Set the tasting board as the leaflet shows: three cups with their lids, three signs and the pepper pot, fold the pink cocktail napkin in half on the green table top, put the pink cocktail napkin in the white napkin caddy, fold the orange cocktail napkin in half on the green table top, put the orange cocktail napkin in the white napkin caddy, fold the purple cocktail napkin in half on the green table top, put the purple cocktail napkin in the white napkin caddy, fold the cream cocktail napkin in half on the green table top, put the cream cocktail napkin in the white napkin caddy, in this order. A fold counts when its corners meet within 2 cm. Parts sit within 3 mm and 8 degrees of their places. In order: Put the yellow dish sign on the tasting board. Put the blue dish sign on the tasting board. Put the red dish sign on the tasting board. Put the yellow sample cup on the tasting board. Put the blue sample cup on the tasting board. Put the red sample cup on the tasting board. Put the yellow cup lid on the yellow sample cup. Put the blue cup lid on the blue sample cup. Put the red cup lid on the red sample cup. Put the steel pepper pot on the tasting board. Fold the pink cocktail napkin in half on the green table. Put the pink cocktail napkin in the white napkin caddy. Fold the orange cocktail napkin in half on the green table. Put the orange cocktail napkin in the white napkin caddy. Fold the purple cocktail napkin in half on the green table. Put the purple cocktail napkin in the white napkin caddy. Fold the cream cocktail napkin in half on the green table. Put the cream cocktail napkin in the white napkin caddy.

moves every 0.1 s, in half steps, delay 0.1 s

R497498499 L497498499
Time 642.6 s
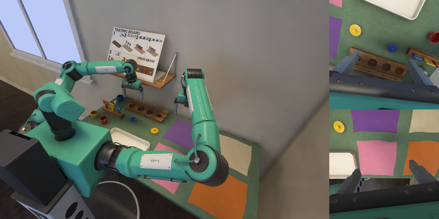C537 R532625403500600500595500469110e532596314 L452641463499600499405500531110e360600473

R494488507504500499500
R487474520507500497500
R480456536513500495500
R477442550519498495500
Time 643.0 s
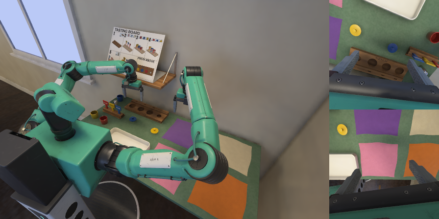C537 R530620407502600506595499469110e530593316 L452641463499600499405499531110e360600473

R473434558521498494500
R472432560523498493500
R471432559523498493500
R471432559524498495500
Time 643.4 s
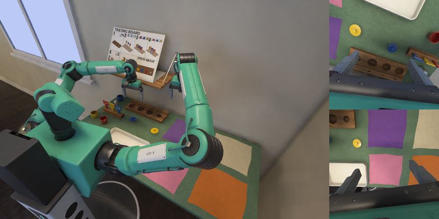C537 R525606420507597521596500471110e526584321 L452641463499600499405499531110e360600473

R473432558522498496500e492478535
R474430560523498493500e507490545
R474432560523500493500e505490545
R471432559523500493500e503488546
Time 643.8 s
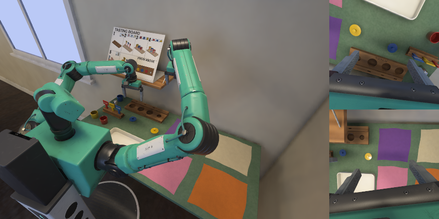C537 R520591433511592537596500472110e525580329 L452641463499600499405499531110e360600473

R471430557523498493500e497484546
R471430559523498493500e497486548
R471430559523498493500e493486548
R471430559523498493500e495488552
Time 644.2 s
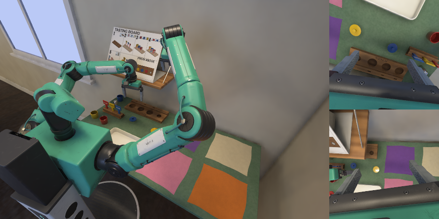C537 R514577446514585551596500473110e523577339 L452641463499600499405499531110e360600473

R476434553521498494500e495488547
R478442547519498495500e493488542
R480452538516500496500e496494538
R483464528512500497500e497498531
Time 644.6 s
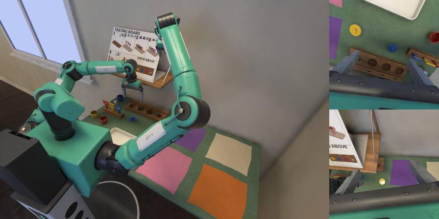C537 R509564457517577562597500474110e522574348 L452641463499600499405499531110e360600473

R491478516e498498518
R495490504504500499500e500500506
hold
hold
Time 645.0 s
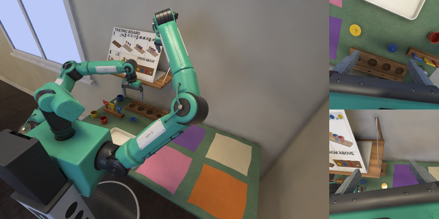C537 R508562459517574565597500474110e521574350 L452641463499600499405499531110e360599473

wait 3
R494498496
hold
R495496498
hold
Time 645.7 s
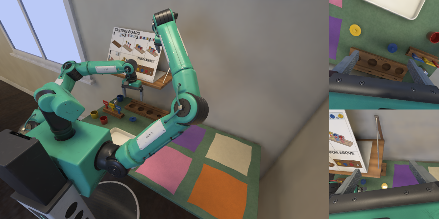C537 R508562459517574565597500474110e521574350 L452641463499600499405499531110e360600473

hold
R482500498500496500500 L478500500500502500500
R467502498500492500500 L458502502500506500500
R450502498497488499500 L435504504499508498500
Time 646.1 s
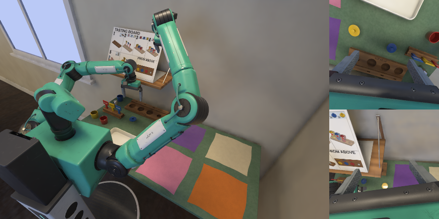C537 R505562459515574565597500477110e521574350 L448642464499600499406499533110e356600474

R441502497497486499500 L420504505499510498500
R437504497497484499500 L414506506500510500500
R438504496498484501500 L414506506501510502500e423508511
R440506496498484501500 L416506505500512500500e421510507
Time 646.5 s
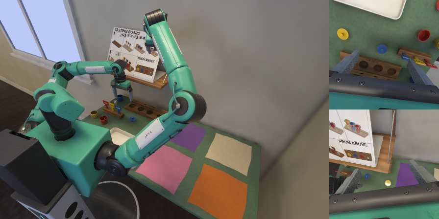C537 R493563459509576565599499488110e520572351 L430643465500600500408500540110e340602478

R440504496498484501500 L418504504500512500500e420514505
R438504496496484501500e499502526 L416506505500510500500e422520503
R439504498496486501500e505506535 L415506508500510500500e423520500
R439506498497486499500e501502530 L415506508500510500500
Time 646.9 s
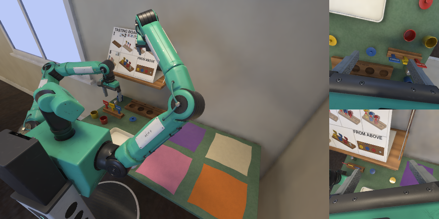C537 R480565458501577564600500499110e519572355 L413645467500600500412500547110e322606478

R438506496497484499500 L416504505501510502500
R438504494498484501500 L415504503501512502500
R440504496498484501500 L418506504500512500500
R445504498498486501500 L425506506500510500500
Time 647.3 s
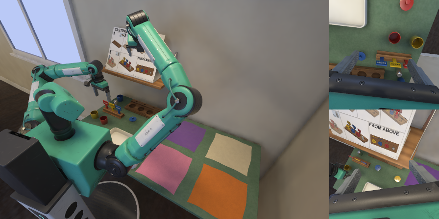C537 R469566458495578563600500509110e518571357 L397646468500600500416500554110e309610477

R454504497498488501500 L436504506500508500500e441518482
R466502496498490501500 L451502502499506503500
R479500495 L468500500
R490500495500496500500 L485500500500502500500
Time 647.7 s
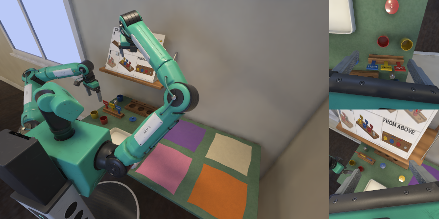C537 R460567458490579561599500517110e515570360 L384647469500600500419500558110e294615473

R497500497500498500500
R499498498 L499500498
hold
hold
hold
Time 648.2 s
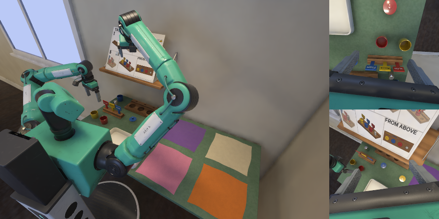C537 R459567458489579560598500518110e515570360 L384647469501600500419501559110e293615473

L499496496
R503500497
hold
R500498496
hold
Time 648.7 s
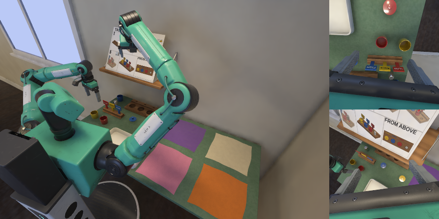C537 R459567457489579560598500518110e516570360 L383647469501600500419501559110e293615473

hold
L502502499501492497500
L503504501500482496495
L503508503502472493500
L504510505501464491500
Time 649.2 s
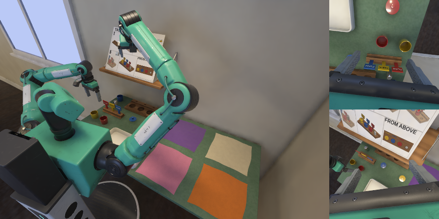C537 R459567457489579560598500518110e516570360 L384648470504600501413503548105e292616472

L504510505501462491500
L505510507503462490495e484500491
L505510507503462490500e484498491
L504510505503462490497
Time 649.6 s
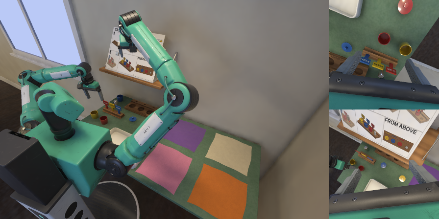C537 R459567457489579560598500518110e516570360 L385651471509599504403508522100e289616471

L503510507502462488500
L503510507502462488497
L503510507503462490500
L505510507503464490497
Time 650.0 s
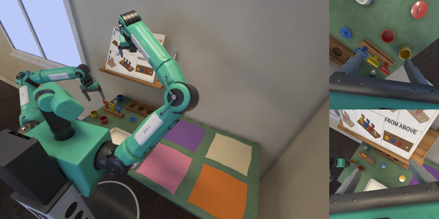C537 R459567457489579560598500518110e516570360 L386653473515598509401516494094e287617470

L505510507503462490500e491500495
L505510507502462488497e491498493
L503510507502464488500e491500493
R499498498 L502510506501462491497
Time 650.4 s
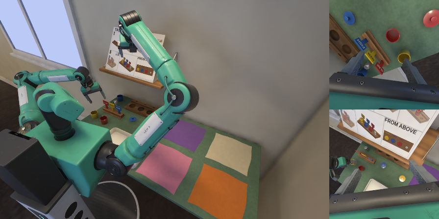C537 R459567457489579560598500518110e516570360 L387656475519597515407522470088e285617469

L503510507501462491500
L503510507503462490497
L503510507503464490500
L503510507503464490500
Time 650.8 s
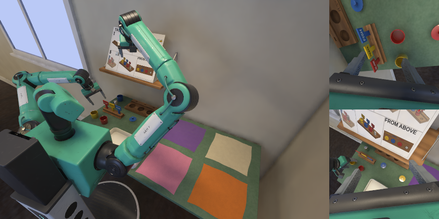C537 R459567457489579560598500518110e515570360 L387658477520595522423530443082e284617468

L501510508502462488500
L500510506502462488495e501494497
L502510506502462488500
L503510507502464488496
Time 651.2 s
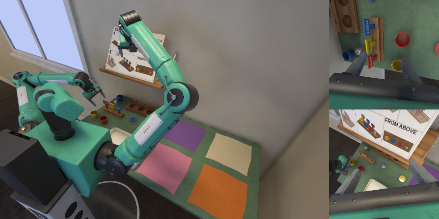C537 R459567457489579560598500518110e516570360 L388661479521593529445536425077e284616468

L503514507499466486500
L505514507496468480497
L504514505496468478500
L502514506496468478497
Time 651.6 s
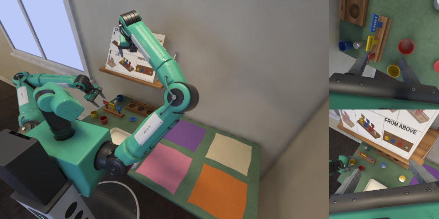C537 R459567457489579560598500518110e516570360 L389664481525591533470540413070e283619468

L505514507496468478500
L505514507496468478497
L505514507496468478500e492510497
L505512507498468477497
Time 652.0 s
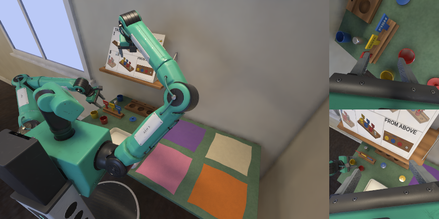C537 R459567457489579560598500518110e516570360 L390668483531588537499539408064e280622467

L505512507498468477500
L502514506496468478497
L503514507496468478500
L503514507496468478497
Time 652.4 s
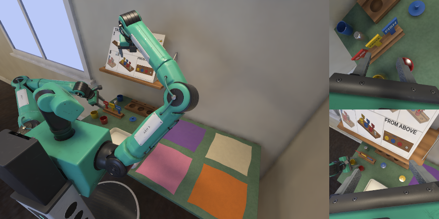C537 R459567457489579560598500518110e516570360 L391671485535583543527535410058e279626467

L502514506496468480500
L502514506496468480496
L505514507496468478500
L503514507496468478500e502514506
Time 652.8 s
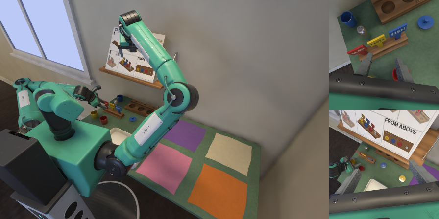C537 R459567457489579560598500518110e516570360 L391674487537579549553525419051e279629468

L503512507498468477500e504510505
L503512507498468477494
L503514507496468478500
L501514508496468480500
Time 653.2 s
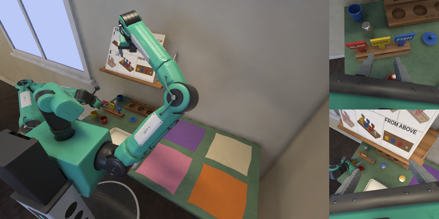C537 R459567457489579560598500518110e515570360 L392677489537574556574513434045e280632470

L500514506497472482500
L501510504497476482497
L501506502497480486500
L501504502499486492500
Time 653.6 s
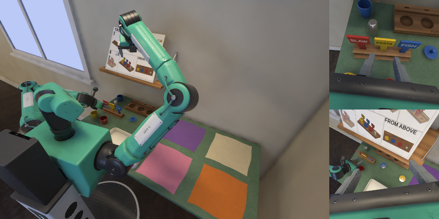C537 R459567457489579560598500518110e515570360 L392680490535571561586501449042e281636471

L501502502500494496500
hold
hold
hold
L503506503
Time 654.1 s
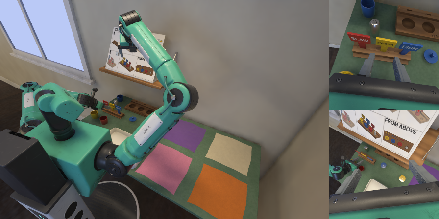C537 R459567457489579560598500518110e515570360 L392681491535571562587499451042e282637472

L506514509500498500500e511500506
L510522515
L512526519501498502497
L513530521
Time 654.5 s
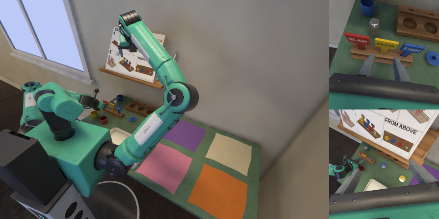C537 R459567457489579560598500518110e516570360 L394685494534571562588500452039e284638474

L513530521
L513528521
L513526523500500500497
L513524521
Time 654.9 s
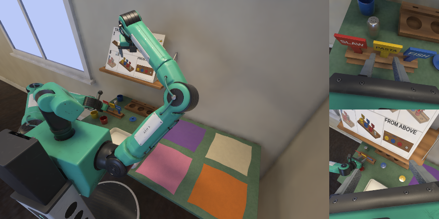C537 R459567457489579560598500518110e515570360 L397692499533571562588500453036e287642476

L511522517
L507516512
L506508509
L501504504
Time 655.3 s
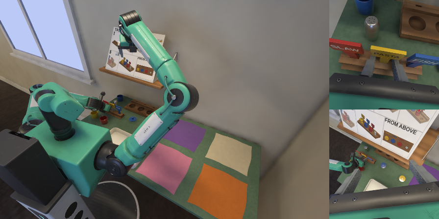C537 R459567457489579560598500518110e515570360 L399696502533571562588500453036e289644477

L500500500
hold
hold
L499498498500500500464
Le504494500
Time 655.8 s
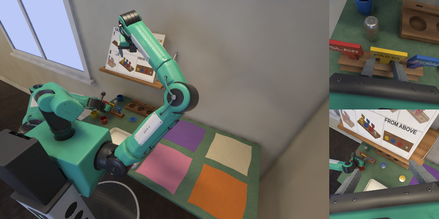C537 R459567457489579560598500518110e515570360 L399696503533571562588500453035e289644477

hold
hold
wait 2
L501492497
L501484497
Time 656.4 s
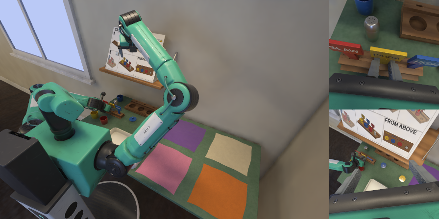C537 R459567457489579560598500518110e515570360 L399696503533571562588500453019e289643477

L499474498
L499470498
L499468498
L500464500
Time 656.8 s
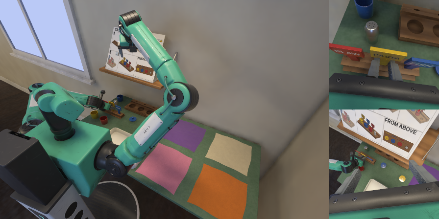C537 R459567457489579560598500518110e515570360 L399691502533571562588500452019e289641477

L503452503e501470497
L507444508
L520444522
L534454536
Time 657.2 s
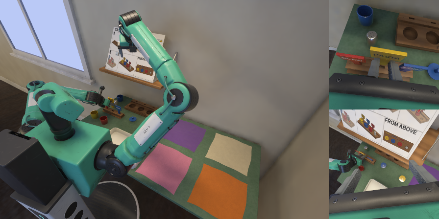C537 R459567457489579560598500518110e515570360 L400681504533571562588500453019e290635477

L551478542
L563496540502500499500
L568506538e569500529
L570508535e570498526
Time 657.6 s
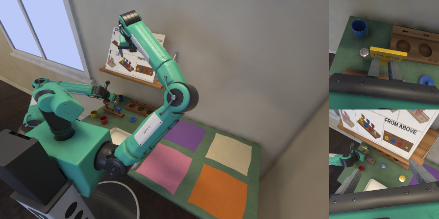C537 R459567458489579560598500518110e515570360 L412677513533571562588500453019e302633482

L570510535e572502523
L570510535
L562508532
L553506526
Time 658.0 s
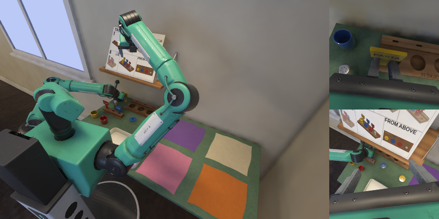C537 R460567457489579560598500518110e516569360 L427680521533571562588500453019e317634486

L540504521
L527502513
L513500506502500499500
hold
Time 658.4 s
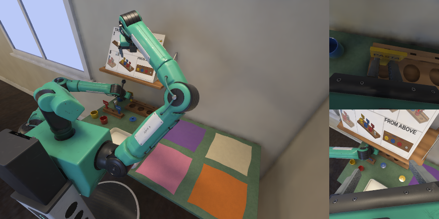C537 R460567457489579560598500518110e516569360 L435681526533571562588500453019e324635488

hold
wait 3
L497498499
hold
L497498499
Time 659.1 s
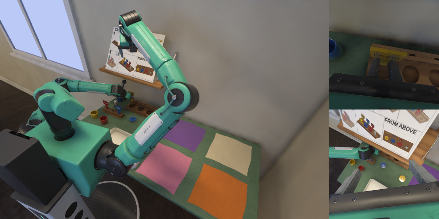C537 R460567457489579560598500518110e516570360 L435681526533570563588500453019e323635488

hold
hold
L505502507
L513504516
L521508526
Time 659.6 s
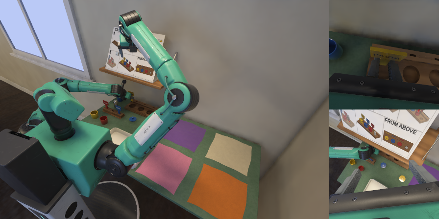C537 R459567457489579560598500518110e516570360 L435682527533571563588500453019e325636488

L524510529500502500500
L527512530e529508504
L524512529e527506502
L516512519
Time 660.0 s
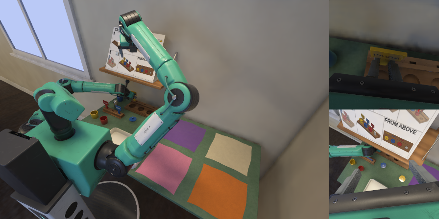C537 R460567457489579560598500518110e516570360 L441684534534571562588500452019e331637489

L508510510
L504508505
L501506502
hold
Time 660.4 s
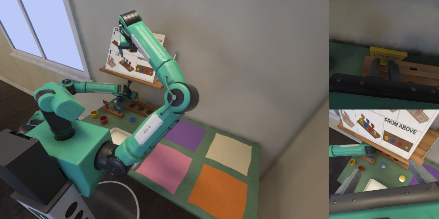C537 R460567457489579560598500518110e515570360 L443687536534571562588500452019e333639489

L499498498499500498500
hold
hold
hold
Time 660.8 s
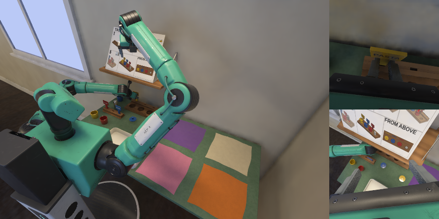C537 R460567457489579560598500518110e515570360 L443687536534571562588500452019e332639489

hold
L497500499
L497504499
L499506498
L499508498
L499508498
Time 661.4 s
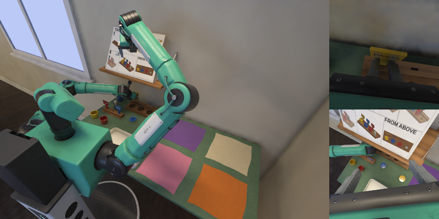C537 R460567457489579560598500518110e515570360 L443689536534571562588500452019e332640489

L499508498
L499510498
L497510499
L497508499
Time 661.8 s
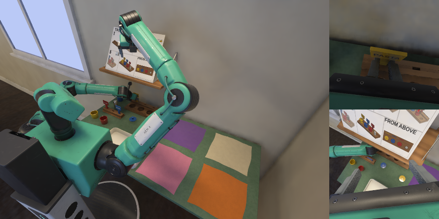C537 R460567457489579560598500518110e515570360 L443691536534571562588500452019e332641489

L499508498
L499510498
L499510498
L497508499
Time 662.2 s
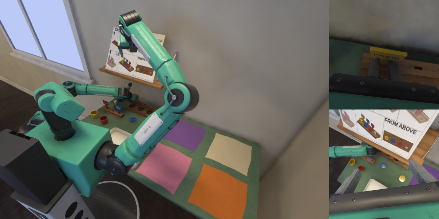C537 R460567457489579560598500518110e515570360 L443694536534571562588499452019e333642489

L497506499
L497506499
L499506498
L499498498
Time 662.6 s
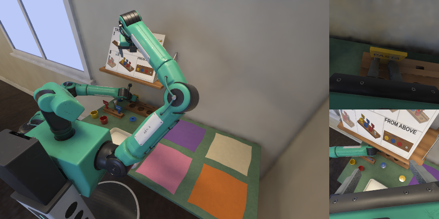C537 R459567457489579561598500518110e515570360 L443695536534570562588500452019e332644489

hold
hold
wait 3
L497498499500500500519
hold
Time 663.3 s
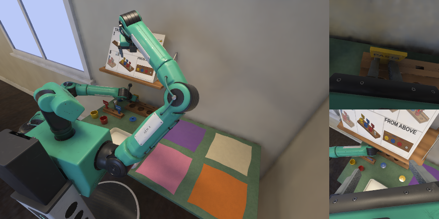C537 R460567457489579560598500518110e515570360 L443695536534571562588500452019e333643489

hold
L499498498
hold
hold
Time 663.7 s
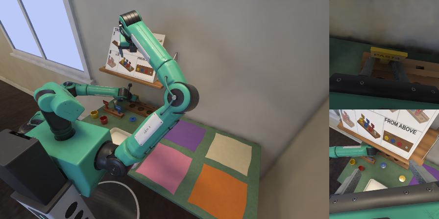C537 R460567457489579560598500518110e515570360 L443695536534571562588500452038e333643489

hold
L494490491
L492482484
L487472477
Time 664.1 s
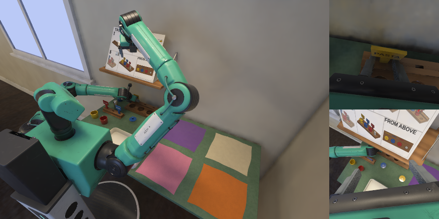C537 R460567457489579560598500518110e515570360 L442694535534571562588500452038e332643489

L484466470
L478462466
L473462459
L465458449
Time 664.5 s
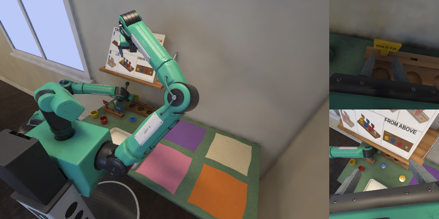C537 R460567457489579560598500518110e515570360 L439687529534571562588500452038e328640489

L457452440e460468490
L455452436e459464488
L455454434
L451472431
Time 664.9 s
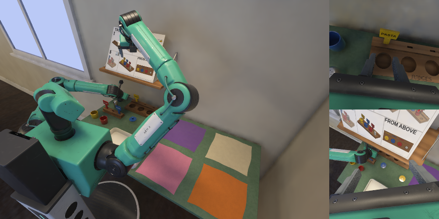C537 R459567457489579560598500518110e515570360 L429676514535570562588500452038e317632486

L448490428
L447500424
L447500426e461492488
L450502427e465492488
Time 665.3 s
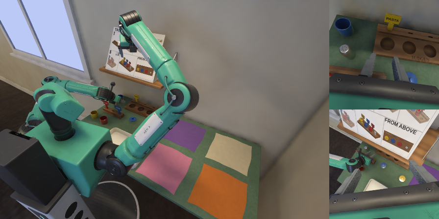C537 R459567457489579560598500518110e515570360 L418675499535570562588500452038e308631483

L453508430e470498490
L463522444
L474536461
L487542479
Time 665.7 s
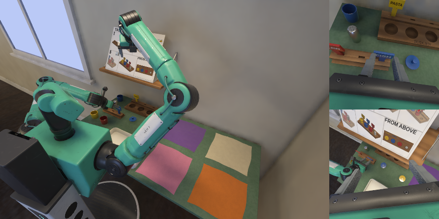C537 R459567457489579560598500518110e516570360 L410679487535570562588500452038e303633482

L495540493
L499530498
L499522498
L499510498
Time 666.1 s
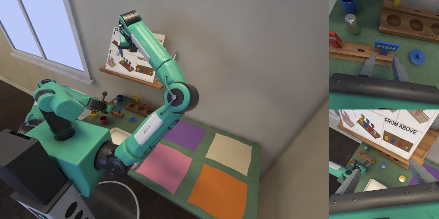C537 R459567457489579560598500518110e516570360 L409686487534571562588500452038e303637483

hold
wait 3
L501498497
hold
hold
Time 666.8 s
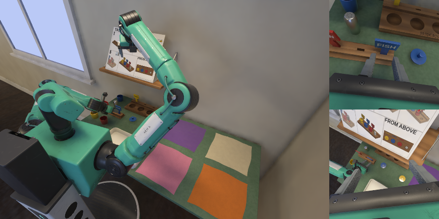C537 R459567457489579560598500518110e516570360 L409687486534571562588500452038e304637483

hold
L504506505501500502500e505496502
L508514514
L513522521
L513528523500498500497
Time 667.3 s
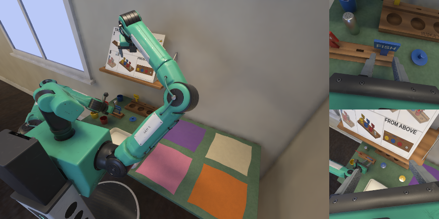C537 R460567457489579560598500518110e515570360 L411689489534571562588501452038e305638484

L511528523
L511522522
L508518514
L506512509
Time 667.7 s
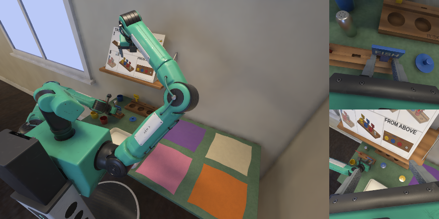C537 R459567457489579560598500518110e515570360 L413695494533571562588501453035e307642485

L503504503
L500500500
hold
hold
L499498498500500500465
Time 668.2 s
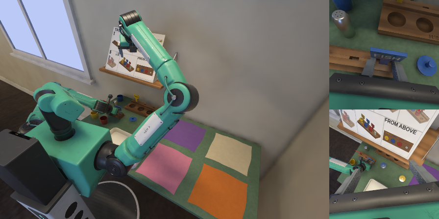C537 R459567457489579560598500518110e515570360 L414696495533571562588501453035e307643485

hold
hold
hold
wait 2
L499490498
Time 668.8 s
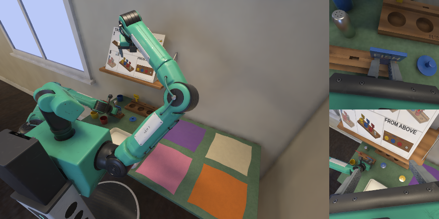C537 R459567457489579560598500518110e515570360 L414696495533571562588501453019e307643485

L499482498
L499474498e499480498
L500468500
L500462500
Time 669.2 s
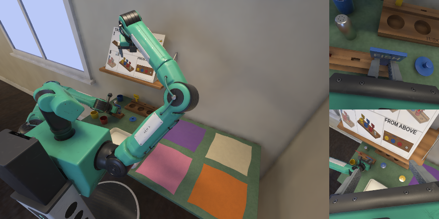C537 R459567457489579560598500518110e516569360 L414691495533571562588501453019e307639484

L502458499
L506446504
L514440514e507466497
L534448527e527466502
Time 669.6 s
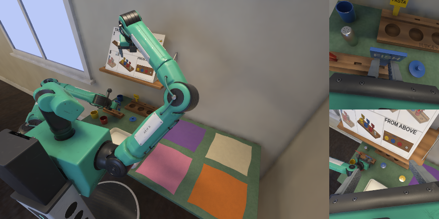C537 R459567457489579560598500518110e516570360 L415681496533571562588501453019e307634484

L558462537
L574484542
L579502542
L580510539
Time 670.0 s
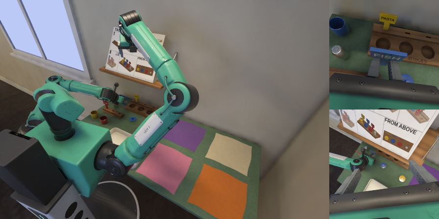C537 R460567457489579560598500518110e515570360 L430677505533571562588501453019e320631487

L582510539501502497500
L582510539e574510507
L577512538e577510504
L571514539e572512502
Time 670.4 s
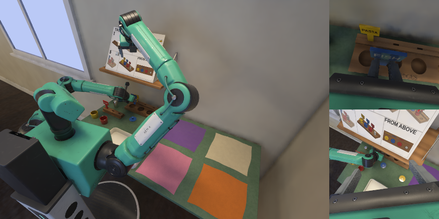C537 R460567457489579560598500518110e515570360 L448680514533571562588500452019e337633488

L562518538
L554520539
L547520537
L533520528
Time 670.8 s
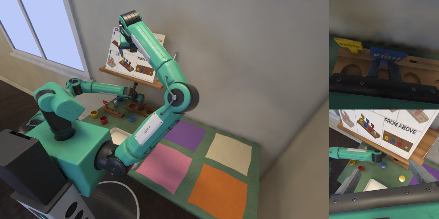C537 R460567457489579560598500518110e515570360 L460684523534571562588500452019e349637488

L517518515
L507512506
L503506503
L501504502
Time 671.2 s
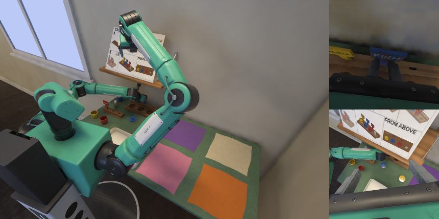C537 R460567457489579560598500518110e515570360 L463687525534571562588500452019e352639488

hold
L497498499
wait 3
L496498500
hold
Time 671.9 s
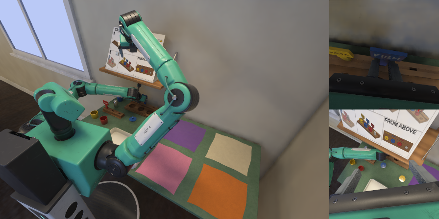C537 R460567457489579560598500518110e516570360 L463687525534571562588500452019e352639488

hold
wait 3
L497502499
L497506499
L497508499
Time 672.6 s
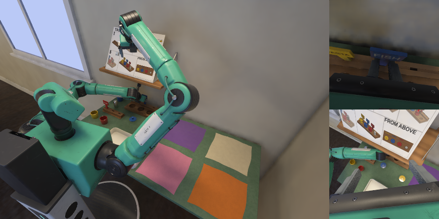C537 R460567457489579560598500518110e516570360 L463688525534571562588500452019e351640488

L497508499
L499508498
L497496499
L497490499
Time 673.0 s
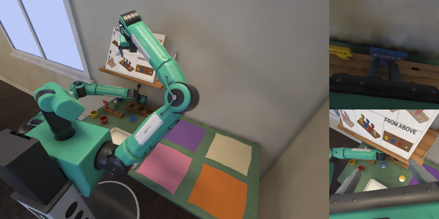C537 R460567457489579560598500518110e516570360 L463690525534571562588500452019e351641488

hold
hold
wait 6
L500500500
hold
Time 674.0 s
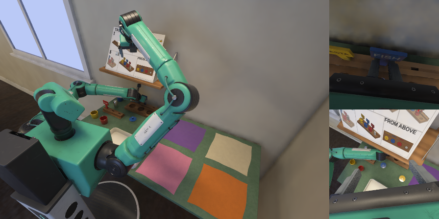C537 R460567457489579560598500518110e516570360 L463689526534571562588500452019e352640488

L497502499
L497504499
L497506499
L497506499
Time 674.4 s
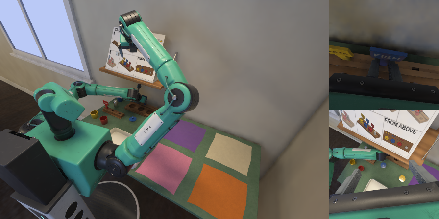C537 R460567457489579560598500518110e516570360 L463690526534571562588500452019e352641488

L497508499
L497508499
L497508499
L499508498
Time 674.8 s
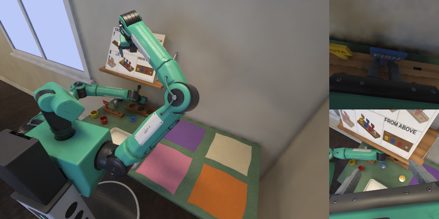C537 R460567457489579560598500518110e516570360 L463692526534571562588500452019e352643488

L499508498
L497508499
L497508499
L497506499
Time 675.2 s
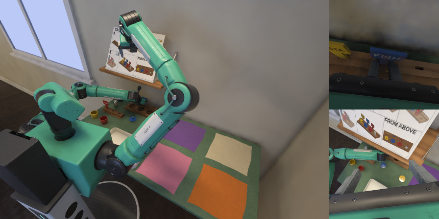C537 R460567457489579560598500518110e516570360 L463695526534571562588500452019e352644488

L499506498
L497498499500500500500
hold
hold
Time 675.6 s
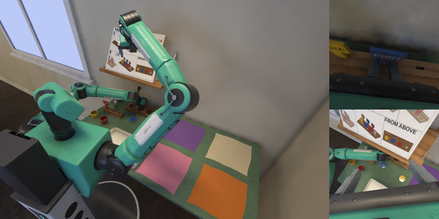C537 R460567457489579560598500518110e516570360 L463695526534571562588500452019e352644489

L499498498
hold
hold
L497498499500500500519
hold
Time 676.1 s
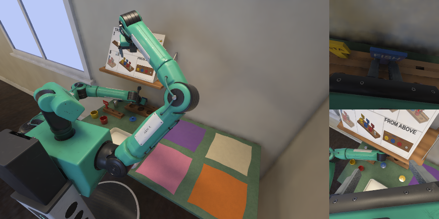C537 R460567457489579560598500518110e516570360 L463695526534571562588500452033e352644488

L499498498
hold
hold
hold
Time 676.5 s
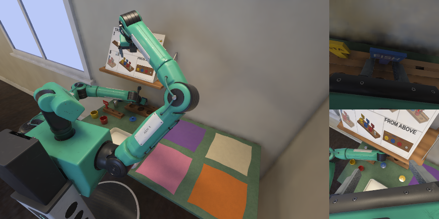C537 R460567457489579560598500518110e516570360 L463695525534571562588500452038e352644488

hold
L495490493
L490482485
L484472476
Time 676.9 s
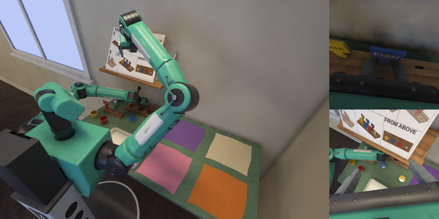C537 R460567457489579560598500518110e516570360 L463693525534571562588500452038e352644489

L482468471
L475464469
L465462471
L449460469
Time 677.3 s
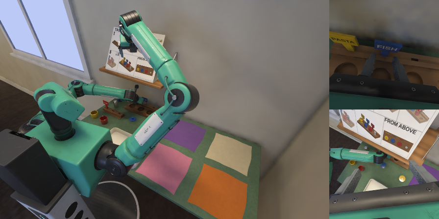C537 R460567457489579560598500518110e516570360 L457686518534571562588500452038e346639489

L433460466
L424458465e430472497
L422460466e427472494
L421472473e426484493
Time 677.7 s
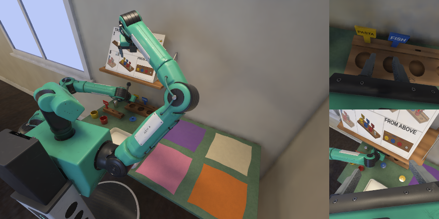C537 R460567457489579560598500518110e516570360 L442677511534570562588500452038e331633488

L415488480e416492490
L410496484e413500487
L410496484e414502482
L409496482
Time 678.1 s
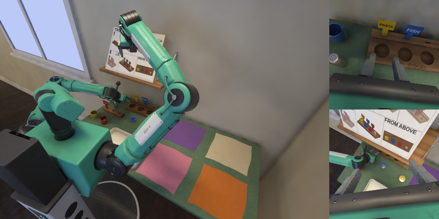C537 R460567457489579560598500518110e516570360 L424676507534570562588500452038e313632485

L410496484
L411496486
L410496484
L409498482e410506456
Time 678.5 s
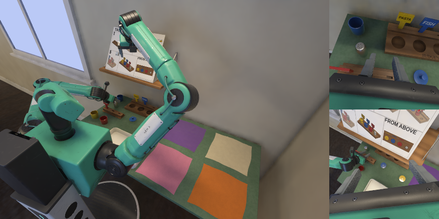C537 R459567457489579560598500518110e516570360 L404675504534570562588500452038e293635478

L414500484e410506452
L425508489
L435516493
L444524499
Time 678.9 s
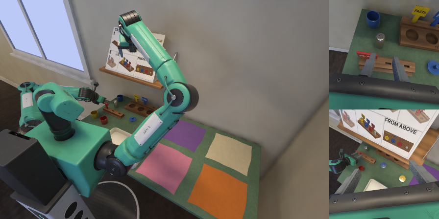C537 R459567457489579560598500518110e515570360 L388677502534570562588500452038e276637468

L451530500
L467532502
L484534502
L494528502
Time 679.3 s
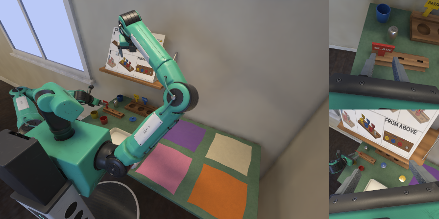C537 R459567457489579560598500518110e515570360 L380684502534571562588500452038e269642463

L496520501
hold
hold
L499498498
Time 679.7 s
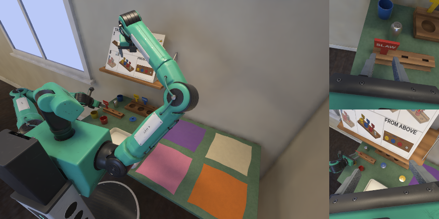C537 R459567457489579560598500518110e515570360 L380687503534571562588500452038e269644462

hold
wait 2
L503498497
hold
hold
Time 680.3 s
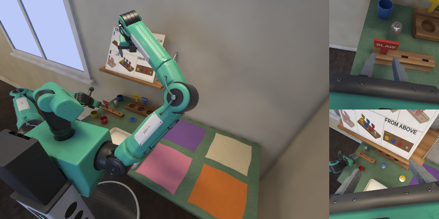C537 R459567457489579560598500518110e515570360 L380687503534571562588500452038e269644462

hold
L504506505e504496505
L508514514
L513522521
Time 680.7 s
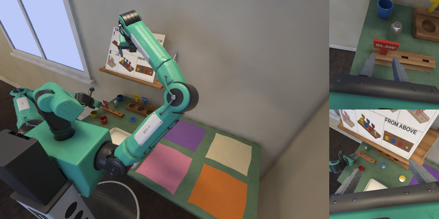C537 R459567457489579560598500518110e516570360 L381688504534571562588500452038e270643463

L514528525500500500497
L513528523
L510522520
L508516514
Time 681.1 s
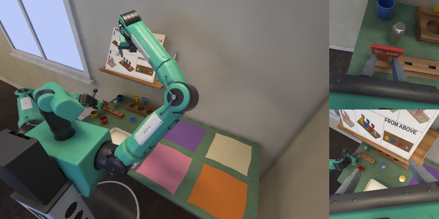C537 R459567458489579560598500518110e516570360 L384694509534571562588500452035e273646466

L506510510
L503504503
hold
hold
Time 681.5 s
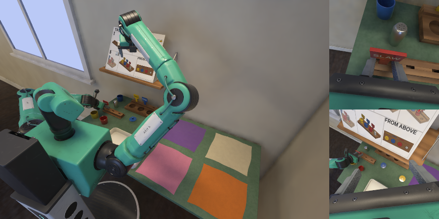C537 R459567457489579560598500518110e516570360 L384696511534571562588500452035e274647467

L499498498500500500465
hold
hold
hold
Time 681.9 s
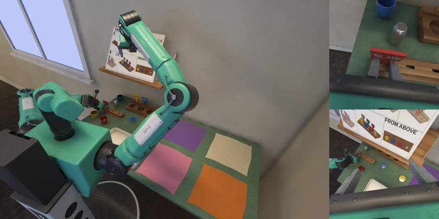C537 R459567457489579560598500518110e516570360 L384696511534571562588500452019e274647467

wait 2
L501492497
L501482497
L501474497
L499468498e502480499
L501462497
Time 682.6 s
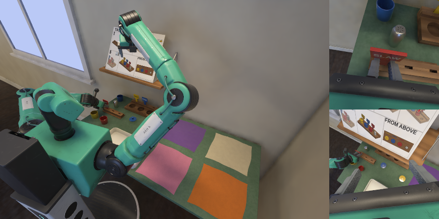C537 R459567457489579560598500518110e516570360 L384692511534571562588500452019e274644467

L505458496
L513450495
L525442492
L551450488
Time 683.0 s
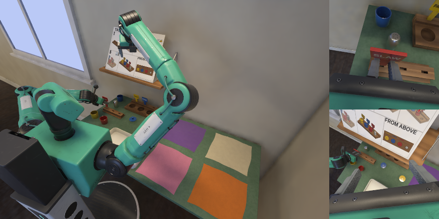C537 R459567457489579560598500518110e516570360 L386683510534571562588500452019e276640468

L578464486e573472549
L592482488e594474553
L595492491e597482550
L594498493e595490544
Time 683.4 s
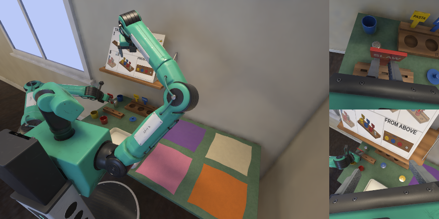C537 R460567458489579560598500518110e516570360 L403677508533571562588500452019e294635479

L597502494e602492540
L595504495
L597504494
L595502495
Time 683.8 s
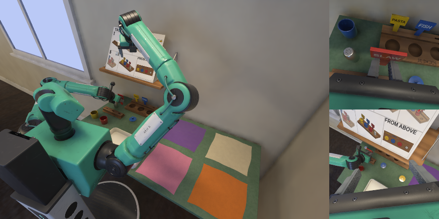C537 R459567457489579560598500518110e515570360 L423678508534571562588500452019e316634486

L592502494e594498515
L594502493e596496509
L595502495e597502505
L595504495e597506501
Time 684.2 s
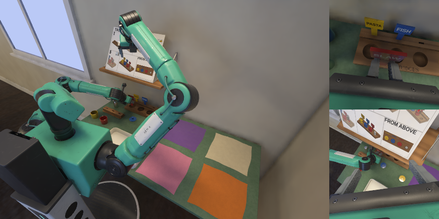C537 R460567457489579560598500518110e515570360 L444679507533571562588500452019e337633488

L593504496e593506496
L593502496
L591504496
L578508508
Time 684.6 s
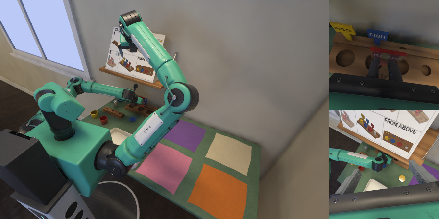C537 R460567457489579560598500518110e515570360 L465680506533571562588500452019e357635487

L564514522
L556518532
L547518533
L531516524
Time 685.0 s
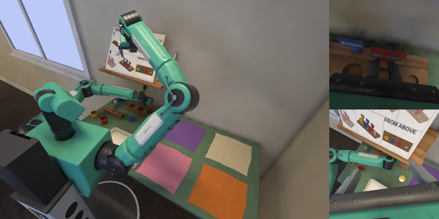C537 R460567457489579560598500518110e515570360 L478683510533571562588500452019e367638484

L515514516
L504510509502500499500
L500508506
hold
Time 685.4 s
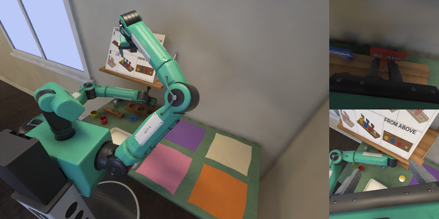C537 R460567457489579560598500518110e515570360 L483687514534571562588500452019e372641483

hold
hold
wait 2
L496496500
hold
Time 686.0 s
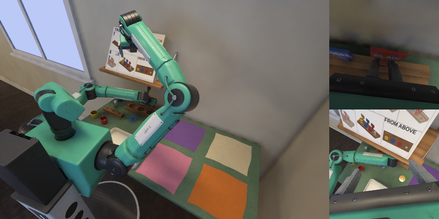C537 R460567457489579560598500518110e515570360 L483687515534571562588500452019e372641483

L495498498
hold
L497498499
hold
hold
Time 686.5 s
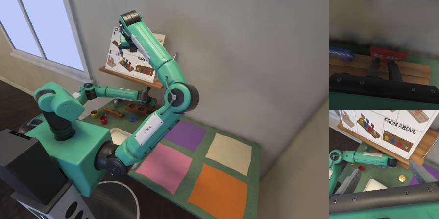C537 R460567457489579560598500518110e515570360 L483687515534571562588500452019e371641483

L498500501
L498502501
L498504501
L497506499
L497508499
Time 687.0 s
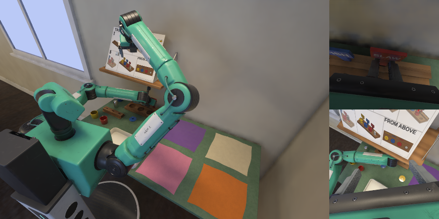C537 R460567457489579560598500518110e515570360 L483688515534571562588500452019e371642483

L497508499
L497498499
hold
hold
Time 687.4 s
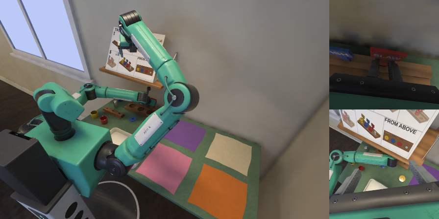C537 R460567457489579560598500518110e515570360 L483689515534570562588500452019e371642483

hold
hold
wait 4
L497498497
hold
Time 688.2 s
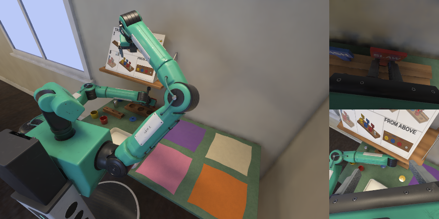C537 R460567457489579560598500518110e515570360 L483689515534571562588500452019e371642483

L497500499
L497502499
L497504499
L497504499
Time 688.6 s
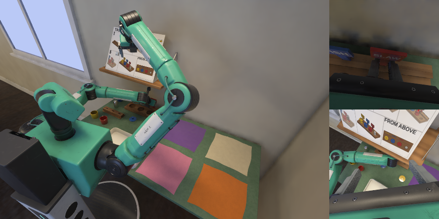C537 R460567457489579560598500518110e515570360 L483690515534571562588500452019e371642483

L497506499
L497508499
L497510499
L497508499
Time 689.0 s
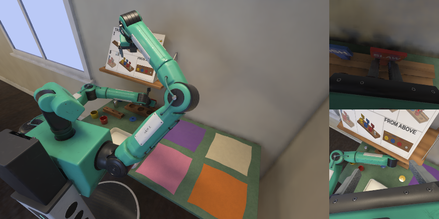C537 R460567457489579560598500518110e515570360 L483691515534571562588500452019e371643484

L497508499
L497508499
L497508499
L497508499
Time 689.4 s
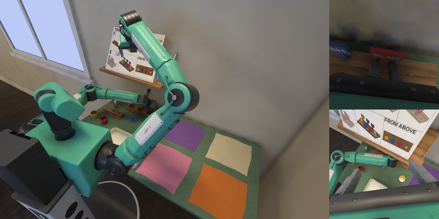C537 R460567457489579560598500518110e515570360 L483694515534571562588500452019e371645484

L497506499
L499506498
hold
L497498499
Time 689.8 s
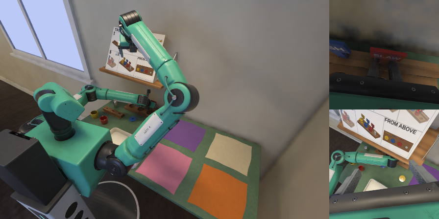C537 R460567457489579561598500518110e515570360 L483695515534570563588500452019e371645484

hold
hold
hold
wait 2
L497498499500500500519
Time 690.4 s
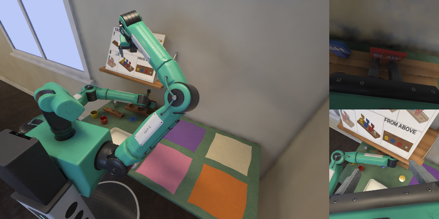C537 R460567457489579560598500518110e515570360 L483695515534571562588500452019e371645484

hold
L499498498
hold
hold
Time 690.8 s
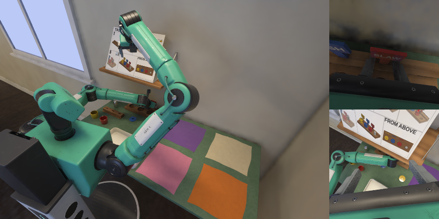C537 R460567457489579560598500518110e515570360 L483695515534571562588500452038e371645484

hold
hold
L494490491
L490482485
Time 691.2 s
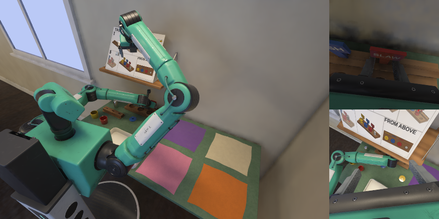C537 R460567457489579560598500518110e515570360 L483694515534571562588500452038e371645484

L485472478
L480466471
L469466471498500501500
L455468473496500501507
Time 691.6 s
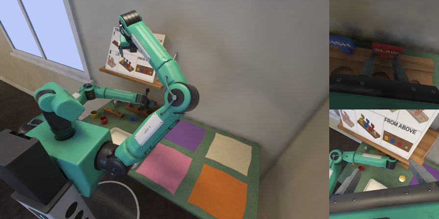C537 R460567457489579560598500518110e515570360 L479689510534571562588500452038e367641485

L432470480494500502500
L414472482491500506512
L405474483490500506500
L405476482491502506505e414480510
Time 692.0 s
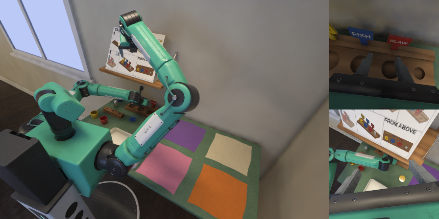C537 R460567457489579560598500518110e515570360 L464683505532574559588500452051e353637488

L405478482491500504500e412480507
L405480482489500504504
L401488483490500506500
L399498484491500506503
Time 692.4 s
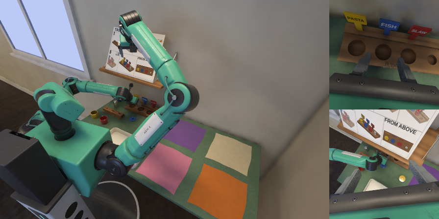C537 R460567457489579560598500518110e516570360 L447679502531578554587499451060e339634488

L404502484491500506500
L401502483491500506504
L400500481491500506500e409498482
L400500481491500506503
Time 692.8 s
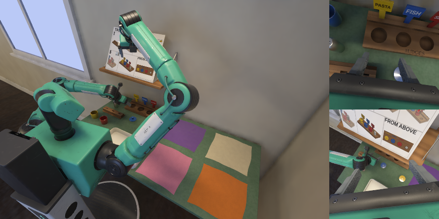C537 R460567457489579560598500518110e516570360 L424679498527583549587500451067e314634486

L403500482491500506500
L404502484491498506504
L403502482491498506500
L403500482491500506504e410506458
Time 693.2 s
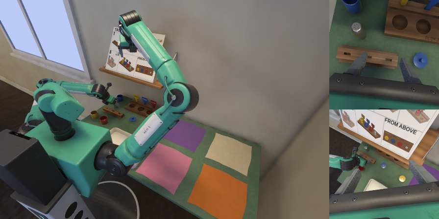C537 R459567457489579560598500518110e515570360 L403679495524586544588500452074e295636479

L401500483491500506500e407504450
L405502482491500506500
L412504479493500503500
L421508475494500502503
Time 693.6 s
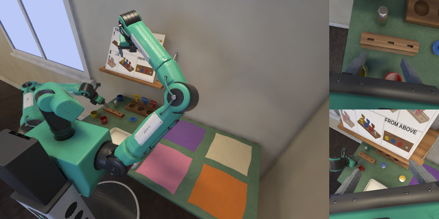C537 R459567457489579560598500518110e516570360 L382679491522590539587500451078e276638468

L433514473
L443516471
L450516472
L458514476
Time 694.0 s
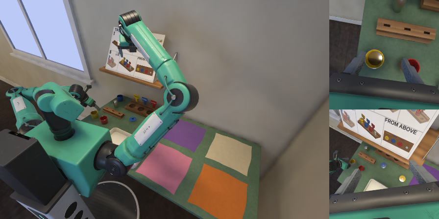C537 R459567457489579560598500518110e516570360 L368682485521590537587500451081e263642457

L469510480
L480506487
L489502494
hold
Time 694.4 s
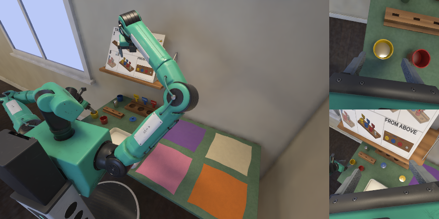C537 R459567457489579560598500518110e516570360 L362685482521590537587499451081e259643452

hold
L501498497
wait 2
L503498497
hold
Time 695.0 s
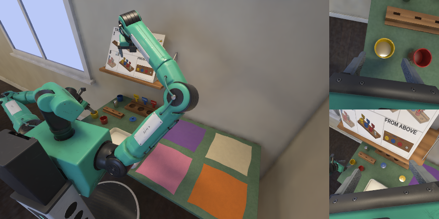C537 R459567457489579560598500518110e516570360 L362685482521591537587500451081e259644451

L503498497
hold
hold
hold
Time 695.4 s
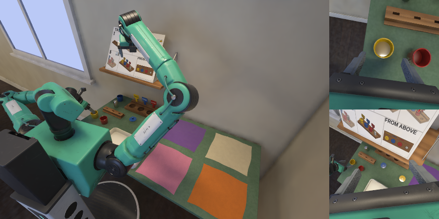C537 R459567457489579560598500518110e516570360 L362685482521591537587500451081e259643452

L503510503
L506522509
L506534515501498502500
L507540519501498502496e510506513
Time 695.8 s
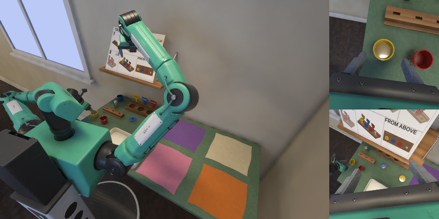C537 R459567457489579560598500518110e516570360 L363689484520591537588500452081e260645453

L509540518
L508534514500500500497
L508528510
L506520509
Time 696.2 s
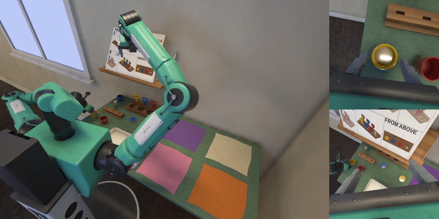C537 R459567457489579560598500518110e516570360 L365697487520591537588500452075e262647455

L504514505
L503510501
L502504499
hold
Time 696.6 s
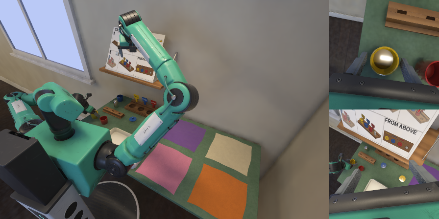C537 R459567457489579560598500518110e516570360 L366700488520591537588500452075e262648456

hold
L499498498500500500495
hold
hold
L501498497500500500495
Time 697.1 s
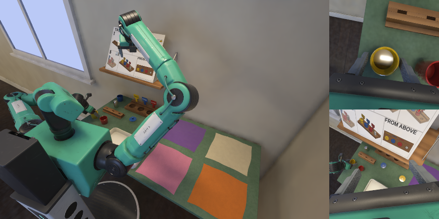C537 R459567457489579560598500518110e516570360 L366700488520591537588500452070e262648456

hold
L502498499500500500495
hold
L499498498500500500495
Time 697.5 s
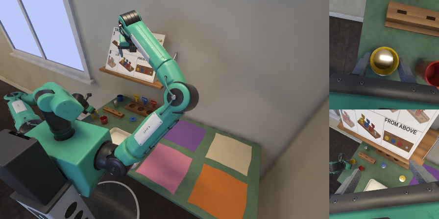C537 R459567457489579560598500518110e516570360 L366700488520591537588500452060e263648456

hold
L499498498500500500495
hold
hold
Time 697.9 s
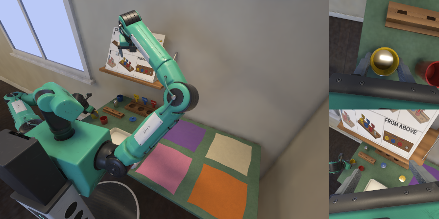C537 R459567457489579560598500518110e516570360 L366700488520591537588500452056e262648456

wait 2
L501486497
L501474497
L509456501
L519444503
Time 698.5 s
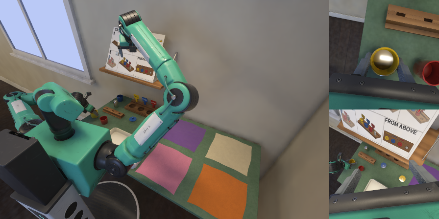C537 R459567457489579560598500518110e516570360 L366695488520591537588500452056e263646457

L536440509e537470535
L555446515e551466549
L574462518
L583480521
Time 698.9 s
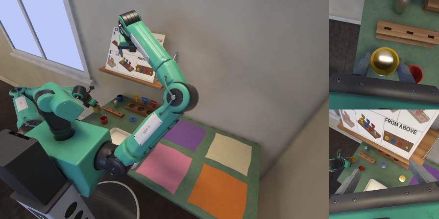C537 R459567457489579560598500518110e515570360 L377684492520591536588500452056e274640466

L588492526
L588496528
L587500530
L586502533e585494542
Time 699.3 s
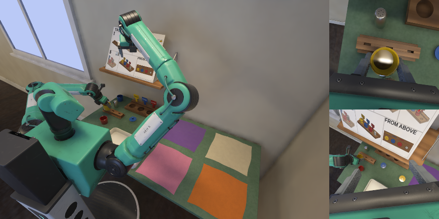C537 R459567457489579560598500518110e515570360 L396684498520591536588500452056e292638478

L585504535e585492535
L585506535
L583508536
L579508538
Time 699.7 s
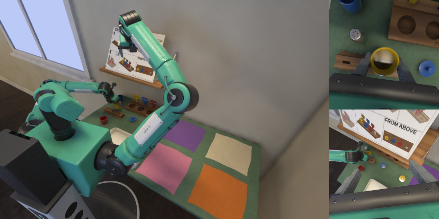C537 R459567457489579560598500518110e515570360 L414686506520591536588500452056e310638485

L572510541
L561514545504500499500
L555516547
L552516546
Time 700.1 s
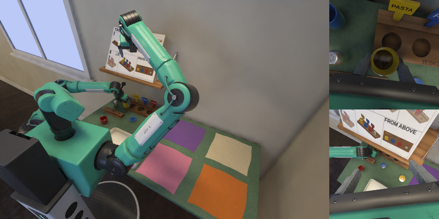C537 R460567457489579560598500518110e515570360 L428689516520591537588500452056e325640488

L540516536
L525514525
L512510515
L506504509
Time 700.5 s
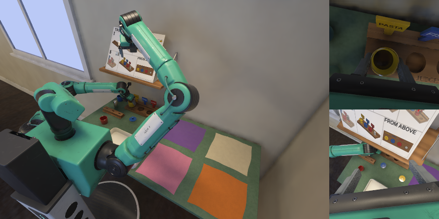C537 R460567457489579560598500518110e515570360 L435693522520591537588500452056e332642489

hold
L500500500
hold
L499498498
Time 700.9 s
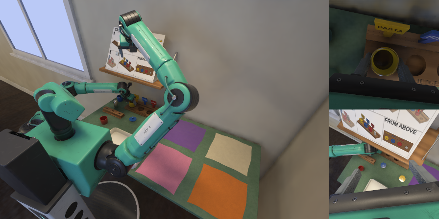C537 R460567457489579560598500518110e515570360 L436693522520591537588500452056e332642489

hold
hold
L497496499
hold
hold
L497498497
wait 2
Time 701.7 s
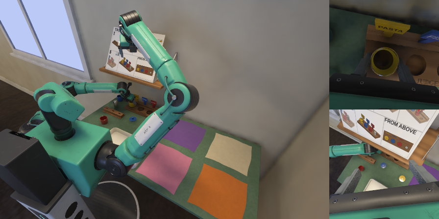C537 R460567457489579560598500518110e515570360 L435693522520590538588500452056e332642489

hold
L499500498
L499502498
L499502496
L497504497
L497504499e500500500
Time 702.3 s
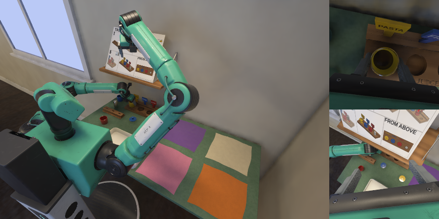C537 R460567457489579560598500518110e515570360 L435694522520590537588500452056e332643489

L497506499e500500500
L499506498e500502500
L499508498
L499508498
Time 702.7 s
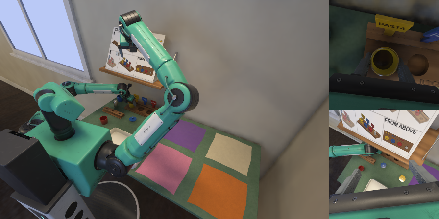C537 R460567457489579560598500518110e516570360 L435696522520590537588500452056e332643489

L499508498
L499508498
L497506499
L499498498
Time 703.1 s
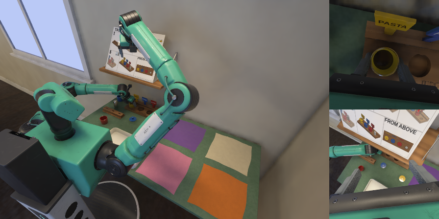C537 R460567457489579560598500518110e516570360 L435697522520590538588500452056e332644489

hold
hold
L497498499
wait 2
L499498498500500500518
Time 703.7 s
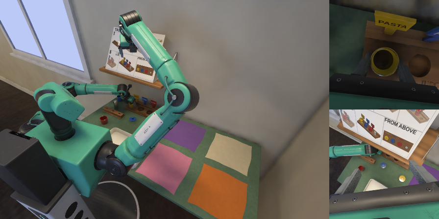C537 R460567457489579560598500518110e516570360 L435697522520591537588500452056e332644489

hold
hold
hold
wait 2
L495488493
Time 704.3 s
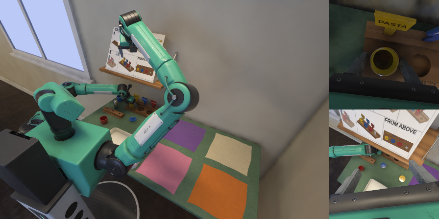C537 R460567457489579560598500518110e516570360 L435697522520591537588500452074e332644489

L494476490
L490464485
L486458486
L472460505506502498500
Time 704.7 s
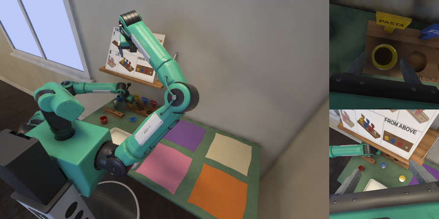C537 R460567457489579560598500518110e516570360 L434691519520590538588500452074e330641489

L453470527509502494503
L436482545507500495500
L426492553505500496500
L421498557
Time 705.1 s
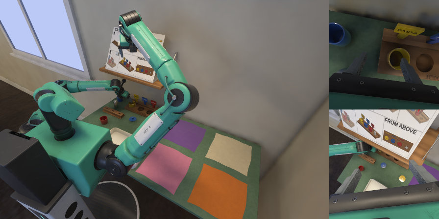C537 R459567457489579560598500518110e516570360 L421687528523588542587500451077e317641487

L421498557504500499503e438506486
L421498557e442504484
L426500553504500499500e448504484
L443506542e463512489
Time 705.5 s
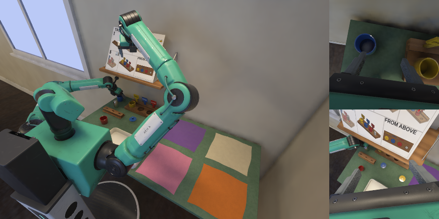C537 R459567457489579560598500518110e515570360 L405687540524587544587500451080e304642484

L462510530e478514494
L476510520e490510497
L485508512e495504498
L491504506
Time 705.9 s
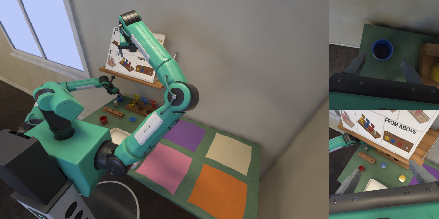C537 R459567457489579560598500518110e516570360 L399689545525586544587500451080e301643483

hold
hold
hold
L503504501
L505512507500500500497
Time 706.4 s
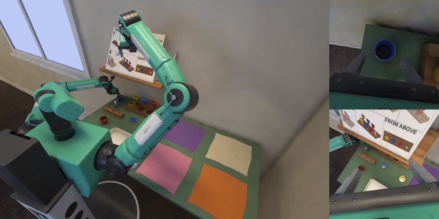C537 R459567457489579560598500518110e515570360 L399690546524586544587500451080e300643482

L507522512
L510526513500500500497
L509526512
L506522510
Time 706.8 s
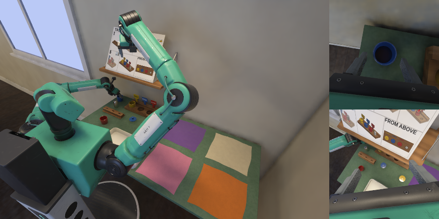C537 R459567457489579560598500518110e515570360 L400695549524587544587500451075e303646484

L506518509
L505514507500500500500
L504510505
L501506504
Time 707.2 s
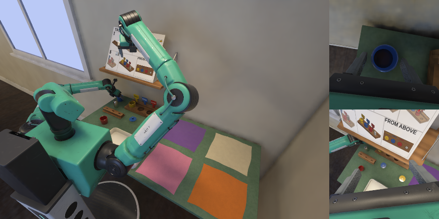C537 R459567457489579560598500518110e515570360 L401699551524587543587500451075e305648484

L501502502
hold
hold
hold
L499498498500500500495
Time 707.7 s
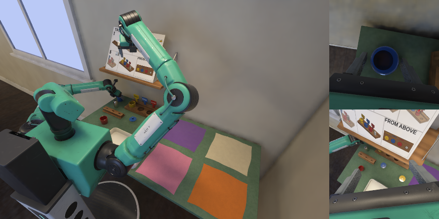C537 R459567457489579560598500518110e515570360 L402700551524587544587500451075e305648485

hold
L499498498500500500495
hold
L499496498500500500495
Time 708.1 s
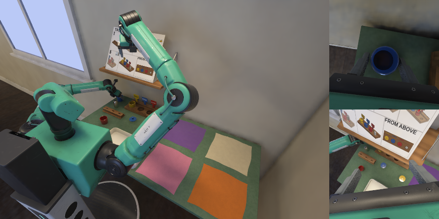C537 R459567457489579560598500518110e515570360 L402700551524587543587500451065e305648485

hold
L499498498500500500495
hold
L499498498500500500495
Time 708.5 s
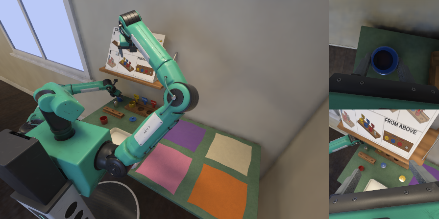C537 R459567457489579560598500518110e515570360 L402700551524587543587500451056e305648485

hold
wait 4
L499488498
L500474496
L503458492
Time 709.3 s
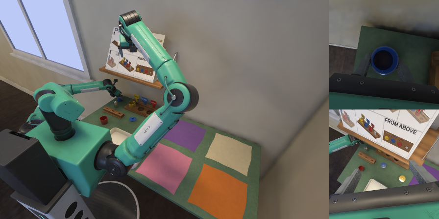C537 R459567458489579560598500518110e515570360 L402698551524587543587500451055e305647484

L509452484
L521452461
L534458444
L542470432
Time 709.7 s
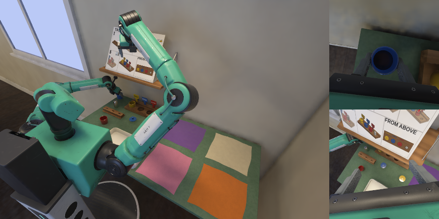C537 R459567457489579560598500518110e515570360 L404690547524587543587500451055e306644484

L545482429
L547488428e526486507
L546488426e531484507
L547486428e535484508
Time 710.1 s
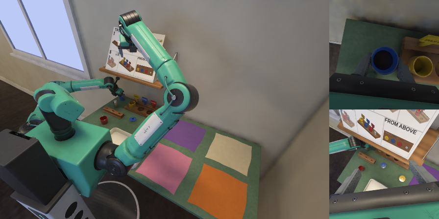C537 R459567457489579560598500518110e515570360 L413686533524587543587500452055e310641485

L549486429
L557488437
L563494443
L569498451
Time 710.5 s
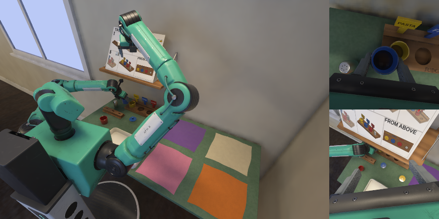C537 R459567457489579560598500518110e516569360 L426683517524587543587500452055e322638488

L572500459
L576506470
L579516482e582500502
L572524493e577508500
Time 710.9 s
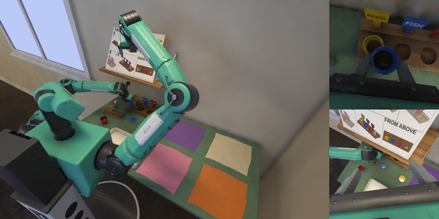C537 R460567457489579560598500518110e516570360 L442684510524587543587500452055e338637489

L564526499e564516499
L543526505501500497500
L524522508
L509516505502500499500
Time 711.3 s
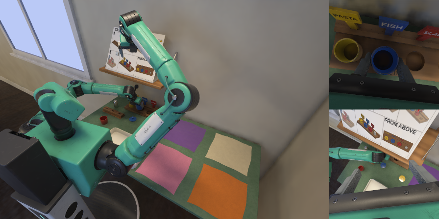C537 R460567457489579560598500518110e516569360 L454690510524587544588500452055e348640489

L503510501
hold
hold
hold
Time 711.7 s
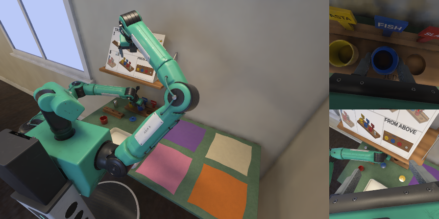C537 R460567457489579560598500518110e516569360 L455693511524587544587500452055e349641489

hold
L498498501
L498502501
L498504501
L497504499
L497506499
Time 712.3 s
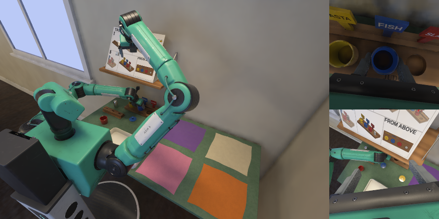C537 R460567457489579560598500518110e516569360 L455694511524587544588500452055e349642489

L497508499
L497508499
L497510499
L497510499
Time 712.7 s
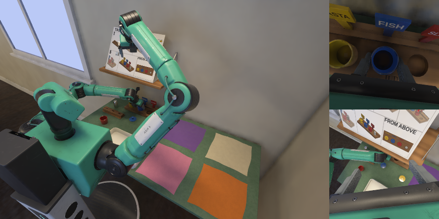C537 R460567457489579560598500518110e516569360 L455696511524586544588500452055e349643489

L497508499
L497498499
hold
hold
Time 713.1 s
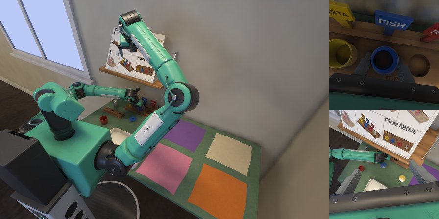C537 R460567457489579560598500518110e516569360 L455696511524586544587500452055e349644489

hold
hold
hold
L499498498500500500516
hold
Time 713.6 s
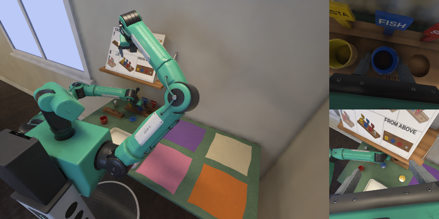C537 R460567457489579560598500518110e516569360 L455696511524587544588500452066e349644489

hold
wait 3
L495488493
L491476488
L486464482
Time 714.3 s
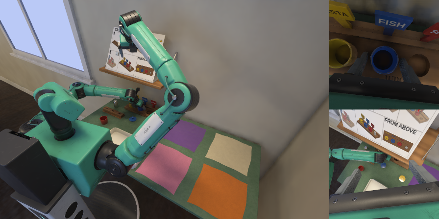C537 R460567457489579560598500518110e516569360 L455695510524587544588500452071e348642489

L484460476
L469460471
L449466464
L429472457
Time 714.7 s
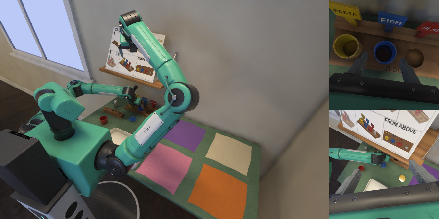C537 R460567457489579560598500518110e516569360 L450687505524586544588500452071e342638489

L417480453498498501503
L410488452496498501500
L410496452493500503500e424494493
L410500452491500506500e425494491
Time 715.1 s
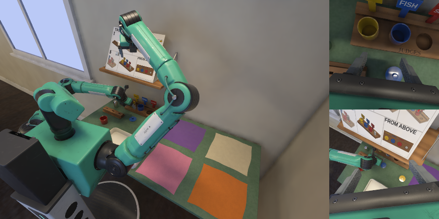C537 R460567457489579560598500518110e516569360 L432684495524587543588500452074e326636488

L409502450493500505500e422498488
L407502449493500505500
L407500450493500505504
L410500452491500506500
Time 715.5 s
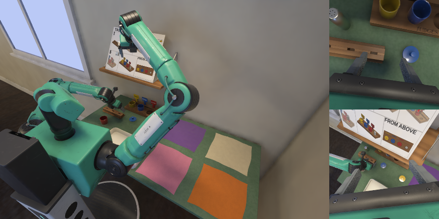C537 R460567457489579560598500518110e516570360 L413684485521590539588500452074e309636485

L409502450491500506505
L414504450493500505500
L422506454494500502500e429504468
L442512461e447504474
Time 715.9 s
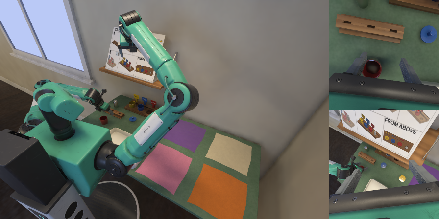C537 R459567457489579560598500518110e516570360 L395685475519592534588500452079e293637479

L462516470
L477516479
L484510487
L490504491
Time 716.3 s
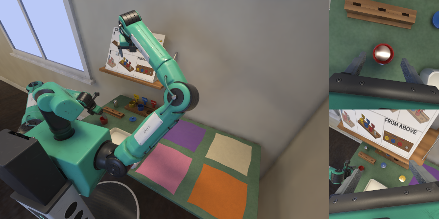C537 R459567457489579560598500518110e516569360 L387688469519592534588500452079e287639476

hold
hold
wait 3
L502500499
hold
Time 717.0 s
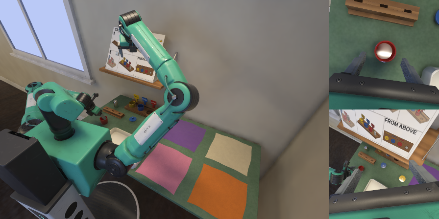C537 R459567457489579560598500518110e516569360 L386688469518592533588500452079e287639476

hold
hold
L503506501
L503516503498500501497
L507524506
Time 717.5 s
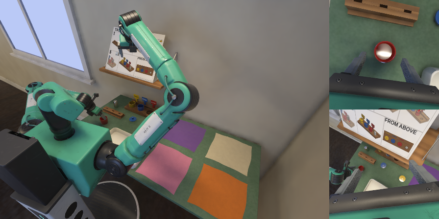C537 R459567457489579560598500518110e516569360 L387690469518593533588500452079e288640476

L508528510
L506530509501500502500
L505528507
L505522507
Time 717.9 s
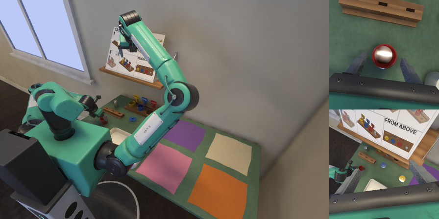C537 R459567457489579560598500518110e516569360 L388695471518593532588500452076e289643477

L504516505500500500497
L503512503
L501508502
L500502500
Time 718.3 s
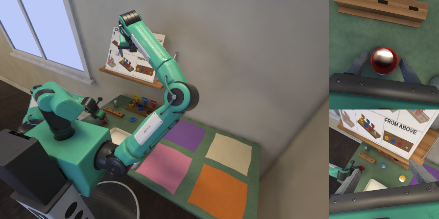C537 R459567457489579560598500518110e516569360 L389700473517593532588501452073e290646478

hold
hold
L499498498502500499495
hold
hold
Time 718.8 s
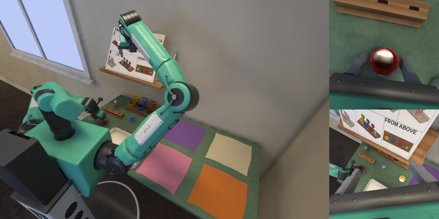C537 R459567457489579560598500518110e516569360 L389700473517593533588501452068e290646478

L499500498500500500495
hold
L499498498500500500495
hold
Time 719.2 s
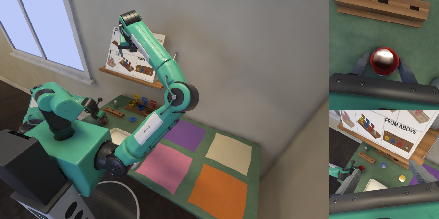C537 R459567457489579560598500518110e516569360 L389700473517593533588501452058e290646478

L501498497500500500495
hold
L500498500500500500495
hold
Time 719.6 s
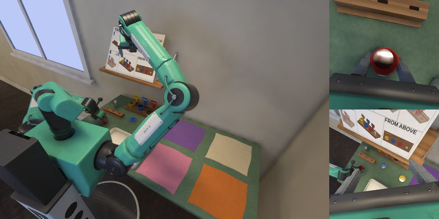C537 R459567457489579560598500518110e516569360 L389700473517593533588501452055e290646478

hold
hold
hold
L501488497e498488501
L501474497
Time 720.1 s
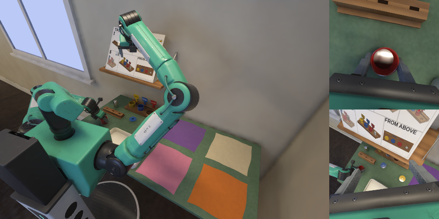C537 R459567457489579560598500518110e516569360 L389699473517593533588500452055e290645478

L511460500
L524452506
L547452511
L569458516
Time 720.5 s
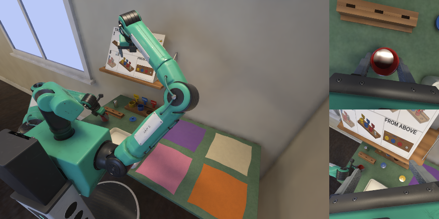C537 R459567457489579560598500518110e516569360 L394690474517593533588501452055e295640480

L583476519e585480531
L589490519e586484528
L589496519
L591496518
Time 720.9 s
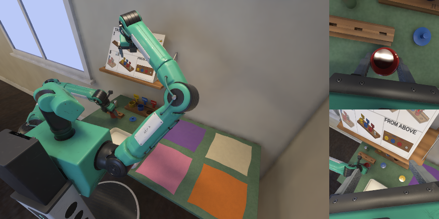C537 R460567457489579560598500518110e515570360 L413687479517593533588501452055e314636486

L591498518
L591498518
L589498519
L590498521
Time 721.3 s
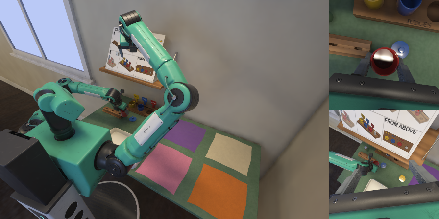C537 R460567457489579560598500518110e515570360 L433687483517593532588501452055e333636489

L590502521
L589504523e582504496
L587506524e581504492
L587506524e577506489
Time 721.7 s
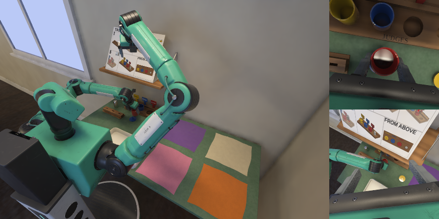C537 R460567457489579560598500518110e516569360 L452688488517593532588501452055e352637488

L583508525e574508486
L574508529501500497500
L564508533
L553508535
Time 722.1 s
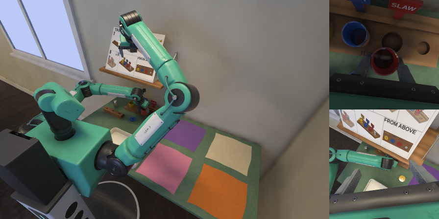C537 R460567457489579560598500518110e516569360 L469690494517593532588500452055e367639485

L536508531
L520510522
L508508514
L504504509
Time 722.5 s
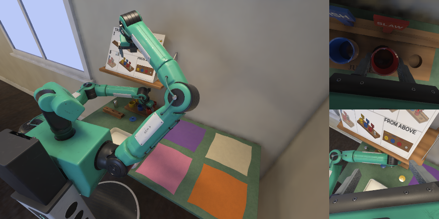C537 R460567457489579560598500518110e516569360 L475693499518593532588500452055e372641483

hold
hold
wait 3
L496498500
L493496498
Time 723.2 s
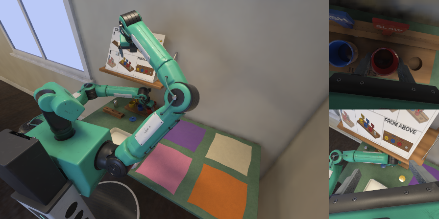C537 R460567457489579560598500518110e516569360 L475693500518593533588500452055e372641483

hold
L497496499
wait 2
L497500499
L497502499
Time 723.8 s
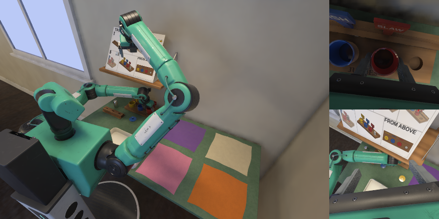C537 R460567457489579560598500518110e516569360 L475693500518593533588500452055e372641483

L497502499
L498504501
L500506500
L499508498
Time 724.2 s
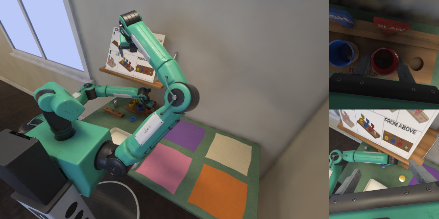C537 R460567457489579560598500518110e516569360 L475694500518593533588500452055e372642483

L497508497
L497510497
L497508499
L497508499
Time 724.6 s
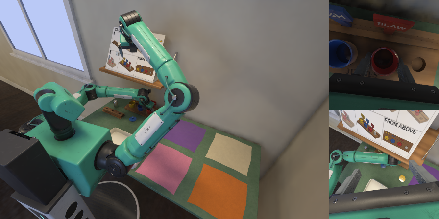C537 R460567457489579560598500518110e516569360 L475697500518593533588500452055e372643483

L497508499
L497498499
hold
hold
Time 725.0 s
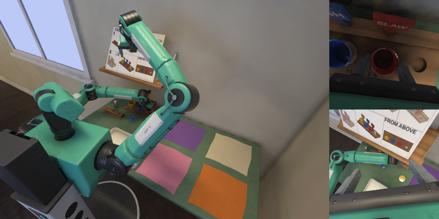C537 R460567457489579560598500518110e516570360 L475697500518593533588500452055e372643483

hold
hold
hold
L497498499499500498516
hold
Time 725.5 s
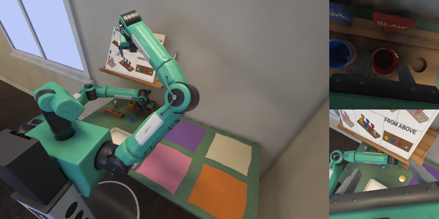C537 R460567457489579560598500518110e516569360 L475697500518593533588500452055e372643483

hold
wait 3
L497490497502500499500
L495480493506500498500
L494470490507500497500
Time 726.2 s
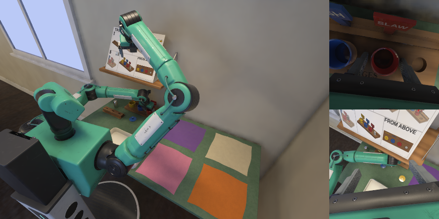C537 R460567457489579560598500518110e516569360 L475696500519592533588500452071e371642484

L492464484511502496500
L490462476514502492500
L492466464516500492495
L498472445516500492500
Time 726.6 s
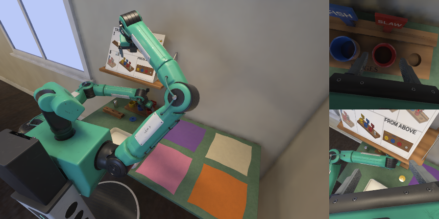C537 R460567457489579560598500518110e516569360 L473689496523588541587500451071e368637484

L504478428514500492495
L510486416512500493500
L515492417510500494495
L516498416507500495500
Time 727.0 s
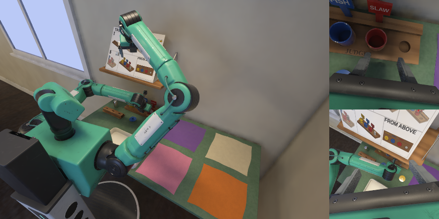C537 R460567457489579560598500518110e516569360 L475685480528582550587500451056e373634482

L519504417506500498495
L519506417506500498500
L521506417505500496495
L521504417505500496500e555496470
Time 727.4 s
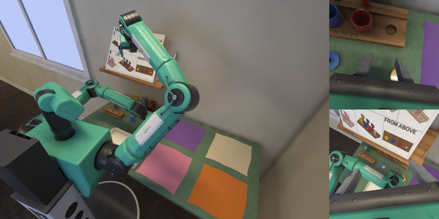C537 R460567457489579560598500518110e516569360 L479686463530579554587500451046e383634477

L518506420506500498496e554496468
L512512437504500499500e545500472
L507520458e529510482
L504518477
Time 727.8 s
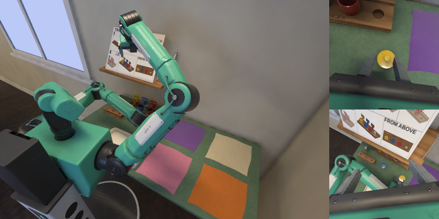C537 R460567457489579560598500518110e516569360 L483688449531577556587501452042e392633472

L500512485
L499504492
hold
hold
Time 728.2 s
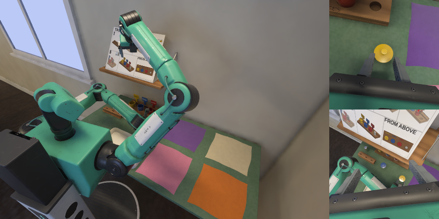C537 R460567457489579560598500518110e515569360 L484691446531577556588500452042e394635471

hold
L500506504
L504514511500500500497
L507522517
L508524520502500499497
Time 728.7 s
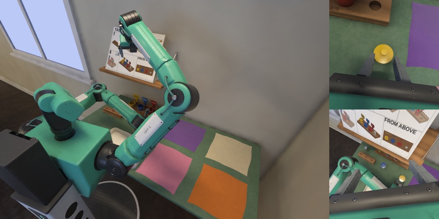C537 R460567457489579560598500518110e515570360 L485693447531577556587500452039e394636471

L509522518
L508520514
L504516511
L504510509
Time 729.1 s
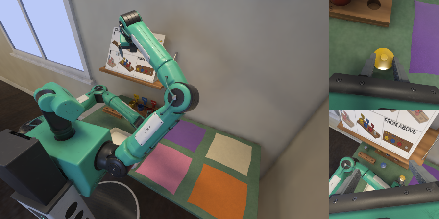C537 R460567457489579560598500518110e515570360 L487698451531576557588501452038e394639471

L502506506
L500504504499500498497
L499502503
L498500501500500500500
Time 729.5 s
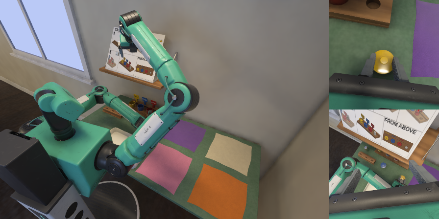C537 R460567457489579560598500518110e515570360 L488700453531576556588500452035e394640471

hold
hold
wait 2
L497498499500500500493
hold
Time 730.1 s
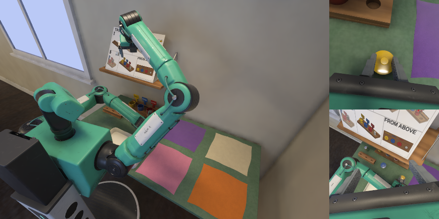C537 R460567457489579560598500518110e515570360 L488701453531576556588500452034e394640471

L497498499500500500493
hold
L497498499500500500493
hold
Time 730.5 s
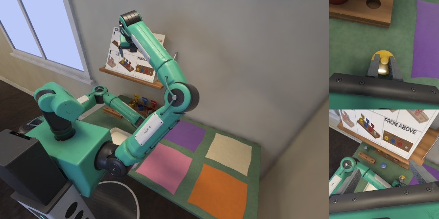C537 R460567457489579560598500518110e515570360 L488701453531577556588500452017e394640471

L497498499500500500493
hold
L497498499500500500493
L497498499500500500504
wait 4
L497488499
L496474501
L487456511
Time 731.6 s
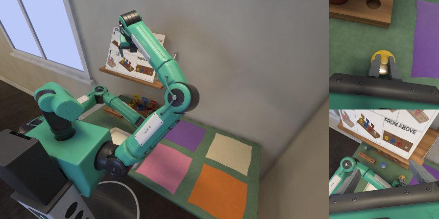C537 R460567457489579560598500518110e515570360 L488699453531577556587501452017e394639471

L478446526
L462444545
L450448558
L438466565
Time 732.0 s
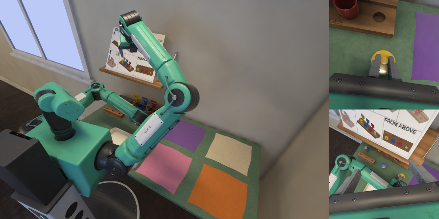C537 R460567457489579561598500518110e515569360 L483690458531577556588500452017e387634475

L432482572
L428490573e409494536
L430490573e410492529
L430490573e409496525
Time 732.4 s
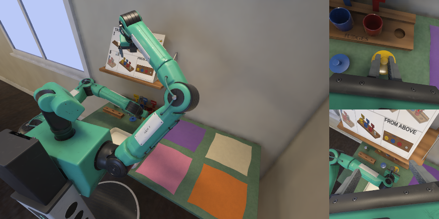C537 R460567457489579560598500518110e515570360 L468685475531577556587500451017e365631484

L429492571e407500521
L427492572
L427492572
L428492573
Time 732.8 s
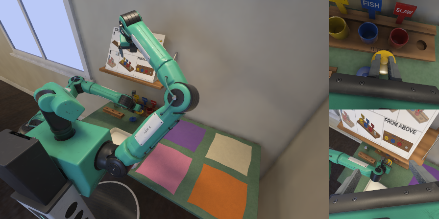C537 R460567457489579560598500518110e516570360 L453684491531577556587500451017e345632488

L432492572
L447496572e434504500
L461500576502498499500e452506499
L471502574e463508499
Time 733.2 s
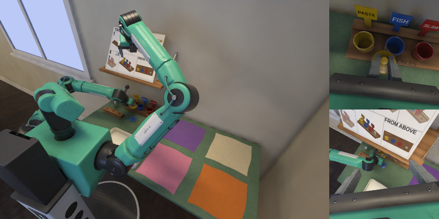C537 R459567457489579560598500518110e516570360 L440683507531577556588500452017e330633488

L472504571
L480504553
L490504530
L497502514
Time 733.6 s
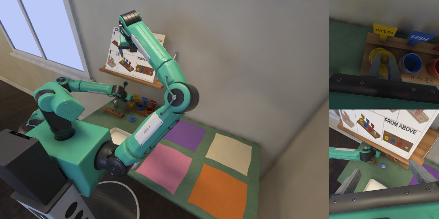C537 R459567457489579560598500518110e516570360 L436685520531576557588500452017e326635488

L499500509
L500498504499500498500
L499498498
hold
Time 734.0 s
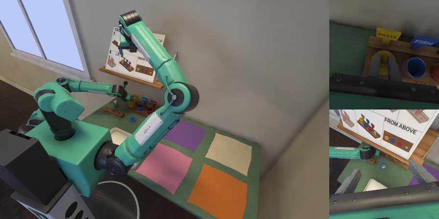C537 R460567457489579560598500518110e516570360 L436685523531576556588500452017e325635488

hold
L499498498
hold
L501498497
L501498497
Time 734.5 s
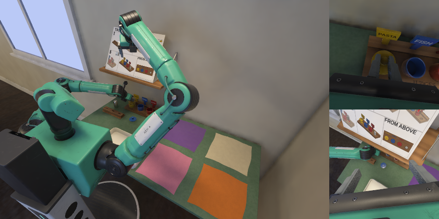C537 R460567457489579560598500518110e516570360 L436685522531576556588499452017e326635488

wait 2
L499500498
hold
L498500501
L496502501
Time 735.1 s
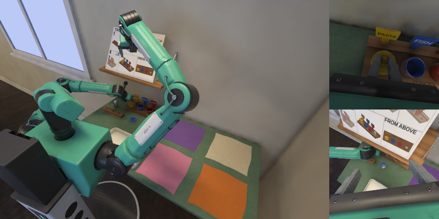C537 R460567457489579560598500518110e516570360 L436685522531576556588499452017e326636488

L496504501
L497504499
L497502499
L499502498
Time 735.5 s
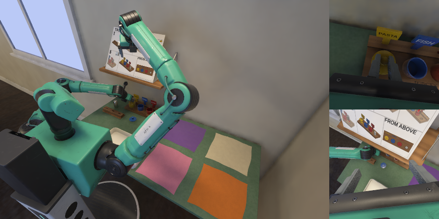C537 R460567457489579560598500518110e516570360 L436687523531576556588499452017e325636488

L499504498
L499504498
L497504499
L499504498
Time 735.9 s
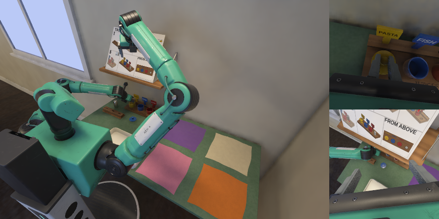C537 R460567457489579560598500518110e516570360 L436688523531576557588500452017e326637488

L499506498
L499510498
L497510499
L497498499500500500500
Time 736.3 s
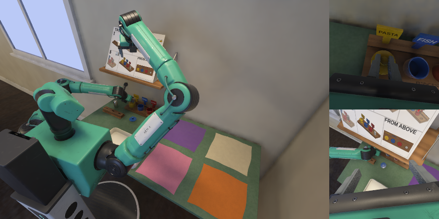C537 R460567457489579560598500518110e516570360 L436688523531576557588500452017e326637488

hold
hold
hold
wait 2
L497498499500500500518
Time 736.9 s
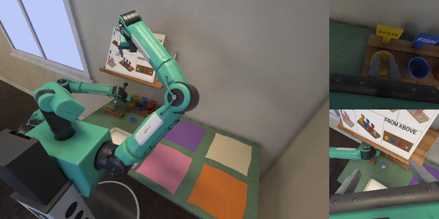C537 R460567457489579560598500518110e516570360 L436688523531576557588500452017e326637488

hold
hold
L499498498
hold
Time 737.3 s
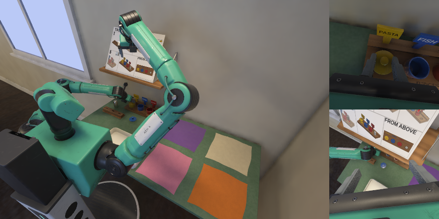C537 R460567457489579560598500518110e516570360 L435688523531576557588500452035e325637488

hold
L497490493
L492482486498500501500
L489472478
L488470470
L493478449
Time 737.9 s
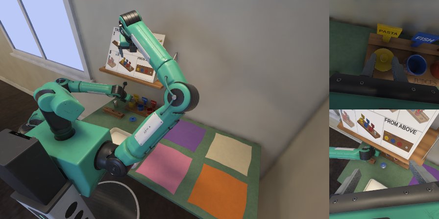C537 R460567457489579560598500518110e516570360 L434684519531577556588500452035e324635488

L499490427
L507500414e520490501
L510506410500502500503e526490501
L512512409e533496502
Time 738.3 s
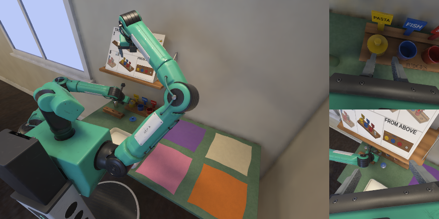C537 R459567457489579560598500518110e516570360 L434683504531576556588500452036e326633488

L513516407498500501500e540500504
L514518409
L513520413
L512524437
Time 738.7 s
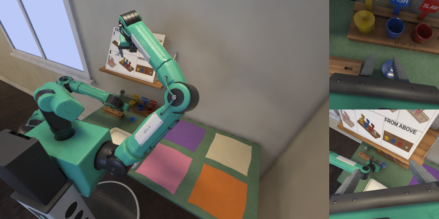C537 R460567457489579560598500518110e516570360 L437686487531577556588500452038e333633488

L509526462
L505524481
L503518490
L500510496
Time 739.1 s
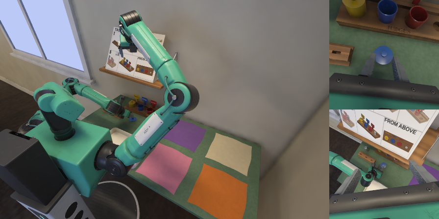C537 R460567457489579560598500518110e516570360 L439691477531577556588500452038e341636489

hold
hold
hold
L501504504
L504512509
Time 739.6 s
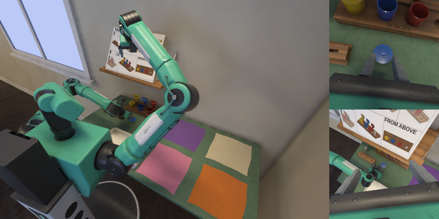C537 R460567457489579560598500518110e516570360 L440693477531577556588500452038e341637489

L506520515503500501500
L507522519e504508500
L507520517
L505516513
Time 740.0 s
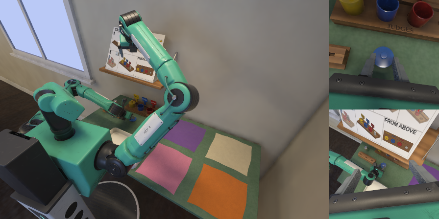C537 R460567457489579560598500518110e515570360 L441697481531577557588501452038e342639489

L504512509
L505510507500500500497
L502506506
L501504502
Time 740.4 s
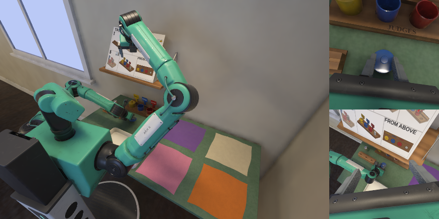C537 R460567457489579560598500518110e515570360 L443700483530577556588501452035e343640489

hold
hold
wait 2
L498498501499500498493
hold
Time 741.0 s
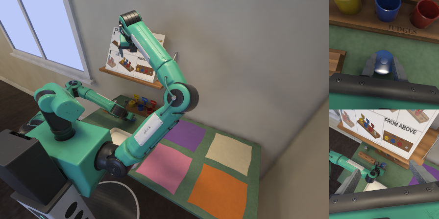C537 R460567457489579560598500518110e515570360 L443700483531577556588501452035e342641489

hold
L499498498500500500493
hold
L499498498500500500493
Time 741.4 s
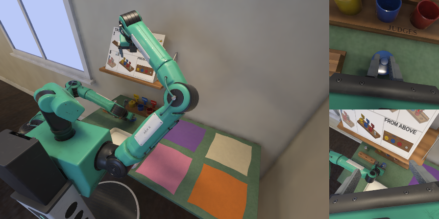C537 R460567457489579560598500518110e515570360 L443700483531577556588500452021e342641489

hold
L497500499502500499493
hold
L497500499500500500493
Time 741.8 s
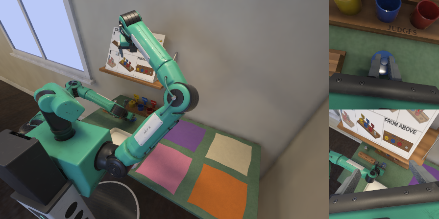C537 R460567457489579560598500518110e515570360 L443700483531576557588500452017e342641489

L497500499500500500504
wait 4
L499490498
L499476498
L503456507
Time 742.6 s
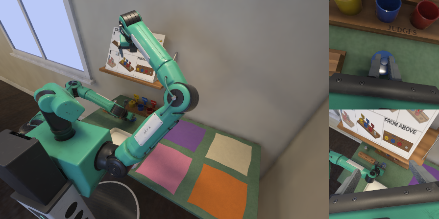C537 R460567457489579560598500518110e515570360 L443699483531576557588500452017e342640489

L507442519
L514438535e494462496
L521444552500500500500
L527458564
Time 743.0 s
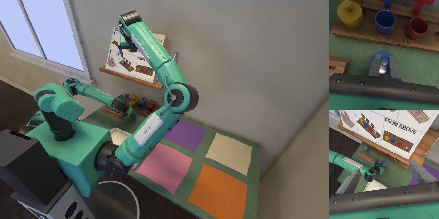C537 R460567457489579560598500518110e515570360 L445688489531576557588500452017e341633488

L530474572
L531488574
L530498570500500500500
L522502551
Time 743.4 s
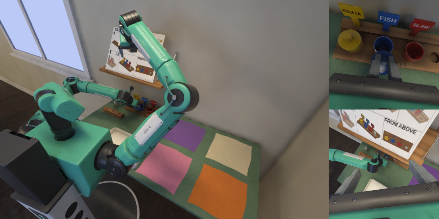C537 R460567457489579560598500518110e515570360 L452684505531577556588500452017e344634488

L512504532e511504500
L507504517
L503502507
L501500502
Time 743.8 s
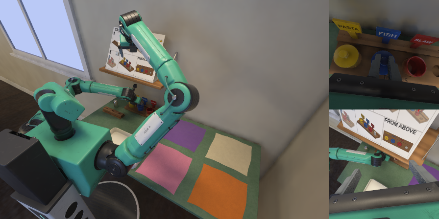C537 R460567457489579560598500518110e516570360 L455685511530577556588500452017e346635488

hold
hold
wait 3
L496498500
hold
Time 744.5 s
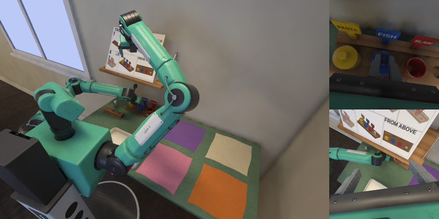C537 R460567457489579560598500518110e516570360 L456685512530577556588500452017e346635488

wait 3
L499498498
L500500500
L500502500
L499504498
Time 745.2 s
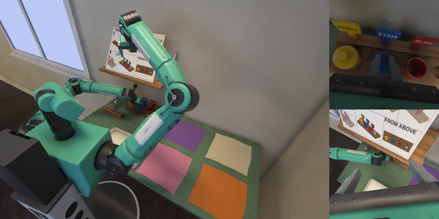C537 R460567457489579560598500518110e516570360 L455685512530577556588500452017e346635488

L499504498
L497504499
L497504499
L497504499
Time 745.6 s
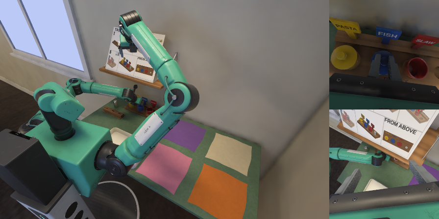C537 R460567457489579560598500518110e516570360 L456687512530577556588500452017e346636488

L497504499
L497504499
L497506499
L497508499
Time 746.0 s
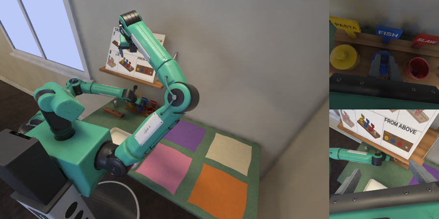C537 R460567457489579560598500518110e516570360 L456688512531577556588500452017e346636488

L497498499
hold
hold
hold
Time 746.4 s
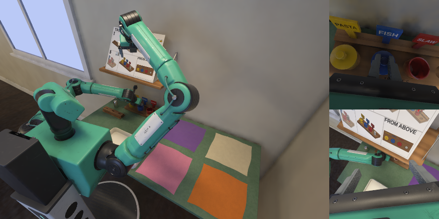C537 R460567457489579560598500518110e516570360 L455688512531577556588500452017e346636488

hold
L499498498
L499498498500500500518
hold
hold
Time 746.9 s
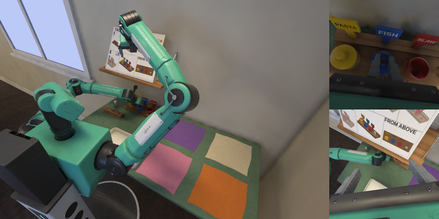C537 R460567457489579560598500518110e516570360 L456688512531577556588500452035e346636488

hold
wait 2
L495490493
L490482487
L486472480
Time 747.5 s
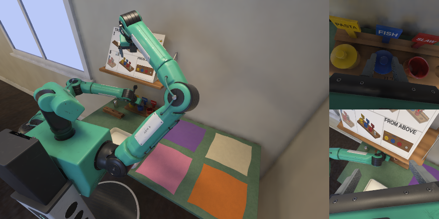C537 R460567457489579560598500518110e516570360 L455687511531577556588500452035e346636488

L482466475502504499500
L462472463502514499500
L439480453500524500503
L426484449500530500500
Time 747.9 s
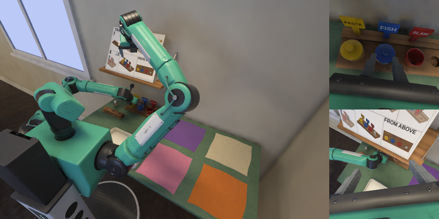C537 R460567457489579560598500518110e516570360 L447681504536576554583501444038e335633488

L424486448500534500500e398496491
L430492459498534501500
L434496468498534501500
L436500474500534500500
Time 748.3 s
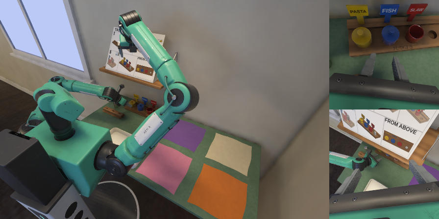C537 R460567457489579560598500518110e516570360 L432679495548576543566500425038e314633486

L437500476500534500503
L437500477498534501500
L438498475498534501500
L438498475500534500500e416510462
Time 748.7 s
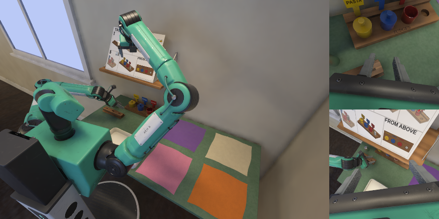C537 R459567457489579560598500518110e516570360 L419679490557577529545500411041e295637479

L438498475500534500500e419508459
L437498476500534500500
L437500476500534500503
L437500476500534500500
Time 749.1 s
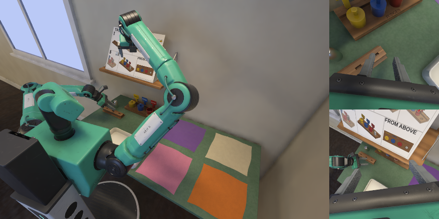C537 R459567457489579560598500518110e516570360 L405679485563576514522500402044e278639470

L438500475501534502500
L438500473501536502500
L439500470500536500500
L445504464500534500500
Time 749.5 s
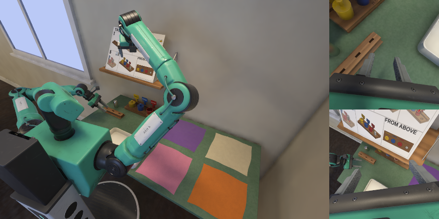C537 R459567457489579560598500518110e516570360 L394679480565576500499501400044e269643462

L451510457499534503500
L456512455499534503500
L456510455500534500500
L454510454500534500500
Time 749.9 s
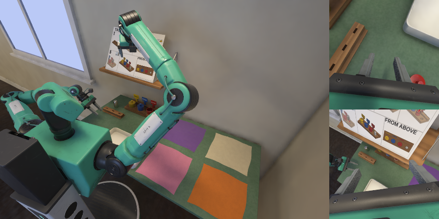C537 R459567457489579560598500518110e516570360 L382681470562576482471500404044e259647452

L453510452500534500500
L456512453501536502500
L454512454501536502500
L454510454498534501500e485498474
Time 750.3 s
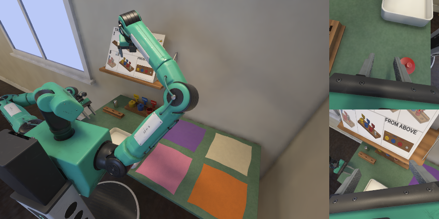C537 R459567457489579560598500518110e516570360 L372684460555577467448501415044e254649446

L454510454498534501503
L458508459501530502500
L465508465501526502500
L473506474500520500500
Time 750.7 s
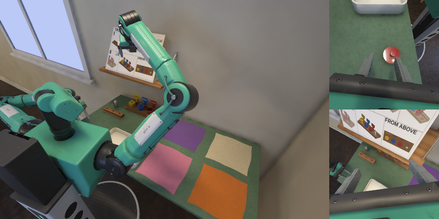C537 R459567457489579560598500518110e516570360 L363686452546577456430501428047e251649441

L482504481500514500500
L491500488498508501500
L498498494
hold
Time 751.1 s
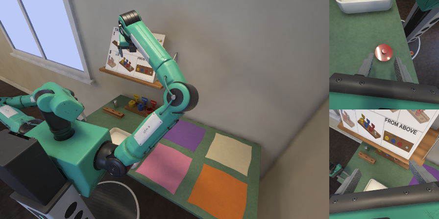C537 R459567457489579560598500518110e516570360 L360687449543576452426500433047e251649440

hold
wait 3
L504500499
hold
hold
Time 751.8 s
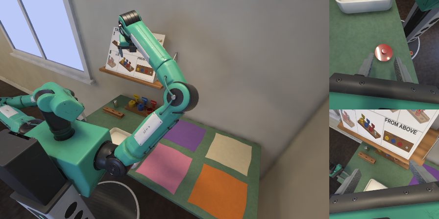C537 R459567457489579560598500518110e516570360 L360687450543576452426500433047e251649440

hold
L505508491503500501497
L509520486
L513532480500500500497
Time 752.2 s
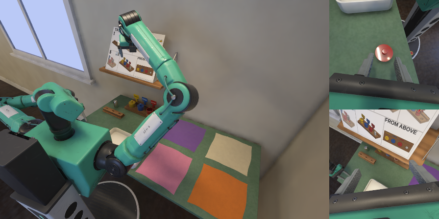C537 R459567457489579560598500518110e516570360 L361688449543577452426500433044e251649441

L516540476500500500494
L516538476
L515530479
L513522484
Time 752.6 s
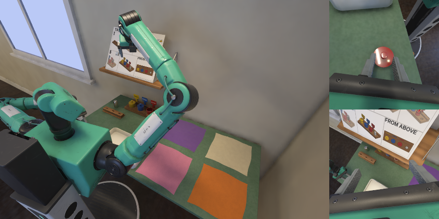C537 R459567457489579560598500518110e516570360 L364696444543577452426500433038e252651443

L510516487
L506510489
L504506494502500499497
L503502497
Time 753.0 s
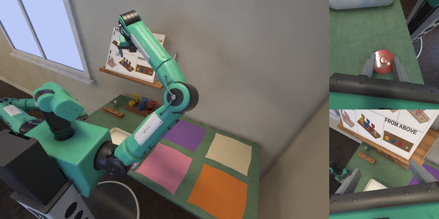C537 R459567457489579560598500518110e516570360 L366700442543577452426500433038e253652444

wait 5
L499498498500500500493
hold
hold
hold
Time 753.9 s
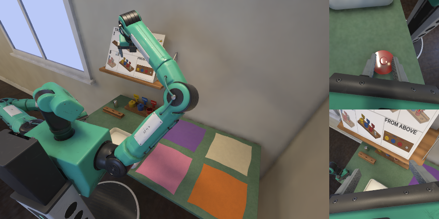C537 R459567457489579560598500518110e516570360 L366700442543577453426501433035e253652444

hold
L501500497500500500493
hold
L501498497500500500493
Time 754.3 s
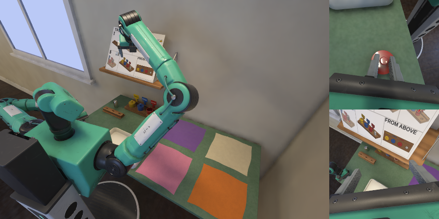C537 R459567457489579560598500518110e516570360 L366700442543577453426501433022e253652444

hold
L499498498501500502493
hold
L501498497500500500493
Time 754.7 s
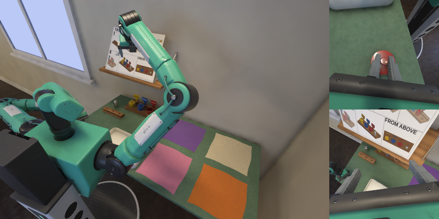C537 R459567457489579560598500518110e516570360 L366700442543577453426500433017e253652444

L501498497500500500504
hold
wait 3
L502488499
L503476501500498500500
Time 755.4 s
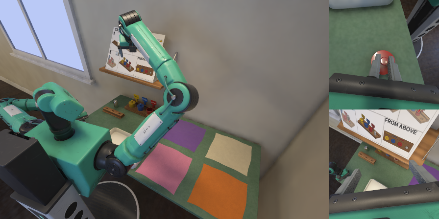C537 R459567457489579560598500518110e516570360 L366700442543577453426500433017e253652444

L504460511499492498500
L508448525499484498500
L515442539499476498500
Re501500502 L523444549499470498500e506482509
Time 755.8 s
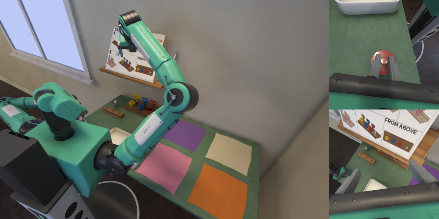C537 R459567457489579560598500518110e516570360 L368689447548577457433500425017e253650443

L537462550500466500500
L548480546500466500500
L553490542500466500500
L554490543501464497500
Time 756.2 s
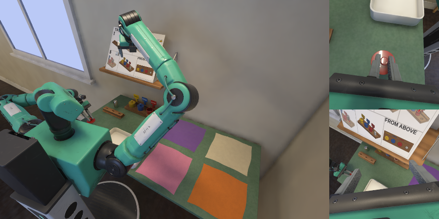C537 R459567458489579560598500518110e516570360 L377684458557577470454499411017e257647449

L553490542501464497500
L553492542502466499500
L551492542500466500500
L551492542500466500500e536480537
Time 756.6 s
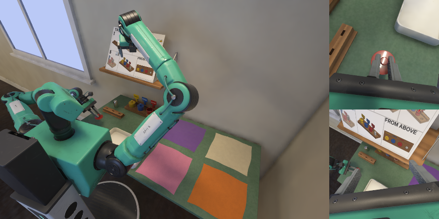C537 R459567457489579560598500518110e516569360 L387683466562577484475500403017e261647455

L551490542502466499500e536480537
L552490540502466499500e541486540
L562494532500464500500e553482548
L574498525500464500500e571476556
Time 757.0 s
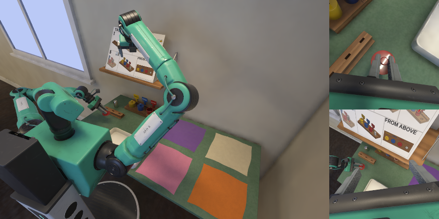C537 R459567457489579560598500518110e516569360 L400682476564577502504500400017e272642466

L583496519502466499500
L584498516502466499500
L583498515502466499500
L581498515500466500500
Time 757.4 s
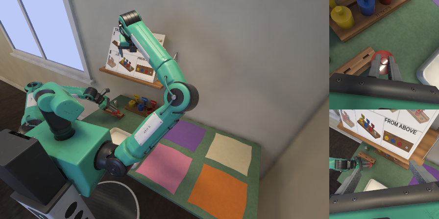C537 R459567457489579560598500518110e516570360 L418682481562577519529500404017e291638478

L580498518500464500500
L580498518502464499500e609484537
L579498516502466499500e611484530
L579498516500466500500e610486523
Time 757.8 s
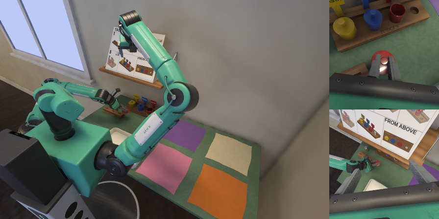C537 R459567457489579560598500518110e515570360 L435681485555577534552500415017e314634486

L578498517500466500500
L578498517502466499500
L577498515502466499500
L575500516500466500500
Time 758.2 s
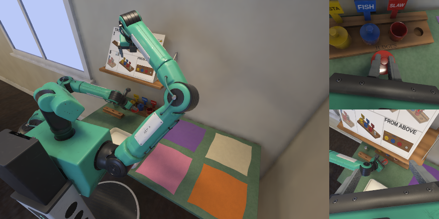C537 R460567457489579560598500518110e515570360 L452682489545577546572500431017e339633488

L572500523500470500500
L568504531502476499500
L566506536502480499500e580500486
L560506537500480500500e575502483
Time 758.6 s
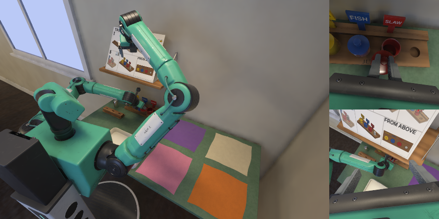C537 R460567457489579560598500518110e516570360 L468683495535577554584500446017e358633486

L546504529500486500500
L525506520502494499500
L510504513
L503502507
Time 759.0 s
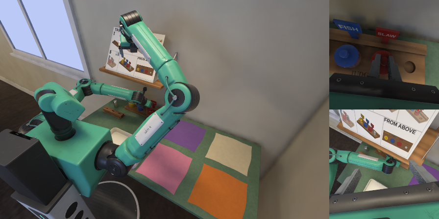C537 R460567457489579560598500518110e515570360 L475684500531576557588500452017e367634484

L501500504500500500500
L500498500
hold
hold
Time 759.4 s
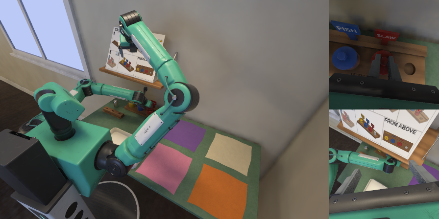C537 R460567457489579560598500518110e516570360 L476685501531576557588500452017e367634484

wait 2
L496496500
L494496500
hold
L497498497
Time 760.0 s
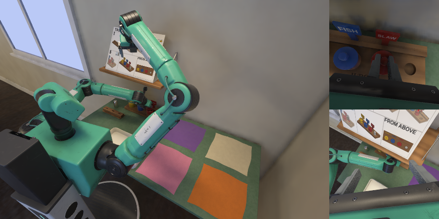C537 R460567457489579560598500518110e516570360 L475684501531576557588500452017e366634484

hold
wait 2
L497500499
L497502499
L497502499
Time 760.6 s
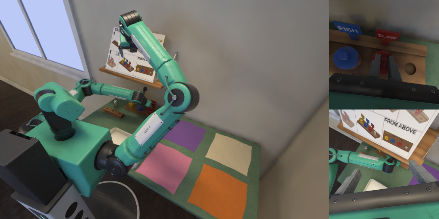C537 R460567457489579560598500518110e516570360 L475685501531576557588500452017e367635484

L499502498
L499504496
L497504497
L497504499
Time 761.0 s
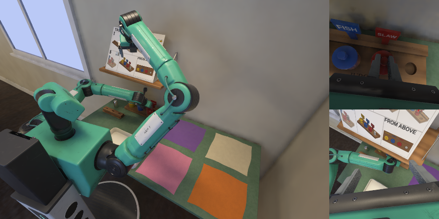C537 R460567457489579560598500518110e516570360 L475686501531576557588500452017e367635484

L497504499
L497504499
L497502499
L497502499
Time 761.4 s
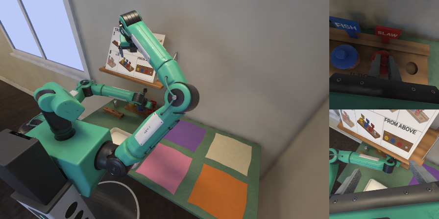C537 R460567457489579560598500518110e516570360 L475687501531576557588500452017e367636484

L497504499
L497504499
L497506499
L497508499
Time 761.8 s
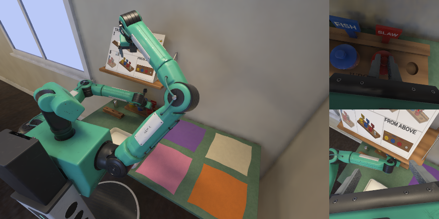C537 R460567457489579561598500518110e516570360 L475688501531576557588500452017e367636484

L497498499500500500500
hold
hold
hold
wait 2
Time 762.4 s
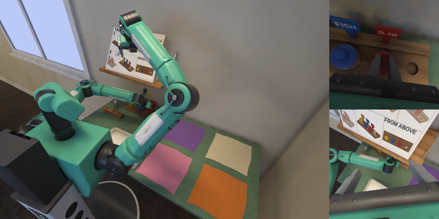C537 R460567457489579560598500518110e516570360 L475688501531576557588500452017e366636484

L499498498500500500519
hold
hold
hold
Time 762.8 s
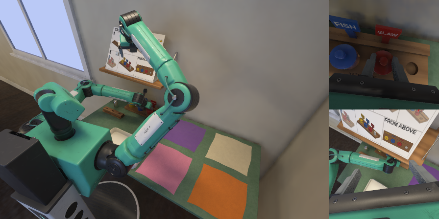C537 R460567457489579560598500518110e516570360 L475688501531576557588500452036e367636484

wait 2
L493490492
L490482487499500503500
L486474482
L480470478
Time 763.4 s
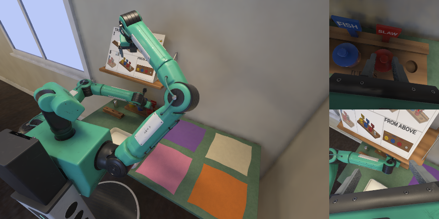C537 R460567457489579560598500518110e516570360 L474685499530577556588501452036e366634484

L460472475498502501500
L437480476496500501500
L420486482494500502500
L411490492494500502505
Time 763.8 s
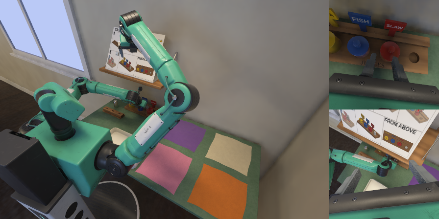C537 R460567457489579560598500518110e515570360 L462681494530578555587500452036e356632486

L409496508493500503500
L409500521493500505509e410496507
L410502529495500504500
L408500530495500504504
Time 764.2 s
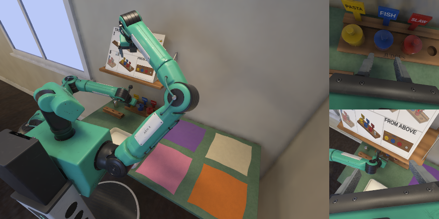C537 R460567457489579560598500518110e516570360 L443680498528581551587500451046e337631488

L408502530493498503500
L411502531493498503504
L411502531495500504500e411506488
L410500529495500504505e412506483
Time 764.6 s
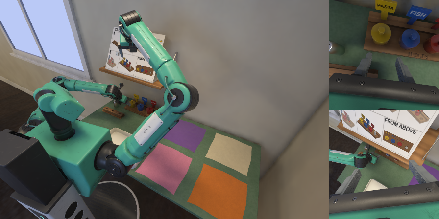C537 R460567457489579560598500518110e516570360 L424681504526584548587500451054e317633486

L410500529495500504500e417506479
L410502529495500504503e420508476
L415504529494500502500
L425506527
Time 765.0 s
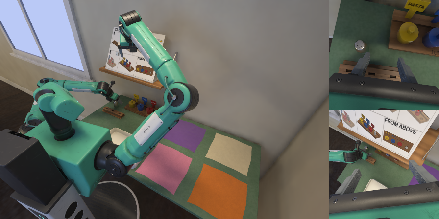C537 R459567457489579560598500518110e516570360 L406682511525586544587500451062e299635481

L442512527
L459516522
L474514517
L483508511
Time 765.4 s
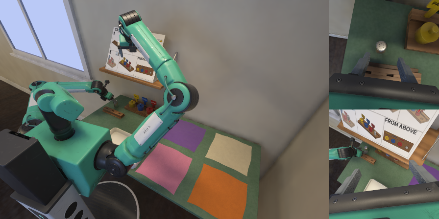C537 R459567457489579560598500518110e516570360 L396685516525587544587500451062e290638477

L491504504
hold
hold
hold
hold
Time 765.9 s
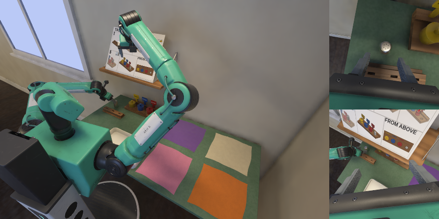C537 R459567457489579560598500518110e516570360 L395686516524587544587500451062e289639477

hold
L502498499
L504498499
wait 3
L501508504
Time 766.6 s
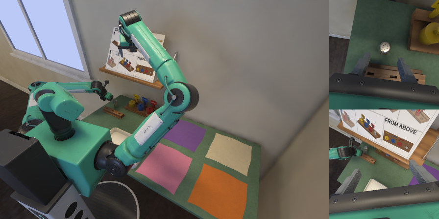C537 R459567457489579560598500518110e516570360 L395686517524587544587500451062e290639477

L506518509499500503497
L508528514
L509532518e516508509
L509534518
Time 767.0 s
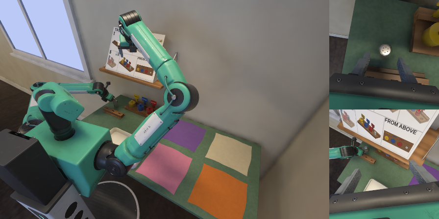C537 R459567457489579560598500518110e516570360 L397692520523587543587501451059e292640479

L510528515502498499497
L509524512
L506518509
L502512506
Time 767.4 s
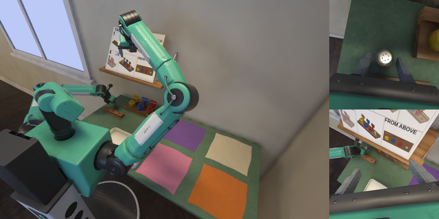C537 R459567457489579560598500518110e515570360 L399697523523587544588501452056e295643480

L501508504
hold
hold
hold
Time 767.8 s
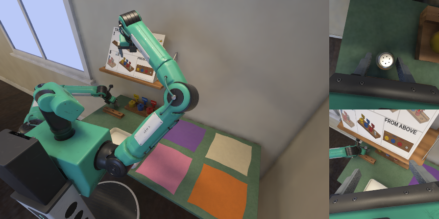C537 R459567457489579560598500518110e515570360 L399699524523587544588501452056e295644480

L499498498500500500493
hold
L499498498500500500493
L499498498500500500493
L501498497500500500493
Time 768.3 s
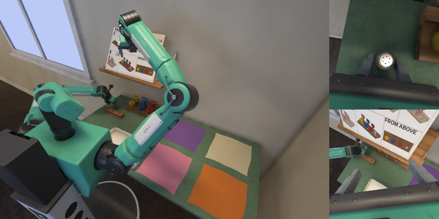C537 R459567457489579560598500518110e516570360 L399699524523587544588501452045e295644480

L501498497500500500493
L500498500500500500493
L500498500500500500493
L499498498
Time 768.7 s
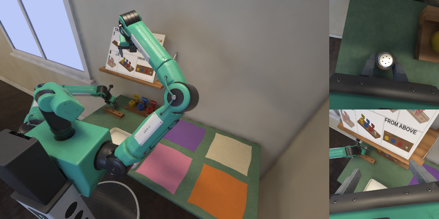C537 R459567457489579560598500518110e516570360 L399699524523587544588501452035e295644480

L499498498500500500493
L499498498500500500504
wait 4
L499486498
L500474496
L506460487
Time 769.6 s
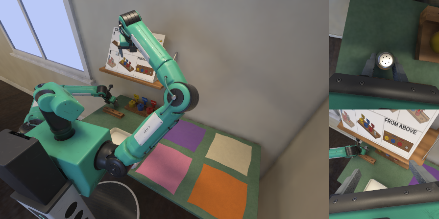C537 R459567457489579560598500518110e516570360 L399697524523587543588501452035e295643480

L514454475
L532454455e523476508
L550462442e540472514
L567478441e560480522
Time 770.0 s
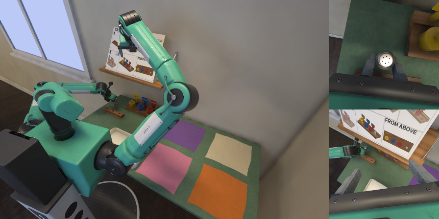C537 R459567457489579560598500518110e516570360 L404688517523587544588501452035e300638482

L579492445e574486525
L583498450
L585496449
L583496450
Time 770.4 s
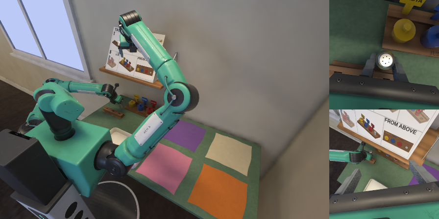C537 R460567458489579560598500518110e515570360 L421687506523587543588501452035e317635487

L583498450501502497500
L583498450e593492506
L583496448
L581496449
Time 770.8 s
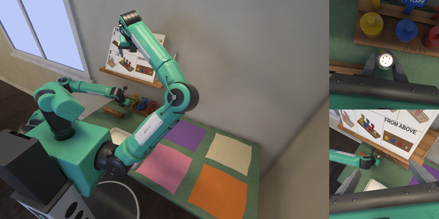C537 R460567457489579560598500518110e515570360 L439686495524587544588501452035e337633488

L583498448
L583498450
L584496452
L585496458e593496479
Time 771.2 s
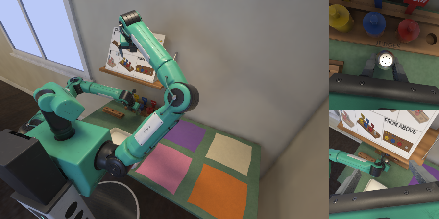C537 R460567457489579560598500518110e515570360 L457686485523587544588501452035e357633486

L585498464e591498475
L589502476e590504471
L590504488
L580506507
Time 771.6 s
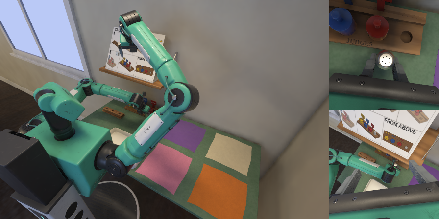C537 R460567457489579560598500518110e515570360 L476687478523587544588501452035e377634480

L565508524
L553510535
L544510541
L529510536501502497500
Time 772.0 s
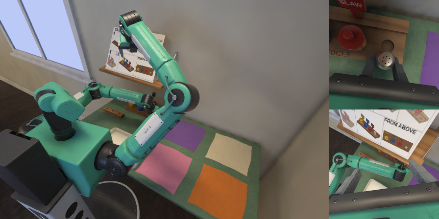C537 R460567457489579560598500518110e515570360 L489689483523587543588501452035e385636477

L516508524
L506504515
L502500510
L500500504
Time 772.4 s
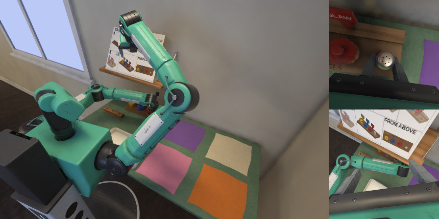C537 R460567457489579560598500518110e515570360 L494691488525587543587500451035e388638475

hold
hold
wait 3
L496496500
L494496500
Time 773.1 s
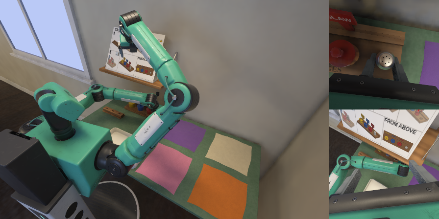C537 R460567457489579560598500518110e515570360 L495691489525587543587500451035e388639475

hold
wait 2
L499498496
L499500496
L497502499
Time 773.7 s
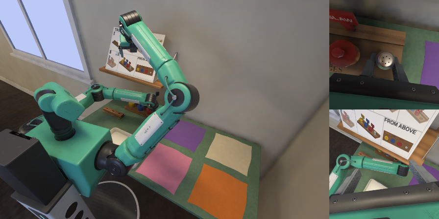C537 R460567457489579560598500518110e515570360 L494691489525587543587500451035e388639475

L497502499
L497504499
L499506498
L499508498
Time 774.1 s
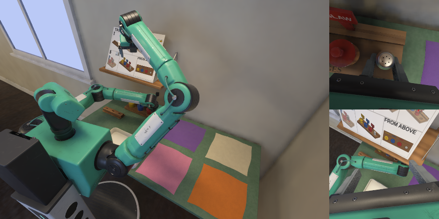C537 R460567457489579560598500518110e515570360 L494693489525587544587500451035e388639475

L497508499
L497508499
L497508499
L497508499
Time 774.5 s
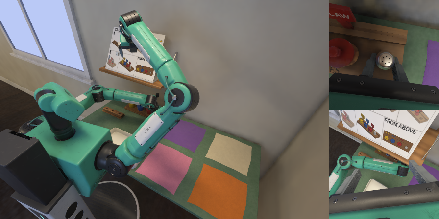C537 R460567457489579560598500518110e515570360 L494695489525587543587500451035e388641475

L497506499
L497498499
hold
hold
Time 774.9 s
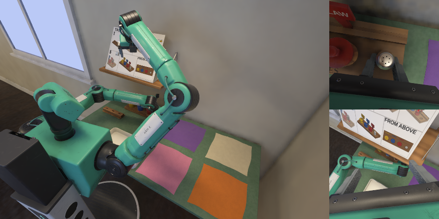C537 R460567457489579560598500518110e515570360 L494696489525587544587500451035e388641475

hold
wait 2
L497498499500500500520
hold
hold
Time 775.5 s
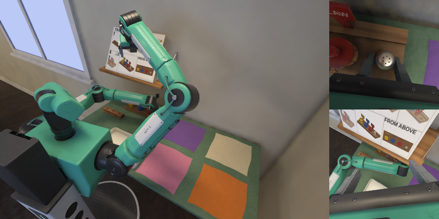C537 R460567457489579560598500518110e515570360 L494696489525587543587500451055e388641475

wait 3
L495488493
L493478488502498499500
L490468485
L488462481
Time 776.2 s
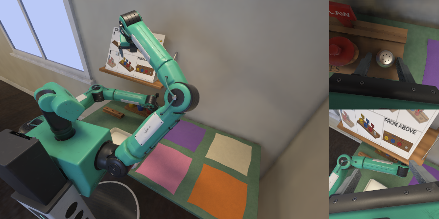C537 R460567457489579560598500518110e515570360 L494693487524586544588500452055e388639475

L488458481
L485460478
L475464465498508501500
L466468451496518501500
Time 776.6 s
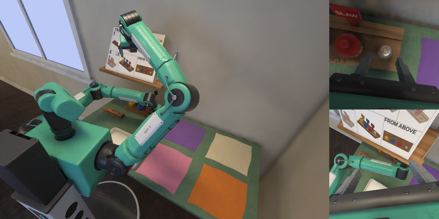C537 R460567457489579560598500518110e515570360 L492686484524586544588500452055e386635476

L461474449496520501500
L464478452497520503500
L472482462497516503500
L481488473498510501500
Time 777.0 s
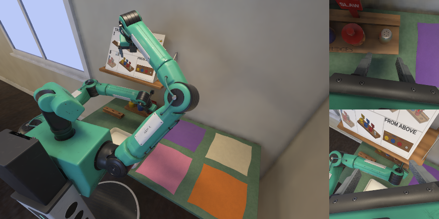C537 R460567457489579560598500518110e515570360 L484680473529588538579500439055e378631479

L490492485498506501500
L495496493
L497498499
hold
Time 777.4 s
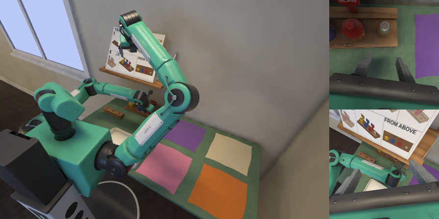C537 R460567457489579560598500518110e515570360 L482678470530588536577500436055e377631479

L495498498
L489496494499506503500
L479492491498514505500
L469488486497520510500
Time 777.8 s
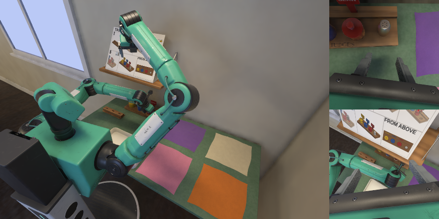C537 R460567457489579560598500518110e515570360 L480678469530589534574501432055e375630480

L461484483498526512497
L458484480496530512500
L456484481496530512500
L456484481496528512500
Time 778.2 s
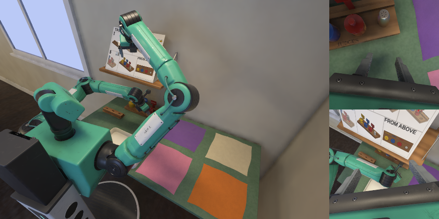C537 R460567457489579560598500518110e515570360 L472675466529592526558505419052e369629482

L458484480496528512500
L456484481497530514500
L457484483497530514497
L457484483496528512500
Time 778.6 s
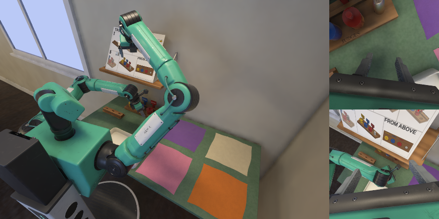C537 R460567457489579560598500518110e516570360 L463672462524595518538508408049e363628484

L456484481496528512500
L456484481497528514500
L456484481495530515500
L456484481494530513500
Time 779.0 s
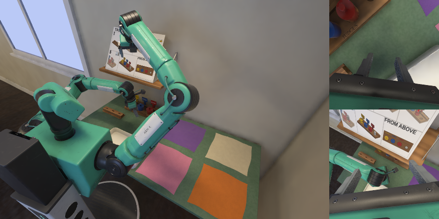C537 R460567457489579560598500518110e516570360 L455669459519597512520508402049e359627485

L454486482496528512497
L454486482496528512500
L456484481497530514500
L457484483497528514500
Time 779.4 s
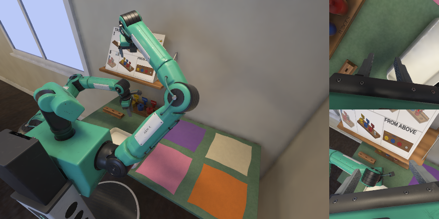C537 R460567457489579560598500518110e516570360 L446666455512599505497505400046e354626485

L457484483496528512500
L459484484496526512500
L464486486497522510500
L474490489498516507500
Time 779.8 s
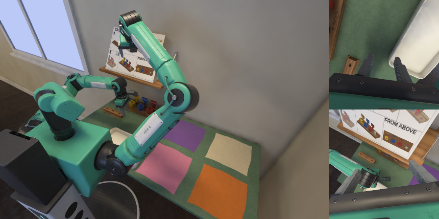C537 R460567457489579560598500518110e516570360 L437663451503600501477502403046e352625486

L480494493498512505500
L490496495
hold
L497498499501500502500
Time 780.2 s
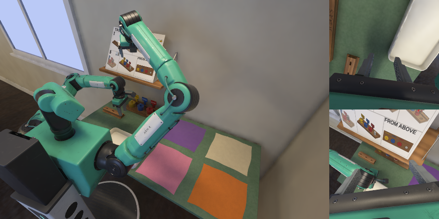C537 R460567457489579560598500518110e516570360 L434662450501600500470500405046e350625486

hold
hold
hold
R499500498
R506502498500502500500
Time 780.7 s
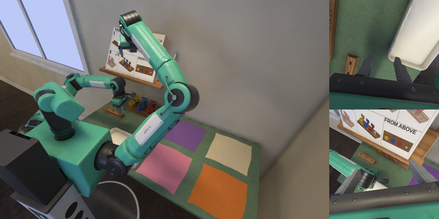C537 R460567457489579560598500518110e516570360 L434662450500600500470500405046e350625486

R514504499500506500500
R525506499500508500500
R533510498500510500500e507504484
R543516496500514500500e508504477
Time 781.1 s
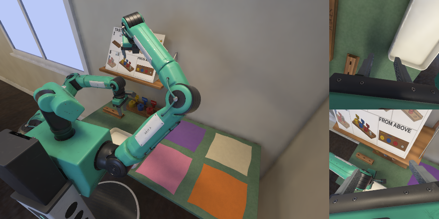C537 R465569458492579561599500513110e517571358 L434662451500600500470500405046e350625486

R554520494500516500500e511506474
R562524493498518501500e513510473
R570528492498522501500e516512470
R577534489498522501500e517516467
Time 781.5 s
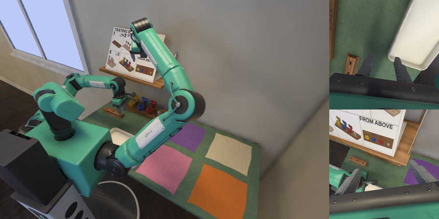C537 R479575457500579561600501499110e520573351 L434662450500600500470500405046e350625486

R584540484497524503500e520518462
R591548479495526504500e521522460
R594554476495528504500e523524459
R597564473496528506500e524530456
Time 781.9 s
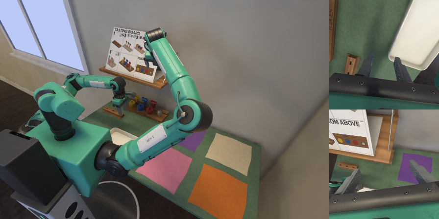C537 R499585453509581558598504480110e525578341 L434662450500600500470500405046e350625486

R595570469494528507500e525534454
R597582462493526509500e527538455
R592592460491524510500e527542455
R586606457490522508500e527546459
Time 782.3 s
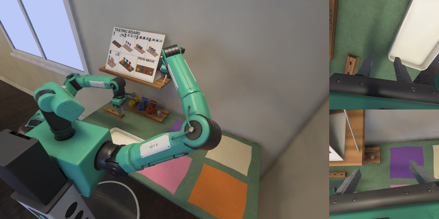C537 R520603446513585552592509461110e531587331 L434662450500600500470500405046e350625486

R578616458488518507500e526548462
R569628456486514508500e527552466 L497498499
R554636453484510508500e528556467
R541642452484508513500e527560470
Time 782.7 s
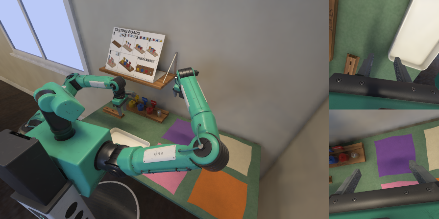C537 R536631437513590542586511451110e537599322 L434662450500600500470500405046e350625486

R527632449488512518500e525566471
R514608447492522523500e524574467
R501570454496532527500e521572472
R492546464497538531500e520570479
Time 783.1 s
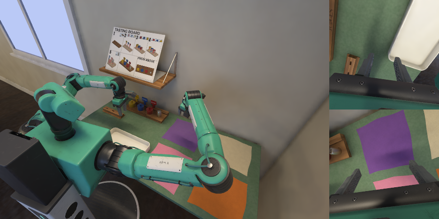C537 R540654426503593535575522437110e542615315 L434662450500600500470500405046e350625486

R487534473497540531500e518568486
R479532480495536530500e520570496
R473532487492534529500e522572506
R467530494492532529500e521570515
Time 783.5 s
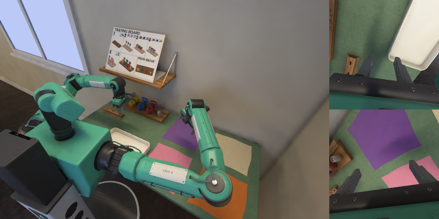C537 R537661422492594534552533421110e545626312 L434662450500600500470500405046e350625486

R461526500491528527500e521568522
R457522506491524525500e522564534
R452520510487524522500e524562538
R449516513487522520500e520554546
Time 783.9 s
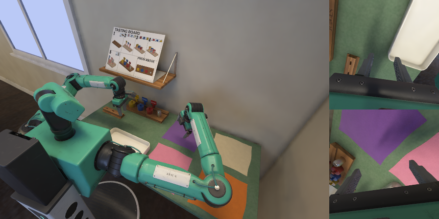C537 R528668423479593530524535409110e550642318 L434662450500600500470500405046e350625486

R449512513487518516500e517544549
R448508514486516514500e517540554
R448502514485516512500e515528559 Le502498499
R448498514484516508500e515520561
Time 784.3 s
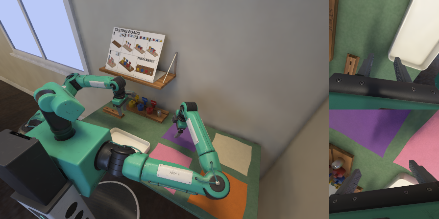C537 R518670427472593524509527404110e554650329 L434662450500600500470500405046e350625486

R446496515483516505500e513510566 Le502502499
R448496514484514502500e510504565
R455492511487512499500e508498559
R458490508486512497500e507492557
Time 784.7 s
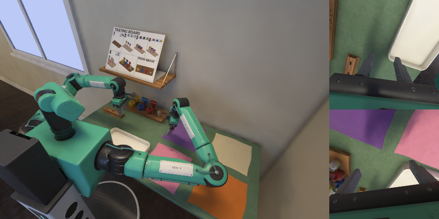C537 R508670430472595516497515401110e556651342 L434662451500600500470500405046e350625486

R461488505486512492500e504486554 Le500502500
R465488505488512492500e501482551
R467486504488512492500e500478549 Le500498500
R471488503489512489500e499476546
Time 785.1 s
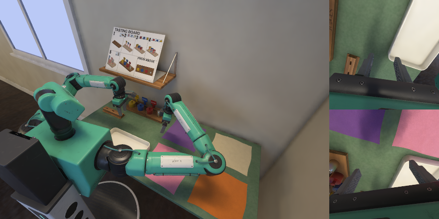C537 R500667431478597508489506401110e556647353 L434662450500600500470500405046e350624486

R475488501491512488500e496472540
R478486500493512488500e496470534
R480486499493512488500e496474534
R482488498493510488500e497478531
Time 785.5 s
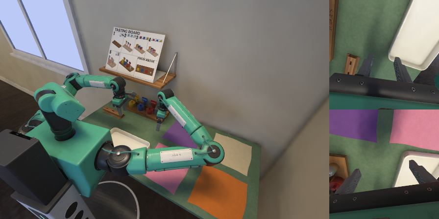C537 R496665432487599504480501402110e555641360 L434662450500600500470500405046e350624486

R486490497496510489500e494474524
R488488498496510489500e495474521
R490488497496508491500e495478519
R491490499499506492500
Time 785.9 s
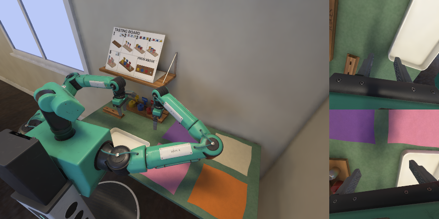C537 R494663431495600501474500404110e555637364 L434662450500600500470500405046e350624486

R493494498500506494500
R495494498498506494500
R495494498
R495496498499502498500e497490503
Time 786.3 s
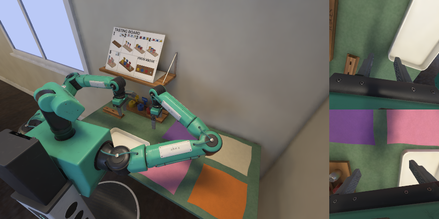C537 R493662431499600500469500405110e554634367 L434662450500600500470500405046e350624486

hold
hold
hold
hold
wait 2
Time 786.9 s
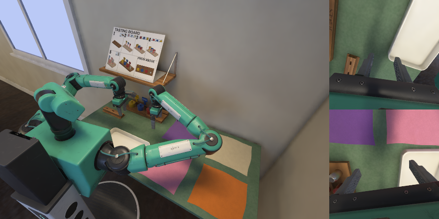C537 R493662431499600500469500405110e554633367 L434662450500600500470500405046e350624486

R496496500
hold
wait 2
B498498499
B492493496
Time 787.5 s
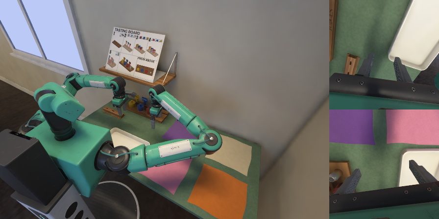C537 R492662431499600500469500405110e554633367 L434662450500600500470500405046e350624485

B484484491
B475475486
B466468482
R502500495 B460463478
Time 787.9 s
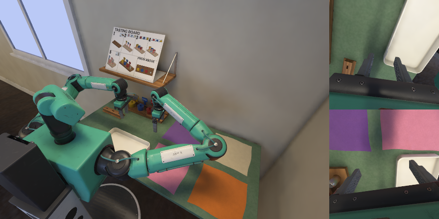C537 R498662421500600500467499406110e558633355 L440662442500600500467500405046e358624479

B456459476
B453456474
B454456475
B455458475
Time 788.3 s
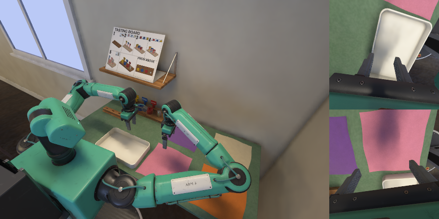C537 R515662386499600500459500409110e570633311 L459662411500600500460500408046e382624452

B459461477
B465467480
B472473484
B480481489
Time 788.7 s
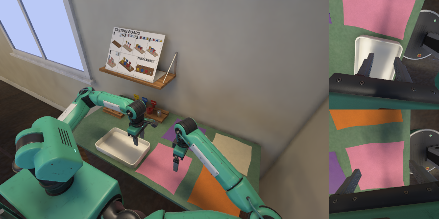C537 R527662357499600500454500411110e576633282 L472662386500600500454500411046e396624433

B490490494
hold
R497498503499500498500
hold
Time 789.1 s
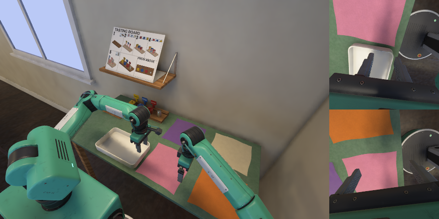C537 R529662351499600500452500412110e577633277 L475662380500600500453500412046e398625430

hold
hold
hold
hold
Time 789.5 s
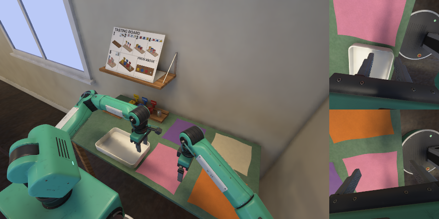C537 R529662350500600500452500412110e577633276 L475662380500600500453500412046e399624430

R491516499500500500490 L495518498500500500497
R486538497500500500471 L493538492
R479558495 L490560491500500500497
R473570496500500500481 L487572490
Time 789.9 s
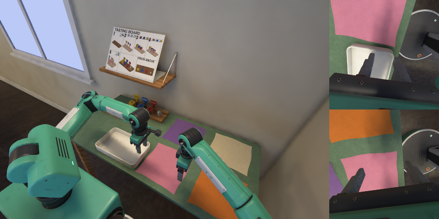C537 R527668350500600500452500412081e578636276 L475668379500600500453500412042e399628431

R471578496 L487580490499502498500
R471580496500500500482 L487582490
R471578496e503522512 L489580489
R471574496500502500496e501516514 L489576489
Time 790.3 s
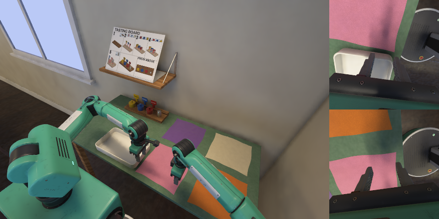C537 R522685350500600499452500412044e578641278 L472685377500600500452500412042e398638433

R480562497 L491562493500500500497
R488548498502500499500 L494548496500500500497
R496534500 L497534497
R497526499 L497526499
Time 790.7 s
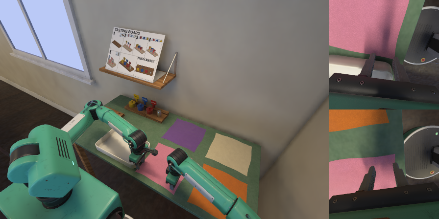C537 R518697350500600500452500412040e578644280 L471697376500600500452500412039e398644433

R497520499 L497518499
R497512499 L498514501
R497506499 L497506499
hold
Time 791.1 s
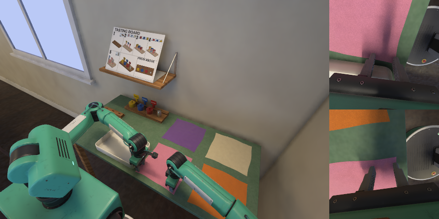C537 R518702350500600500452500412040e579646280 L471702376500600500452500412039e398647434

hold
hold
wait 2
L498502501
R498502501 L498504501
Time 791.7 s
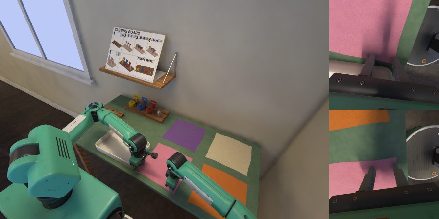C537 R518702350500600500452500412040e579646280 L471702376500600500452500412039e398647434

R498504501 L497504499
R497504499 L497504499
R497502499 L497504499
R497502499 L497504499
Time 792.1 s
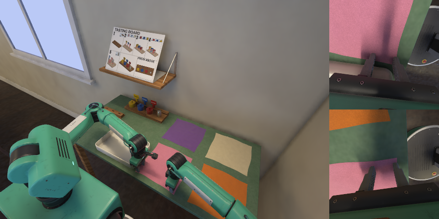C537 R518703350500600500452500412040e579647280 L471704376500600500452500412039e398648434

R497502499 L497504499
R497504499500500500495 L497504499500500500495
L497504499
R497504499 L498504501
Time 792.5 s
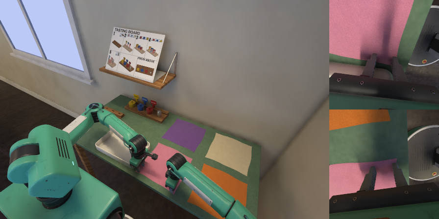C537 R518704350500600500452500412035e579647280 L471705376500600500452500412034e398648434

L498506501
R497504499500500500497
hold
R499502498498500501496 L498506501500500500494
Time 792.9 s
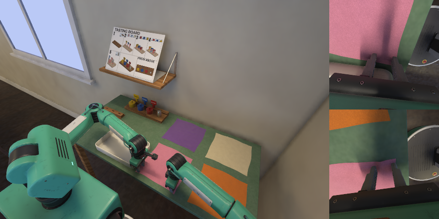C537 R518704350501600500452501412033e579647280 L471705376500600500452500412034e398649434

hold
R498504501500500500500 L498504501
hold
R499502498
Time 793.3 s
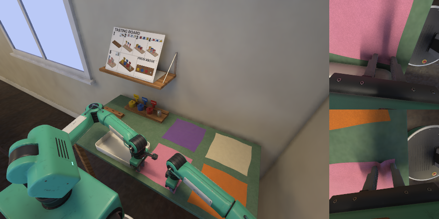C537 R518704350500600500452500412029e579647280 L471705376500600500452500412029e398649434

hold
R497502499500500500494 L497504499502500499494
hold
hold
R497504499
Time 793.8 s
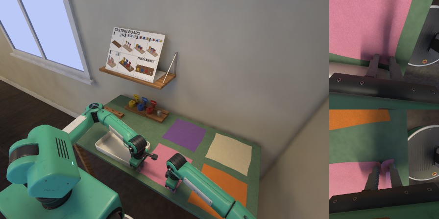C537 R518704350500600500452500412023e579647280 L471705376500600500452500412023e398648434

R497504499498500501494 L498504501500500500494
hold
R500502500500500500493 L499504503500500500493
hold
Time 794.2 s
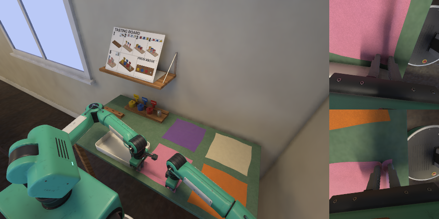C537 R518704350500600500452500412011e579647280 L471705376500600500452500412012e398648434

R499504498500500500497 L498504501500500500496
hold
R499502498500500500497
hold
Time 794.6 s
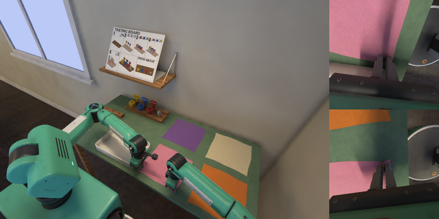C537 R518704350500600500452500412002e579647279 L471705376500600500452500412008e398649434

R499504498
hold
hold
hold
R499502498 L497506499
hold
hold
R499504498 L496504500
hold
hold
hold
R499502498
hold
L497506499
R499504498
L497504499
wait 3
R499502498
L496506500
hold
R499504498 L496504500
L496504500500500500500
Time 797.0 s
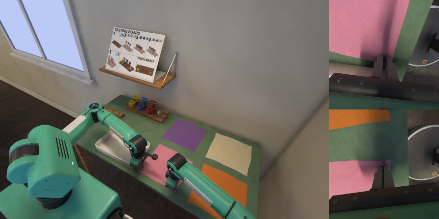C537 R518704350500600501452500412002e579647279 L471705376501600500452500412008e398648434

hold
hold
R499502498 L497506499
hold
R499504498
L496504500
hold
hold
hold
R499502498
L497506499
hold
R499504498
L496504500
hold
hold
hold
R499502498
L497506499
hold
R499504498
L496504500
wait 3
R499502498 L497506499
hold
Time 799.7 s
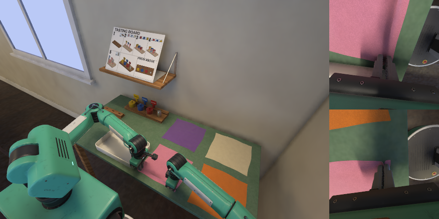C537 R518704350500600501452500412002e579647279 L471705376500600500452500412008e398649434

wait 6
R499496498 L496498501
R500488500 L496490501
R500478500 L498480501500500500495
R498470501 L498472501
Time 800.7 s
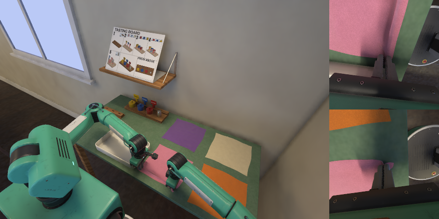C537 R519702350500600500452500412002e579647279 L471703376500600500452500412002e398647434

R501468504 L500470504
R503470507 L501470508
R504474509 L503474507
R502478506 L502478506
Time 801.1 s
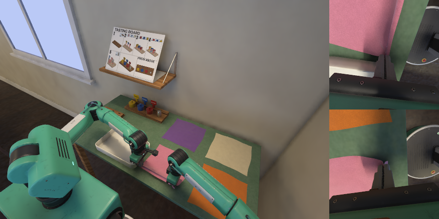C537 R519696351500600500452500412002e578645280 L472697377500600500452500412002e398645434

R500482504499500498500 L501482504
R499488503 L500488504
R499494503 L499494503
hold
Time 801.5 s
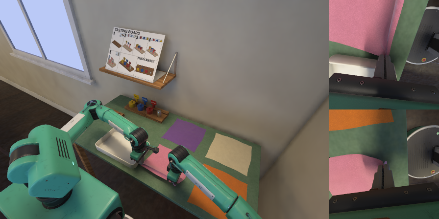C537 R520693352500600500452500412002e578644281 L473694378500600500452500412002e398643433

L497498499
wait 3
L497500499
hold
L497500499
hold
hold
R502490506496500501500 L501492504498500501500
R506484510493500503500 L506484510494500502500
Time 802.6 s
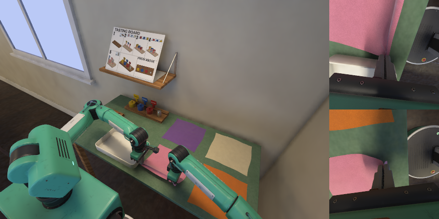C537 R520693352500600500452500412002e578643282 L473694378500600500452500412002e398643433

R509478518490502506500 L510478520490500506500
R513474523488502507500 L511474523488500507500
R515470526488500507500e496482529 L514470525488500507500
R515472526488500507500e495484532 L515472526488500507500
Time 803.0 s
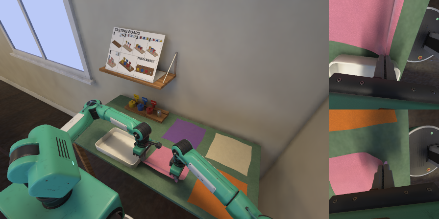C537 R523689357495600492452490413002e578641286 L475689383496600492452491413002e398642433

R515480528485500506500 L515480528486500508500
R517488532484500508500 L517488532484500508500
R518492534484500508500 L518492534484500508500
R518492534486500508500 L517492532486500508500
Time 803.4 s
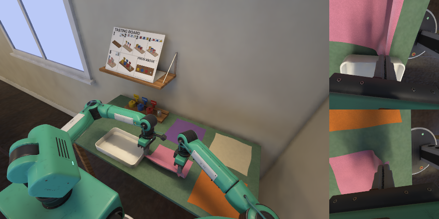C537 R527685363489598481452478415002e577640294 L480686389490598481453478415002e399644433

R516492530487500505500 L516492530488500507500
R514492525489500504500 L512492525490500506500
R509494518491500504500 L509494518493500505500
R505496513494500502500 L505496513494500502500
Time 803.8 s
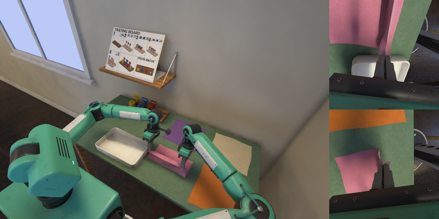C537 R531684369484595472454468417002e576640301 L483684395485595472454468417002e402645432

R502496506498500501500
L498498501498500501500
hold
hold
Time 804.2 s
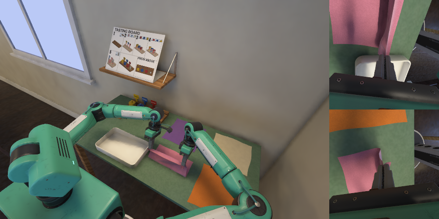C537 R531683371484594470454466418002e575640302 L484684397484594470455466418002e403645432

hold
hold
R502504506498500501500 L502502506e506492498
R507508512 L508508514498500501500e509488496
R512514519496500501500e494492517 L513514523496500501500e509484496
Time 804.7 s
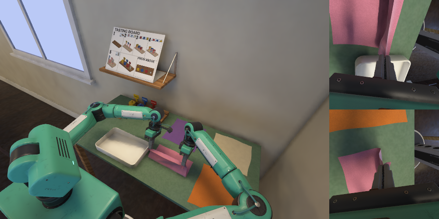C537 R532684372483594469454465418002e575641303 L485685398483594470455466418002e403644432

R515518522494500502500e493482520 L517518526496500501500
R518520523494500502500e492492524 L517518528496500501500
R518520525496500501500e493506526 L517518528497500503500
R517520526497498503500e493510526 L518518529497500503500
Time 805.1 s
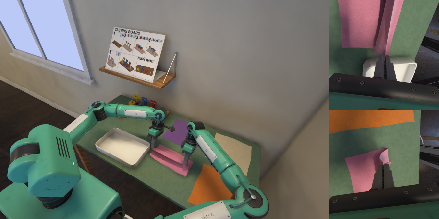C537 R536688377481592466455461419002e574639307 L489689403482593467455462419002e406644430

R516522524497498503500 L519520527496500501500
R514520520496500501500 L516520524
R511518517 L512518519498500501500
R508516516 L509518518
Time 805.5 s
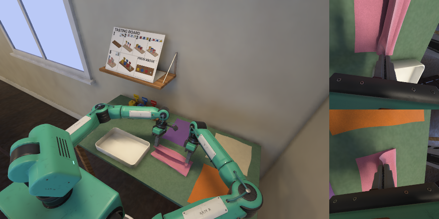C537 R540693382480591464456458420002e573641312 L493693409481591464456459420002e411647429

R508516516 L509518518
R508518516 L509518518500500500500
R508518516500500500500 L508518516
R508516514 L508516514
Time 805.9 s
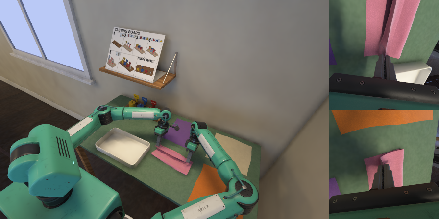C537 R542697385480591464456458420002e572643315 L495698413480591464456459420002e413649428

R507512512 L505514513498500501500
R504508509 L504510511
R502506506 L503506507
R501502502
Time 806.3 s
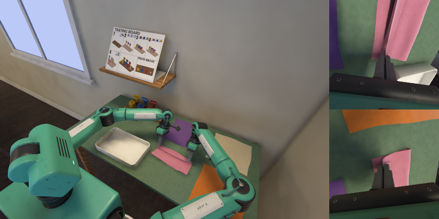C537 R543700388479591463456458420002e571644317 L497701415480590463456457421002e415650427

R500498500498500501500
hold
R497498499
hold
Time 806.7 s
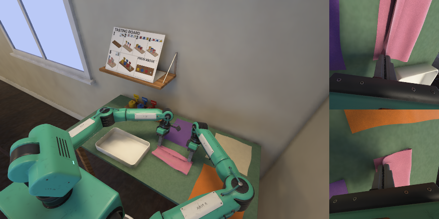C537 R544701388479590463456457421002e571644317 L497701416480591463456458421002e415650426

hold
R497498499500500500522 L497498499500500500522
hold
hold
hold
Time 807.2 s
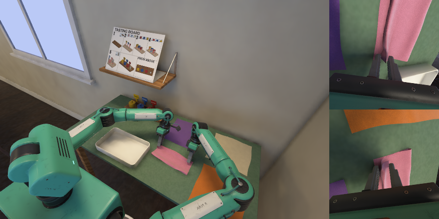C537 R544701388479590463457457421024e571645317 L497701416480591463456458421024e415650426

hold
hold
R497496499501500497500
R498490501503500497503 L498490501504500499503
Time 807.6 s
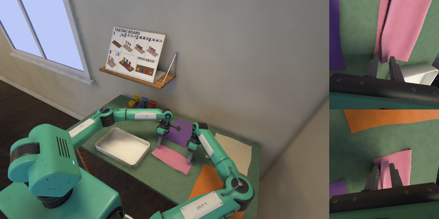C537 R544701388479590463456457421024e571644317 L497701416479591463456458421024e416650426

R499480503505500496507 L499480503506500498507
R501472504509500494500 L500472504509500494500
R502468506512500493504 L500470504512502493504
R499470503517500489500 L499470503517502489500
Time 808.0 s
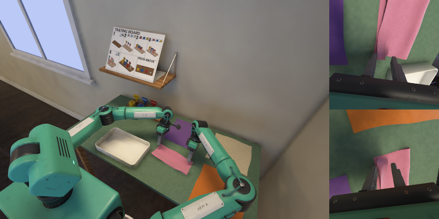C537 R544697389482593467455463419035e571643316 L498697417482593468455463419035e415648427

R497474499525500486504 L499474498525500486505
R497476497528500485500 L497476497526500485500
R496476495526500485503 L497476497526500485503
R497478497525500486500 L497480499525500486500
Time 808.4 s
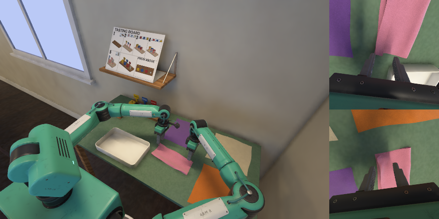C537 R544691389493599486452485414042e574639307 L498691417492599487452485414043e409640429

R497482499522500489500e506488472 L497482497521500487500
R497486499516500492500 L497486497515500490500
R497488499512500493500 L496488500510500494500
hold
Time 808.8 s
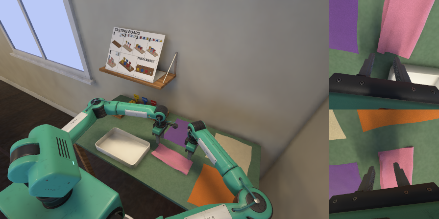C537 R544688389500600498452499413042e575637303 L498689416499600499451499413043e406637430

R497496499502500499503 L497498499502500499500
hold
hold
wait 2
R492506490500500500489 L493506488500500500492
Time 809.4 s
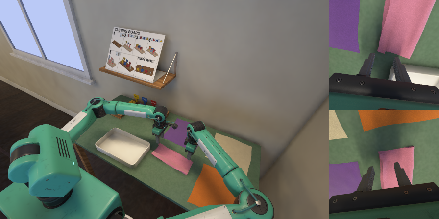C537 R544688389500600500452500413045e575637301 L498688416500600500451500413043e405636430

R485518478500500500472 L488518475500500500475
R479528463 L481528462
R475534458500500500497 L479534457499498498494
R478534466 L482534464
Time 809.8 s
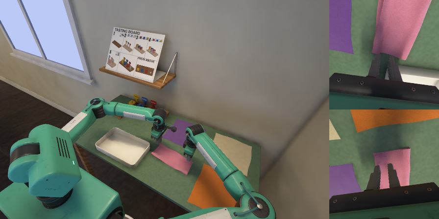C537 R541692383500600500452500412014e576640297 L495693411500600500451500413014e404639431

R486532475 L487532477
R489530483 L492530486
R493524488 L496526489
R495516493 L494518491
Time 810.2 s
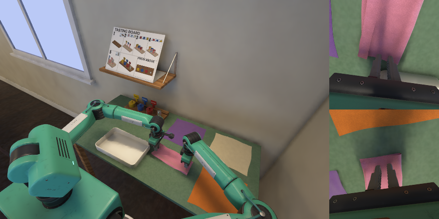C537 R538700378500600500452500412014e577642294 L493700406500600500452500412014e403642432

R496512495 L495510493
L497504497
hold
hold
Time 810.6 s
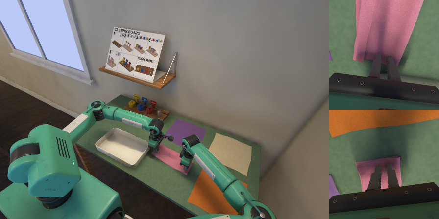C537 R538702378500600500452500413014e577643294 L493702405500600500452500412014e403643432

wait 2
R497498499
L498500501
R497500499
L497502499
R497500499 L497502497
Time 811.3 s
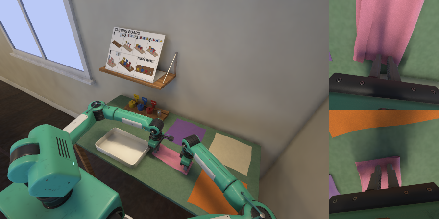C537 R538702378500600500452500412014e577643294 L493703405500600500452500412014e403643432

R496500495 L496502495
R494500490 L494502491
R491500488 L491500488
R491500488 L491500488
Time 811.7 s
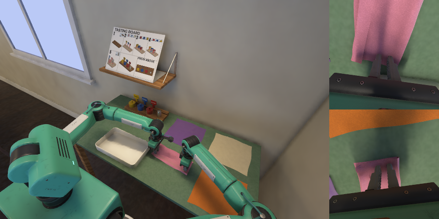C537 R537703376500600500452500412014e577644293 L492704404501600500452500412014e403644432

R492500490 L492502490
R494500490 L492502490
hold
hold
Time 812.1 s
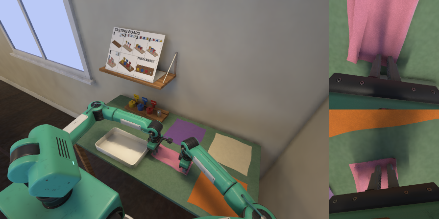C537 R536703374500600500452500412014e578644292 L491704402501600500452500412014e402644432

hold
R497498499 L497498497
R495498498 L496500495
R493498494 L494500491
R494498490 L491498488
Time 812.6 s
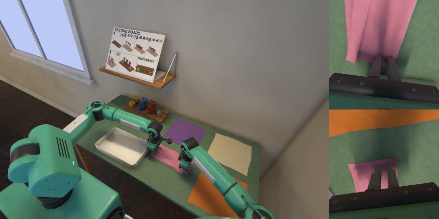C537 R536703374500600500452500412014e578644291 L491704401500600500452500412014e402644432

R493498488 L490498487
R491498488 L490498487
R492498490 L490498487
R492498490 L491498488
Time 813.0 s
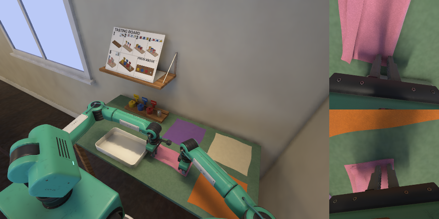C537 R535703372500600500452501412014e578644290 L489704399500600500452500412014e402644432

L494498491
hold
hold
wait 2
L497500499
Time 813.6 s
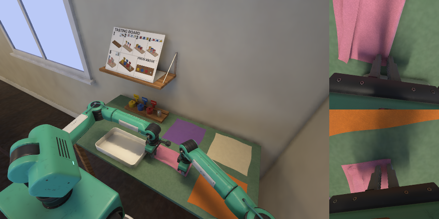C537 R534703371500600501452501412014e578644289 L489704397500600500452500412014e402644432

R497500499
L497502499
R497502499 L498502501
L497502499
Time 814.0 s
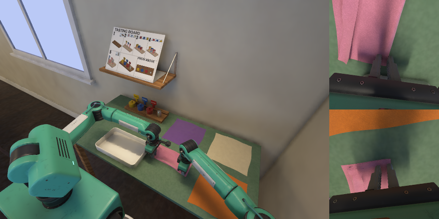C537 R534704371500600501452501412014e578644289 L489705397500600500452500412014e402644432

L497504499
hold
L497502499
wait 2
R497502497
R496500495 L496502495
R495500493 L495502493
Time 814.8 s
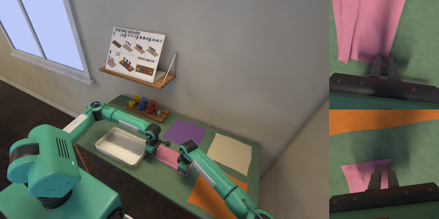C537 R534704371500600501452501412014e578645289 L488705397501600500452501412014e402644432

R494500491 L493502492
R494500491 L492502490
R494500491 L492502490
R494500491 L492502490
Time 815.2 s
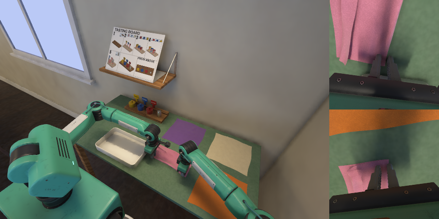C537 R533704369500600501452501412014e578645288 L488705396501600501452501412014e402644432

R493500492 L492502490
hold
hold
hold
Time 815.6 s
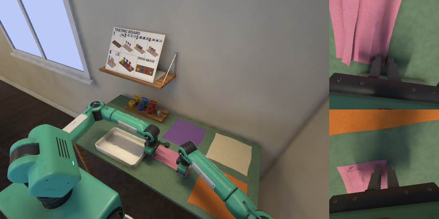C537 R533704368500600501452501412014e578645287 L487705395501600501452501412014e402644432

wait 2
R497498497 L497498497
R497496497498500501504 L497494497499500503504
R497492499 L497490497
R497488499497500499523 L499488498498502501519
R497486499 L501488502
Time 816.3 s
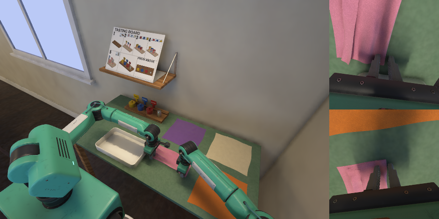C537 R533703368499600500452500413039e578644287 L487703395500600499452499412038e402643432

R497490499497500499513 L501490504500500500514
R497496499 L501494504
R497502499 L501502502
R497506499 L498506501
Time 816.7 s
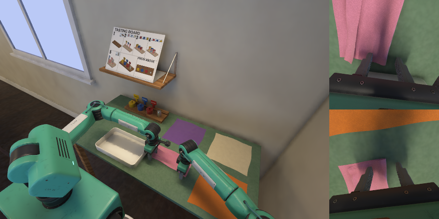C537 R533702368499600499451499413052e578644288 L488702396500600499452499412052e402643432

R497506499 L498506501
R497504499 L498504501
R497502499 L497502499
hold
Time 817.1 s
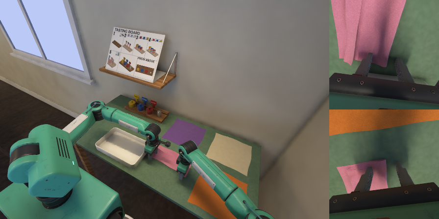C537 R533703368499600499452499413052e578645288 L488704396500600499452499412052e402644432

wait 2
L497500499
R497500499 L497502499
R497502499 L497504499
R497504499 L498504501
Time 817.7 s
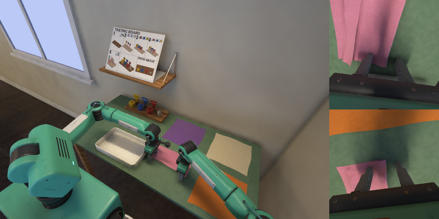C537 R533703368500600499452499413052e578645288 L488704396499600499452499412052e402644432

L498504501
R499504498 L498506501
hold
L497504499
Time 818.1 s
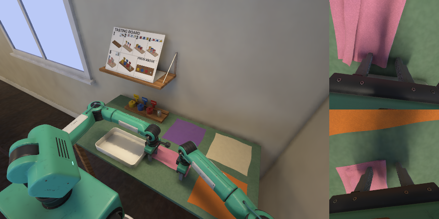C537 R533704368500600500452500412052e578645288 L488705396500600500452500412052e402644432

R498502501498500501493 L497504499498500501494
hold
R500502500498500501494 L497504499498500501492
hold
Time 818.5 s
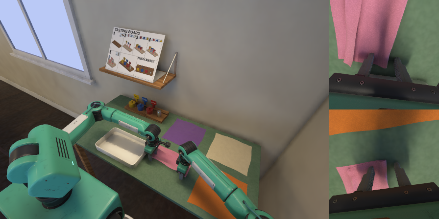C537 R533704368500600500452500412039e578645288 L488705396500600500452500412039e402644432

R500502500500500500494 L497504497500502500494
hold
R498502501498500501493 L497504497498500501493
R499502503
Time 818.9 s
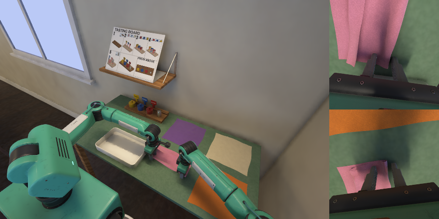C537 R533704369500600500452500412026e578645288 L488705396500600500451500413026e402644432

R499502503497500499494 L497502497498500501493
L497504497
R500502500499500498493 L497504497500500500493
hold
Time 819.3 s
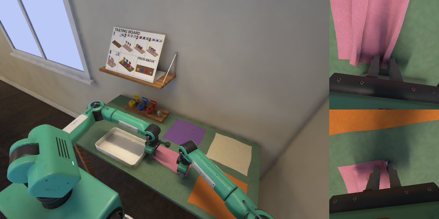C537 R533704369500600500452500412013e578645288 L488705396500600500452499412013e402644432

R501502502497500499496 L497504497500502500495
hold
R501504504 L497504499500502500495
L497504499500500500495
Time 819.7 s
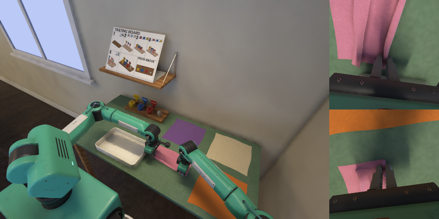C537 R533704369500600500453500412008e578645288 L488705396500600499452499412007e402644432

hold
R501502502
hold
hold
hold
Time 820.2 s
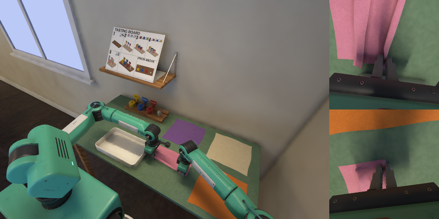C537 R533704370499600500453500412008e578645289 L488705396500600499452499412007e402645432

hold
R501498502 L498498501
R501492502497504499500 L498492501502502499500
R501484502497504499495 L498484501
R501476502499504498500 L498474501504504499500
R502462506 L502462506
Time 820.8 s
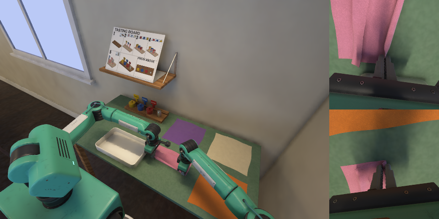C537 R534702370499600500452500412002e578644289 L488703396500600499452499412002e402643432

R504452511 L504452511
R507448517 L506446515
R507450517 L506446515
R509448518 L508446514
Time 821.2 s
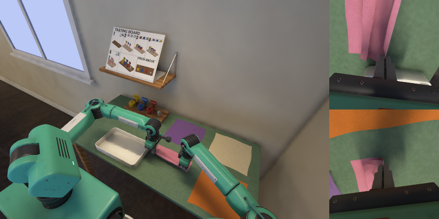C537 R535692373499600501451500413002e577641290 L489693399500600500451500413002e402638432

R510450520 L509448518
R511452522e493474526 L510450520
R512454525 L511452523
R513456527 L514452525
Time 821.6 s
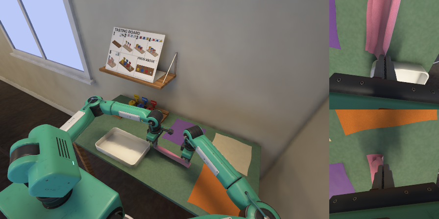C537 R537683377499600501451500413002e577637293 L491684403500600500451500413002e403634431

R512456525 L514452525
R511460523 L511456523
R510464520 L508462520
R506474515 L508472514
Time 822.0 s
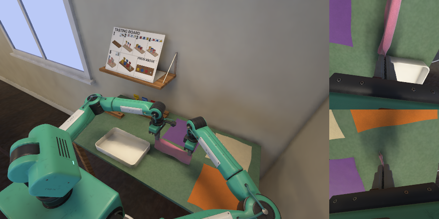C537 R541673383499600501451500413002e575633298 L494674409499600500451499413002e404629429

R504482509 L506480509
R502490506497500497500 L501486504
hold
R497500499
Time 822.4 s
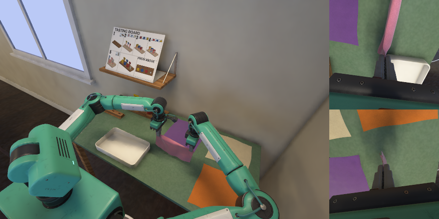C537 R542669385499600501451500413002e575632299 L496670411499600500451500413002e405627428

hold
hold
hold
hold
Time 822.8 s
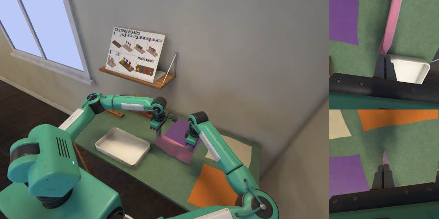C537 R542669385499600501451500413002e575632299 L496670411500600500451500413002e405627429

hold
hold
hold
hold
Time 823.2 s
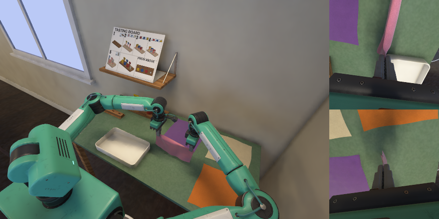C537 R542669385499600501451500413002e575632299 L496670411499600500451500413002e405627429

hold
hold
hold
hold
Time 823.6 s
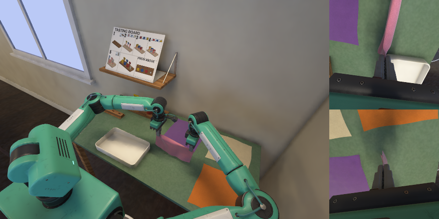C537 R542669385499600501451500413002e575632299 L496670411499600500451500413002e405627429

hold
hold
R497508499497502499500 L499504496500500496500
R497516497498502501500 L499512496500500494500
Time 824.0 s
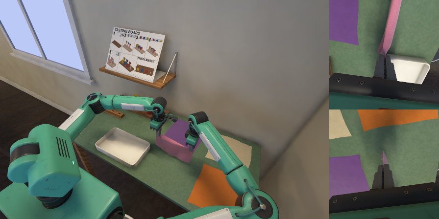C537 R542670385499600501451500413002e575632299 L496671410500600500452500413002e405628429

R497524497500500504500 L496520495498502490500
R496528495502500506500 L495526493497500488500
R491528488506500504500 L491530488501500491500
R486526480508500499500 L487528479504500494500
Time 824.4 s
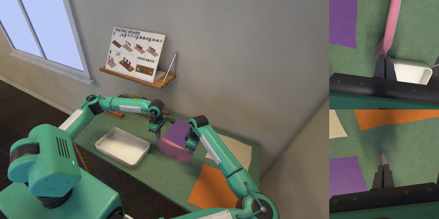C537 R541676384496600502451500413002e576636297 L495676409507600499451502413002e401632431

R485524474507500497500 L484526476507500495500
R484526476507500495500 L484526476507500495500
R484526476507500495500 L484526476507500495500
R484526476507500497500 L485526478507500497500
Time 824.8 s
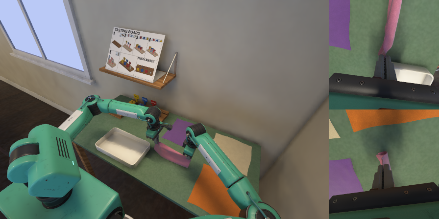C537 R538682379499600508451506413002e577638291 L492682404510599504452508413002e399634432

R486526475507500497500e504510473 L484528476507500497500
R486526475507500497500e502504473 L486526475505500496500
R484524476507500495500e503506475 L484526476505500496500
R484524476507500495500 L484526476507500495500
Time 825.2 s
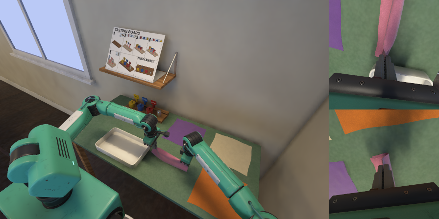C537 R536688373501599513451512413002e578640285 L490688399513599508452514413002e398636433

R486524475507500495500 L483524474507500495500
R485524474507500497500 L483524474507500497500
R483524474507500497500 L483524474507500497500
R483524474507500495500 L485524474507500495500
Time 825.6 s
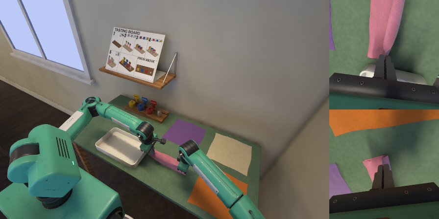C537 R533694368504598518452518414002e578643279 L487694394515598514452520414002e398637433

R483524474507500495500 L485522474507500495500
R483522474507500497500 L484522476507500497500e507498497
R484520476507500497500 L485522478507500497500
R487518479505500496500 L487518479505500496500
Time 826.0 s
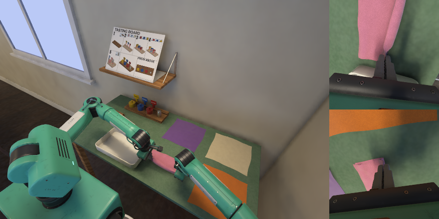C537 R530699363507597524452524415002e578646274 L484699389518596519453526416002e399637433

R490512485505500496500 L490514485503500497500
R492508490 L491508488504500499500
hold
L497500497
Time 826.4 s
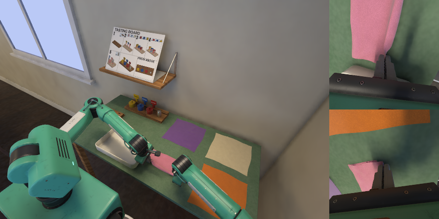C537 R529701361508596526453527416002e578647272 L483701386520596522453529416002e400638432

R497498499
R497498499
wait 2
R499498498
hold
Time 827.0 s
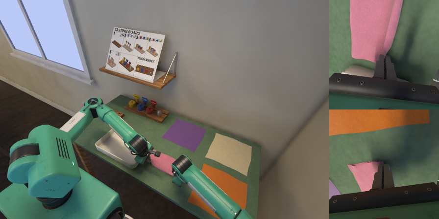C537 R529701361508596526453526416002e578647272 L482701386519596522453528416002e400638432

hold
hold
R497486499498500501500 L497486497498500501500
R497470497497500503500 L496472495494500502500
R495456493493498505500 L494456496491500504500
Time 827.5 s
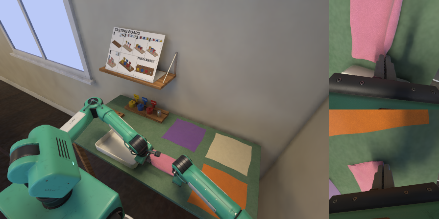C537 R529699360508597525453525416002e578646272 L482700386519596520453527416002e399637432

R494446491490498506500 L493446494487500505500
R495442493490498506500e499474509 L493440494488500507500
R495440493490500506500 L493442492488500507500
R494442490490500506500 L492442490488500507500
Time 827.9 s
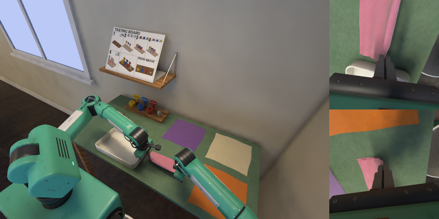C537 R528690359503598519453519414002e578643272 L482690385515598513452519414002e398633432

R491444488490500506500 L491444488488500507500
R491442488488500507500 L490442487490500506500
R491444488488500507500 L490444487490498506500
R491448488490500506500 L491450488490500506500
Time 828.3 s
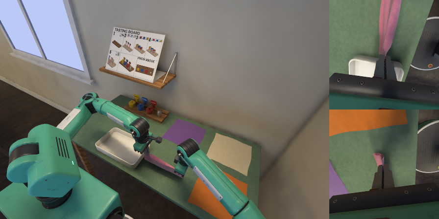C537 R527676357497599510452508413002e578637275 L480676382510599503452508413002e397628431

R492456490491500504500 L494456490491500504500
R494466491493500503500 L494466491493500503500
R495476493 L493476494
R497486497498500501500 L497486497498500501500
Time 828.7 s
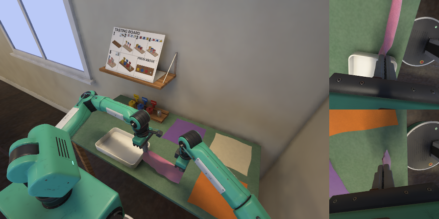C537 R526668355494600504452501412002e577635277 L479668380507600497452501413002e397625431

R497494499 L497494499
hold
hold
hold
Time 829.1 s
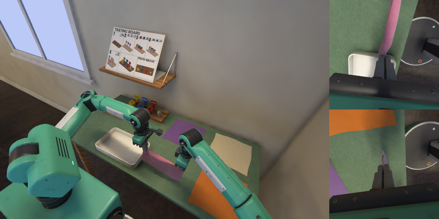C537 R526667355494600504452501412002e577634277 L479667380507600497452500413002e397625431

hold
hold
hold
hold
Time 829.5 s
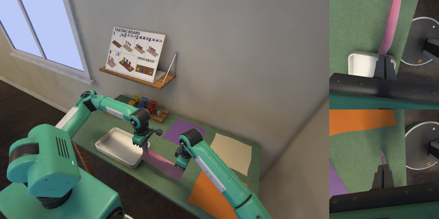C537 R526667355494600504452501412002e577634277 L479667380507600497452500412002e397625431

hold
hold
hold
hold
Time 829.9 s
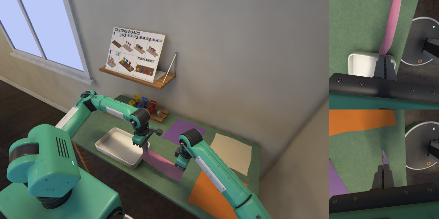C537 R526667355494600504452501412002e577634277 L479667380507600497452500412002e397625431

hold
hold
hold
hold
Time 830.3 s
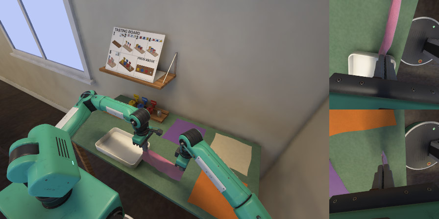C537 R526667355494600504452501412002e577634277 L479667380507600497452500412002e397625431

R498504501e498494501 L498504501
R500510504 L500512504
R503514512 L501518508499500503500
R507514517498500501500 L503520512
R508512520 L507518517
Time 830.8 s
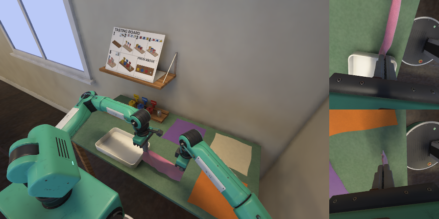C537 R527670356494600504452500412002e577634278 L480670382506600496452499412002e398628431

R509510522500500500500 L511514522
R509510522 L511510523
R511510522 L511510523
R511510522 L510510526
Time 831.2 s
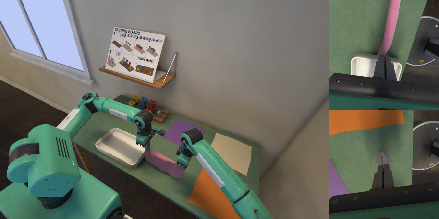C537 R529672361494600503452500412002e577635280 L482673386505600496451499413002e398629432

R511508522 L510510524
R511508523 L511510523
R511508522 L511510523502500499500
R511510522 L511510523
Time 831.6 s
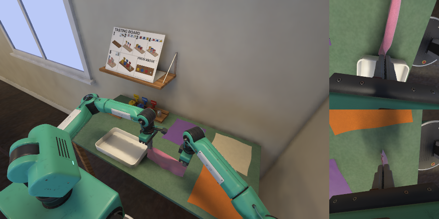C537 R532675366494600503452500412002e578636284 L485676392505600496452499413002e398632432

R509508522 L511508523
R509508522 L509508522
R507506519 L507508519
R505504513 L505506513
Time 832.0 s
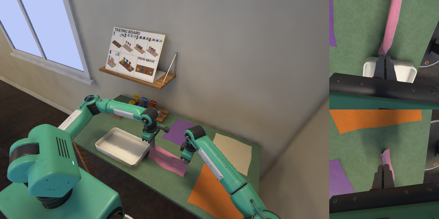C537 R535677371494600503452500412002e577637287 L488678397506600497452500413002e399633432

R503502507 L504502509
hold
hold
hold
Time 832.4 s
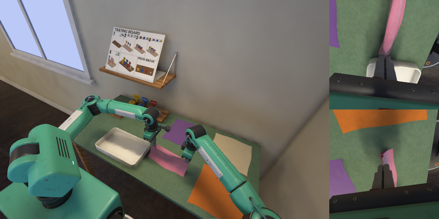C537 R536678373494600503452500412002e577637288 L489679399506600497452500412002e399634432

hold
hold
hold
hold
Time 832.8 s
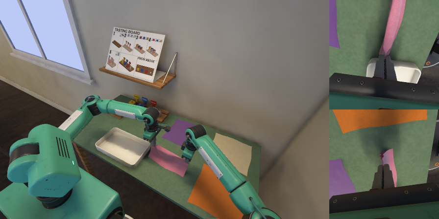C537 R536678373494600503452500412002e577637288 L489679398506600497452500412002e399634432

hold
R497492499496500501500 L497492497496500501500
R497486497491500506500 L496486495491500504500
R494480496486500508500 L496478495485500506500
R493476494484500508500 L494474496484500508500
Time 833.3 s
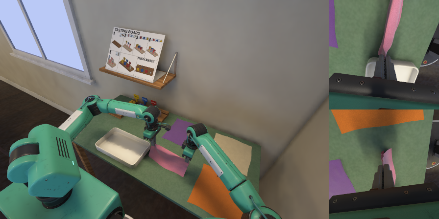C537 R535676372490599497452493413002e577637290 L489677398503600491452493413002e399634432

R493474494482500509500e494484524 L493472494482500509500
R495474493482500509500 L494472491482500509500
R495476493484500508500 L495474493484500508500
R496478495486500508500 L496476495486500508500
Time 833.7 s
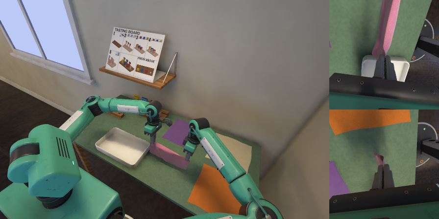C537 R535671371483597485453479414002e576634294 L488671397496597478453479414002e401634431

R496482495489500504500 L496482495490500506500
R497488497493500503500 L494486496493500505500
hold
R497496499 L497496499
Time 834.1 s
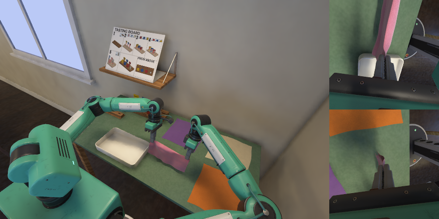C537 R534668370480596479453473416002e576633296 L488668396493596472454472416002e402634431

hold
hold
hold
hold
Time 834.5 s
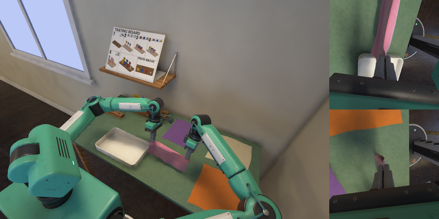C537 R534668370480596480453473416002e576633296 L488668396493596473454472416002e402634431

hold
hold
hold
hold
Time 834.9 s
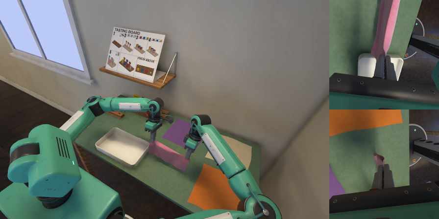C537 R534668370481596480453473416002e576633296 L488668396493596473454473416002e402634431

hold
hold
hold
R497496499501500497500 L497498499502498499500
R497496499503502497500 L496496500504496499500
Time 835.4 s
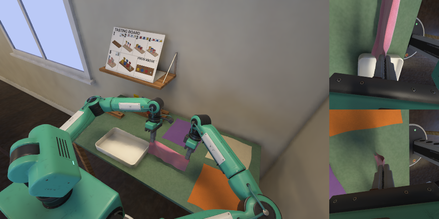C537 R534668370481596480453473416002e576633296 L488668396493596473454473415002e402634431

R497494499505504496500 L496492500507496497500
R499492496507506495500 L496492501509494494500
R499490496509506494500 L496492500509494494500
R499492498508506493500 L496492500509494496500
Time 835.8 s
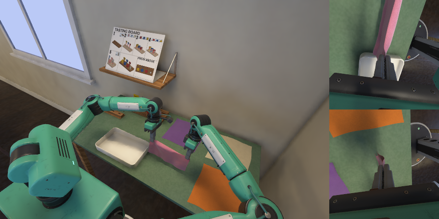C537 R535667370483598485449479416002e576632294 L487667396497598478457479412002e401632431

R499494498506506493500 L496492501507494497500
R499494498507504495500 L496494501507494497500
R499494498505504496500 L496494501506496498500
L496494500504498499500
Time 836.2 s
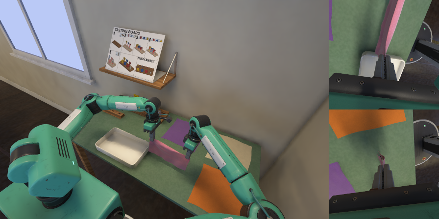C537 R535666370487599490446485418002e576632292 L487666397500599484460485410002e400630431

R497496499501502497500
hold
hold
hold
hold
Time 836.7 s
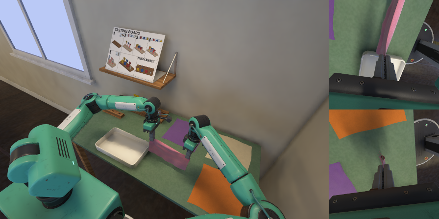C537 R535666370487599491445486418002e576632292 L487666397500599484460485409002e399629431

hold
hold
R497484499 L497484499
R500472506 L501472504
R516476535 L517476532e514486492
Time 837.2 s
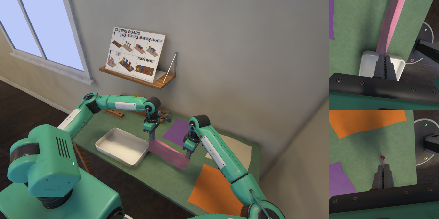C537 R535664370487599491445485418002e576631292 L487664397500599484460485410002e400628431

R523490549 L523490549e519494493
R489500483 L487500484e498498501
R452500416 L453500418e481496505
R485492472 L483494472
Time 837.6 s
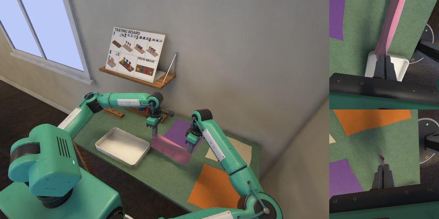C537 R535663371488599490445485418002e576631290 L488663397499599484460485410002e399626430

R535494566e491494553 L535494566
R526504556 L527504558
R486506482 L485506482
R471494449 L471494449
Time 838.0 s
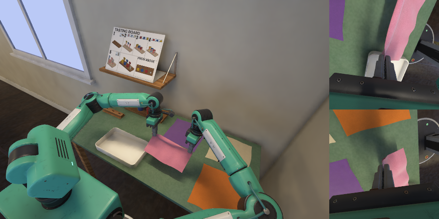C537 R537663376487599490445484418002e575630294 L490663402499599483460484410002e400627430

hold
hold
L500504506
hold
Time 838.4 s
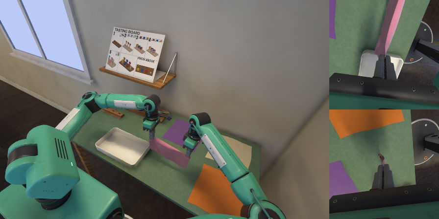C537 R535662370488599491445486418002e576630292 L487662397500599484460485409002e400627430

hold
hold
hold
hold
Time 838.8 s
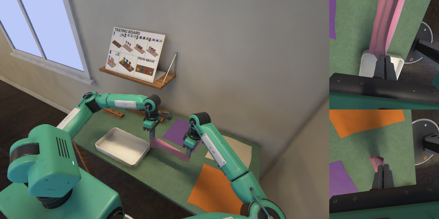C537 R535662370488599491445486418002e576630292 L487662396500599484460485409002e400627430

R497498499
hold
hold
hold
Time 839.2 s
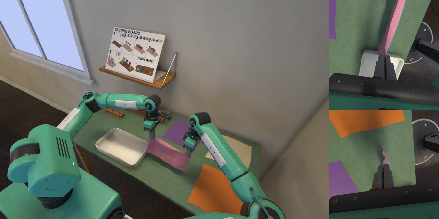C537 R535662370488599491445486418002e576630292 L487662396500599484460485409002e400627430

hold
hold
hold
hold
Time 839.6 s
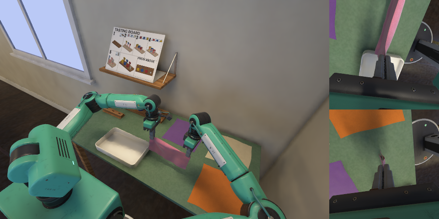C537 R535662370488599491445486418002e576630292 L487662396500599484460485409002e400627430

hold
hold
hold
hold
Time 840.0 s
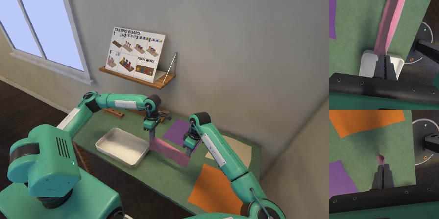C537 R535662370488599491445486418002e576630292 L487662396500599484460485409002e400627430

hold
hold
hold
hold
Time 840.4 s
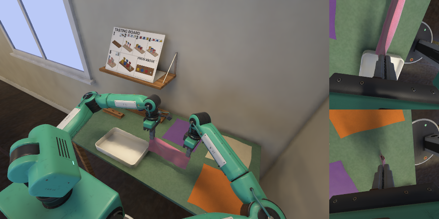C537 R535662370488599491445486418002e576630292 L487662396500599484460485409002e400627430

hold
hold
hold
hold
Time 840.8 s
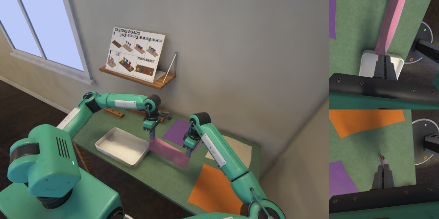C537 R535662370488599491445486418002e576630292 L487662396500599484460485409002e400627430

hold
hold
hold
hold
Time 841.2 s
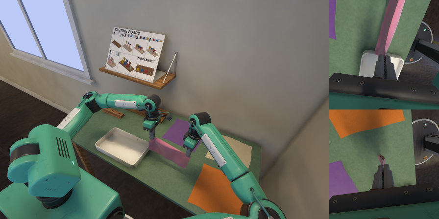C537 R535662370488599491445486418002e576630292 L487662396500599484460485409002e400627430

R503500507502498499500 L501500508502500499500
R509504518 L507504519504502499500
R514506529504498499500 L514508529504502499500
R516508535506496498500 L517510536506504498500
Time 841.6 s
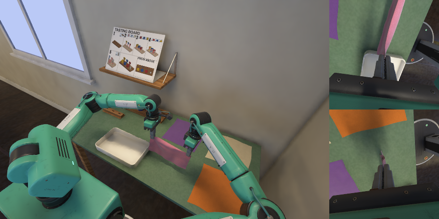C537 R536663373488599492446486417002e576631294 L489663399500599486459487410002e401627430

R517508538507496495500 L517510538506504498500
R519508538507496495500 L519510538505504496500
R519508538e495498521 L519510538505504496500
R519508538506498498500 L519508538507502495500
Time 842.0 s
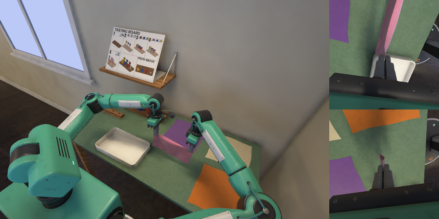C537 R541665381490599496448491415002e575631299 L493666408502599489457491410002e403629430

R519508538507496497500 L519508538507502497500
R519510538507496497500 L517508538507504497500
R517508538505496496500 L517510538505504496500
R517508538505496496500 L517510538505504496500
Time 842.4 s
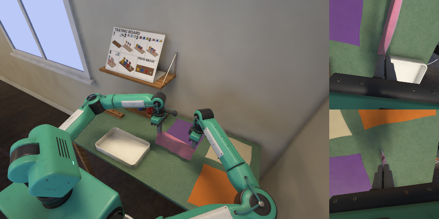C537 R546668390491600499450495414002e574632303 L498668416504600493454496411002e405630429

R516506535505498496500 L516508535506504498500
R515506528506498498500 L515506528506502498500
R510504520506498498500 L510506520503502497500
R505502513 L506504515
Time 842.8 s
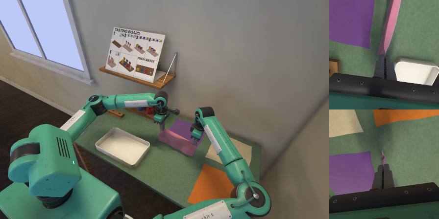C537 R549669397493600502452499413002e573633307 L502670423505600496452499412002e407631428

R501498508 L501500508502500499500
hold
R497498499 L497498499502500499500
hold
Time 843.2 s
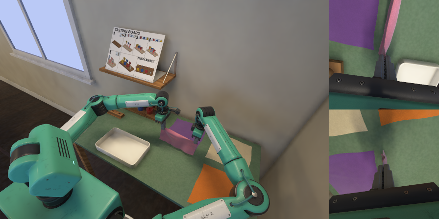C537 R550670398494600503452500412002e573633307 L503671424506600497452500412002e407631428

hold
hold
R494500496 L496500495
R493504492 L493504492
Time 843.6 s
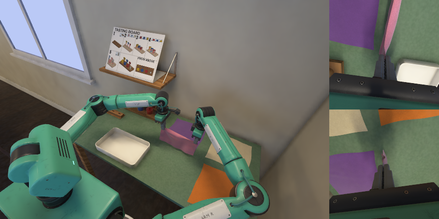C537 R550670398494600503452500412002e573633307 L503671424506600497452500412002e407631428

R490508487 L490510487
R490512485 L490514485
R488512481 L488514481499500498500
R487512477502500499500 L486512480
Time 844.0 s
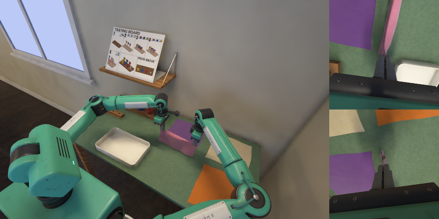C537 R548672395494600503452500412002e574634305 L501673422506600497452500412002e405632429

R483512472 L483512474501500497500
R482512471504500499500 L482512471504500499500
R482512471e506502476 L482512471
R482510471501500497500 L482512471502500499500
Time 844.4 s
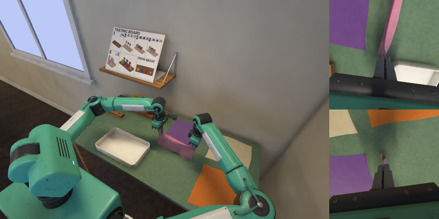C537 R545675390495600506452502412002e575636299 L498676416507600499452502412002e402633431

R482510471501500497500 L482512471503500497500
R481512469504500499500 L482512471
R481512469504500499500 L482512471502500499500
R481514469504500499500 L481512469504500499500
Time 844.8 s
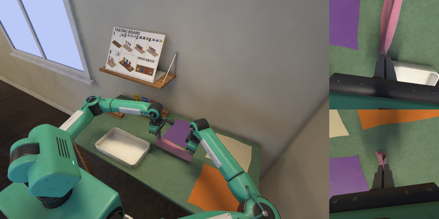C537 R542678384496600508452505412002e577637293 L495679410509600500452504412002e400634432

R481520469506500498500 L479518469506500498500
R479524468505500496500 L479524468505500496500
R478526466505500496500 L480528465505500496500
R480528465507500497500 L478530466506500498500
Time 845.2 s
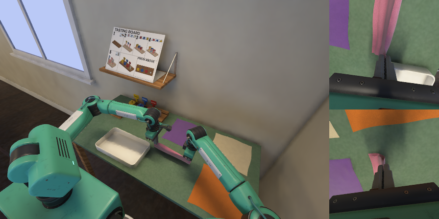C537 R538683377498599511452509413002e578639287 L491684403511599504452509413002e398636433

R480530465507500497500 L481528467507500497500e496502501
R481530467507500495500 L481528467507500495500
R482528471505500496500 L481530469505502496500
R483530472506500498500 L480532471506502498500
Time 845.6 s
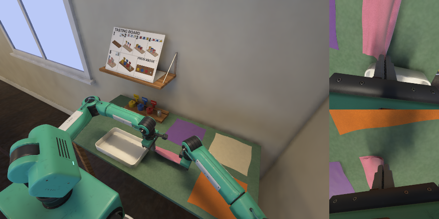C537 R534690370501599516452515413002e578643280 L487691396513599509452514413002e397637433

R483532474 L483530472506500498500
R485532474506500498500 L485530472506500498500
R486528475505500496500e499504481 L484528476503500497500
R487524479 L485524478503500497500
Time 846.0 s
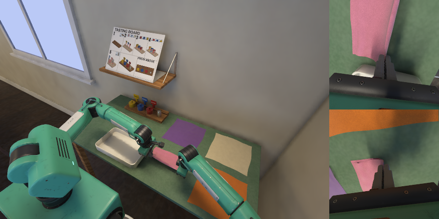C537 R531697364503598520452519414002e578645274 L484698391515598513452519414002e397639433

R488516485504500499500 L488516485504500499500
R491512488 L493512488
L495506493502500499500
hold
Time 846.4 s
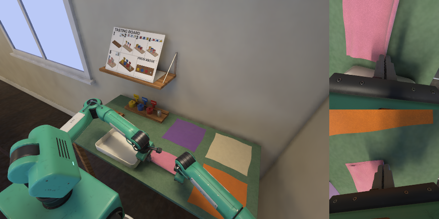C537 R530701361503598522453521414002e578646272 L483701387516598515452521415002e398641433

hold
hold
R497496499499500498510 L497496499500500500507
R497494499499500498526 L499494498500500500523
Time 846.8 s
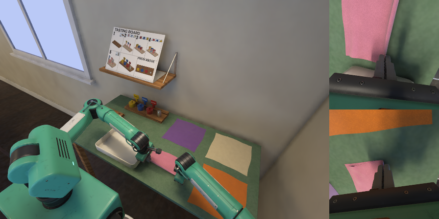C537 R530701361503598522453521414002e578646272 L482701388516597515453521415002e398641433

R500488500 L497488499498500501500
R501480502496500501517 L498482501496498501512
R501470504493500503500 L500474504494498502500
R502466506491500504508 L501466508493500505510
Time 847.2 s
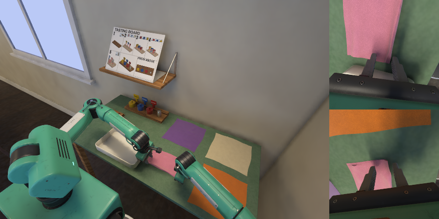C537 R530698362503598520453519414040e578645274 L483699388515598513453519414038e398639433

R505468513491500506500 L503466514491500506500
R510470520490500506506 L507468519489500504506
R515474526490498506500 L510472526487500505500
R516478530489500504504 L513474534488500507504
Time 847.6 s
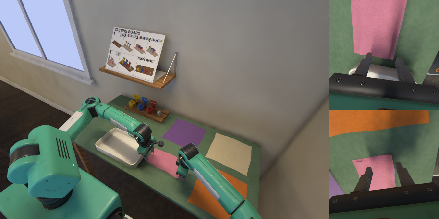C537 R532691365499599512452510413054e578642279 L484692391512599506452511413054e396638433

R514480529489500504500 L512480532490500506500
R512482525491500504500 L510482526491500506500
R509486518493500503500 L506484521493500503500
R505490513 L505488513494500502500
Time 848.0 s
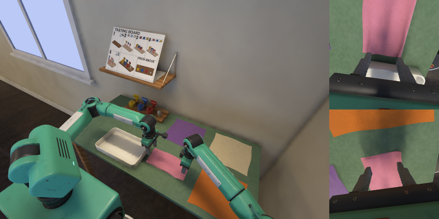C537 R536688371495600505452502412058e578641286 L487688398507600498452501412058e397638433

R502494506498500501500 L500494506
R499496503500500500503 L498498501500500500503
R497498499500500500500
R497498499
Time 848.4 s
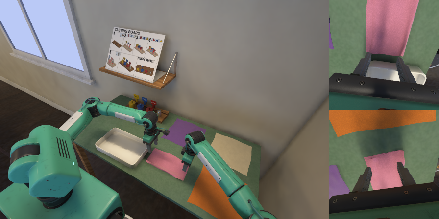C537 R536687372494600503452500412061e578641287 L488687399506600496452500412061e397638433

hold
hold
R495508498500500500495 L497508497500500500495
R492518497500500500487 L496520495500500500488
R492530497 L496532491
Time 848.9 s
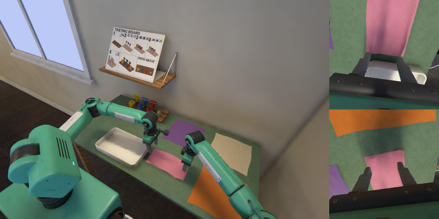C537 R536688372494600503452500412056e578641287 L488688399506600496452500412055e397639433

R492538497500500500492e502508499 L496538491502500499492
R491542495 L496542489
R491538495 L494542490
R494530496501502502500 L495534493
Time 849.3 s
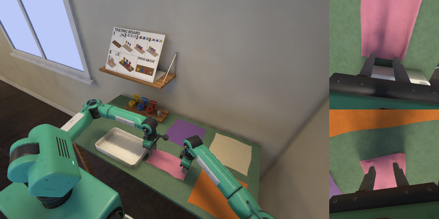C537 R535697371494600503452500412040e578644286 L487697397506600497452500412041e397643434

R497520499 L497522499
R497514499 L497514499
R497512499 L497512499
R497508499 L497510499
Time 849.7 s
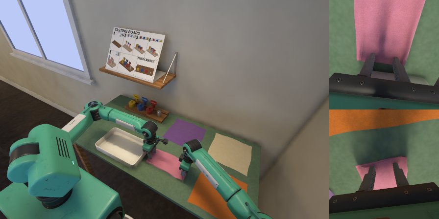C537 R534702371493600503451500413040e578646286 L487702396506600497452500412041e397646434

R497504499 L498506501
hold
hold
L497498499
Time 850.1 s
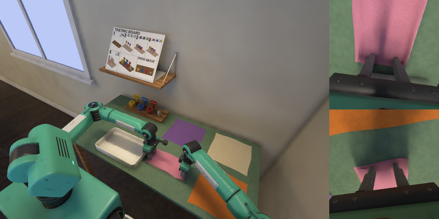C537 R534703371493600503451500413040e578646286 L487704396506600497452500412041e397646434

hold
R498498501
R498500501 L497500499
L497502499
R497502499 L497502499
L497502499
R497502499 L499502498
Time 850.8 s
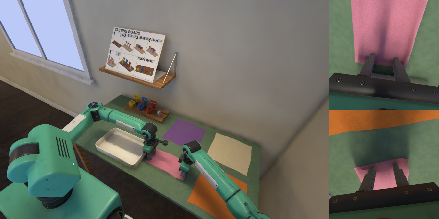C537 R534704371493600503451500413040e578646286 L487704396506600497452500412041e397647434

L500502500
hold
L497502499
R497502499
L498502501
R498500501 L501502504
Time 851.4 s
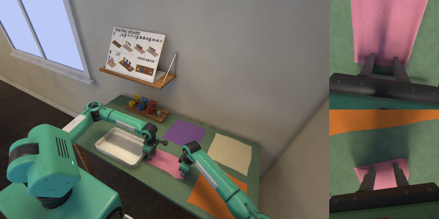C537 R534704371494600504451500413040e578646286 L487704396506600497452500412040e398647434

L503502507
R501502502 L504502509
R501502504 L504502509
R500500504 L504502511
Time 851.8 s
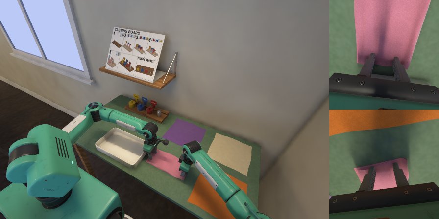C537 R535704372493600503451500413040e578646286 L488704398506600497452500412041e398647434

R500500504 L503502512
L501502508
R498502501
hold
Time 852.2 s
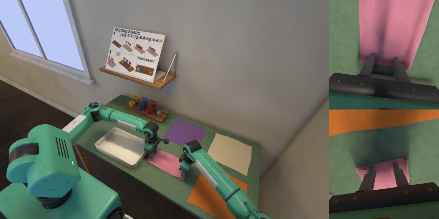C537 R535704372494600503451500413040e578646287 L489704399506600497452500412041e398647434

hold
R497492499 L498492501
R497482499499498498500 L497482499
R497470497 L496468495501502497500
R493462494502498499503 L492460490
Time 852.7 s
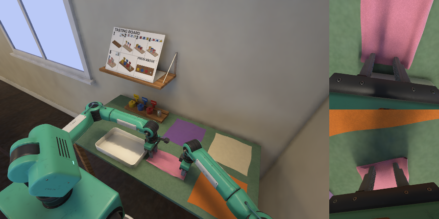C537 R535701372494600503452500412040e578645287 L489701399506600497452501412041e398645434

R488464481502500499500 L487462479
R482468471 L483466468500500500503
R484472470 L482472464
R483476474 L481476469
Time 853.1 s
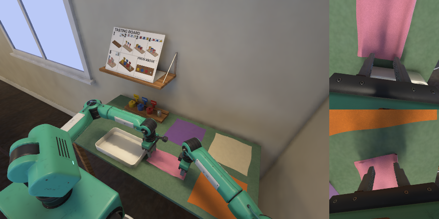C537 R532694367494600504452501412043e578643283 L486694393507600497451501413044e397641434

R486482480 L485482478
R490486485 L490486485
R494492491 L494492491
hold
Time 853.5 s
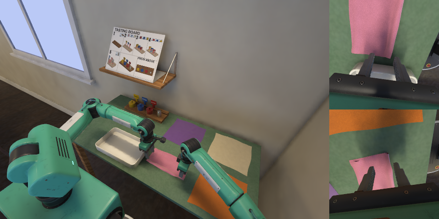C537 R531691364494600504452501412043e578643281 L484691390507600497451501413044e397640434

hold
hold
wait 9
R496508495500500500497 L495508493500500500496
R492518490498500501488 L491518488498500501488
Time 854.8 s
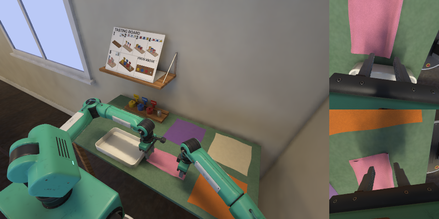C537 R530692364494600504452501412040e578643281 L484692390507600497451501413042e397640434

R490528485 L488528481
R490532485 L487534479
R491530488 L489534483
R495524493 L492528490501500502500
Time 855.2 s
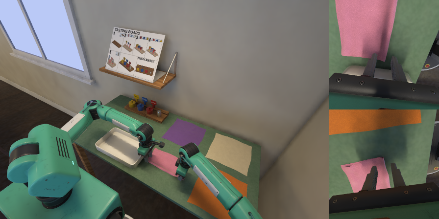C537 R529698361494600503452500412031e578645280 L482698386506600496451500413032e397643434

R497520497 L495520498
R497514499 L497516499
R497510499 L497512499
R497506499 L497508499
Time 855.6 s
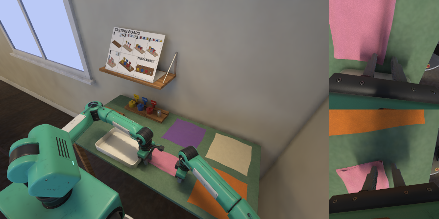C537 R529702361494600503452500412031e579647279 L481703385505600497451500413032e398646434

R497502499
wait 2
L498500501
R497500499
R498502501 L497502499
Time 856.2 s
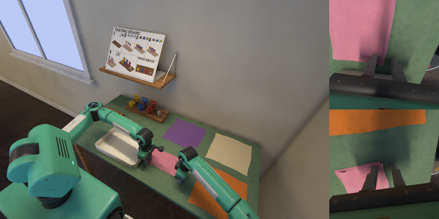C537 R529703361494600503452500412031e579647279 L481704386505600497451500413032e398647434

R498504501 L499504498
R497504499 L499504498
L497504499
R497504499 L497504499
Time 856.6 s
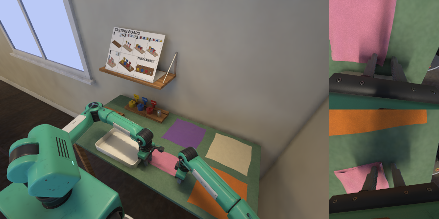C537 R529704361494600503452500412031e579647279 L481704385505600497451500413032e398647434

hold
R498502501500500500494 L498504501500500500493
R499502503 L501504502
R499502503498500501495 L501504504498500501494
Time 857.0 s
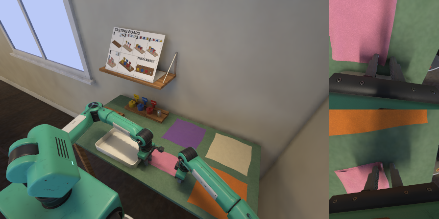C537 R529704361494600504452500412025e579647279 L481704386506600497451501413025e398647434

R500502504 L500504504
R500502504500500500495 L500504504497500499495
R502502506 L500502506
R502502506500500500496 L500504504500500500495
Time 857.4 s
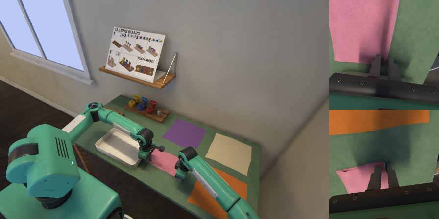C537 R529704362494600503452500412014e579648280 L482704387506600496451500413015e397647434

R502502506 L502504506
R501502504500500500497 L500504506500500500497
R500502506 L500504506
R500502506500500500495 L500504506500500500495
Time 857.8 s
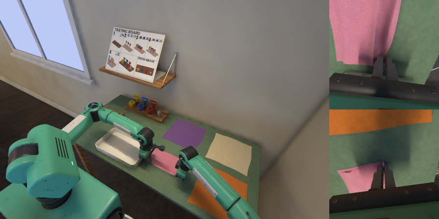C537 R530704363494600503452500412005e579648281 L483704387506600496451500413006e397647434

R502502506 L500504506
R502502506 L500504504
hold
hold
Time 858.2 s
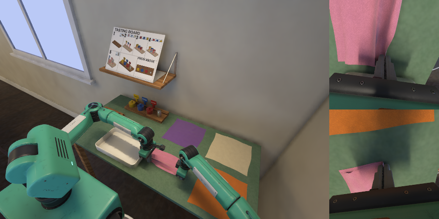C537 R530704364494600503452500412002e579648282 L483704388506600496451499413002e397647434

R499504503
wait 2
R499498503 L500496504
R501490502 L500490506
R501480502 L500480504
R500472500 L497474503502498499500
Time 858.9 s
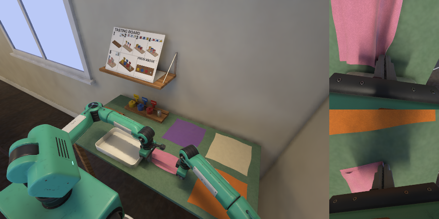C537 R531703364494600503452500412002e579647282 L483703389506600496451499413002e397646434

R498472501 L497472503
R498478501 L499478503
R500484500 L499482503
R500488500 L498488501
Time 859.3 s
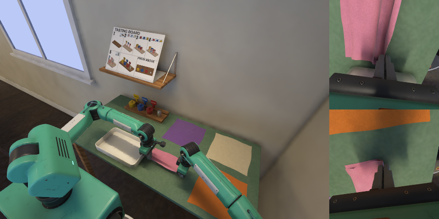C537 R531698365494600503452500412002e579646282 L483698390506600497452500412002e397644434

R497492499 L498492501
R497496499
hold
hold
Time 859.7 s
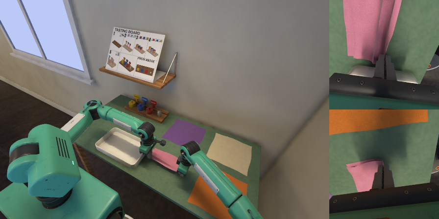C537 R531697365494600503452500412002e578645282 L484697390506600497452500412002e397643434

R499484503 L499486503
R502470506 L502472506
R504454509 L504456509
R504446511 L504448511
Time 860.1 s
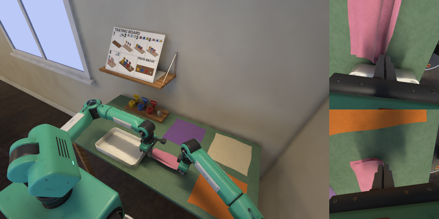C537 R532691366494600503452500412002e578644283 L484692391506600497452500412002e397641433

R505440513 L505440513
R504440511 L504440511
R503440514e497476519 L503438514
R502438516e495472521 L502438516
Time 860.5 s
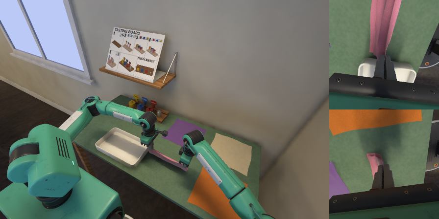C537 R533679369494600503452500412002e578639286 L486679394506600497452500412002e398634433

R499436520e495474526 L499436520
R498434522e494472528 L498436522
R491440525 L491440525
R481448527 L481448527
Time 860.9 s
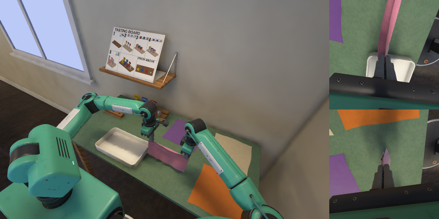C537 R533666373494600503452500412002e576633291 L486666399506600497452500412002e396628432

R463458532 L463460532
R448468538 L448468538
R441478541 L440478539
R438484539 L438484539
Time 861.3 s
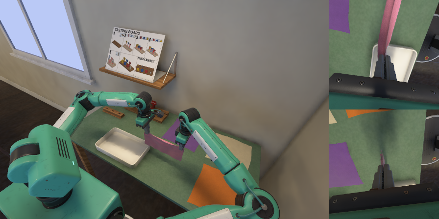C537 R523659381494600503452500412002e573628304 L476659407506600497452500412002e386626434

R437492536 L437492538
R436496534e476484559 L437496536
R437498536e473482558 L435498536
R435498536 L435498536
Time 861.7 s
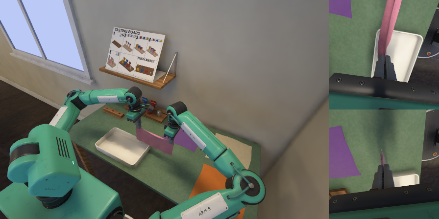C537 R512658388494600503452500412002e569626313 L465658414506600497452500412002e376627435

R435500536 L435500536
R437500536 L435500536
R437498536 L437500536e437508497
R436498534 L436498534e438506494
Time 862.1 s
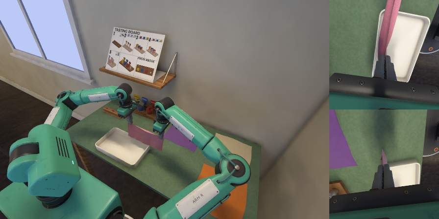C537 R497658398494600503452500412002e561622329 L450659423506600497452500412002e358630436

R436498534 L436496534
R438500533 L439498535
R443502531 L444502533
R450506526 L450506526
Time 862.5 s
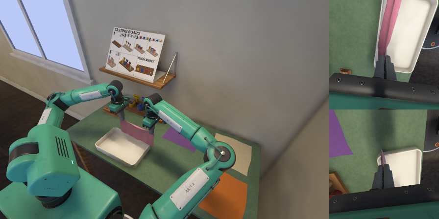C537 R485658404494600503452500412002e554620338 L438659430506600497452500412002e348632434

R455508522 L455508522
R459508521 L457508521
R462508519e472496526 L462506519
R468506517 L468506517
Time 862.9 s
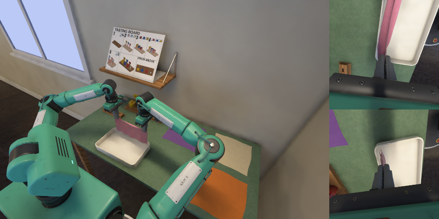C537 R474660410494600503452500412002e545620347 L427661436506600497452500412002e336636432

R477504511 L475504512
R483502507 L483502507
hold
L499498498
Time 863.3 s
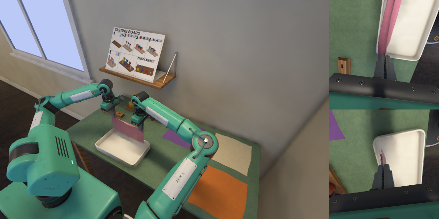C537 R470661413494600503452500412002e542619350 L423662438506600497452500412002e333637431

hold
hold
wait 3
R503498497 L503496497
hold
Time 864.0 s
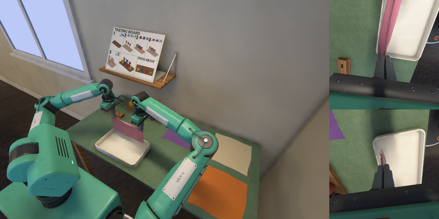C537 R470661413494600503452500412002e542619350 L423662438506600497452500412002e333637431

hold
R500500496
hold
hold
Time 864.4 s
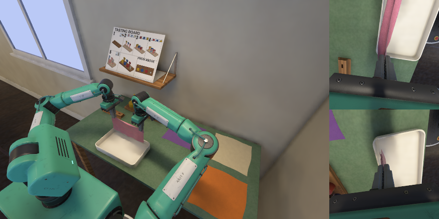C537 R470661412494600503452500412002e542620350 L424662438506600497452500412002e333637431

hold
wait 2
R502506499 L501508497
R504518500 L502520499
R505530502 L503532501e498512501
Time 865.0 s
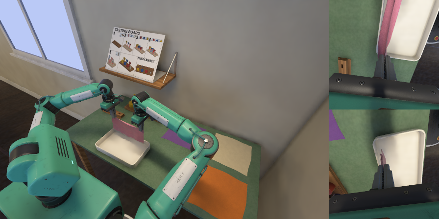C537 R470662413494600503452500412002e542621350 L424663438506600497452500412002e333638431

R504536505 L503538501500502500500e496510500
R504536505 L503538501
R503530503 L503532501
R503522501 L503524501
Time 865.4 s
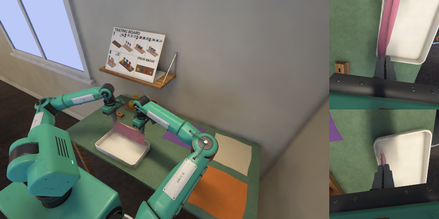C537 R471670414494600503452500412002e543625351 L424671439506600497451500413002e331640431

R502516499 L502516499
hold
L501500497
R501498497
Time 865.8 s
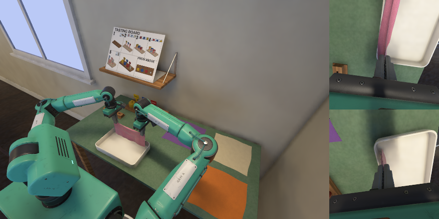C537 R472673415494600503452500412002e543626351 L424674439506600497451500413002e331641431

hold
hold
hold
R499500492 L497500493
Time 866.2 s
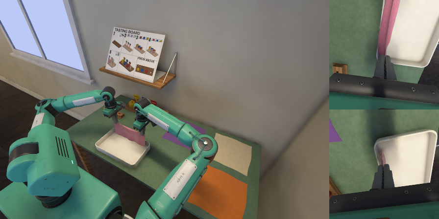C537 R472673415494600503452500412002e543626351 L424674439506600497451500413002e331641431

R495502487 L495502487
R493504481 L491504482
R490506476 L489506478
R488508475 L488506475
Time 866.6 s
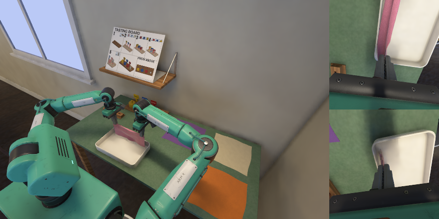C537 R470674412494600503452500412002e544626350 L423675437506600497451500413002e329642430

R489508477500502500500 L488506475
R490510474 L488510475
R489514472502500499500 L488514475
R486516471 L487516473
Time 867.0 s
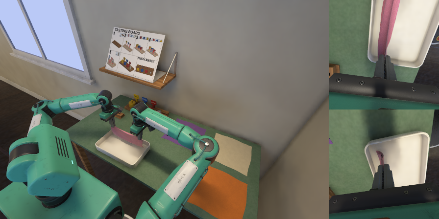C537 R468676407494600504451500413002e545627350 L420678432506600497451500413002e326643428

R486516471502500499500 L485516474502500499500
R487518473502500499500 L485516474
R486520471502500499500 L486518471502500499500
R486524471502500499500 L486522471502500499500
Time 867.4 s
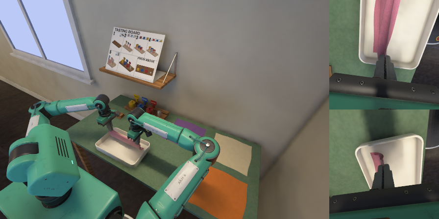C537 R464681402495600505451502413002e546628349 L417682426507600498451501413002e322645426

R486528471504500499500 L486526471504500499500
R486530469504500499500 L486528471504500499500
R486528469504500499500 L485528472504500499500
R487530473504500499500 L485530474
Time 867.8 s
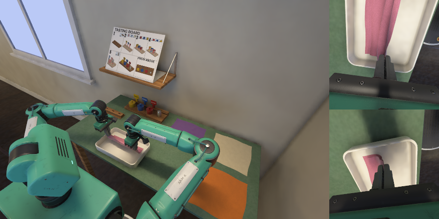C537 R461687396496600508451505413002e546630350 L414688421508600500452504413002e317648424

R489532477 L488530475504500499500
R491532478502500499500 L489530478
R492530480504500499500e499504503 L492528480504500499500
R493528481e495504504 L493526481e488504492
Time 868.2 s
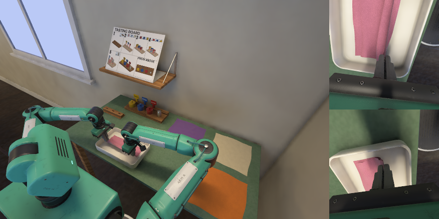C537 R459694391497599509451507413002e546632351 L411695416509600502452506413002e314650422

R494524485501500497500e498508505 L491524482502500499500
R495518487502500499500 L493518488502500499500
R496512491502500499500 L496512491
hold
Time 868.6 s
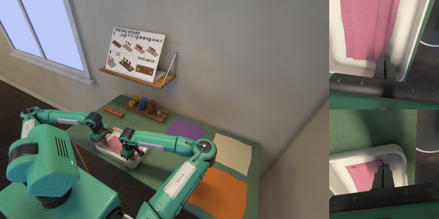C537 R457699389498599511452509413002e545634352 L410700413510599504452508413002e312651421

hold
R501498497
hold
R501498497502500499510 L499498498502500499510
R501496497502500499507 L499496498502500499507
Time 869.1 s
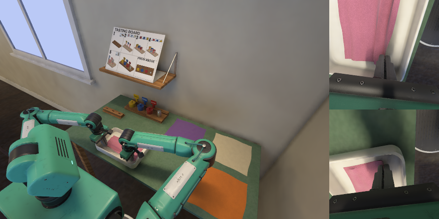C537 R457700388498599511451509413003e545634352 L410700413510599504452508413003e312651421

R502494499500500500507 L500494500502498499507
R504490500 L503490501
R505486502498498501512 L503486503500500500503
R506478504 L504476505498500501500
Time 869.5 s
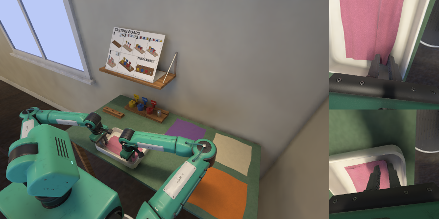C537 R458698389498599511452509413021e545633351 L410699414511599505452509413021e312650421

R506470509496500501500 L506470509496500501500
R510470513494500502500 L510472513494500502500
R511478517494500502500 L511476517495500504500
R515486522497500503500 L515484522495500504500
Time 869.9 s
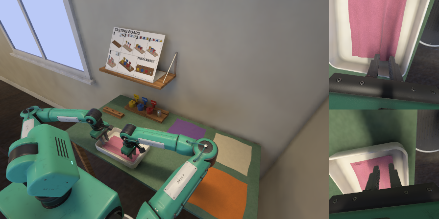C537 R459693391497600508452506412021e546631350 L411694416510600502452506412021e314649422

R517492528497500503500 L517490528
R517496526494500502500 L517494528496500501500
R513496523 L514496525496500501500
R509496518498500501500 L511496517
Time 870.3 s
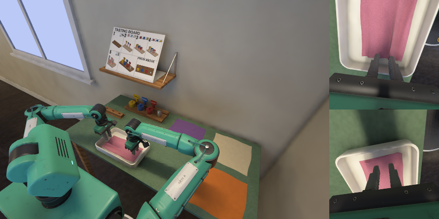C537 R463691397495600504452501412021e546633350 L414692422507600498452502412021e319649425

R507496512 L508496510499500503500
hold
L502498499
hold
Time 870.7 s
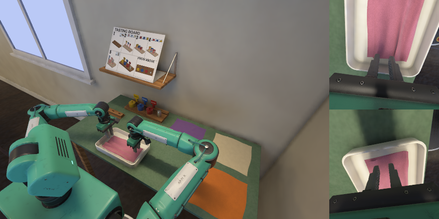C537 R464691400495600504452501412021e546633350 L416691425506600497452500412021e320649426

R501498497
L501500497500500500504
L497504493
L492510486500500500506
L489516477
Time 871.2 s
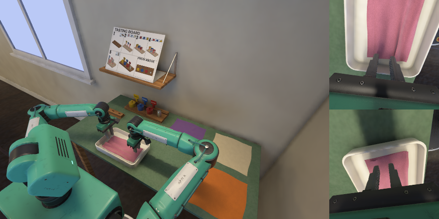C537 R464691400495600504452501412021e546633350 L415692424506600497452500412031e319649425

L487520473500502500505
L488522475
L489522478
L492520486
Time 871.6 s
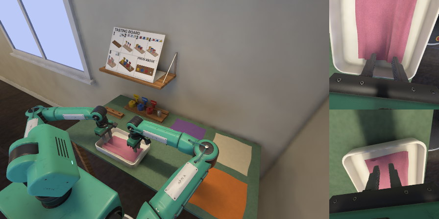C537 R464691400495600504452501412021e546633350 L413697419506600497451500413036e317651424

L497518493
L500516496
L500512496
L501508497e498498501
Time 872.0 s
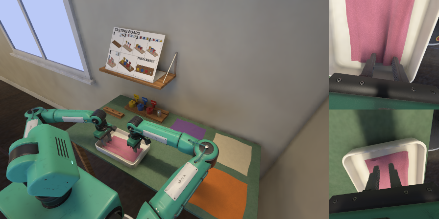C537 R464691400495600504452501412021e546633350 L412701418506600497451500413036e316652423

L499506498
hold
hold
hold
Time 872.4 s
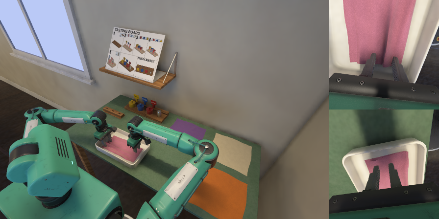C537 R464691400495600504452501412021e546633350 L412703418506600497451500413036e316652423

L501500497
hold
L501502497
L501504497
L501504497
hold
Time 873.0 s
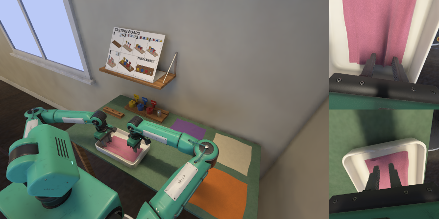C537 R464691400495600504452501412021e546633350 L412703418506600497451500413036e316652423

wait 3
L501502497
L501502497502500499505
L503502501
L503502503500500500505
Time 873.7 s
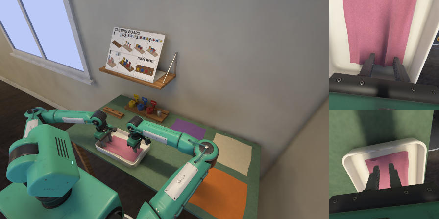C537 R464691400495600504452501412021e546633350 L412703418506600497451500413041e316652423

L505504502
L505502502499500498505
L503502503
L501502504502500499505
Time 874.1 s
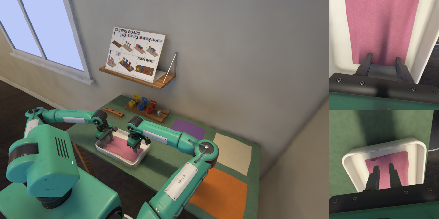C537 R464691400495600504452501412021e546633350 L413703419506600496451500413051e316653423

L504502505
hold
L503504501
hold
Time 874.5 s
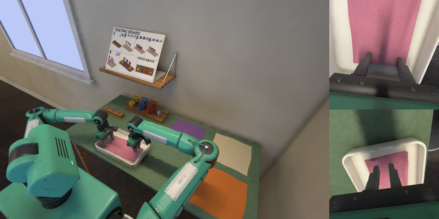C537 R464691400495600504452501412021e546633350 L413703420506600497451500413056e317653424

hold
R506486498499500503505 L500496500
R513474495499500503513 L500486500
R527468487 L501474497
R545470478500502500508 L500464496500498500500
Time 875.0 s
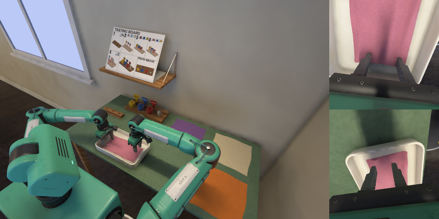C537 R467687399494600503452500412034e549631347 L413701420507600497451500413056e317652424

R565480468 L501462497
R582490461500500500509 L504462499
R589496459e558504423 L510460498
R589498459500500500508e553504421 L518456497
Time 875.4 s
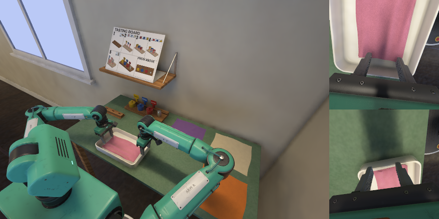C537 R483684392493600504452500413051e560632334 L414693420506600497452500412056e318649425

R588498457 L526452496
R588498457498500501509 L533454496500500500497
R589496459 L544468491
R589496459499500498508 L551486487
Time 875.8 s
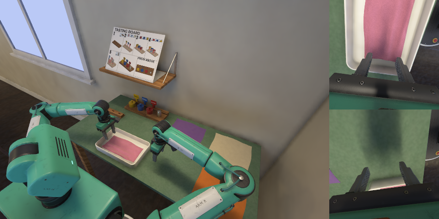C537 R502684383493600503451499413068e570634315 L421684419506600496452500412053e326646429

R588498457 L555494482e563488524
R586498457500500500509 L557496482502500499495
R588496457e519508413 L557498482
R587498459500500500507 L555498482
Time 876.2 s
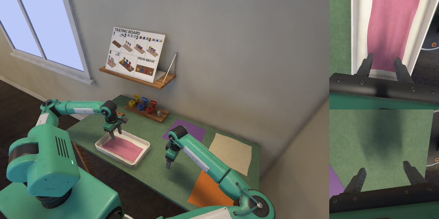C537 R521684374493600503452500413085e576637296 L433683416506600497452501412048e339644434

R585498460 L555496482
R585502460499500498504 L555496482500500500495
R585506458 L555498482
R585510458500500500503 L554498483
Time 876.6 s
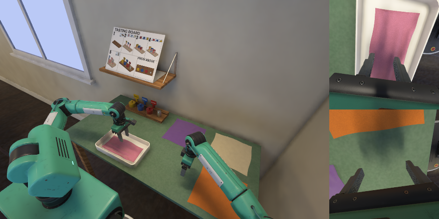C537 R540684365493600503452500412096e578641278 L446683413506600497452500412043e353643437

R575510462 L547496484
R565510468 L542496486499500498497
R549506477e498502467 L531498490e537494501
R532504483 L521498494e526494501
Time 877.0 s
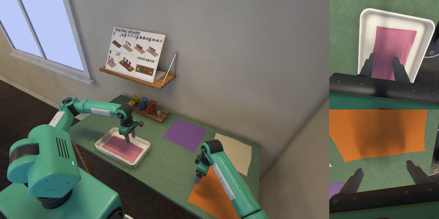C537 R554687358493600503452499412099e578643267 L455683410506600497452500412040e363642438

R513500490 L509498496e511496500
hold
hold
R498496501
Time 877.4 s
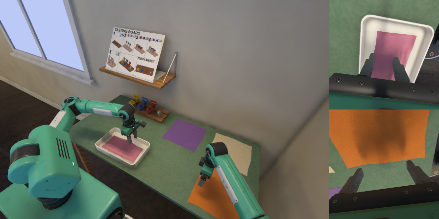C537 R556687357493600503452500412099e577644265 L457683409507600497452500412040e365641438

hold
hold
R496498500
R494498502 L496500500
hold
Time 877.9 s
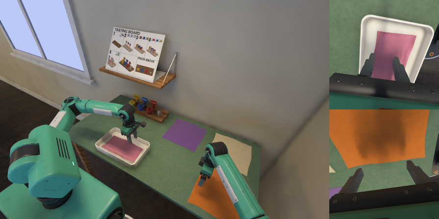C537 R556687357493600503452500412099e577644265 L457683409507600497452500412040e365641438

hold
hold
R497508497
R497520497
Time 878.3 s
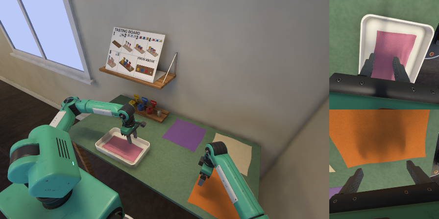C537 R556688358493600503452500412099e578644265 L456683409507600497452500412040e364641438

R497532499499500498500
R499540498
R497540497
R499534496
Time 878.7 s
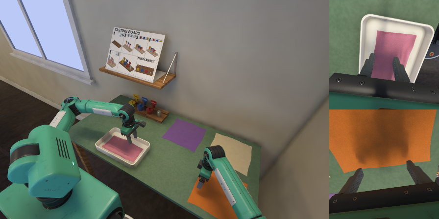C537 R556696357494600503452500412099e578646265 L456683409507600497452500412040e364641438

R497526499
R497520499
R497514499
R497512499
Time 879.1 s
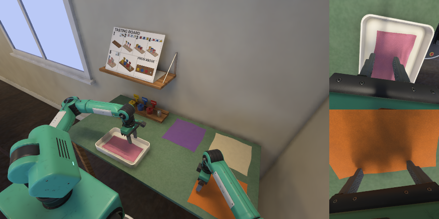C537 R556701357494600503452500412099e578648264 L456683409507600497452500412040e364641438

R497508499e501496502
R497504499
hold
R498500501
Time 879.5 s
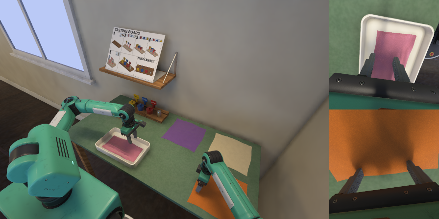C537 R556703357494600503452500412099e578647264 L456683409507600497452500412040e364641438

hold
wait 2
R497500499
hold
R497502499
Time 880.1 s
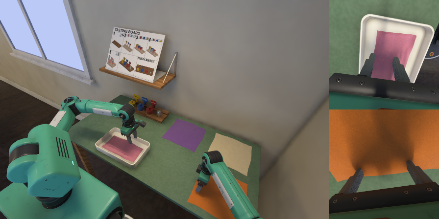C537 R556703357494600503452500412099e578647265 L456683409507600497452500412040e364641438

R497502499
R497502499
hold
hold
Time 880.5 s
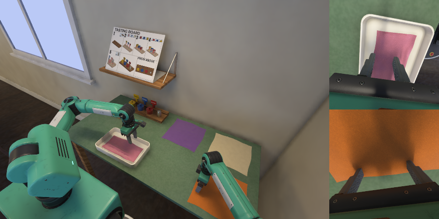C537 R556704357494600504452500412099e578647264 L456683409507600497452500412040e364641438

R497502499
R492502501
R487502505
R480500508
R473500513
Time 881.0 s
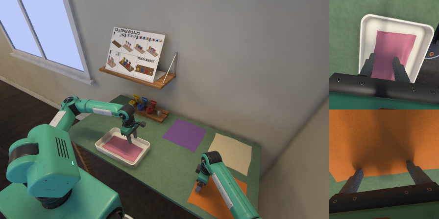C537 R555704358495600504451500413099e578647266 L456683409507600497452500412040e364641438

R465500516
R460500518
R456500519
R455500522
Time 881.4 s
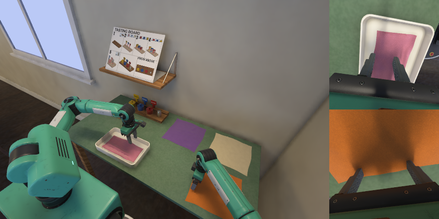C537 R549704361494600504451500413099e578647270 L456683409507600497452500412040e364641438

R453500523
R453500523
R453498523
R454498520
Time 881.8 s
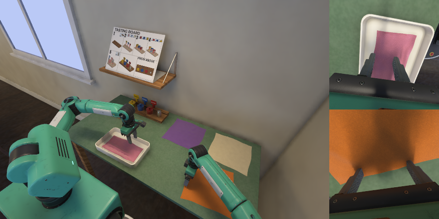C537 R539704367494600503451500413099e579647281 L456683409507600497452500412040e364641438

R454500520
R455500522500500500500
R456498524
R456498524
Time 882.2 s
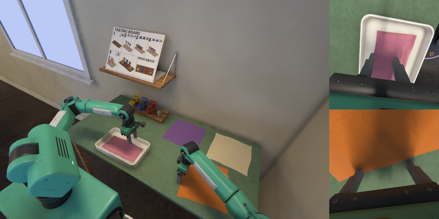C537 R530704371495600503451500413099e578647290 L456683409507600497452500412040e364641438

R457498521
R457498521 L497498499
R459500521
R461500520
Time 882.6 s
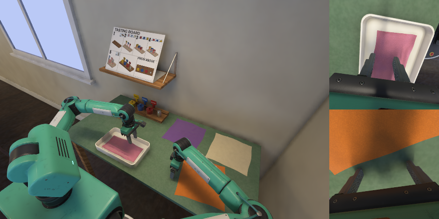C537 R522704376494600503451500413099e577647297 L456683409507600497452500412040e364641438

R467502515
R473502513
R478502509
R481502507
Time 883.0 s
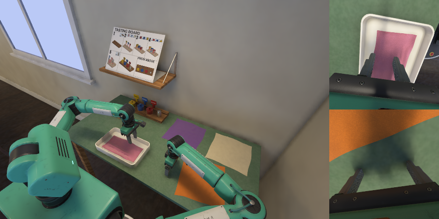C537 R515704380495600503451500413099e575647306 L456683409507600497452500412040e364641438

hold
R492502501
hold
hold
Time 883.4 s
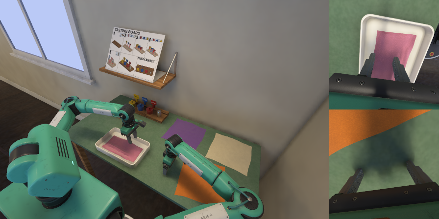C537 R514704381495600504451501413099e574647307 L456683409507600497452500412040e364641438

R499490498 L503498497
R505476496499496503494 L510496494
R518464491 L528494485501500502500
R531462486501496502489 L547496473501498502500
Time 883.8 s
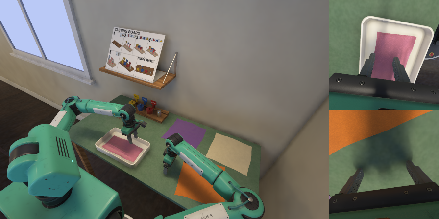C537 R515700380494600503452500412093e575646305 L459682408506600497452500412040e368640438

R551470478501496502500 L565500464500496500500
R569480473500494500493 L575502460500494500500
R576484470500494500500 L580502458502494499500
R576486470500494500494 L578502458502494499500
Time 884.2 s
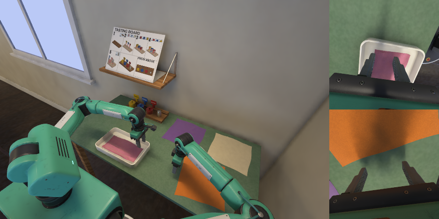C537 R529695375493600503456500410080e578646292 L475683400506600497455500410040e386639436

R576486470499494498500e506496439 L577502457499494498500
R573486471499494498493e504494445 L576502457499494498500
R573486471500494500500 L576502459499494498500
R574486471500494500494 L578502458501494497500
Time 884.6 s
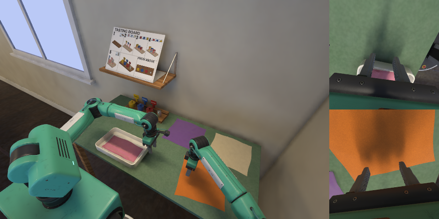C537 R545693369493600503460500408067e578645279 L492684391506600497460500409040e404638431

R576486468499494498500 L578504458502494499500
R574486471499494498493 L578502458500494500500
R574486471500494500500 L577502457499494498500
R573486471500494500494 L576502457501494497500
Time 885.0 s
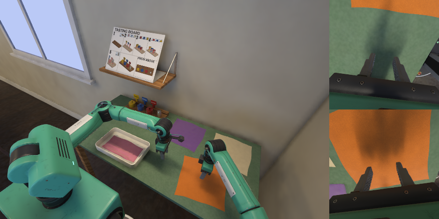C537 R562690362492600502464499407054e578646270 L509685382506600497464500407040e422638422

R573484471499494498500 L575502460501494497500
R573484471499494498495 L575502460
R567486474500494500500e496494480 L569502462499496498500
R557488475500496500497 L560500468500494500500
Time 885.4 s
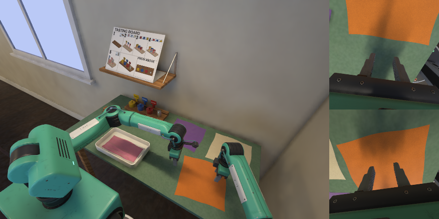C537 R578688356492600502469499405043e577646263 L526686374506600498467500406040e436638411

R543490483499498498500 L544498476
R528492489499498498500 L529498482501498497500
R513494495 L514498492
hold
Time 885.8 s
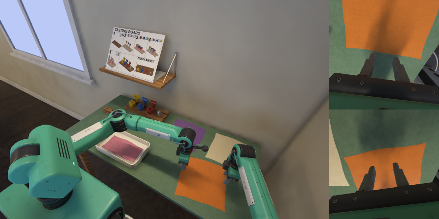C537 R585686353492600502470499405040e577646262 L533686370506600498469500405040e443638404

hold
hold
hold
R497510497 L497510497
R495522498500498500500 L496524495
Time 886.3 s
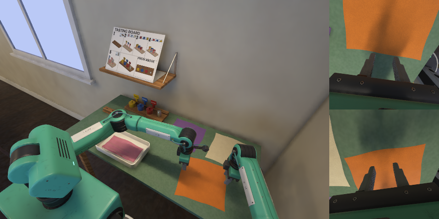C537 R585687353493600502470499405040e577646261 L533686370506600498469500405040e443638404

R495534498502498499500 L495536493500498500500
R494542496 L494544491
R493544494 L494548490499498498500
R494538496499498498500 L494544491499498498500
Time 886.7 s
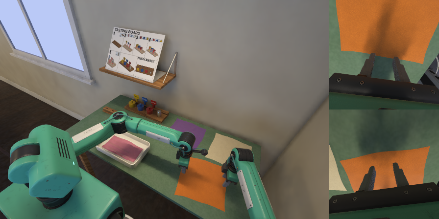C537 R584695353493600502471500404040e577648260 L533695369506600498470500405040e443643405

R495528498 L496534495
R496520500 L497522497
R498514501 L497514499
R497512499 L497514499
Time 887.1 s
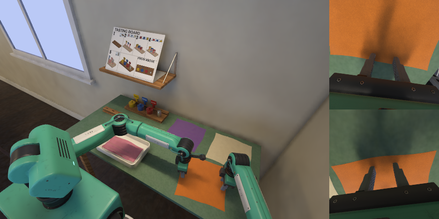C537 R584701353494600502472500404040e577649259 L532702368507600498471500404040e442646405

R497508499 L498510501
R497504499 L497506499
L497502499
hold
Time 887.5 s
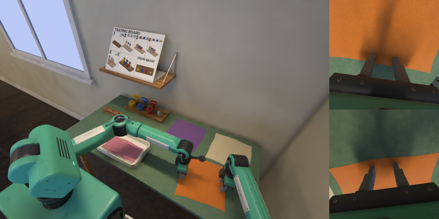C537 R584703352494600502472500404040e577649259 L532704368507600498471500404040e442647405

R498498501
hold
R497498499
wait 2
R497496497
hold
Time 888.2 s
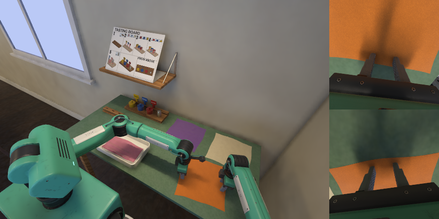C537 R584703352494600502472500404040e577649259 L532704368507600498471500404040e442647405

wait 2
R498498501
R498502501 L497502499
R497504499 L497504499
R497504499 L499504498
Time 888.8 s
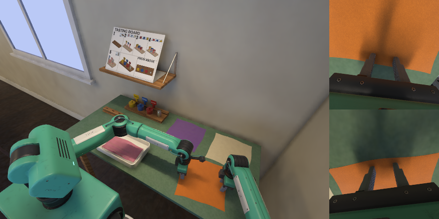C537 R584704352494600502472500404040e577650259 L532704368507600498471500404040e442647405

R497504499 L499504498
hold
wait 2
R497506499501500502494 L500506500500500500494
R497504499 L500504500
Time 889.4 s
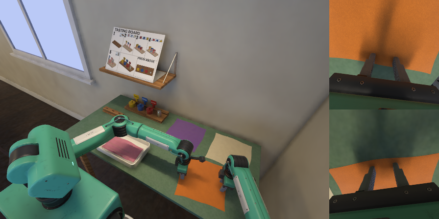C537 R584704352494600502472500404040e577650259 L532704368507600498471500404040e443648405

hold
L498504501
R497504499500500500494 L498504501500498500494
hold
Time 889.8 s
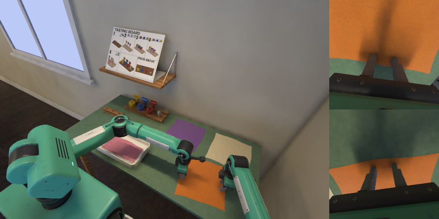C537 R584704352493600502472500404029e577650259 L532705368506600498471500404029e443648405

hold
hold
R497504499500500500494 L498504501501500497494
hold
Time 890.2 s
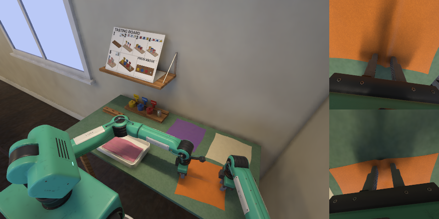C537 R584704352494600502472501404023e577650259 L532705368507600498472500404024e443648405

hold
hold
R498502501500500500494 L498504501500500500494
hold
R498504501
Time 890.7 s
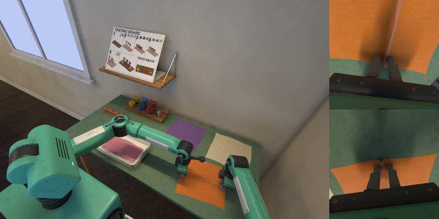C537 R584704352494600502471501404017e577650259 L532705367507600498471500404018e443648405

hold
R497504499500500500494 L498504501500500500493
hold
L498506501
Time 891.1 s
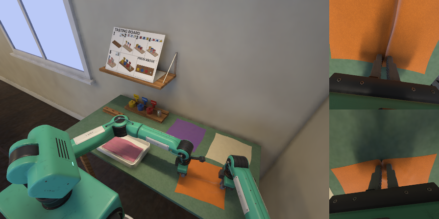C537 R584704352494600502471501404012e577650259 L532705367507600497472499404012e443648405

hold
R497504499500500500496 L498504501502500499496
hold
R500504500498500501497 L499504503
L499504503500500500500
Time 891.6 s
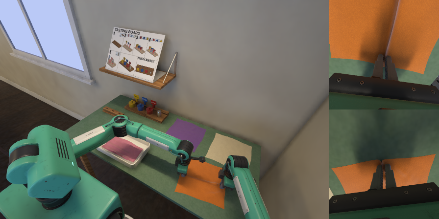C537 R584704352494600502471501404002e577650259 L532704367507600498471500404006e443648405

L499504503500500500495
hold
hold
hold
L499506503
hold
hold
L499504503
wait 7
L499506503
hold
L499504503
hold
R499506498
hold
R499504498
R499504498500500500500 L499506503
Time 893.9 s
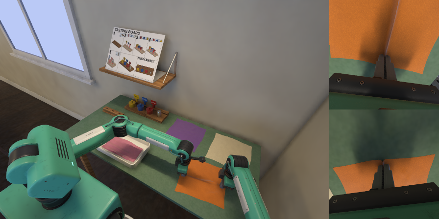C537 R584704352494600502472500404002e577650259 L532705367507600498471500404002e443648405

hold
L499504503
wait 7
R499506498
hold
L499506503
R499504498
hold
L499504503
hold
hold
hold
hold
hold
hold
R499506498
hold
R499504498 L499506503
hold
hold
L499504503
R500506500
hold
R499504498
hold
hold
hold
R499498498500500500500 L499498503
R499490498 L499490503
R499480498 L497478503
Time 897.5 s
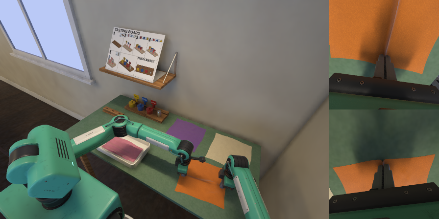C537 R584704352493600502472500404002e577650259 L533704368507600498471500404002e443647405

R497470499 L496468500
R497464499 L496464500
R497464499 L497460499
R498458501 L497452499
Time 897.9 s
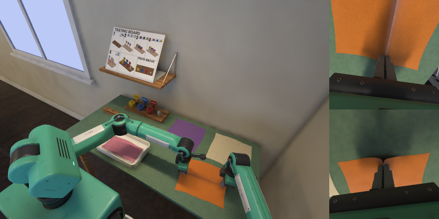C537 R584698352493600502472500404002e577649259 L533698368507600498471500404002e443643405

R498450501 L497446497
R497444499 L496442500
R497444499 L496440500
R497444499 L497442499
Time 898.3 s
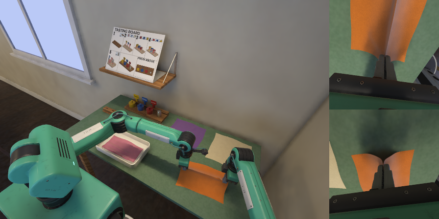C537 R584687352493600502472500404002e577647260 L533686368507600498471500404002e442637404

R498446501 L498442501
R497446503 L493444509
R492448507e502484516 L488450520502502499500
R486450514500502500500e502482523 L484456530502504499500
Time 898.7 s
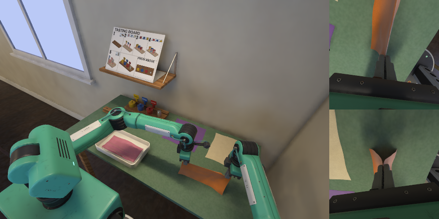C537 R583676353493600502471500404002e577644263 L532675369507600498471500404002e441631404

R484454519500504500500e503482529 L478466537500506500500
R478470530499506498500 L473482545500506500500
R469488540499508498500 L469492551501506502500
R466498544499508498500 L466498554501506502500
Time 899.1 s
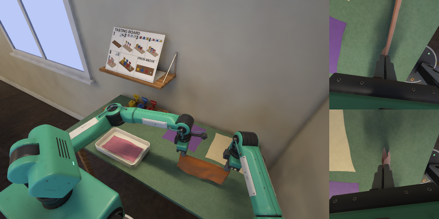C537 R580669357493600503469500405002e578641268 L529669376508600498468501405002e437629408

R466500544499506498500 L466500556501506502500
R464500544500506500500 L466500556501506502500
R464500544500506500500 L466500556501506502500
R466500544499506498500 L466500554500506500500
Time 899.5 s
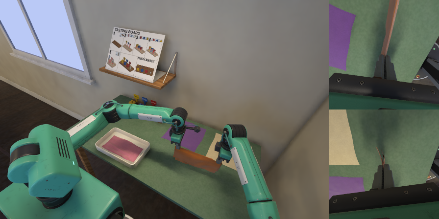C537 R572668368493600503464500407002e578640279 L522669389507600498463500407002e428630416

R464500546499506498500 L466500554500506500500
R464500546500508500500 L466500554501506502500
R464500544500508500500e495490547 L468500556501506502500
R464500544500506500500 L468498556
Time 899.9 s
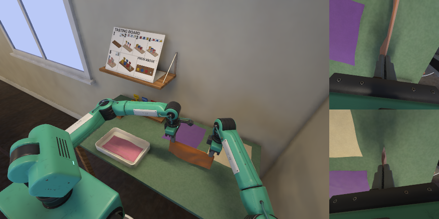C537 R565669378493600503460500409002e577638289 L516669401507600497459500409002e421631421

R464498544501506497500 L467498554500504500500
R464500544501506497500 L467500552500506500500
R466500544500506500500 L469500551502506499500
R470504538500506500500 L474502544503506501500
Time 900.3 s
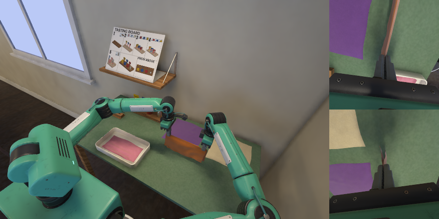C537 R557668388494600503456500410002e576637299 L509669412507600497456500410002e414632426

R475508529 L480506536501506502500
R479510523500504500500 L484506530
R483506522500504500500 L484506526500502500500
R485504517 L486504518500502500500
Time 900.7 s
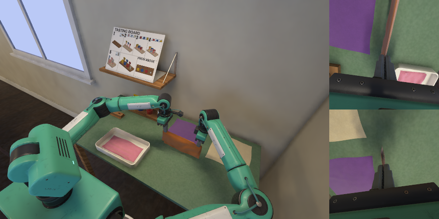C537 R553670394493600503453500412002e574637305 L506671420506600497453500412002e410633428

R489502511502502499500 L490502513
R493500505 L494500507
hold
hold
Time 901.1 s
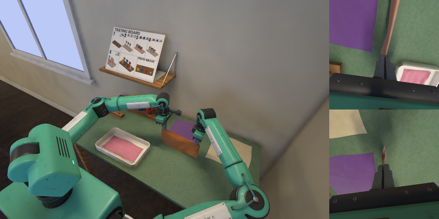C537 R551671397494600504452500412002e574637306 L504672423506600497452500412002e409634428

hold
L497496499500502500500
hold
L497498499
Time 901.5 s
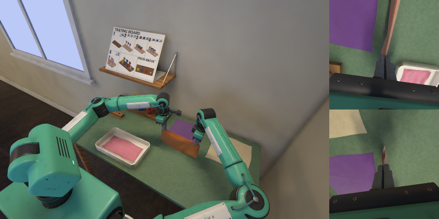C537 R551671397494600504452500412002e574637306 L505671423506600497451500413002e409634428

hold
hold
hold
R496502495 L494502496
R495506493 L493504492
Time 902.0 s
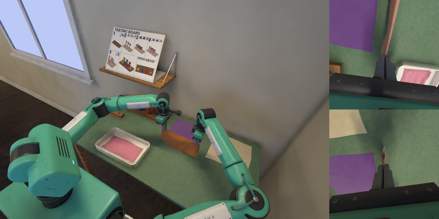C537 R551671397494600504452500412002e574637306 L504672423506600497451500413002e409634428

R494510490499500498500 L491508488
R490512487 L490512487
R486512482 L486514482
R485512478 L485512478502500499500
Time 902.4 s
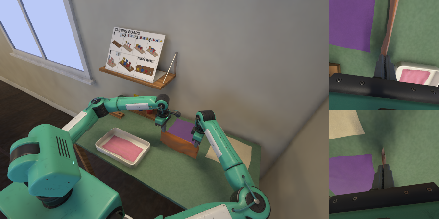C537 R550674394494600504452500412002e575639304 L503674420506600497451500413002e408635429

R485510474502502499500 L483512474
R485510472 L483512472502500499500
R482510471503500497500e505498474 L483512472504500499500
R483512472e505502479 L483512472
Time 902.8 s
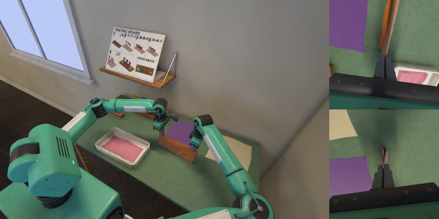C537 R547677389495600505451502413002e576639298 L500677415507600499452502413002e405636430

R483510472502500499500e505506479 L480512471501502497500
R483512472502500499500 L483512472501500497500
R482512471504500499500 L483512472504500499500
R484514470 L482512471
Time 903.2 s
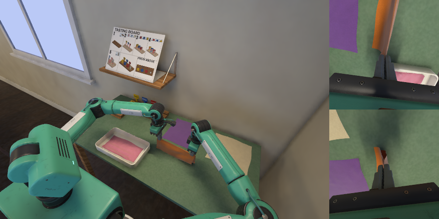C537 R543680383496600507452504413002e577641293 L497680409509600500452504413002e402638431

R483518468503500497500 L481518469504500499500
R481524469505500496500 L479526469503500497500
R479526468506500498500 L479528469505500496500
R481526467504500499500 L479528468506500498500
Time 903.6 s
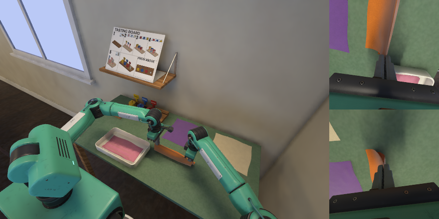C537 R540684376498599510452508413002e578643286 L493685403510599503452508413002e400640432

R481526467503500497500 L481526467506500498500
R481528467505500496500 L481528467506500498500
R482528471506500498500 L480528471
R485528472504500499500 L482528471504502499500
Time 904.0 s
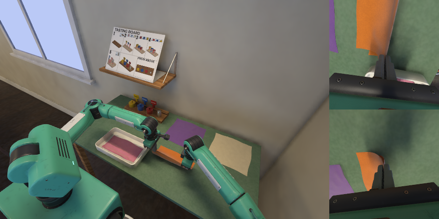C537 R536691370500599514452512413002e579646280 L490691396512599508452512413002e400642433

R483528474504500499500 L483530474505500496500
R483528474503500497500 L483530474
R484526476503500497500 L485526478504500499500
R487522479504500499500 L486522480
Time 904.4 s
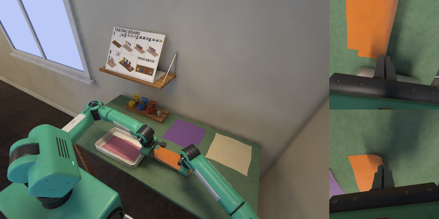C537 R533697364502599516452515413002e579648275 L486698390514599510452515414002e400645433

R492516484 L489516483502500499500
R494510490502500499500 L491510488502500499500
R496504495 L494504496
R497500497
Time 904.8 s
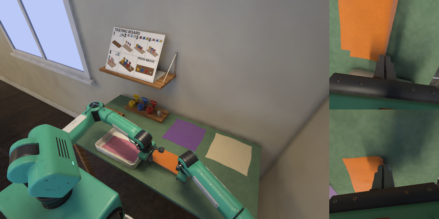C537 R532700362502598518452517414002e578649273 L485701387514598512452517414002e400646433

L497500499
hold
R497496499499500498508 L497498499500500500510
hold
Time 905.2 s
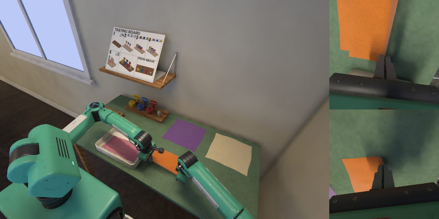C537 R532701361502598518452517414002e578650272 L485701387514598512452517414003e400646433

R497494499500500500520 L498494501499500498512
R500488500 L498486501498500501500
R501482502496500501527 L499478503494500502506
R502474506493500503500 L503472507493500503500
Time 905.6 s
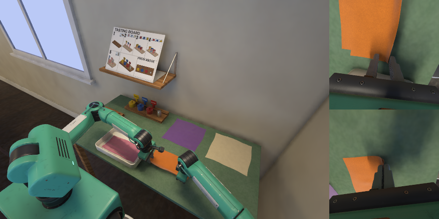C537 R532699361502599517452516414019e578649273 L485699387514599510452515414030e400645433

R504470511491500504511e501484523 L503472514491500504500
R510478520491500506500e500488528 L509482522491498506500
R515490528491500506500e500494532 L515494528493498505500
R519500533491500504500e500500539 L519502531493500505500
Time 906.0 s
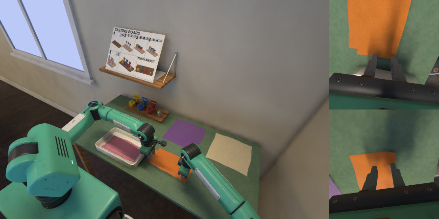C537 R535695366498599511452508413030e579647278 L487695392510599504452508413030e400644433

R520500535491500504500e500500539 L519502533493500503500e504508499
R517498532493500503500 L519498531493500503500e507508497
R514500525494500502500 L514500525494500502500e508514499
R510498520496500501500 L509498518496500501500
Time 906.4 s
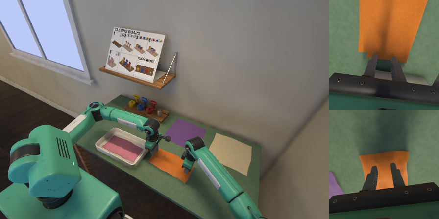C537 R539695372495600504452502412030e578647285 L492696399507600498452502412030e401647433

R506498515498500501500 L505498513496500501500
R502500506498500501500
L501498502
hold
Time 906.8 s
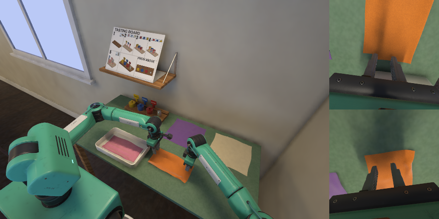C537 R540695374494600503452500412030e578646287 L493696400506600496452500412030e401647433

R497498499
hold
hold
R498498501
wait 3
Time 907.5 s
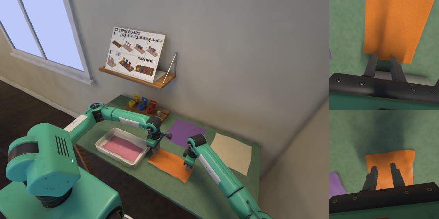C537 R540695375494600503452500412030e578646287 L493696400506600496452500412030e401647433

R499506498 L499506498
R500516496 L502514495
R502524493501500502500 L504522494
R502526493 L506524493
R502522495 L504522494
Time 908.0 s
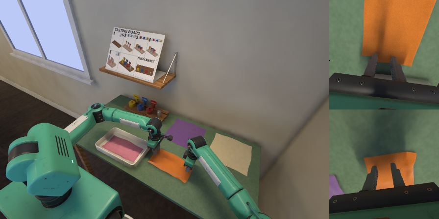C537 R541699374494600503452500412030e578648286 L494700400506600496452500412030e403649432

R501514497 L500516496
R499508498 L497510499
R497506499 L497506499
hold
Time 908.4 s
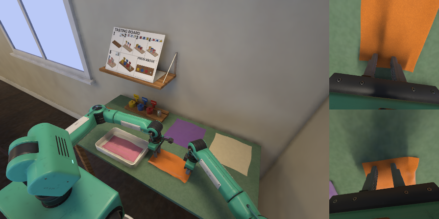C537 R541703373494600503452500412030e578649285 L494703399506600496452500412030e403651432

hold
hold
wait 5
R497498499 L497500499
R497500499 L497502499
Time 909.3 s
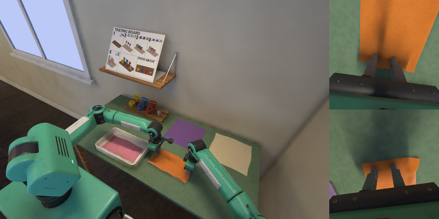C537 R541703373494600503452500412030e578649285 L494704399506600496452500412030e403651432

R497502499 L497504499
hold
R497500499 L498502501
R497502499 L498502501
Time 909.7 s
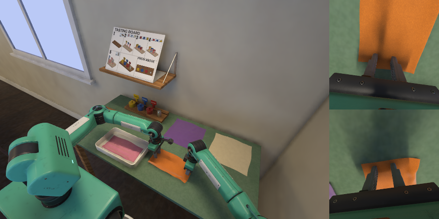C537 R541704373494600503452500412030e578649285 L494704399506600496452500412030e403651432

L499504498
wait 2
R497500499500498500500 L497502497
R496500500500496500500 L493502494500498500500
R494500500500496500500 L490502491500496500500
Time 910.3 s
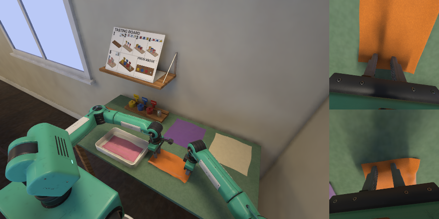C537 R541704373494600503453500412030e578649285 L494704399506600497452500412029e403651432

R492500501500494500500 L487502490500494500500
R492500501500494500500 L487502490500494500500
R492500501500494500500 L487502490500494500500
R492500501500494500500 L487502490500494500500
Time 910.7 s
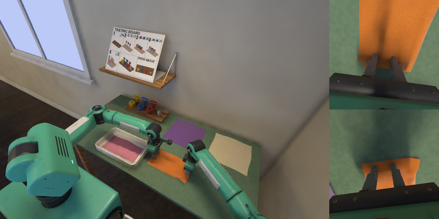C537 R540704374494600503456500410030e578649286 L492704397506600497456500410029e402651432

R494500500500494500500 L488502492500494500500
R494500500 L489502494
R494500500501498502500 L492502497500498500500
R496502500
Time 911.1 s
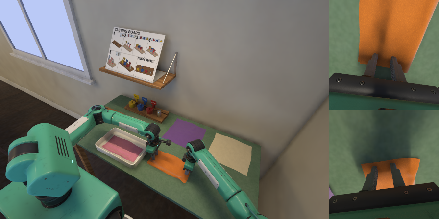C537 R540704374494600503459500409030e578649287 L491704396506600497459500409029e401651433

hold
hold
R497490499 L497494499
R497480497 L497482497
R493468492499502498500 L494468496
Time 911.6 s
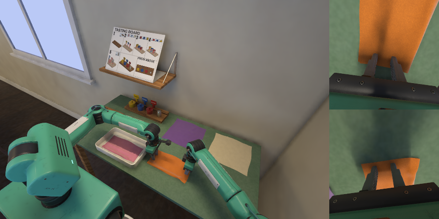C537 R540703374493600503459500409030e578649286 L491704396506600497459500409030e401651433

R490462485 L492462490500502500500
R483464472 L483464479
R476470462500502500500 L477468468500502500500
R474474461 L476472466500502500500
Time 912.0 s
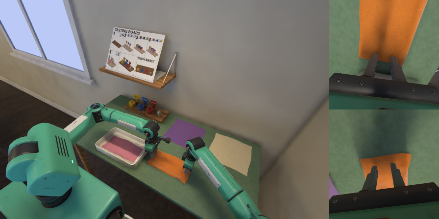C537 R537696369494600503458500409030e578647283 L489697392506600497458500409030e401647433

R478478466500502500500 L479478469500504500500
R484482476500502500500 L483484479
R487486484 L487488484
R492492490 L493492492
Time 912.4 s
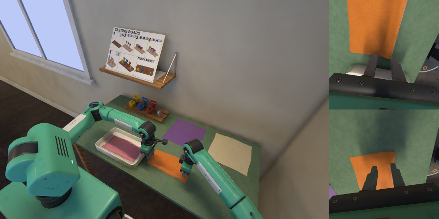C537 R533692363494600504457501410030e579646279 L485692387506600497456500410030e400645433

hold
hold
hold
hold
hold
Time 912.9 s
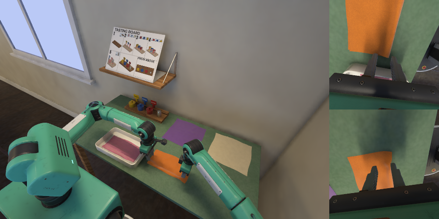C537 R533691362494600503457500410030e579646279 L485692386506600497456500410030e400645433

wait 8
R493508494500502500500 L495508493
R490518487500504500497 L493518488500502500497
R488528481500504500500 L492530484500504500500
R487532479500504500500 L493534481500504500500
R490530485 L493530488
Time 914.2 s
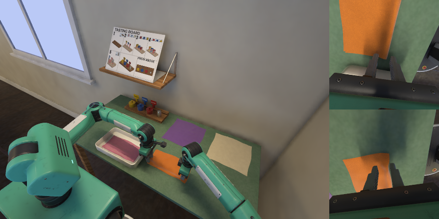C537 R531696360494600503455500411027e579648276 L484697384506600497455500411027e401648433

R494524491 L496524495
R497518499 L498518501
R498516501e500500506 L498516501
R497512499 L497510499
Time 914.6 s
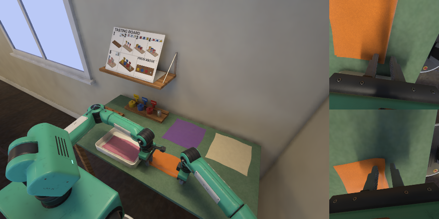C537 R531701358494600503454500411027e579649276 L483702383506600497454500411027e401651433

R497506499 L497506499
L497502499
hold
hold
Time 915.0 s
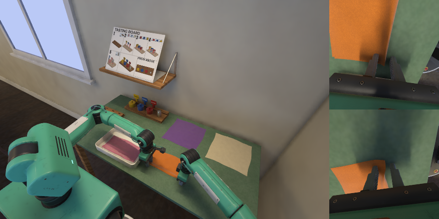C537 R531703358494600503454500411027e579649275 L483704383506600497454500411027e401651433

hold
R497500499 L497502499
R497502499 L497504499
R497504499 L497504499
R498504501 L499504498
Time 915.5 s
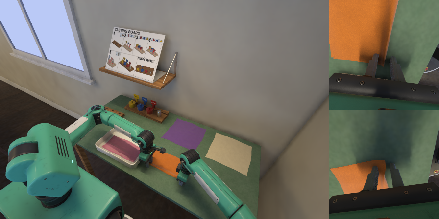C537 R530704358494600503454500411027e579649275 L483704383506600497454500411027e401652433

L500506500
R497504499
hold
R498504501498500501496 L497506499498502501496
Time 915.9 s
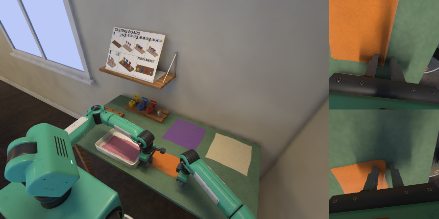C537 R530704358494600504454501411027e579649275 L483704383506600497454500411026e401652433

hold
L500504500
hold
R497502499500500500495 L497504499499500498496
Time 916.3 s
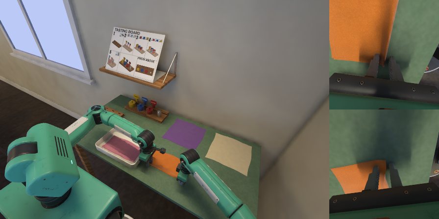C537 R531704358494600503454500411023e579649276 L483704383505600497454500411022e401652433

hold
R497502499498500501496 L497504499498500501495
hold
R497504499500500500495 L497504499500500500496
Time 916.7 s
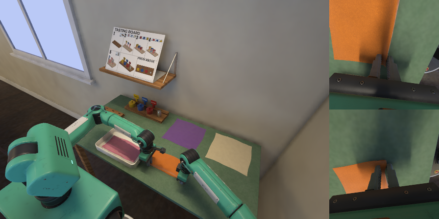C537 R531704359494600503454500411014e579649276 L483704383506600497454500411014e401652433

hold
R499502498 L497506499498500501497
hold
L497504499500500500505
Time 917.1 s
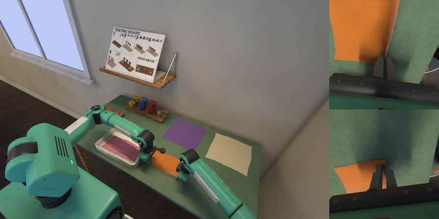C537 R531704359494600504454501411009e579649276 L483704383506600497454500411005e401652433

R500504500
hold
hold
R497504499498500501497 L498504501498500501497
hold
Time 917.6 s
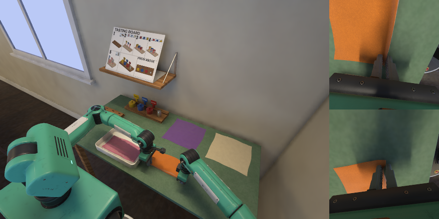C537 R531704359494600503454500411009e579649276 L483704383506600497454500411009e401652433

R500504500500500500500
R500504500500500500505 L499506498500500500503
R500502500500500500495 L499506498500500500495
L498504501
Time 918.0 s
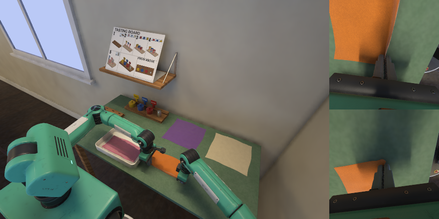C537 R530704359494600503454500411005e579649276 L483704383506600497454500411004e401652433

R500504500
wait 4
L498506501
hold
hold
R500496500 L500498500
R501488502 L501490502
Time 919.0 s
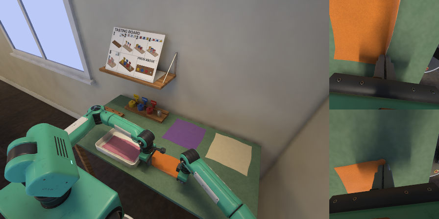C537 R531704359494600503454500411002e579649276 L484704383506600496454499411002e401652433

R501478502 L499478503499498498500
R498468501 L496468501
R499460503 L499460503
R502456506 L502458506502500499500
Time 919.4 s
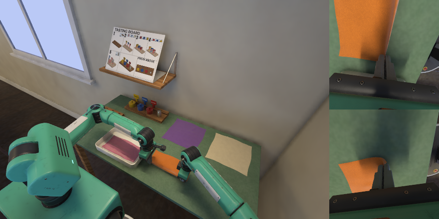C537 R531698359494600503454500411002e579648277 L484698384507600496454500411002e400649433

R506450510 L504450511
R506446515 L505444513
R506442515 L506442515
R506442515 L506442515
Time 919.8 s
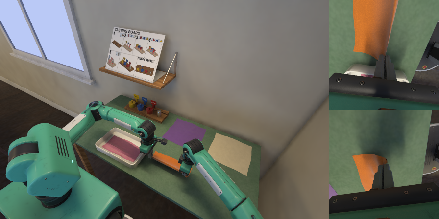C537 R533687362494600503454500411002e579644279 L486687387507600497454500411002e401643433

R503440514e500474515 L503440514
R498438512 L498438512
R494434511 L491436510
R488432509 L487434510
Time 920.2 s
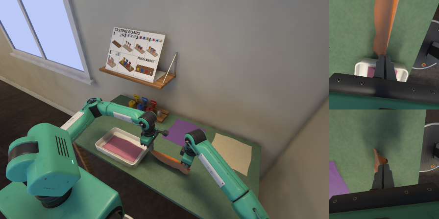C537 R533673365494600503454500411002e578639283 L486674389507600497454500411002e400636432

R480436510 L482438509
R472444511 L474442510
R456458513 L456456513
R439470513 L438468516
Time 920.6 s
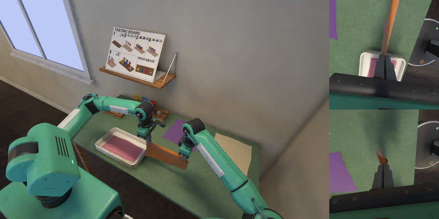C537 R528662367494600503454500411002e577634290 L480663392507600497454500411002e395630433

R429474517e487474555 L429476517e436484512
R429476517e484472553 L429478517e428466507
R430486514 L428484513e425474506
R428496513 L428494513e428496507
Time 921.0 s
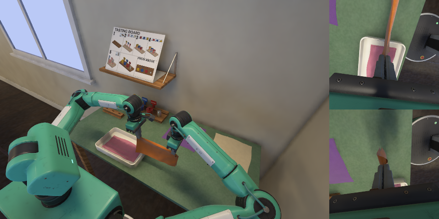C537 R513658371494600503454500411002e574628302 L465658395507600497454501411002e380625435

R427500516 L429498515
R427498516 L427500518
R429498515 L427500516
R429498515 L427498516
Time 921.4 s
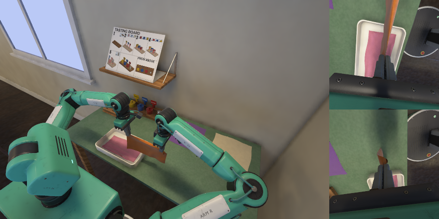C537 R497658375494600503454500411002e569625315 L450658399507600497454500411002e364627436

R428498513 L427498516
R428498513e466480556 L429498515
R429500515e462476556 L427500516
R430500514e460482557 L429500515
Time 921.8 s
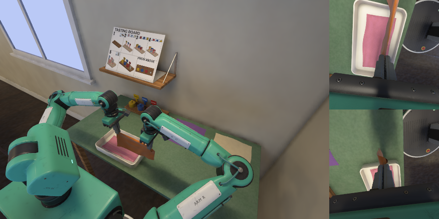C537 R482658378494600503454500411002e561620327 L435658403507600497454500411002e347630434

R430498514 L430500514
R435500515 L433500516
R443502514 L441502515
R454506514 L452504515
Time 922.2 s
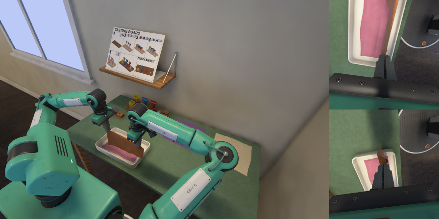C537 R468658382494600503454500411002e553617338 L421659406507600497454500411002e332634430

R460508514 L458508512e454512482
R462508513 L460508514501500502500e453506480
R466506511 L464506512e460506481
R469506510 L468504511e468512485
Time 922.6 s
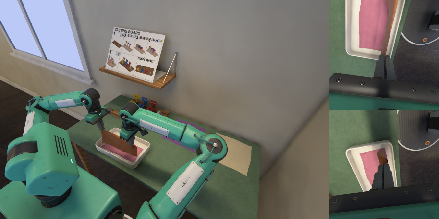C537 R459660385494600503454500411002e546616345 L412661410507600497454500411002e322636426

R479506506 L477504507
R486504503 L484502504
R494500500 L491500499
hold
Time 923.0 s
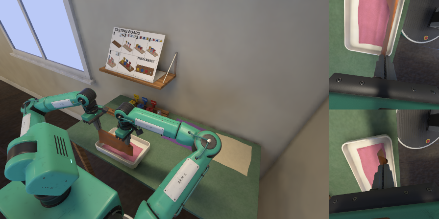C537 R455661387494600503454500411002e543616348 L408662411507600497454500411002e318637424

hold
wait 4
R502508495 L501506497
R502518495 L500516496
R502528495 L500528496
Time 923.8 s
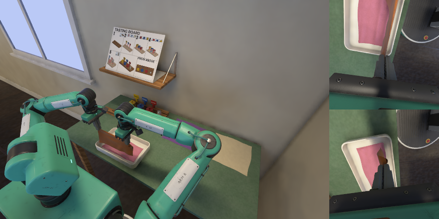C537 R455662386494600503454500411002e543617348 L408663411507600497454500411002e318638424

R500532494 L500532496
R500532494 L500532494
R502528493 L498528494501500502500
R502520495 L499520496
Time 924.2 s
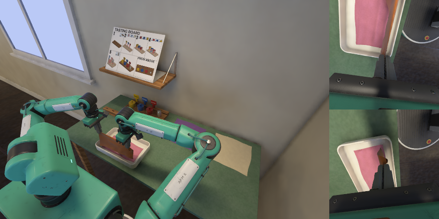C537 R455669386494600503454500411002e544621349 L408670410506600497454500411002e316641423

R500514496 L500514496
hold
hold
hold
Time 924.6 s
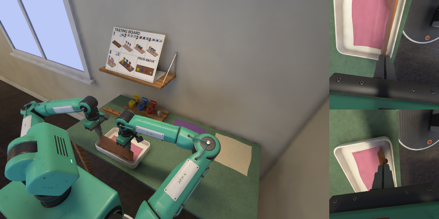C537 R455672386494600503454500411002e544622349 L408673410506600497454500411002e316642423

hold
R505500502 L503500503
R507504508 L506504509
R510508513501500497500 L508508514
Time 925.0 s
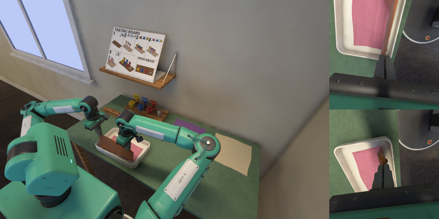C537 R456672386494600503454500411002e545623349 L408673411506600497454500411002e317642423

R513510516 L511508517
R514510518 L512508519
R514510518 L513508521
R512510519501498502500 L513510521
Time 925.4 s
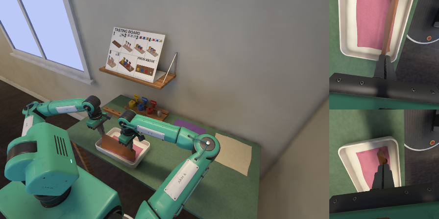C537 R458674390495600503454501411002e545624350 L410675414506600496454500411002e318643424

R513512521 L513512521
R515516522500500500500 L513516523500500500500e506500504
R515518522 L514516525e509504505
R515518522498500501500e501510502 L513516523500500500500e511508506
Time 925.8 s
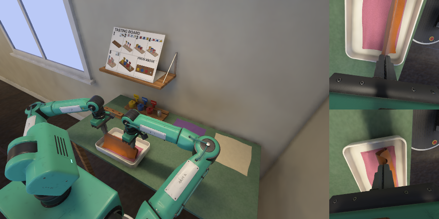C537 R461678396494600503454500411002e545627350 L413678420506600496454499411002e320644426

R515518522 L513518523498500501500
R516520524498500501500 L516522524
R516526524498500501500 L516526524499500503500
R516530524496500501500 L514528525497500503500
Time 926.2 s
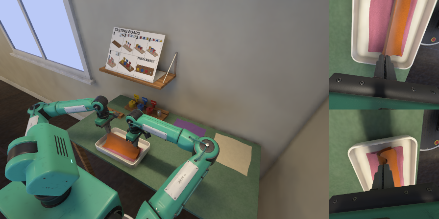C537 R464682401493600501455498411002e545630351 L417683426505600495454498411002e323647427

R516530524 L514528525
R515530522498500501500 L513530523498500501500
R514530520498500501500 L513530521498500501500
R514530518498500501500 L512530519498500501500
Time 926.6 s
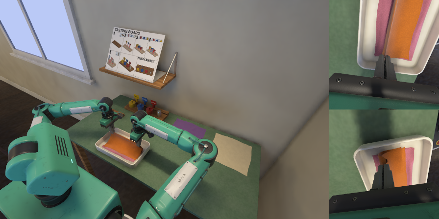C537 R467689407492600499455496411002e545635352 L419690431504600492454495411002e326650429

R511530517498500501500 L511530517
R510528513 L510528513501500502500
R509524512 L507524512501500502500
R507518508500500500500 L506518509
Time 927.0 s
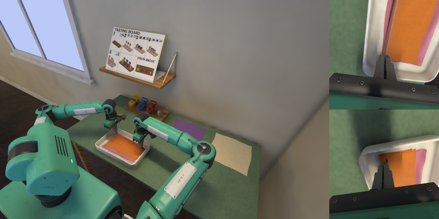C537 R469696411492600498455494411002e545639353 L422697435503600491454494411002e328652430

R503512503 L504510505500500500500
R502506499 L503504501
hold
hold
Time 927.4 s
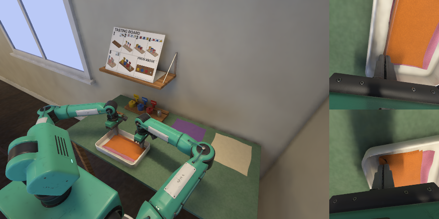C537 R470698412492600498455494411002e545640353 L422699436503600491454493411002e329653430

hold
R501496497499500503510 L499496498500500500510
R501494497499500503517 L497494497500500500517
R500490496 L498490494
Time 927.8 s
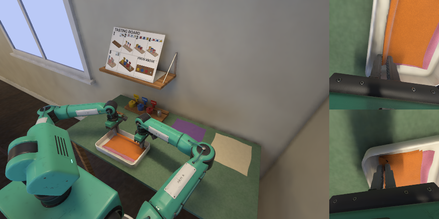C537 R470698412490599497455493411019e545641353 L422699436503600491454493411019e328653430

R500486494500500500503 L498486494500500500503
R499476492502500499500 L498476494502500499500
R499468492504500499504 L497468493504500499504
R498462490506502498500 L498462490506502498500
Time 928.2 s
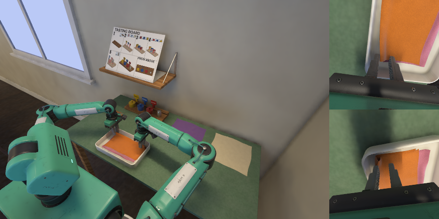C537 R470694411491600498455494411026e546638352 L421694436504600492454495411026e328651429

R498460490506502498503 L498460490506502498503
R498462490506500498500 L499462492
R499468492503500497500e503492497 L500466494504500499500e500482500
R500474494503502497500e497482499 L502474493504502499500
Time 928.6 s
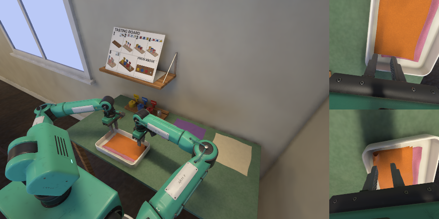C537 R469687409493600502454498411029e546634351 L421688434505600495454498411029e327649429

R500482494e500480496 L500482496
L500490496502500499500
R501496497
hold
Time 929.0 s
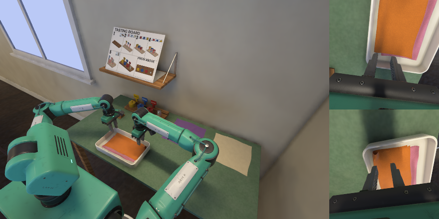C537 R469684409494600503453499412029e546631351 L421685434506600497453500412029e327647429

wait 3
L503498497
R503500497
L503496497
hold
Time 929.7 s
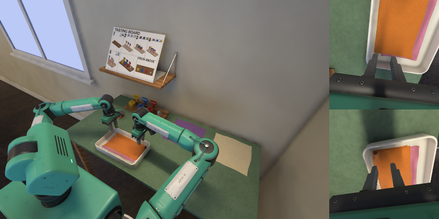C537 R469684409494600503453499412029e546631351 L421685434506600497453500412029e327647429

R500498496
hold
R501498497 B502496500
B507485499
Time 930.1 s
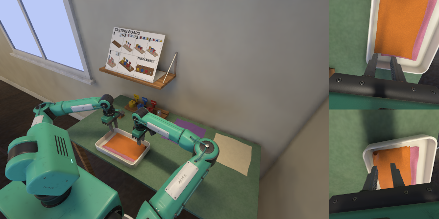C537 R469684408494600503453499412029e547631350 L422684434506600497453500412029e328647429

B513470499
R509500496501500502500 B518461499
L507498497 B519459498
B516465498
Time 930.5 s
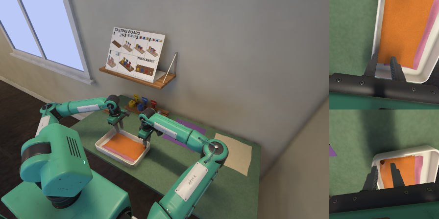C537 R485684407493600503453499412029e564631348 L437684432506600497453500412029e345647429

B510479500
hold
hold
hold
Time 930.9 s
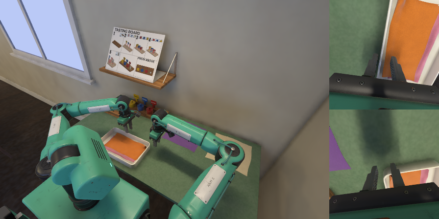C537 R493684407493600503453499412029e569631348 L445684432506600497453500412029e350647428

hold
hold
hold
hold
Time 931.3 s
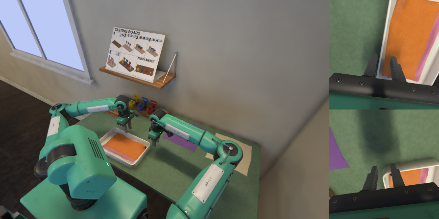C537 R493684407493600503453499412029e569631348 L445685432506600497453500412029e350647428

hold
R520500496500500500503 L520498496500500500503
R543500496500500500504 L544500498500500500504
R569502496 L569500496
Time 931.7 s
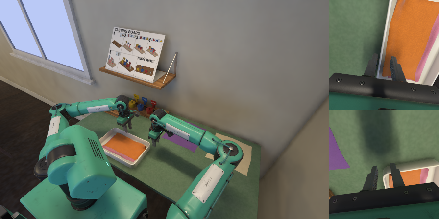C537 R495684407494600503453499412033e571632346 L447685432506600496453500412033e354647430

R584502495 L582500496
R588502495 L588502495
R588502495500502500504 L588502495502502499503
R588502495 L588500495
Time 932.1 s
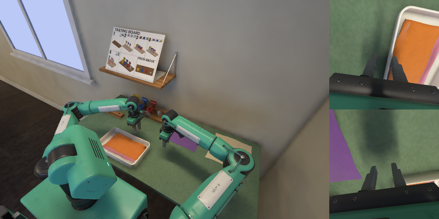C537 R510685406493600503453499412033e578634339 L462685432506600496453500412033e368647434

R588502495 L589500497
R588502495 L589502497
R587502496502500499503e526504457 L587502496500500500504e585492503
R587502496 L587500496
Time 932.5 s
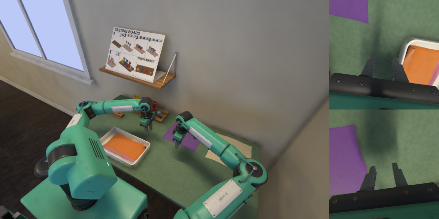C537 R529685406493600503452499412037e586636328 L481686432506600497452500412036e387647437

R584502499 L584500499
R572504519 L572504519
R559506541 L558508544
R548510556499500498500 L549510558
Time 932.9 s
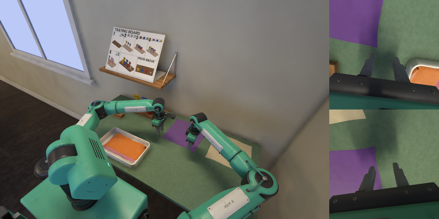C537 R549687408493600504452500412040e589638322 L501687434505600496452499412040e407645436

R545512560 L545510560
R545510560 L545508560
R542508559 L542508557
R535506555 L535508555
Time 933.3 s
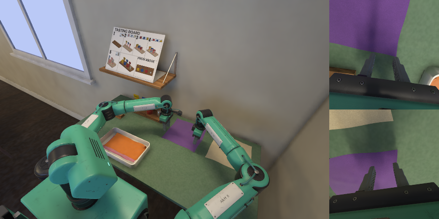C537 R559689421493600503452499412040e585639330 L511690447505600496452499412040e418646433

R526506550 L527506552
R521506543 L521504543
R519504538 L518504536
R514502529 L513502527
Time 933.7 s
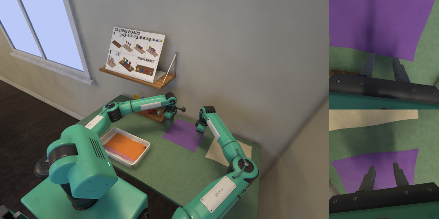C537 R565691431494600503452499412040e580641338 L518691457506600496452499412040e427646430

R507500519 L508500520
R504498509
L501498502
R497498499 L499498498
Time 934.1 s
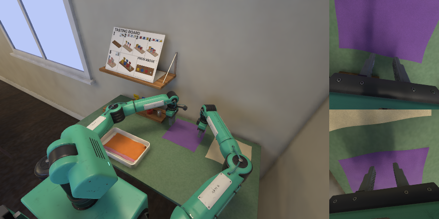C537 R567692435494600503452500412040e578641340 L519692461506600496452499412040e429645429

hold
hold
hold
R497496499 L496498500
R496496500
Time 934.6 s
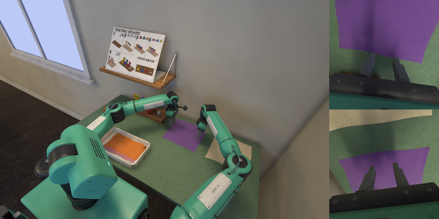C537 R567692435494600503452500412040e578641340 L520692461506600496452500412040e429645429

hold
hold
hold
R499508498 L499508498502502499500
R501518497500502500500 L504518499
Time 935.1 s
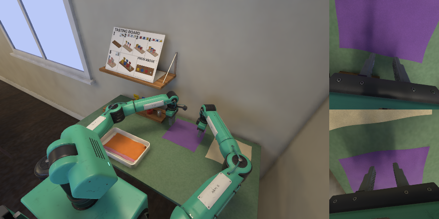C537 R567692435494600503452500412040e578641341 L519692462506600497452500412040e429646429

R504530499 L506530500500502500500
R504536499500502500500 L508536499499502498500
R501534497 L506534498499502498500
R499522496502502499500 L502524499
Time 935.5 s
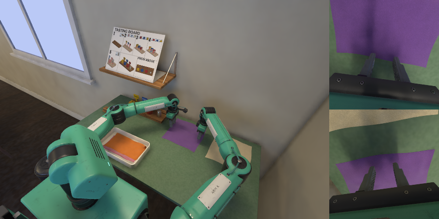C537 R568699435494600503451500413040e578645340 L521699462506600497450500413040e431649429

R497514497 L497516499
R499514498 L497514497
R497510499 L497510499
R497506499 L497506499
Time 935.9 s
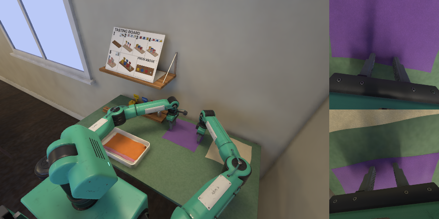C537 R568703435494600504450500413040e579646340 L521703461507600496450500413040e431651429

hold
L497498499
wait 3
R497500499 L497500499
R497504499 L499504498
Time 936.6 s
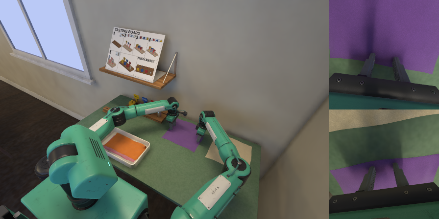C537 R568703435494600504450500413040e579647340 L521704462507600496450500413040e431651429

R497506499 L499506498
R499506498 L499506498
L497506499
L497508499
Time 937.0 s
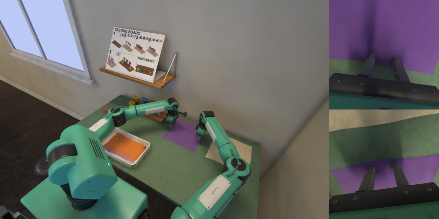C537 R568704435494600504450501413040e579647340 L521705461507600497450500413040e431652429

hold
R499506498500500500494 L497508499501500502494
hold
hold
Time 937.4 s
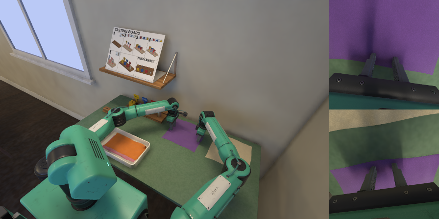C537 R568704435494600504450501413034e579647340 L521705461506600496450500413034e431652428

L500506500
R500506500498500501494 L498506501501500497494
hold
R497506499500500500494 L499506503502500499494
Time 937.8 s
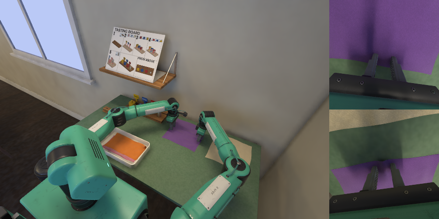C537 R568704435494600504450500413028e578647340 L521705461506600496450500413029e431652429

hold
R499506498500500500494 L501506502500500500493
hold
R499504498498500501494 L498506501502500499495
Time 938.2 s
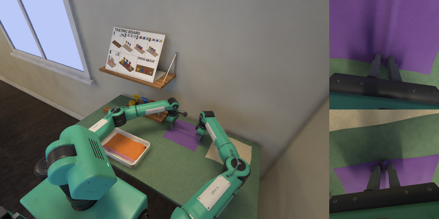C537 R568704435494600504450501413017e578647340 L521705461506600496450500413017e432652428

hold
R497506499500500500496 L497506499500500500495
hold
R499506498500500500495 L497504499500500500495
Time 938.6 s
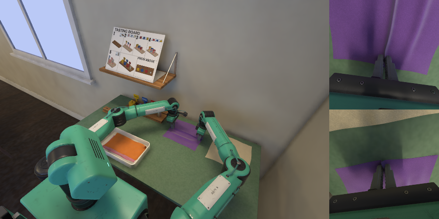C537 R568704435494600504450501413006e578647340 L522705461506600497450500413006e431652428

L498506501
L498506501
R499504498
hold
R499506498
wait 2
R499498498 L497500499
R499490498498498501500 L497492499
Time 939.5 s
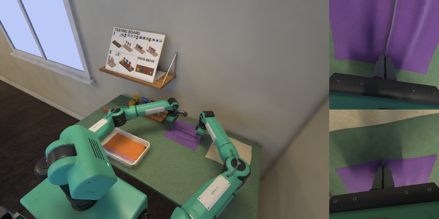C537 R568704435494600504450501413002e578647340 L522705461506600497450500413002e431652428

R499480496 L497480497
R495468493 L493468494
R494462485 L490462487
R491462478 L490462480
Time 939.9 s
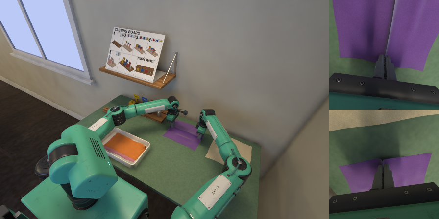C537 R567698434494600504451500413002e579644339 L521699460506600497450500413002e430649429

R491462471 L491462471
R489460466 L489460466
R488460464498498501500 L485460463500498500500
R488460464 L485460463
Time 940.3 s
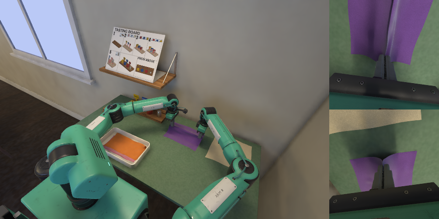C537 R565690427494600503451500413002e583641334 L519691454506600497451501413002e425646431

R488460464 L486460465
R488462464 L486460465
R488462464 L488460464
R488460464 L488460464
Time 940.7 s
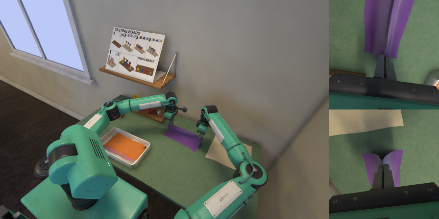C537 R563682420493600503451500413002e586637328 L517683446506600497451501413002e422642432

R487460466 L484460465
R486460469 L485462467
R486460471499498498500 L484462470
R486462471 L485462472
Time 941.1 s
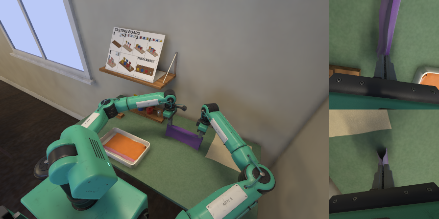C537 R561674414494600503452500412002e588634323 L514675440506600497451501413002e419638432

R486470475 L485470474
R487482479 L487482477
R492494484 L490494485
R494498490 L493498492
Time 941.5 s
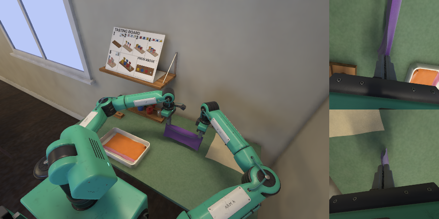C537 R558670409494600503452500412002e589632321 L512671435506600497451501413002e417636433

R496500495 L496500495500498500500
hold
L497500499500500500500
hold
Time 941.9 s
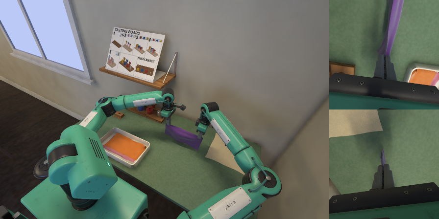C537 R558670409494600503452500412002e590632320 L511671435506600497452500413002e417637433

L497498499
hold
hold
hold
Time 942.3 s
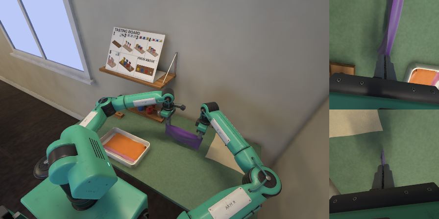C537 R558670409494600503452500412002e590632320 L511671435506600497451500413002e417637433

R496502495 L496502495
R495506493 L493506494
R494512490 L492512490
R491516488 L491516488
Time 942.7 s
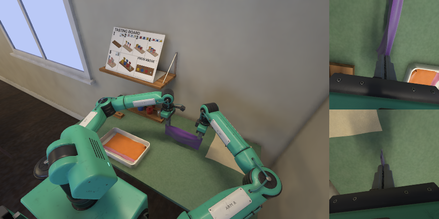C537 R557672408494600503452500412002e590633319 L511673433506600497451501413002e416637433

R490516485 L490516485
R488514481502500499500 L486514482
R486512475 L484514476
R485510472502500499500 L483512472502500499500
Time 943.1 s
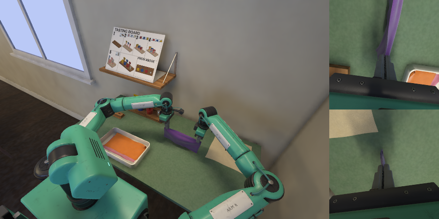C537 R555676404494600504452501412002e592635316 L508676430506600497451501413002e413640434

R484510470504500499500 L483512472
R484512470e507498480 L483512472501500497500
R483512472502500499500e506498483 L482512471503500497500
R483510472501500497500e507506484 L482510471504500499500
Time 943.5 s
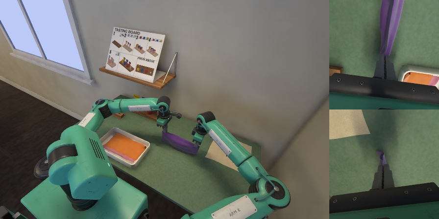C537 R552679398495600506452503412002e594635311 L505679424508600499451503413002e410642435

R484510470503500497500 L482510471
R483512468 L482514471502500499500
R481518469504500499500 L481518469504500499500
R481524469506500498500 L481524469506500498500
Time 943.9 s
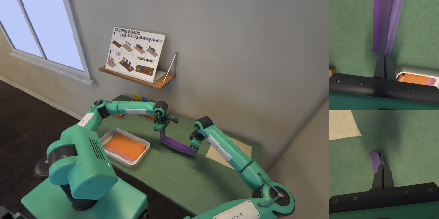C537 R548682392497600509452506412002e596637307 L502683417509600502452506413002e407643436

R482526466506500498500 L481526467506500498500
R480526465503500497500 L481528467505500496500
R480528465503500497500 L478528466505500496500
R481528467506500498500 L479528468504500499500
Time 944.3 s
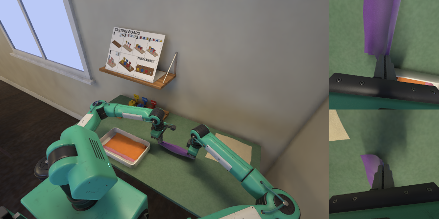C537 R545688385499599512452510413002e597640302 L498689410511599506452511413002e404646436

R482528466506500498500 L481528469504500499500
R484528470505500496500 L482528471504500499500
R483528472503500497500 L483530472506500498500
R483528472504500499500 L483528472
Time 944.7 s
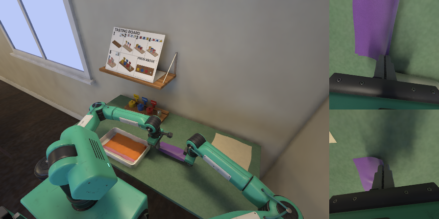C537 R542694379501599516452514413002e598642298 L495694405513599508452513413002e403648436

R485526474504500499500 L484526476504500499500
R487522477504500499500e501504491 L487522477503500497500
R489516483 L489518483
R493510488501500497500 L491510488502500499500
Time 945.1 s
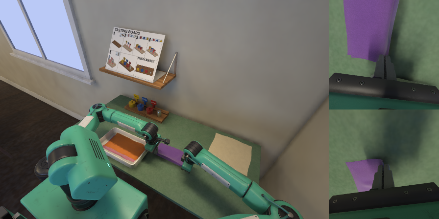C537 R539700374501598518452517414002e599644295 L492700399515598511452517414002e402652436

L495504493
hold
hold
R497498499
R497498499500500500510 L498498501500500500510
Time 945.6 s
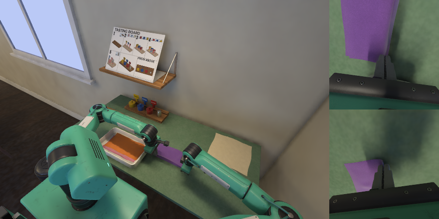C537 R538700373502598518453517414002e599644295 L492701399514598511452517414002e402652436

R499496498500500500508 L496496501502500499508
R499494498500500500510 L496494500502500499512
R497488499 L497488499498500501500
R497484499496500501505 L497482499495500504507
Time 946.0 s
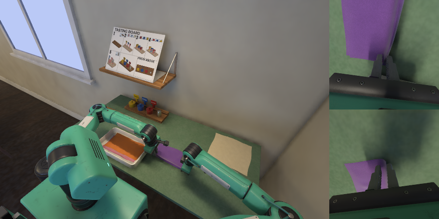C537 R538700373502598518452517414022e599644294 L491701399515598512452517414022e402652436

R497474499491500506500 L497474497490500506500
R497468497486500508500 L497470497486500508500
R497468497486500508500 L497470497486500508500
R497472497486500508500 L497474497488500507500
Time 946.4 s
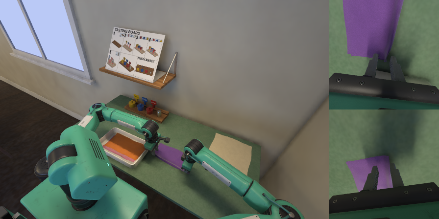C537 R538695373498599511452509413027e599642296 L491695399510599504452508413027e402649436

R499478496489500504500 L497480497490500506500
R497482497493500503500 L497484499493500503500
L497490499
hold
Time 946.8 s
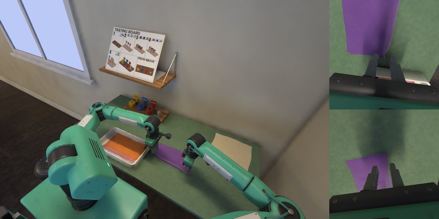C537 R538690372494600504452501412027e599641298 L491691398506600497451500413027e403649436

hold
hold
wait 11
R497506499 L497506497500500500497
R497516497498500501500 L499516496
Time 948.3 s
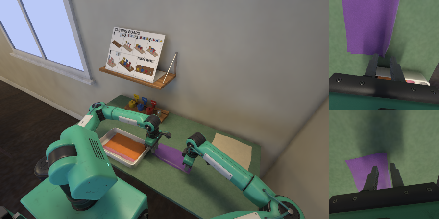C537 R538691372494600504452501412027e599641298 L491692398506600497451500413024e403649436

R493526494 L499526496498498501496
R493530494 L497530497
R494526496 L497526497500500500500
R497520499 L497520497
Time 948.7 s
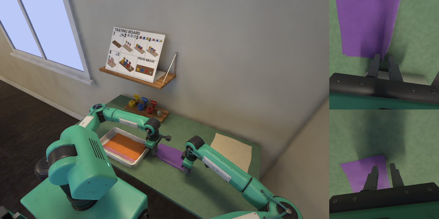C537 R537697371494600503452500412027e599644298 L491698398506600496452500412020e402652436

R497518499 L499518496
R497516499 L497518499
R497514499 L498516501
R497512499 L498512501
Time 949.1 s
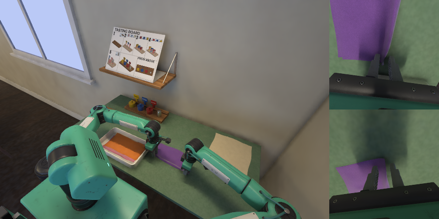C537 R537701371494600503452500412027e599646298 L491702398506600496452500412020e402655436

R499510498 L499508498
R499506498e499498503 L499506498
hold
hold
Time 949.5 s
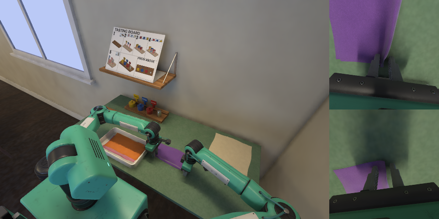C537 R537703371494600503452500412027e599646298 L491703398506600496452500412020e402655436

hold
R498498501
L497498499
hold
R497500499 L497500499
R497502499 L497502499
R497504499 L499504498
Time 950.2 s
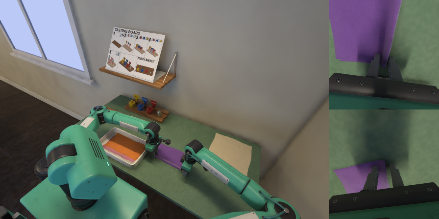C537 R537703371494600503452500412027e599646298 L491704398506600496452500412020e402655436

R497504499 L499504498
R497504499 L499506498
L497506499
hold
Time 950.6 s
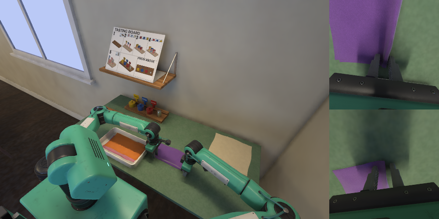C537 R537704371494600503452500412027e599646298 L491704398506600497452500412020e402656436

R497504499
R497504499499500503496 L497506499500500500497
R498504501
L499504498498500501500
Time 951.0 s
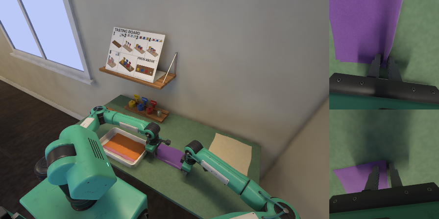C537 R537704372493600503452500412023e599646298 L491704398506600497452501412017e402656436

hold
R499504498500500500495 L497506499498500501497
R500504500 L497504499498500501497
L497504499498500501497
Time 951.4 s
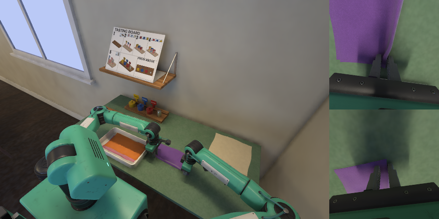C537 R537704372494600504452500412018e599646298 L491704398506600497452500412014e402656436

hold
R499504498498500501496 L497506499500500500497
hold
L497504497
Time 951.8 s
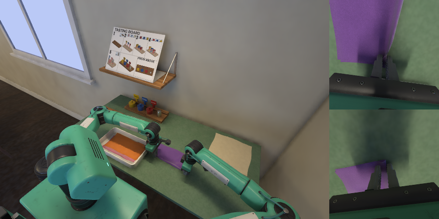C537 R537704372493600503452500412015e599646298 L491704398506600497452501412009e402656436

hold
R500504500500500500495
L499506498
hold
hold
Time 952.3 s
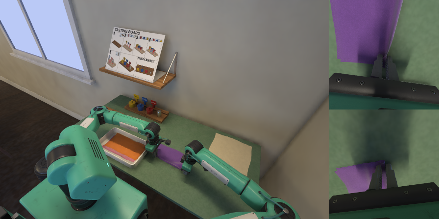C537 R537704372493600504452500412010e599646298 L491704398506600497452501412008e402656436

R500504500500500500497 L497504499498500501497
R501504502500500500497
R501504502
L498506501500500500504
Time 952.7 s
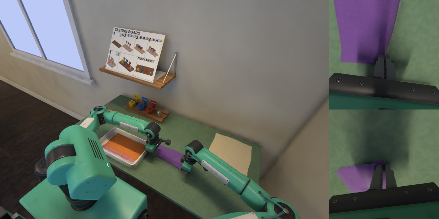C537 R537704372493600503452500412008e599646298 L491704398506600497452500412002e402656436

L498506501500500500495
R501504502
hold
hold
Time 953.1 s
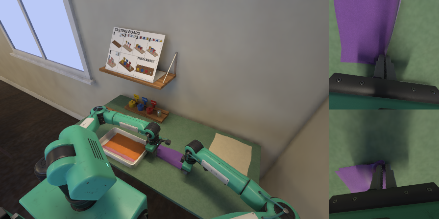C537 R537703372493600503452499412008e599646298 L491704398506600497452500412002e402656436

R501504502 L498504501
hold
hold
L498506501
hold
hold
L498504501
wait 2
R501502502 L498506501
hold
R501504502
R500506500
L498504501
R500504500
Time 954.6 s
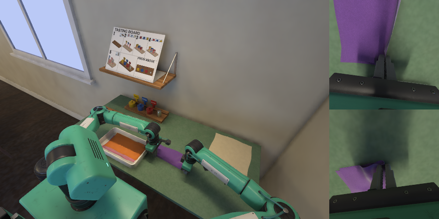C537 R537703372493600503452500412007e599646298 L491704398506600497452500412002e402656436

L498506501
hold
hold
L498504501
hold
hold
L498506501
hold
hold
hold
L498504501
hold
hold
L498506501
hold
hold
hold
L498504501
hold
hold
L498506501
hold
hold
hold
L498504501
hold
hold
L498506501
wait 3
L498504501
hold
hold
L498506501
hold
hold
L498504501
R500502500 L498502501
R500498500499500498500 L498498501
R500494500 L498494501
R499492498500500500495 L500490500
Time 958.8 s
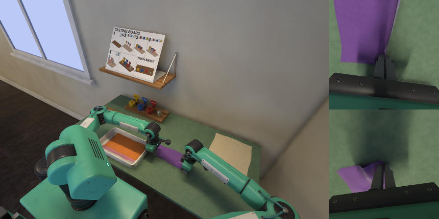C537 R537703372494600503452500412005e599646299 L491704398506600497452500412002e402656436

R499488498 L499488498
R499484498 L497484499
R498482501 L498480501
R498480501 L498478501
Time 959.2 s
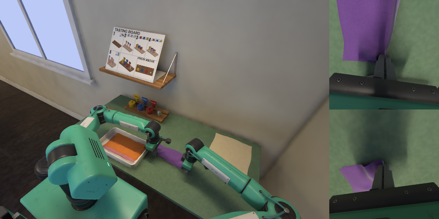C537 R538700372494600503452500412002e599645298 L491701398506600497452500412002e402654436

R500480500499500498500 L500480500
R500482500 L500484500
R498488501 L498488501
hold
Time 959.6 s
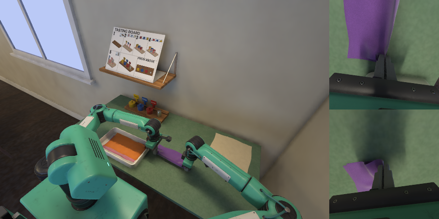C537 R538697373494600503452500412002e599643299 L491698398506600497452500412002e403653436

hold
hold
R501486502 L501486502
R502470506 L502472506
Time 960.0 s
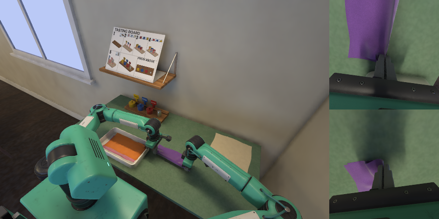C537 R538697373494600503452500412002e598643299 L491697398506600497452500412002e403652436

R503456507 L503456507
R504448511502498499500 L504448509
R505444513 L505444513
R505444513 L505444513
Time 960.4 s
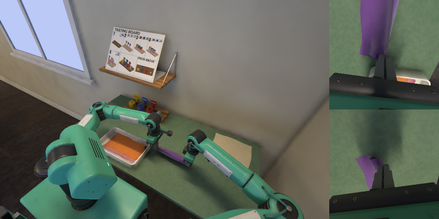C537 R539686375494600503452500412002e598639300 L493687401506600497452500412002e404646436

R504442511 L500440511500498500500
R500440511 L497440510
R495436509 L492438507
R490436508 L488438507
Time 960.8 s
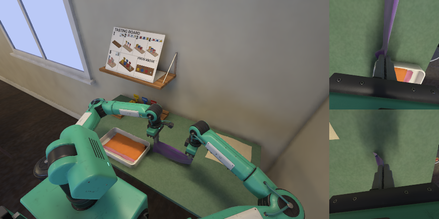C537 R540673378494600504452500412002e597634302 L493674403506600497453500412002e404640436

R485438510 L480440510e481452495
R477442513e484472526 L471448514e468450495
R462456519500498500500e480470538 L456460519e454472499
R446468526 L443470525500498500500e445492502
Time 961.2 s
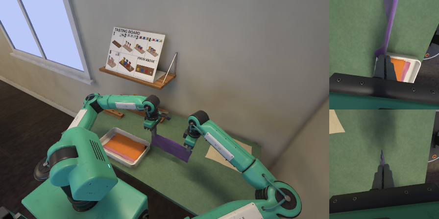C537 R535661381494600504453500412002e593628308 L487663406506600497453500412002e398631435

R438480529 L436480527e441502502
R438482529 L434484530e435500500
R436486529 L434490528e431484493
R436494527 L436496527e427482490
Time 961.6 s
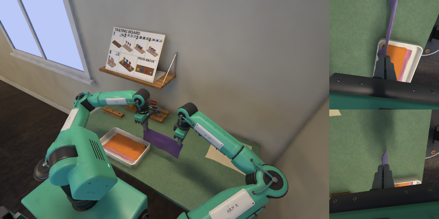C537 R522657387494600503453500412002e587623320 L474660413506600497453500412002e383630435

R436500529 L434498530e427496490
R436502529500498500500 L434498530
R436502529 L434498530
R436502529 L434498530501498502500
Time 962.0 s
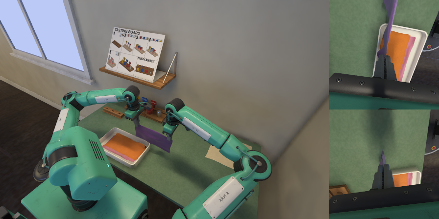C537 R508657394494600503454500411002e579621332 L460659419507600496453500412002e368630432

R436500529 L436498529
R436500529 L436500529
R437502531 L436500529
R439502530 L438498529
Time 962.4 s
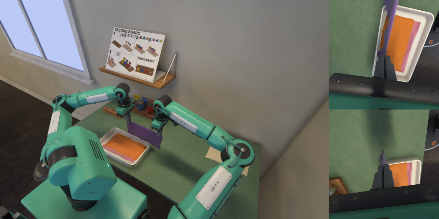C537 R496657400494600503454500411002e572619341 L448660425506600497454500411002e358633430

R440502528e450490543 L440498528
R442502527 L441500525
R449504524 L450502522
R459508521 L460506518
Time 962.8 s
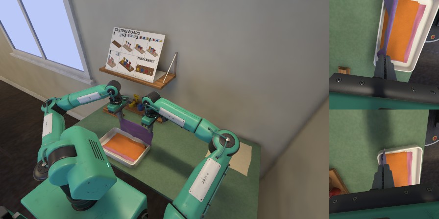C537 R482658407494600503454500411002e559617352 L434660432506600497454500411002e344637424

R464510517 L464506517
R464508517 L464506517
R467506515 L465504516e472504483
R471506514 L470504512
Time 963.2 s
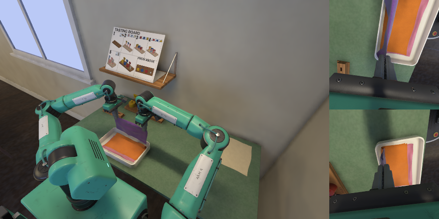C537 R474659412494600503454500411002e552617357 L426662436506600496454500411002e337638420

R480504508 L480502508
R486502503 L485502506
R494502500
hold
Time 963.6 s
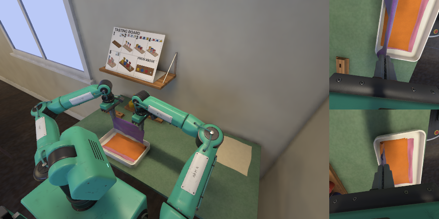C537 R470661413494600503454500411002e549618359 L423663438506600496454500411002e335639419

R501498497
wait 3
R503498497
L503496497
hold
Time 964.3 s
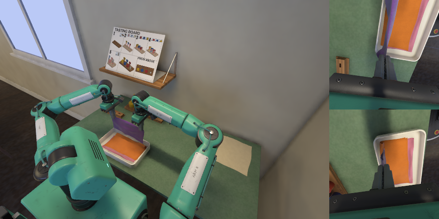C537 R470660413494600503454500411002e549618359 L423663438506600497454500411002e335639419

hold
hold
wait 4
R500508496 L499508498
R500516496 L499520496
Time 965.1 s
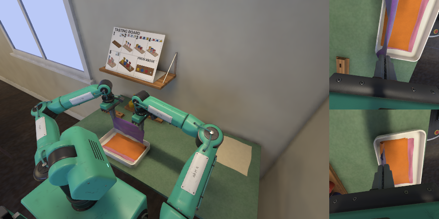C537 R470661413494600503454500411002e549618359 L423663438506600497454500411002e335639419

R500526496 L500532496
R500532496 L500538496
R500532496 L499538496
R500526496502498499500 L499532496
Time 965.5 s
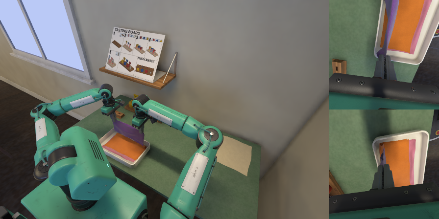C537 R470667413494600503454500411002e550621359 L423670437506600497454500411002e334641418

R500518496 L500524496
R500512496 L501516497
R501506497
hold
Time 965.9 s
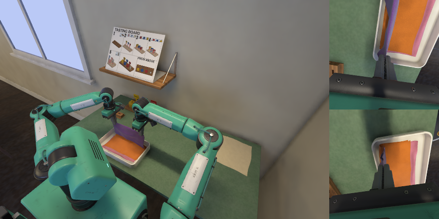C537 R470671413494600504455501411002e551623359 L423675437506600497454500411002e332644418

hold
hold
hold
R499500492 L497500493500498500500
R497504486 L495504487
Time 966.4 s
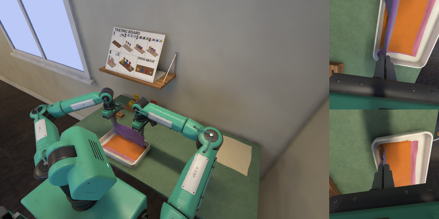C537 R470671412494600504455501411002e551623360 L423675437506600497454500411002e332644417

R493506481 L491506482
R491508478 L490506480
R491510478498502501500 L489506478
R491510478 L491506478
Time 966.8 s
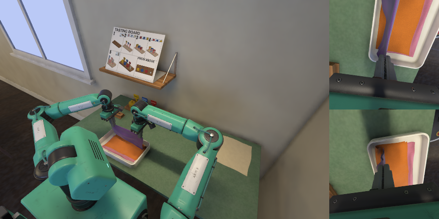C537 R468673409494600503454500411002e551624359 L421677433506600497455500411002e329645415

R489510477500500500500 L489508478502500499500
R488512475 L489510477
R488516475 L489512477
R490518474502500499500 L488514475
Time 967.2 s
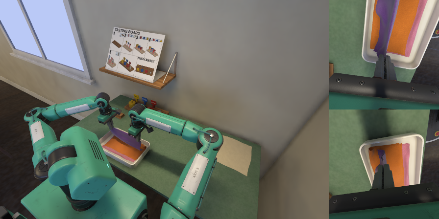C537 R465676404494600503454500411002e551624360 L418680429507600498455501411002e326646412

R490518474 L488514475502500499500
R487518473502500499500 L488514475
R487520473e497502503 L487516473502500499500
R487524473502500499500e497502503 L485520474
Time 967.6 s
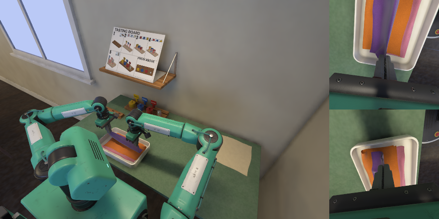C537 R463681399495600505454502411002e551625360 L416683424507600499455502411002e322647409

R487528473 L485524474502500499500
R489530472502500499500 L487526473
R490530474 L488526475502500499500
R490530476502500499500 L489526477502500499500
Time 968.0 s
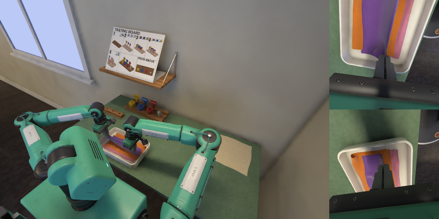C537 R460688394495600506454503411002e550627361 L413689418508600500455503411002e317648405

R491530478 L489526477502500499500
R492530480502500499500 L490526480502500499500
R493526483 L492524484502500499500
R494524485501500497500 L494520485
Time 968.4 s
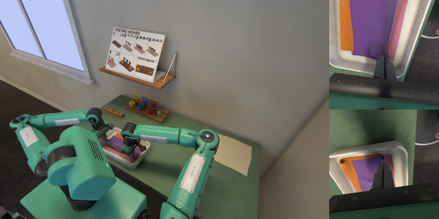C537 R458694390495600507454504411002e550629362 L411695415509600501455504411002e315649402

R496518489 L495516487
R496512491502500499500 L494510491
L498504494502500499500
hold
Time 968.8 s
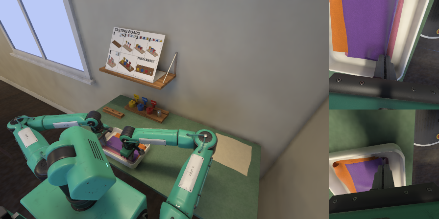C537 R457697388496600508454505411002e548631363 L409698413509600501455505411002e313650399

hold
hold
R504498499500500500510 L500496500501500502510
R504496499500500500517 L500494500501500502516
R504490499 L501490502
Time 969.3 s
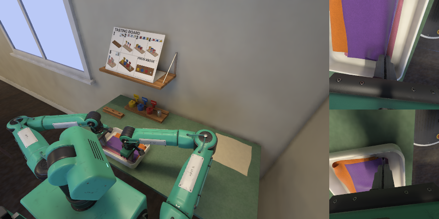C537 R457697389496600508454505411016e549631363 L409698413509600502455505411018e313650399

R504484500500500500503 L501486504500500500504
R505474502498500501500 L503474503498500501500
R505468507498500501505 L504466505498500501505
R509464512498500501500 L509464512498500501500
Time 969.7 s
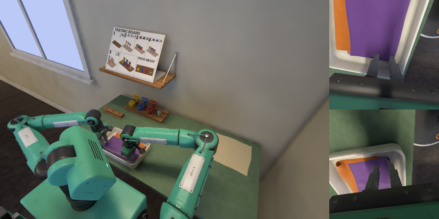C537 R458694389496600507454504411022e549629362 L410695414508600501455505411022e314649400

R513466516498500501506 L513466516497502503506
R518470523496500501500 L520468524497502503500e529486530
R522474528496500501505 L522472530496500501505e529486530
R522478528 L521476531498500501500
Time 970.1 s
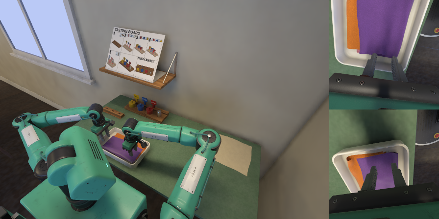C537 R461687394495600505454502411038e551627360 L413687419507600499454502411038e319647406

R518480523499502503500 L518480525
R514484518 L514482518499500503500
R509488512498500501500 L511486513
hold
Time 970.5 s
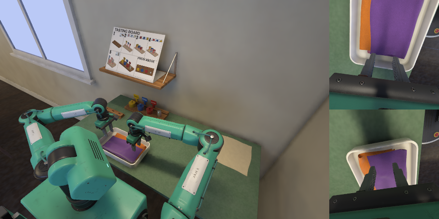C537 R464683399494600503453500412038e552627360 L416684424506600497454500411038e324646411

R502496499500500500503 L502496499500502500503
R501498497
L501498497
hold
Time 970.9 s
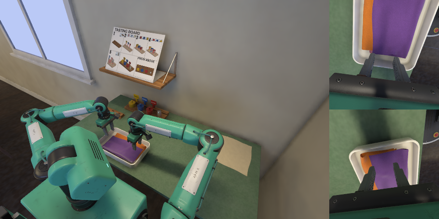C537 R465683400494600503453500412041e553627360 L417683425506600497453500412041e324646411

hold
hold
B502499496
B506496484
B512492467
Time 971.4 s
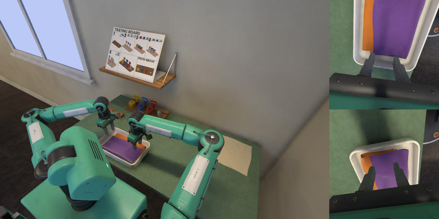C537 R467682399494600503452500412041e555627358 L420683426506600497451500413041e327646414

B518488452
B522485441
B524484435
B525484433
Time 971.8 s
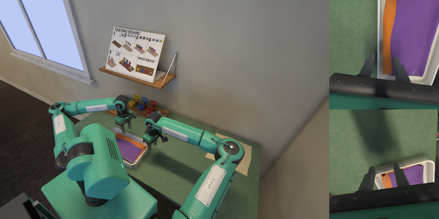C537 R495683398494600504438499422041e574627342 L453683432505600495437499422041e359646435

B523484436
B520486444
B516489456
B511494472
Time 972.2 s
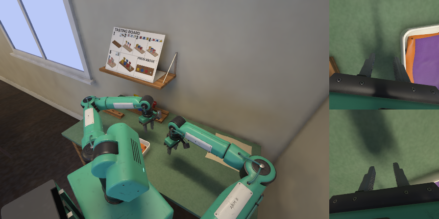C537 R522683391495600505426499433041e590627324 L485683432504600495426499433041e393646450

hold
hold
hold
hold
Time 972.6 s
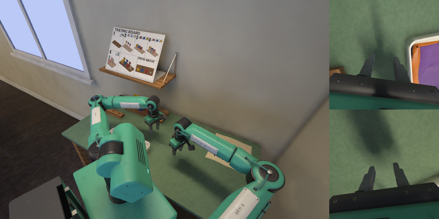C537 R524683391495600505424500434041e591627322 L488683432504600495424500435041e397646452

hold
hold
hold
R518500497500498500500 L517498495500498500500
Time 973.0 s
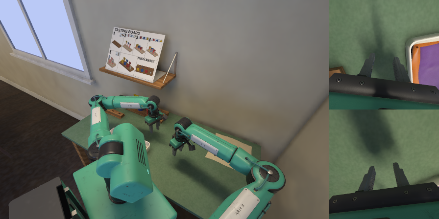C537 R524683390495600505424500434041e591627321 L488683432504600495424500435041e397646452

R542500498500496500500 L538500494500496500500
R569502501500494500500 L561502491500494500500
R582502500500494500500 L574502490500494500500
R586502500500494500500 L577502489502492499500
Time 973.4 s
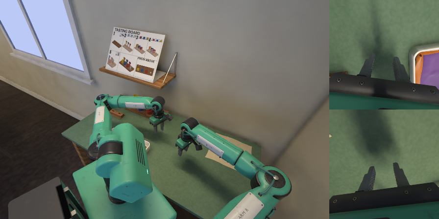C537 R535683391495600505427500432041e595628317 L498684431504600495426499432041e405645455

R586502500502492499500 L577502489502492499500
R586502500502492499500 L578502491500492500500
R586504500500492500500 L578502491499492498500
R588504500500492500500 L577502489501492497500e579494503
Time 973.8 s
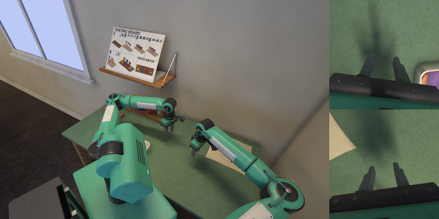C537 R556684392494600505431500427041e602632307 L517685429504600495431499428041e427645458

R588502500500492500500 L577502489501492497500e577490500
R588502500502494499500 L577500489502492499500
R586504500501494497500 L578502491500492500500
R589500502501492497500 L580500490499492498500
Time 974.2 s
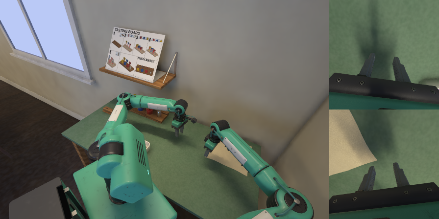C537 R572685392494600505435500424041e604635302 L532686427504600496435500424041e439644458

R586502500500492500500 L577502489501492497500
R586502500500492500500 L575502490502492499500
R584504501500492500500 L574502492502494499500
R577504504502494499500e501502497 L568504493499494498500
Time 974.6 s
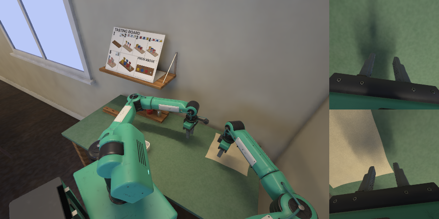C537 R594686393494600504440499420041e606637298 L551687426505600496440500420041e459643455

R569504505501496497500 L561504496499494498500
R564504505501496497500 L557504497502494499500
R562506506500494500500 L557506497502496499500
R564506505500494500500 L556506495501496497500
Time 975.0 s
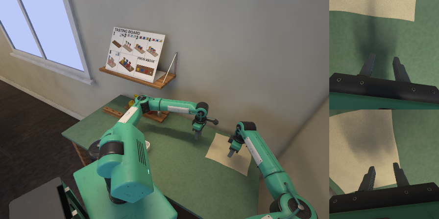C537 R607687394494600504442500418041e606637298 L562688425505600496443500418041e468643452

R562506506500494500500 L557506497499494498500
R562506504 L557504497500494500500
R564504505501496497500 L559504496502496499500
R564504505501494497500 L558504494502496499500
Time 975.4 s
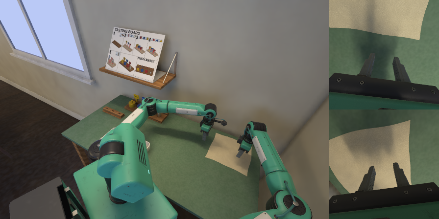C537 R621689395493600504445500416041e605639301 L575689425505600496446499416041e479644447

R561506506500494500500 L556506495501494497500
R555506504500496500500 L551506497499494498500
R548504503501496497500 L544504498
R537502502 L532500498502498499500
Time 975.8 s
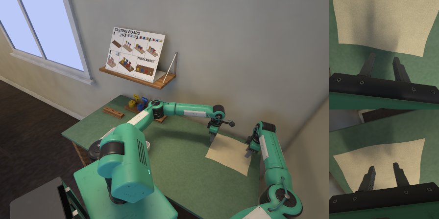C537 R634691396493600504449500414041e603641307 L587691424506600496449499414041e490644441

R524500501499498498500 L521500498502498499500
R511498500 L510498498
hold
hold
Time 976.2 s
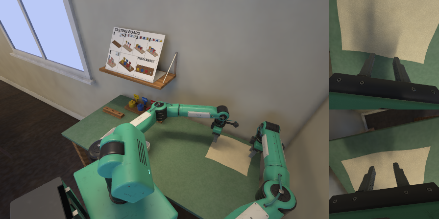C537 R639691397494600503450500413041e601641311 L591692424506600497450500413041e495644437

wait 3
L498498501
R496498500 L496498501
hold
hold
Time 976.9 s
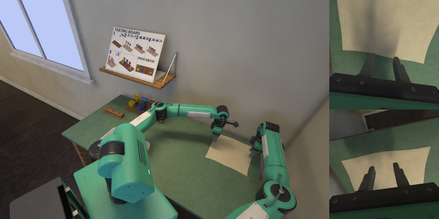C537 R638691397494600503450500413041e601641311 L591691424506600497450500413041e495644437

hold
R497508499 L499508498
R497520497 L500520496
R496532495 L502532495
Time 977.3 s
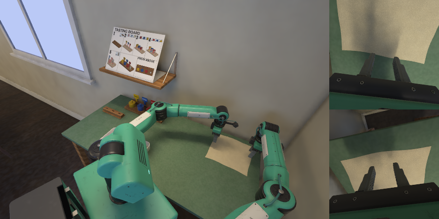C537 R638693397494600503450500413041e601642311 L591694424506600497450500413041e495645437

R498536494503502501500 L503538492
R499534496 L502534495
R499526496500500500500 L499526498
R497518497 L497518499499500498500
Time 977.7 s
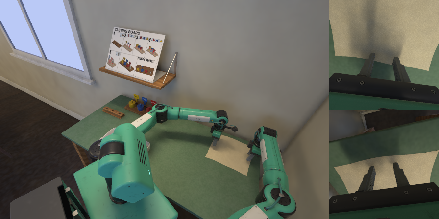C537 R638701396494600504450500414041e602646309 L592701423506600497450500413041e496649437

R496514500 L497514499
R497510499 L497510499
R497506499 L497506499
L497502499
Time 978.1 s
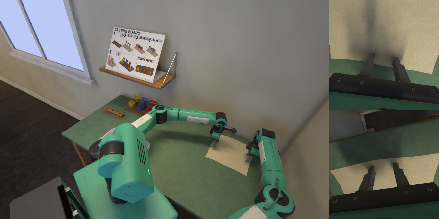C537 R638703396494600504450500414041e602647310 L592704423506600496450500413041e495650437

hold
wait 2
R499498498
R499502498 L499502498
R497504499 L499504498
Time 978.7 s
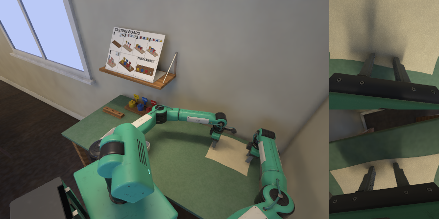C537 R638704396494600504450500414041e602647310 L592704423506600496450500413041e495651437

R497506497 L500506500
L498506501
L498508501
hold
hold
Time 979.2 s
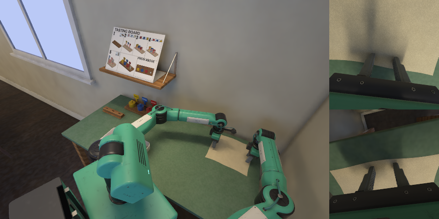C537 R638704396494600504450501413041e602648310 L592705423506600496450500413041e495651437

R497506499501500502494 L500506500502500499494
hold
hold
L499506503500500500500
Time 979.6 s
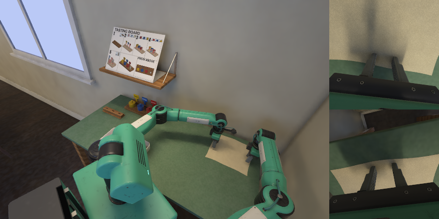C537 R638704396494600504450501413035e602648310 L592705423506600496450500413036e496651437

R497506499498500501494 L499506503500500500493
hold
R497506499500500500500
hold
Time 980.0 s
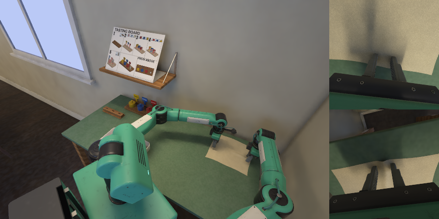C537 R638704396494600504450500413030e602648310 L592705423506600496450500414029e496651436

R497504499500500500494 L499506503502500499494
hold
R497506499
hold
R497504499500500500493 L499506503500498500494
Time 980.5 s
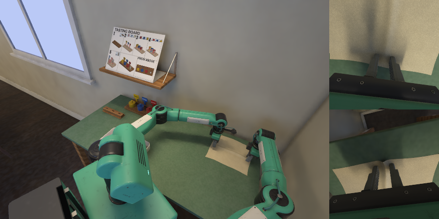C537 R638704396494600504450501413024e602648310 L592705423506600497450500414024e496651437

hold
R497506499
hold
R497506499498500501494 L499506503502500499493
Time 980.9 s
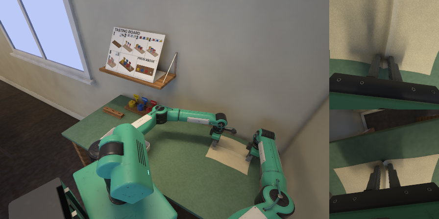C537 R638704396494600504450501414018e602648309 L592705423506600496450500413018e496651436

hold
R498504501
hold
R497506499501500502496 L498506501500500500496
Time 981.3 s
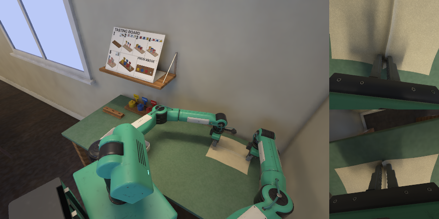C537 R638704396494600503450500414012e602648310 L592705423506600497450500413012e496651436

hold
R497506499500500500500
hold
R497504499500500500495 L498508501500500500495
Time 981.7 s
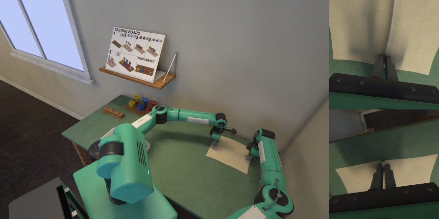C537 R638704396494600504450500414006e602648310 L592705423506600497450500413006e496651437

hold
L498506501
R497506499
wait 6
R497498499 L498500501
R497490499 L498492501
R497478499 L498480501
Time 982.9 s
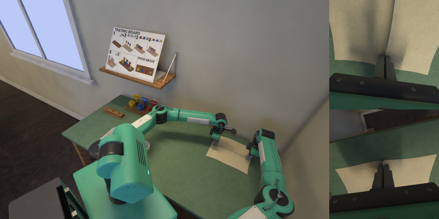C537 R638703396494600504450500414002e602647310 L592705423506600497450500413002e496651437

R497466497 L497468499
R497458497 L495462498
R497454497498498501500 L495460498
R495448498 L495452498
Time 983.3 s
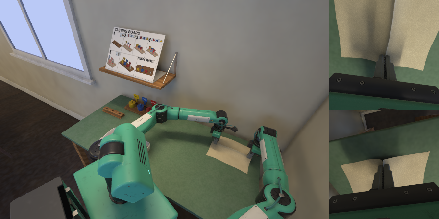C537 R638696396494600504450500413002e602643310 L592698423506600497450500413002e495647437

R492444497 L495446498
R491440495 L492442497
R491440495 L492442497
R488442496 L492442497
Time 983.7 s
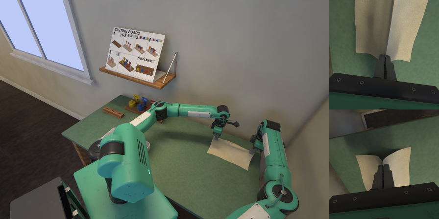C537 R637685396493600503450500413002e601637310 L591687423506600497450500413002e495641437

R483444494500502500500 L490446495
R474448493 L479448495
R467452492500502500500 L469450497500502500500
R458460493500502500500 L463454498
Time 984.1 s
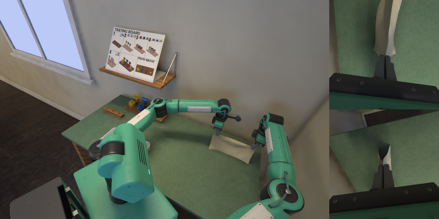C537 R633673395494600503450500414002e601632307 L588676422506600497450500413002e492636438

R453468490500504500500 L461462498498504501500
R446484489498504501500 L454476497498506501500
R444494488500506500500 L447492495500506500500
R442498489500506500500 L442498495500504500500
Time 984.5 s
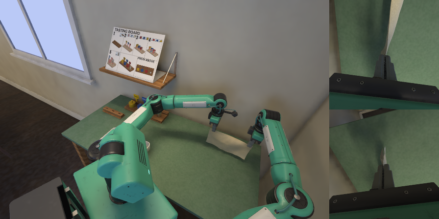C537 R623668393494600503447500415002e604630302 L579669422506600496447500415002e485634443

R441496487 L443498497500504500500
R446496489499504503500 L447498497498506501500
R455498490 L455500496499506503500
R465500492500504500500 L466498496
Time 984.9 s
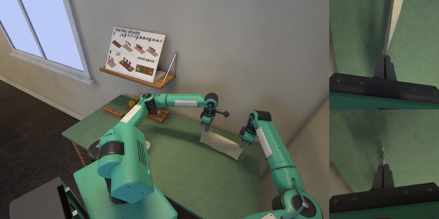C537 R611668391494600504444499417002e605630298 L568669421506600496444500417002e476635448

R476500492 L475498497500502500500
R487498494 L486498497
hold
R499498498
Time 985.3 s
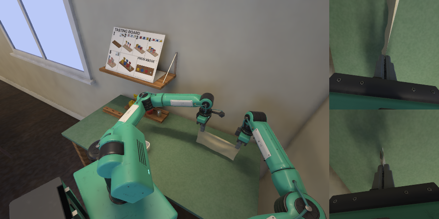C537 R607668390494600504443500418002e605630297 L563669421506600496443500418002e473635449

hold
hold
hold
hold
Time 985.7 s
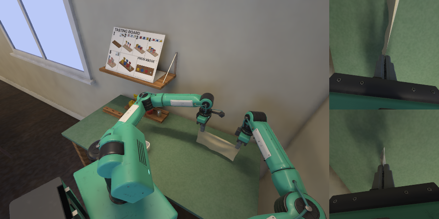C537 R607668390494600504443500418002e605630297 L564669421506600496443500418002e473635449

hold
hold
hold
hold
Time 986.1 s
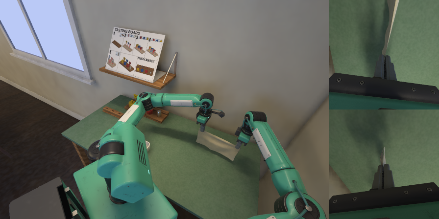C537 R607668390494600504443500418002e605630297 L564669421506600496443500418002e473635449

B498501505
B493504519
B487508535
B481510549
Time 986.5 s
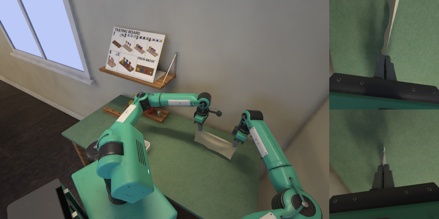C537 R600669397493600504448500415002e602630304 L554670425506600496447500415002e462635449

B476512560
B474514567
B475514567
B476513564
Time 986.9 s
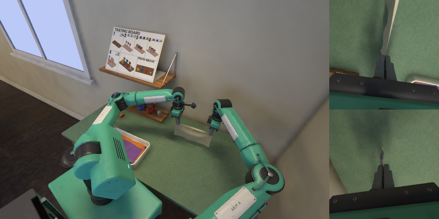C537 R566668419493600502464500407002e587629328 L516669438507600497464500407002e422635444

B479511556
B484508543
B490505527
L504500499501500502500
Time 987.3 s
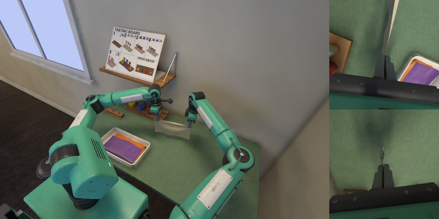C537 R542668430494600501477500403002e575630342 L490669443508600498477500403002e396635436

L504500499
hold
hold
hold
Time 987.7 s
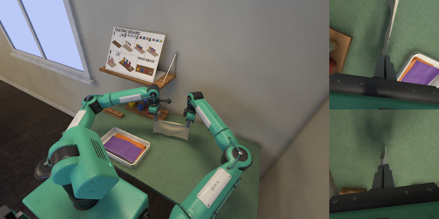C537 R542668430493600501477499403002e575630343 L490670443507600498477500403002e396635436

hold
hold
hold
hold
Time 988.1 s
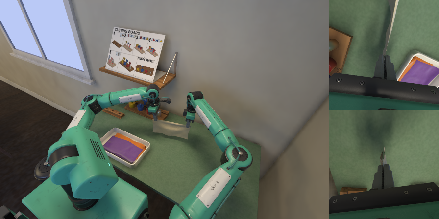C537 R542668430493600501477500403002e575630343 L490669443507600498477500403002e396635436

R505498490500502500500 L506498493500502500500
R512498480500506500500 L515498490500506500500
R519500471500510500500 L525500488501510502500
R523502465500512500500 L531500486501512502500
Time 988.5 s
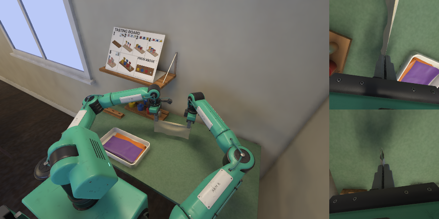C537 R544668427493600502473500404002e578630339 L493670441506600498473500404002e399635436

R524502463500512500500 L533500485500512500500
R523500461500512500500 L532500483501512497500
R523500461499514498500 L532500483502512499500
R524500463499514498500 L533500485500514500500
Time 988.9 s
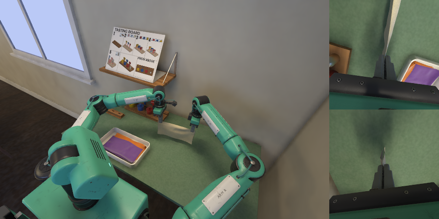C537 R550669419494600503464500407002e584631331 L500670438506600498464500407002e406635435

R524502463500512500500 L533500485500514500500
R525502464500512500500 L531500486500512500500
R521500466500512500500 L528500485500510500500
R516500470500510500500 L523500487500510500500
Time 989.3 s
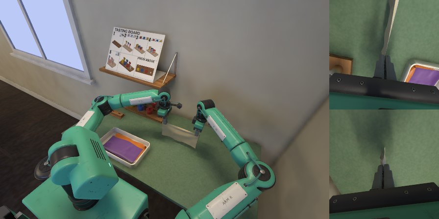C537 R555670412494600503455500410002e588631324 L508670436506600497456500410002e413635433

R513500478500508500500 L518500491502508499500
R509498486 L510500494502504499500
R503498492 L503498497500502500500
R499498496499502498500
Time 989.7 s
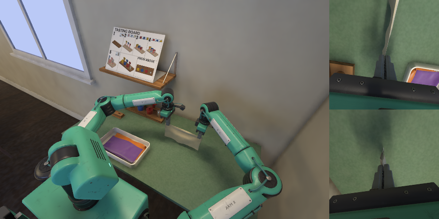C537 R557670408494600504452500412002e590632320 L511671434506600497452500412002e416635433

hold
hold
R499498498500500500500
hold
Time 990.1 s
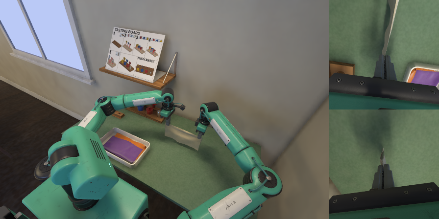C537 R557670408494600503452500412002e590632320 L511671434506600497452500412002e416635433

hold
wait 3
R497502497 L497502497
R495508493 L494508496
R494512491 L493514492
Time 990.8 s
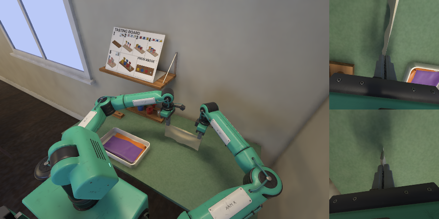C537 R557671408494600503452500412002e590632320 L511671434506600497452500412002e416635433

R492514490500500500500 L490516491499502498500
R490516485 L488516485501502497500
R487514479 L486514482
R486512475502500499500 L484512476502500499500
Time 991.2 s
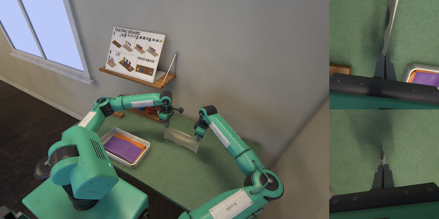C537 R555675405494600504452500412002e592634318 L509675431507600497451501413002e413638434

R485512472504500499500 L483512472502500499500
R484512470 L482512471504500499500
R482512471502500499500e508504482 L482512471
R482512471501500497500e506498483 L481512473502500499500
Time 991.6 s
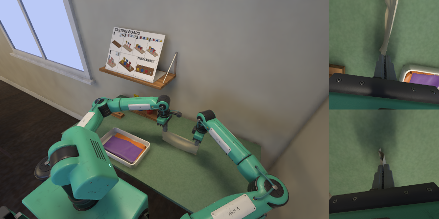C537 R553677400495600506452502412002e593635314 L506678426508600499451503413002e410639435

R482512471503500497500 L481512473502500499500
R482512471 L482512471504500499500
R484512470502500499500 L482514471504500499500
R483518468504500499500 L481520469504500499500
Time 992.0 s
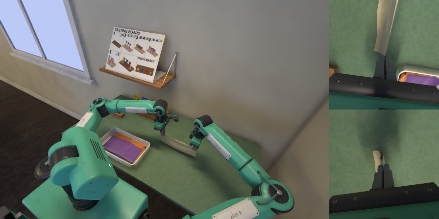C537 R549681393496600508452505412002e595636309 L502681419509600502452506413002e406641435

R481526467506500498500 L479524469504500499500
R480528465505500496500 L479526468506500498500
R482526466505500496500 L481528467505500496500
R482526466506500498500 L481530467505500496500
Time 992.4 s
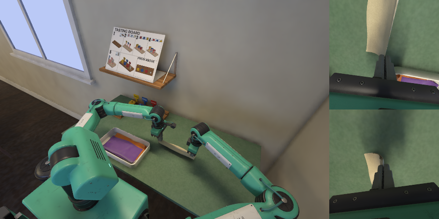C537 R545687387498599512452510413002e597639303 L498687412511599505452510413002e403643436

R481528467504500499500 L479528468506500498500
R481530469503500497500 L479528469
R484530470505500496500 L483528472504500499500
R485530472 L483530474504500499500
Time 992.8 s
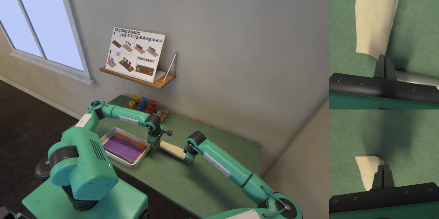C537 R541693380500599515453513413002e599642299 L495693406513599508452513413002e402646436

R485528472504500499500 L483530472506500498500e496510501
R485526474503502497500 L483526474e496506500
R487522477503500497500 L486522480504500499500
R491520482502500499500 L490520485
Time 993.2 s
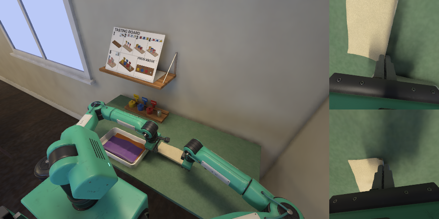C537 R538700375502598518453516413002e599645297 L492700401514598511452517414002e401648436

R494508490502500499500 L494508490502500499500
L493504494
hold
hold
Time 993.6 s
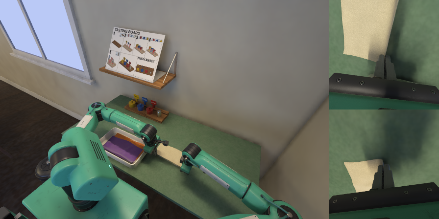C537 R538701373502598518453517414002e600645296 L491701399515598512452517414002e401649437

R499498498
R499498498500500500510 L497498499500500500510
R499496498500500500507e500492500 L497496499500500500508
R499492498501502497513 L497494499501502502516
R499488498 L497490497499502503500
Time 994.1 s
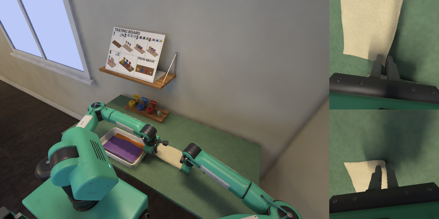C537 R538701373502598518453517414011e600644295 L491701399515598512452517414010e401648437

R499488496498500501506 L497484497497500503509
R497476497491500506500 L497474497491498504500
R497466497486500508500 L496468495486500508500
R497464497484500508500 L497468497486500508500
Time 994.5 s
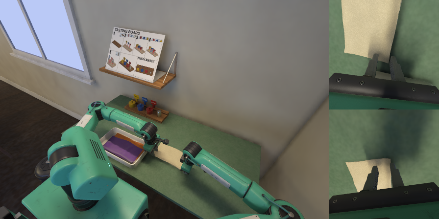C537 R538697373500599515452513413027e599642296 L490697399512599507452512413027e401647436

R496468495484500508500 L496472495486500508500
R496476495487500505500 L496478495490500506500
R497482497493500503500 L499484496493500503500
R497490497496500501500 L499490496496500501500
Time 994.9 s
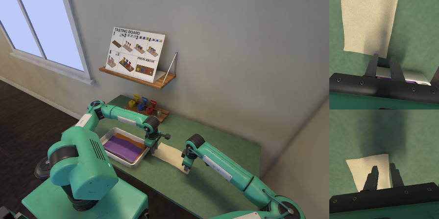C537 R537691372495600504451501413027e599640298 L490692398506600498451501413027e402645436

hold
hold
L498500501
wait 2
R498498501
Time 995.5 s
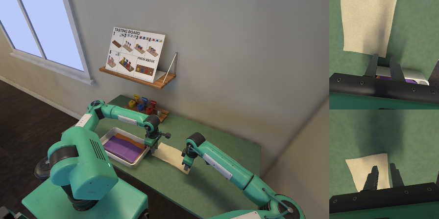C537 R537690372494600504451500413027e599640298 L490691398506600497451500413027e402645436

R496500501 L496500500
hold
hold
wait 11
R497508497 L497508499
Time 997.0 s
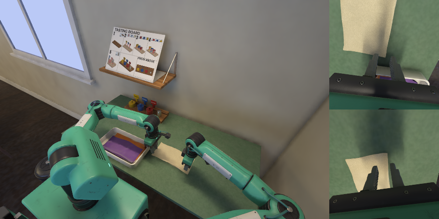C537 R537691372494600504451500413027e599640299 L490692398506600497451500413027e401645436

R495520493 L497520497
R493530492500498500500 L498532494
R493536492 L498536494
R493532494 L499530496
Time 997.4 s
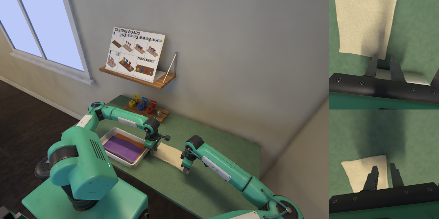C537 R536697371494600503452500412027e599643299 L490698398506600497451500413027e401649436

R497524497 L497524497
R497518499 L497518499
R499514498 L497514499
R499510498 L497510499
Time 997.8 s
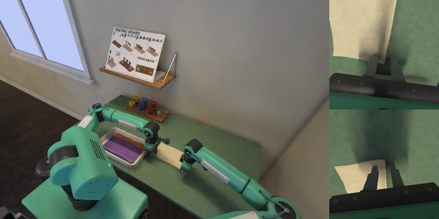C537 R536702371494600504452500412027e599645299 L489702397506600497451500413027e401651436

R497508499 L497508499
hold
hold
hold
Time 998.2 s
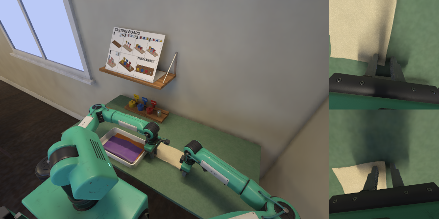C537 R536703371494600503452500412027e599646299 L489703397506600497451500413027e401652436

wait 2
R499500498 L500502500
R497502499 L499504498
R497504499 L499504498
R497504499 L497504499
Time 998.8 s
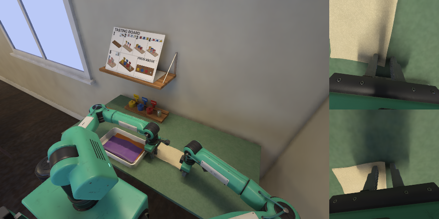C537 R536704371494600503452500412027e599646299 L490704397506600497451500413027e401653436

L497506499
R498504501
hold
R497504499498500501496 L499506498498500501496
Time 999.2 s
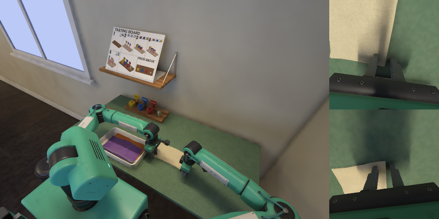C537 R536704371495600504452501412027e599647299 L490704397506600497451501413027e401653436

hold
R497502499
L497504499
R497504499501500502495 L497504499500500500495
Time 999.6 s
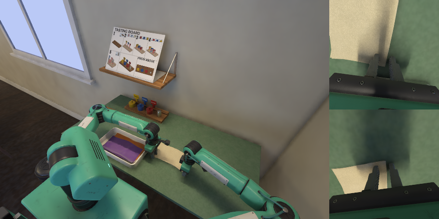C537 R536704371495600503452500412023e599647299 L490704397506600497451500413023e401653436

hold
R499502498498500501496 L497504497498500501495
hold
R497504499498500501495 L497504499498500501496
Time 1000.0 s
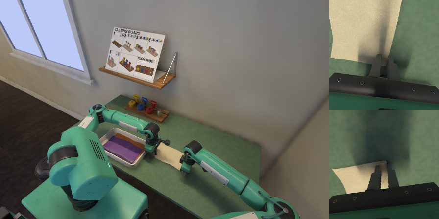C537 R536704371494600503452500412014e599647299 L490704398506600497451501413014e401653436

hold
R499502498500500500497 L499504496498500501497
hold
R500504500 L497506499500500500495
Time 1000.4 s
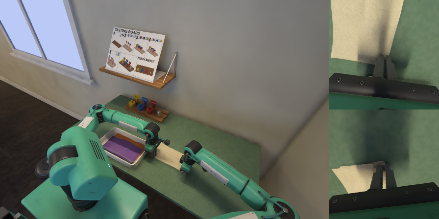C537 R536704371494600503452500412008e599647299 L490704398506600497452500413004e401653436

hold
L497504499
hold
hold
hold
R500502500 L499506498
hold
R500504500 L497504499
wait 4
L499506498
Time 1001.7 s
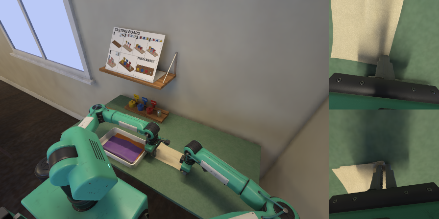C537 R536704371494600503452500412008e599647299 L490704398506600497452500413000e401653436

hold
R500502500
L497504499
R500504500
hold
hold
hold
L499506498
hold
hold
L497504499
hold
hold
R500502500
L499506498
R500504500
L497504499
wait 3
L499506498
hold
hold
L497504499
hold
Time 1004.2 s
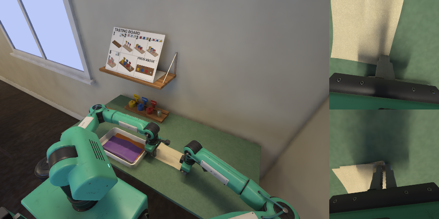C537 R536704371494600503452500412008e599647299 L490704398506600497452501413000e401653436

hold
R500502500
L499506498
R500504500
L497504499
hold
hold
hold
L499506498
hold
hold
L497504499
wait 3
R500502500 L499506498
hold
hold
L497498499
L497496499499500498510
L497492499501500497508
L497488497501498497528
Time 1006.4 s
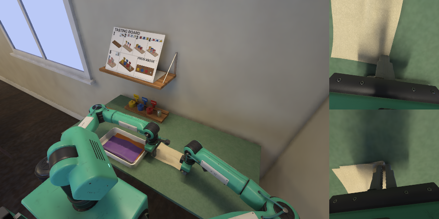C537 R536704371494600503452500412008e599647299 L490704398507600497452501413009e401653436

L496486495503498497500
L496492495504500499519
L497500497
L499508498502500499500
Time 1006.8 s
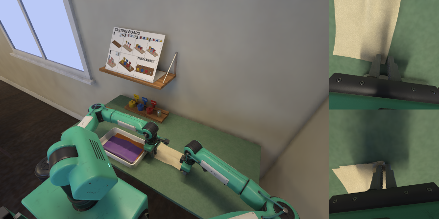C537 R536704371494600503452500412008e599647299 L489702397508600499452503412029e401651437

L499510498
L497508499
L497504499
L497502499
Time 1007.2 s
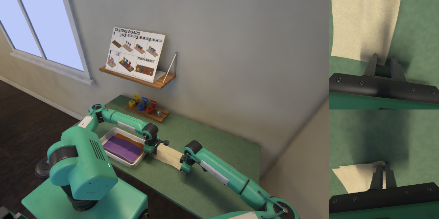C537 R536704371494600503452500412008e599647299 L489704397508600500452504412029e401652437

L499502498
hold
hold
hold
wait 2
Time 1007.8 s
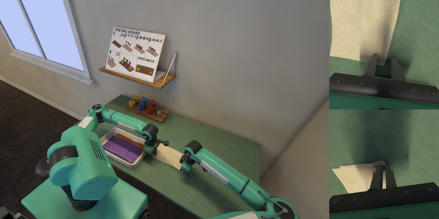C537 R536704371494600503452500412008e599647299 L489704397508600500452504412029e401653436

L500498500
hold
L499498498
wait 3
L500502500
L500504500
L499506498
hold
hold
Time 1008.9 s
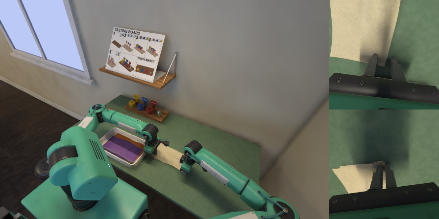C537 R536704371494600503452500412008e599647299 L489705397508600500452504412029e401653436

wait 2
L499504498500500500495
L500504500
L501504502500500500493
L501504504
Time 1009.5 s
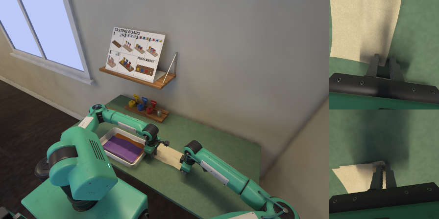C537 R536704371494600503452500412008e599647299 L490705397508600500452504412018e401653436

L501504502499500498495
L501504504
L502506506500500500493
L503504507500500500493
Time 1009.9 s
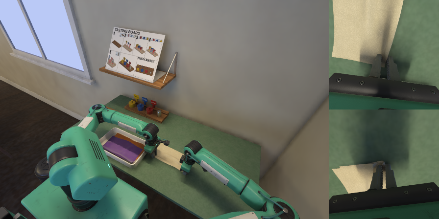C537 R536704371494600503452500412008e599647299 L490704398509600500452504412005e401653436

L504504509
L504506509500500500500
hold
L500504504
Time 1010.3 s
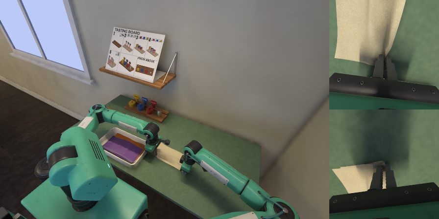C537 R536704371494600503452500412008e599647299 L491704399508600500452504412004e401653436

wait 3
L499502503
R500500500 L499500503
R500496500 L499498503
R500492500 L498496501
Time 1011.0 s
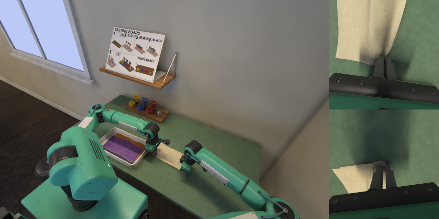C537 R536703371494600503452500412007e599647299 L491704399508600500452504412003e401653436

R499492498 L497492499500500500495
R497492497 L497492499
R497492499 L497492499
R497490499500500500495 L497490499501500502500
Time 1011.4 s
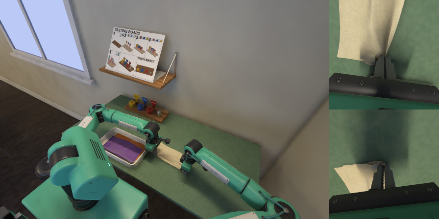C537 R536702371494600503452500412004e599646299 L491703399508600499452504412002e401652437

R499486498 L497484499
R499480498 L499480498498500501500
R500480500 L499480498496500501500
R498482501 L497482499496500501500
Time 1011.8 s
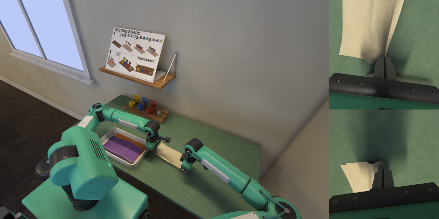C537 R536698371494600503452500412002e599645299 L491699399507600498452502412002e402650436

R498484501 L498484501
R497488499 L498488501498500501500
R499494498
hold
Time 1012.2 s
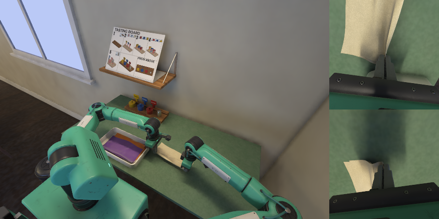C537 R536696371494600503452500412002e599644299 L491697399506600497452500412002e402649436

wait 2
R497498499
R498496501 L497496499
R501486502 L498486501
R502472506500502500500 L501472504501502502500
R504458509 L503458507
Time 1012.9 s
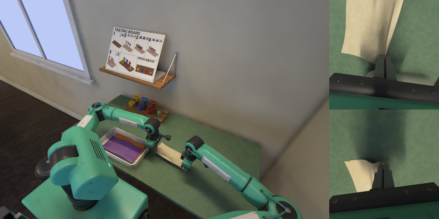C537 R537695372494600503452500412002e599643299 L491695400506600497452500412002e402648436

R505448513499504498500 L504448511500504500500
R507442512501504497500 L505442513
R505442513502504499500 L505442513500504500500
R503440512e494472511 L502440510
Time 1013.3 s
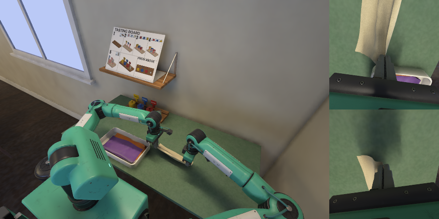C537 R538684375494600504449501414002e598638300 L493685402506600496450500414002e403642436

R500440511e491466514 L497440508
R495436510499500498500 L493436509
R492434512 L488434509
R489436511 L484436508
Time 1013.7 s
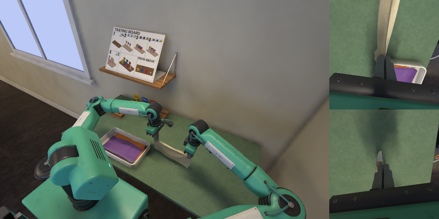C537 R538670377494600504449500414002e596631303 L492671405506600496449500414002e403635435

R484440513 L478444511500498500500
R466452518500498500500 L462456517e463470498
R447468525 L445470524e438462496
R438476529 L436478527e432474497
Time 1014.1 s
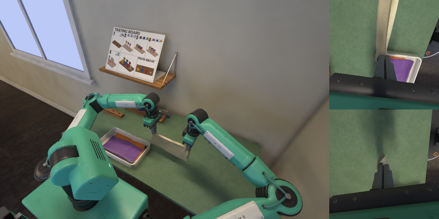C537 R533659381494600504450500414002e592626311 L486661408506600496450500414002e395628435

R436478529 L434480528501498502500e435490498
R436488527500498500500 L436486527e437506499
R436496527 L434494528e437510497
R434500530 L434500528e434514496
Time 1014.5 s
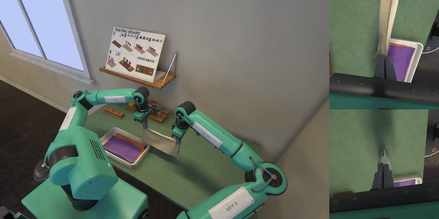C537 R521656386494600503450500413002e587622320 L475658413506600497450500413002e384627434

R434498530 L434500528e435514493
R434500528 L434498528e436514491
R434500528 L434498528e435516489
R436500527 L436498527500498500500e437516486
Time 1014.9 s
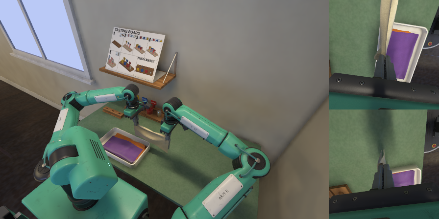C537 R505656394494600503450500413002e577618335 L459658420506600497450500413002e366631432

R436500529 L436498527e438514484
R436500529 L434498528e439514481
R437500527 L436498527501500502500e441514480
R437500527 L437498527
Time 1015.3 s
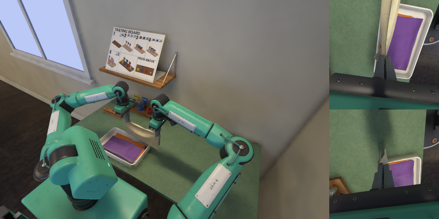C537 R493656400494600503450500413002e569617343 L447658426506600496451500413002e355633429

R441502525502498499500 L443500525
R450506522 L450504522
R458508519 L458506519
R464508517 L462506517
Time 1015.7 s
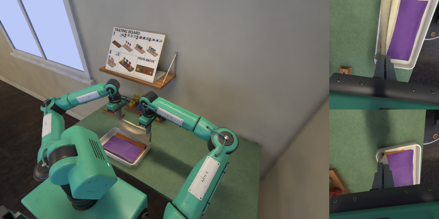C537 R479657406495600503451500413002e557615353 L433659432506600496451500413002e343637423

R464506517 L463506515
R467506515 L465504514
R470506512 L470504512
R480504508 L480502508
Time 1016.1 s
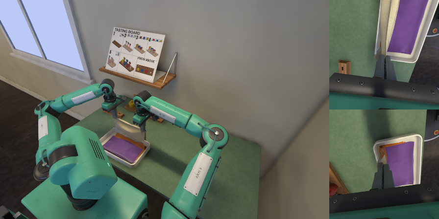C537 R473658410495600504451500413002e552616357 L426660436506600497451500413002e338638421

R487500505 L485500506
R494500500
hold
hold
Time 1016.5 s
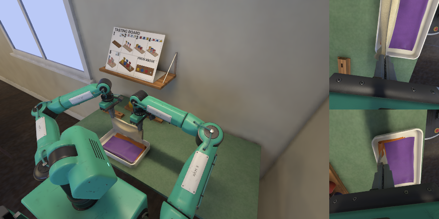C537 R469659412495600504451501413002e549616359 L422661438506600496451500413002e335639419

hold
hold
hold
R504496494
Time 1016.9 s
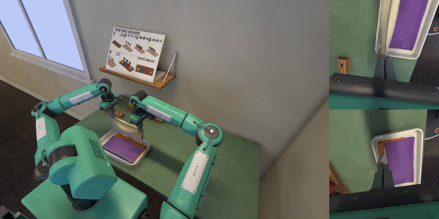C537 R469659412494600504451501413002e549616359 L422661438506600497451500413002e335639419

L500496496
hold
L501498497
hold
hold
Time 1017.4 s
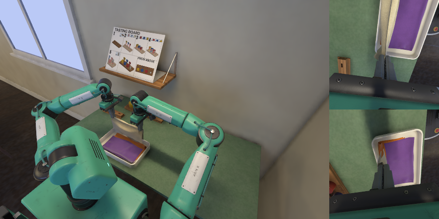C537 R469659411494600504451501413002e549616359 L422660437506600497451500413002e335639419

hold
hold
hold
hold
hold
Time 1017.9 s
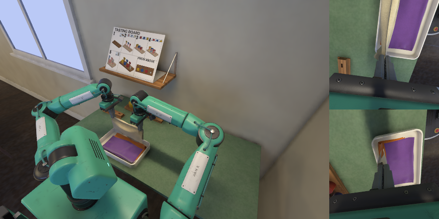C537 R469659411494600504451501413002e549616359 L423661437506600497451500413002e335639419

hold
R501508497 L499508496
R500518496 L499518496
R500528494498500501500 L500528496
R500534494 L500534496
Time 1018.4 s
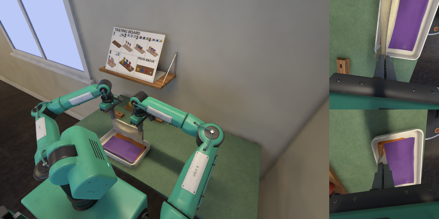C537 R469662411494600504451500413002e550618359 L422664437506600497451500413002e334641419

R500534496 L500536496
R499528496e503508501 L499532496
R499522496e501506502 L500522496e491502495
R500514496 L500514496
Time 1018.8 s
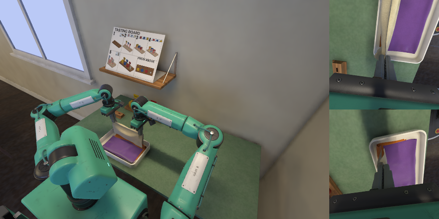C537 R469669411494600503451500413002e550620360 L422671437506600496451500413002e333643418

R500506496 L501506497
hold
R501498497
hold
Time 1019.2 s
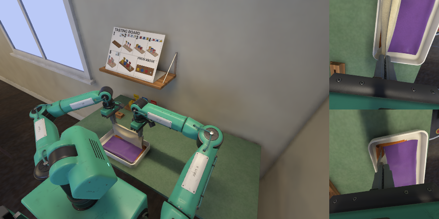C537 R469670411494600503451500413002e550621360 L422673437506600497451500413002e332643417

hold
hold
R499500492 L497500493
R495504487 L495502487
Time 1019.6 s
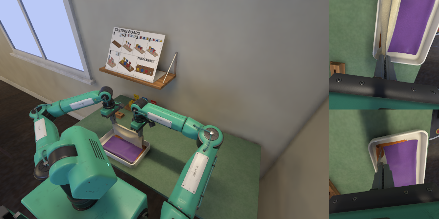C537 R469671410494600503451500413002e551621360 L422673436506600497451500413002e332643417

R493508481 L493504481
R491508478 L489506478501498497500
R490508476 L489508477
R488510475500502500500 L488508475500500500500
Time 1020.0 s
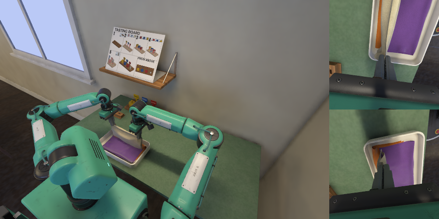C537 R467672406494600503451500413002e551621360 L420675432507600497452501412002e329644415

R487514473 L488512475
R489516472 L488514475
R487518473 L487516473
R486518471 L485516472
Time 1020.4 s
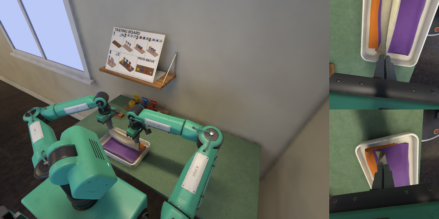C537 R464676401494600503450500413002e551622360 L417678427506600497452500413002e325645412

R486520471 L485518472
R488524470 L486520471
R488526470 L486524471
R486530471499500503500 L486528471498500501500
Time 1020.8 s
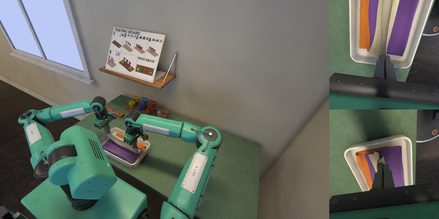C537 R461682395494600503450500413002e550624361 L414683422506600497451501413002e321647408

R486532471 L486530471
R487532473498500501500 L485530474498500501500
R490532476498500501500 L489530477499500503500
R491532478498500501500 L490532480499500503500
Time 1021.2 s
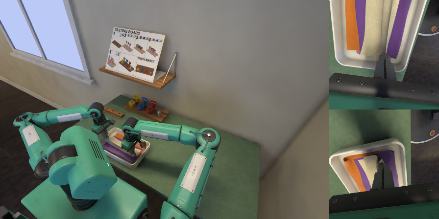C537 R458689390493600502450498413002e550627362 L411690416506600496451499413002e317648404

R493530481 L493528481498500501500
R493526483498500501500 L492524484498500501500
R495518487 L493518488
R496512491 L496512491
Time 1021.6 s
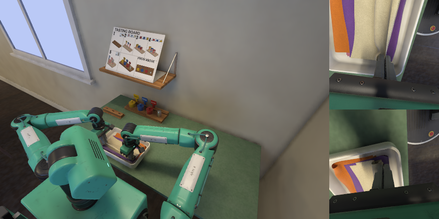C537 R456695387492600501450497413002e549631363 L409696413505600494451497413002e315650402

R500506494
hold
hold
hold
R501496497500500500510 L499496498498500501510
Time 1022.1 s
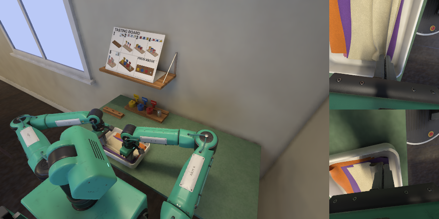C537 R456696387492600501451497413002e549631363 L409696413505600494452497413002e315650402

R502494499500498500518 L500496500498500501517
R502490499 L500492500
R503486501500500500506 L500488500501502502506
R503478503 L503480501
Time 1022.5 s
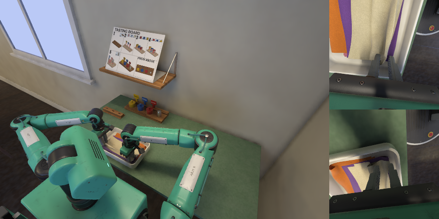C537 R456694387492600500451497413026e549630363 L409695413505600493451497413025e315649402

R504472505502498499508 L503472503502500499507
R506472509 L504470505502498499500
R509474512503498497507 L505472507502498499508
R511482517 L509480512504498499500
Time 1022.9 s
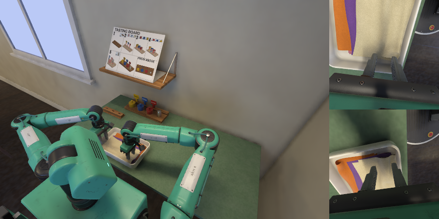C537 R457690388492600501452497412034e550628363 L409691414505600494451497413032e316649403

R512488519502498499503 L513486516504498499504
R510494515 L512492515502498499500
R508494510502498499500 L508494510
R503496503
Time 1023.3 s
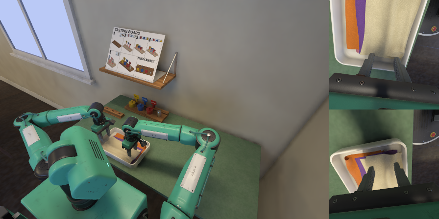C537 R459687393494600502453499412044e550627362 L412688418506600496453499412044e318648405

R502498499
hold
hold
R502510499500502500493 L503510503502500499493
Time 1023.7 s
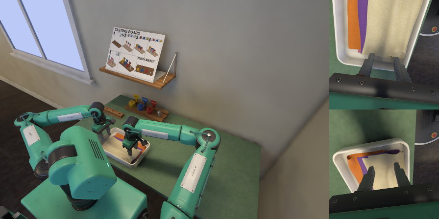C537 R459687393494600503454500411044e550627362 L412688418506600496453499412044e318648405

R503522503500502500480 L505522507502500499480
R505534507503502501500 L508534510e506504504
R506540509503504501500 L510538513500502500500e507504506
R507534506 L508532510e504504505
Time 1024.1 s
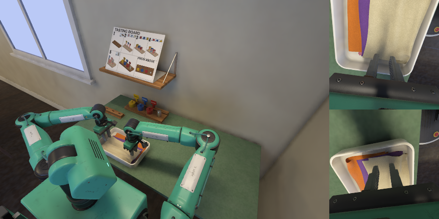C537 R460694395494600504452500412024e551631362 L413695421506600496452500412024e319649406

R503524503500500500497 L506524504502500499497
R503516501 L503516501502500499500
R502514499 L502514499
R502510499 L502510499
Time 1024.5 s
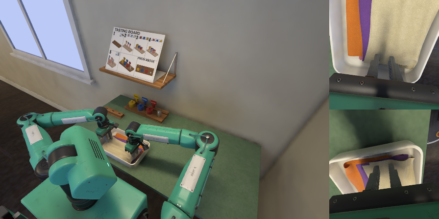C537 R461699396494600504452500412021e551633363 L414699422506600497452500412021e319650406

R502506499 L502506499
hold
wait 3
R501500497 L501500497
L501502497
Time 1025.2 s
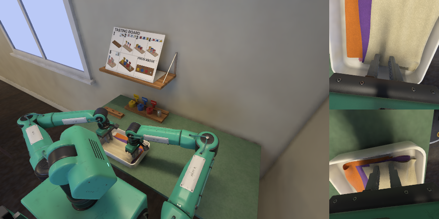C537 R461700396494600504452500412021e551634363 L414700422506600497452500412021e319650407

R499502498
L501500497
R501500497 L501502497
R501500497
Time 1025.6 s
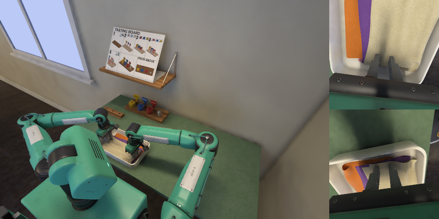C537 R461700396494600504452500412021e551634363 L414701422506600497452500412021e319651407

R501502497 L501500497
L501500497500500500497
R501500497 L499502498
R500500500500500500497 L500502500
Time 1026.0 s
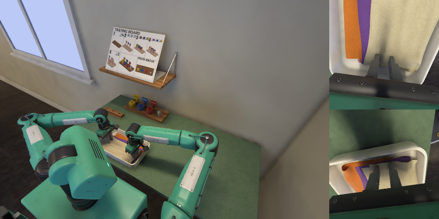C537 R461701396494600504452500412021e551634363 L414702422506600497452500412018e319651407

R501502504500500500509 L503500503
R503502507 L504500505
R506502509 L504502505
R505500507 L504500505500500500503
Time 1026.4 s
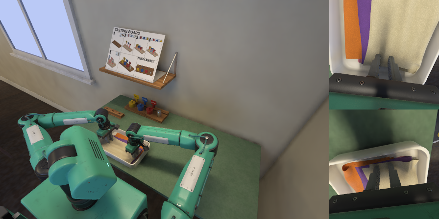C537 R461701398494600503452500412020e551635363 L415702423506600497452500412018e320651407

R505500507 L504500505
R504500509 L504500505502500499497
R504500509 L504500505
R502500506 L504500505
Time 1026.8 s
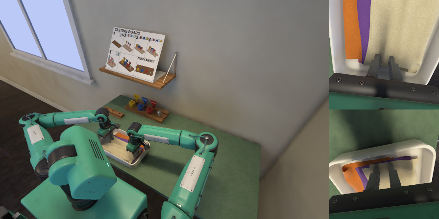C537 R462701399494600503452500412020e551635363 L415702424506600497452500412021e321651408

hold
hold
hold
R501494497 L501496497
R503490501500500500497 L502492499499500503497
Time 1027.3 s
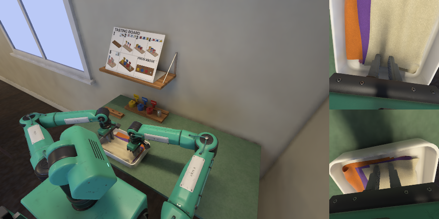C537 R462701400494600503452500412020e551635363 L416702425507600497452501412018e321651408

R506488510 L504488509499500503496
R510490520497500503495 L507488519496500501497
R510494524 L507492523496500501500
R510498524497500503500 L507498523496500501500
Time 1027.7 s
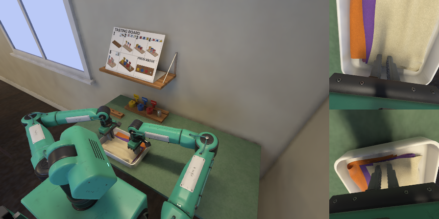C537 R464699403493600502452498413014e551636363 L416700428505600495452498412012e323651410

R507500519 L507502517
R507502512498500501500 L504504511499500503500
R506504509 L503502507
R502502506 L502500506
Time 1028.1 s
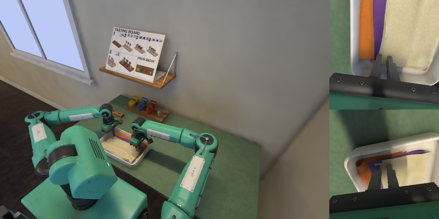C537 R465700408492600500452496413014e551637364 L417701432504600493452496412012e326651412

R501500502 L501500502500500500500
hold
L501498497
hold
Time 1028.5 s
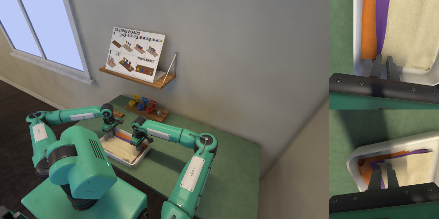C537 R465700408492600500452496412014e551637364 L418701433504600493452496412012e326651413

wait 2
R500500496 L500498496
R500502494 L500500496
L499502496
R499500498 L499502496
R499500498 L501502497
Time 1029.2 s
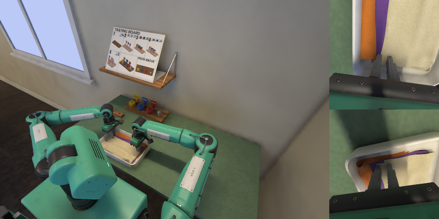C537 R465701408492600500452496413014e551637364 L417702432504600493452496412012e326652412

R501502497
L501502497
hold
R499500498
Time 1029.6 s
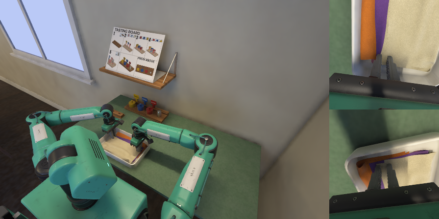C537 R465701408492600500452496412014e551638364 L418702432504600493452496412012e326652412

hold
hold
R502500499500500500493 L501500497500500500496
R503500503 L503500501
R504500505 L503500503
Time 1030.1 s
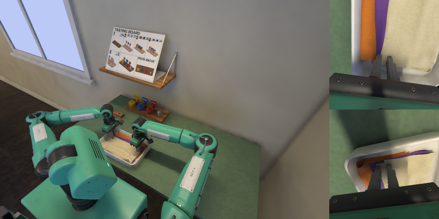C537 R465701408492600500452496412003e551638364 L418702432504600493452496412006e326652412

R503500503 L503502501500500500497
hold
L502500499500500500507
hold
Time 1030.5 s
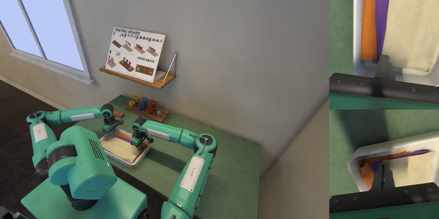C537 R466701409492600500452496412003e551638364 L418702433504600493452496412000e326652413

hold
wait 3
R501498497 L501498497
R501492497500500500504 L501492497
R502484499 L499486498
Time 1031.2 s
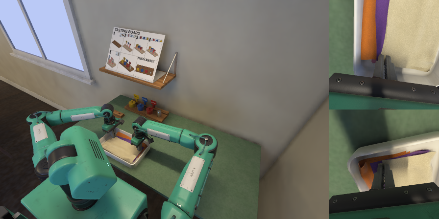C537 R466701409492600500452496412004e551638364 L418702433504600493452495412004e326652413

R499478498498500501531 L499478498500500500532
R499476496 L501476497
R499478496501500502525 L501476497500500500540
R501482497 L501480497500500500521
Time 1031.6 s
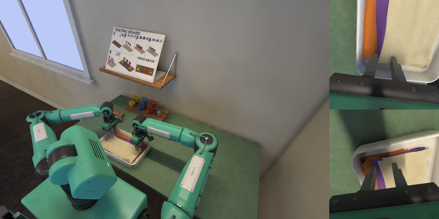C537 R466697409491600499452495413050e551636364 L418698433504600493452495412048e326651413

R501486497 L501486497
L501492497
hold
hold
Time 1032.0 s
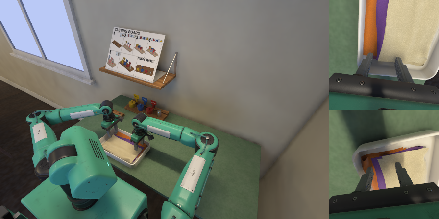C537 R466695409491600499452495413050e551635363 L418696433504600493452495412050e326650413

hold
R500488496501500497500 L499486496502500499500
R501474491501500497507 L497474493502500499506
R499460486504500499500 L494462491504500499500
R499452481504500499530 L494452490504500499531
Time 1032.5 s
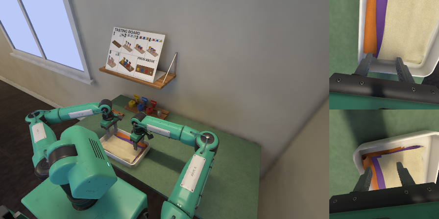C537 R465691408492600501452497413057e551632363 L417691432505600494452497412056e326649412

R501440476503500497500 L490438487
R502430471503500497532 L485430484502502499533
R503426469 L483428483504500499500
R505430468502500499500 L483428483504500499500
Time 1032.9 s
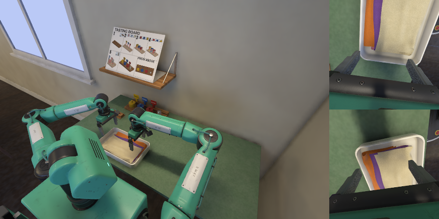C537 R465676402494600503452500412110e552623360 L414678430506600496452500413110e324646411

R508436471 L484434487
R509440473 L485440489
R508450476 L486448491
R506456478 L487454490e499486498
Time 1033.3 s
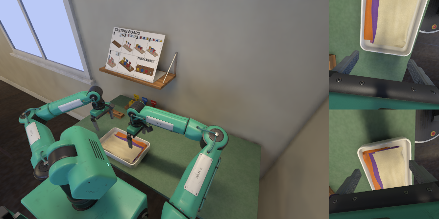C537 R467664397494600503452500413110e554617356 L411665428506600497451500413110e323644410

R504466483 L492464490e499484498
R504476488 L495474493e500490500
R502486493 L499488496e501500502
L499496498
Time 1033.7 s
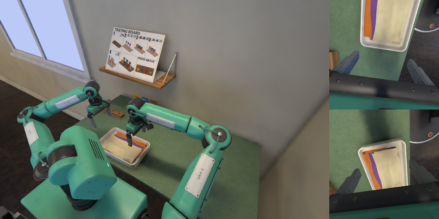C537 R468659395494600503452500413110e554615355 L409660427506600497451500413110e323641409

R501498497
hold
hold
hold
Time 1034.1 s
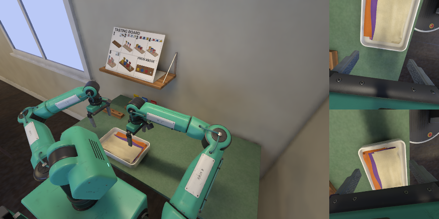C537 R468659395494600503452500413110e554614354 L409660427506600497451500413110e323642410

hold
hold
hold
hold
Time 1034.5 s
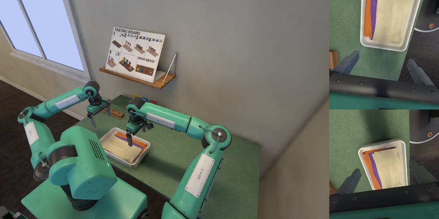C537 R468659395494600503452500413110e554614354 L409660427506600497451500413110e323642410

hold
hold
hold
hold
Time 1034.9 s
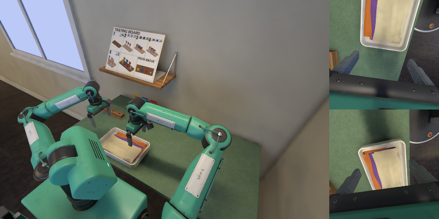C537 R468659395494600503452500413110e554614354 L409660427506600497451500413110e323642410

done
